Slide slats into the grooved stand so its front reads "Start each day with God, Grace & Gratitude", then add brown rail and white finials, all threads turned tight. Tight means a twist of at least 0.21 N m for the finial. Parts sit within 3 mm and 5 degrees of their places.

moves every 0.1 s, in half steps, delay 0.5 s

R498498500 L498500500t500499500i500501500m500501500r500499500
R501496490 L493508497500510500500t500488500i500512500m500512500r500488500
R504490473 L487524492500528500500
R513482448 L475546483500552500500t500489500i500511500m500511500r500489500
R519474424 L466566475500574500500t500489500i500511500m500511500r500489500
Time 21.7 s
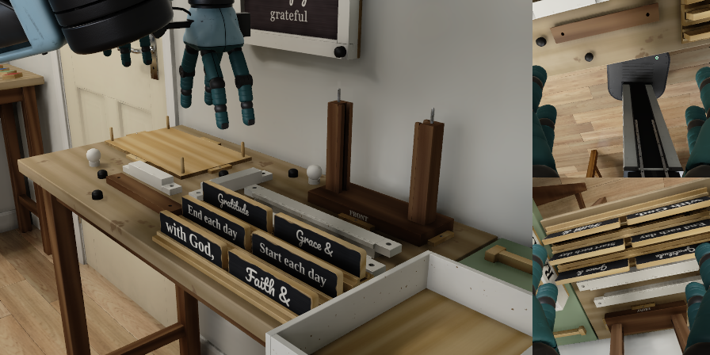C520 R480550451500600500454500589112t519434631i519566631m481566631r481434631e464506377 L435542524500600500546500411112t519566631i519434631m481434631r481566631e377500572

R523470410 L459578472500588500500t500489500i500511500m500511500r500489500
R525470405 L459582470500594500500t500489500i500511500m500511500r500489500
R522474416 L464574475500582500500t500489500i500511500m500511500r500489500e499534508
R517478435 L471558480500566500500t500489500i500511500m500511500r500489500e499524506
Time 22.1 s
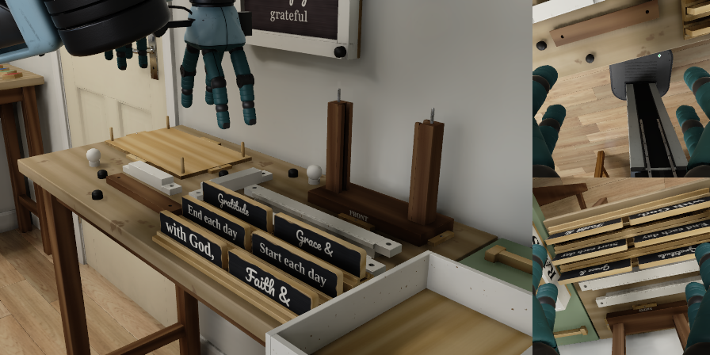C520 R481549448500600500454500589112t519434631i519566631m481566631r481434631e464507376 L434545523500600500538500408095t519555631i519444631m481444631r481556631e377500572

R510486460 L480538489498542500500t500489500i500511500m500511500r500489500e497514505
R503492481 L487518494498522500500t500488500i500511500m500511500r500489500
Lt500488500i500512500m500512500r500488500
Lt500487500i500512500m500512500r500488500
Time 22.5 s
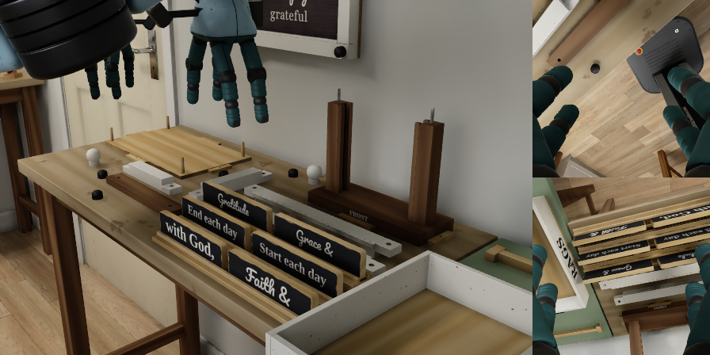C520 R485544434500600501454499589112t519434631i519566631m481566631r481434631e458509366 L428558518500600501489501401071t519543631i519456631m481456631r481544631e376507574

Lt500494499i500513499m500513499r500487499
Lt500495499i500506499m500506499r500494499
Lt500499499r500497499
Lt500493498i500508497m500508497r500492497
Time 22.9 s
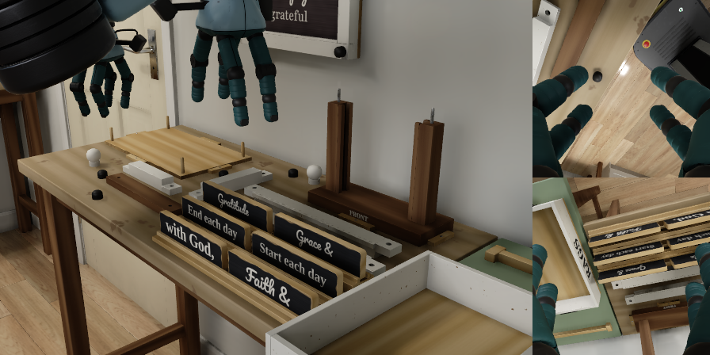C520 R487542427500600500454499589112t519434631i519566631m481566631r481434631e455511362 L425564516500600500465500406048t519531632i519466632m481466632r481534632e376510575

R496498501 L496498501t500501500i500501500m500501500r500499500
Lt500493498i500512496m500512496r500488496
Lt500501501i500499501m500499501r500501501
R496498501 Lt500494498i500510497m500510497r500491497
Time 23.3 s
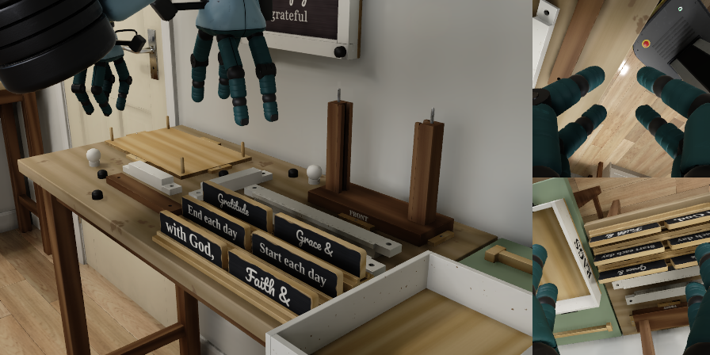C520 R487542427500600500454500589112t519434631i519566631m481566631r481434631e455511362 L425564516500600500465500406023t519519631i519480631m481480631r481520631e376510575

Lt500504501i500495502m500495502r500505502
Lt500503501i500496502m500496502r500504502
B501500499
B504501491
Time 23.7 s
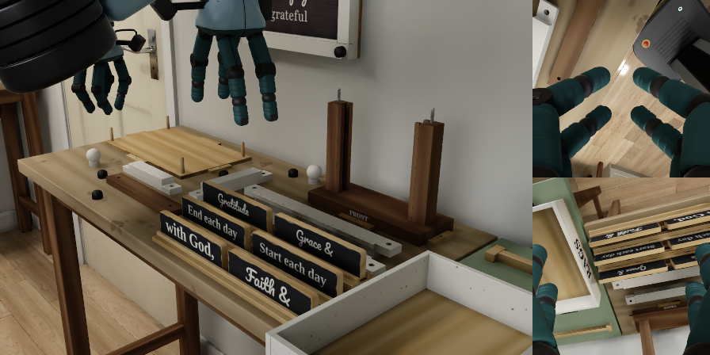C520 R487542427500600500454500589112t519434631i519566631m481566631r481434631e455511362 L425564516500600500465500406013t519515629i519486629m481486629r481514629e376510575

B510501478
B518502462
B525502448
B531503437
B534502429
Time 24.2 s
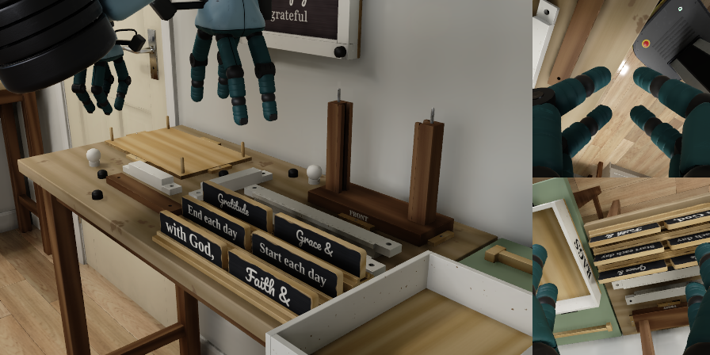C520 R487542427500600500454500589112t519434631i519566631m481566631r481434631e455511362 L425564516500600500465500406017t519517630i519484631m481484631r481516631e376510575

B536502424
B536502423
B535503426
B532502433
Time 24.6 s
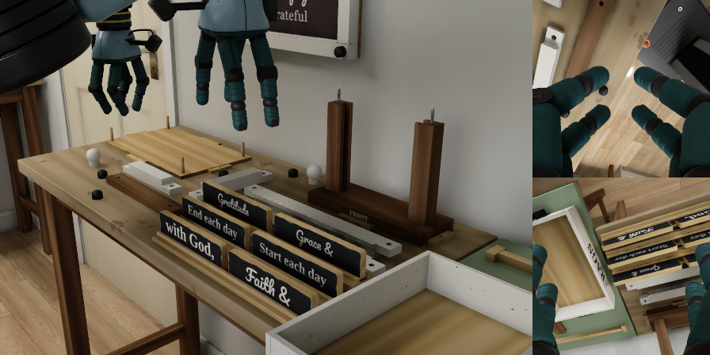C520 R489542419500600500462500593112t519434631i519566631m481566631r481434631e451511357 L436564513500600500456500410018t519517631i519483631m481483631r481517631e393510576

B528502442
B522502454
L496498501500500498500 B515502468
L494498503 B507501484
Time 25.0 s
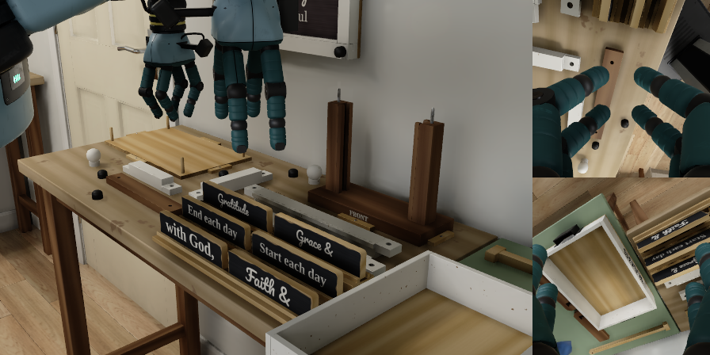C520 R493542400500600500483500598112t519434631i519566631m481566631r481434631e442511347 L460564504500600500438500421018t519517631i519483631m481483631r481517631e431510574

hold
hold
hold
hold
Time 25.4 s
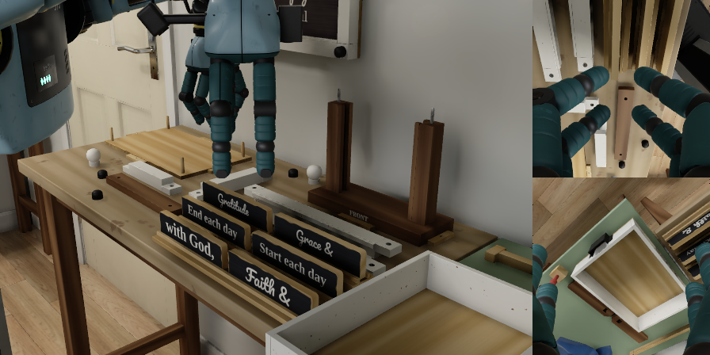C520 R492542384500600500500500600112t519434631i519566631m481566631r481434631e433511341 L478564492499600500426500433018t519517631i519483631m481483631r481517631e461510566

hold
hold
hold
hold
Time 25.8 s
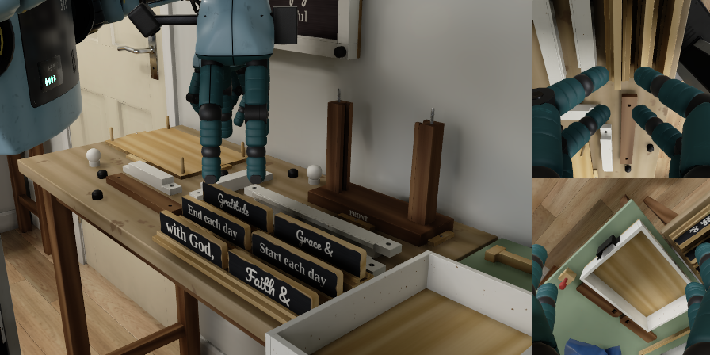C520 R491542381500600500503500600112t519434631i519566631m481566631r481434631e431511340 L480564490500600500424500435018t519517631i519483631m481483631r481517631e465510565

L498518502
L500542502
L502574502
L504594501
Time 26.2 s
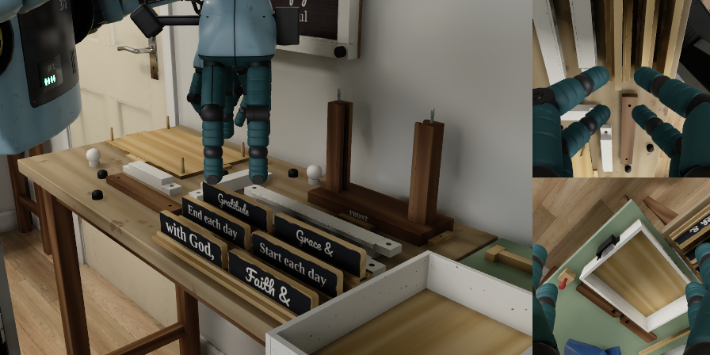C520 R492542381500600500503500600112t519434631i519566631m481566631r481434631e432511340 L480564490500600500424500435018t519517631i519483631m481483631r481517631e465510565

L503600504
L501592504
L498574502
L498556502
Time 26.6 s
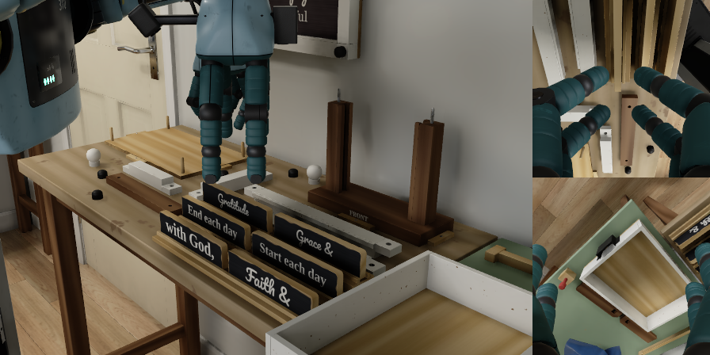C520 R491542381500600500503500600112t519434631i519566631m481566631r481434631e432511340 L480565490500600500424500435018t519517631i519483631m481483631r481517631e466511565

L498534500
hold
hold
hold
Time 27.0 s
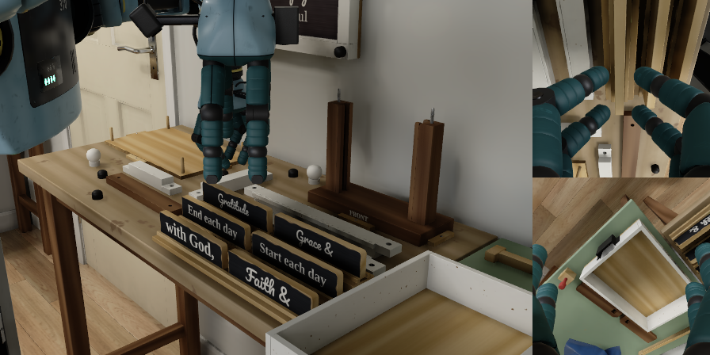C520 R492542381500600500503500600112t519434631i519566631m481566631r481434631e432511340 L481583490500600500424500435018t519517631i519483631m481483631r481517631e467518565

L498512502
L500526502
L500536502e505510491
L500536500
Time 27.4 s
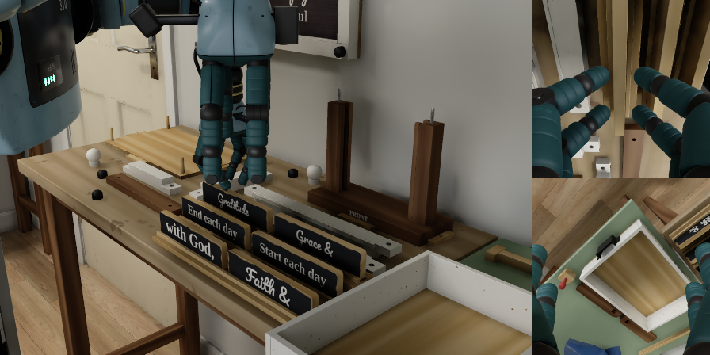C520 R491542381500600500503500600112t519434631i519566631m481566631r481434631e432511340 L481590490500600500424500435018t519517631i519483631m481483631r481517631e467522564

L500524500
hold
hold
hold
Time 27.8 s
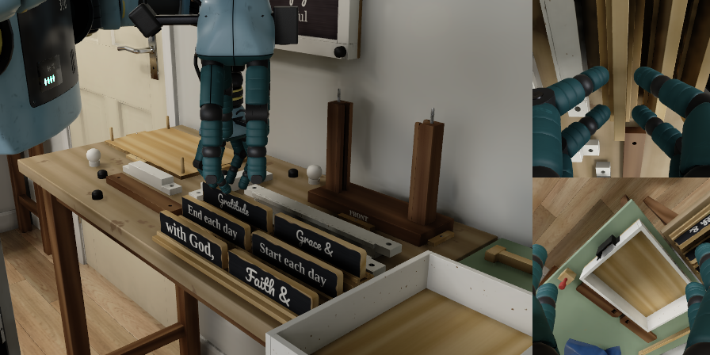C520 R491542381500600500503500600112t519434631i519566631m481566631r481434631e432511340 L481593490500600500424500435018t519517631i519483631m481483631r481517631e467523564

Lt500496500i500505500m500505500r500495500
hold
Lt500496500i500505500m500505500r500495500
Lt500496500i500505500m500505500r500495500
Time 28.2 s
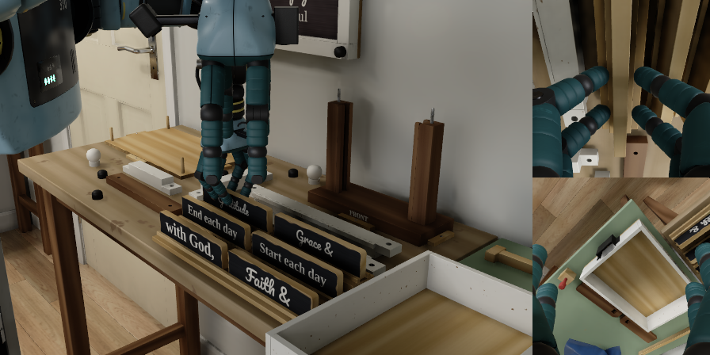C520 R491542381500600500503500600112t519434631i519566631m481566631r481434631e432511340 L482597490500600500424500435018t519517631i519483631m481483631r481517631e468524563

Lt500496500i500505500m500503500r500499500
Lt500495498i500509496m500509496r500491496
Lt500484492i500527485m500527485r500473485
L498500502t500474483i500540469m500540469r500460470
L498496502t500471481i500542465m500542466r500458466
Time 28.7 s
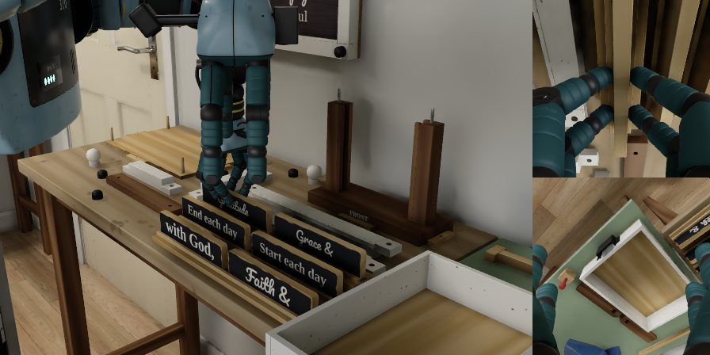C520 R491542381500600500503500600112t519434631i519566631m481566631r481434631e432511340 L482597490500600500424500435010t519514631i519487631m481487631r481513631e468524563

L498480502
L498460502t500473483
L502432502
L508410503
L529394508
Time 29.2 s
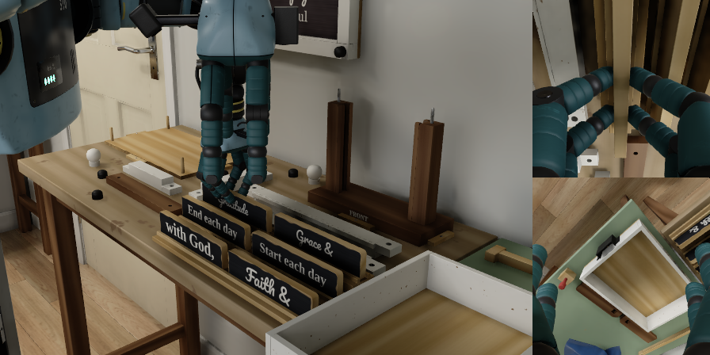C520 R492542381500600500503500600112t519434631i519566631m481566631r481434631e432511340 L482597490500600500424500435005t519511630i519489631m481489631r481511630e468524563

L550392513
L578404519
L596418522
L611432526
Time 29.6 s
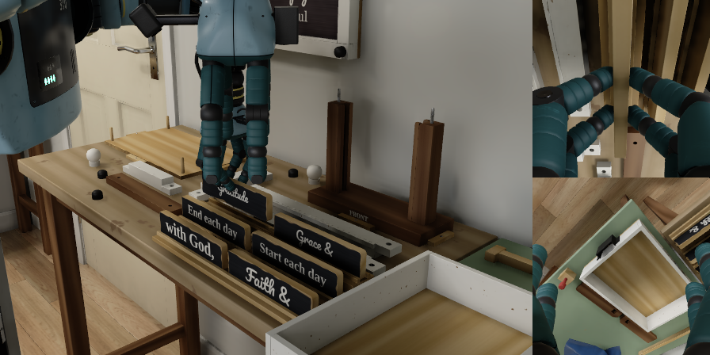C520 R491542381500600500503500600112t519434631i519566631m481566631r481434631e432511340 L482589490500600500424500435005t519511630i519490631m481489631r481511630e467522564

L615440528e515478476
L617444527e519478467
L617446527e522478460
L618448531e526484454
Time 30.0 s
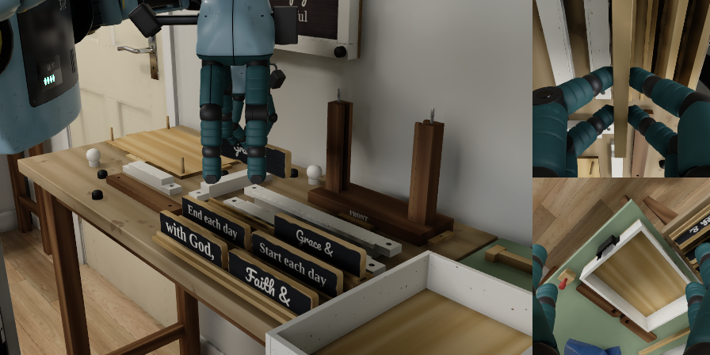C520 R491542381500600500503500600112t519434631i519566631m481566631r481434631e432511340 L491572492500600500424500435005t519511630i519490631m481489631r481511630e466515565

L617454537e527486450
L607464543e523490452
L598476548e523492452
L587488554
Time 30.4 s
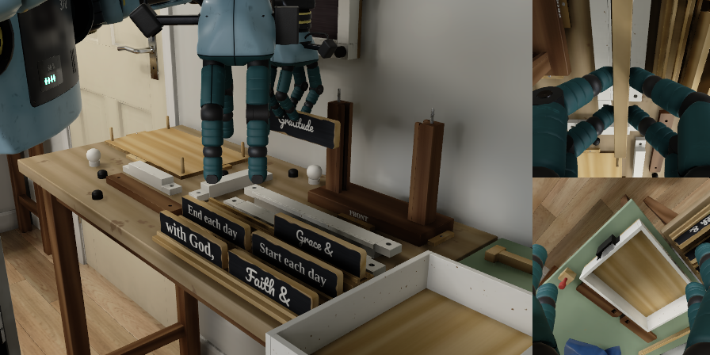C520 R492542381500600500503500600112t519434631i519566631m481566631r481434631e432511340 L509563496499600500424499435005t519511629i519490631m481489631r481511630e468511561

L579498557
L564504551
L549506543
L528504526
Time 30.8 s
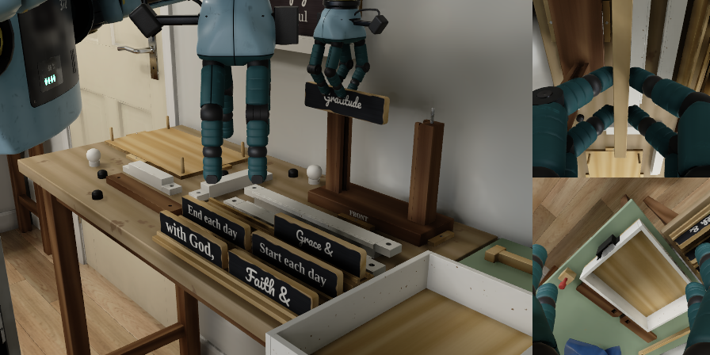C520 R492542381500600500503500600112t519434631i519566631m481566631r481434631e432511340 L531554502499600499424499435005t519511629i519490631m481489631r481510630e473509553

L512502514
hold
hold
hold
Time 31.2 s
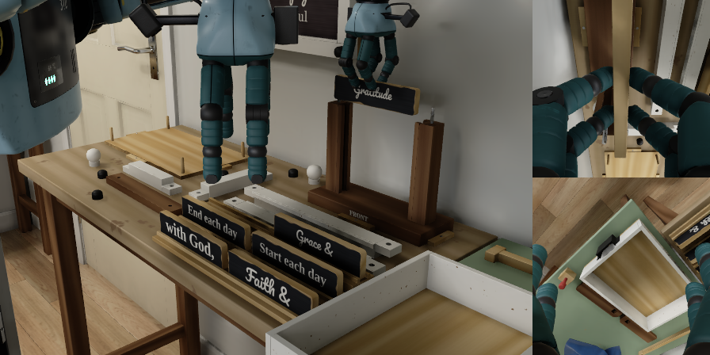C520 R491542381500600500503500600112t519434631i519566631m481566631r481434631e431511340 L543554510499600499424499435005t519511629i519490631m481489631r481510630e476509547

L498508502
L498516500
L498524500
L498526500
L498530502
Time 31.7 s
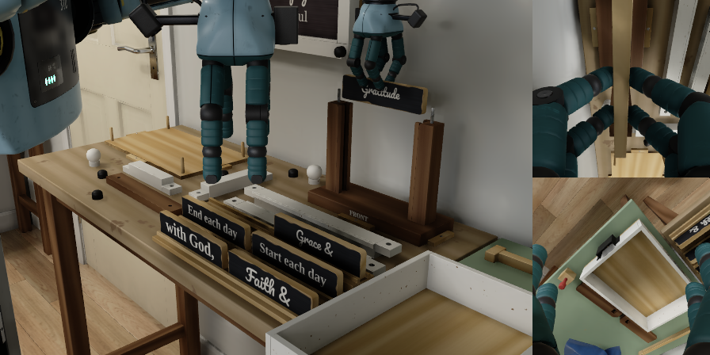C520 R491542381500600500503500600112t519434631i519566631m481566631r481434631e431511340 L546554513500600500424500435005t519511629i519490631m481489631r481510630e477509544

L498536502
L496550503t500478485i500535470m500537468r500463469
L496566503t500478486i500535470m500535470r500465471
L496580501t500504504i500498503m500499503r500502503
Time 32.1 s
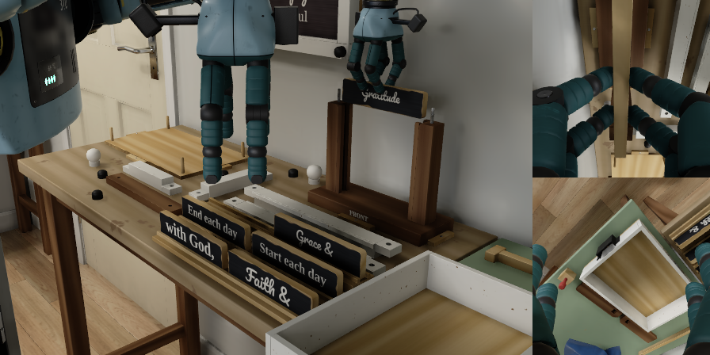C520 R492542381500600500503500600112t519434631i519566631m481566631r481434631e431511340 L547556513500600500424500435005t519511629i519490631m481489631r481510630e477510545

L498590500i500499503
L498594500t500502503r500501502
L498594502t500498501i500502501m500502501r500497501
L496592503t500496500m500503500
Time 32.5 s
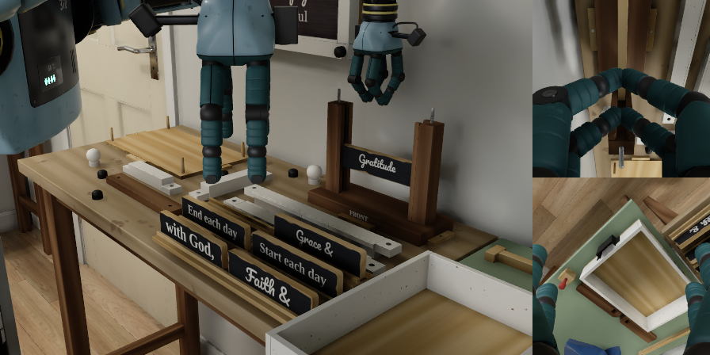C520 R491542381500600500503500600112t519434631i519566631m481566631r481434631e431511340 L547563513500600500424500435000t519505627i519496628m481495628r481505628e477513545

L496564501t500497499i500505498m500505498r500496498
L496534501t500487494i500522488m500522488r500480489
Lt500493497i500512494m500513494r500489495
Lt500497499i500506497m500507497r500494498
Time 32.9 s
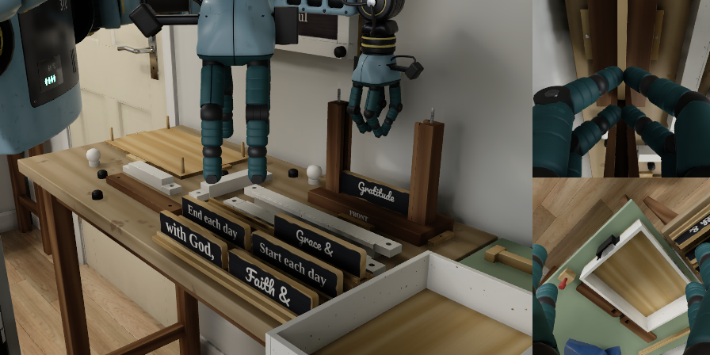C520 R491542381500600500503500600112t519434631i519566631m481566631r481434631e431511340 L547577513500600500424500435000t519509631i519494631m481493631r481508631e477519546

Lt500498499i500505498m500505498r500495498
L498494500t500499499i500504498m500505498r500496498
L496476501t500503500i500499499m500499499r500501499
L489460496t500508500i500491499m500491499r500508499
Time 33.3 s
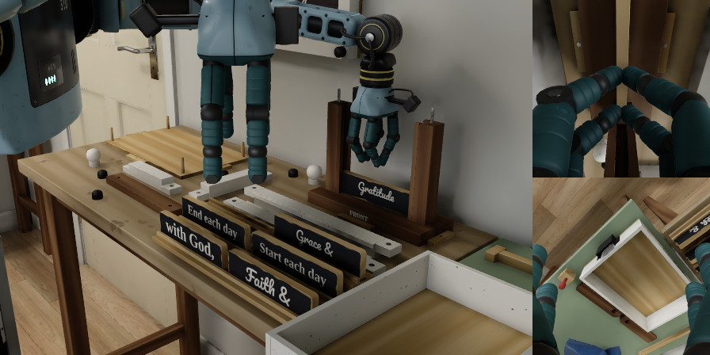C520 R492542381500600500503500600112t519434631i519566631m481566631r481434631e431511340 L547590513500600500424500435000t519507631i519495631m481495631r481506631e477525545

L471454480t500511500i500487500m500487500r500512500
L450460461r500510500
L428472438m500493500
L416486421t500501500
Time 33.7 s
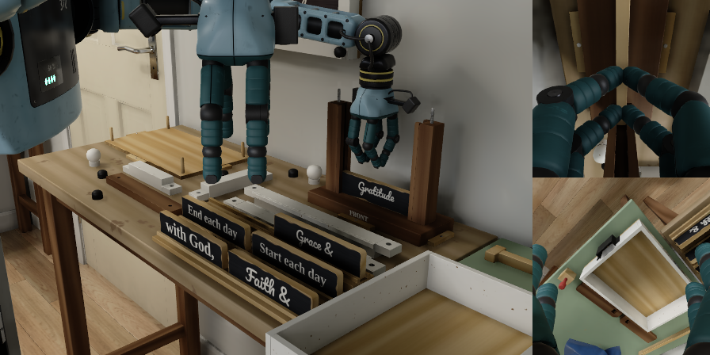C520 R491542381500600500503500600112t519434631i519566631m481566631r481434631e431511340 L547589513500600500424500435000t519508631i519495631m481494632r481507631e477525546

L413494406
L420498396t500499500m500501500r500499500
L431500387m500501500r500499500
L440502381
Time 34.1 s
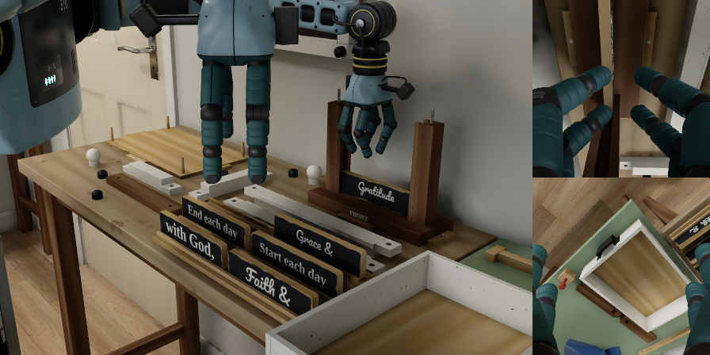C520 R492542381500600500503500600112t519434631i519566631m481566631r481434631e431511340 L543583510501600500424501435017t519517631i519485631m481484631r481516631e476521549

L448504378i500501500
L452506378
L456506377
L457508383
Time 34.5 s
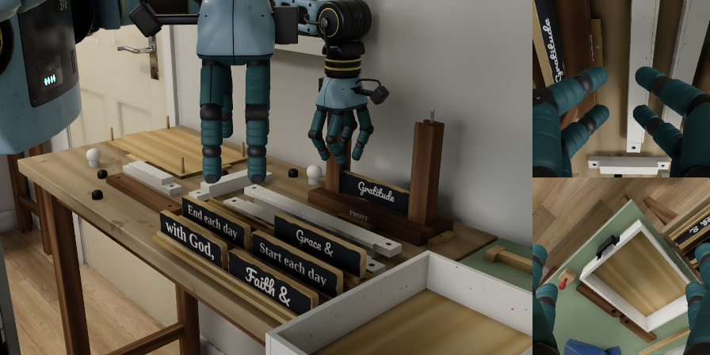C520 R491542381500600500503500600112t519434631i519566631m481566631r481434631e432511340 L528581493501600500424501435020t519518631i519482631m481482631r481518631e475520550

L461518397
L468530418498498500500
L478540449
L488540475
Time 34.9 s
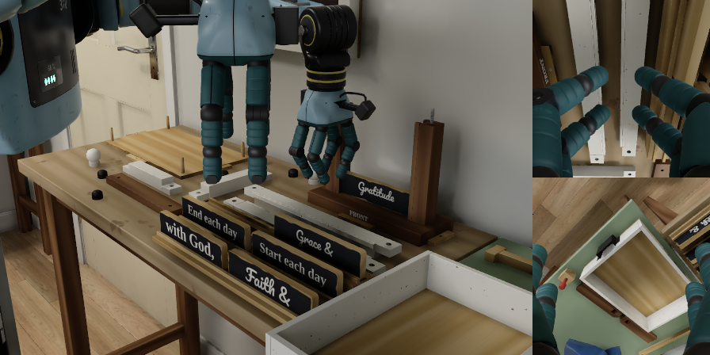C520 R492542381500600500503500600112t519434631i519566631m481566631r481434631e432511340 L520582472500600501424501435019t519518631i519482631m481482631r481518631e479521539

L495528493
hold
hold
hold
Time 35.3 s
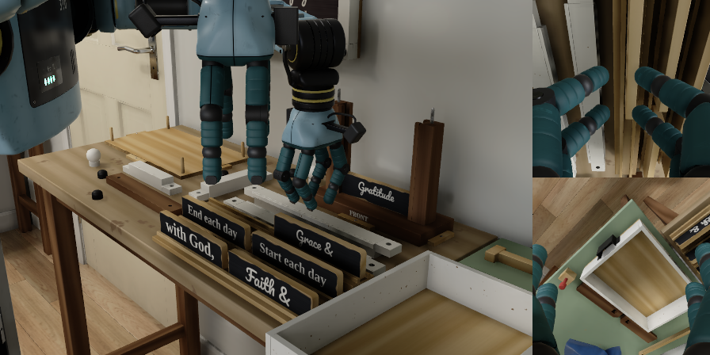C520 R491542381500600500503500600112t519434631i519566631m481566631r481434631e432511340 L514586455500600500424500435019t519518631i519483631m481482631r481518631e481522525

L498512502
L498524502500502500500
L498534502
L498534500
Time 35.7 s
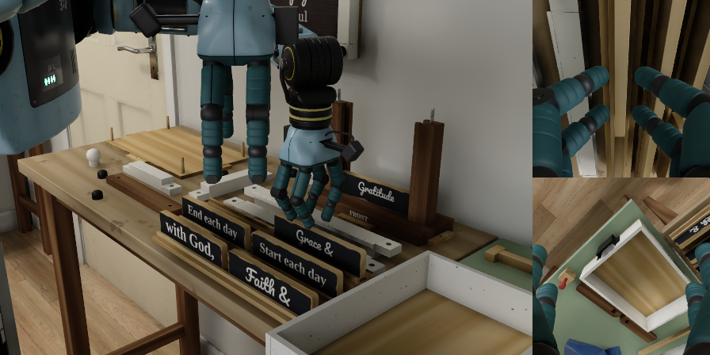C520 R492542381500600500503500600112t519434631i519566631m481566631r481434631e432511340 L513590453500600500425500434019t519518631i519483631m481482631r481518631e481525522

L498524500
hold
L496502503
hold
hold
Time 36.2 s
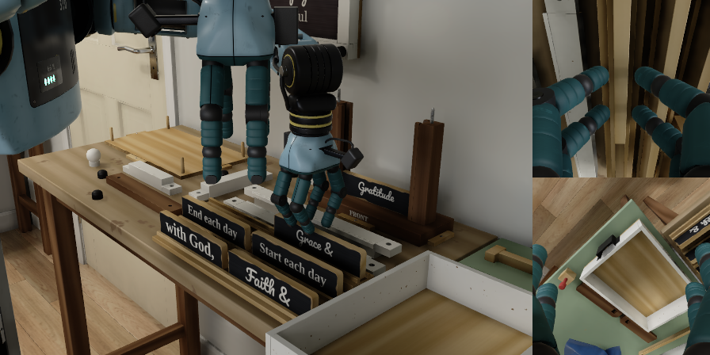C520 R491542381500600500503500600112t519434631i519566631m481566631r481434631e432511340 L513594453500600500424500435019t519518631i519483631m481482631r481518631e481527521

Lt500495500i500505500m500505500r500495500
hold
Li500506500m500505500r500495500
Lt500495500i500506500m500505500r500495500
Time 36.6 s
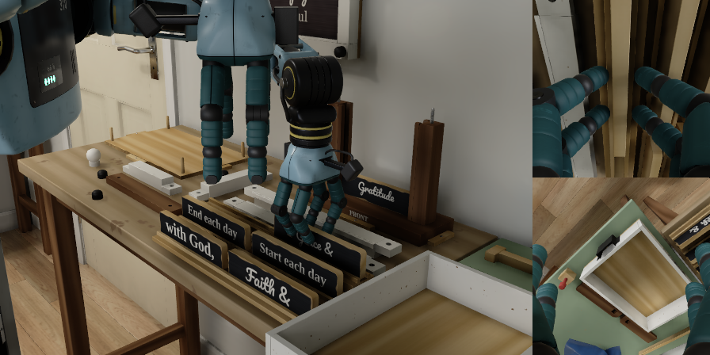C520 R492542381500600500503500600112t519434631i519566631m481566631r481434631e432511340 L513597452500600500424500435019t519518631i519483631m481482631r481518631e481528521

Lt500495500i500501500m500505500r500495500
Lt500494498i500510496m500509496r500491496
Lt500483491i500528484m500527485r500474485
Lt500474482i500542468m500540469r500461470
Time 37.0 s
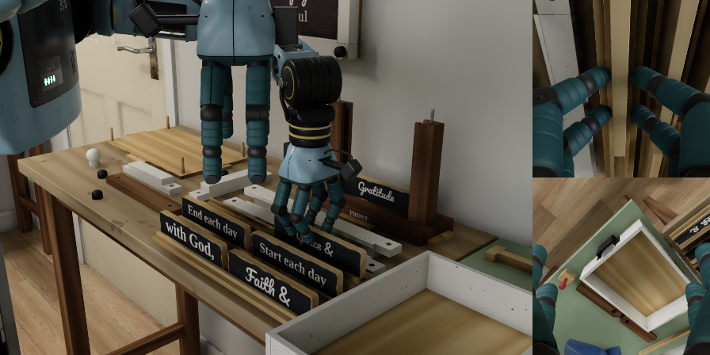C520 R491542381500600500503500600112t519434631i519566631m481566631r481434631e432511340 L513597453500600500424500435013t519515631i519485631m481485631r481515631e481528521

L498496502t500472481i500543464m500542465r500459466
L498480502
L498458502
L499430506
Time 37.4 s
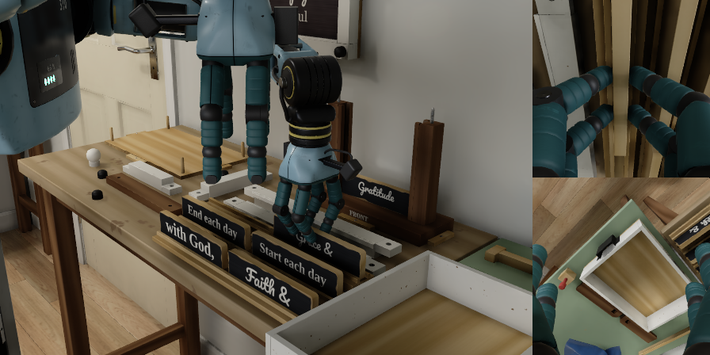C520 R491542381500600500503500600112t519434631i519566631m481566631r481434631e432511340 L513597453500600500424500435008t519512632i519487632m481487632r481512632e481528521

L502408514
L509394531
L518392552
L528404579e494450555
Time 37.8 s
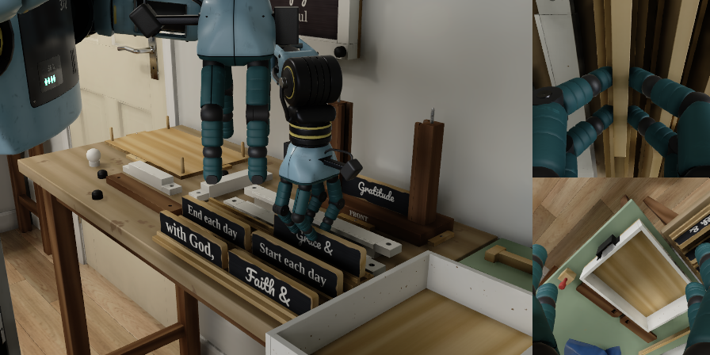C520 R492542381500600500503500600112t519434631i519566631m481566631r481434631e432511340 L513597453500600500424500435005t519510629i519489631m481489631r481510630e481528521

L537418598
L542432609
L543438615
L543444617
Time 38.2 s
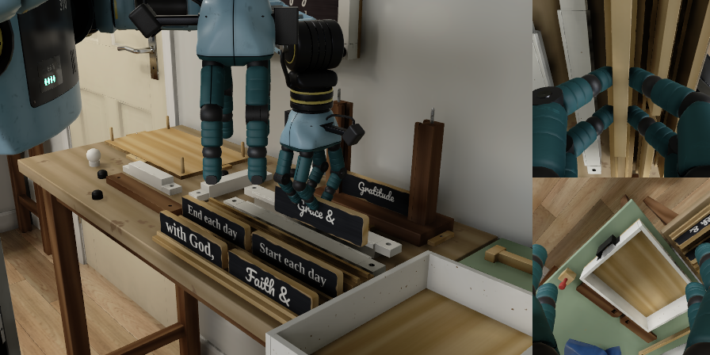C520 R491542381500600500503500600112t519434631i519566631m481566631r481434631e432511340 L514583454500600500424500435005t519510629i519489631m481489631r481510630e481522524

L543444617
L547448614
L551452614
L556466605
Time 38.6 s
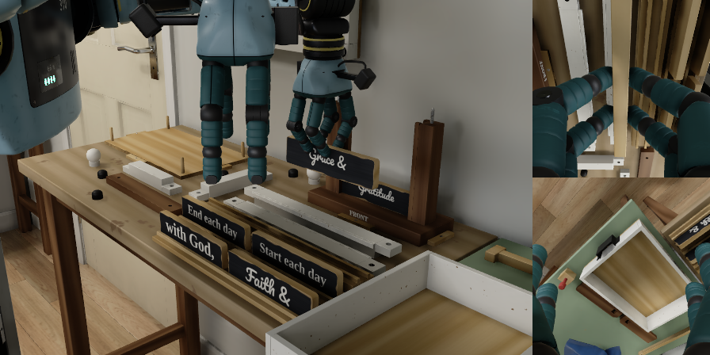C520 R491542381500600500503500600112t519434631i519566631m481566631r481434631e432511340 L520568469500600500424500435005t519510629i519489631m481489631r481510630e480514535

L558476595
L563488582
L563496572
L557502556
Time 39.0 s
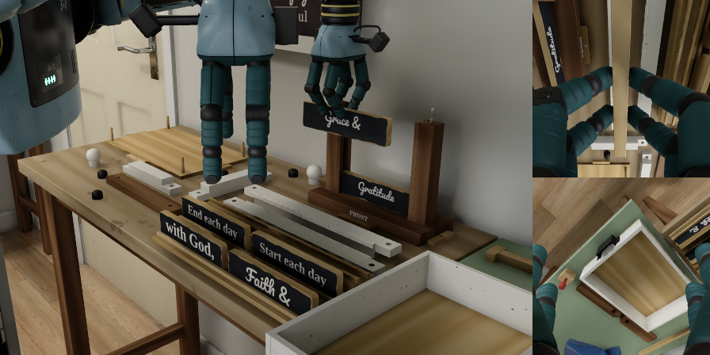C520 R491542381500600500503500600112t519434631i519566631m481566631r481434631e431511340 L528558488500600499424500435005t519510629i519489631m481489631r481510630e476511545

L545504544
L526504526
hold
Lt500474484m500542465
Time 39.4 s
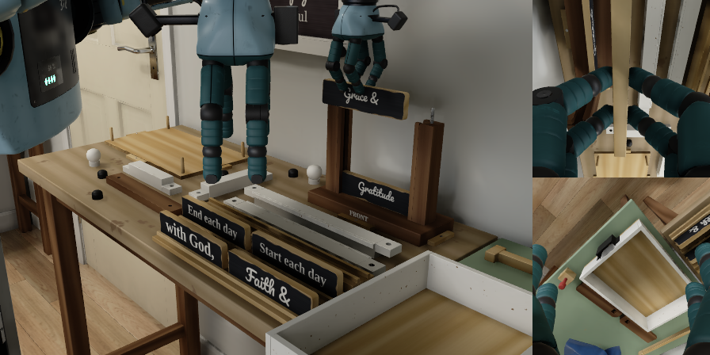C520 R491542381500600500503500600112t519434631i519566631m481566631r481434631e431511340 L538554505499600499424499435005t519510629i519489631m481489631r481510630e475510548

hold
hold
L498506500
L498514500
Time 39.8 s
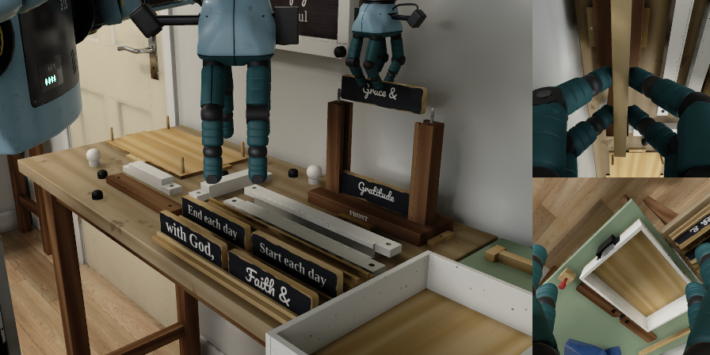C520 R492542381500600500503500600112t519434631i519566631m481566631r481434631e431511340 L546554513499600500424499435005t519510629i519489631m481489631r481510630e477510544

L496522501
L496524501
L496528503
L496532503
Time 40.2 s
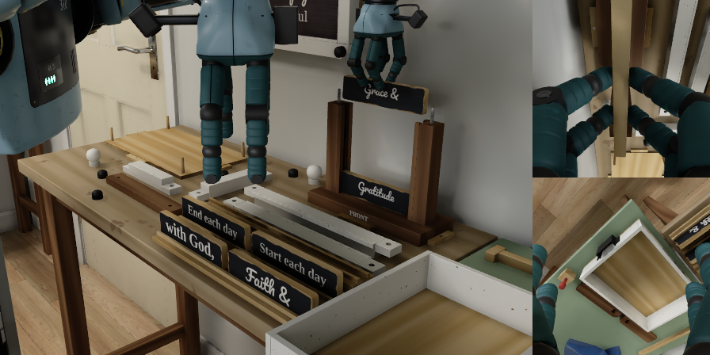C520 R491542381500600500503500600112t519434631i519566631m481566631r481434631e431511340 L547554513500600500424500435005t519510630i519489631m481489631r481510630e477510544

L496546503
L496558501
L498574500
L498582500
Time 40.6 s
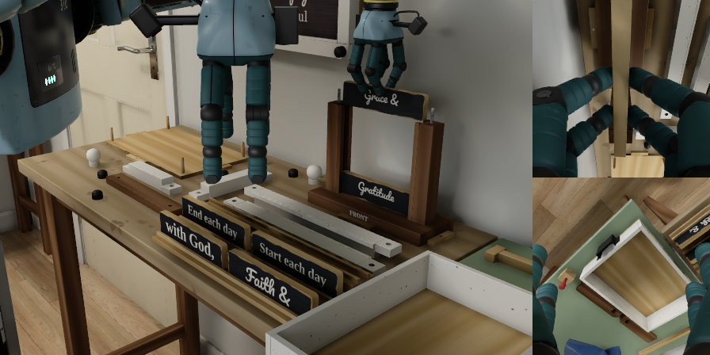C520 R492542381500600500503500600112t519434631i519566631m481566631r481434631e431511340 L547557513500600500424500435005t519510630i519489631m481489631r481510630e477512544

L498588502
L496588503
L496580503
L496568503
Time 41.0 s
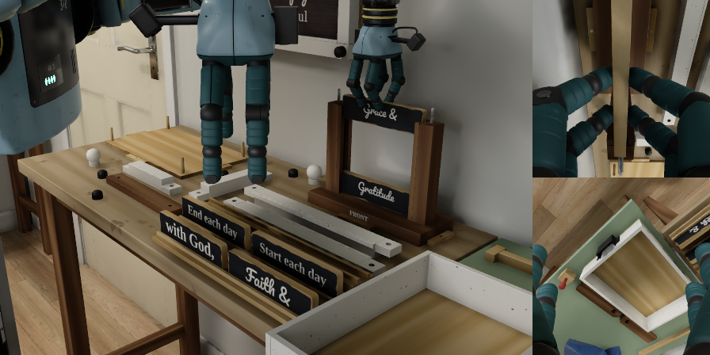C520 R491542381500600500503500600112t519434631i519566631m481566631r481434631e431511340 L547565513500600500424500435005t519510630i519489631m481489631r481510630e477515546

L496550501
L496534501
L498518500
hold
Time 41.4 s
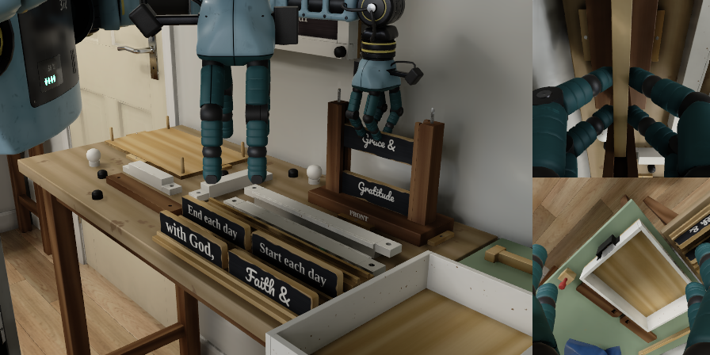C520 R491542381500600500503500600112t519434631i519566631m481566631r481434631e431511340 L547579513500600500424500435005t519510630i519489631m481489631r481510630e477521546

hold
hold
hold
L496500503500498500500t500486493i500525486m500525486r500477487
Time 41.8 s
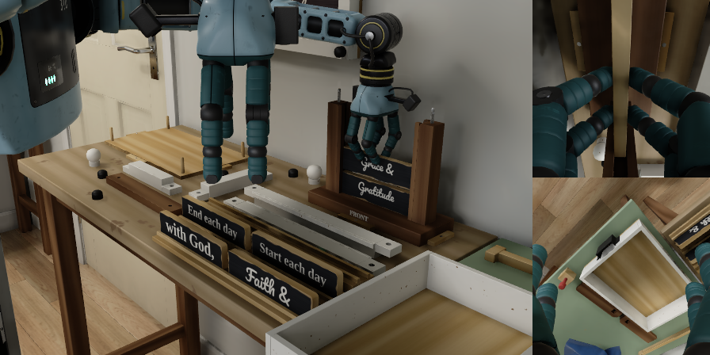C520 R492542381500600500503500600112t519434631i519566631m481566631r481434631e431511340 L547589513500600500424500435005t519510630i519489631m481489631r481510630e477525546

Lt500499500i500499500m500499500r500499500
Lt500502500i500498500m500498500r500502500
L498496500t500503500i500496500m500496500r500504500
L498480500500502500500
L493462497
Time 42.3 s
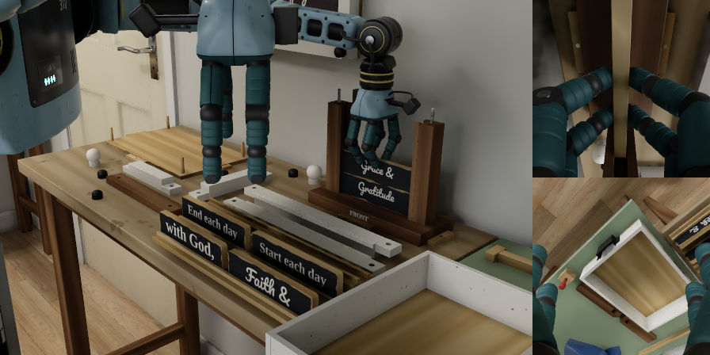C520 R491542381500600500503500600112t519434631i519566631m481566631r481434631e431511340 L547590513500600500424500435005t519510630i519489631m481489631r481510630e477526545

L473454482t500501500
L450458463i500498500m500499500r500501500
L423470441t500502501m500499500r500502500
L405484429m500499500e487486532
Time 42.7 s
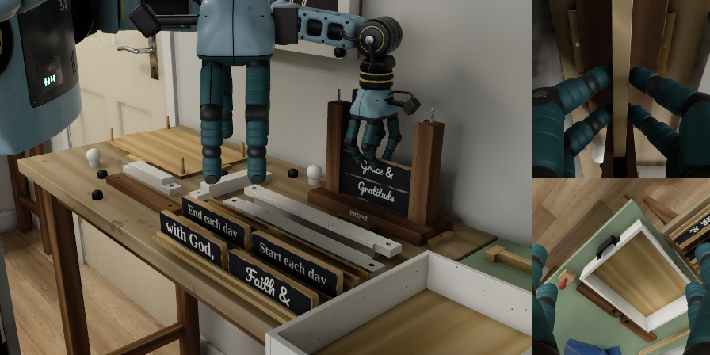C520 R491542381500600500503500600112t519434631i519566631m481566631r481434631e431511340 L547590513500600500424500434011t519513630i519486631m481485631r481513631e477526545

L390494427t500502501m500499500e487490532
L381500433e486494530
L374506440e486500528
L371508448t500501500e486502528
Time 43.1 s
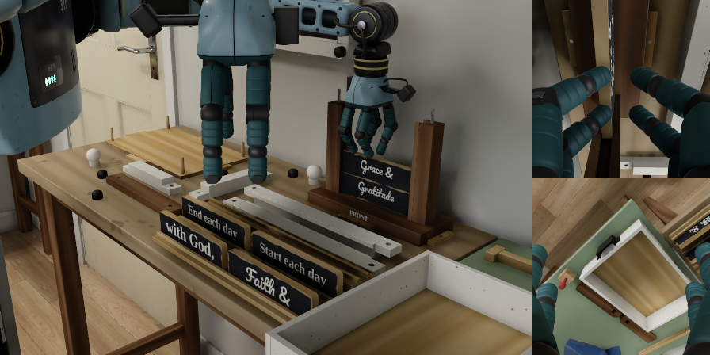C520 R492542381500600500503500600112t519434631i519566631m481566631r481434631e431511340 L544584511500600501424500435014t519515630i519484631m481484631r481515630e476523548

L370512452r500501501e487502524
L370512456e492504515
L368512455498500502500e497504507
L368512457e500504500
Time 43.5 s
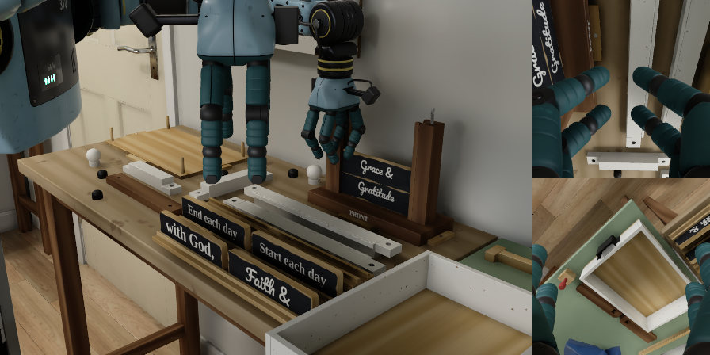C520 R491542381500600500503500600112t519434631i519566631m481566631r481434631e431510340 L524582497501600501424501435017t519517631i519483631m481483631r481517630e474521554

L368512457
L368512457
L370516456
L377522459
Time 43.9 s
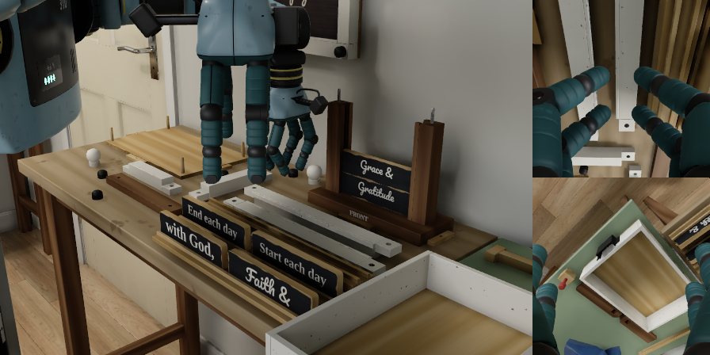C520 R491542381500600500503500600112t519434631i519566631m481566631r481434631e432510340 L503584489501600501424501435018t519517631i519483631m481483631r481517631e471521558

L400536468
L428550478498498500500
L458558488
L479554495
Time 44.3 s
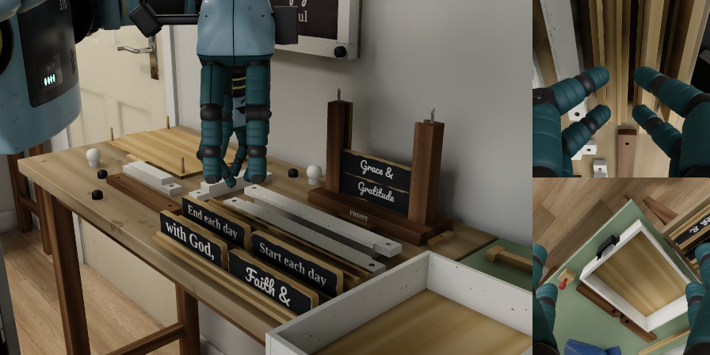C520 R491542381500600500503500600112t519434631i519566631m481566631r481434631e432511340 L481586481501600500424501435018t519517631i519483631m481483631r481518631e472522557

L492536499
hold
hold
hold
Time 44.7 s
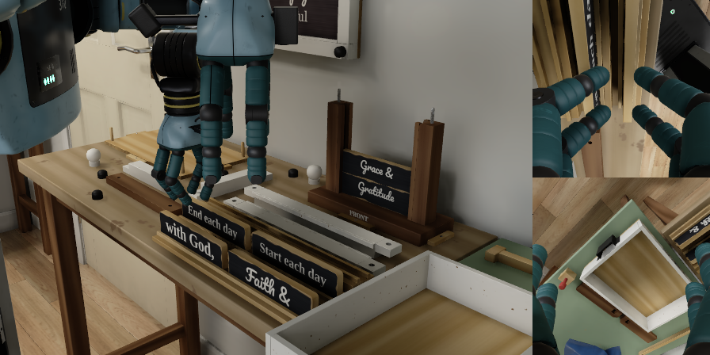C520 R491542381500600500503500600112t519434631i519566631m481566631r481434631e432511340 L466591476501600500424501435018t519517631i519483631m481483631r481518631e475525551

L498512502
L498526502
L498536502
L498534500
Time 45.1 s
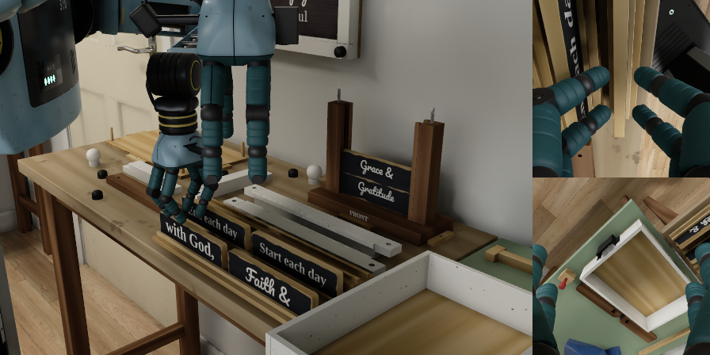C520 R492542381500600500503500600112t519434631i519566631m481566631r481434631e432511340 L464598475500600500424500435018t519517631i519483631m481483631r481518631e475529549

L498524500
hold
hold
hold
hold
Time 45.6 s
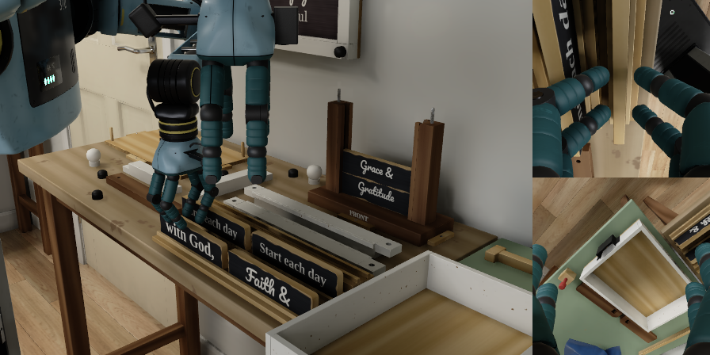C520 R491542381500600500503500600112t519434631i519566631m481566631r481434631e432511340 L464602475500600500424500435018t519517631i519483631m481483631r481518631e475531549

Lt500495500i500505500m500505500r500494500
hold
Lt500495500r500494500
Lt500495500i500505500m500505500r500494500
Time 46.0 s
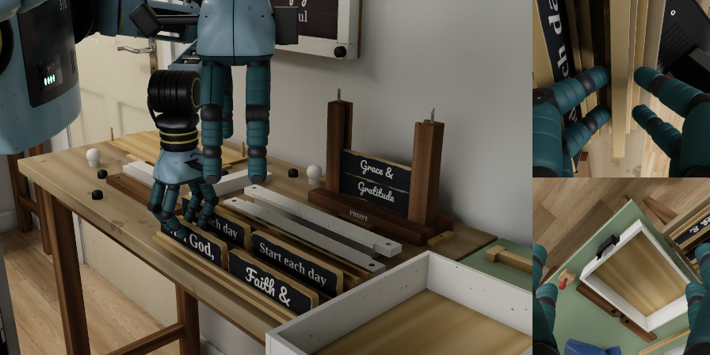C520 R491542381500600500503500600112t519434631i519566631m481566631r481434631e432511340 L464605475500600500424500435018t519517631i519483631m481483631r481518631e475533548

Lt500495498i500508497m500508497r500491496
Lt500484492i500526486m500526486r500474485
Lt500474483i500539470m500540470r500461470
Lt500471481i500542465m500543465r500458465
L498488502t500472482r500459466
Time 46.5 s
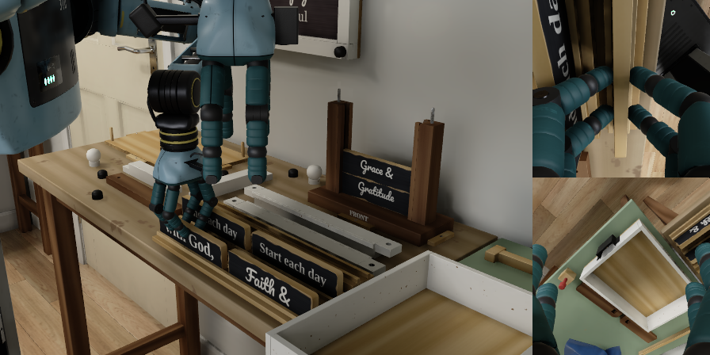C520 R491542381500600500503500600112t519434631i519566631m481566631r481434631e432511340 L464605475500600500424500435010t519513631i519487631m481487631r481513632e475533549

L500472500t500473482
L502446502
L505420503
L518400510
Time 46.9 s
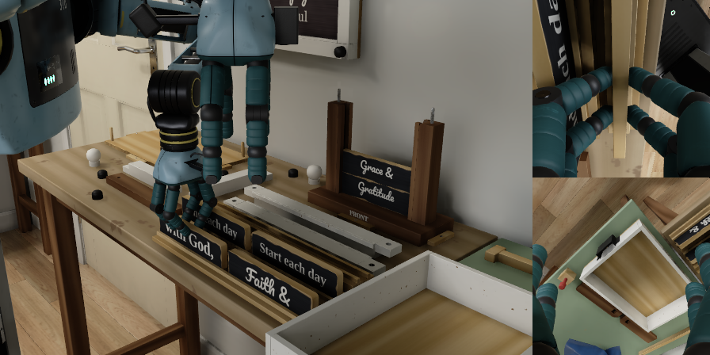C520 R491542381500600500503500600112t519434631i519566631m481566631r481434631e432511340 L464605475500600500424500435005t519510630i519489630m481489631r481510631e475533549

L539392517e494438525
L565398527
L586412534
L601428542
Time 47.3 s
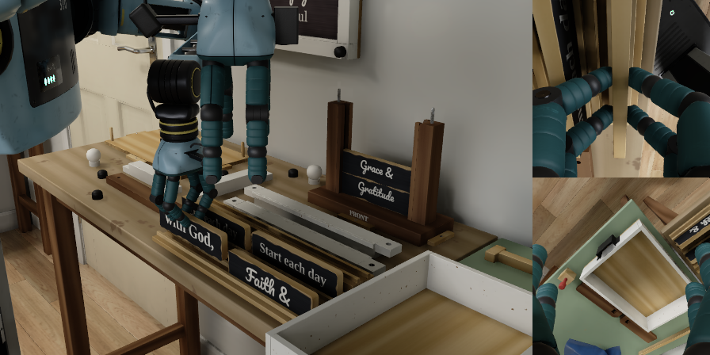C520 R491542381500600500503500600112t519434631i519566631m481566631r481434631e432511340 L464601475500600500424500435005t519510630i519489630m481489631r481510630e475531549

L610438545
L614444546
L614446546
L614448546
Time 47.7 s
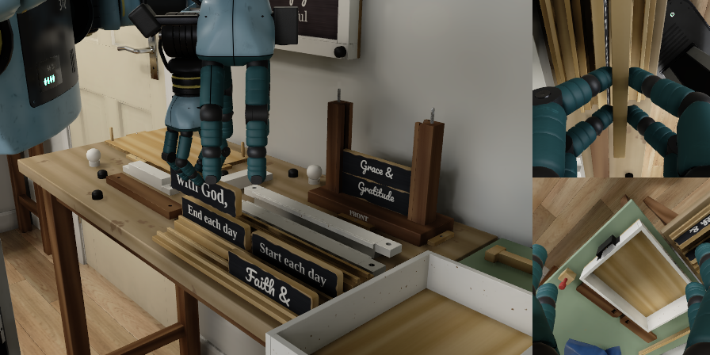C520 R491542381500600500503500600112t519434631i519566631m481566631r481434631e432511340 L472582478501600500424500435005t519510629i519489630m481489631r481510630e474522553

L614446546
L614448546
L614446546
L614450546
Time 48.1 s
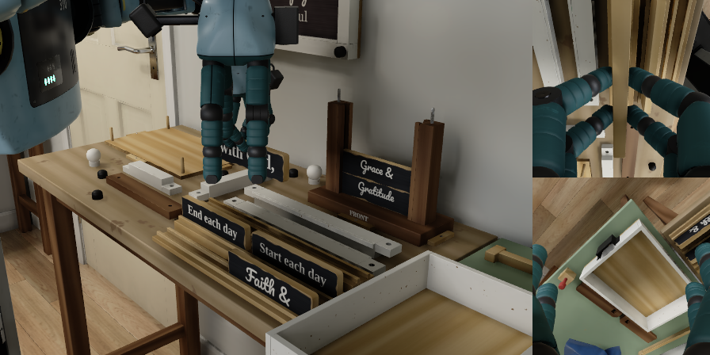C520 R492542381500600500503500600112t519434631i519566631m481566631r481434631e432511340 L490571485500600499424499435005t519510629i519489630m481489631r481510630e471517559

L612452550502500498500
L607462553
L599472554
L589484556
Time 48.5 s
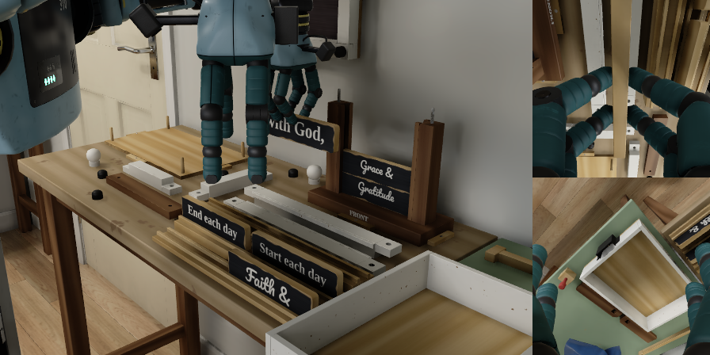C520 R491542381500600500503500600112t519434631i519566631m481566631r481434631e432511340 L510562492499600499424499435005t519510629i519489630m481489631r481510630e471514559

L581494559t500474484m500542465
L569500557
L556504548
L537506533
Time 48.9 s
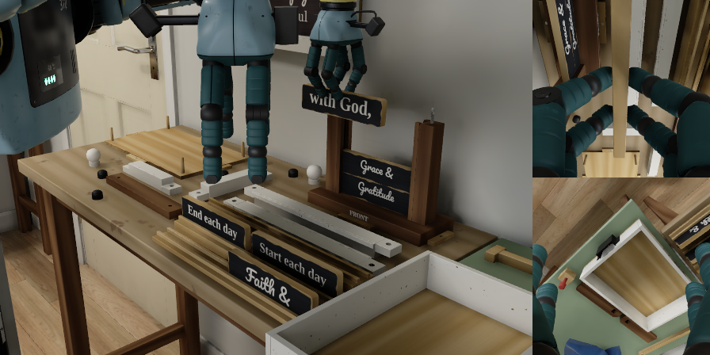C520 R492542381500600500503500600112t519434631i519566631m481566631r481434631e432511340 L529555501499600499424499435005t519510629i519489630m481489631r481510630e473512553

L519504517
L505502507
hold
hold
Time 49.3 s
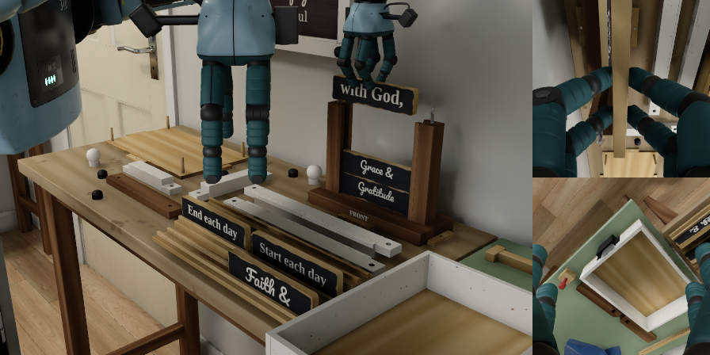C520 R492542381500600500503500600112t519434631i519566631m481566631r481434631e431511340 L543553510499600499424499435005t519510630i519489630m481489631r481510630e476511547

L498508502
L498514502500500498500
L498520502
L498522502
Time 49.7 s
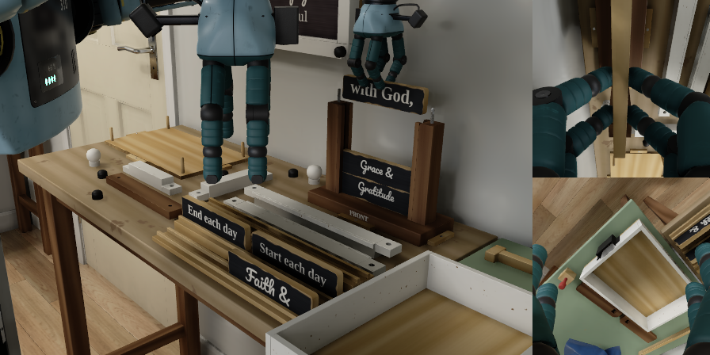C520 R491542381500600500503500600112t519434631i519566631m481566631r481434631e431511340 L547554513500600500424500435005t519510630i519489630m481489631r481510630e477511544

L498524502
L496528503
L498538502
L498550502
L498564502
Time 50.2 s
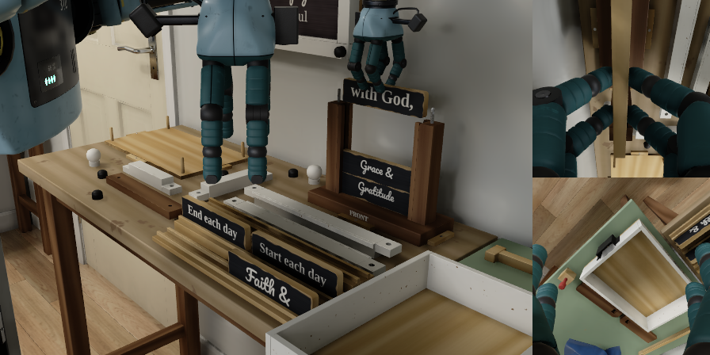C520 R492542381500600500503500600112t519434631i519566631m481566631r481434631e431511340 L547556513501600500424500435005t519510630i519489630m481489631r481510630e477512545

L498574502
L498570502
L498562502
L496546503
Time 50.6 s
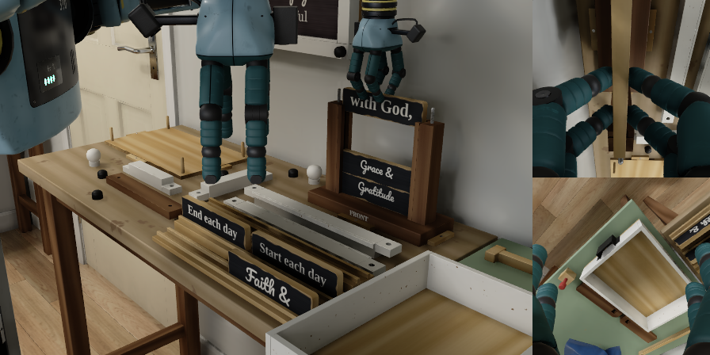C520 R491542381500600500503500600112t519434631i519566631m481566631r481434631e431511340 L547561513501600500424501435005t519510630i519489630m481489631r481510631e477514546

L496530503
L496516503
L498506502
hold
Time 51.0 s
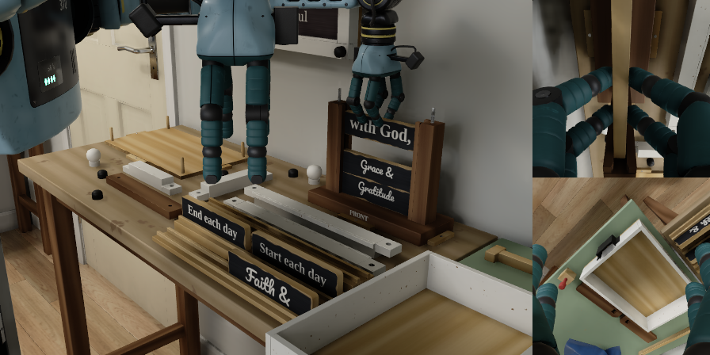C520 R491542381500600500503500600112t519434631i519566631m481566631r481434631e432511340 L547572513501600500424500435005t519510630i519489630m481489631r481510631e477519547

hold
Lt500480489i500534476m500535475r500467477
L498500502500498500500t500493497i500513494m500513494r500487494
Lt500501500i500499500m500499500r500501500
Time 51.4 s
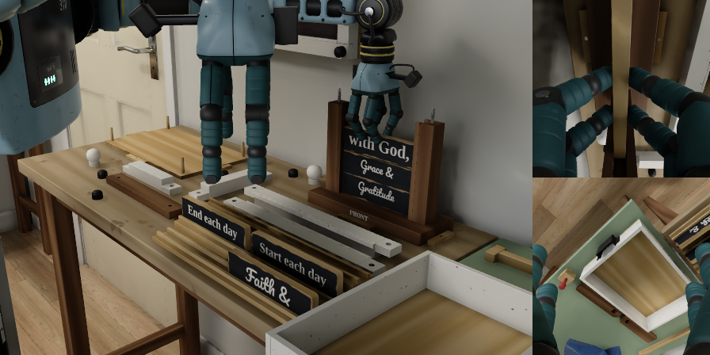C520 R491542381500600500503500600112t519434631i519566631m481566631r481434631e431511340 L547579513501600500424501435005t519510630i519489630m481489631r481510631e477522547

L498498502500500500500t500503500i500497500m500497500r500503500
L498480502t500503500i500496500m500496500r500503500
L494462499
L475454481e494474511
L452460463r500503500
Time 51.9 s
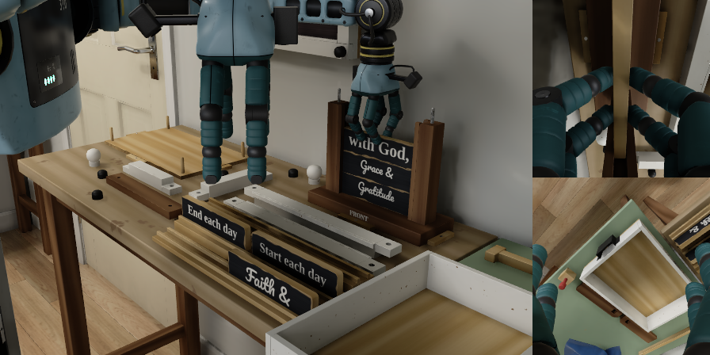C520 R491542381500600500503500600112t519434631i519566631m481566631r481434631e432511340 L547579513501600500424501435006t519511630i519489630m481489631r481511631e477522547

L426472438t500501500i500498500m500499500
L412486422t500502501m500498500r500503500
L409500406t500502501
L415512399t500502501
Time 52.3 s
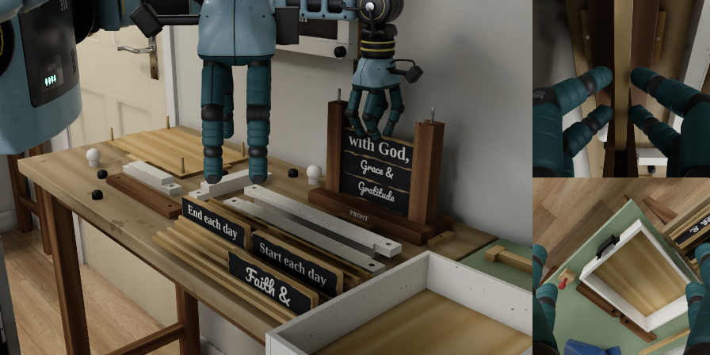C520 R492542381500600500503500600112t519434631i519566631m481566631r481434631e432511340 L547577514501600500424501434013t519515630i519485631m481485631r481514631e477521547

L424522392
L431530387
L437534384
L440534383
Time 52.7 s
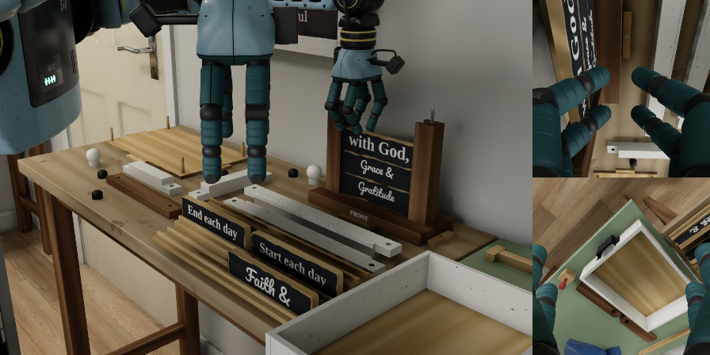C520 R491542381500600500503500600112t519434631i519566631m481566631r481434631e431511340 L537571505502600500424501435016t519515630i519483631m481483631r481517631e475518551

L442536383
L443536385
L443536385
L443536389
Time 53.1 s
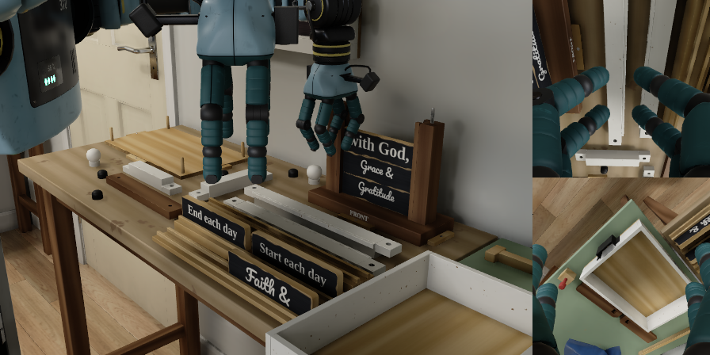C520 R491542381500600500503500600112t519434631i519566631m481566631r481434631e432511340 L524574487501600501424501435018t519517631i519483631m481482631r481517631e477519547

L451542402498500500500
L460550421
L472554449
L484548474498500500500
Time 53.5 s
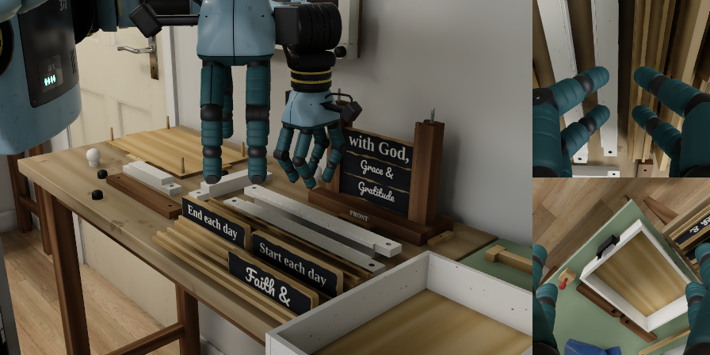C520 R491542381500600500503500600112t519434631i519566631m481566631r481434631e432511340 L513581464501600501424501435018t519517631i519483631m481482631r481518631e480521535

L493532493
hold
hold
hold
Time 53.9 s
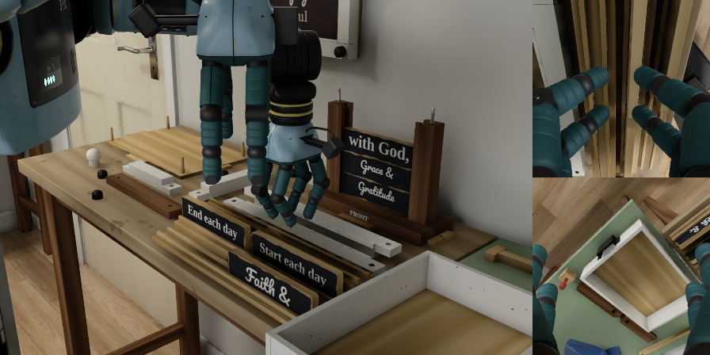C520 R491542381500600500503500600112t519434631i519566631m481566631r481434631e432511340 L506588449500600501425501434018t519517631i519483631m481482631r481518631e481525521

hold
L498512502
L498526500
L496536501
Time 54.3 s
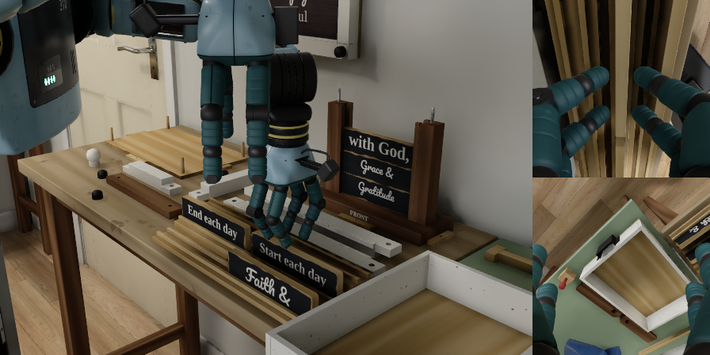C520 R492542381500600500503500600112t519434631i519566631m481566631r481434631e432511340 L505594445500600500425500434018t519517631i519483631m481482631r481518631e481529518

L496534501500502500500
L496522503
hold
L498502502
hold
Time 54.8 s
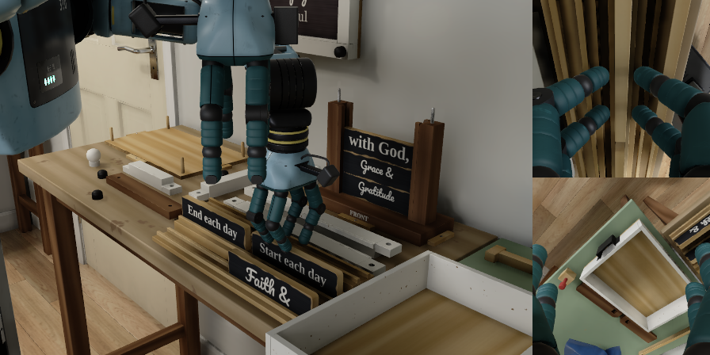C520 R491542381500600500503500600112t519434631i519566631m481566631r481434631e432511340 L505597445500600500425500434018t519517631i519483631m481482631r481518631e481529517

hold
Lt500495500i500504500m500504500r500495500
hold
Lt500495500m500504500
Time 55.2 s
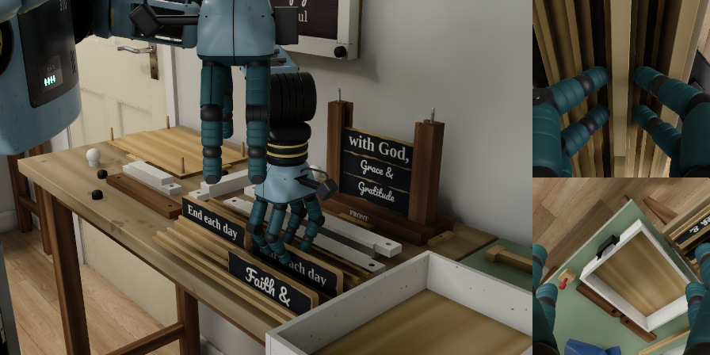C520 R491542381500600500503500600112t519434631i519566631m481566631r481434631e432511340 L504601445500600500424500435018t519517631i519483631m481482631r481518631e480532517

Lt500495500i500504500m500504500r500495500
Lt500495500m500504500r500495500
Lt500500499i500499500m500499500r500498500
Lt500488494i500518492m500518492r500483492
Lt500477486i500534478m500534478r500467478
L498496502t500470480i500543466m500543466r500459466
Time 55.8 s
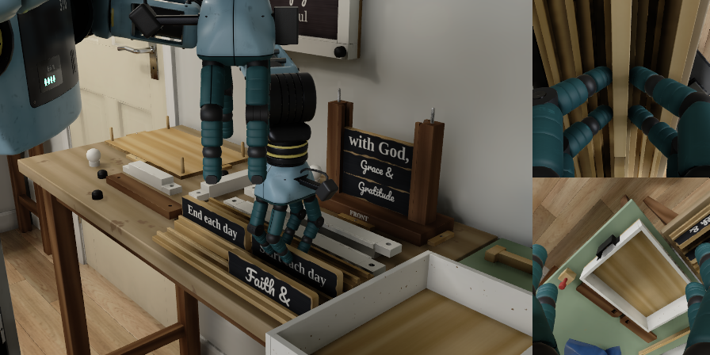C520 R491542381500600500503500600112t519434631i519566631m481566631r481434631e432511340 L504601445500600500424500435011t519513631i519486631m481486631r481513631e480532517

L498480502
L498458502
L501430506t500472482
L504408512
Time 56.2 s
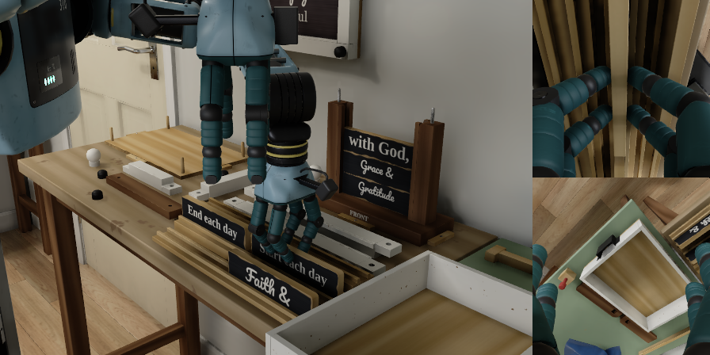C520 R491542381500600500503500600112t519434631i519566631m481566631r481434631e432511340 L504601445500600500424500435010t519511631i519486631m481486631r481512632e480532517

L513394531
L522392551
L535404576
L544420595500498500500
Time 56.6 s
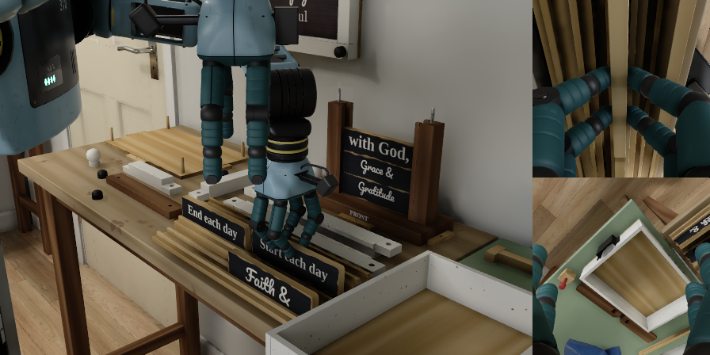C520 R492542381500600500503500600112t519434631i519566631m481566631r481434631e432511340 L505598445500600500424500435005t519509630i519488630m481488630r481509630e481530517

L550434606
L553442612
L553446612
L555446611
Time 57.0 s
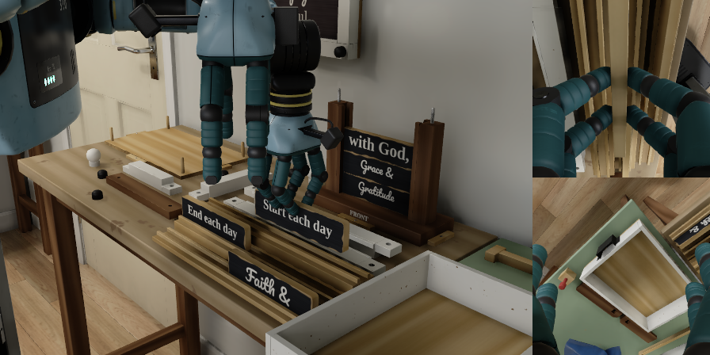C520 R491542381500600500503500600112t519434631i519566631m481566631r481434631e432511340 L506584448500600500424500435005t519509630i519488630m481488630r481509630e481523522

L555446611
L555446611e483476547
L557448613e483476539
L561454610e486478528
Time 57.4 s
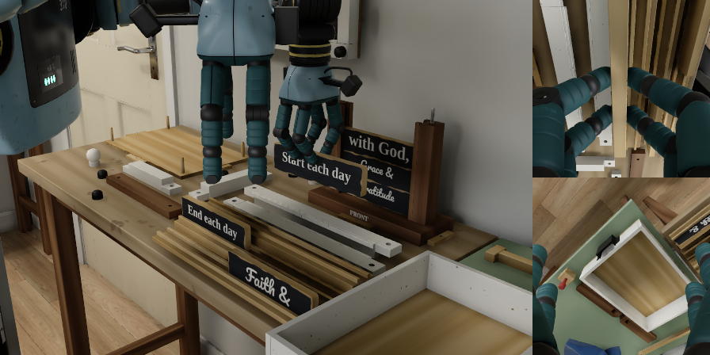C520 R492542381500600500503500600112t519434631i519566631m481566631r481434631e432511340 L514571463500600500424500434005t519509630i519488630m481488630r481509630e480517534

L561466600
L562476590
L564490580
L563498572
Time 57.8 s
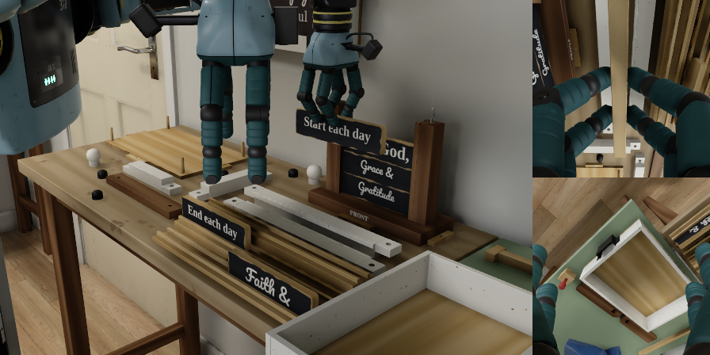C520 R491542381500600500503500600112t519434631i519566631m481566631r481434631e431511340 L524561484500600499424500434005t519509630i519488630m481488630r481509630e477514545

L555502559
L545504544
L526504526
hold
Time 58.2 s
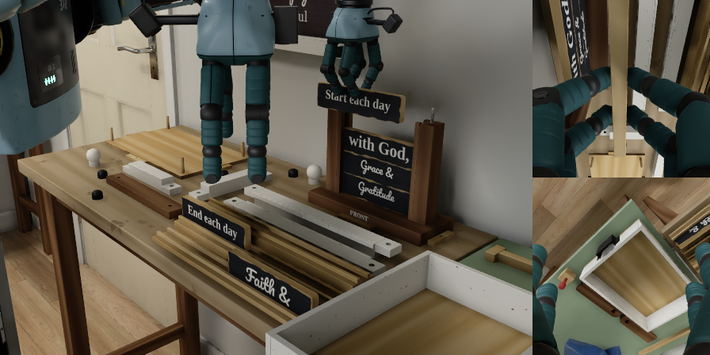C520 R491542381500600500503500600112t519434631i519566631m481566631r481434631e431511340 L534554500500600499424499434005t519509630i519488630m481488630r481509630e475511549

Lt500473483i500542466
hold
hold
L498506500
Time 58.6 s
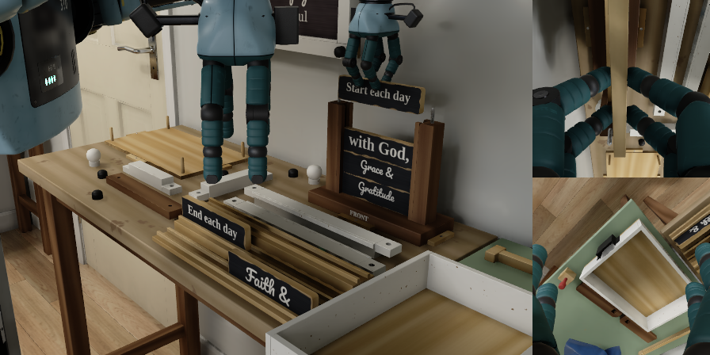C520 R492542381500600500503500600112t519434631i519566631m481566631r481434631e431511340 L545554512499600499425499434005t519509630i519488630m481488630r481509630e477511545

L498516500500502500500
L496522501
L496524501
L496528503
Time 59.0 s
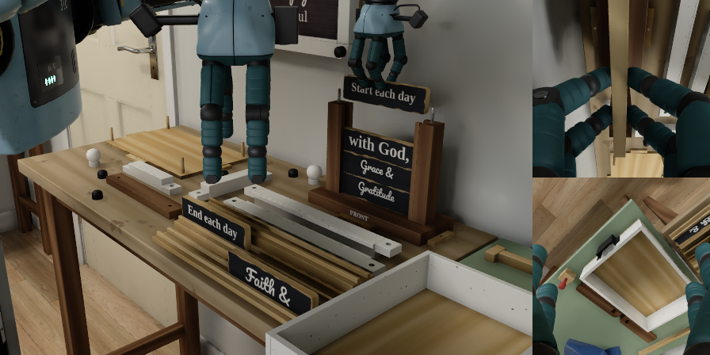C520 R491542381500600500503500600112t519434631i519566631m481566631r481434631e431511340 L547554514500600500424500434005t519509630i519488630m481488630r481509630e477511544

L496534503
L496542503
L498544502
L498540502
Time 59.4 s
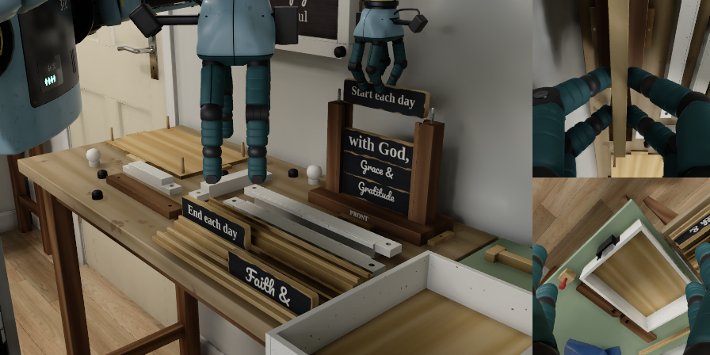C520 R492542381500600500503500600112t519434631i519566631m481566631r481434631e431511340 L547557513500600500424500435005t519509630i519488630m481488630r481509630e477512544

L498532502
L498518502
hold
hold
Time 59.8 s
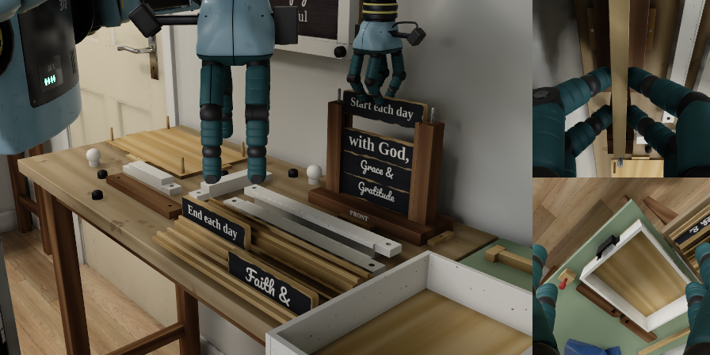C520 R491542381500600500503500600112t519434631i519566631m481566631r481434631e431511340 L547561513500600500424500435005t519509630i519488630m481488630r481509630e477514545

L498500502500500500500
hold
hold
Rt500506500i500494500m500494500r500506500 Lt500479489i500534477m500534477r500467478
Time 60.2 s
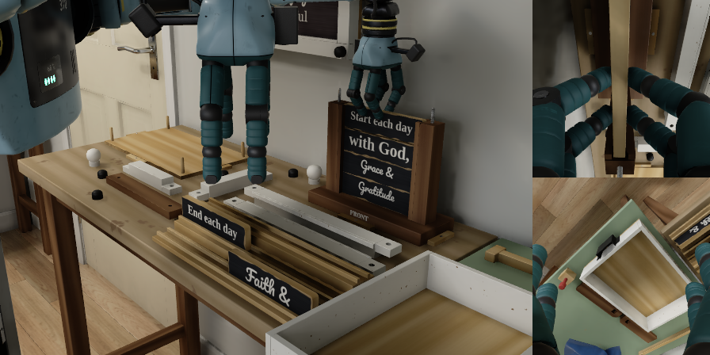C520 R491542381500600500503500600112t519434631i519566631m481566631r481434631e431511340 L547568513500600500424500435005t519509630i519488630m481488630r481509630e477517546

Rt500512500i500488500m500488500r500512500 L496500503500498500500t500493497i500513494m500513494r500488494
Rt500512500 Lt500501500i500499500m500499500r500501500
Rt500511500i500489500m500489500r500511500 L498498502500500500500t500503500i500497500m500497500r500503500
Rt500511500i500489500m500489500r500511500 L496482501t500504500i500495500m500495500r500504500
Rt500511500i500489500m500489500r500511500 L493464497t500514500i500486500m500486500r500515500
Rt500511500i500489500m500489500r500511500 L473454482t500515500i500488500m500488500r500515500
Rt500509500i500490500m500490500r500511500 L452458463t500510500i500492500m500492500r500511500
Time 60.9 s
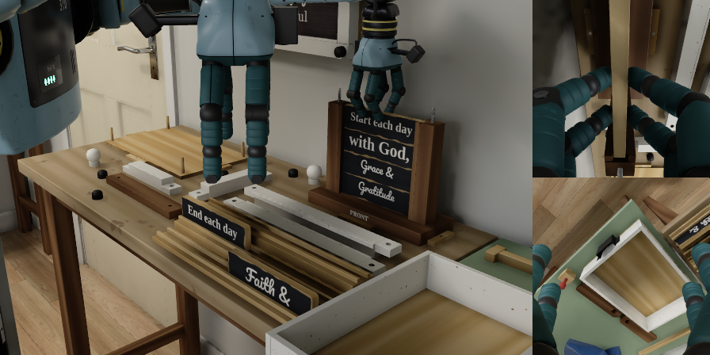C520 R491542381500600500503500600104t519440631i519561632m481561632r481439632e432511340 L547568513500600500424500435006t519510630i519488630m481488630r481510630e477517546

Rt500504500i500496500m500496500r500504500 L423474445r500504500
Rt500503500i500496500m500496500r500504500 L404490439500496500500
Rt500502499i500497499m500497499r500503499 L392512455500474500500
Rt500512498i500483497m500483497r500517497 L388532482498448500500
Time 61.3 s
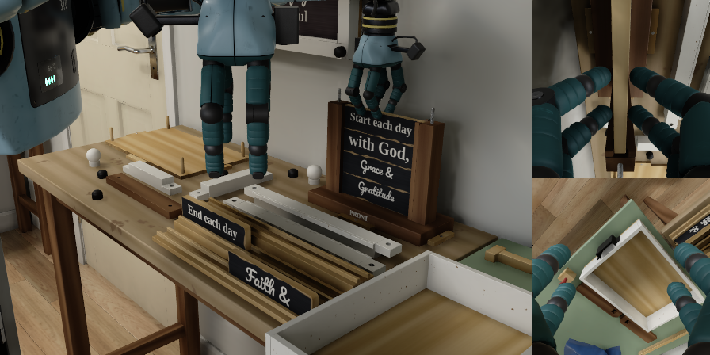C520 R492542381500600500503500600077t519454631i519547632m481547632r481453632e432511340 L547566513500600500424500435018t519516630i519482630m481482631r481516631e477516546

Rt500504499i500494499m500494499r500506499 L389550514498424502500
Rt500498500i500501500m500501500r500499500 L393562540498408502500
Rt500494501i500506501m500506501 L397570554498402502500e439524582
L398572559498400502500e433524579
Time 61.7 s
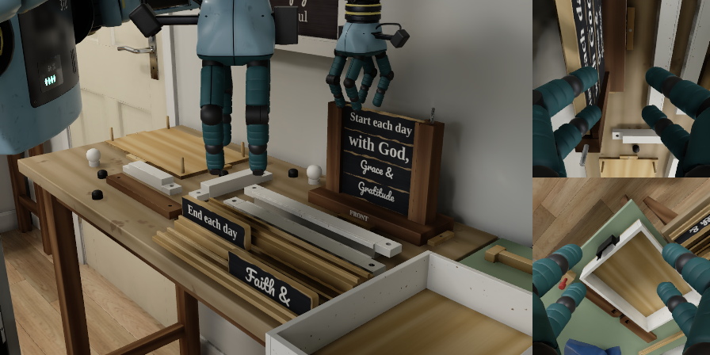C520 R491542381500600500503500600061t519462631i519540632m481540632r481461632e431511340 L536561505500600501424501435036t519526630i519474631m481474631r481526631e475514551

L401570557498404502500e430522573
L407566554498410502500e430520563
L425552543500426502500
L444538532500446502500
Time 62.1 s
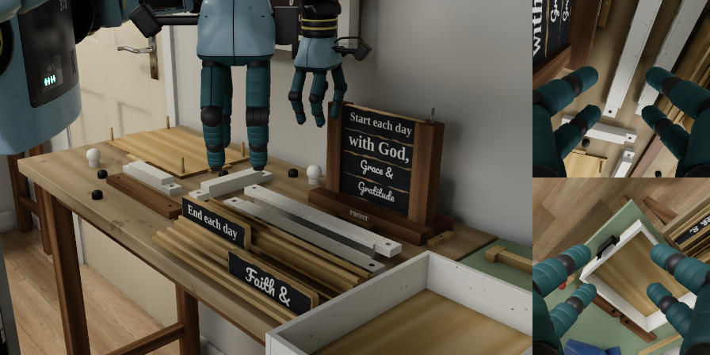C520 R491542381500600500503500600047t519468630i519531630m481531630r481469630e432511340 L518568505501600501452501412036t519526630i519474631m481474631r481526631e468517563

L466522519500468502500
hold
hold
hold
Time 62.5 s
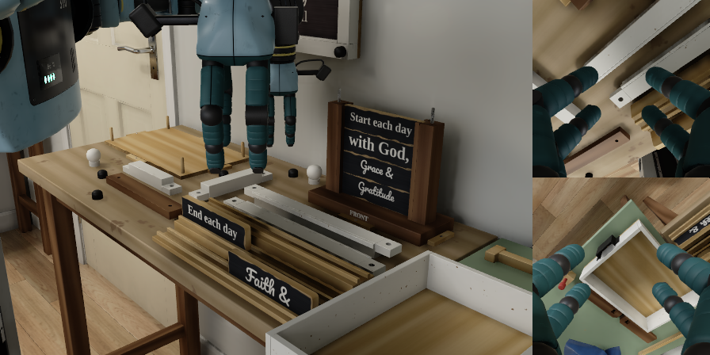C520 R491542381500600500503500600055t519464631i519536631m481536631r481464631e431510340 L502579514501600500507500400036t519526630i519474631m481474631r481526631e456521576

hold
B500500502
B500501509
L498500500 B500502520
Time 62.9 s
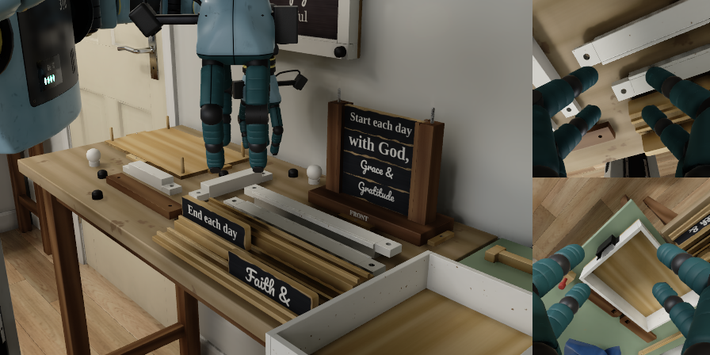C520 R491542382500600500503500600055t519464631i519536631m481536631r481464631e432511340 L495584518500600500530500405036t519526630i519474631m481474631r481526631e450522580

B499504531
B499505541
B499506550
B499507559
B499508567
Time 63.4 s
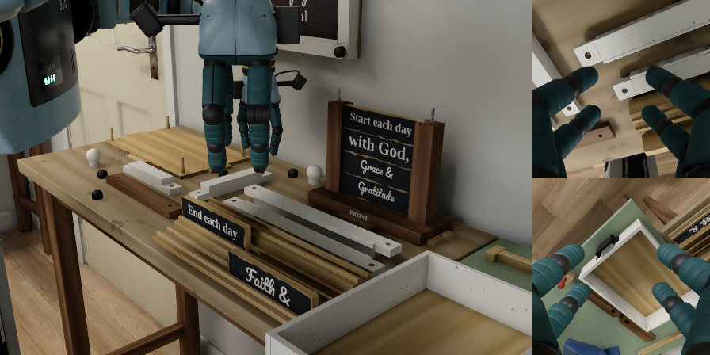C520 R492542382500600500502500600056t519464631i519536631m481536631r481464631e433511341 L494585519500600500532500405036t519526630i519474631m481474631r481526631e449522581

B499508573
B498509578
B498509582
B498510584
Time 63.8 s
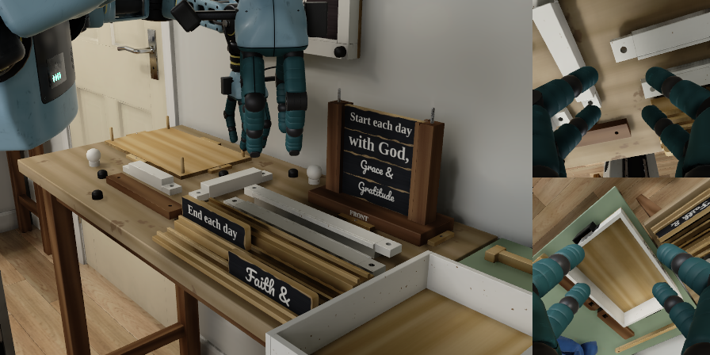C520 R500542395500600500491500600056t519464631i519536631m481536631r481464631e446511347 L487585532500600500542500409036t519526630i519474631m481474631r481526631e436522588

B498509585
B498510584
B498509583
B499509579
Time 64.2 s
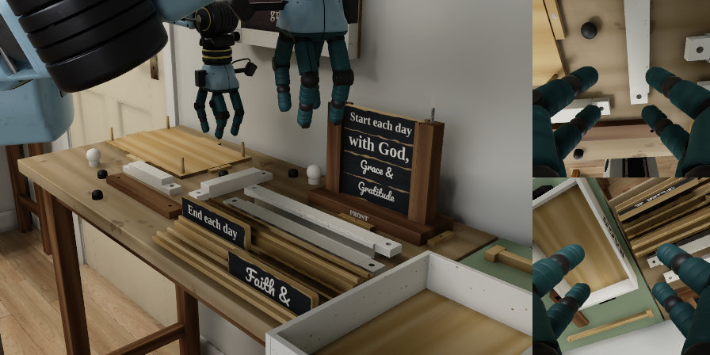C520 R511542422500600500471500596056t519464631i519536631m481536631r481464631e468511364 L471585553500600500560500420036t519526630i519474631m481474631r481526631e409522597

B499508574
B499508568
B498507561
B499506553
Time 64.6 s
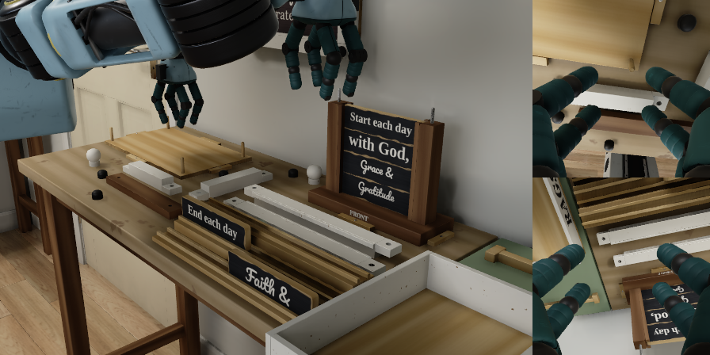C520 R517542455500600500449500586056t519464631i519536631m481536631r481464631e488511388 L447585573500600500577500436036t519526630i519474631m481474631r481526631e376522601

B499505544
B500504534
B500503523
B500502512
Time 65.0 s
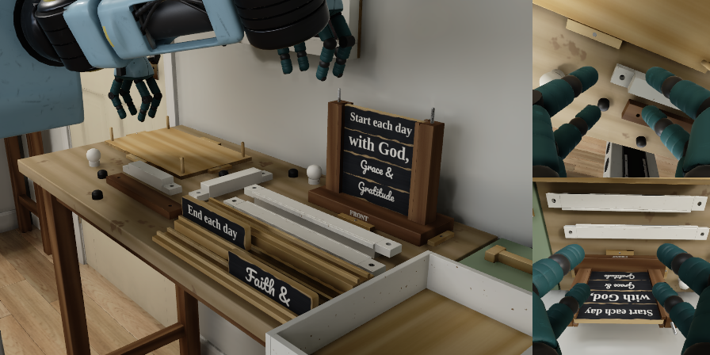C520 R515542486500600500432500573056t519464631i519536631m481536631r481464631e502511414 L422585585500600500589500454036t519526630i519474631m481474631r481526631e346522597

hold
hold
hold
hold
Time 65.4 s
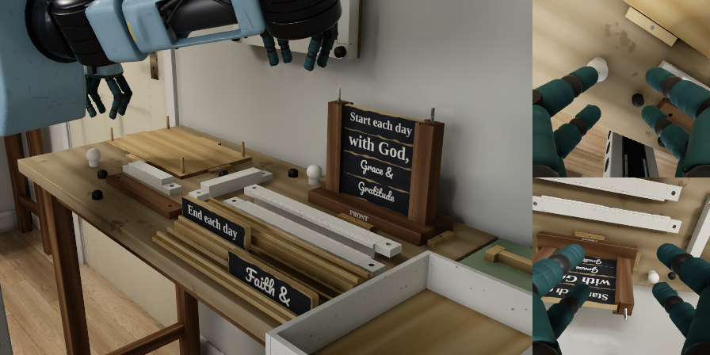C520 R511542503500600500423500563056t519464631i519536631m481536631r481464631e507511431 L405585590500600500594500467036t519526630i519474631m481474631r481526631e329522592

hold
R494500501500498500500
R481510505500492500500
R463522511500482500500
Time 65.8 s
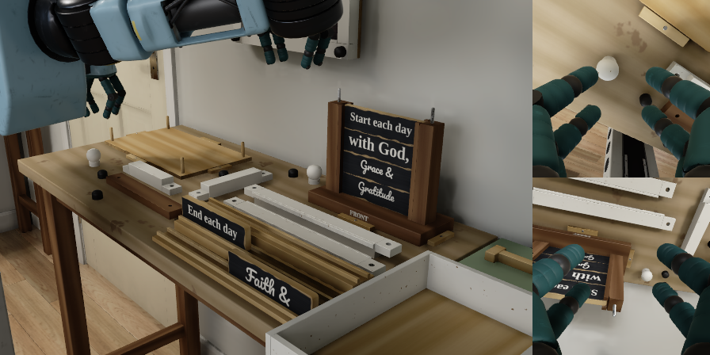C520 R510542506500600500421500562056t519464631i519536631m481536631r481464631e508511434 L402585590500600500595500469036t519526630i519474631m481474631r481526631e326522591

R436540521500468500500
R416552531500458500500
R400562537500450500500
R395566540500448500500
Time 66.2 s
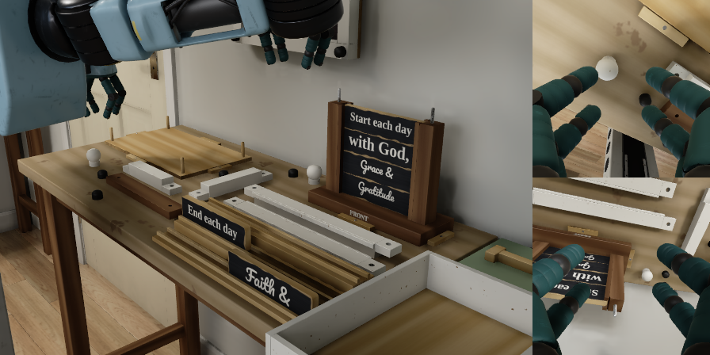C520 R510542506500600500421500561056t519464631i519536631m481536631r481464631e508511434 L402585590500600500595500468036t519526630i519474631m481474631r481526631e326522591

R393568540502446502500
R391568540502446502500e510498569
R391568540502444502500e508498580
R388568539500444502500
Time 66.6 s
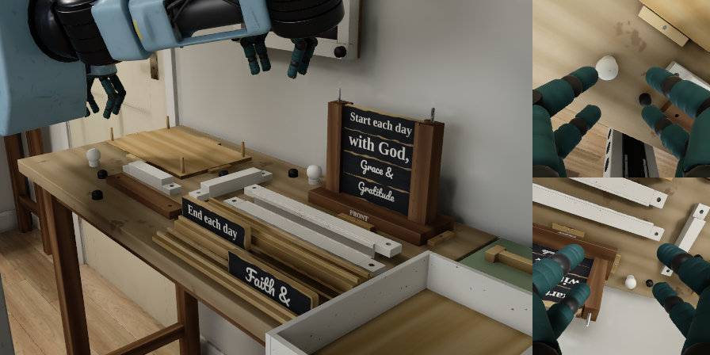C520 R502548510500600499413500549056t519464631i519536631m481536631r481464631e508511436 L402585590500600500595500468036t519526630i519474631m481474631r481526631e326522591

R391568540500444502500
R391568540500444502500
R391568540502446502500
R391568540502446502500
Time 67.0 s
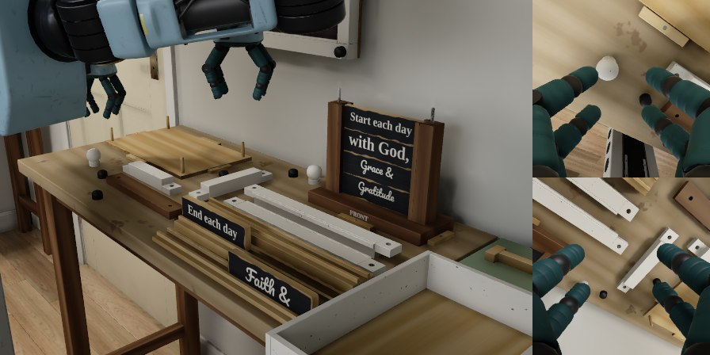C520 R486558516501600499403501524056t519464631i519536631m481536631r481464631e510511446 L402585591500600500595500468036t519526630i519474631m481474631r481526631e326522591

R391568540502446502500
R391568540500444502500e455526618
R396572537500446502500
R408574532502448502500
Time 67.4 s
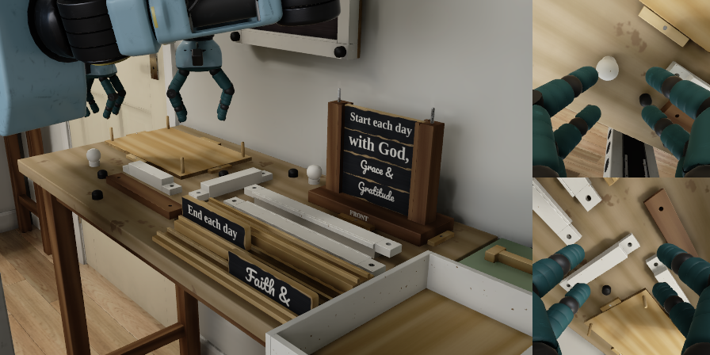C520 R466571524501600499401501487056t519464631i519536631m481536631r481464631e510512463 L402585591500600500595500468036t519526630i519474631m481474631r481526631e326522591

R431576524502462502500
R456574515
R479568507502492502500
R492556501
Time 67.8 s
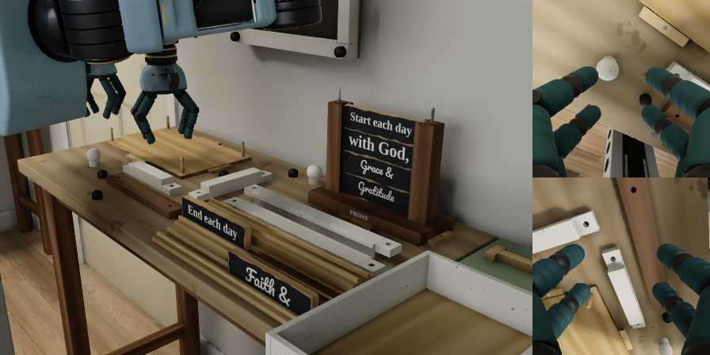C520 R447583531501600499410500457056t519464631i519536631m481536631r481464631e505516483 L402585591500600500595500468036t519526630i519474631m481474631r481526631e326523591

R498536498
hold
hold
hold
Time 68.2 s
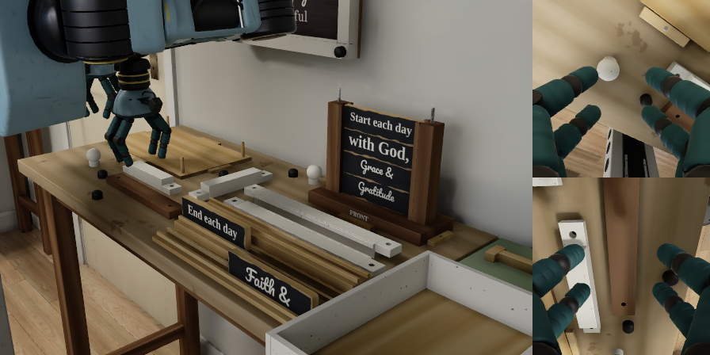C520 R435594535501600499422500437056t519464631i519536631m481536631r481464631e497522496 L402585591500600500595500468036t519526630i519474631m481474631r481526631e326523591

hold
hold
hold
R504500497 L501498496
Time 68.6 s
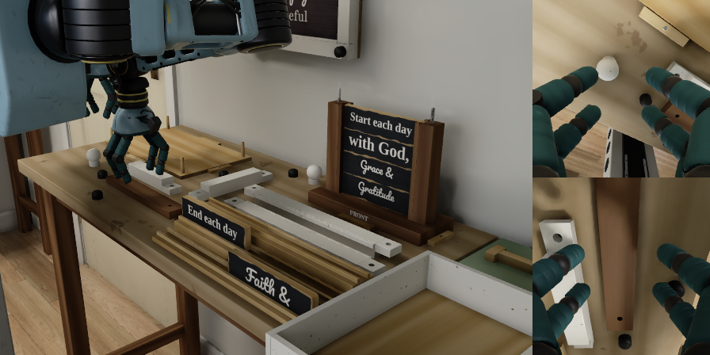C520 R433603536500600500424500435056t519464631i519536631m481536631r481464631e496526498 L402585591500600500595500468036t519526630i519474631m481474631r481526631e326523591

L503498495
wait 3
R502512498i500499500m500499500r500501500
R504526497t500507499i500490499m500490499r500510499
R504540497t500503500i500497500m500497500r500503500
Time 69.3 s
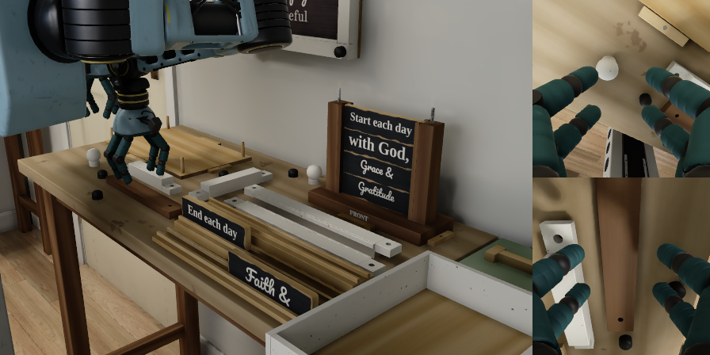C520 R434603536500600500424500436056t519464631i519536631m481536631r481464631e496526498 L402585590500600500595500468036t519526630i519474631m481474631r481526631e326523591

R504544497t500509499i500487498m500487498r500513498
R501542496t500499500i500502500m500502500r500498500
R499536496
R499522496i500506501m500506501r500494501
R500510498
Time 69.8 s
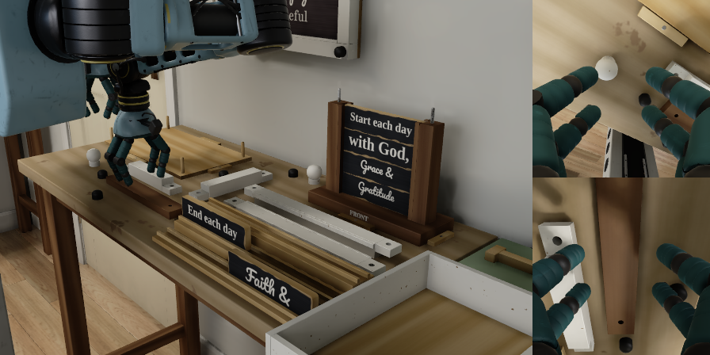C520 R434605536500600500424500436053t519465631i519534631m481534631r481466631e496527497 L402585590500600500595500468036t519526630i519474631m481474631r481526631e326523591

hold
hold
hold
Rt500505500i500495500m500495500r500505500
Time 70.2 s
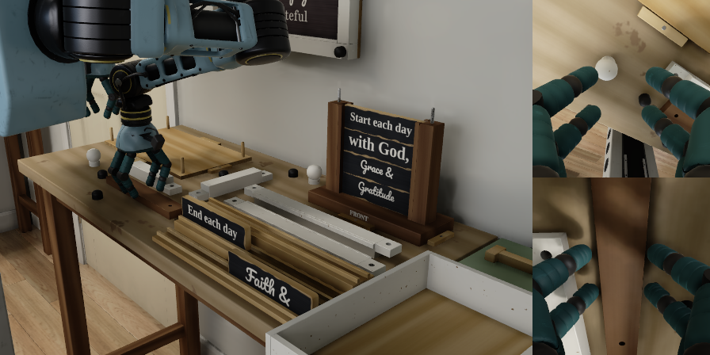C520 R434611536500600500424499436042t519470630i519528630m481528630r481472630e495531498 L402585590500600500595500468036t519526630i519474631m481474631r481526631e326523591

hold
Ri500495500m500495500
Rt500504500i500495500m500495500r500505500
Rt500504500i500495500m500495500r500505500
Rt500504500i500495500m500495500r500505500
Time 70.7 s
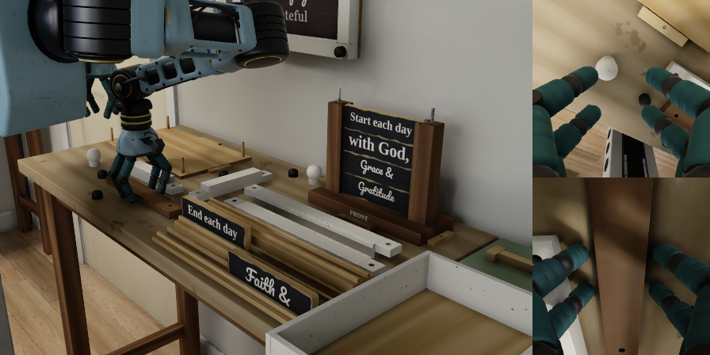C520 R434613536500600500424500436049t519467631i519532631m481532631r481468631e495532498 L402585590500600500595500468036t519526630i519474631m481474631r481526631e326523591

Rt500501500i500499500m500499500r500499500
Rt500511497i500481494m500481494r500519494
Rt500523491i500464483m500464483r500536483
Rt500532484i500453470m500453470r500547470
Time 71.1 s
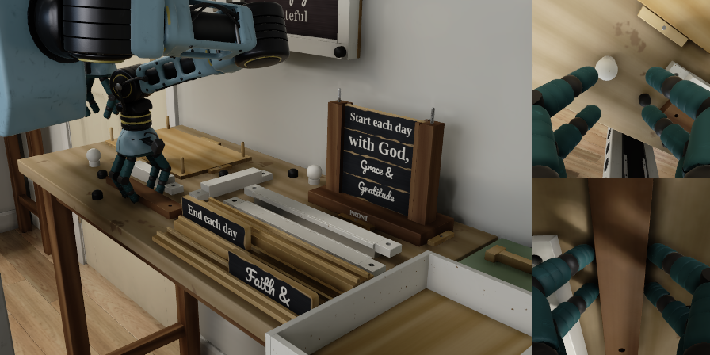C520 R434613536500600500424500436039t519472631i519527631m481527631r481473631e495532498 L402585590500600500595500468036t519526630i519474631m481474631r481526631e326523591

R500488498t500531485i500454471r500546471
R500466498r500545472
R502442498e508464497
R505422495
R521414489
R547418477
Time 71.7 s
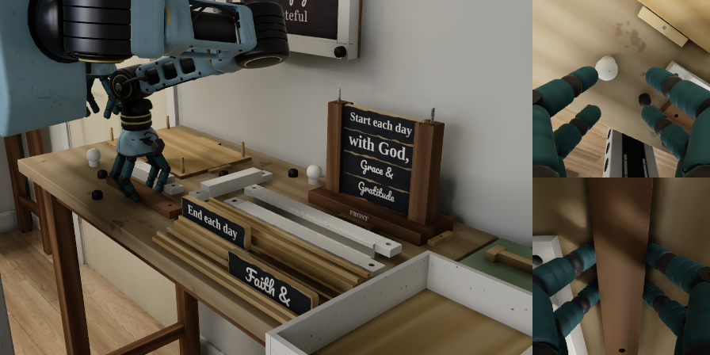C520 R434614536500600500424500436031t519476630i519524631m481524631r481476631e495532498 L402585590500600500595500468036t519526630i519474631m481474631r481526631e326523591

R576426465
R599436455
R612442449
R618446448500500498500 L499498496
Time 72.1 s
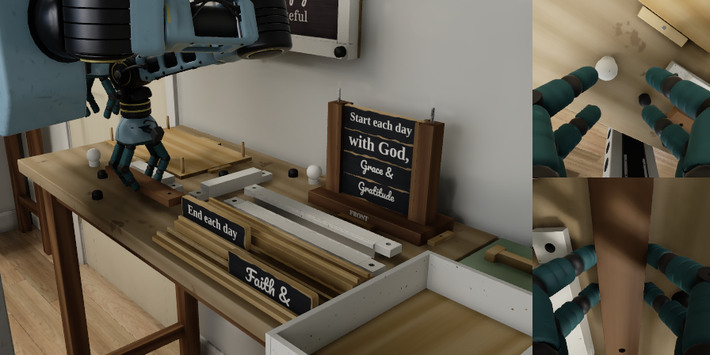C520 R434606536500600500424500436031t519477630i519524631m481524631r481477630e496527497 L402585590500600500595500468036t519526630i519474631m481474631r481526631e326523591

R617446446
R617446446
R619446446e511482369
R620446448
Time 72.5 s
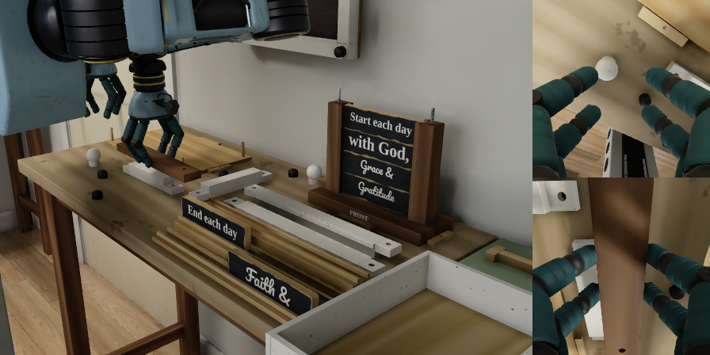C520 R445593532500600500424500436031t519477630i519524631m481524631r481477630e504520486 L402585590500600500595500468036t519526630i519474631m481474631r481526631e326523591

R620446448
R618446448
R617446446498498498500
R617446446
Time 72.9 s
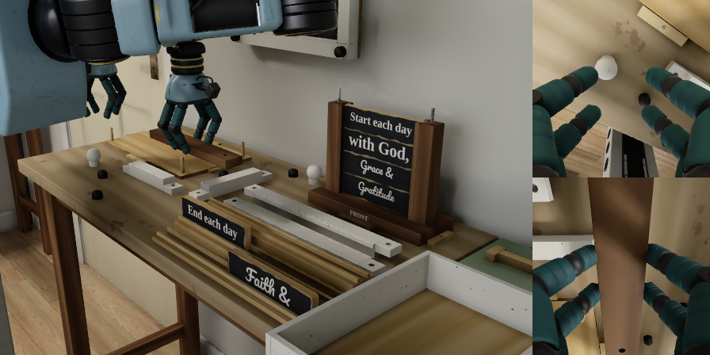C520 R462585524500600501424500435031t519477630i519524631m481524631r481477630e511516463 L402585590500600500595500468036t519526630i519474631m481474631r481526631e326523591

R619446446
R619446446
R620444448
R617446446
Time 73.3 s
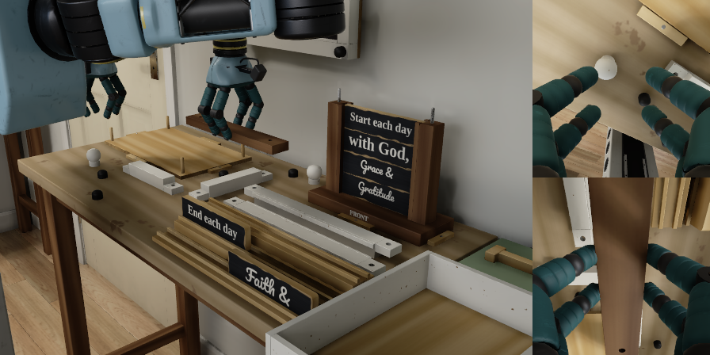C520 R482575516500600501424500435031t519477630i519524631m481524631r481477630e510515442 L402585590500600500595500468036t519526630i519474631m481474631r481526631e326522591

R616448453500500498500
R614452461
R606464480
R592478507
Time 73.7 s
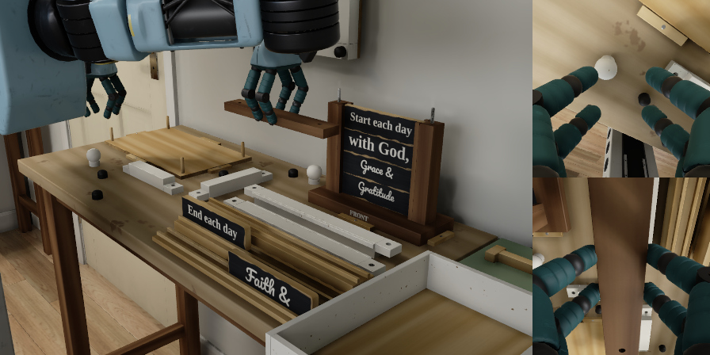C520 R505565506500600500424500435031t519477630i519524631m481524631r481477630e507516430 L402585590500600500595500468036t519526630i519474631m481474631r481526631e326522591

R572494526e517482550
R556502536e515480550
R537504531
Rt500529486i500454470
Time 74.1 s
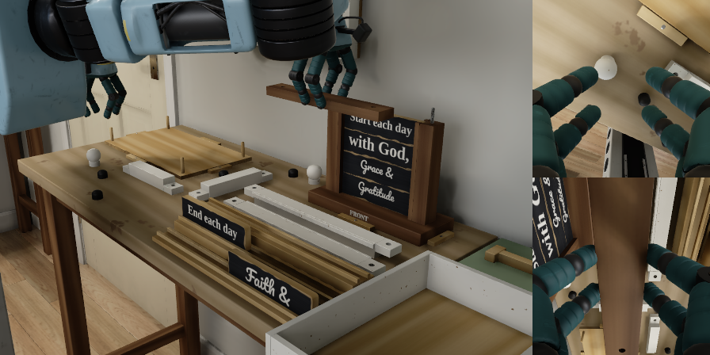C520 R525556499499600501424500434031t519477630i519524631m481524631r481477630e505516426 L403585590500600500595500468036t519526630i519474631m481474631r481526631e326522591

hold
R500498500
hold
hold
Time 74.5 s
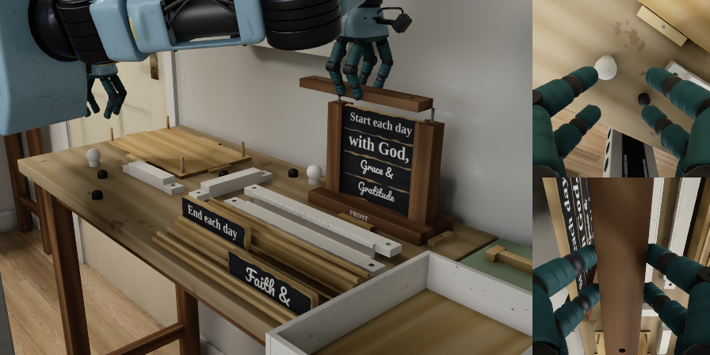C520 R538554501499600500425500434031t519477630i519524631m481524631r481477630e508514432 L403585590500600500595500468036t519526630i519474631m481474631r481526631e326522591

R509500509500500500500
R521500519
R532502528498500502500
R535502533498500502500
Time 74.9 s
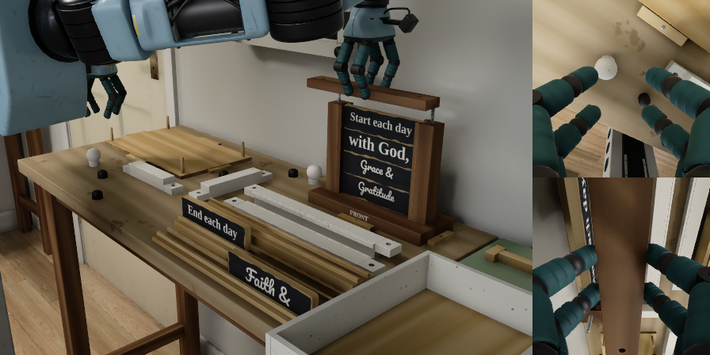C520 R541555503500600500424500435031t519477630i519524631m481524631r481477630e508513435 L402585590500600500595500468036t519526630i519474631m481474631r481526631e326522591

R533502530
R526502525500500502500
R516506514
R505510505
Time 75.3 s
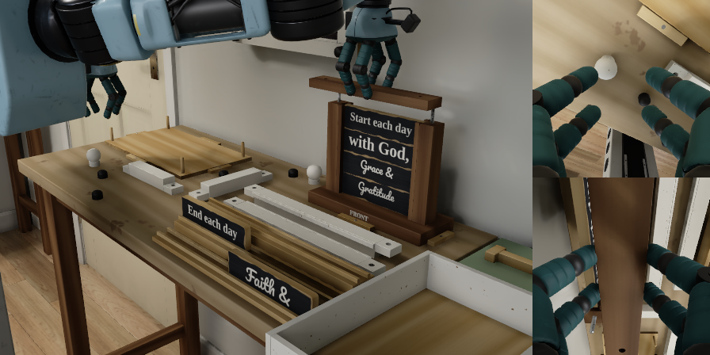C520 R542555504500600500424500435031t519477630i519524631m481524631r481477630e509513437 L402585590500600500595500468036t519526630i519474631m481474631r481526631e326522591

R500514500
R498512500
R498510500
hold
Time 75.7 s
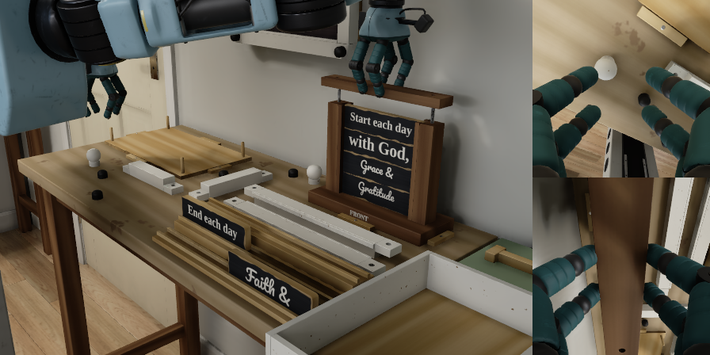C520 R549555510498600499424498435031t519477630i519524631m481524631r481477630e510511445 L403585590500600500595500468036t519526630i519474631m481474631r481526631e326522591

hold
R500502498
Rt500529488m500454470
R500500498
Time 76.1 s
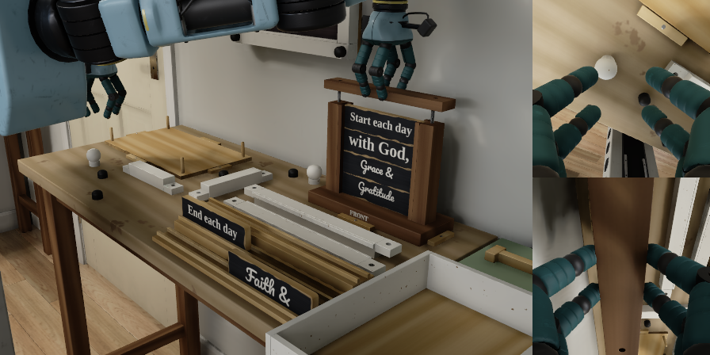C520 R549557511498600500424498435031t519477629i519524631m481524631r481477630e511512447 L402585590500600500595500468036t519526630i519474631m481474631r481526631e326522591

R495490495
R488482488502500500500
R472480476
R458482464504500497500
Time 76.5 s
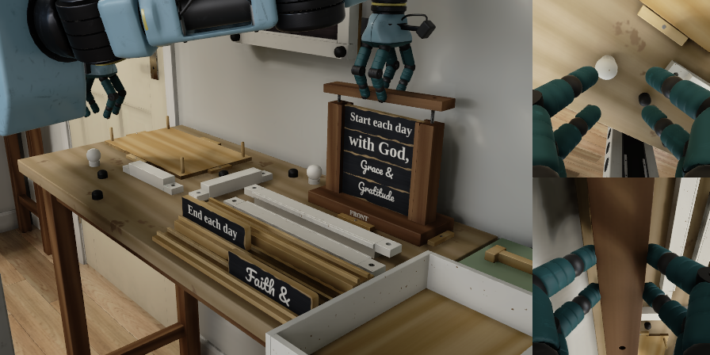C520 R549558511498600499424498434031t519477629i519524631m481524631r481477630e511512447 L402585590500600500595500468036t519526630i519474631m481474631r481526631e326522591

R454488460
R458492464502500498500
R472496478500500498500
hold
hold
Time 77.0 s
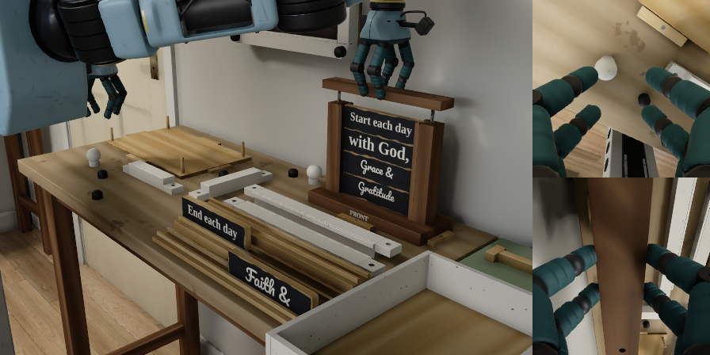C520 R548556510499600499424498434031t519477630i519523631m481524631r481477630e510512444 L403585590500600500595500468036t519526630i519474631m481474631r481526631e326522591

hold
hold
hold
hold
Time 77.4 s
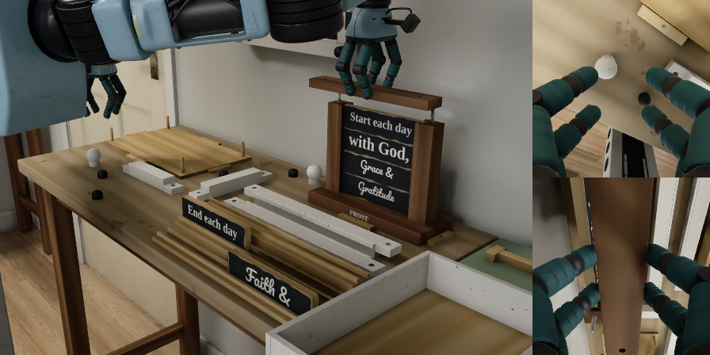C520 R542555504500600501424501435031t519477630i519523631m481524631r481477630e509513435 L402585590500600500595500469036t519526630i519474631m481474631r481526631e326522591

R496498499
hold
R496496499
hold
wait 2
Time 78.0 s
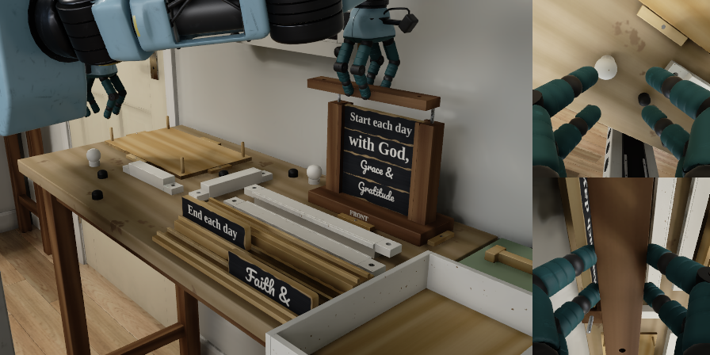C520 R541555504501600500424501434031t519477630i519523631m481524631r481477630e509513435 L403585590500600500595500468036t519526630i519474631m481474631r481526631e326522591

R507500509500500502500
R519502517
R530504528501500504500
R533504534501500504500
R531504532501502504500
R526504525
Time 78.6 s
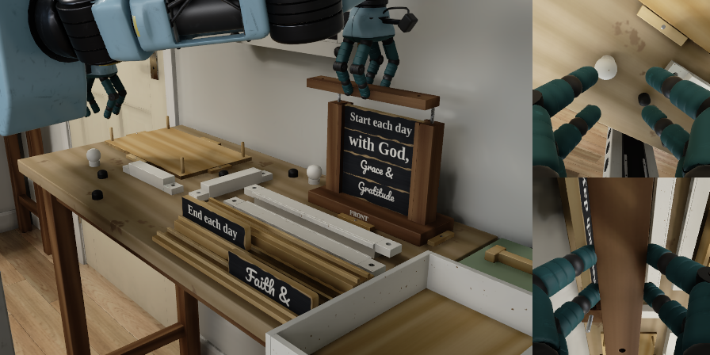C520 R541555504501600500424501434031t519477630i519523631m481524631r481477630e509513435 L403585590500600500595500468036t519526630i519474631m481474631r481526631e326522591

R514506514
R505510505
R500514500
R498514498
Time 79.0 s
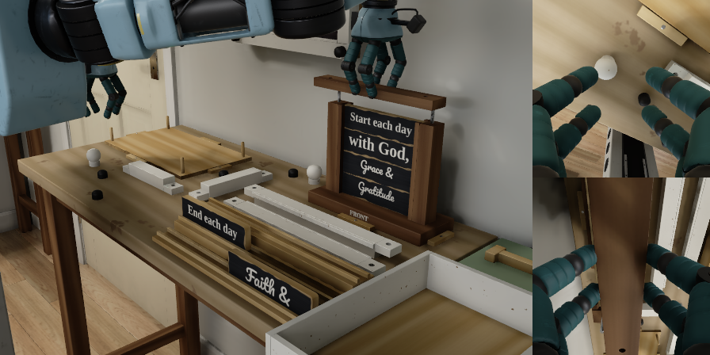C520 R545555508498600500424499434031t519477630i519523631m481524631r481477630e510512441 L403585590500600500595500468036t519526630i519474631m481474631r481526631e326522591

hold
hold
hold
R498498498
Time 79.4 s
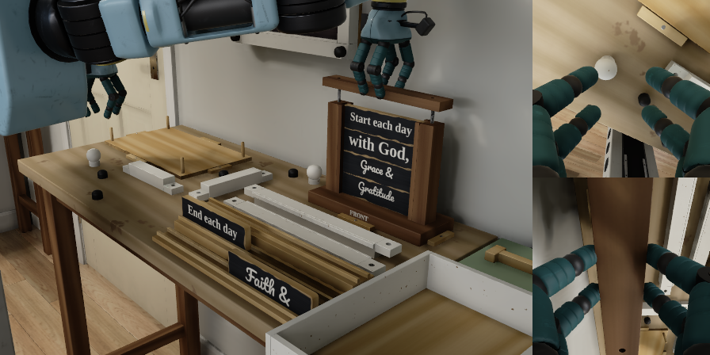C520 R549557511497600500424498435031t519477630i519523631m481524631r481477630e511512446 L403585590500600500595500468036t519526630i519474631m481474631r481526631e326522591

hold
R498500498
R498510498
R498522498
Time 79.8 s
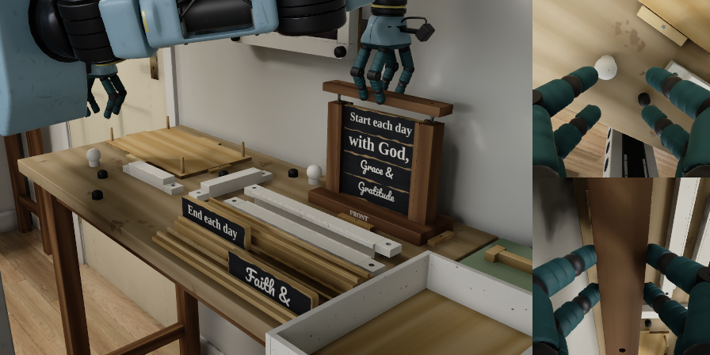C520 R549559511497600500424498435031t519477630i519523631m481524631r481477630e511513446 L403585590500600500595500468036t519526630i519474631m481474631r481526631e326522591

R498528498
R498526500
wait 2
R496502499
R498502498
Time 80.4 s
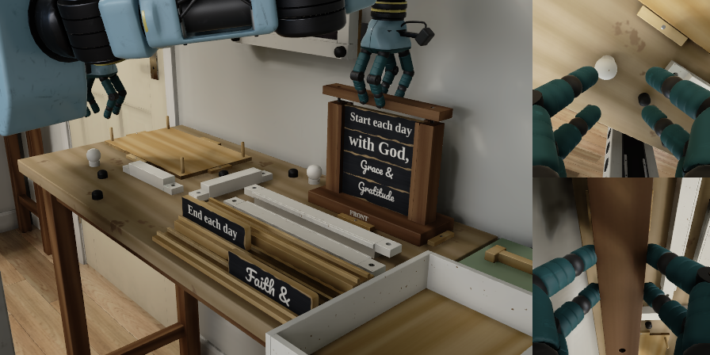C520 R549560511497600500424498435031t519477630i519523631m481524631r481477630e511513445 L402585590500600500595500468036t519526630i519474631m481474631r481526631e326522591

hold
Rt500522492i500463481m500463480r500536482 L498500498500498500500
R498502498500498502500t500508498i500486496m500486496r500513496 L493500497500484500500
Rt500499500i500501500m500501500r500499500 L491502495500464500500
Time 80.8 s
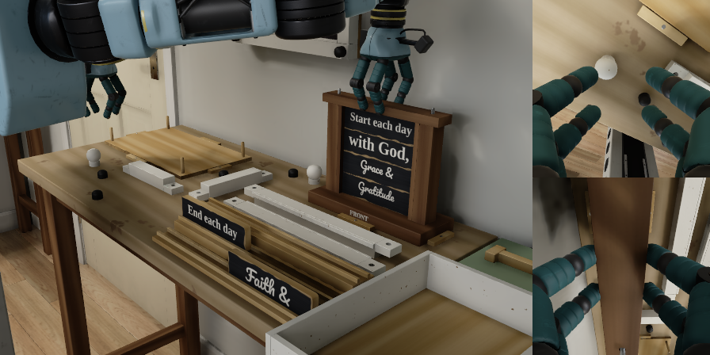C520 R549563511498600500424498435031t519477630i519523631m481524631r481477630e511514445 L402585590500600500595500468036t519526630i519474631m481474631r481526631e326522591

Rt500497500i500503500m500503500r500497500 L485506494500440500500
R498500498t500495500i500505500m500505500r500496500 L483508492500420500500
R498482498t500493501i500507500m500507500r500494500e498490502 L479510493500408500500
R495462497e496482499 L479512493500400500500
R480448485t500497501i500503500 L481514493500402500500
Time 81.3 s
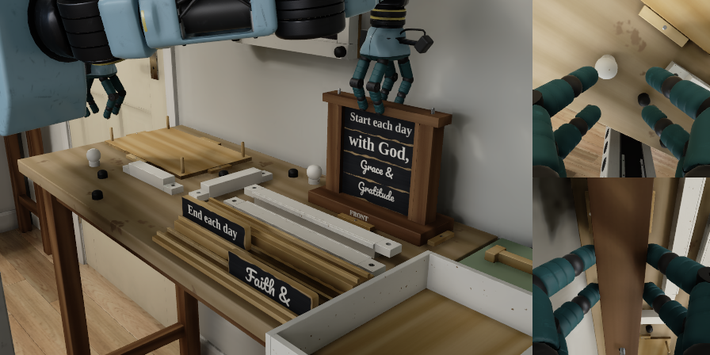C520 R549563511497600500424498435031t519476630i519524631m481524631r481476630e511514445 L402585590500600500596500470036t519526630i519474631m481474631r481526631e326522591

R459450468500502500500m500501500 L481518493500408500500
R432466449 L480532491500434500500
R414484440500506500500 L480548491502462500500
R414502452500526500500 L485554492
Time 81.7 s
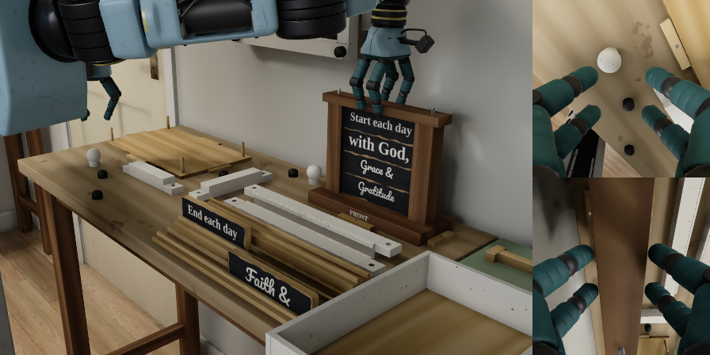C520 R549563511497600500424498435042t519471630i519529631m481529631r481472631e511514445 L400586589500600500599500511036t519526630i519474631m481474631r481526631e323523590

R426514475500552500500 L492550497
R443520496498578500500 L496532499500500500500
R455522511498596500500
R460524518498604500500 L498504500
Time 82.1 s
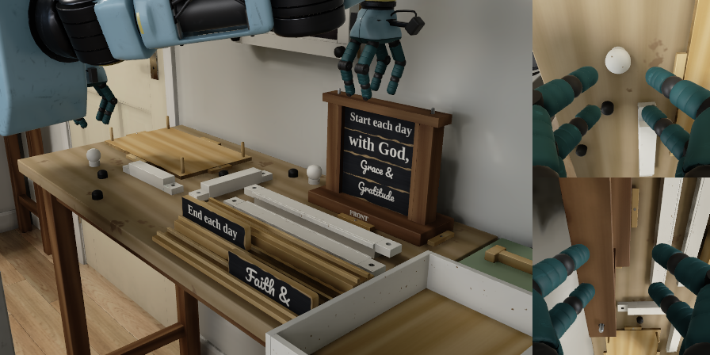C520 R542555506497600501424498435048t519468631i519532631m481532631r481468631e509512440 L396590588500600500578500563036t519526630i519474631m481474631r481526631e321525589

R463526522500606500500 L498500498
R464526528500606500500
R464528530500604500500e507496521
R464528532498602500500e507490523
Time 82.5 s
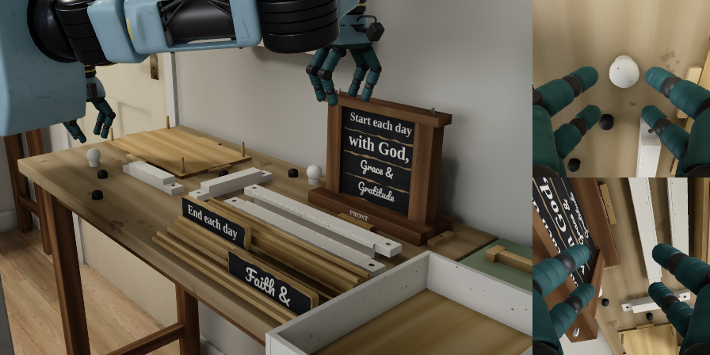C520 R530557502499600501408499461048t519468631i519532631m481532631r481468631e507515429 L395598587500600500576500565036t519526630i519474631m481474631r481526631e320527589

R466526529498596500500
R473520524500578500500
R480516517500558500500
R487510508500534500500
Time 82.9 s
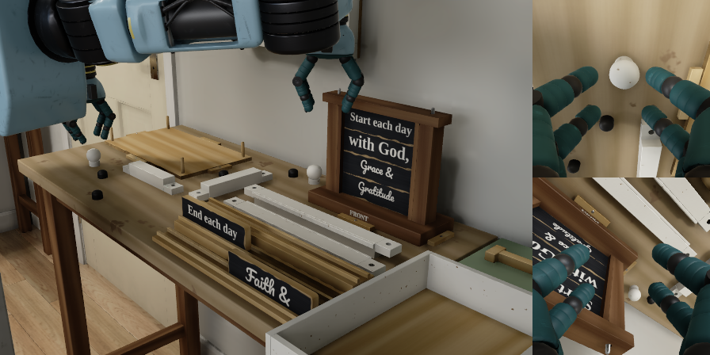C520 R524562506500600501403500522048t519468631i519532631m481532631r481468631e507516430 L395598587500600500576500565036t519526630i519474631m481474631r481526631e320527588

hold
hold
hold
hold
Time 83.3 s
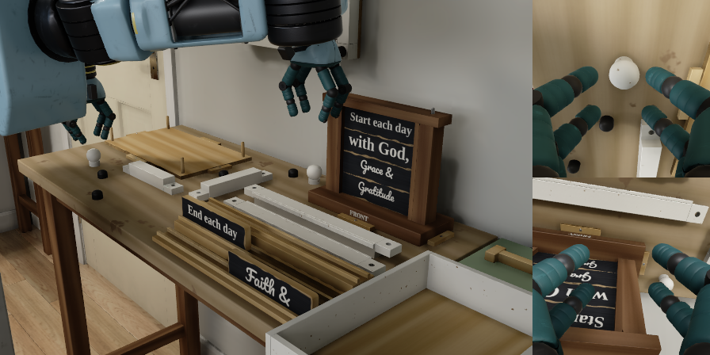C520 R519566511500600500427500569048t519468631i519532631m481532631r481468631e508515434 L395598587500600500576500565036t519526630i519474631m481474631r481526631e320527588

hold
hold
L498500500
hold
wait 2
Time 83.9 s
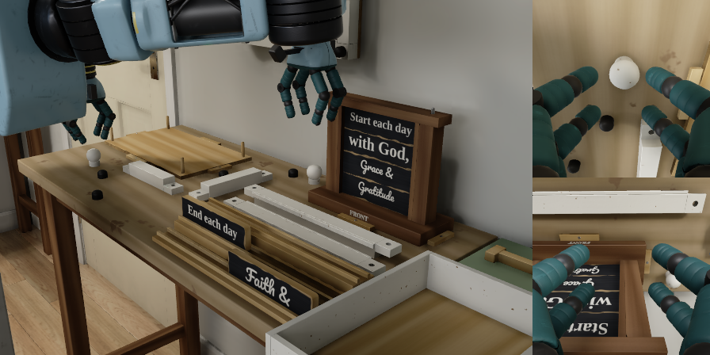C520 R518567511500600500435500576048t519468631i519532631m481532631r481468631e509515436 L395598587500600500576500565036t519526630i519474631m481474631r481526631e320527588

L500514500t500496500i500504500m500504500r500495500
L502528500
L502542500e515508506
L502546500t500498500i500504499m500504499r500495499e515508506
L500548500t500489497i500517495m500517495r500483494
L500546500t500497500i500505499m500505499r500494499
L500542498t500490497i500514495m500515495r500485495
L500536498t500505502i500492503m500492503r500509503
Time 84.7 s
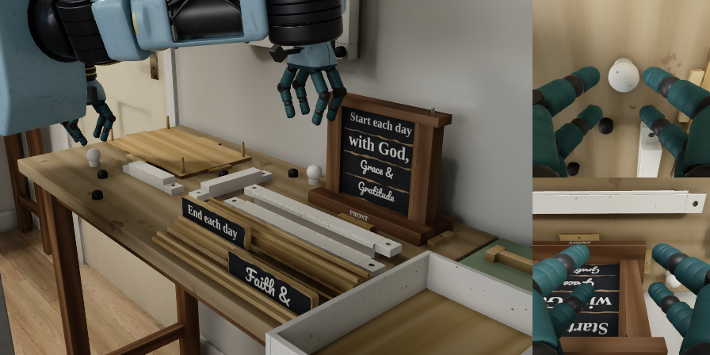C520 R518567511500600500435500576048t519468631i519532631m481532631r481468631e509515436 L395600588500600500576500565031t519524630i519477630m481477631r481523631e321528589

L498524498i500491503m500491503r500510503
Lt500507503i500489504m500488504r500513504
Lt500503501i500495502m500494502r500506502
Lm500498500r500502500
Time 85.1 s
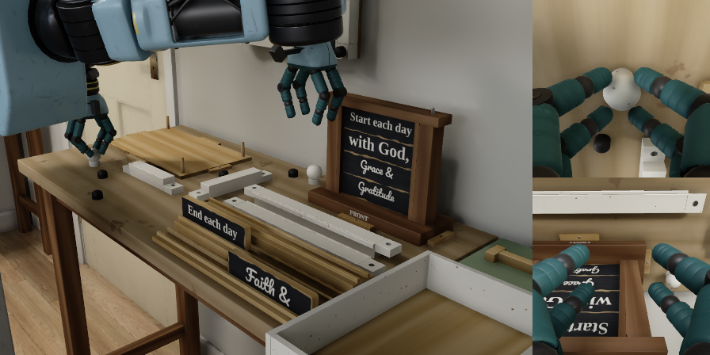C520 R518567511500600500435500576048t519468631i519532631m481532631r481468631e509515436 L396609588500600500576500565013t519516629i519487628m481487628r481512628e323530589

Li500501500m500501500r500499500
hold
Lt500499500r500499500
Rt500505500i500495500m500495500r500505500 Lt500494500i500506500m500506500r500494500
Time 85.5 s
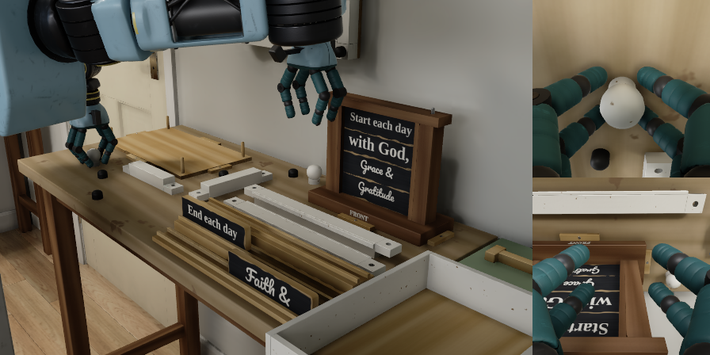C520 R518567511500600500435500576048t519468631i519532631m481532631r481468631e509515436 L396613588500600500576500565022t519520631i519481630m481482630r481518630e324531590

hold
Rt500505500m500495500 Lt500494500i500506500m500506500r500494500
Rt500502500r500502500 Lt500494500i500506500m500506500r500494500
Rt500505499i500492498m500492498r500508499 Lt500494500i500506500m500506500r500494500
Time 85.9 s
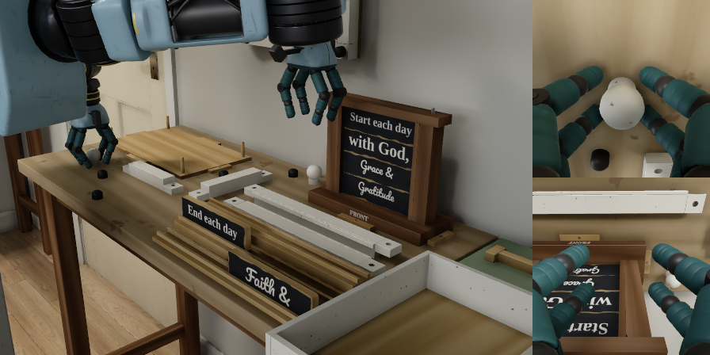C520 R518567511500600500435500576048t519468631i519532631m481532631r481468631e509515435 L396613588500600500576500565027t519522631i519478632m481479631r481522631e324531590

Rt500502500i500496500m500496500r500503500 Lt500494500i500506500m500506500r500494500
Rt500506499i500491498m500491498r500509498 Lt500494500i500506500m500506500r500494500
Rt500498501i500503501m500503501r500498501 Lt500494500i500506500m500506500r500494500
R490504501r500497501 L498488498t500498499i500502499m500502499r500498499
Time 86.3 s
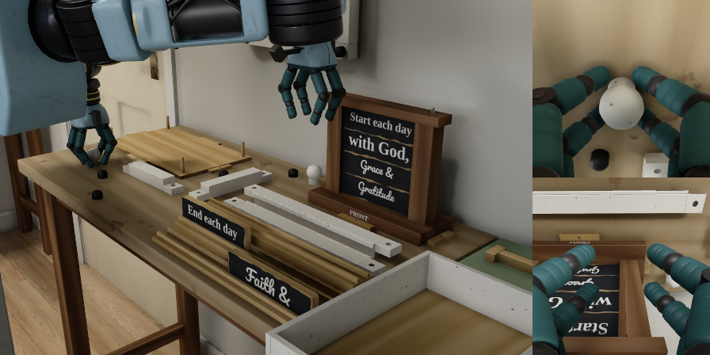C520 R518567511500600500435500576039t519472631i519528631m481528631r481472631e509515436 L396613588500600500576500565016t519516631i519484631m481484631r481516631e324531590

R473516506502500500500 L498468498t500495498i500507497m500507497r500493497
R453534521504500497500t500499500 L500444500t500491496i500514494m500513494r500487494
R435554540505500495500 L500424500t500488494i500518491m500517491r500482491
R439566564507500493500 L502420502500488500500t500489495m500516492
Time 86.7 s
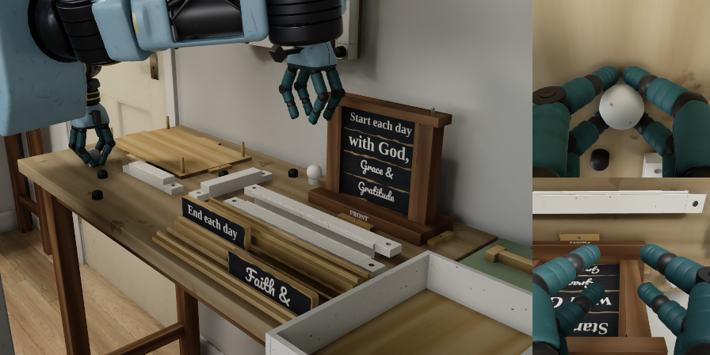C520 R518567511500600500435500576028t519477630i519521630m481521630r481478630e509515435 L396613588500600500576500565000t519508631i519491631m481491631r481509632e324531590

R460570589507500493500 L507430503500466500500r500484492
R491564606509500493500 L508446503498438500500
R521556616509500493500e506504610 L511458504498414500500
R539550614509500493500 L511466504498400500500
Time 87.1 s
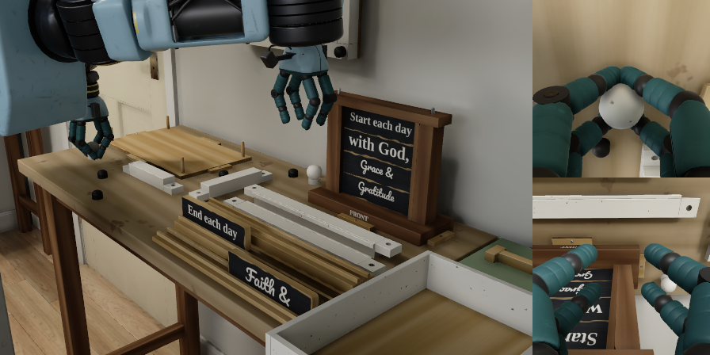C520 R513571514501600501435500576036t519474631i519526631m481526631r481475631e509515436 L396608588500600500576500565000t519505631i519494631m481494631r481506631e323530589

R548546604507500493500 L513468504500394500500e511488506
R549546588505500493500 L513468504500392500500
R547548570 L513468504500390500500
R542546552 L513470504500392500500
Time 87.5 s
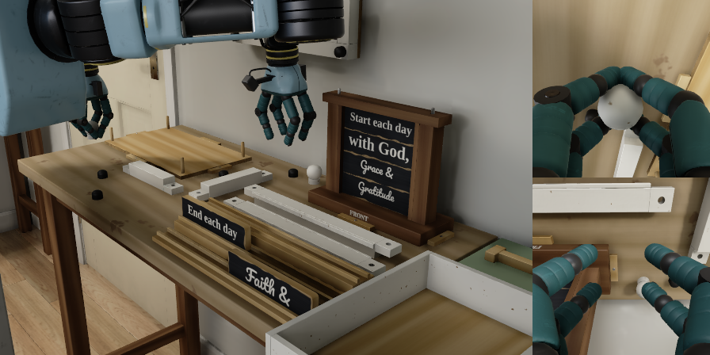C520 R507581526505600503435501576036t519474631i519526631m481526631r481475631e511517448 L397597588500600500564499577000t519504631i519494631m481495630r481505630e321527589

R538542537 L512470502500396500500
R528532524 L512474502500408500500
L508478501500426500500
R507506503 L506486501500452500500
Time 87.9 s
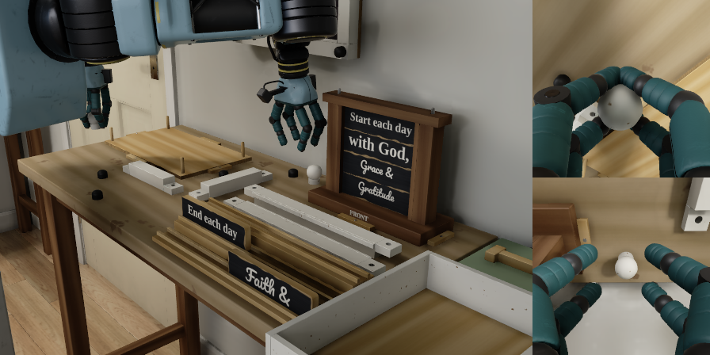C520 R515591546508599506435501576036t519474631i519526631m481526631r481475631e511518466 L399591589500600500502500600000t519505631i519494631m481495631r481505630e323525590

L502492500500474500500
R500500498502500500500
hold
hold
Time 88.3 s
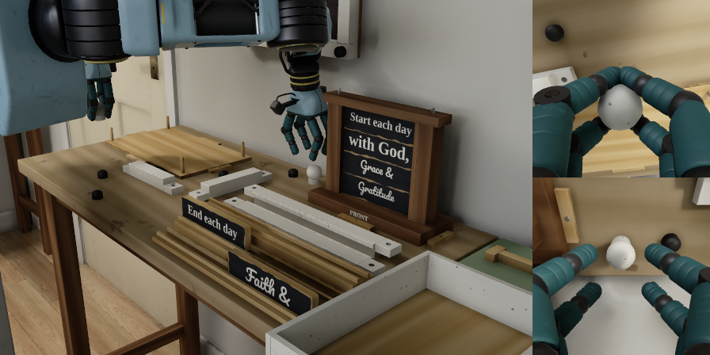C520 R521597552509599507435501576036t519474631i519526631m481526631r481475631e509522475 L401586590500600500451500587000t519505631i519494631m481495631r481505630e325525591

hold
hold
hold
R500498498
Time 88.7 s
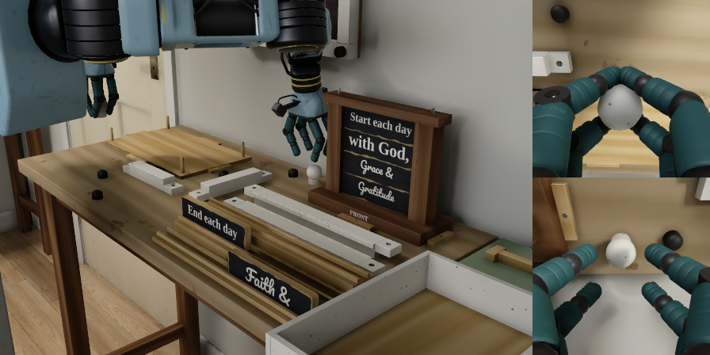C520 R522598553509599507435500576036t519474631i519526631m481526631r481475631e508523475 L402585591500600500433500574000t519505631i519494631m481495631r481505630e325524591

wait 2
R500518498505500493500t500502500i500498500m500498500r500502500
R502538498508500489500t500505499i500492498m500492498r500508498
R504556497508500489500t500502500i500498500m500498500r500502500
R504558501t500505499i500492498m500492498r500508498
R507556503t500502501i500499501m500499501r500500501
R505550505t500504499i500495499m500495499r500505499
R505534503t500499500i500501501m500501501r500499501
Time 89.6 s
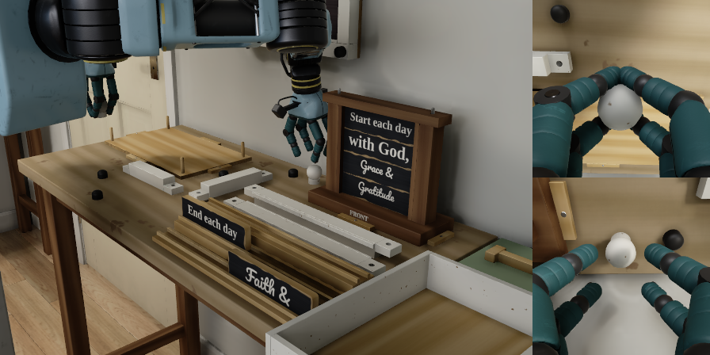C520 R522600553511599509435500576034t519475631i519525631m481525631r481475631e508523475 L402585591500600500433500574000t519505631i519494631m481495631r481505630e325524591

Rt500499500m500502501r500498501
Ri500502501
hold
Ri500502501
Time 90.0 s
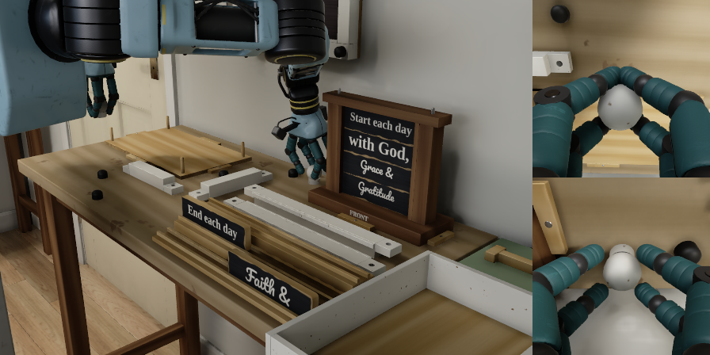C520 R523610554514598512435500576024t519479631i519520630m481520630r481481630e508527475 L402585591500600500433500574000t519505631i519494631m481495631r481505630e325524591

Rt500505500i500496500m500494500r500505500 L500500498
hold
R498500498t500505500i500495500r500505500
Rt500505500i500495500m500494500r500505500
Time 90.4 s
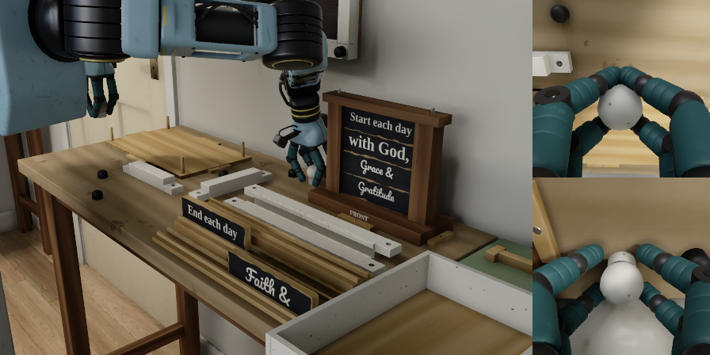C520 R524613554515598512435500576024t519479631i519520631m481521631r481479631e507530477 L402585591500600500433500574000t519505631i519494631m481495631r481505630e325524591

Rt500505500m500494500r500505500
Rt500505500i500495500m500494500r500505500
Rt500505500i500495500m500494500r500505500
Rt500505500m500494500r500505500
Rt500505500i500495500m500494500r500505500
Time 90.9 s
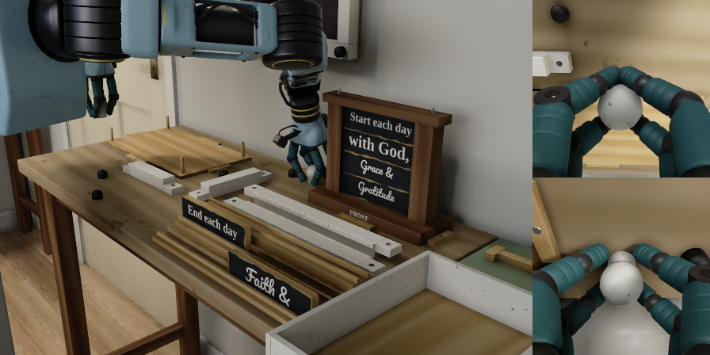C520 R524613554515598512435500576017t519483631i519517631m481516631r481483631e507530477 L402585591500600500433500574000t519505631i519494631m481495631r481505630e325524591

Rt500505500i500495500r500505500
R500500498t500501500i500495500m500499500r500505500
Rt500501499i500499499m500496498r500503499
Rt500505498i500494497m500490496r500508496
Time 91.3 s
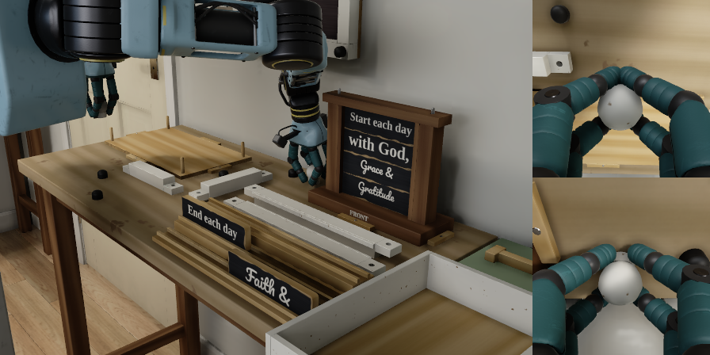C520 R523613554515598512435500576007t519489631i519512631m481510631r481489631e507530477 L402585591500600500433500574000t519505631i519494631m481495631r481505630e325524591

Rt500509496i500488494m500484492r500513493
R500496498t500511495i500485492m500482490r500516491
R495478495i500486493
R493454493i500486493m500482490r500516491
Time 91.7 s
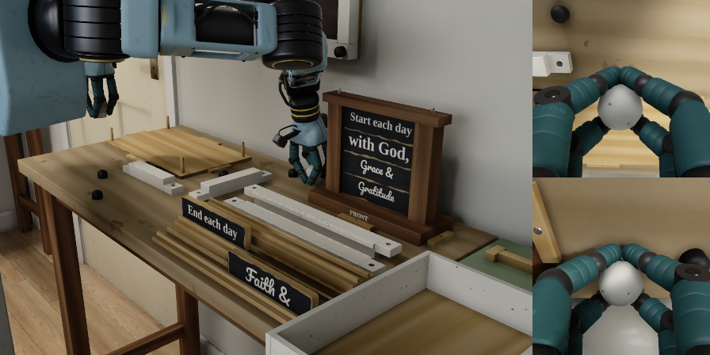C520 R523613554515598512435501576000t519493631i519508631m481506632r481493632e507529477 L402585591500600500433500574000t519505631i519494631m481495631r481505630e325524591

R486430488
R482414485r500516492e510454474
R470406474
R458402464
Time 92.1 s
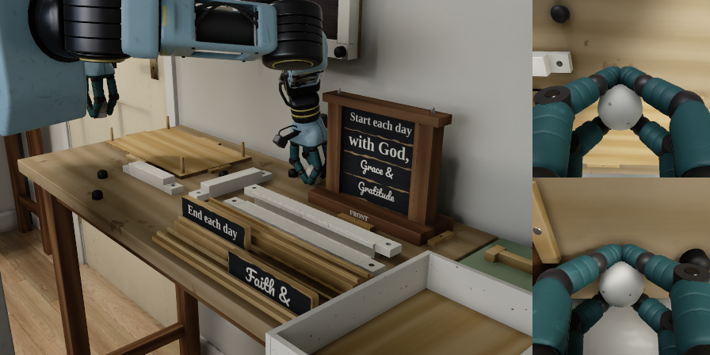C520 R523613554515598512435501576000t519494631i519506630m481505632r481494631e507530477 L402585591500600500433500574000t519505631i519494631m481495631r481505630e325525591

R443400456500498502500
R435398457498490502500
R439402472497460505500
R448408489493426505500
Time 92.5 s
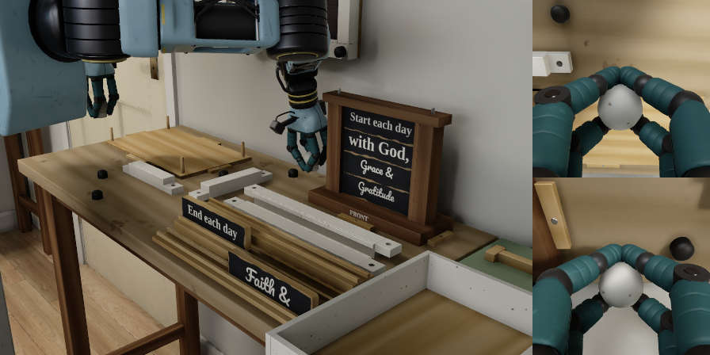C520 R522603553515598512435500576000t519495630i519506630m481505631r481494631e509525473 L402585591500600500433500574000t519505631i519494631m481495631r481505630e325524591

R457410510489400506500
R461412522487390506500
R462410528486388504500
R462410530488388504500e485466549
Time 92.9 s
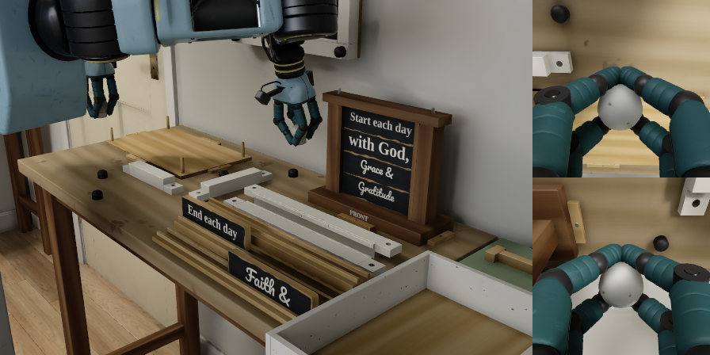C520 R514587547515598513434500575000t519495630i519506630m481505631r481494631e511517464 L402585591500600500433500574000t519505631i519494631m481495631r481505630e325524591

R462410530488388500500
R462410530488388498500
R462412528489390496500
R464418528491398495500
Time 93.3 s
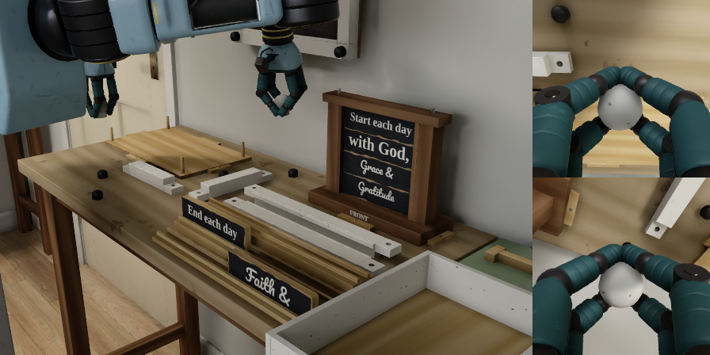C520 R506571547506599513406501535000t519495630i519506630m481505631r481494631e510512463 L402585591500600500433500574000t519505631i519494631m481495631r481505630e326524591

R469432521493414495500
R476448516495436495500
R487470506497462496500
hold
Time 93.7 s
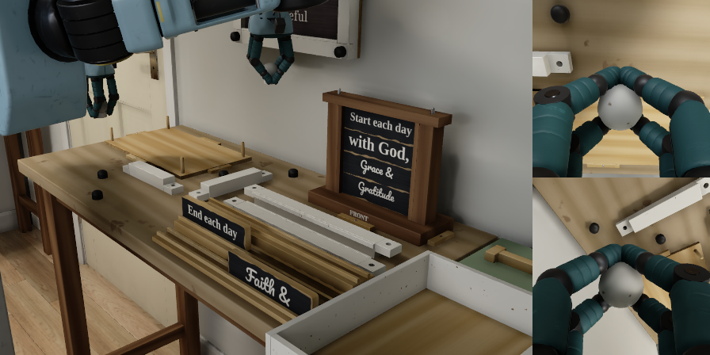C520 R500558551499600507402500479000t519495630i519506630m481505631r481494631e508507472 L402585591500600500433500574000t519505631i519494631m481495631r481505630e325524591

hold
hold
R500500498500500500500
hold
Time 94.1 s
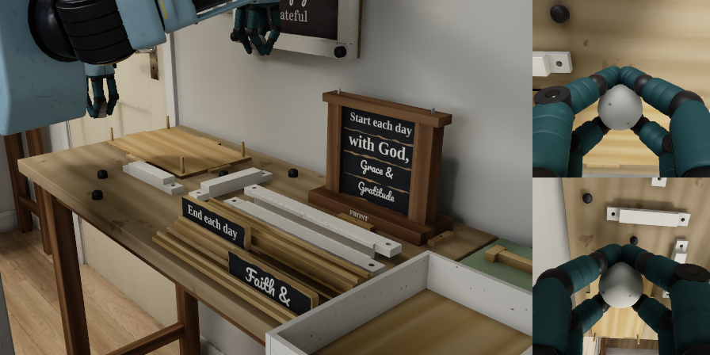C520 R494545556499600501430500429000t519495630i519506630m481505631r481494631e503502481 L402585591500600500433500574000t519505631i519494631m481495631r481505630e325524591

hold
hold
B499494497
B498483491
B497469485
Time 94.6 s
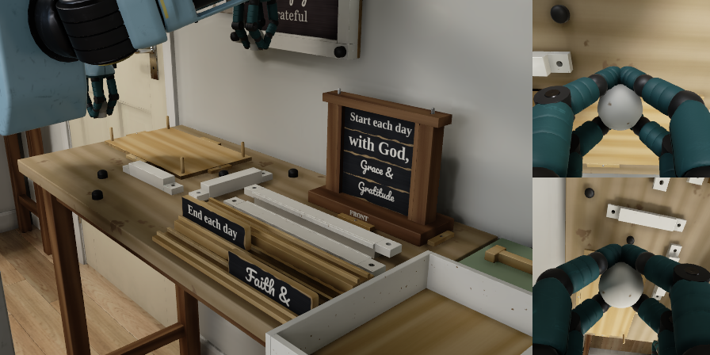C520 R493542557500600500439500421000t519495630i519506630m481505631r481494631e503501482 L402585591500600500433500574000t519505631i519494631m481495631r481505630e325524591

B496457479
B495447474
B494440470
B493435468
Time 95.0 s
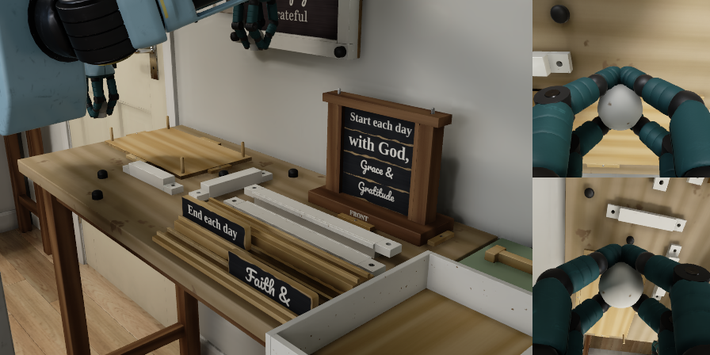C520 R493542556500600500438500421000t519495630i519506630m481505631r481494631e503501481 L402585591500600500433500574000t519505631i519494631m481495631r481505630e326524591

B493433467
B492433467
B493435468
B493440470
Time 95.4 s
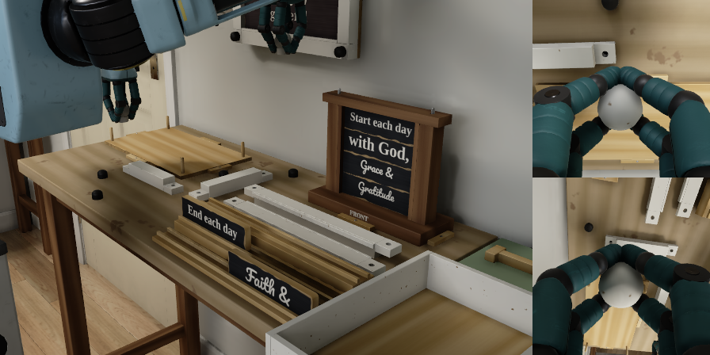C520 R510542539500600500434500425000t519495630i519506630m481505631r481494631e515502463 L420585578500600500437500578000t519505631i519494631m481495631r481505630e345524583

B495448474
B496458479
B497469484
B498481491
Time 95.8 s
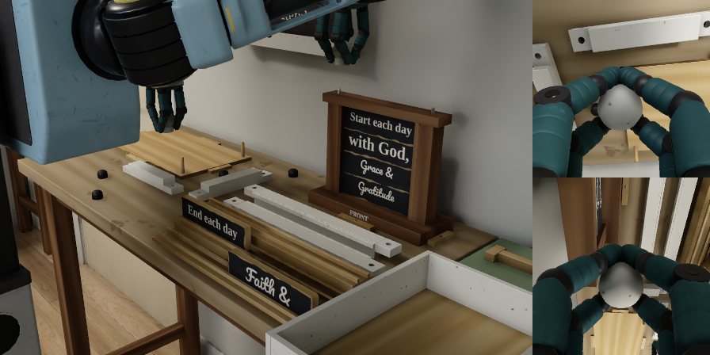C520 R534542508500600500427500431000t519495630i519506630m481505631r481494631e532501432 L449585555500600500445500583000t519505631i519494631m481495631r481505630e373524567

hold
hold
hold
hold
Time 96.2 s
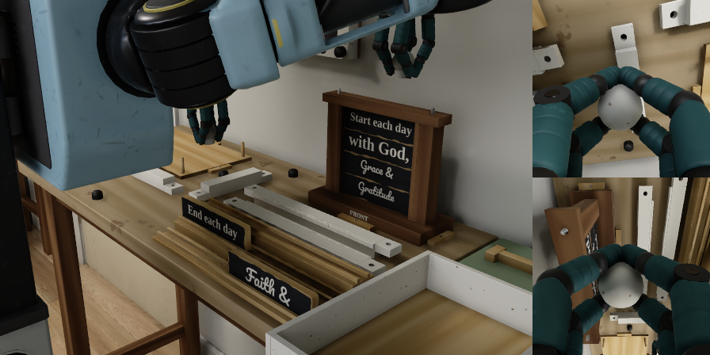C520 R552542479500600500422500437000t519495630i519506630m481505631r481494631e544501405 L471585533500600501451499587000t519505631i519494631m481495631r481505630e396524552

hold
hold
hold
hold
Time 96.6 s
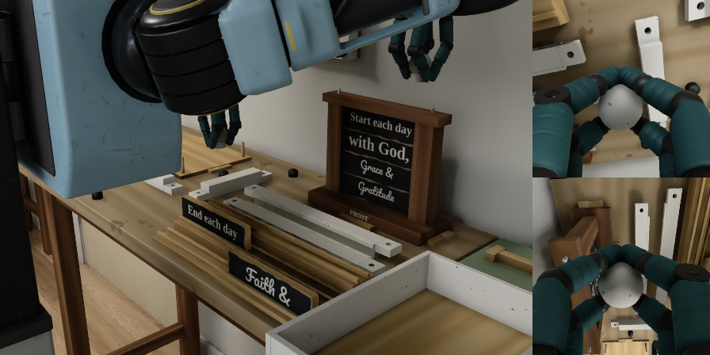C520 R555542474500600500421500438000t519495630i519506630m481505631r481494631e546501400 L475585529500600500453500588000t519505631i519494631m481495631r481505630e400524548

hold
R496500503500484500500 L516484496500492500500
R495502507500466500500 L533466493500482500500
R494504513500440500500 L561440491500468500500
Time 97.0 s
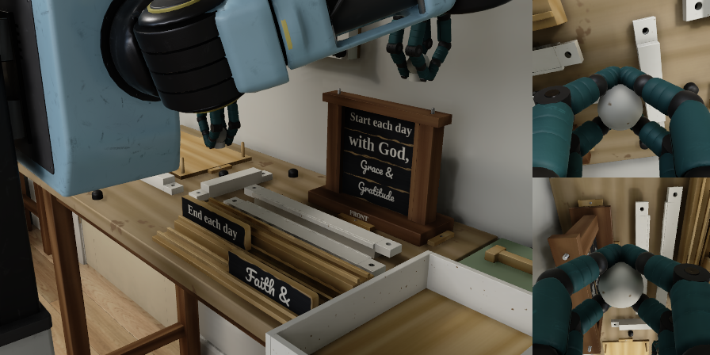C520 R555542475500600500421500438000t519495630i519506630m481505631r481494631e546501400 L475585530500600500453500588000t519505631i519494631m481495631r481505630e400524548

R495504519500422500500 L579422490500458500500
R493506523500408500500 L593410488500452500500
R496504525502402500500 L599404486500450500500
R498504525502406500500 L599404486500448498500
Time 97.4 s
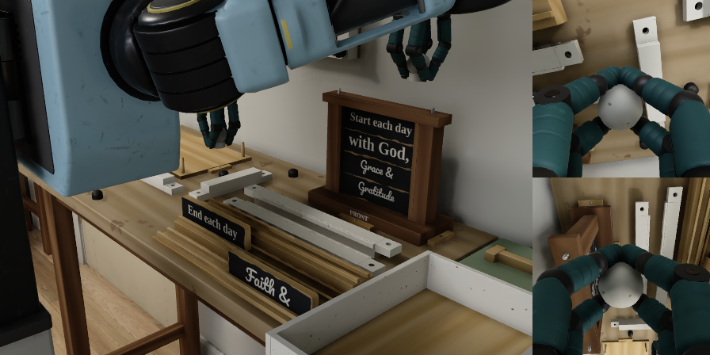C520 R555542475500600500422500437000t519495630i519506630m481505631r481494631e546501400 L475584530500600500452500588000t519505631i519494631m481495631r481505630e401524548

R503504524502418500500 L597404486502448498500
R510506527500446500500 L585416488502454498500
R517504530 L573430485500464500500e572434465
R521504533 L561442487500470500500e548390457
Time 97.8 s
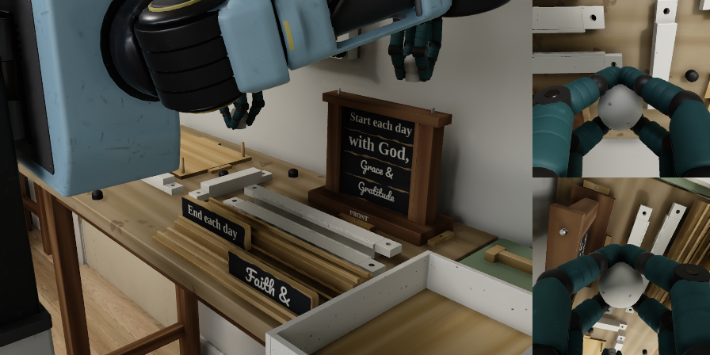C520 R554543478500600500454499411000t519495630i519506630m481505631r481494631e546503403 L487573528499600500434500575000t519505631i519494631m481495631r481505630e414521549

R525504531 L562442495500466498500e545356437
R528504528502500498500 L573434501502458498500e556358413
R525502521 L581436514501460496500e569396405
L583450526e577452418
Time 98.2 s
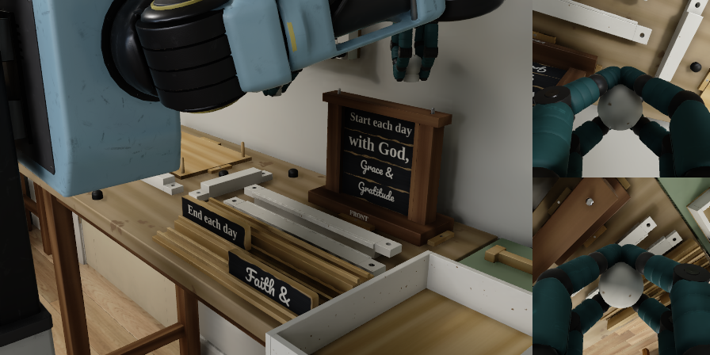C520 R555544483500600500501500400000t519495630i519506630m481505631r481494631e545504408 L504557527499600500415499552000t519505631i519494631m481495631r481505630e431515545

L572472534
L558492536502498498500
L537502529
L519504517
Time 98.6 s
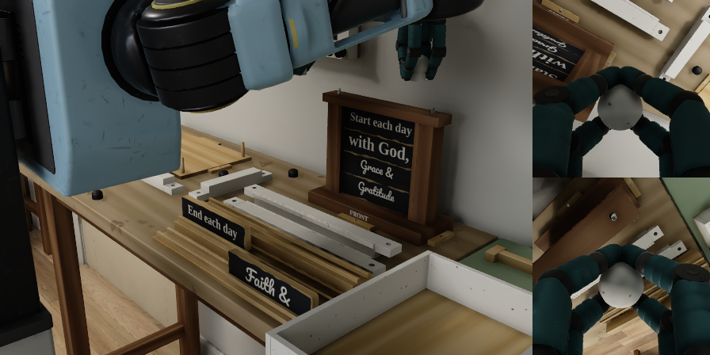C520 R559545489499600500505500400000t519495630i519506630m481505631r481494631e542504415 L515548525498600499406499534000t519505631i519494631m481495631r481505630e440495535

hold
hold
hold
L496502499
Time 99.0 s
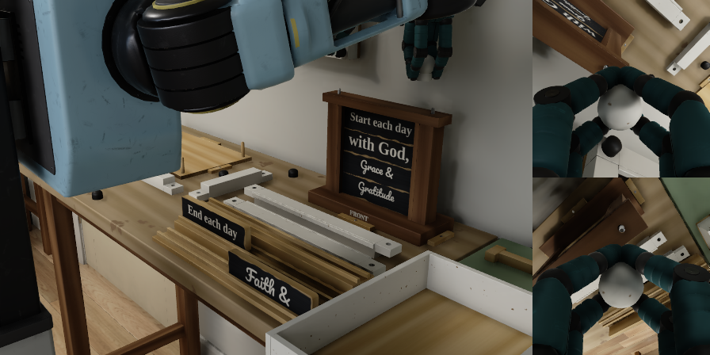C520 R561545490500600500505500400000t519495630i519506630m481505631r481494631e541505417 L527541529500600499403500523000t519505631i519494631m481495631r481505630e452490524

hold
hold
R508514499 L499520494
R518530499 L500540488
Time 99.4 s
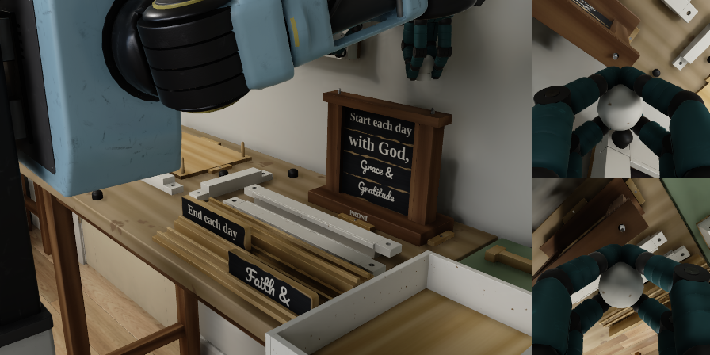C520 R561545490500600500505500400000t519495630i519506630m481505631r481494631e541504417 L531541533500600500403500523000t519505631i519494631m481495631r481505630e455492522

R526544498 L504560483
R526546500 L504566485
R518542497 L502558488
R508534499 L499544492
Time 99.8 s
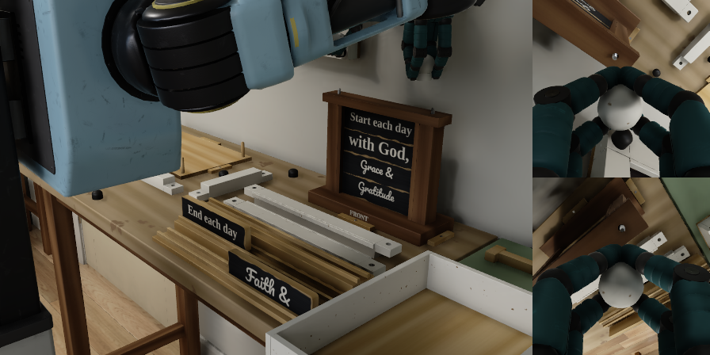C520 R561545490500600500505500400000t519495630i519506630m481505631r481494631e541505417 L531542533500600500403500523000t519505631i519494631m481495631r481505630e455492522

R502522498 L495524497
L496510499
hold
hold
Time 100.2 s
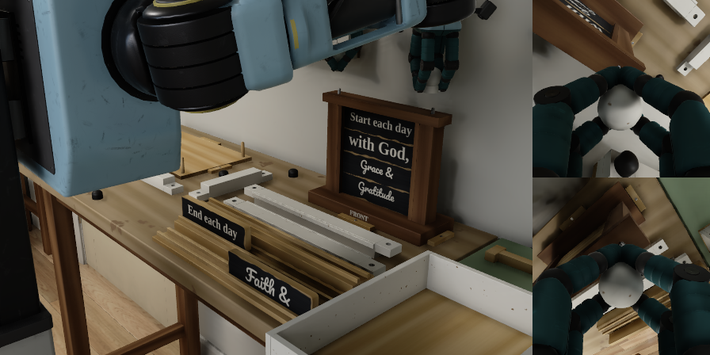C520 R565551490500600500505500400000t519495630i519506630m481505631r481494631e542507418 L532550531500600500403500523000t519505631i519494631m481495631r481505630e455494523

hold
R495502497 L498502498
R495504497 L498504498
R497504496 L497506496
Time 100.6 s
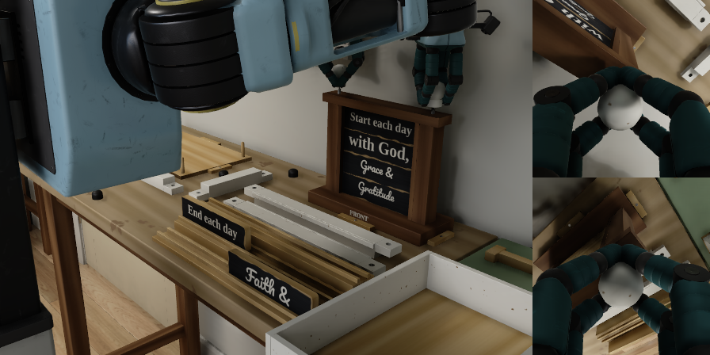C520 R567556491500600500505500400000t519495630i519506630m481505631r481494631e542510418 L532556530500600500403500524000t519505631i519494631m481495631r481505630e455496524

L495504497
R498500498
L498500498
R496500499
R496500499 L502500498
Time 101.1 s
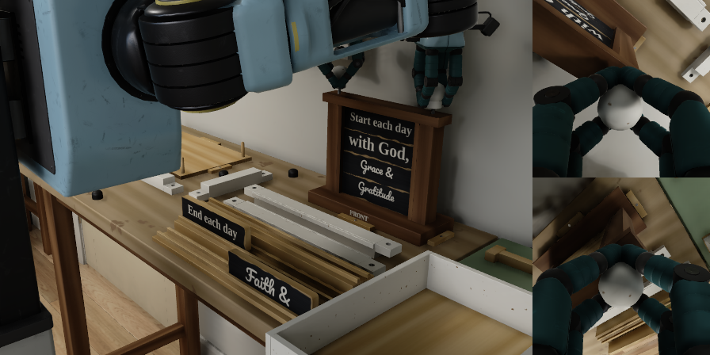C520 R567557490500600500505500400000t519495630i519506630m481505631r481494631e542510418 L532556530500600500403500523000t519505631i519494631m481495631r481505630e455496524

R495500497 L500500500
R495500495
R497500494 L496500503
R499500496
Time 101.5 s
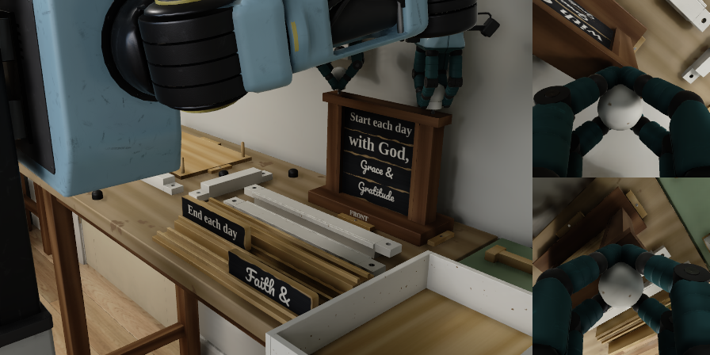C520 R567557490500600500505500400000t519495630i519506630m481505631r481494631e542510418 L532557530500600500403500523000t519505631i519494631m481495631r481505630e455497524

L494500501
R500500500 L494500499
R500500500 L493500497t500491496i500514493m500514494r500487494
Lt500493497i500512495m500511495r500489495
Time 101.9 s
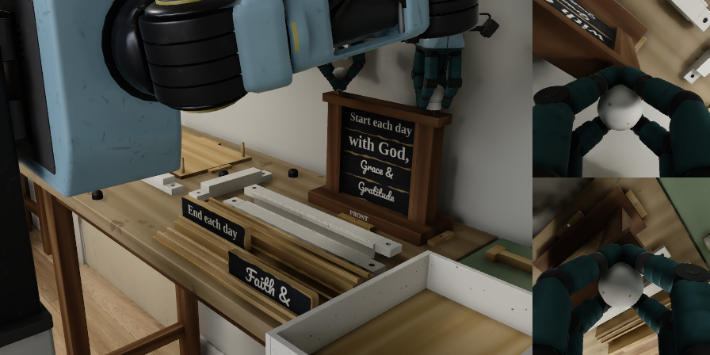C520 R566557490500600500505500400000t519495630i519506630m481505631r481494631e542510417 L533557530500600500403500523000t519505631i519494631m481495631r481505630e456497524

R498504498 L497502496
R498506498t500506497i500491496m500487494r500511495 L500504498
R498506498 L500506498i500513494
Lt500494497i500511495m500510496r500490496
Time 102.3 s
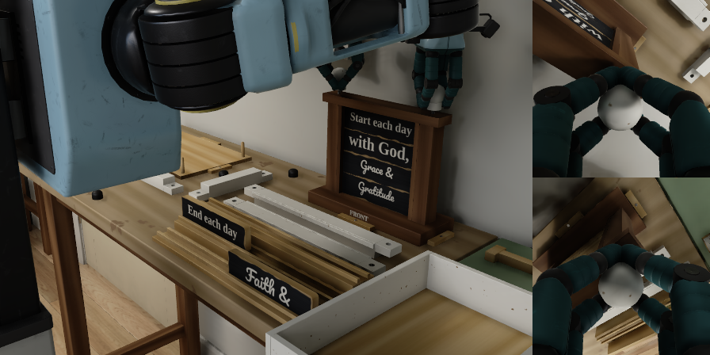C520 R567557490500600500505500400000t519495630i519506630m481505631r481494631e543510417 L532557530500600500403500524000t519504631i519494631m481495631r481505630e456497524

L498500498
Rt500507497i500490495m500486493r500512494 Lm500511495r500490495
Rt500508496i500488494m500484492r500514493 Lt500493497
Rt500507497i500490495m500486493r500512494 Li500512494m500512494r500489494
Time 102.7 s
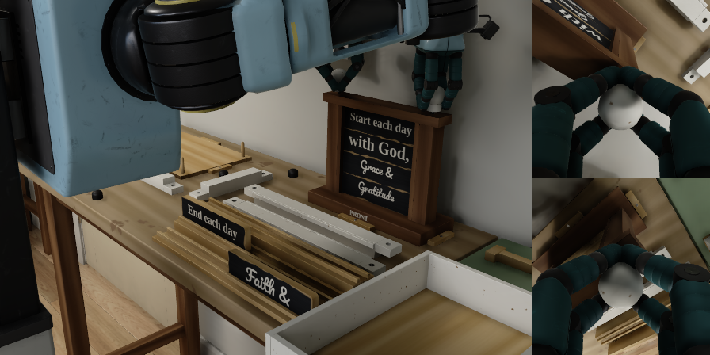C520 R567558490500600500505500400000t519495630i519506630m481505631r481494631e542510417 L532558530500600500403500523000t519505631i519493631m481494631r481506631e455497524

Ri500491496m500487494 Li500513494
Lt500492497r500488495
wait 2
Rt500505497i500493496m500489494r500509495 Lt500496498i500507497m500506497r500494497
R498500498500502500500t500497500i500501499m500499498r500500498 L496498499500502500500t500501500i500501500m500501500r500501500
R498500498500504500500t500489501i500510501m500511500r500490500 L495498497500504500500t500506500i500495500m500495500r500506500
R498498498t500486501i500513501m500515500r500487500 L497496496t500514500i500487500m500487500r500513500
R497494496 L498494498500498500500m500487500
R497490496 L498490498500490500500r500509500
R497486496500498500500 L498488498500484500500
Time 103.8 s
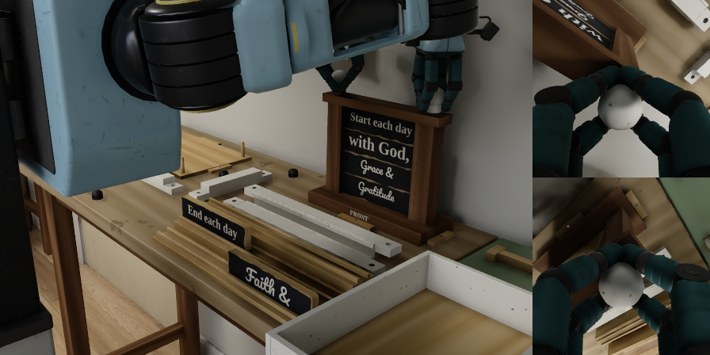C520 R567558490500600500505500400000t519495630i519506630m481505632r481494631e543511417 L532558530500600500403500524000t519505631i519493631m481494631r481505631e456497524

R496484499 L498484498500482500500
R496482499 L498482498500482500500e506490487
R496480499500498500500 L498482498500484500500e506484483
R498484498 L498486498500488500500e506486483
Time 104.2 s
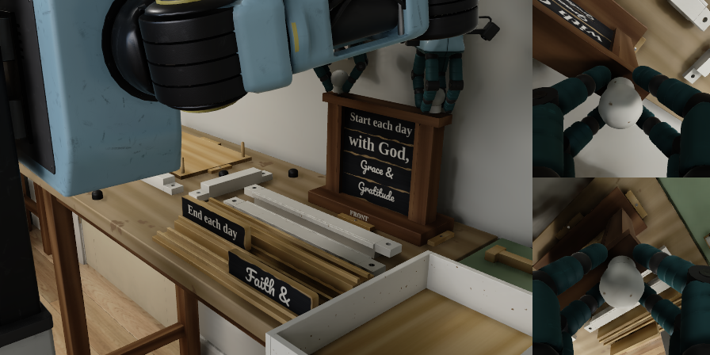C520 R567558490500600500503500400021t519481631i519518631m481518631r481482631e542511417 L532558530500600500403500524019t519518631i519483632m481483632r481517631e456497524

hold
hold
hold
hold
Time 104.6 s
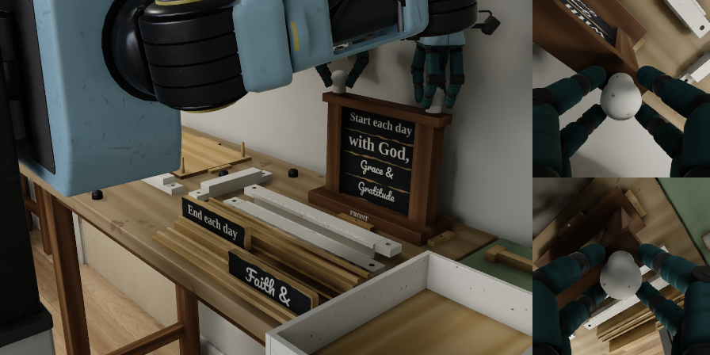C520 R566556490500600500504500400023t519480631i519520631m481520631r481480631e542510418 L532555530500600500401500514023t519519631i519480632m481480632r481520631e456496524

hold
Rt500505500i500495500m500495500r500504500 Lt500495500i500507500m500506500r500494500
R498500498500502500500 L496498499500502500500
R498500498500504500500t500505500i500495500m500495500r500504500 L496500499500504500500t500495500m500506500r500494500
Rt500505500i500495500m500495500r500504500 Li500504499m500504499r500496499
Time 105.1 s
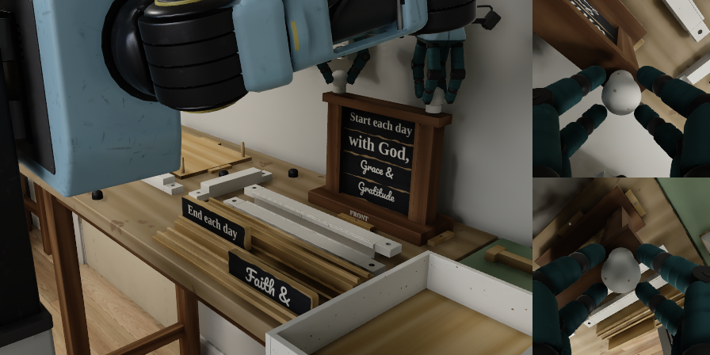C520 R567554490500600500504500400023t519480631i519520631m481520631r481480631e542509418 L533554530500600500401500510023t519519631i519480632m481480632r481520631e456494522

R498498498500504500500r500504500 L498500498500504498500t500494498i500509496m500509497r500491497
R498498498500508500500t500502499i500496499m500496499r500503499 L498498498500508498500t500491496i500515493m500514494r500486494
R496500499500526500500t500505497i500491496m500490496r500508497 L498500498500526500500i500515494m500515494r500486494
R496500499500550500500t500508496i500487494m500485493r500513494 L496500499502550500500t499494498
R498500498500588500500i500487494 L496502499502588500500t499497499i500508497m500508497r500491496
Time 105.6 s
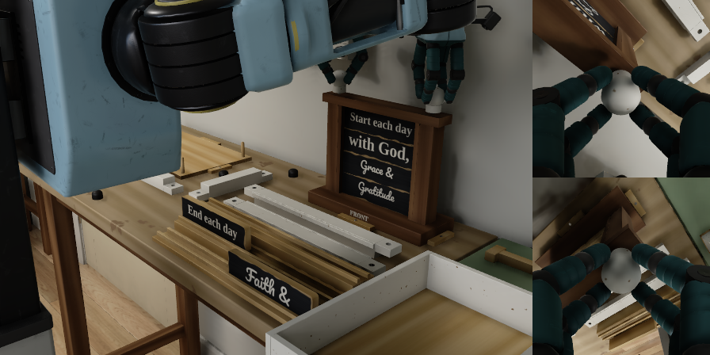C520 R567554490500600500504500400016t519484631i519516631m481516631r481483631e542509418 L532554530500600500401500511014t519515631i519485632m481484632r481515631e456494522

R498500498500620500500i500490495m500489495r500510496 L496502499500622500500i500508497r500490496
R496500501500642498500t499505498i500489495m500488494r500511495 L496502499500644500500r500491496
R498500500500650498500 L496502499500652500500i500507497m500506497r500492497
R498500500500654500500 L496502499500652500500t500498500i500505498m500505498r500493498
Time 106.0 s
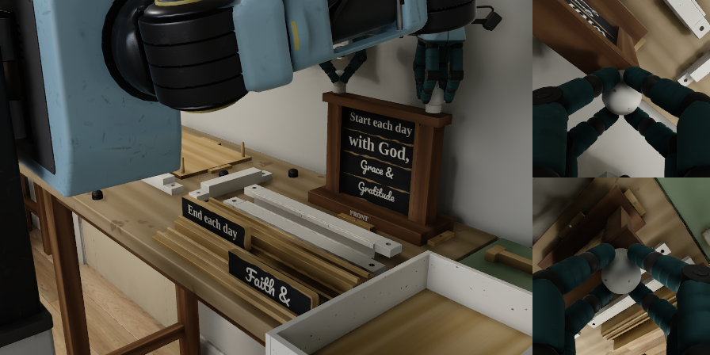C520 R567554490500600500498500400007t519488630i519512631m481513631r481487630e542509418 L533554530500600500401500516001t519509629i519492629m481491630r481510630e456494522

R498500500500654500500 L496502499500654500500t500499500r500494498
R498500500500654500500e495492505 L496504499500654500500i500504499m500504499
R498500500500654500500 L496504501500654500500i500503499m500503499r500495498
R498500500500654500500 L496504501500654500500t499500501i500502500m500502500r500496499
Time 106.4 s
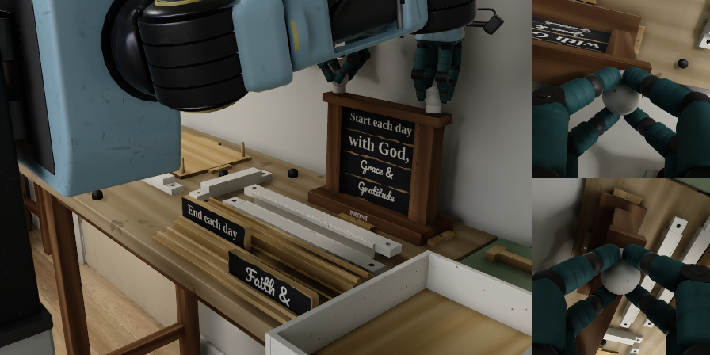C520 R567554490500600500441500419001t519492629i519509629m481510630r481489629e542509418 L533554530500600500429500570001t519509629i519492630m481491630r481510630e456496523

R498500500500654500500 L498504500500654500500t499501501i500501500m500501500r500497499
R500500498500652500500 L498504500500654500500i500499500m500500501r500498500
R500500498500644500500 L498504500500644500500
R500500498500602500500 L498504498500602500500m500499500r500499500
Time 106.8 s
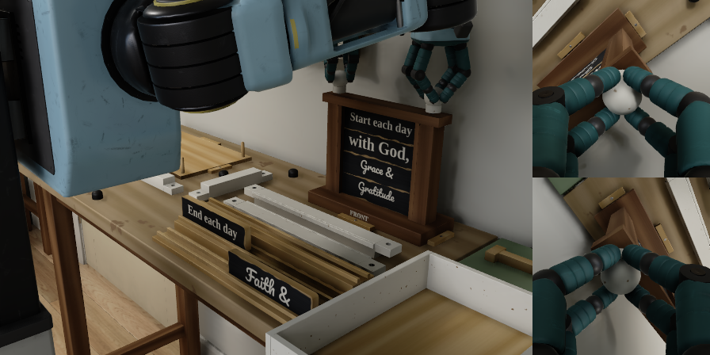C520 R566555490500600500400500496000t519492629i519509629m481510629r481489629e542508418 L532554530500600500510500599001t519509629i519492630m481491630r481510630e455498525

R500500498500556500500 L498504498500556500500t500501501
hold
Li500499500
Lt499502500
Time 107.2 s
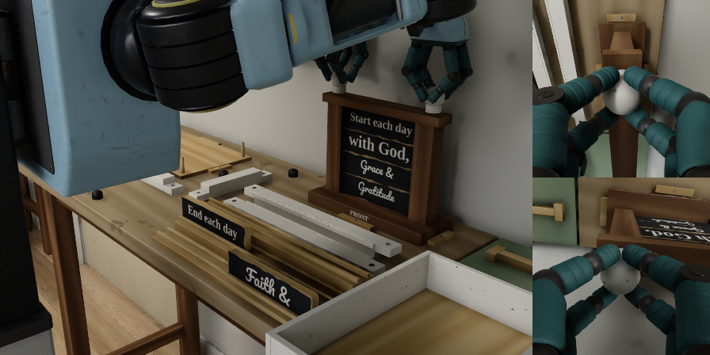C520 R566555490500600500434500576000t519492629i519508629m481510629r481489629e541507418 L532554530500600500584500554002t519509630i519491630m481491630r481511631e456501526

Ri500490495 Lm500499500r500500499
Rt499500499i500495497m500493497r500506497 Lt499504501i500497501m500497501r500502500
R498500498500494500500t499494501i500504500m500503500r500498500 L498504498500494500500t500507501i500493501m500493501r500506500
R500500498500456500500t499489503i500510502m500509502r500492502 L498502498500454500500t500509501i500491501m500490501r500508501e501494494
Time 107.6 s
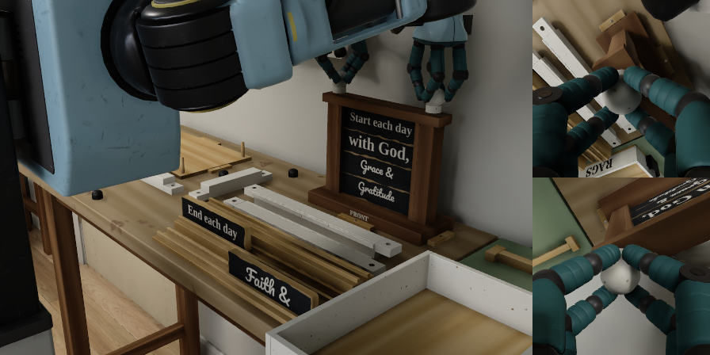C520 R566555490500600500474500597000t519492629i519508629m481510629r481489629e541506418 L532554530500600500599500511003t519509630i519490630m481491630r481511631e456502526

R500500498500410500500t500489503i500511502m500510502r500491502 L498502498500408500500i500492500m500491500r500508500
R498500498500376500500t500490502i500511502m500510502r500491502 L498500498500374500500t500504500i500495500m500494500
R495500497500362500500t500496501m500504501r500496501 L498498498500360500500m500498500r500502500
R495498497500358500500t500499500i500502500m500501500 L496498499500358500500
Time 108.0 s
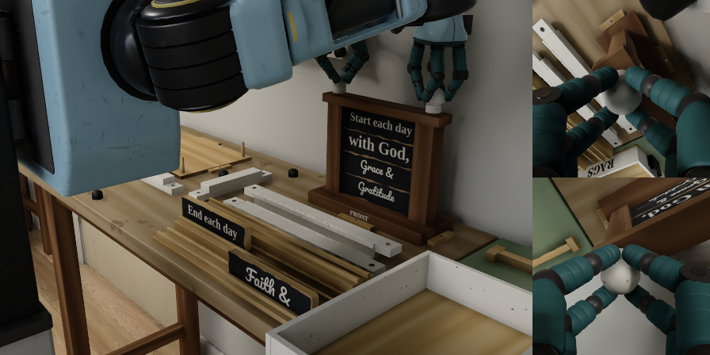C520 R566555490500600500475500597001t519492629i519509629m481510629r481489629e541506418 L532554530500600500599500510005t519511630i519490630m481490630r481512631e456502527

R497498496500356500500t500502500i500499500 L496498499500356500500
R498500498500356500500 L498498498500356500500
R498500498500356500500 L498498498500356500500
R498500498500356500500 L498500498500358500500
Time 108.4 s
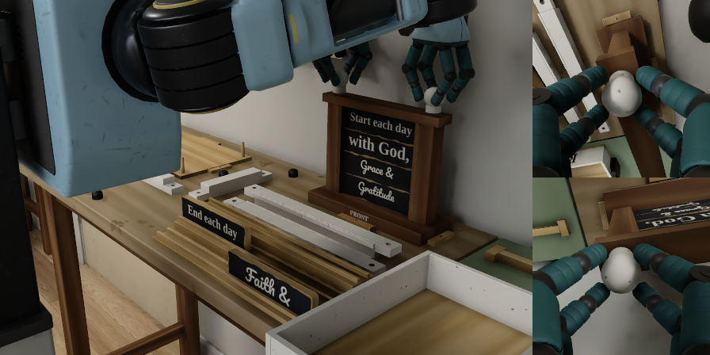C520 R567555490500600500439500579022t519480631i519519631m481519631r481481631e541507418 L533555530500600499587500549022t519519631i519481631m481481631r481519631e455500526

R498498498500356500500 L496500499500358500500e506488489
R496498499502356500500 L496498499500358500500
R496498499502358500500 L498498498500356500500
R498500498502358500500 L498498498500356500500
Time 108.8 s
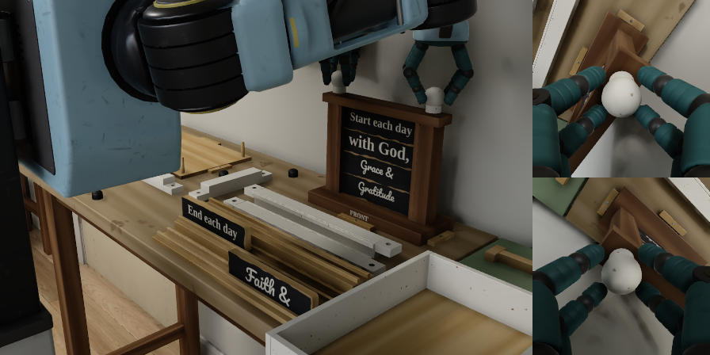C520 R567555490500600500400500507024t519480631i519520631m481520631r481480631e542508418 L532555530500600500522500598024t519520631i519480631m481480631r481520631e455499526

R500500498500364498500 L498498498500364500500
R498500498500402498500 L498500498500404500500
L498500498500448500500
hold
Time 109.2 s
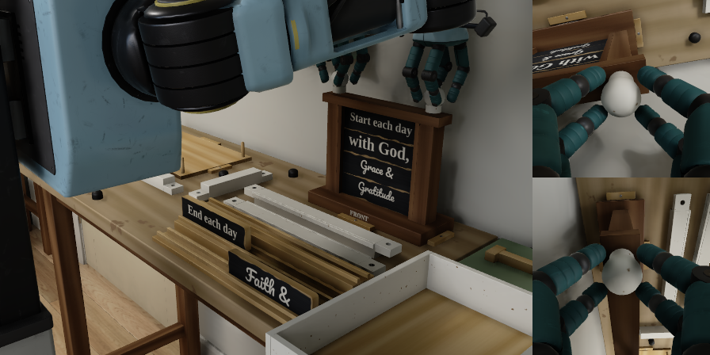C520 R567555490500600500428499430023t519480631i519520631m481520631r481480631e542509418 L532555530500600500442500582024t519520631i519480631m481480631r481520631e455496524

L496498499
hold
hold
Rt500506500i500495500m500495500r500506500 L498498498500502500500t500495500i500504500m500505500r500495500
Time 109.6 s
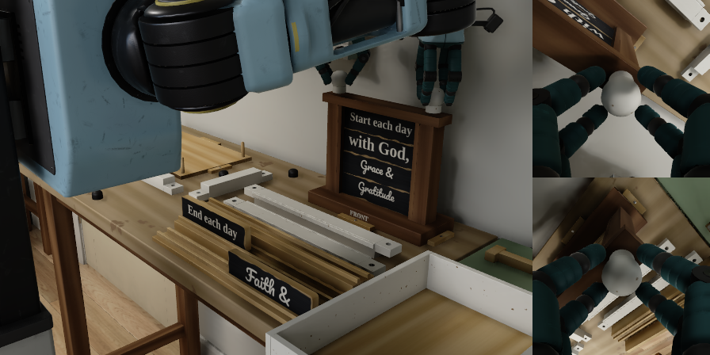C520 R567555490500600500491500400023t519480631i519520631m481520631r481480631e542509418 L532555530500600500403500524024t519520631i519480631m481480631r481520631e456494523

R498498498500502500500 L498498498500504500500
R498498498500504500500t500506500i500495500m500495500r500506500 Lt500495500i500504500r500495500
Ri500495500m500495500r500505500 L496500499500504498500t500495500i500504500m500505500r500495500
R498498498500504500500t500505498i500495498m500494498r500506498 L496500499500504498500i500504500
R497498496500508500500t500508497i500490496m500489496r500511496 L496500499500508500500t500498499i500503499m500503499r500497499
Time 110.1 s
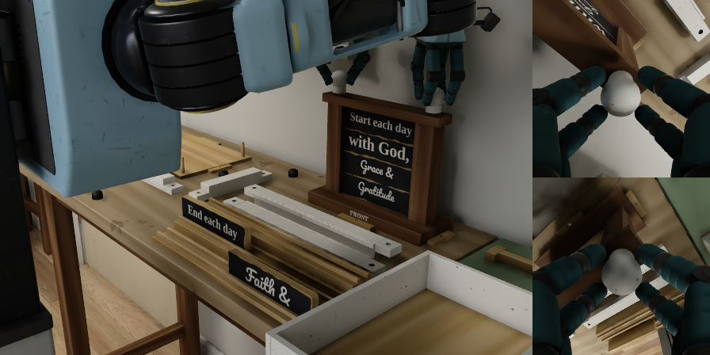C520 R567555490500600500505500400023t519480631i519520631m481520631r481480631e542509418 L532555530500600500400500510024t519520631i519480631m481480631r481520631e456494523

R498500498500526500500t500508496i500489495m500488495r500512494 L498498498500526500500t500496498i500507498m500507497r500493497
R498500498500550500500t500504498i500493497m500492497r500508497 L498500498500550500500t500494497i500509496m500510496r500490496
R498500498500588500500i500495498m500494497r500506497 L498498498500588500500r500491496
R498498498500620500500t500503499i500494498m500493497r500507497e495492505 L496500499500620500500
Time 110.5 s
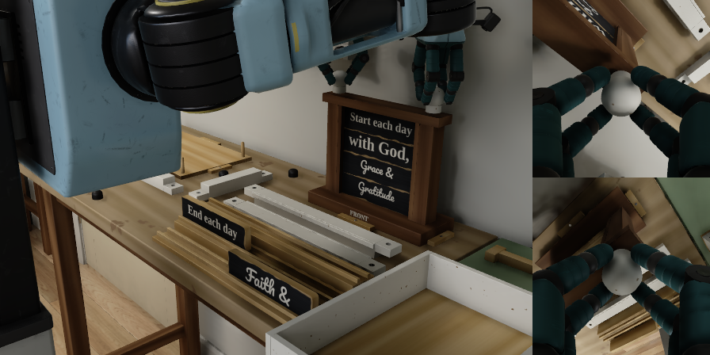C520 R567555490500600500503500400012t519487632i519515631m481515631r481486631e542509418 L532555530500600500401500512014t519514631i519484631m481485631r481515631e456494523

R498500498500642500500t500505498i500492497m500491496r500509496 L498500498500642500500t499496498i500507497m500509496r500492496
R498500498500652500500t500506498i500490496m500489496r500510496 L496500499500652500500t499495498i500508497m500510496r500490496e505512503
R498500498500654500500t499507497i500489495m500487495r500512495 L496500499500654500500t499494498i500510496m500512495r500489495
R498498498500654500500i500488494m500487494r500512494 L496500499500654500500t500494497m500512494r500488494
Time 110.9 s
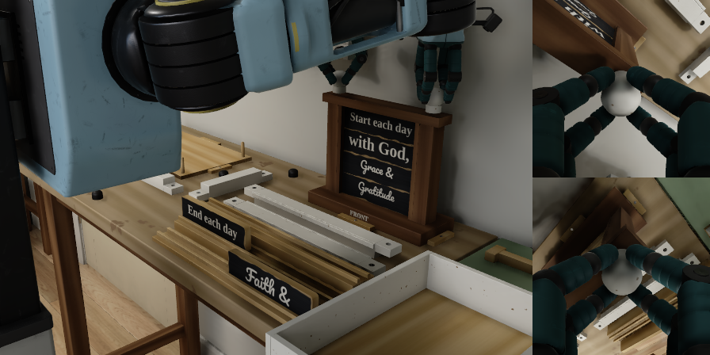C520 R567555490500600500490500400005t519490630i519511630m481512630r481489630e542509418 L532555530500600500403500524006t519511630i519488630m481488630r481511630e455495523

R498498498500652500500i500489495m500488495r500512495 L496500499500652500500r500488495
R498498498500654500500t499505498i500490496r500511495 L498500498500652500500
R498498498500654500500m500489495 L496500499500654500500t499495498m500511495
R498500498500654500500 L498500500500654500500
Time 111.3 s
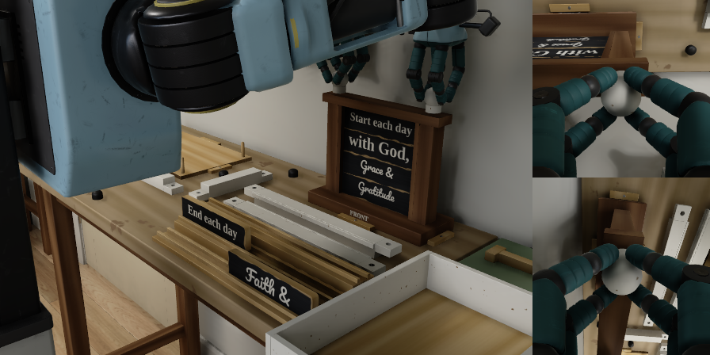C520 R567555490500600500425500434004t519491629i519511630m481512630r481489630e542508418 L532555530500600500446500584004t519509629i519489629m481489630r481510630e455497524

R498500498500652500500 L496500501500654498500
R498500498500644500500 L498500498500644498500
R498500498500604500500t499504498i500491496m500490496r500510496 L498500498500602498500
L498500498500556500500
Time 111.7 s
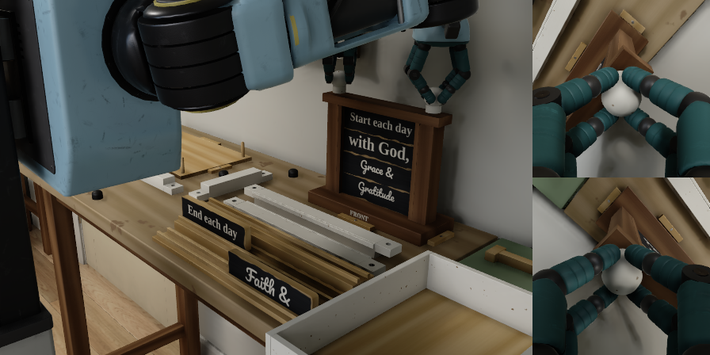C520 R567555490500600500400500507002t519492629i519510629m481512630r481490630e542507418 L533555530500600500521500598001t519508628i519490629m481490629r481510629e455499525

hold
R498498498500504500500t500502499i500495498m500493498r500506497 Lt499499500i500505498m500505498r500493497
Rt500503499i500494497m500493497r500507497
Rm500492497
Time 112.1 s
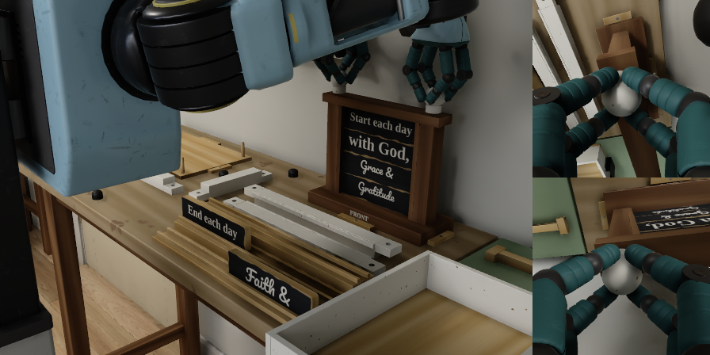C520 R567555490500600500452500588002t519492629i519510630m481512630r481490630e542507418 L532555530500600499594500534001t519508629i519490629m481491629r481510629e456501526

Rt499503499 Lt499498499m500506498
Rt499500500i500497499m500496498r500504498 Lt499501500i500502499m500503499r500496498
R498500498500494500500t499494501i500504501m500503500r500497500 L498500498500494500500t499507502i500495501m500495501r500504501
R500500498500456500500t499490502i500509502m500507501r500492501 L498500498500456500500t499511502i500491502m500490502r500509502
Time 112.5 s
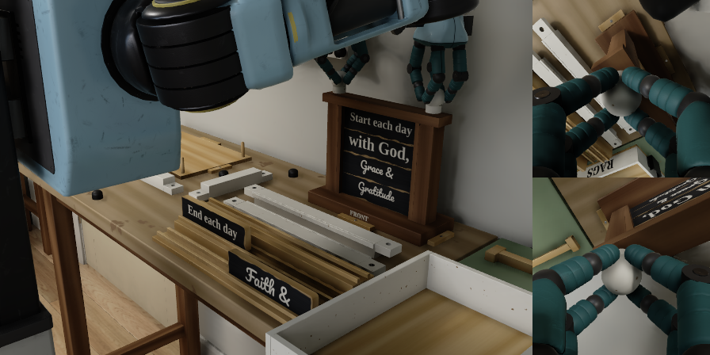C520 R566555490500600500474500597003t519491629i519510629m481512630r481490630e541506418 L532555530500600499599500510002t519508629i519490629m481491629r481510629e456502527

R500500498500410500500t499489501i500509501m500508501r500491501 L498500498500410500500t499511502i500490502m500490502r500510502
R498500498500376500500t500492501i500509501m500508501r500492501 L498500498500374500500t500508501i500491501m500490501r500509501e503488492
R498498498500362500500t500497501i500504501m500504501r500496501 L496498501502360500500t500503500i500496500m500496500r500504500
R496498499500358500500t501500500i500501500m500501500r500499500 L496498499502358500500t501500500i500499500m500499500r500501500
R497498496500356500500t500501500 L496498499500358500500t500499500
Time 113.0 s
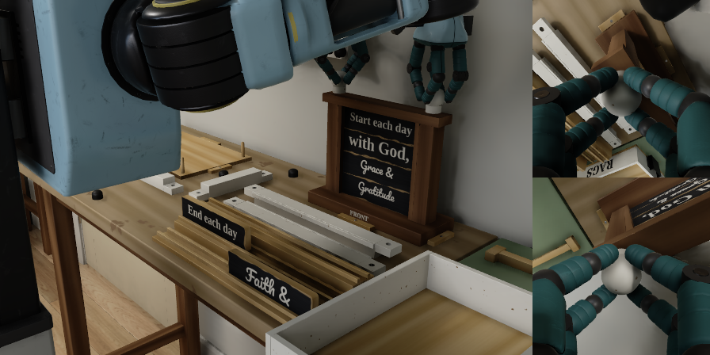C520 R566555490500600500474500597004t519490630i519511629m481512630r481489630e541506418 L532555530500600500599500511003t519509629i519490629m481490629r481511630e456502527

R496498499500356500500i500499500m500499500 L498498498500358500500
R498498498500356500500 L498498498500356500500
R498498498502356498500 L498500498500356500500
R498500498502356498500 L497500496500356500500
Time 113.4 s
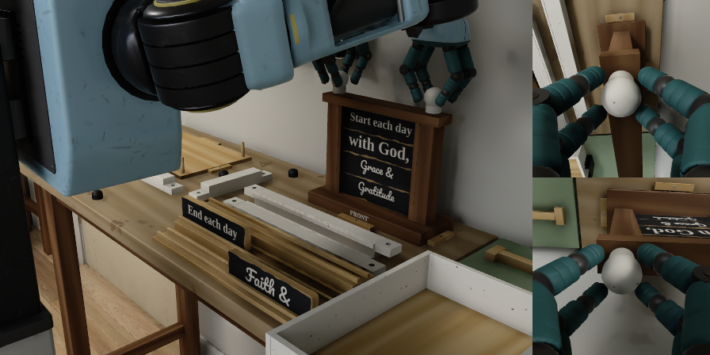C520 R567555490500600500424500565025t518479631i519521631m481520631r481480631e542507418 L533555530500600500575500566025t518521631i519480631m481479631r481521631e455500526

R498500498502358500500 L496498499500358500500
R498500498500358500500 L496498499500358500500
R498498498500358500500 L496498499500358500500e506488485
R498498498500364500500 L498500498500364500500
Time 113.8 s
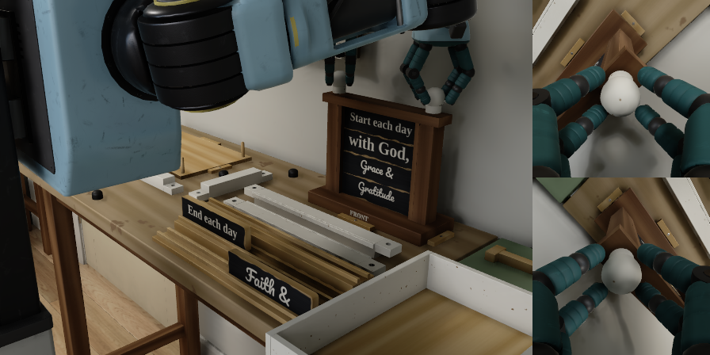C520 R567555490499600500400499497024t519480631i519520631m481520631r481480631e542508418 L532555530500600500512500599024t519520631i519480631m481480631r481520631e455498525

R498498498500402500500 L498498498500402498500
hold
hold
hold
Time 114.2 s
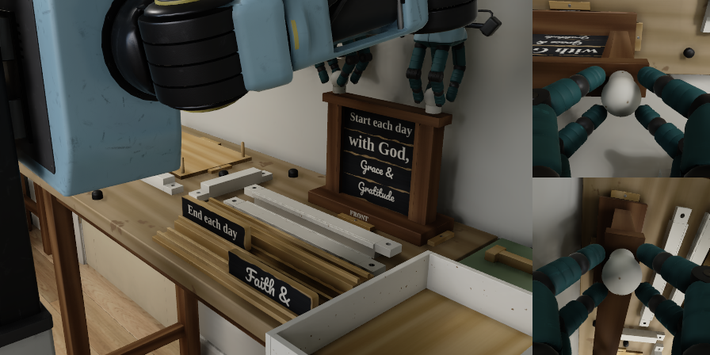C520 R567555490500600500436500423024t519480631i519520631m481520631r481480631e542509418 L532555530500600500434500575024t518520631i519480631m481480631r481520631e455496524

L498498500500500500500
L498498498
hold
Rt500505500i500495500m500495500r500505500 Lt500495500i500504500m500505500r500495500
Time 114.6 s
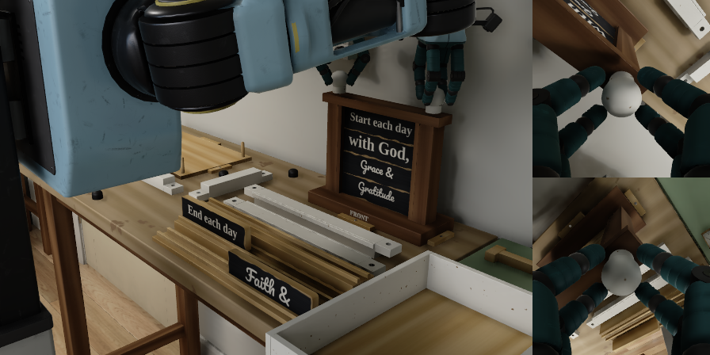C520 R567555490499600500503500400024t519480631i519520631m481520631r481480631e542510418 L533555530500600500401500512024t518520631i519480631m481480631r481520631e456494522

R495498497 L496500499500502500500
R495498497500502500500t500505500i500495500 Lt500495500i500504500m500505500r500495500
R496498499500504500500t500505500i500495500m500495500r500505500 L496500499500504500500t500495500i500504500m500505500r500495500
R498500498t500503499i500496499m500496499r500504499 L498498498500504500500i500504500
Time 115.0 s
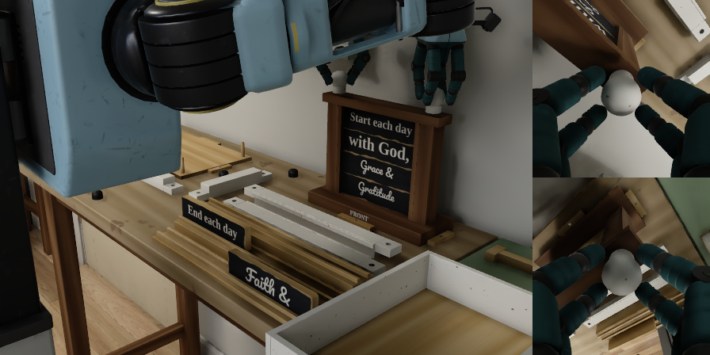C520 R567555490500600500504500400024t519480631i519520631m481520631r481480631e542510418 L533555530500600500401500510024t518520631i519480631m481480631r481520631e456494522

R498500498500504500500t500507497i500490496m500490496r500510496 L498498498500504500500t500498499i500503499m500504499r500496499
R498500498500508500500t500509495i500485493m500485493r500514493 L498500498500508500500t500495497i500507497m500509496r500491496
R498498498500526498500t500509496i500485493r500514494 L498500498500526500500t500494497i500509496m500511495r500489495
R498498498500550498500 L498500498500550500500
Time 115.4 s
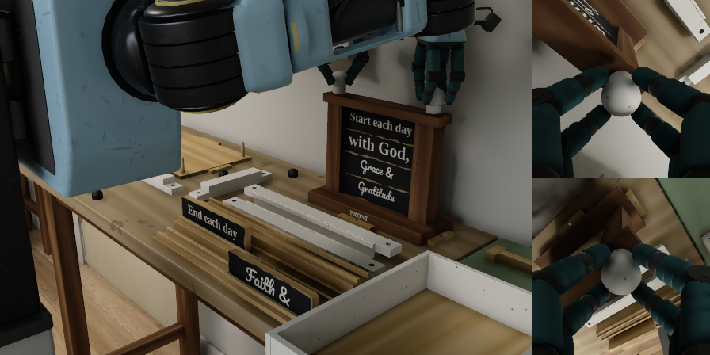C520 R567555490500600500504500400015t519485631i519516631m481516631r481484631e542509418 L532555530500600500401500511016t518516631i519483631m481484631r481516631e456494522

R498498498500588500500 L498498498500588500500t500494498i500508497m500510496r500490496
R498498498502620500500i500489495 L498498498500620500500
R498498498500642500500e494490503 L498498498500642500500i500508497m500510496r500490496
R497500496500650500500 L498500498500650500500t499494498i500510496m500511495r500489495
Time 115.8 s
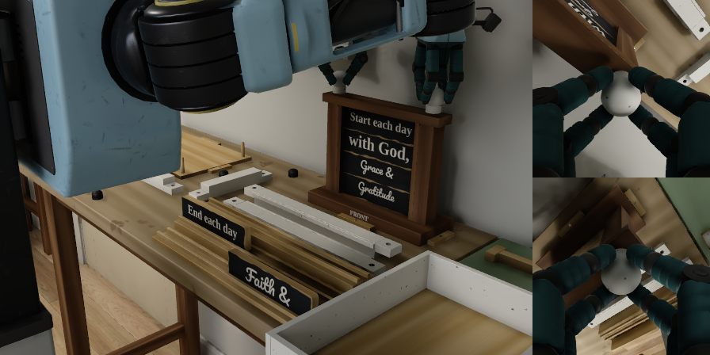C520 R567555490499600500501500400006t519489630i519511630m481511630r481488630e542510418 L532555530500600500401500514009t519512630i519487630m481487631r481513631e456494522

R498500498500654500500 L496500499500654500500t499493498i500511496m500512495r500487495
R498498498500654500500 L496500499500654500500t499493497i500512495r500487494
R498498498500654500500 L498500498500654500500m500512495
R498500498500654500500 L498500498500652500500r500488495
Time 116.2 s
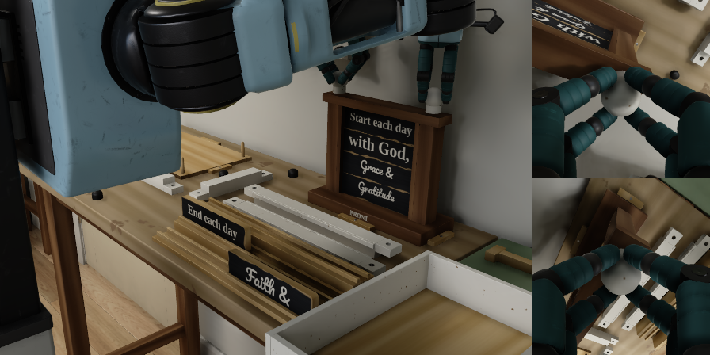C520 R567555490500600500460500409001t519492628i519510629m481511629r481490629e542509418 L533555530500600500416500554005t519510629i519489629m481490630r481510630e456495523

R497500496500654500500 L498500498500652500500t500494498i500510496m500511496
R497500496500654500500 L496500499500652500500r500489495e504510501
R498500498500652500500 L496500499500654500500m500510496
R498500498500644500500 L496500499500646500500t499496498i500508497m500509496r500490496
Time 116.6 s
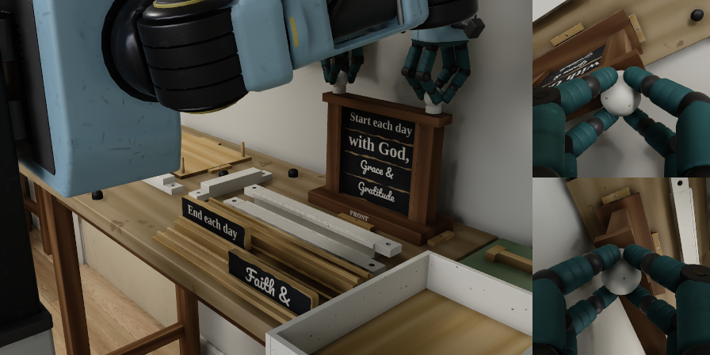C520 R567555490500600500404500474001t519492628i519509629m481511629r481490629e542508418 L533555530500600500488500599003t519509630i519490629m481491629r481509630e456498525

R498500498500604500500 L496500499500604498500t499497499i500506498m500507497r500492497
L498500498500556498500t499498499i500505498m500505498r500494498
Li500504498m500504498r500495498
Lt499499500i500503499
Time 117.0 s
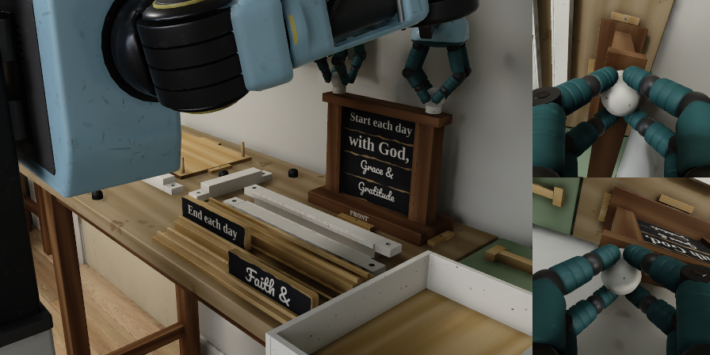C520 R566555490500600500419500559001t519492628i519509629m481511629r481490629e542507417 L533555530499600500570501571002t519508629i519490629m481491630r481509630e456500526

Lm500503499r500495498
R497498496500500500500 Lt499500500i500502499m500502499r500497499
R497498496500502500500t499501500i500494497m500493497r500506497 Lt499502500i500499500m500499500r500500499
R497498496500496500500t499494501i500503500m500502500r500497500 L498500498500494500500t499507501i500495501m500494501r500505501
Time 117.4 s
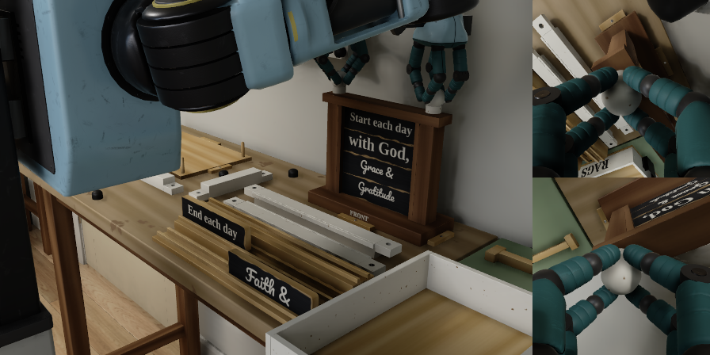C520 R566555490500600500473500596001t519492628i519509629m481511629r481490629e541506418 L532555530500600500599500512003t519509630i519490630m481491630r481510630e455501527

R498500498500456500500t499489503i500510502m500508502r500491502 L496500499500456500500t499510501i500492501m500491501r500509501
R498500498500410500500t500489503i500510502m500509502r500491502 L496500499500410500500t500510501i500491501m500490501r500510501
R498500498500374500500t500491502i500510502m500509502r500491502 L496500499500374500500t500506501i500493501m500492501r500509501
R498498498500360500500t500497500i500505501r500496501 L498500498500360500500t500502500i500497500m500497500r500504500
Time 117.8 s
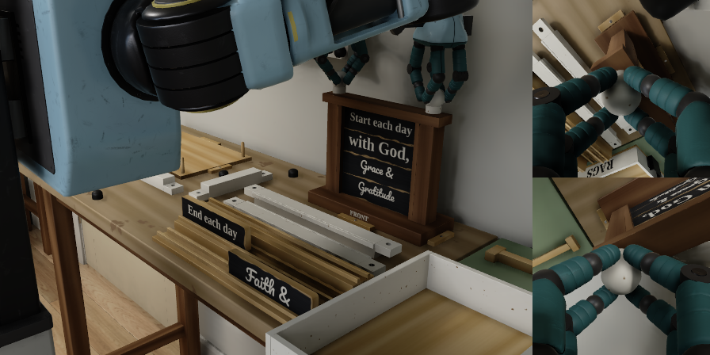C520 R566555490500600500474500597001t519492628i519509629m481511629r481490629e541506418 L533555530500600500599500510004t519509630i519489630m481490630r481510630e455501527

R498498498500358500500i500502500m500502500r500499500 L498498498500358500500i500499500r500501500e506490489
R498500498500356500500i500499500 L498498498500356500500r500499500
R498500498500356500500t500501500m500499500 L498498498500356500500
R498500498500356500500m500499500 L498498498500356500500
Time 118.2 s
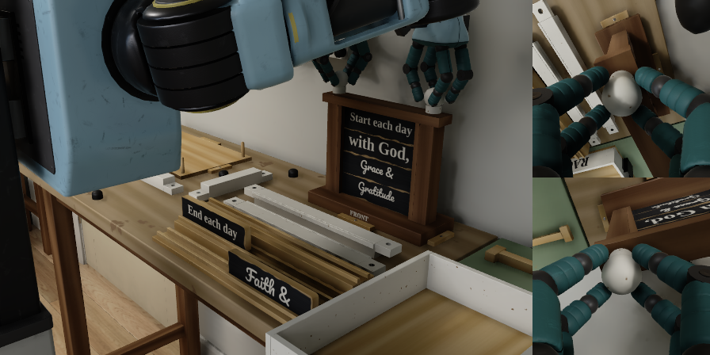C520 R567555490500600500447500585020t519481631i519518631m481517631r481482631e542506418 L532555530500600500592500540022t519519631i519482631m481482631r481518631e455501527

R498498498500358500500 L496500499500358500500
R498498498500358498500 L496500499500358500500
R496498499500358498500 L496500499500356500500
R496498499502356500500 L498498498500356500500e508488485
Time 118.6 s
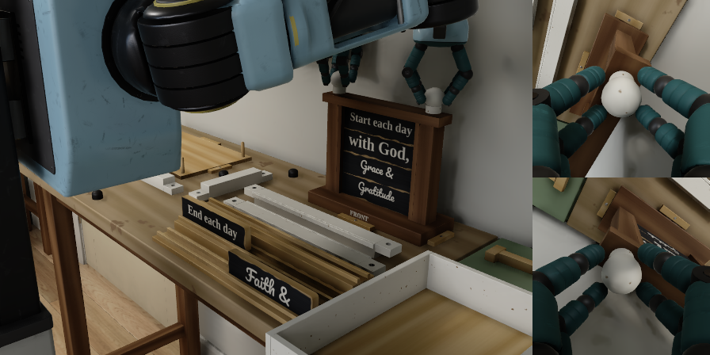C520 R567555490500600500404500528025t518480631i519521631m481521631r481480631e542507418 L532555530500600500542500591024t519520631i519480631m481480631r481521631e455499526

R497500496500356500500 L498498498500356500500
R497500496500364500500 L498498498500364500500
R497500496500404500500 L498498498500404500500
R498498498500448500500 L496500499500448500500
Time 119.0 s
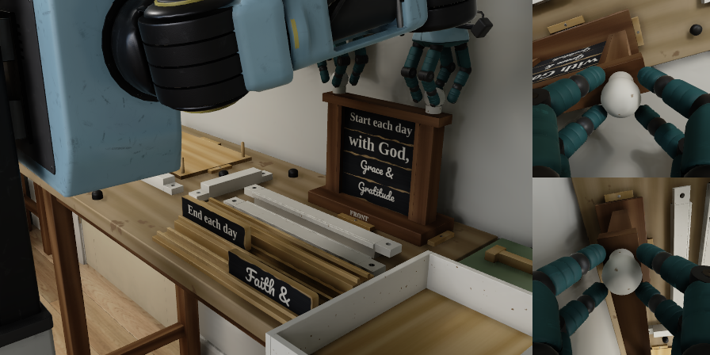C520 R567555490500600500415500447023t518480631i519520631m481520631r481480631e542508418 L532555530500600500461500592024t519520631i519480631m481480631r481520631e455497525

hold
hold
L498498500
hold
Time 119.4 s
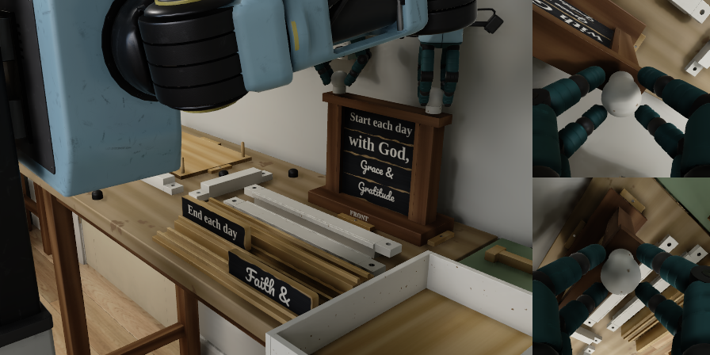C520 R567555490500600500482500402023t518480631i519520631m481520631r481480631e542509418 L532555530500600500405500532024t519520631i519480631m481480631r481520631e456495523

L498498498
Rt500505500i500494500m500495500r500505500 Lt500496500i500504500m500505500r500495500
R496500499500502500500 L496500499500502498500
Rt500505500i500494500m500495500r500505500 L496500499500504498500t500496500i500504500r500495500
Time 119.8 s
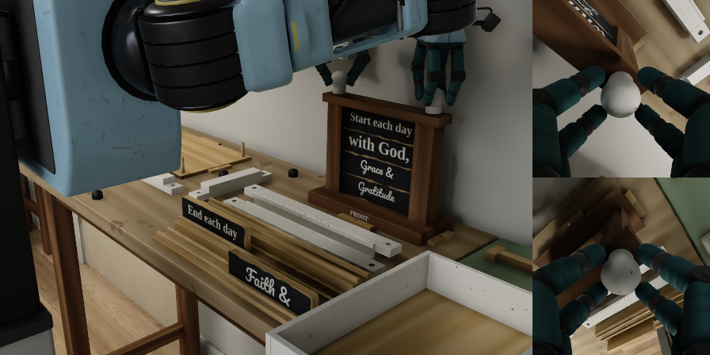C520 R567555490500600500505500400023t518480631i519520631m481520631r481480631e542509418 L532555530500600500400500510024t519520631i519480631m481480631r481520631e456494522

R496500499500504500500t500501500i500498500m500498500r500501500 Lt500496500i500504500m500505500r500495500
R498498498500504500500t500504499i500493498m500494498r500506498 L498498498500504500500t500496500i500504500
R498498498502506500500t500506498i500490496m500491497r500509497 L498498498500504500500t500501500i500500501m500501500r500499500
R498498498502508500500t500505498i500492497m500493497r500507497 L498498498500508500500t500498499i500504499m500505498r500494498
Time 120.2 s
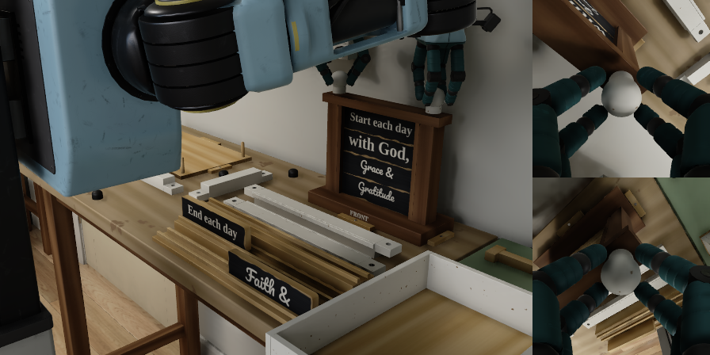C520 R567555490500600500505500400021t518481631i519519631m481519631r481481631e542509418 L533555530500600500400500510023t519520631i519480631m481481631r481519631e456494522

R498498498500526500500t500504498i500492496m500493497r500507497 L498498498500526500500t500495497i500509496m500510496r500489495
R498498498500550500500t500504498i500491496m500492497r500508497 L498498498500550500500t500495498i500508496m500508496r500491496
R498498498500588500500t500505498r500508497 L496500499500588500500t500496499i500508497m500508497r500492497
R496498499500620500500m500492497r500508497 L496500499500620500500t500496499i500507497m500507497r500492497
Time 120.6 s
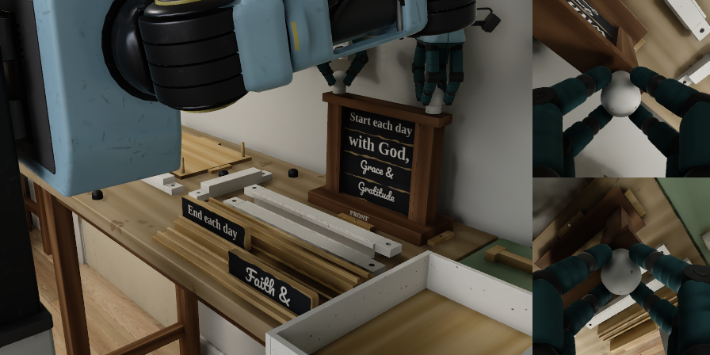C520 R567555490500600500503500400012t518485631i519514631m481515631r481485631e542509418 L532555530500600500401500512013t519514631i519485631m481485631r481514631e455494523

R496498499500642500500t500505498i500490496m500490496r500509496 L496500499500642500500i500508497m500507497r500491496
R496498499500650500500t500506498i500488495m500488495r500511495 L496500499500650500500t500495498i500509496m500509496r500490495
R496498499500652500500t500507497i500487494m500487494r500513494 L496500499500654500500t500494497i500511495m500510495r500488494
R498498498500654500500e495490507 L496500499500654500500
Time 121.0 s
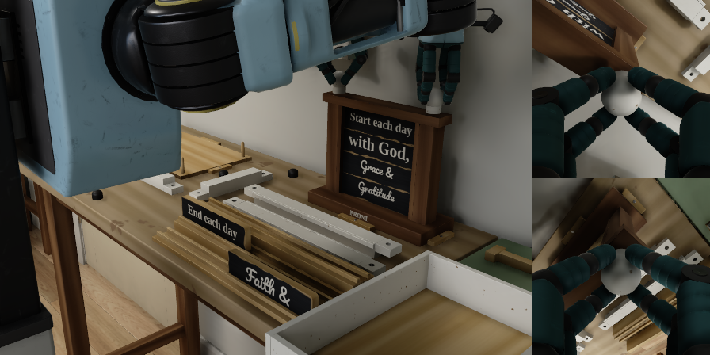C520 R567555490500600500484500401006t519489630i519511630m481512630r481488630e542509418 L533555530500600500405500530008t519512629i519488629m481489629r481511630e456495523

R498498498500654500500 L498500498500654500500r500489495
R498498498500654500500t499506498i500487494m500488495r500513494 L496500499500652500500m500509496e506512499
R498498498500654500500 L496500499500652498500
R498498498500654500500 L496500501500654498500
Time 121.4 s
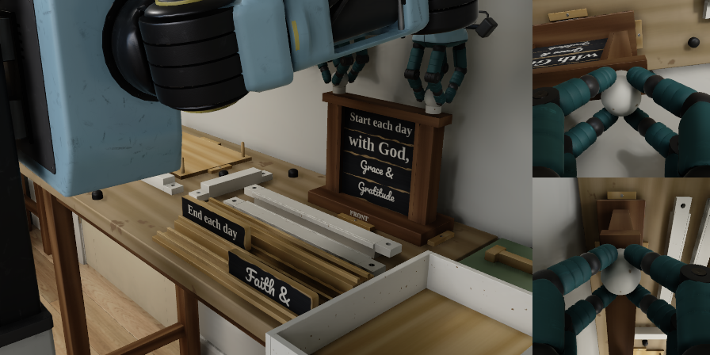C520 R567555490500600500425500434004t519490629i519510630m481511630r481489630e542509418 L533555530500600500446500584007t519512630i519489629m481490629r481510630e455497524

R498500498500654500500 L498500500500654498500m500509496
R498500498500644500500 L498500500502646500500
R498500498500604500500 L498500500502602500500
L498500500500554500500
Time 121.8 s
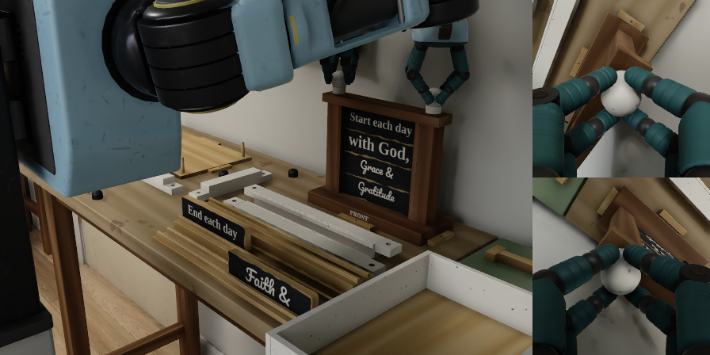C520 R566555490500600500404500529002t519491629i519509630m481510629r481489630e542507417 L533555530499600500543501590005t519510628i519489629m481491628r481509629e456499525

L498500500500518500500
Rt499503499i500492497m500492497r500508497
Rt499504499i500490496m500491497r500510496
R498498498500500500500t499503499i500492497m500493497r500508497 Lt499496499
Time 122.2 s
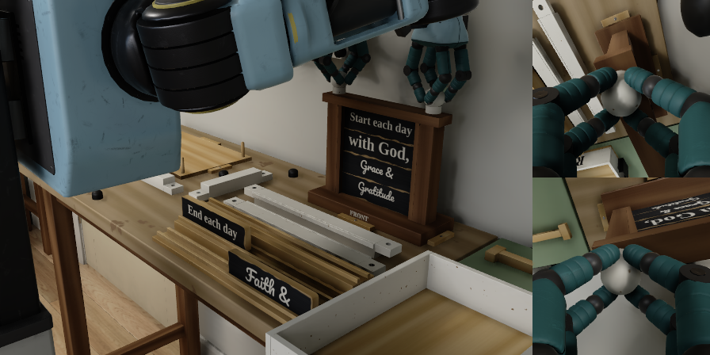C520 R566555490500600500461500592001t519491629i519509630m481510629r481490630e541506418 L533555530500600500597500525004t519510628i519489629m481491628r481509629e456501526

R498500498500502500500t499500500i500496498m500496498r500504498 L498498500500500500500t499499500i500506497m500504498r500494497
R498500498500496500500t499494501i500504500m500504500r500497500 L498498500500494500500t499505501i500498500m500496501r500503500
R498500498500456500500t500490502i500510501m500509501r500492501 L498500500500454500500t499509503i500492502m500490503r500510502
R498500498500410500500t500489502i500510501m500509502r500491501 L496500499500408498500t500510502i500491502m500489502r500511502
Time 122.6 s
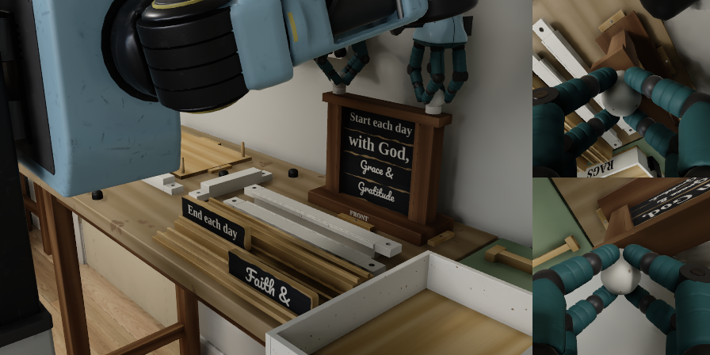C520 R566555490500600500474500597002t519491629i519509630m481510630r481489630e541506418 L533555530499600500599501510004t519510628i519489629m481491628r481509629e456502526

R498500498500374500500t500491501i500510501m500509502r500491501 L496500499500374500500t500508502i500491502m500489502r500511502
R498498498500360500500t500497500i500504500m500504501r500496501 L496498499500360500500t500503500i500495501m500494501r500505501e503488492
R497498496500358500500i500501500m500501500 L498498498500358500500i500499500m500498500r500501500
R497498496500356500500t500501500 L498498498500356500500t500499500m500501500
R497500496500356500500r500501500 L498498498500358500500
R498500498500356500500 L498498498500356500500
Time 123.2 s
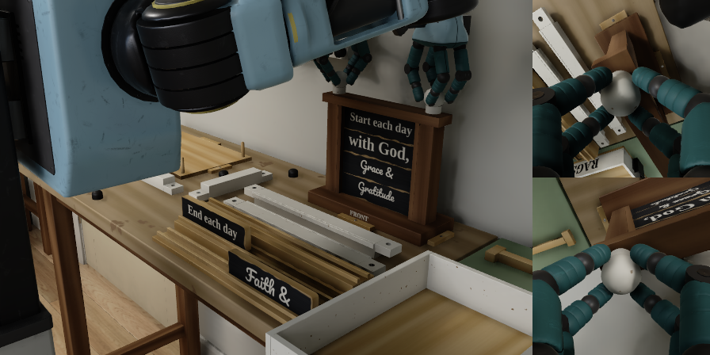C520 R567555490500600500455500589018t519483631i519517631m481517630r481484630e541507418 L533555530500600500595500531018t518518631i519484630m481484630r481516630e456501526

R498498498500358498500 L496498499500358500500
R498498498500358498500 L495500497500356500500
R496498499500358500500 L496498499500358500500
R496500499500356500500 L498498498500356500500
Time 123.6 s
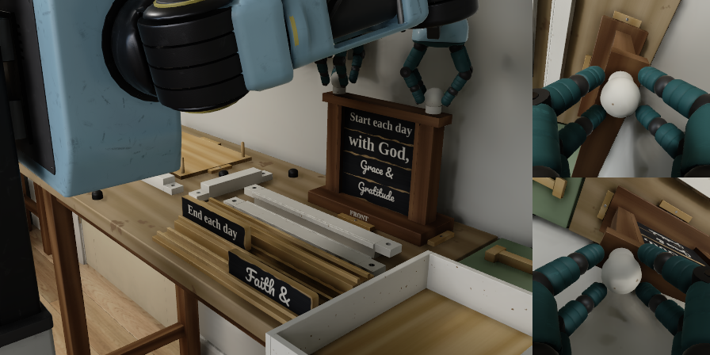C520 R567555490500600500404500528025t519479631i519520631m481520631r481479631e542508418 L532555530500600500542500591025t518521631i519480631m481479631r481521631e455499526

R498500498502356500500 L498498498500356500500e508488485
R498500498502364500500 L498500498500364500500
R497498496500404500500 L498498498500404500500
R497498496500448500500 L498500498500450500500
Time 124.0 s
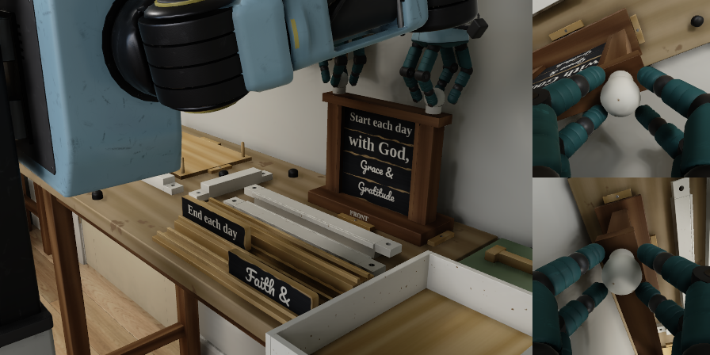C520 R567555490500600500415500447024t519480631i519520631m481520631r481480631e542508418 L532555530500600500460500592024t519520631i519480631m481480631r481520631e455497525

R498498498 L496498499
hold
hold
R496498499500502500500t500505500i500495500m500495500r500505500 Lt500495500i500505500m500504500r500495500
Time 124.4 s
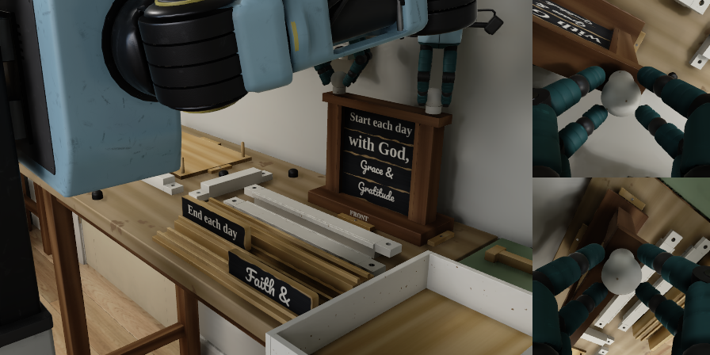C520 R567555490500600500482500402024t519480631i519520631m481520631r481480631e542509418 L533555530500600500405500532024t519520631i519480631m481480631r481520631e456495523

R496498499500504500500 L498498498500502500500
Rt500505500m500495500r500505500 L498498498500504500500t500495500m500504500
R498500498500504500500t500505500i500495500m500495500r500505500 Lt500495500i500505500m500504500r500495500
R498500498500504500500t500502499i500497499m500496499r500504499 L498500498500504500500t500499500i500501500m500501500r500499500
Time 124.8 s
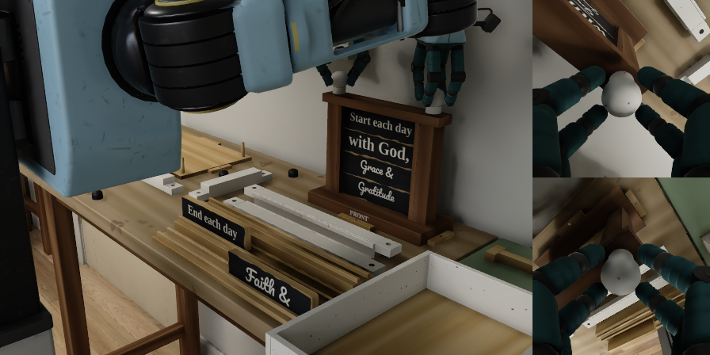C520 R567555490500600500505500400024t519480631i519520631m481520631r481480631e542509418 L532555530500600500401500511024t519520631i519480631m481480631r481520631e456494522

R498500498500508500500t500505498i500491497m500492497r500509497 L498500498500508500500t500496498i500505498m500505498r500495498
R498498498500526500500t500507497i500489495m500489495r500511495 L498500498500526500500t500494497i500510496m500510496r500490496
R498498498500550500500m500490496 L496500499500550500500i500508497m500509497r500491497
R498498498500588498500 L496500499500588500500t500495498i500508497m500509497r500491497
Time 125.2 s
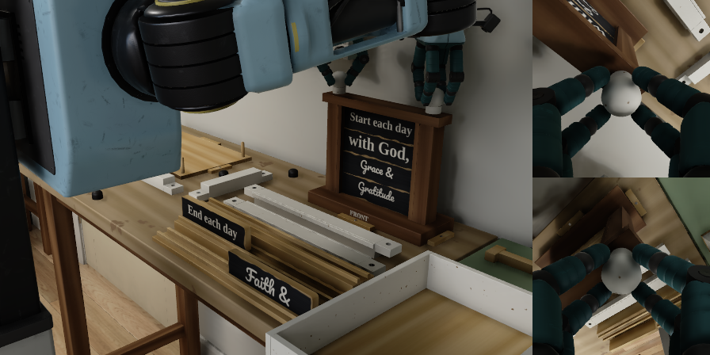C520 R566555490500600500503500400015t519484631i519516631m481516631r481484631e542509418 L533555530500600500401500512015t519515631i519484631m481484631r481516631e456494522

R498498498500620498500i500491497r500508497 L496498499500620500500r500492497
R498498498500642498500t499505499m500491497r500509497 L496500499500642500500t500495498i500508496m500508496r500491496
R498498498500652500500t499506498i500489496m500489496r500511496 L496500499500650500500t500495498i500509496m500510496r500490496
R498500498500654500500t499507497i500487495m500488495r500512495e495492505 L496500499500654500500t500494498i500511496m500511495r500488495
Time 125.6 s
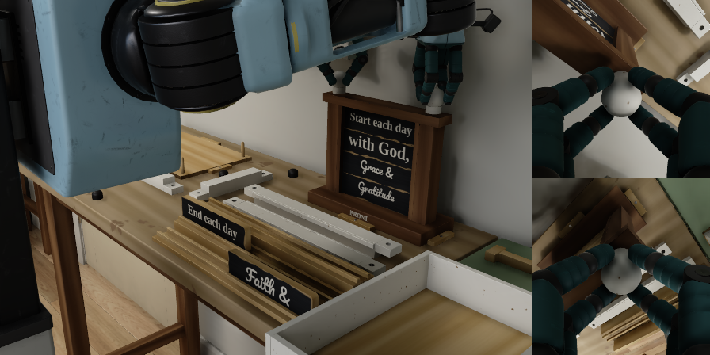C520 R566555490500600500498500400008t519488630i519512630m481512630r481489630e542510418 L533555530500600500401500517008t519512630i519488630m481487630r481513630e456495522

R498500498500654500500t500508497i500486494m500487494r500513494 L498500498500654500500i500511496
R496500499500654500500i500488495m500488495 L498500498500654500500t499495498m500511495
R496500499500654500500t499507497r500512495 L498500500500652500500
R498500498500652500500t499506498i500489496m500490496r500511495 L498500500500654500500i500510495
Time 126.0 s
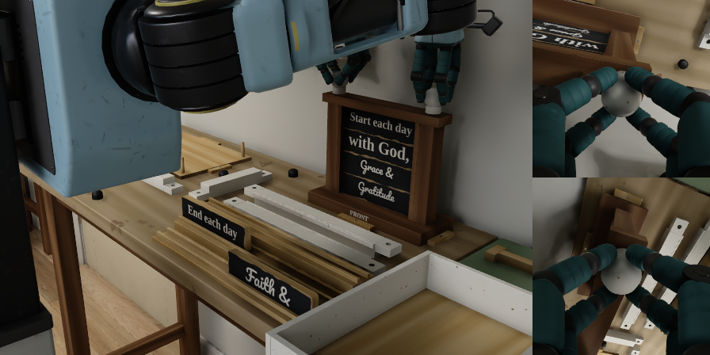C520 R566555490500600500441500419005t519490630i519511630m481511630r481490630e542509418 L532555530500600500429500570004t519510629i519490629m481489630r481511630e456496524

R498500498500652500500t499505498i500491496m500491497r500510496 L498500500500654500500
R498500498500652500500t499504498m500492497r500509496 L498500500500654500500e504510499
R498500498500646500500t499504499i500493497m500493498r500508497 L498500500500644500500
R498500498500604500500t499503499i500494498m500494498r500507497 L498500498500602498500
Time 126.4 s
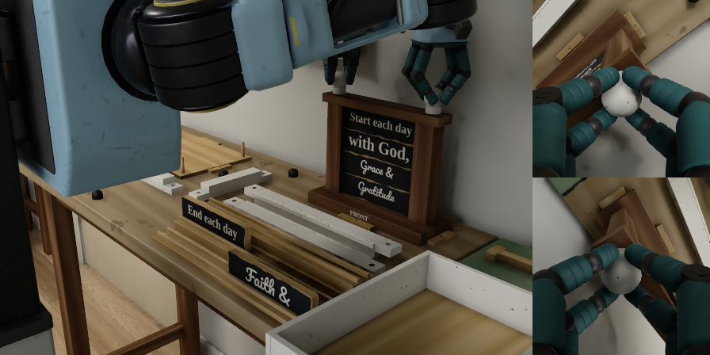C520 R566555490500600500401500485004t519490630i519510630m481510629r481491630e542508418 L532555530500600500500500600001t519508629i519491629m481489629r481511630e456499525

R496500499500556500500 L498500498500554498500
Rt499503499i500495498m500495498r500506498
Rt499502500i500496499m500496499r500505499 L498500498500504500500
Rm500497499r500504499 Lt499494498i500511495m500512495r500487495
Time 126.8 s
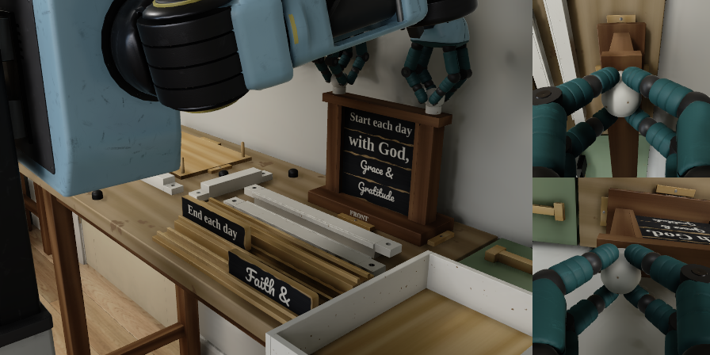C520 R566555490500600500426500567003t519491630i519510630m481509630r481490630e541507418 L532555530499600500578500562001t519508629i519491629m481490629r481511630e456501526

Rt499501500i500497499r500504499
Ri500497499m500498499r500503498 Lr500488495
R498500498500500500500t499498500i500500499m500501500r500500499 L498500498500502500500t499499499i500506497m500507497r500493496
R498500498500494500500t500494500i500505500m500506500r500495500 L498500498500496500500t499506501i500497501m500497501r500502500
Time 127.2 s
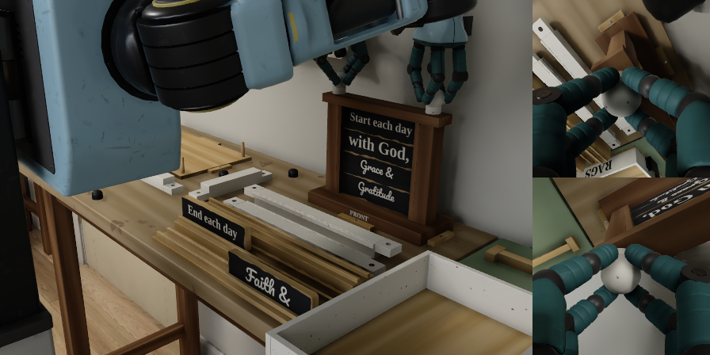C520 R567555490500600499474501597004t519490630i519511630m481510630r481490630e541506418 L532555530500600500599500512001t519508629i519491629m481490629r481511630e455501527

R498500498500454500500t500491501i500508501m500509501r500491501 L498500498500456500500t499511502i500490502m500491502r500509501
R498500498500410500500t500491501i500509501m500510501r500491501 L498500498500410500500t500511502i500489502m500490502r500509501
R498500498500374500500r500492501 L498500498500374500500t500510502i500489502m500490502r500509502
R497500496500360500500t500498500i500503500m500503500r500497500 L498498498500360500500t500504501i500495501m500495501r500505501
R495498497500358500500 L496498499500358500500t500501500i500499500m500499500r500501500
R495498497500356500500 L496498499500356500500t500499500
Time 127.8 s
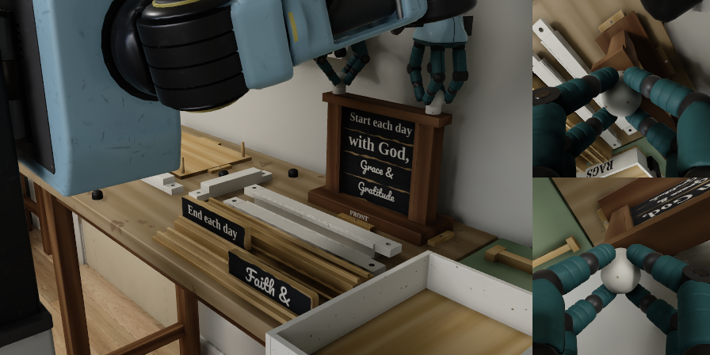C520 R566555490500600499473501596010t519487630i519513630m481512630r481487630e541506418 L532555530500600500599500512005t519510629i519490629m481489629r481512630e455501527

R498498498500356500500 L496498499500356500500e504488489
R498500498500356500500 L498498498500356500500
R498500498500358500500 L498498498500356500500
R498500498500358500500 L498500498500358500500
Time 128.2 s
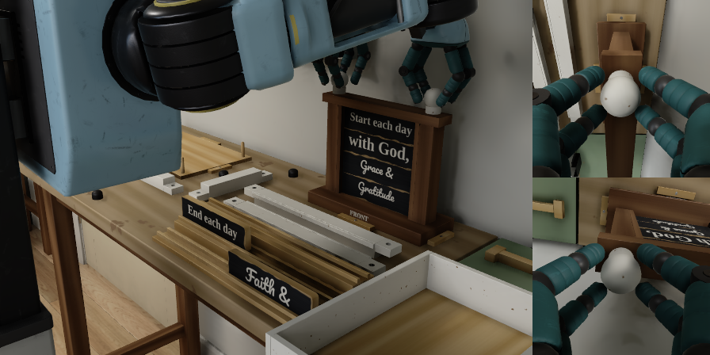C520 R567555490500600500417500556024t519480631i519520631m481520631r481479631e541507418 L533555530500600500568500573026t519521631i519479631m481479631r481521631e455500526

R498498498500358500500 L498498498500358500500
R498498498500356500500 L496498499500358500500
R498498498502356500500 L496498499500356500500
R497500496502364500500 L496500499500364500500
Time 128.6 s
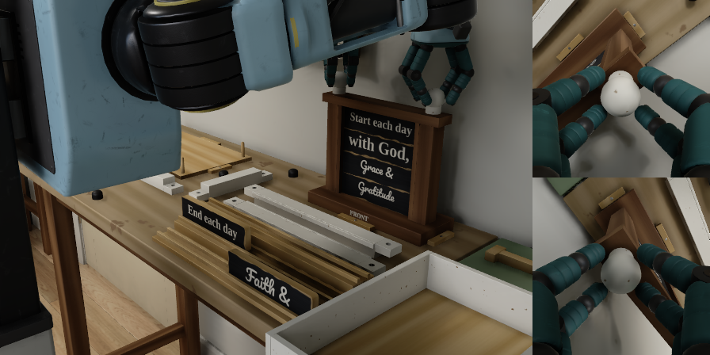C520 R566555490500600500401500486024t519480631i519520631m481520631r481480631e542508418 L532555530500600500501500600024t519520631i519480631m481480631r481520631e455498525

R497500496500404500500 L498498498500402500500
R498498498500448500500
hold
hold
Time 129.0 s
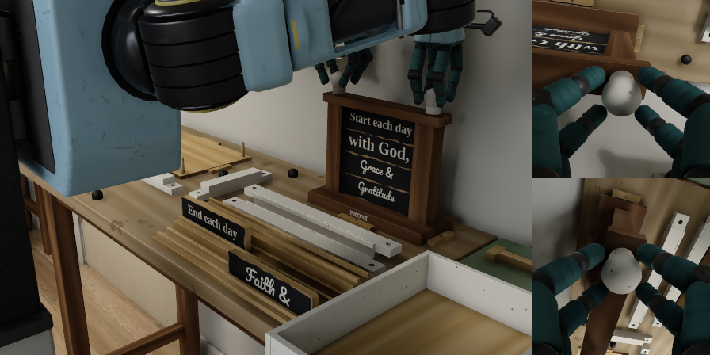C520 R566555490500600500444500417024t519480631i519520631m481520631r481480631e542509418 L533555530500600500427500568024t519520631i519480631m481480631r481520631e456496524

hold
R497500496500502500500t500505500i500495500m500496500r500505500 Lt500494500i500505500m500505500r500496500
R497500496500504500500 L498500498500502498500
Rt500505500i500495500m500496500r500505500 L498500498500504498500t500494500i500505500m500505500r500496500
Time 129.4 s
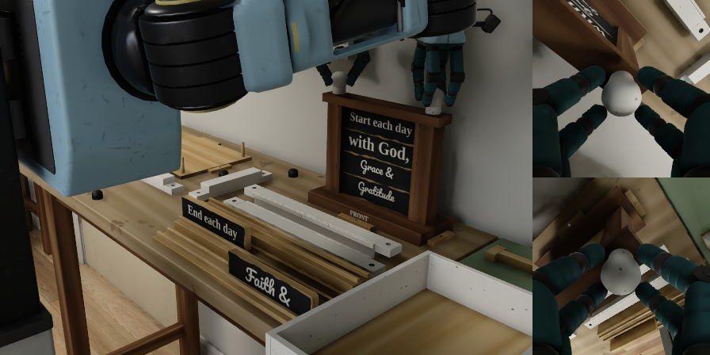C520 R567555490500600500504500400024t519480631i519520631m481520631r481480631e542510418 L533555530500600500401500511024t519520631i519480631m481480631r481520631e456495523

R496498499500504498500t500505500i500495500m500496500r500505500 Lt500496500i500505500m500505500r500496500
R496498499500504498500m500496500 L496498499500504500500t500499499r500496500
R498498498500508500500t500502499i500497499m500498499r500503499 L496498499500508500500t500496498i500504498m500504498r500496498
R498498498500526500500t500504498i500493497m500494498r500507497 L496500499500526500500t500493497i500508496m500509496r500492497
R498498498500550500500t500505497i500490496m500492497r500509496 L496500499500550500500t500492497i500510495m500510495r500491496e505502495
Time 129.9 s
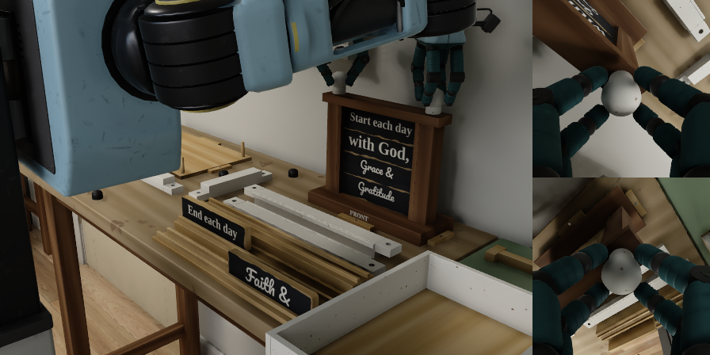C520 R567555490500600500504500400018t519483631i519517631m481518631r481483631e542510418 L533555530500600500401500511017t519516631i519483631m481483631r481517631e456495523

R498498498500588500500t499506498i500490496m500491497r500509496 L498500498500588500500m500510496r500491497
R498498498502620500500t499506498i500490496m500491497r500510496 L498498498500620500500i500508497
R498498498502642500500i500490496m500491496r500510496e496490503 L498498498500642500500t499495498i500508497r500492497
R498498498500652500500t500507497i500488495m500489495r500512495 L496498499500650500500t499494497i500510496m500510495r500491496
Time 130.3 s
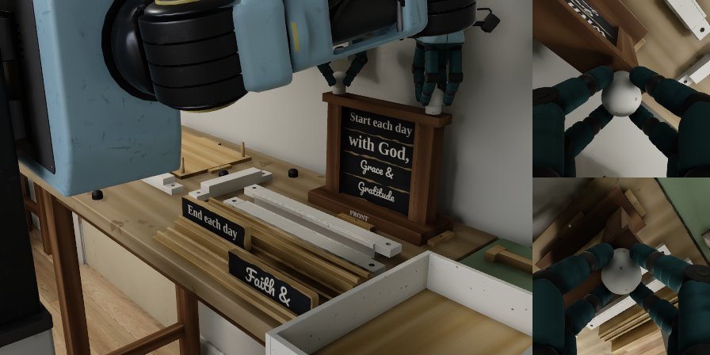C520 R566555490500600500501500400011t519487631i519514631m481514631r481486631e542510418 L532555530500600500401500514011t519514631i519486631m481486631r481514631e455495523

R498498498500654500500t500508497i500486494m500488495r500513494 L496498501500654500500t499492497i500511495m500512495r500489495
R498498498500654500500m500488495r500513494 L496500501500654500500i500512495r500488495
R498500498500654500500i500486494m500488495r500513494 L498500500500654498500
R495500497500654500500 L496500499500652498500r500489495
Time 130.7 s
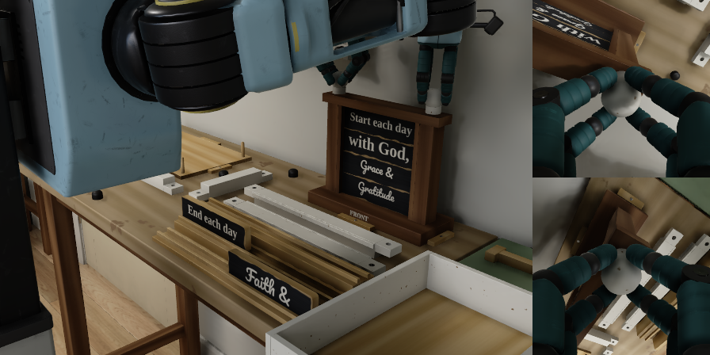C520 R567555490500600500460500409006t519490630i519511630m481512630r481489630e542509418 L532555530500600500416500554005t519510630i519489629m481489630r481511629e456495523

R497500496500654500500i500487495m500489496r500512495 L498500498500652498500
R498500498500652500500t499505498i500489495m500491496r500511495 L498500498502654500500
R498500498500652500500i500489496m500491497r500510496 L498500498502654500500
R498500498500644500500t499504499i500490496m500492497r500509497 L498500498500646500500
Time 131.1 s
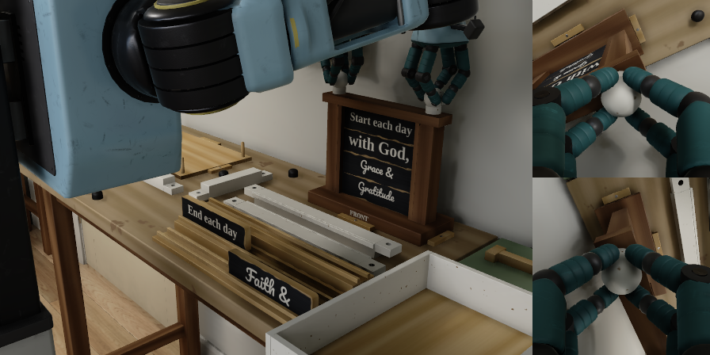C520 R567555490500600500404500474003t519491629i519511630m481510629r481490630e542508418 L532555530500600499488501599002t519509629i519490629m481489630r481511629e456498525

R498500498500604500500i500491496m500493497 L498500500500604500500
R498500498500556500500r500508497 Li500510496r500490496
Rt499503499i500492497m500494498r500507497
Ri500494498m500496499r500506498 Lt500495498i500508497m500510496r500492497
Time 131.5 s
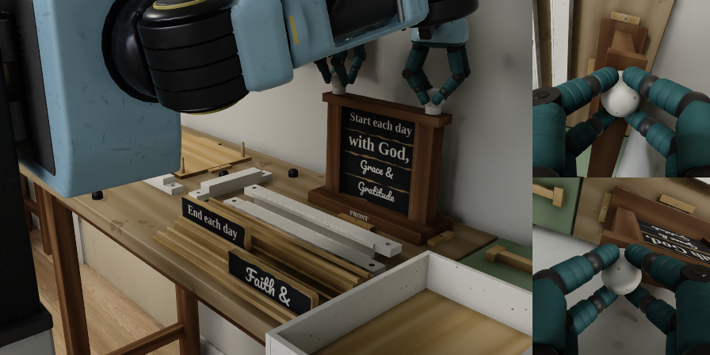C520 R567555490500600500413500550003t519491629i519510630m481510629r481490630e542507418 L532555530500600499562501579002t519508629i519490629m481489630r481510629e456501526

Rt499501499i500495498m500497499r500504498 Lt500497498i500507497m500508496r500493497
Rt500501500i500496498m500497499r500504499
Rt500498500i500499499m500500499r500501499 L498500500500502500500t499500500i500504499m500504498r500497499
R498500498500494500500t500494501i500504500m500505500r500495500 L498500500500496500500t499506501i500496500m500497500r500504500
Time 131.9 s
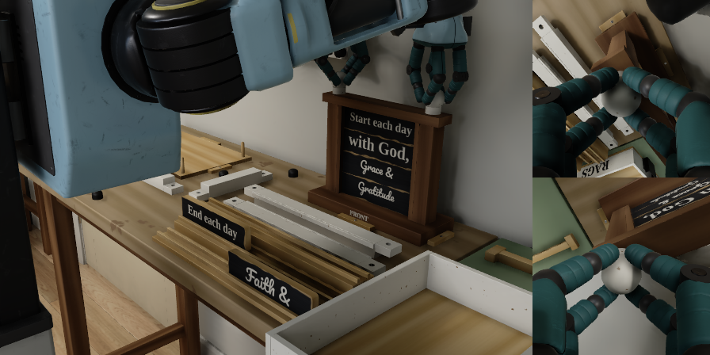C520 R566555490500600500473500596003t519491630i519511630m481510630r481490630e541506418 L532555530499600500599501512002t519508629i519490629m481490630r481510629e456502526

R498500498500456500500t499490501i500508501m500508501r500491501 L498500498500456500500t499511502i500491501m500492501r500508501e503492493
R498500498500410500500t499491501i500508501m500508502r500490501 L498500498500410500500t499511502i500490502m500491502r500509502
R498500498500376500500i500508501m500507502r500491501 L498500498500374500500t500508502i500490502m500491502r500508502
R496498499500362500500i500504500m500503500r500496500 L498498498500360498500t500503501i500496501m500496501r500504501
R496498499500358500500i500501500m500501500r500499500 L496498499500356500500m500499500r500501500
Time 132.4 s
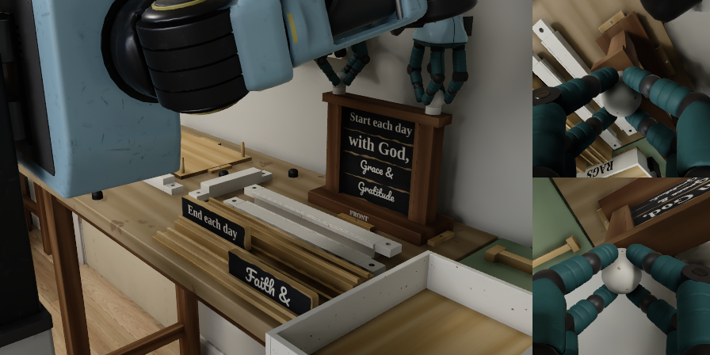C520 R567555490500600500475500597006t519490630i519512630m481512630r481489630e541506418 L532555530499600500599500510003t519509629i519490629m481489630r481511630e456502527

R496498499500356500500r500501500 L496498499500356500500t500499500
R498500498500356500500 L496498499500358500500i500501500
R497500496500356500500 L498498498500358500500
R497498496500358500500 L498498498500358500500
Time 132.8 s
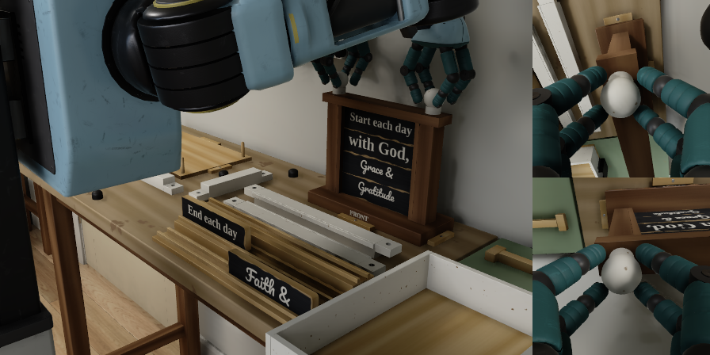C520 R567555490500600500431500572023t518480631i519520631m481520631r481480631e541507418 L533556530499600500582501557024t519520631i519480631m481480631r481520631e456501526

R497498496500356500500 L498500498500356500500
R498498498500356500500 L497500496500356500500e506486485
R498500498500356500500 L498498498500356500500
R498500498500358498500 L496498499500356500500
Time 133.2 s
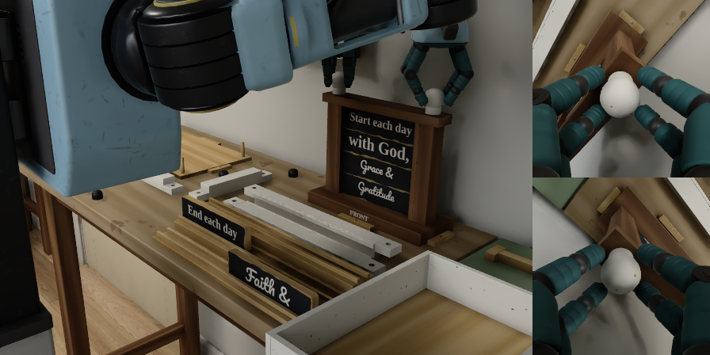C520 R566555490500600500400500497024t518480631i519520631m481520631r481480631e542508418 L532555530500600500512500599024t519520632i519480631m481480631r481520631e455499526

R498500498502366498500 L496498499500364500500
R498498498502404500500 L496498499500404500500
R496498499500448500500
L498498498500484500500
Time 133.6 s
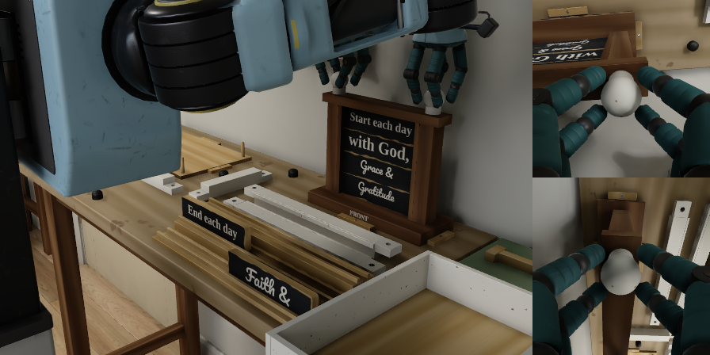C520 R566555490500600500436500423024t518480631i519520631m481520631r481480631e542509418 L533556530500600500434500575023t519520632i519480631m481480631r481520631e456497524

hold
R498498498
Rt500505500i500495500m500495500r500505500 Lt500494500i500505500m500505500r500495500
hold
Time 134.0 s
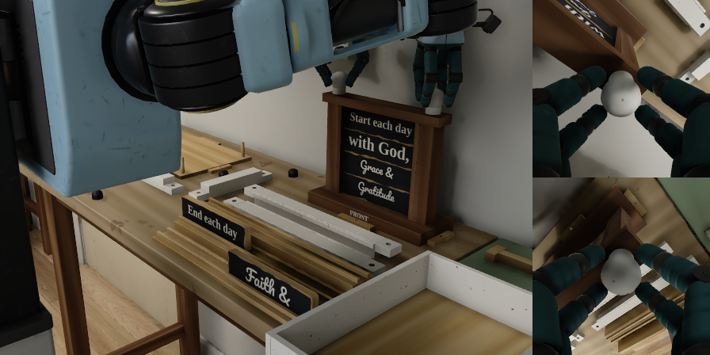C520 R567555490500600500497500400024t518480631i519520631m481520631r481480631e542509417 L532555530500600500402500517023t519520632i519480631m481480631r481520631e456494523

R498500498500502500500t500505500i500495500m500495500r500505500 L496500499500502498500t500494500i500505500m500505500r500495500
R498500498500504500500t500505500i500495500m500495500r500505500 L496500499500504498500i500505500m500505500r500495500
R498500498500506500500t500503499i500494498m500494498r500505498 Lt500496498i500504498m500504498r500496498
Rt500507498i500489496m500489496r500511496 L498498500500504500500t500494497i500508497m500508497r500492497
R498498498500508500500t500510496i500484493m500484493r500516493 L498498500500508500500t500493497i500510496m500510496r500491496
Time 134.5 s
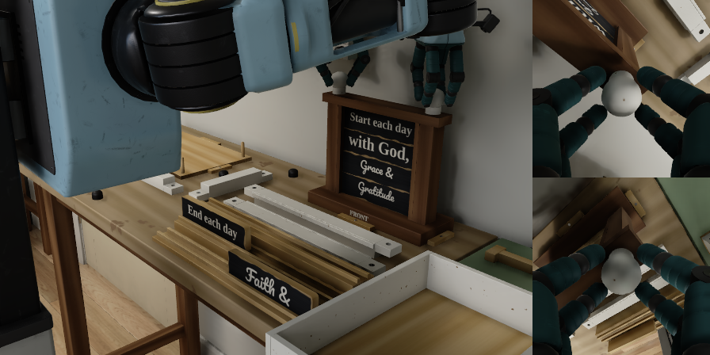C520 R566555490500600500505500400022t518481631i519519631m481519631r481481631e542509418 L533555530500600500401500510021t519519632i519481631m481481631r481519631e456494522

R498498498500524500500t500509496i500486494r500514494 L498498498500526500500t500493498i500510496m500510496r500491497
R498498498500550500500t500509496i500486494m500485494r500514494 L498498498500550500500t500493498i500510496m500510496r500492497
R498498498500588500500 L498500498500588500500r500492497
R498498498502622500500t500504499i500492497m500491497r500509497 L498500498500620500500i500508497m500508497r500493497
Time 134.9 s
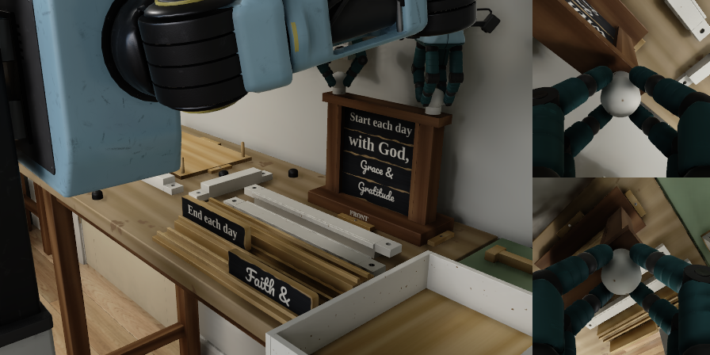C520 R566555490500600500503500400012t518486631i519514631m481514631r481486631e542509418 L532555530500600500401500512012t519514632i519486631m481485631r481514631e455494523

R498500498500642500500i500491496m500491496r500510496 L498500498500642500500
R498500498500650500500t499505498i500490495m500489495r500511495 L498500498500652500500
R498500500500652500500t499506498i500489495r500512495 L498500498500654500500
R498500500500654498500r500511496e495492507 L498500498500654500500
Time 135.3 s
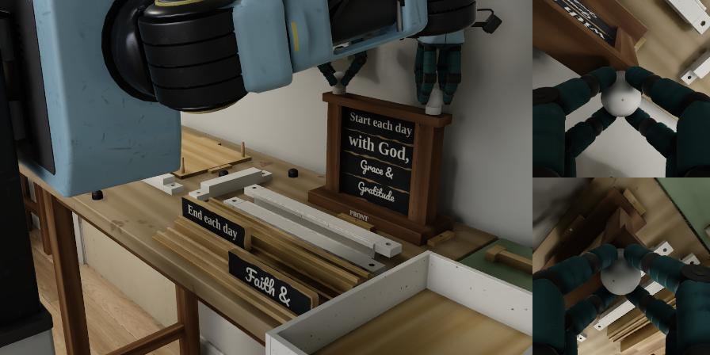C520 R567555490500600500495500400004t519490630i519510630m481510630r481489630e542509418 L532555530500600500402500520006t519511630i519489630m481489630r481511630e456495523

R498500498500654500500t499505498i500490496m500490496r500510496 L496500499500652498500
R498500498500654500500i500491496m500491496r500509496 L496500499500652498500
R500500498500654500500t499504499i500492497m500492497r500508497 L498500500500654498500
R500500498500654500500t499503499i500493497m500493497r500507497 L498500498500654500500
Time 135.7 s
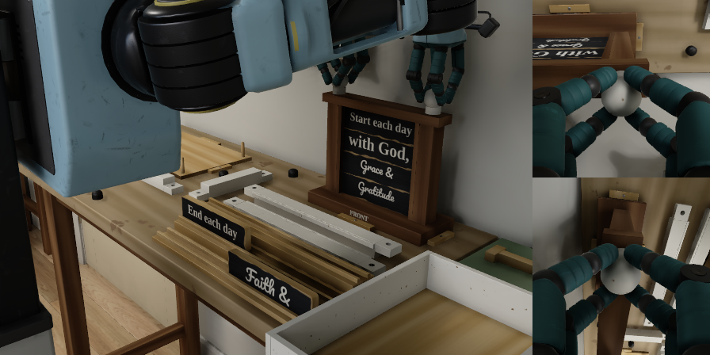C520 R566555490500600500425500434003t519490630i519510630m481510630r481489630e542509418 L532555530500600499446500584004t519509630i519489630m481489630r481511629e456497524

R500500498500654500500i500494498m500494498 L498500498502654500500t499496499i500507498m500506498r500494498
R500500498500644500500t500502499r500506498 L498500498502644500500i500506498e504506497
R498500498500604500500i500495498m500495498r500505498 L498500500500604500500t499497498
Rt500501500i500496499m500496499r500504499 Lt499497499i500505498m500505498r500495499
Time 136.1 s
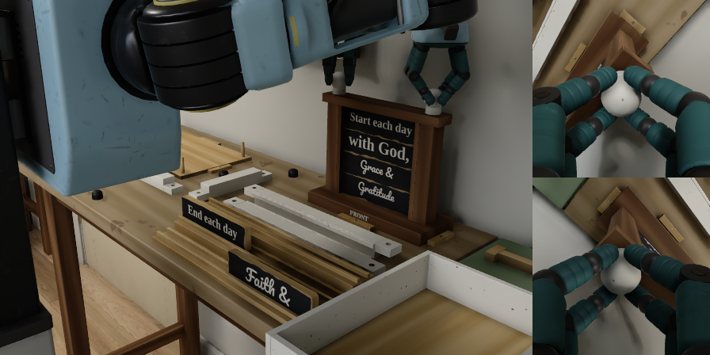C520 R566555490500600500402500518003t519491630i519510630m481510630r481490630e542508418 L532555530500600499532501595004t519509630i519489630m481489630r481511629e456499526

Rt499501500 Lt499498499i500504499m500503499r500497499
Li500505498m500504498r500496498
Ri500496499r500504499
Ri500497499m500497499r500503499 Li500504498r500497499
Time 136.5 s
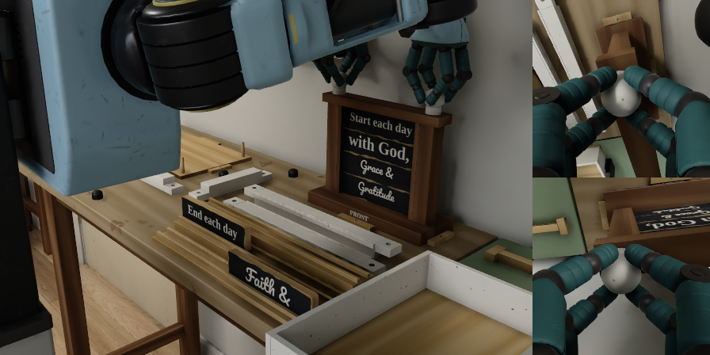C520 R567555490500600500443500582004t519490630i519510630m481510630r481490630e541507418 L532555530500600500590500544004t519509630i519489630m481489630r481511630e456501526

R500500498500502500500t500498500i500500499m500500499r500500499 L496500499500502498500t499501500i500501499m500501499r500499500
R500500498500496500500t500494501i500505500m500505500r500495500 L496500499500496498500t499506500i500496500m500496500r500505501
R498500498500456500500t499491501i500509500m500508500r500492500 L498500498500456500500t499509501i500492501m500492501r500508501
R498500498500410500500t499491501i500509501m500509501r500491501 L498500498500410500500t500509501i500491501m500492501r500509501
R498500498500374500500i500508501 L498500498500374500500t500507501m500494501r500508501
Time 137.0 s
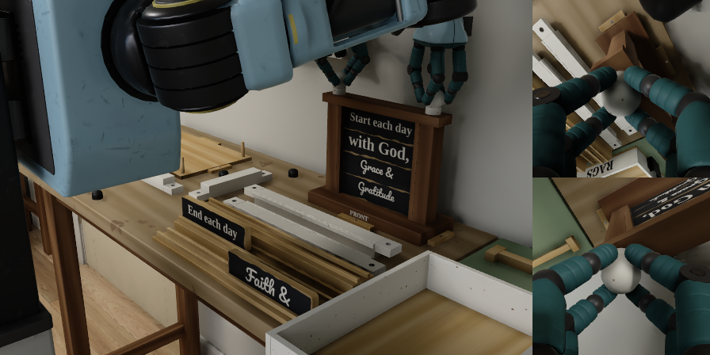C520 R566555490500600500475500597004t519490630i519511631m481511631r481489631e541507418 L533555530499600500599501511005t519510630i519489630m481489630r481511629e456501526

R498500498500360500500t500498500i500503500m500503500r500497500 L498498498500360500500t500503500r500504500
R495498497500358500500m500501500 L496498499500358500500i500499500r500501500
R495498497500358500500i500499500 L496498499500356500500t500499500r500499500
R497498496500358500500 L498500498500358500500
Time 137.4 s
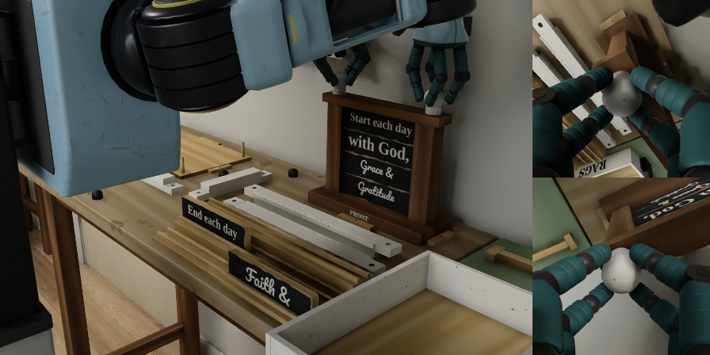C520 R567555490500600500463500593016t519483631i519516631m481516631r481484631e541507418 L532555530500600500597500523016t518516631i519484630m481484630r481516630e455501527

R498498498500356500500 L498498498500356500500
R498500498500356500500 L498498498500356500500e506488487
R496500499500356500500 L496498499500356500500
R496500499500356500500 L498500498500358500500
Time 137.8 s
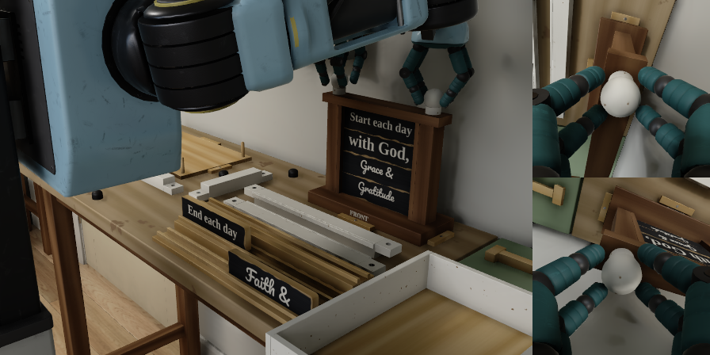C520 R567555490500600500408500538024t518480631i519520631m481520631r481480631e542508418 L532555530500600500551500586025t518521631i519480631m481480631r481521631e455500526

R498498498502356500500 L498498498500358500500
R498498498502356500500 L498500498500356500500
R498498498502366500500 L498498498500364500500
R497498496500404498500 L496498499500404500500
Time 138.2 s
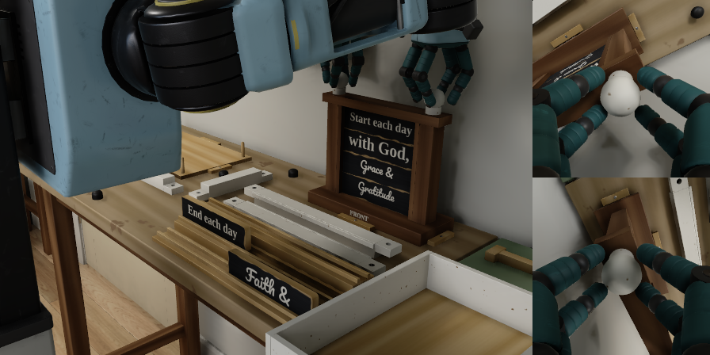C520 R567555490500600500410500456024t518480631i519520631m481520631r481480631e542509418 L532556530500600500470500595024t519520631i519480631m481480631r481520631e455498525

R497498496500448498500 L496498499500448498500
hold
hold
hold
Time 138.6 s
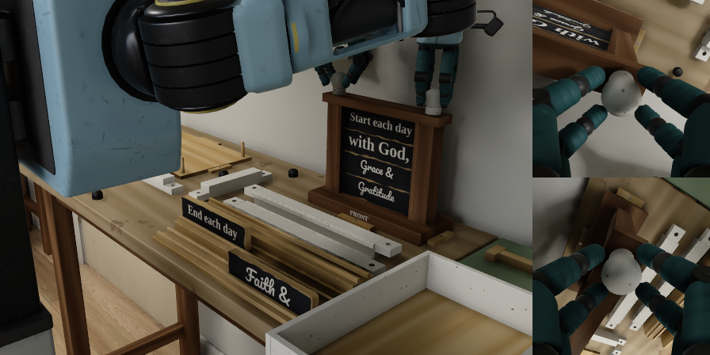C520 R567555490500600500463500407024t518480631i519520631m481520631r481480631e542510418 L533556530500600500414500551024t519520631i519480631m481480631r481520631e456496523

R498500498500502500500t500505500i500495500m500495500r500505500 L498500498500502500500t500495500i500504500m500505500r500495500
R498500498500504500500 L498500498500504500500
Rt500505500i500495500m500495500 Lt500495500i500504500m500505500
R498498498500504500500t500505500i500495500m500495500r500505500 L498498498500504500500t500496500i500504500m500505500r500495500
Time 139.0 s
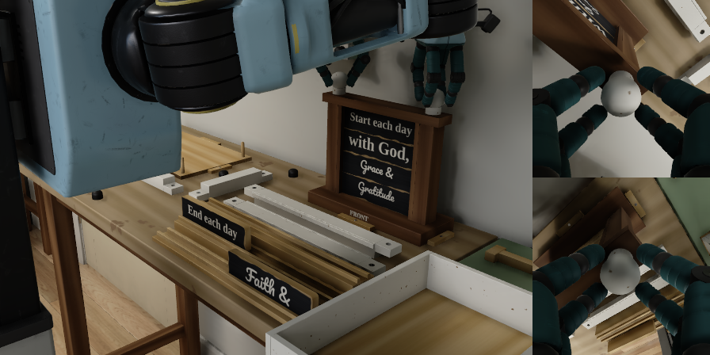C520 R567555490500600500505500400024t518480631i519520631m481520631r481480631e542510417 L532555530501600500400501510024t519520631i519480631m481480631r481520631e455494523

R498498498500504500500t500503499i500496499m500497499r500503499 L498498498500504500500t500499500i500504500
R498498498500508500500t500506498i500491497m500491497r500509497 L498498498500508500500t500499499i500501500m500501500r500499500
R498500498500526500500t500509496i500486494m500486494r500514494 L498500498500526500500t500495498i500504498m500505498r500495498
R498500498500550500500t500509496i500485493m500485494r500514494e497496505 L498500498500550500500t500491497i500509496m500510496r500491496
R496500499500588500500t500509497i500486494m500486494r500514494 L496500499500588500500t500492497i500510496m500510496r500490496
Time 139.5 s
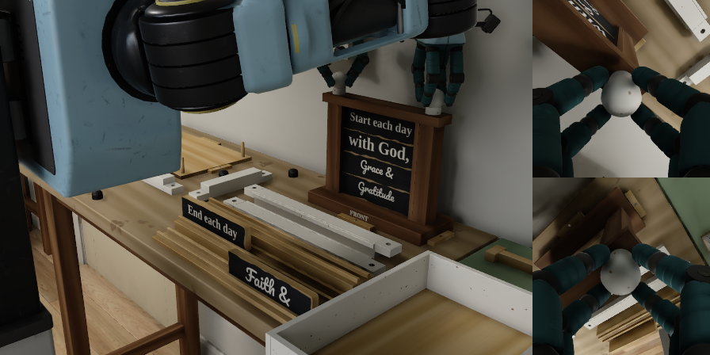C520 R567555490500600500503500400015t518484631i519515631m481516631r481484631e542510418 L532556530501600500401501511016t519515631i519483631m481484631r481516631e455495523

R496498499500622500500t500504499i500492497m500492497r500509497 L498498498500622500500m500509496r500491496
R496500499500644500500t500504499i500491497m500491497 L498498498500644500500
R498500498500652500500t499506498i500489496m500489496r500511496 L498498498500650500500t499494498i500509497m500510496r500490496
R498500498500652500500i500488495r500512495 L496500499500652500500t499493497i500511496m500510495r500489495e506514501
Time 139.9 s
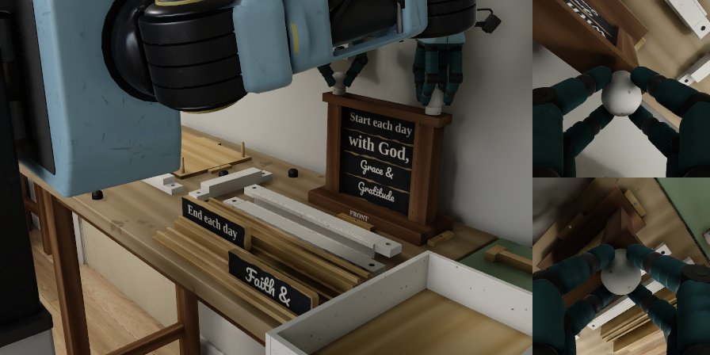C520 R567555490500600500498500400006t519489630i519511630m481512630r481488630e542510418 L533555530500600500401500517013t519514631i519485631m481487631r481514631e456495523

R498500500500652500500i500489495 L498500498500652500500t499492497i500511495m500511495r500489495
R498500500500652500500t500505498i500491496m500491496r500509496 L498500498500654500500i500512495
R498500500500654500500t500504499i500493497m500493497r500507497 L498500498500654500500r500490496
R498500500500654500500t500503499i500494498m500494498r500506498e495494507 L498500500500654500500
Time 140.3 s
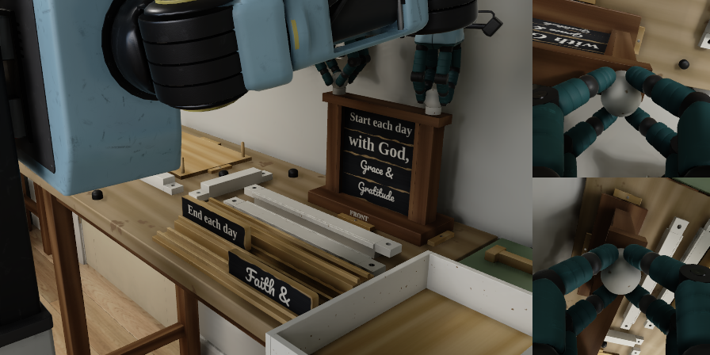C520 R566555490500600500441500420003t519490630i519510630m481510630r481489630e542509418 L533556530500600500429500571007t519511630i519488629m481490630r481511630e455497524

R498500498500654500500t499502499i500495498m500495498r500505498 L498500500500652498500
R498500498500654500500t499501500i500496499m500496499r500504499 L498500498500652498500
R498500498500646500500i500497499m500497499r500503499 L496500499500644498500
R498500498500604500500 L498500500502604500500
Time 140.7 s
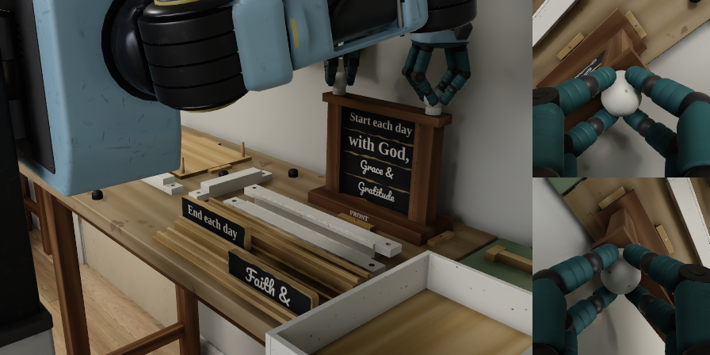C520 R566555490500600500400500496002t519491630i519509630m481510630r481489630e542509418 L533556530500600499510501599006t519510630i519488629m481491629r481509629e456499525

Rt500501500i500498499m500498499r500503499 L498500500500556500500
R498502498500518500500i500499500r500502500
Rt499500500m500499500
Ri500499500r500501500
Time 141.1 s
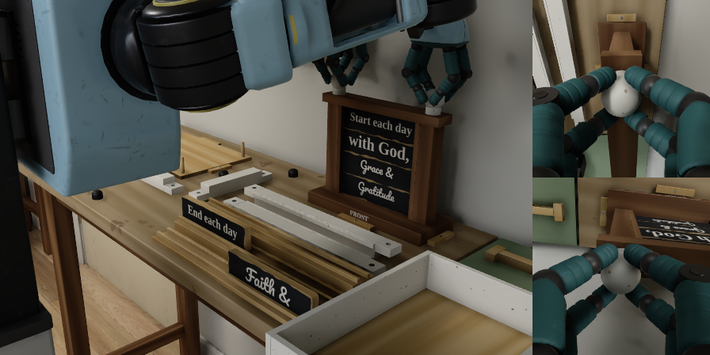C520 R566555490500600500426500568003t519490630i519510630m481510630r481489630e542507418 L533556530500600499578501563005t519510630i519489629m481491629r481509629e456501526

Rt499499500i500500499m500499500 Lt499495498i500509497m500508497r500493497
R498502500500500500500t500497500i500502500m500501500r500499500 L498498500500500500500t500498499i500503499m500503499r500498499
R498502500500494500500t500494500i500506500m500505500r500495500 L498498500500494500500t500501500i500499500m500499500r500501500
R498502498500456500500t500491500i500509500m500508500r500492500 L498500500500456500500t500503500i500497500m500497500r500503500
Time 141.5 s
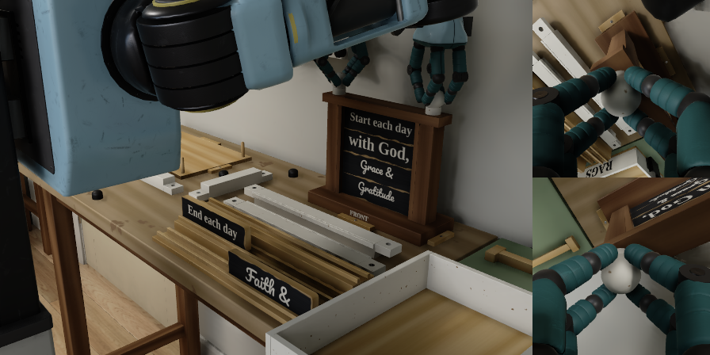C520 R566555490500600500475500597004t519490630i519510631m481511630r481488631e541507418 L533556530499600500599501511005t519510630i519489629m481491629r481509629e456502526

R498500498500410500500t500492501m500508501 L498500500500410500500t500505500i500495500m500495500r500505500
R498500498500374500500i500506500r500494500 L496500501502374500500t499508500i500492500m500493500r500509501
R498498498500360500500t500499500i500502500r500497500 L496500499502362500500t499507501i500491501m500493501r500510502e501486492
R498498498500356500500m500501500r500499500 L496498499500358500500t499504501i500496501m500494501r500507502
R497498496500356500500 L497496496500358500500i500500501m500497501r500503501
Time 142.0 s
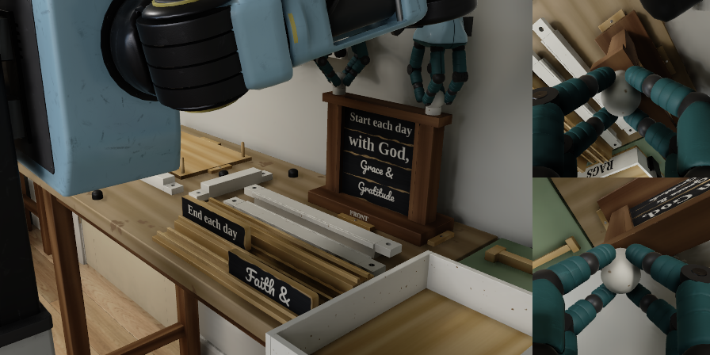C520 R566555490500600500475500597008t519487630i519512631m481512631r481488631e541507418 L533556530499600500599501511007t520511630i519487630m481490630r481510629e456502526

R497498496500356500500 L497498496500356500500m500499500
R497498496500358500500 L498498498500356500500
R498500498500358500500 L496500499500356500500
R496500499502356500500 L496500499500358500500
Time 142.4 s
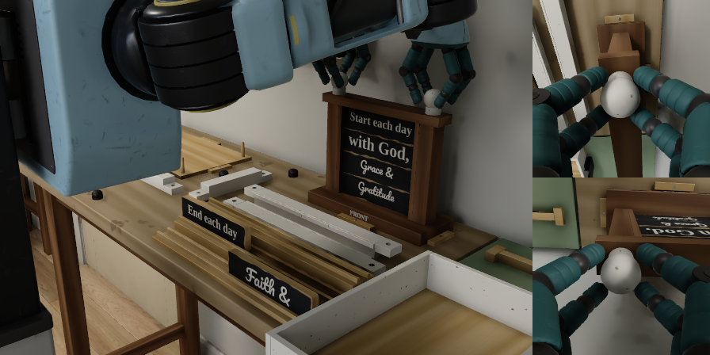C520 R567556491500600500424500565024t519480631i519520631m481520631r481480631e542508418 L533556530500600500575500566021t519518630i519481630m481483630r481517630e456501526

R496500499502356500500 L496500499500358500500
R498498498502356500500 L498498498500356500500
R498498498500358498500 L498498498500356500500e508488485
R498498498500364498500 L498498498500364500500
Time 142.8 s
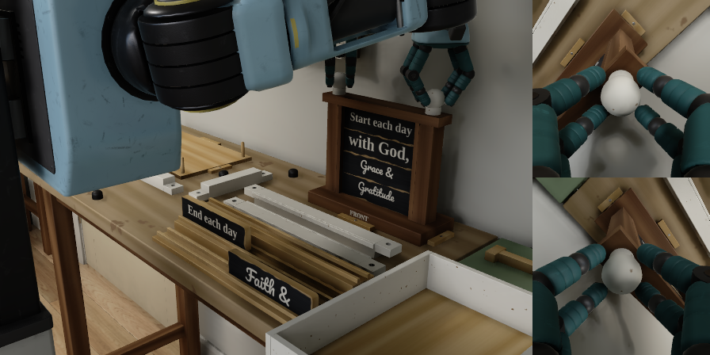C520 R567555490500600500401500486023t519480631i519520631m481520631r481480631e542509418 L533556530500600500501500600023t518520631i519480631m481480631r481520631e456498525

R498498498500404500500 L498498498500404500500
R498498498500448500500 L496498499500448500500
hold
hold
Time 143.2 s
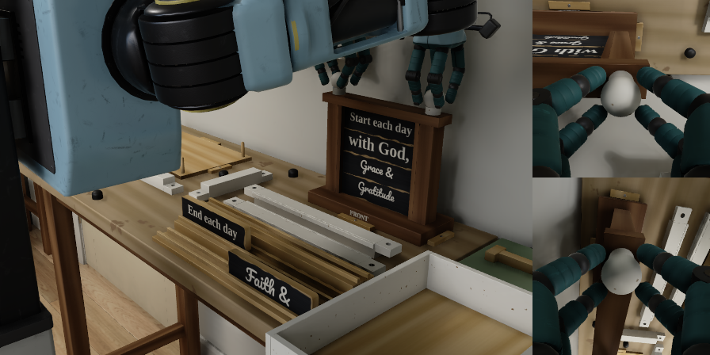C520 R567556490500600500444500417023t519480631i519520631m481520631r481480631e542509418 L533556530500600500426500568023t518520631i519480631m481480631r481520631e456496524

hold
R497500496500502500500t500504500i500496500m500495500r500505500 L498500498500502500500t500495500i500505500m500504500r500495500
L498500498500504500500
R497500496500504500500i500496500m500495500 Lt500495500m500504500r500495500
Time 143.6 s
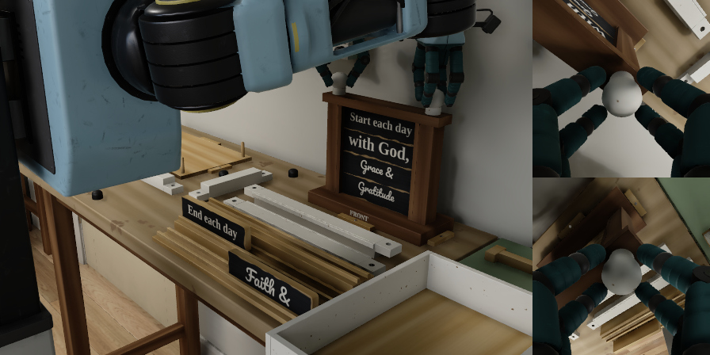C520 R567555490500600500503500400023t519480631i519520631m481520631r481480631e542510418 L533556530500600500401500512023t518520631i519480631m481480631r481520631e456494522

R498498498500504500500t500504500i500496500m500495500r500505500 L496498499500504500500t500496500i500505500m500504500r500495500
R498498498500506500500t500504500i500496500 L496498499500504500500t501500500i500503500m500504500
R498498498500508500500t500501500i500498500m500497499r500502499 L498498498500508500500t500498499i500502499m500502499r500497499
R498500498502526500500t500502499i500494498m500492497r500507497 L498500498500526500500t500495498i500507497m500506498r500493497
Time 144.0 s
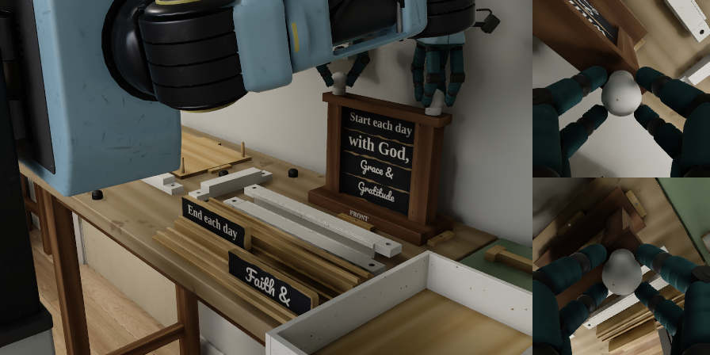C520 R567555490500600500504500400022t519481631i519519631m481519631r481480631e542510418 L533555530500600500401500510021t518519631i519481631m481480631r481519631e456494522

R498500498502550500500t500504498i500491496m500489495r500510496 L498500498500550500500t500493497i500511495m500509496r500490495
R498500498500588500500m500489495 L498500498500590498500r500490496
R498498498500620500500t500506498i500491497m500489496r500510497 L498500498500622500500m500508497
R498498498500642500500t500506498i500490496m500488495r500511495e495488507 L498500498500642500500t500494498i500510496m500509497r500490496
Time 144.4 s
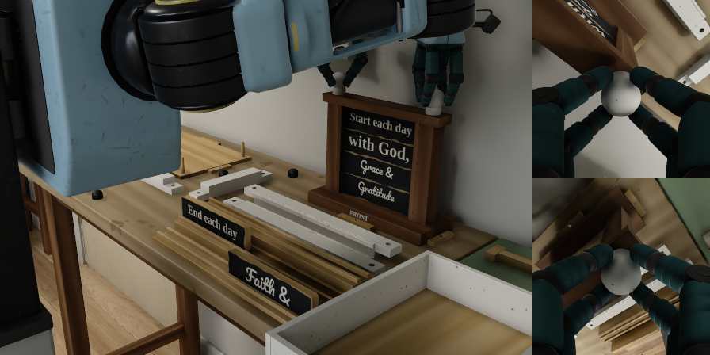C520 R567555490500600500502500400011t519487631i519514631m481514632r481486631e542510418 L532555530500600500401500513012t519514631i519486631m481486631r481514631e456494522

R498498498500650500500t500507498i500489496m500487495r500512495 L498500498500650500500i500511496m500510496r500488495
R498498498500654500500t499507497i500487494m500485494r500514494 L498500498500652500500t499493497i500513494m500511495r500487494
R498498498500654500500 L496500499500654500500t499493497
R500500498500654500500t499507497 L498500500500654500500
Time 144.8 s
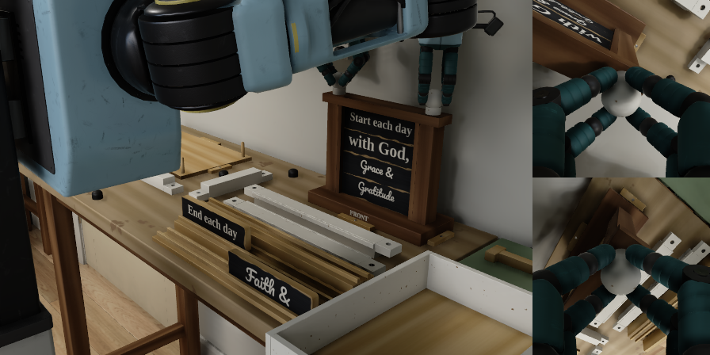C520 R567556490500600500477500403007t519488630i519511630m481511630r481488630e542510418 L533556530500600500407500537005t519511629i519489629m481489629r481511630e456495523

R500500498500654500500 L498500498500654500500i500512495e502512502
R498500498500654500500 L498500498500652498500
R498500498500654500500 L498500498500652498500
R497500496500652500500 L498500498500652500500
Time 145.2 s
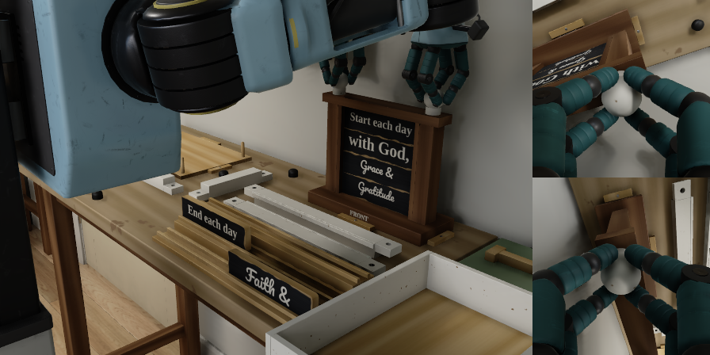C520 R566556490500600500407500463004t519490629i519510630m481509630r481490630e542508418 L533556530500600500477500597003t519509629i519490629m481490629r481510629e456498524

R497500496500644500500 L498500498500646500500
R497500496500604502500 L498500500500604500500
L498500498500556498500
hold
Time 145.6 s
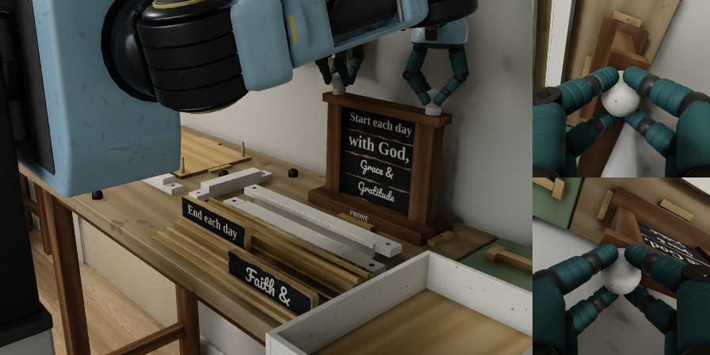C520 R566556490500600500413500550004t519490629i519510629m481509630r481490630e542507418 L532556530500600500562501579002t519509629i519490629m481491629r481510629e456500525

hold
hold
R498500498500502500500i500488495 L498500498500500500500r500488495
R498500498500496500500t499503499i500493497m500492496r500508497 L498500498500494500500t499498499i500507497m500506498r500493497
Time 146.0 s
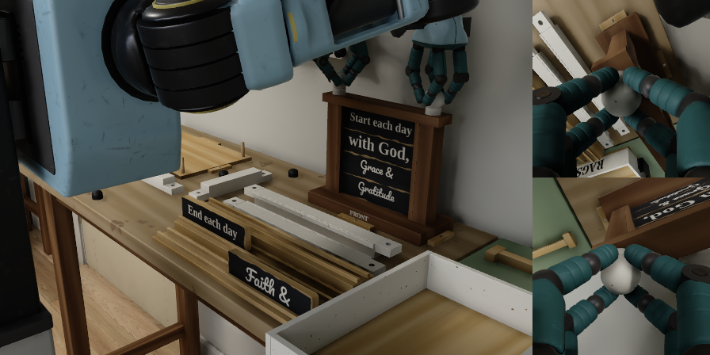C520 R566556490500600500467500594004t519490629i519510629m481509630r481490630e541506418 L532556530499600500598501519002t519509629i519490629m481491629r481510629e456502526

R498500498500456500500t499495501i500502500m500502500r500498500 L498500498500456500500t499505501i500497500m500497500r500503500
R498500498500408500500t500491502i500509502m500510501r500491502 L498500498500410500500t499510502i500491502m500490502r500509502
R498500498500372500500t500490501i500510501m500511501r500490501 L498500498500374500500t500510502i500489502m500490502r500510502
R498500498500360500500t500491501i500509501m500511501r500490501 L498500498500360500500t500509502i500489502m500490502r500510502e505488491
R498500498500356500500t500497500i500505500m500505500r500495500 L498498498500356500500t500504501i500494501m500495501r500505501
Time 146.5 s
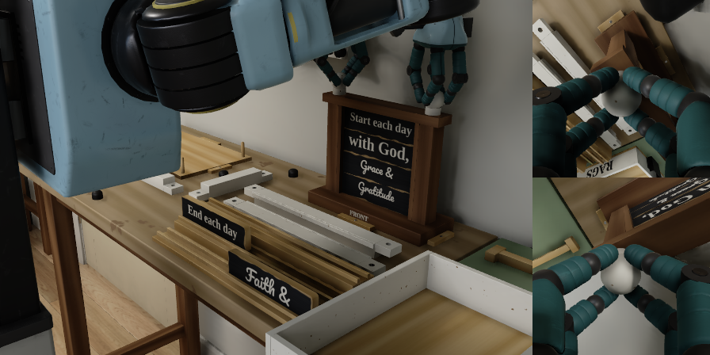C520 R566556490500600500475500597004t519490629i519510629m481509630r481490630e542506417 L533556530500600500599500511002t519509629i519491629m481491629r481510629e456502527

R498498498500356498500i500501500m500501500r500499500 L496496499500356500500t500501500i500498500m500499500r500502500
R498498498500356498500 L496498499500356500500t500499500i500501500
R498498498500356498500 L496498499500356500500r500499500
R498498498500356500500t500501500 L498500500500356500500
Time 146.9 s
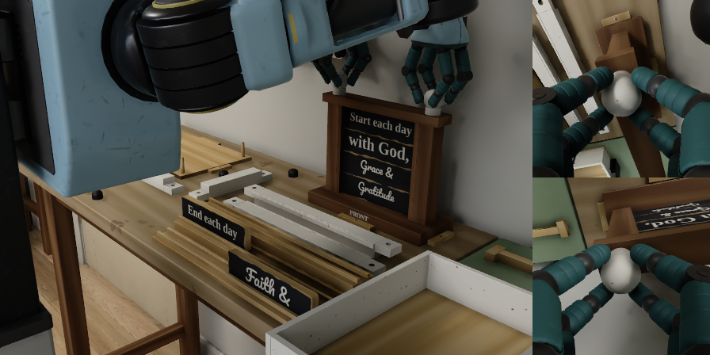C520 R566556490500600500438500579017t519483631i519516631m481516631r481484631e542507418 L533556530500600500587500549016t518517631i519484630m481484630r481516630e456501526

R498498498500356500500 L498500498500356500500
R497500496500356500500 L498498498500354500500
R497500496500362500500 L498498498500362500500e506488485
R498500498500402500500 L496498499500402500500
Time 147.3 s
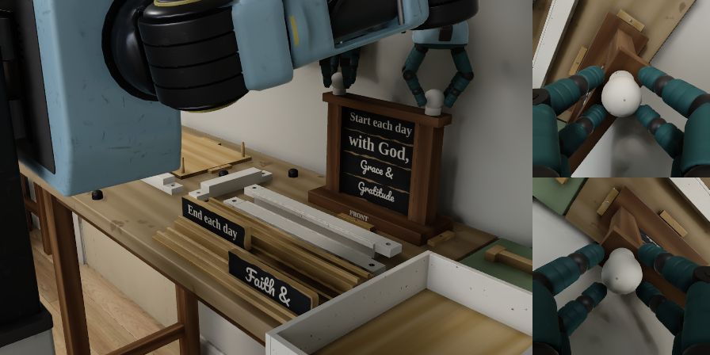C520 R567556490500600500400500507025t519479631i519521631m481521631r481479631e542508418 L533556530500600500521500598025t519521631i519479631m481480631r481520631e455499526

R498498498500448500500 L496498499500448500500
hold
hold
L498500498
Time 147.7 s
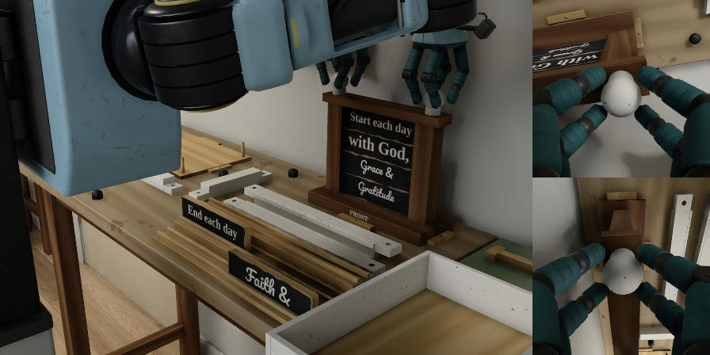C520 R567556490500600500429500430024t519480631i519520631m481520631r481480631e542509418 L533556530500600500441500581024t519520632i519480631m481480631r481520631e456497524

Rt500504500i500496500m500495500r500505500 Lt500494500i500505500m500505500r500495500
L498500498500502500500
R498498498500502500500t500504500i500496500 Lt500494500i500505500m500505500r500495500
R496498499500504500500t500504500i500496500m500495500r500505500 L496500499500504500500t500494500i500505500m500505500r500495500
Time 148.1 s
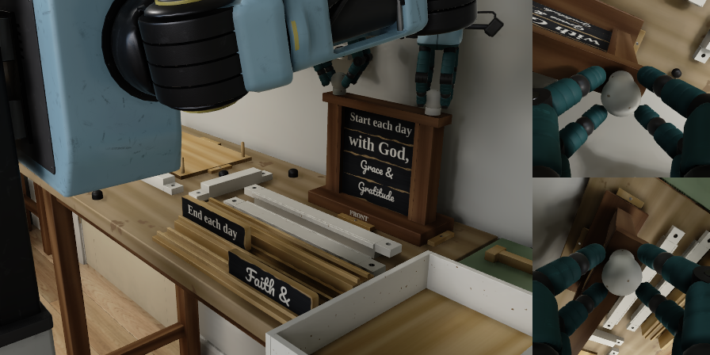C520 R567556490500600500465500406024t519480631i519520631m481520631r481480631e542509418 L532556530500600500412500548023t519520632i519480631m481480631r481520631e456495523

Rt500504500i500496500m500498500r500505500 L496498499500504500500i500505500m500505500r500495500
R498500498502504500500t500504500i500496500m500501500r500505500 L498498498500506500500t500499499i500505500m500502500r500497500
R498500498502510500500t500504500i500498500r500505500 L498500498500510500500t500488494i500517492m500517492r500482492
R498500498500538500500t500505498i500491496m500489496r500509496 L498500498500536500500t500477487i500533479m500534479r500467479
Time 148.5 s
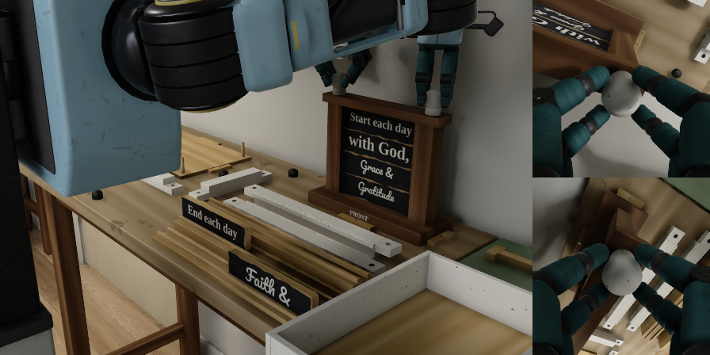C520 R567556490500600500465500406018t519484631i519517631m481517631r481484631e542509418 L533556530500600500413500549015t519515632i519484631m481484631r481516631e456495523

R498500498500570500500t500516491i500473485m500471485r500526485 L498500498500570498500t500469480i500542465m500542466r500458465
R498500498500608500500t500526483i500460471m500459471r500538470 L498500500500608498500t499477485i500535472m500537472r500461470
R498500498500632498500t499527482i500460468m500459468r500540467 L496500499500634500500t498483490i500530479m500527481r500470479
R498498498500648500500t498521486i500462470m500463470 L496500499500646500500t498482489i500533476m500529479r500467476
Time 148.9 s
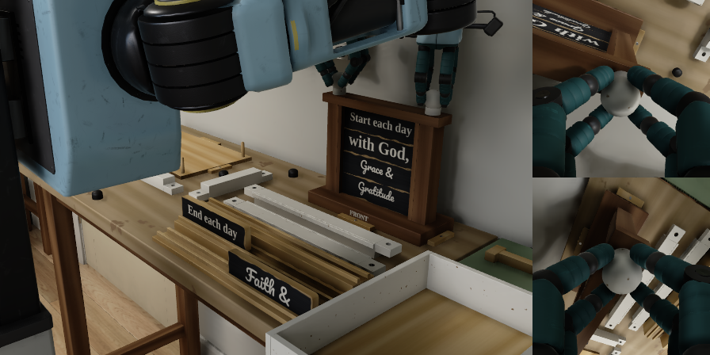C520 R567556490500600500463500407010t519488631i519514631m481516631r481488631e542509418 L532556530500600500414500551009t519512632i519487632m481486631r481513632e456495523

R500498498500644500500m500467473 L496500501500644500500t498479486i500536471m500532474r500464471
R500498498500604500500 L496500501500604500500t498478485i500538469m500533472r500462469
R499498496498556500500 Lt498480487i500536472m500531475r500464472
Lt498480486i500537470m500531474r500464471
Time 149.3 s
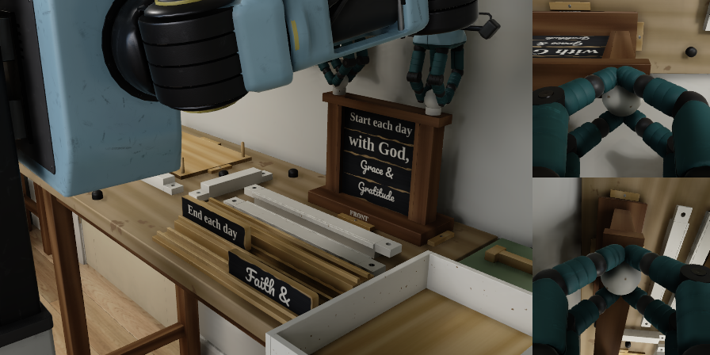C520 R566556490500600500434500424000t520496627i519508629m481508628r481492629e542509418 L533556530500600500435500576000t520503627i519492629m481496627r481507629e456496524

Lt497479485i500539468m500532473r500462469
hold
R499498496500508500500 L496500501500504500500
R499500496500544500500 L496500501500518500500
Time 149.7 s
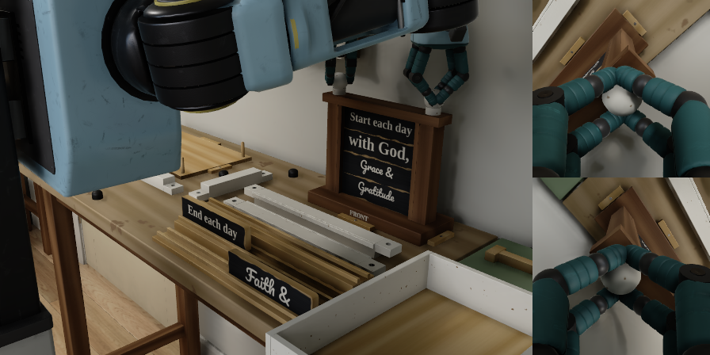C520 R566556490500600500400500498000t520497626i519508629m481504627r481493629e542509418 L533556530500600499513501599000t521502627i519492629m481497627r481507629e456499525

R500500498500578500500 L496500501502532500500
R500500498500574500500 L496500501502530500500
hold
hold
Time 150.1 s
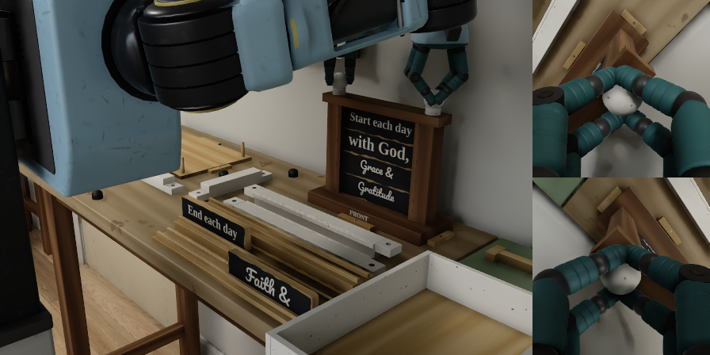C520 R566556490500600500400500502000t520497626i519508629m481504627r481493629e542509418 L533556530500600499517501599000t521502627i519492629m481497627r481507629e456499525

hold
hold
R499500496498504500500t499519488r500537470 L496500501500502500500t498479485r500463469
Rt499510494i500474482m500477484r500526481 L496500501500504500500t498488492i500528480m500521484r500473481
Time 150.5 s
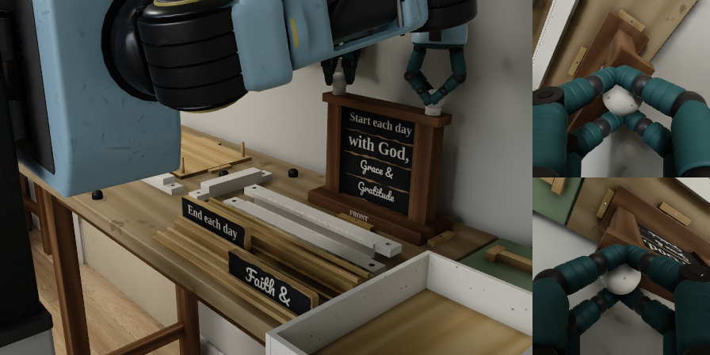C520 R566556490500600500406500533000t520497626i519507629m481504627r481493629e542508418 L533556530500600500530500596000t521502627i519492629m481498627r481507629e456499525

R499500496498506500500t499491502i500499497m500502499r500501497 Lt498509501i500503496m500496499r500498497
R499500496500506498500t499476505i500518502m500521504r500481502 L496500501500504500500t498524504i500483501m500477504r500518502
R499500496500506498500t499474505i500522502m500525504r500477502 L496500501500504500500t498528504i500480502m500473504r500522502
R498496498500506500500t499475504i500524503m500527504r500475503 L498496502500504500500t498528504i500478503m500472504r500523503
R498482498t499491501i500514501m500516501r500487501 L498482500t499511501i500488501m500485501r500513501
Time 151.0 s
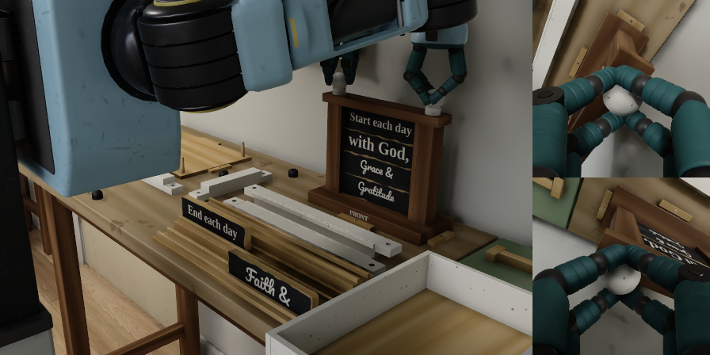C520 R566556490500600500408500539000t520498626i519507629m481504627r481494629e542508418 L533556530500600500532500595000t521502627i519492629m481498627r481507629e456499525

R495460497t499499500i500504500m500504500r500497500 L495462497t500501500i500497500m500496500r500503500
R490444487t500503500i500499500m500498500 L487444492500494498500m500502500
R480438475500502500500t500503500i500497500m500496500r500502500 L471438484500484500500t500497500r500498500
R461450451500508500500e515470447 L445450470500462500500
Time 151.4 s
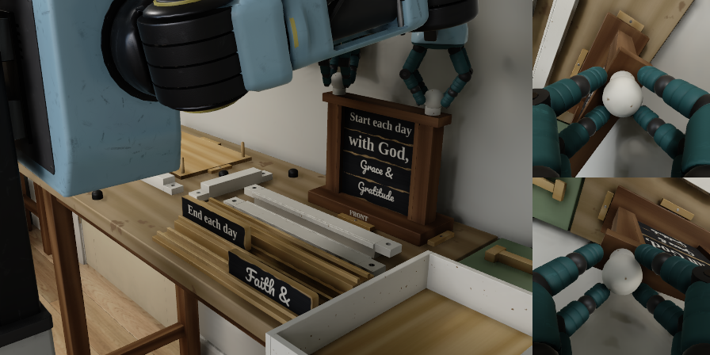C520 R567556490500600500409500542023t520479630i519518630m481517630r481482630e542508418 L532556530500600500535500594022t519520630i519481630m481483630r481519630e456500526

R443466428500512500500 L419466457500442500500e430448531
R430480409500514500500 L399480446500428500500
R425486402498514500500 L390486441500422500500
R428488406498514502500 L395488443498424502500
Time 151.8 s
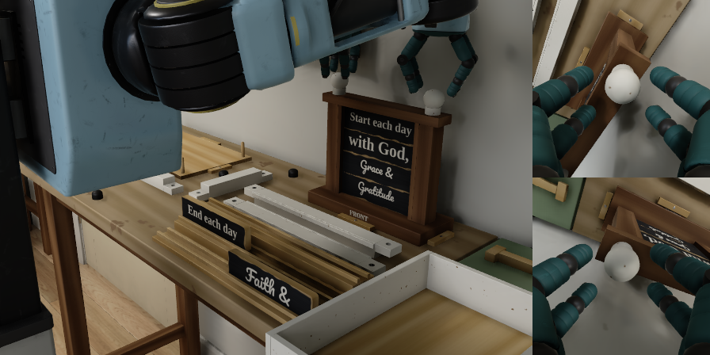C520 R566550490500600500410500543043t519471631i519530631m481530631r481471631e541506418 L532550530500600500534500594042t519530631i519471631m481470631r481529631e455498525

R433490415498514502500 L403490447498430502500
R447494431498510502500 L423492459496442503500
R460496449498508502500 L443496470498458502500
R476496471 L465498483498474502500
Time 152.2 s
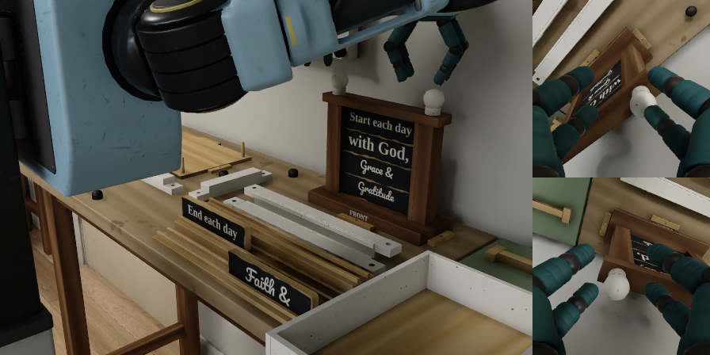C520 R557544478501600501413501549040t519472631i519528631m481528631r481472631e545501405 L519544523501600501502499600041t519528631i519471631m481472631r481529631e444489530

hold
hold
R498500498
L498498498
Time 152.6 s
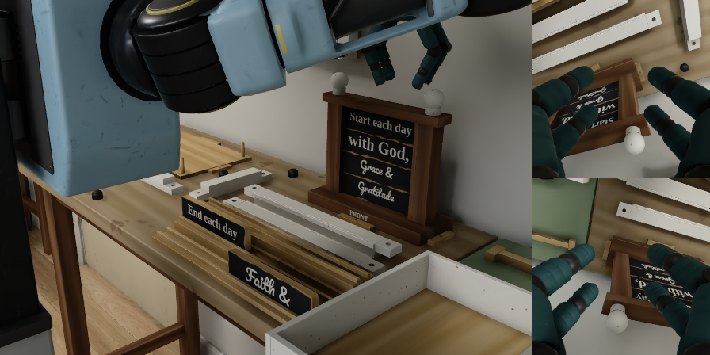C520 R547542464501600501417501555040t519472631i519528631m481528631r481472631e547501390 L504542514501600500464500593041t519528631i519471631m481472631r481528631e430483533

hold
hold
hold
hold
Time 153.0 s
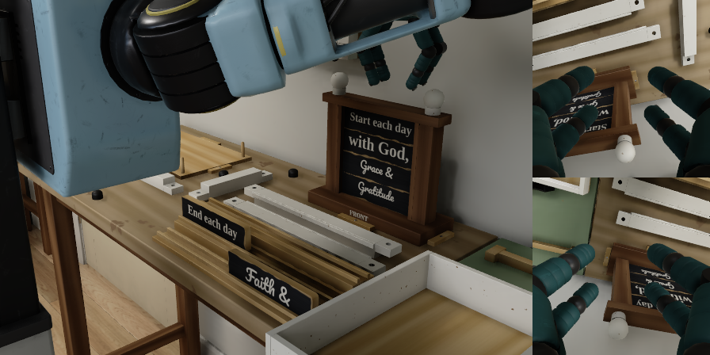C520 R545542462500600500418500557040t519472631i519528631m481528631r481472631e547501387 L501542513500600500457500590041t519528631i519471631m481472631r481528631e427482533

hold
hold
hold
hold
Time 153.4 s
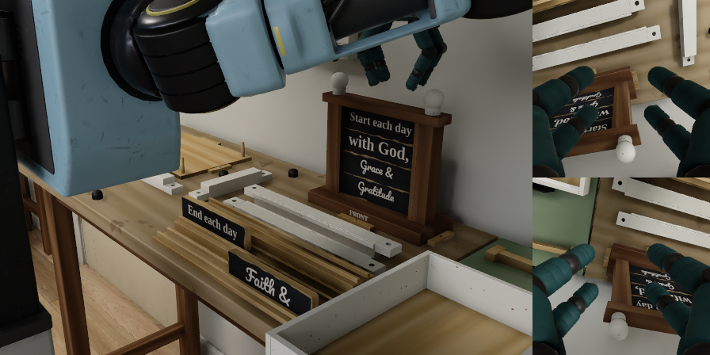C520 R545542462500600500417500556040t519472631i519528631m481528631r481472631e547501387 L501542513500600500457500590041t519528631i519471631m481472631r481528631e427482533

hold
hold
hold
hold
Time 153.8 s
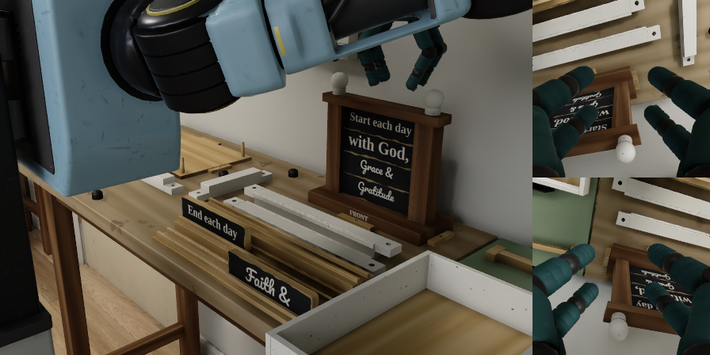C520 R545542462500600500417500556040t519472631i519528631m481528631r481472631e547501387 L501542513500600500457500590041t519528631i519471631m481472631r481528631e427482533

hold
hold
hold
hold
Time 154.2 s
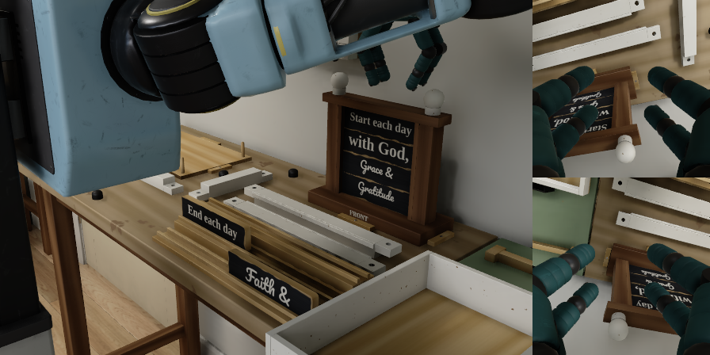C520 R545542462500600500417500556040t519472631i519528631m481528631r481472631e547501387 L501542513500600500457500590041t519528631i519471631m481472631r481528631e427482533

done
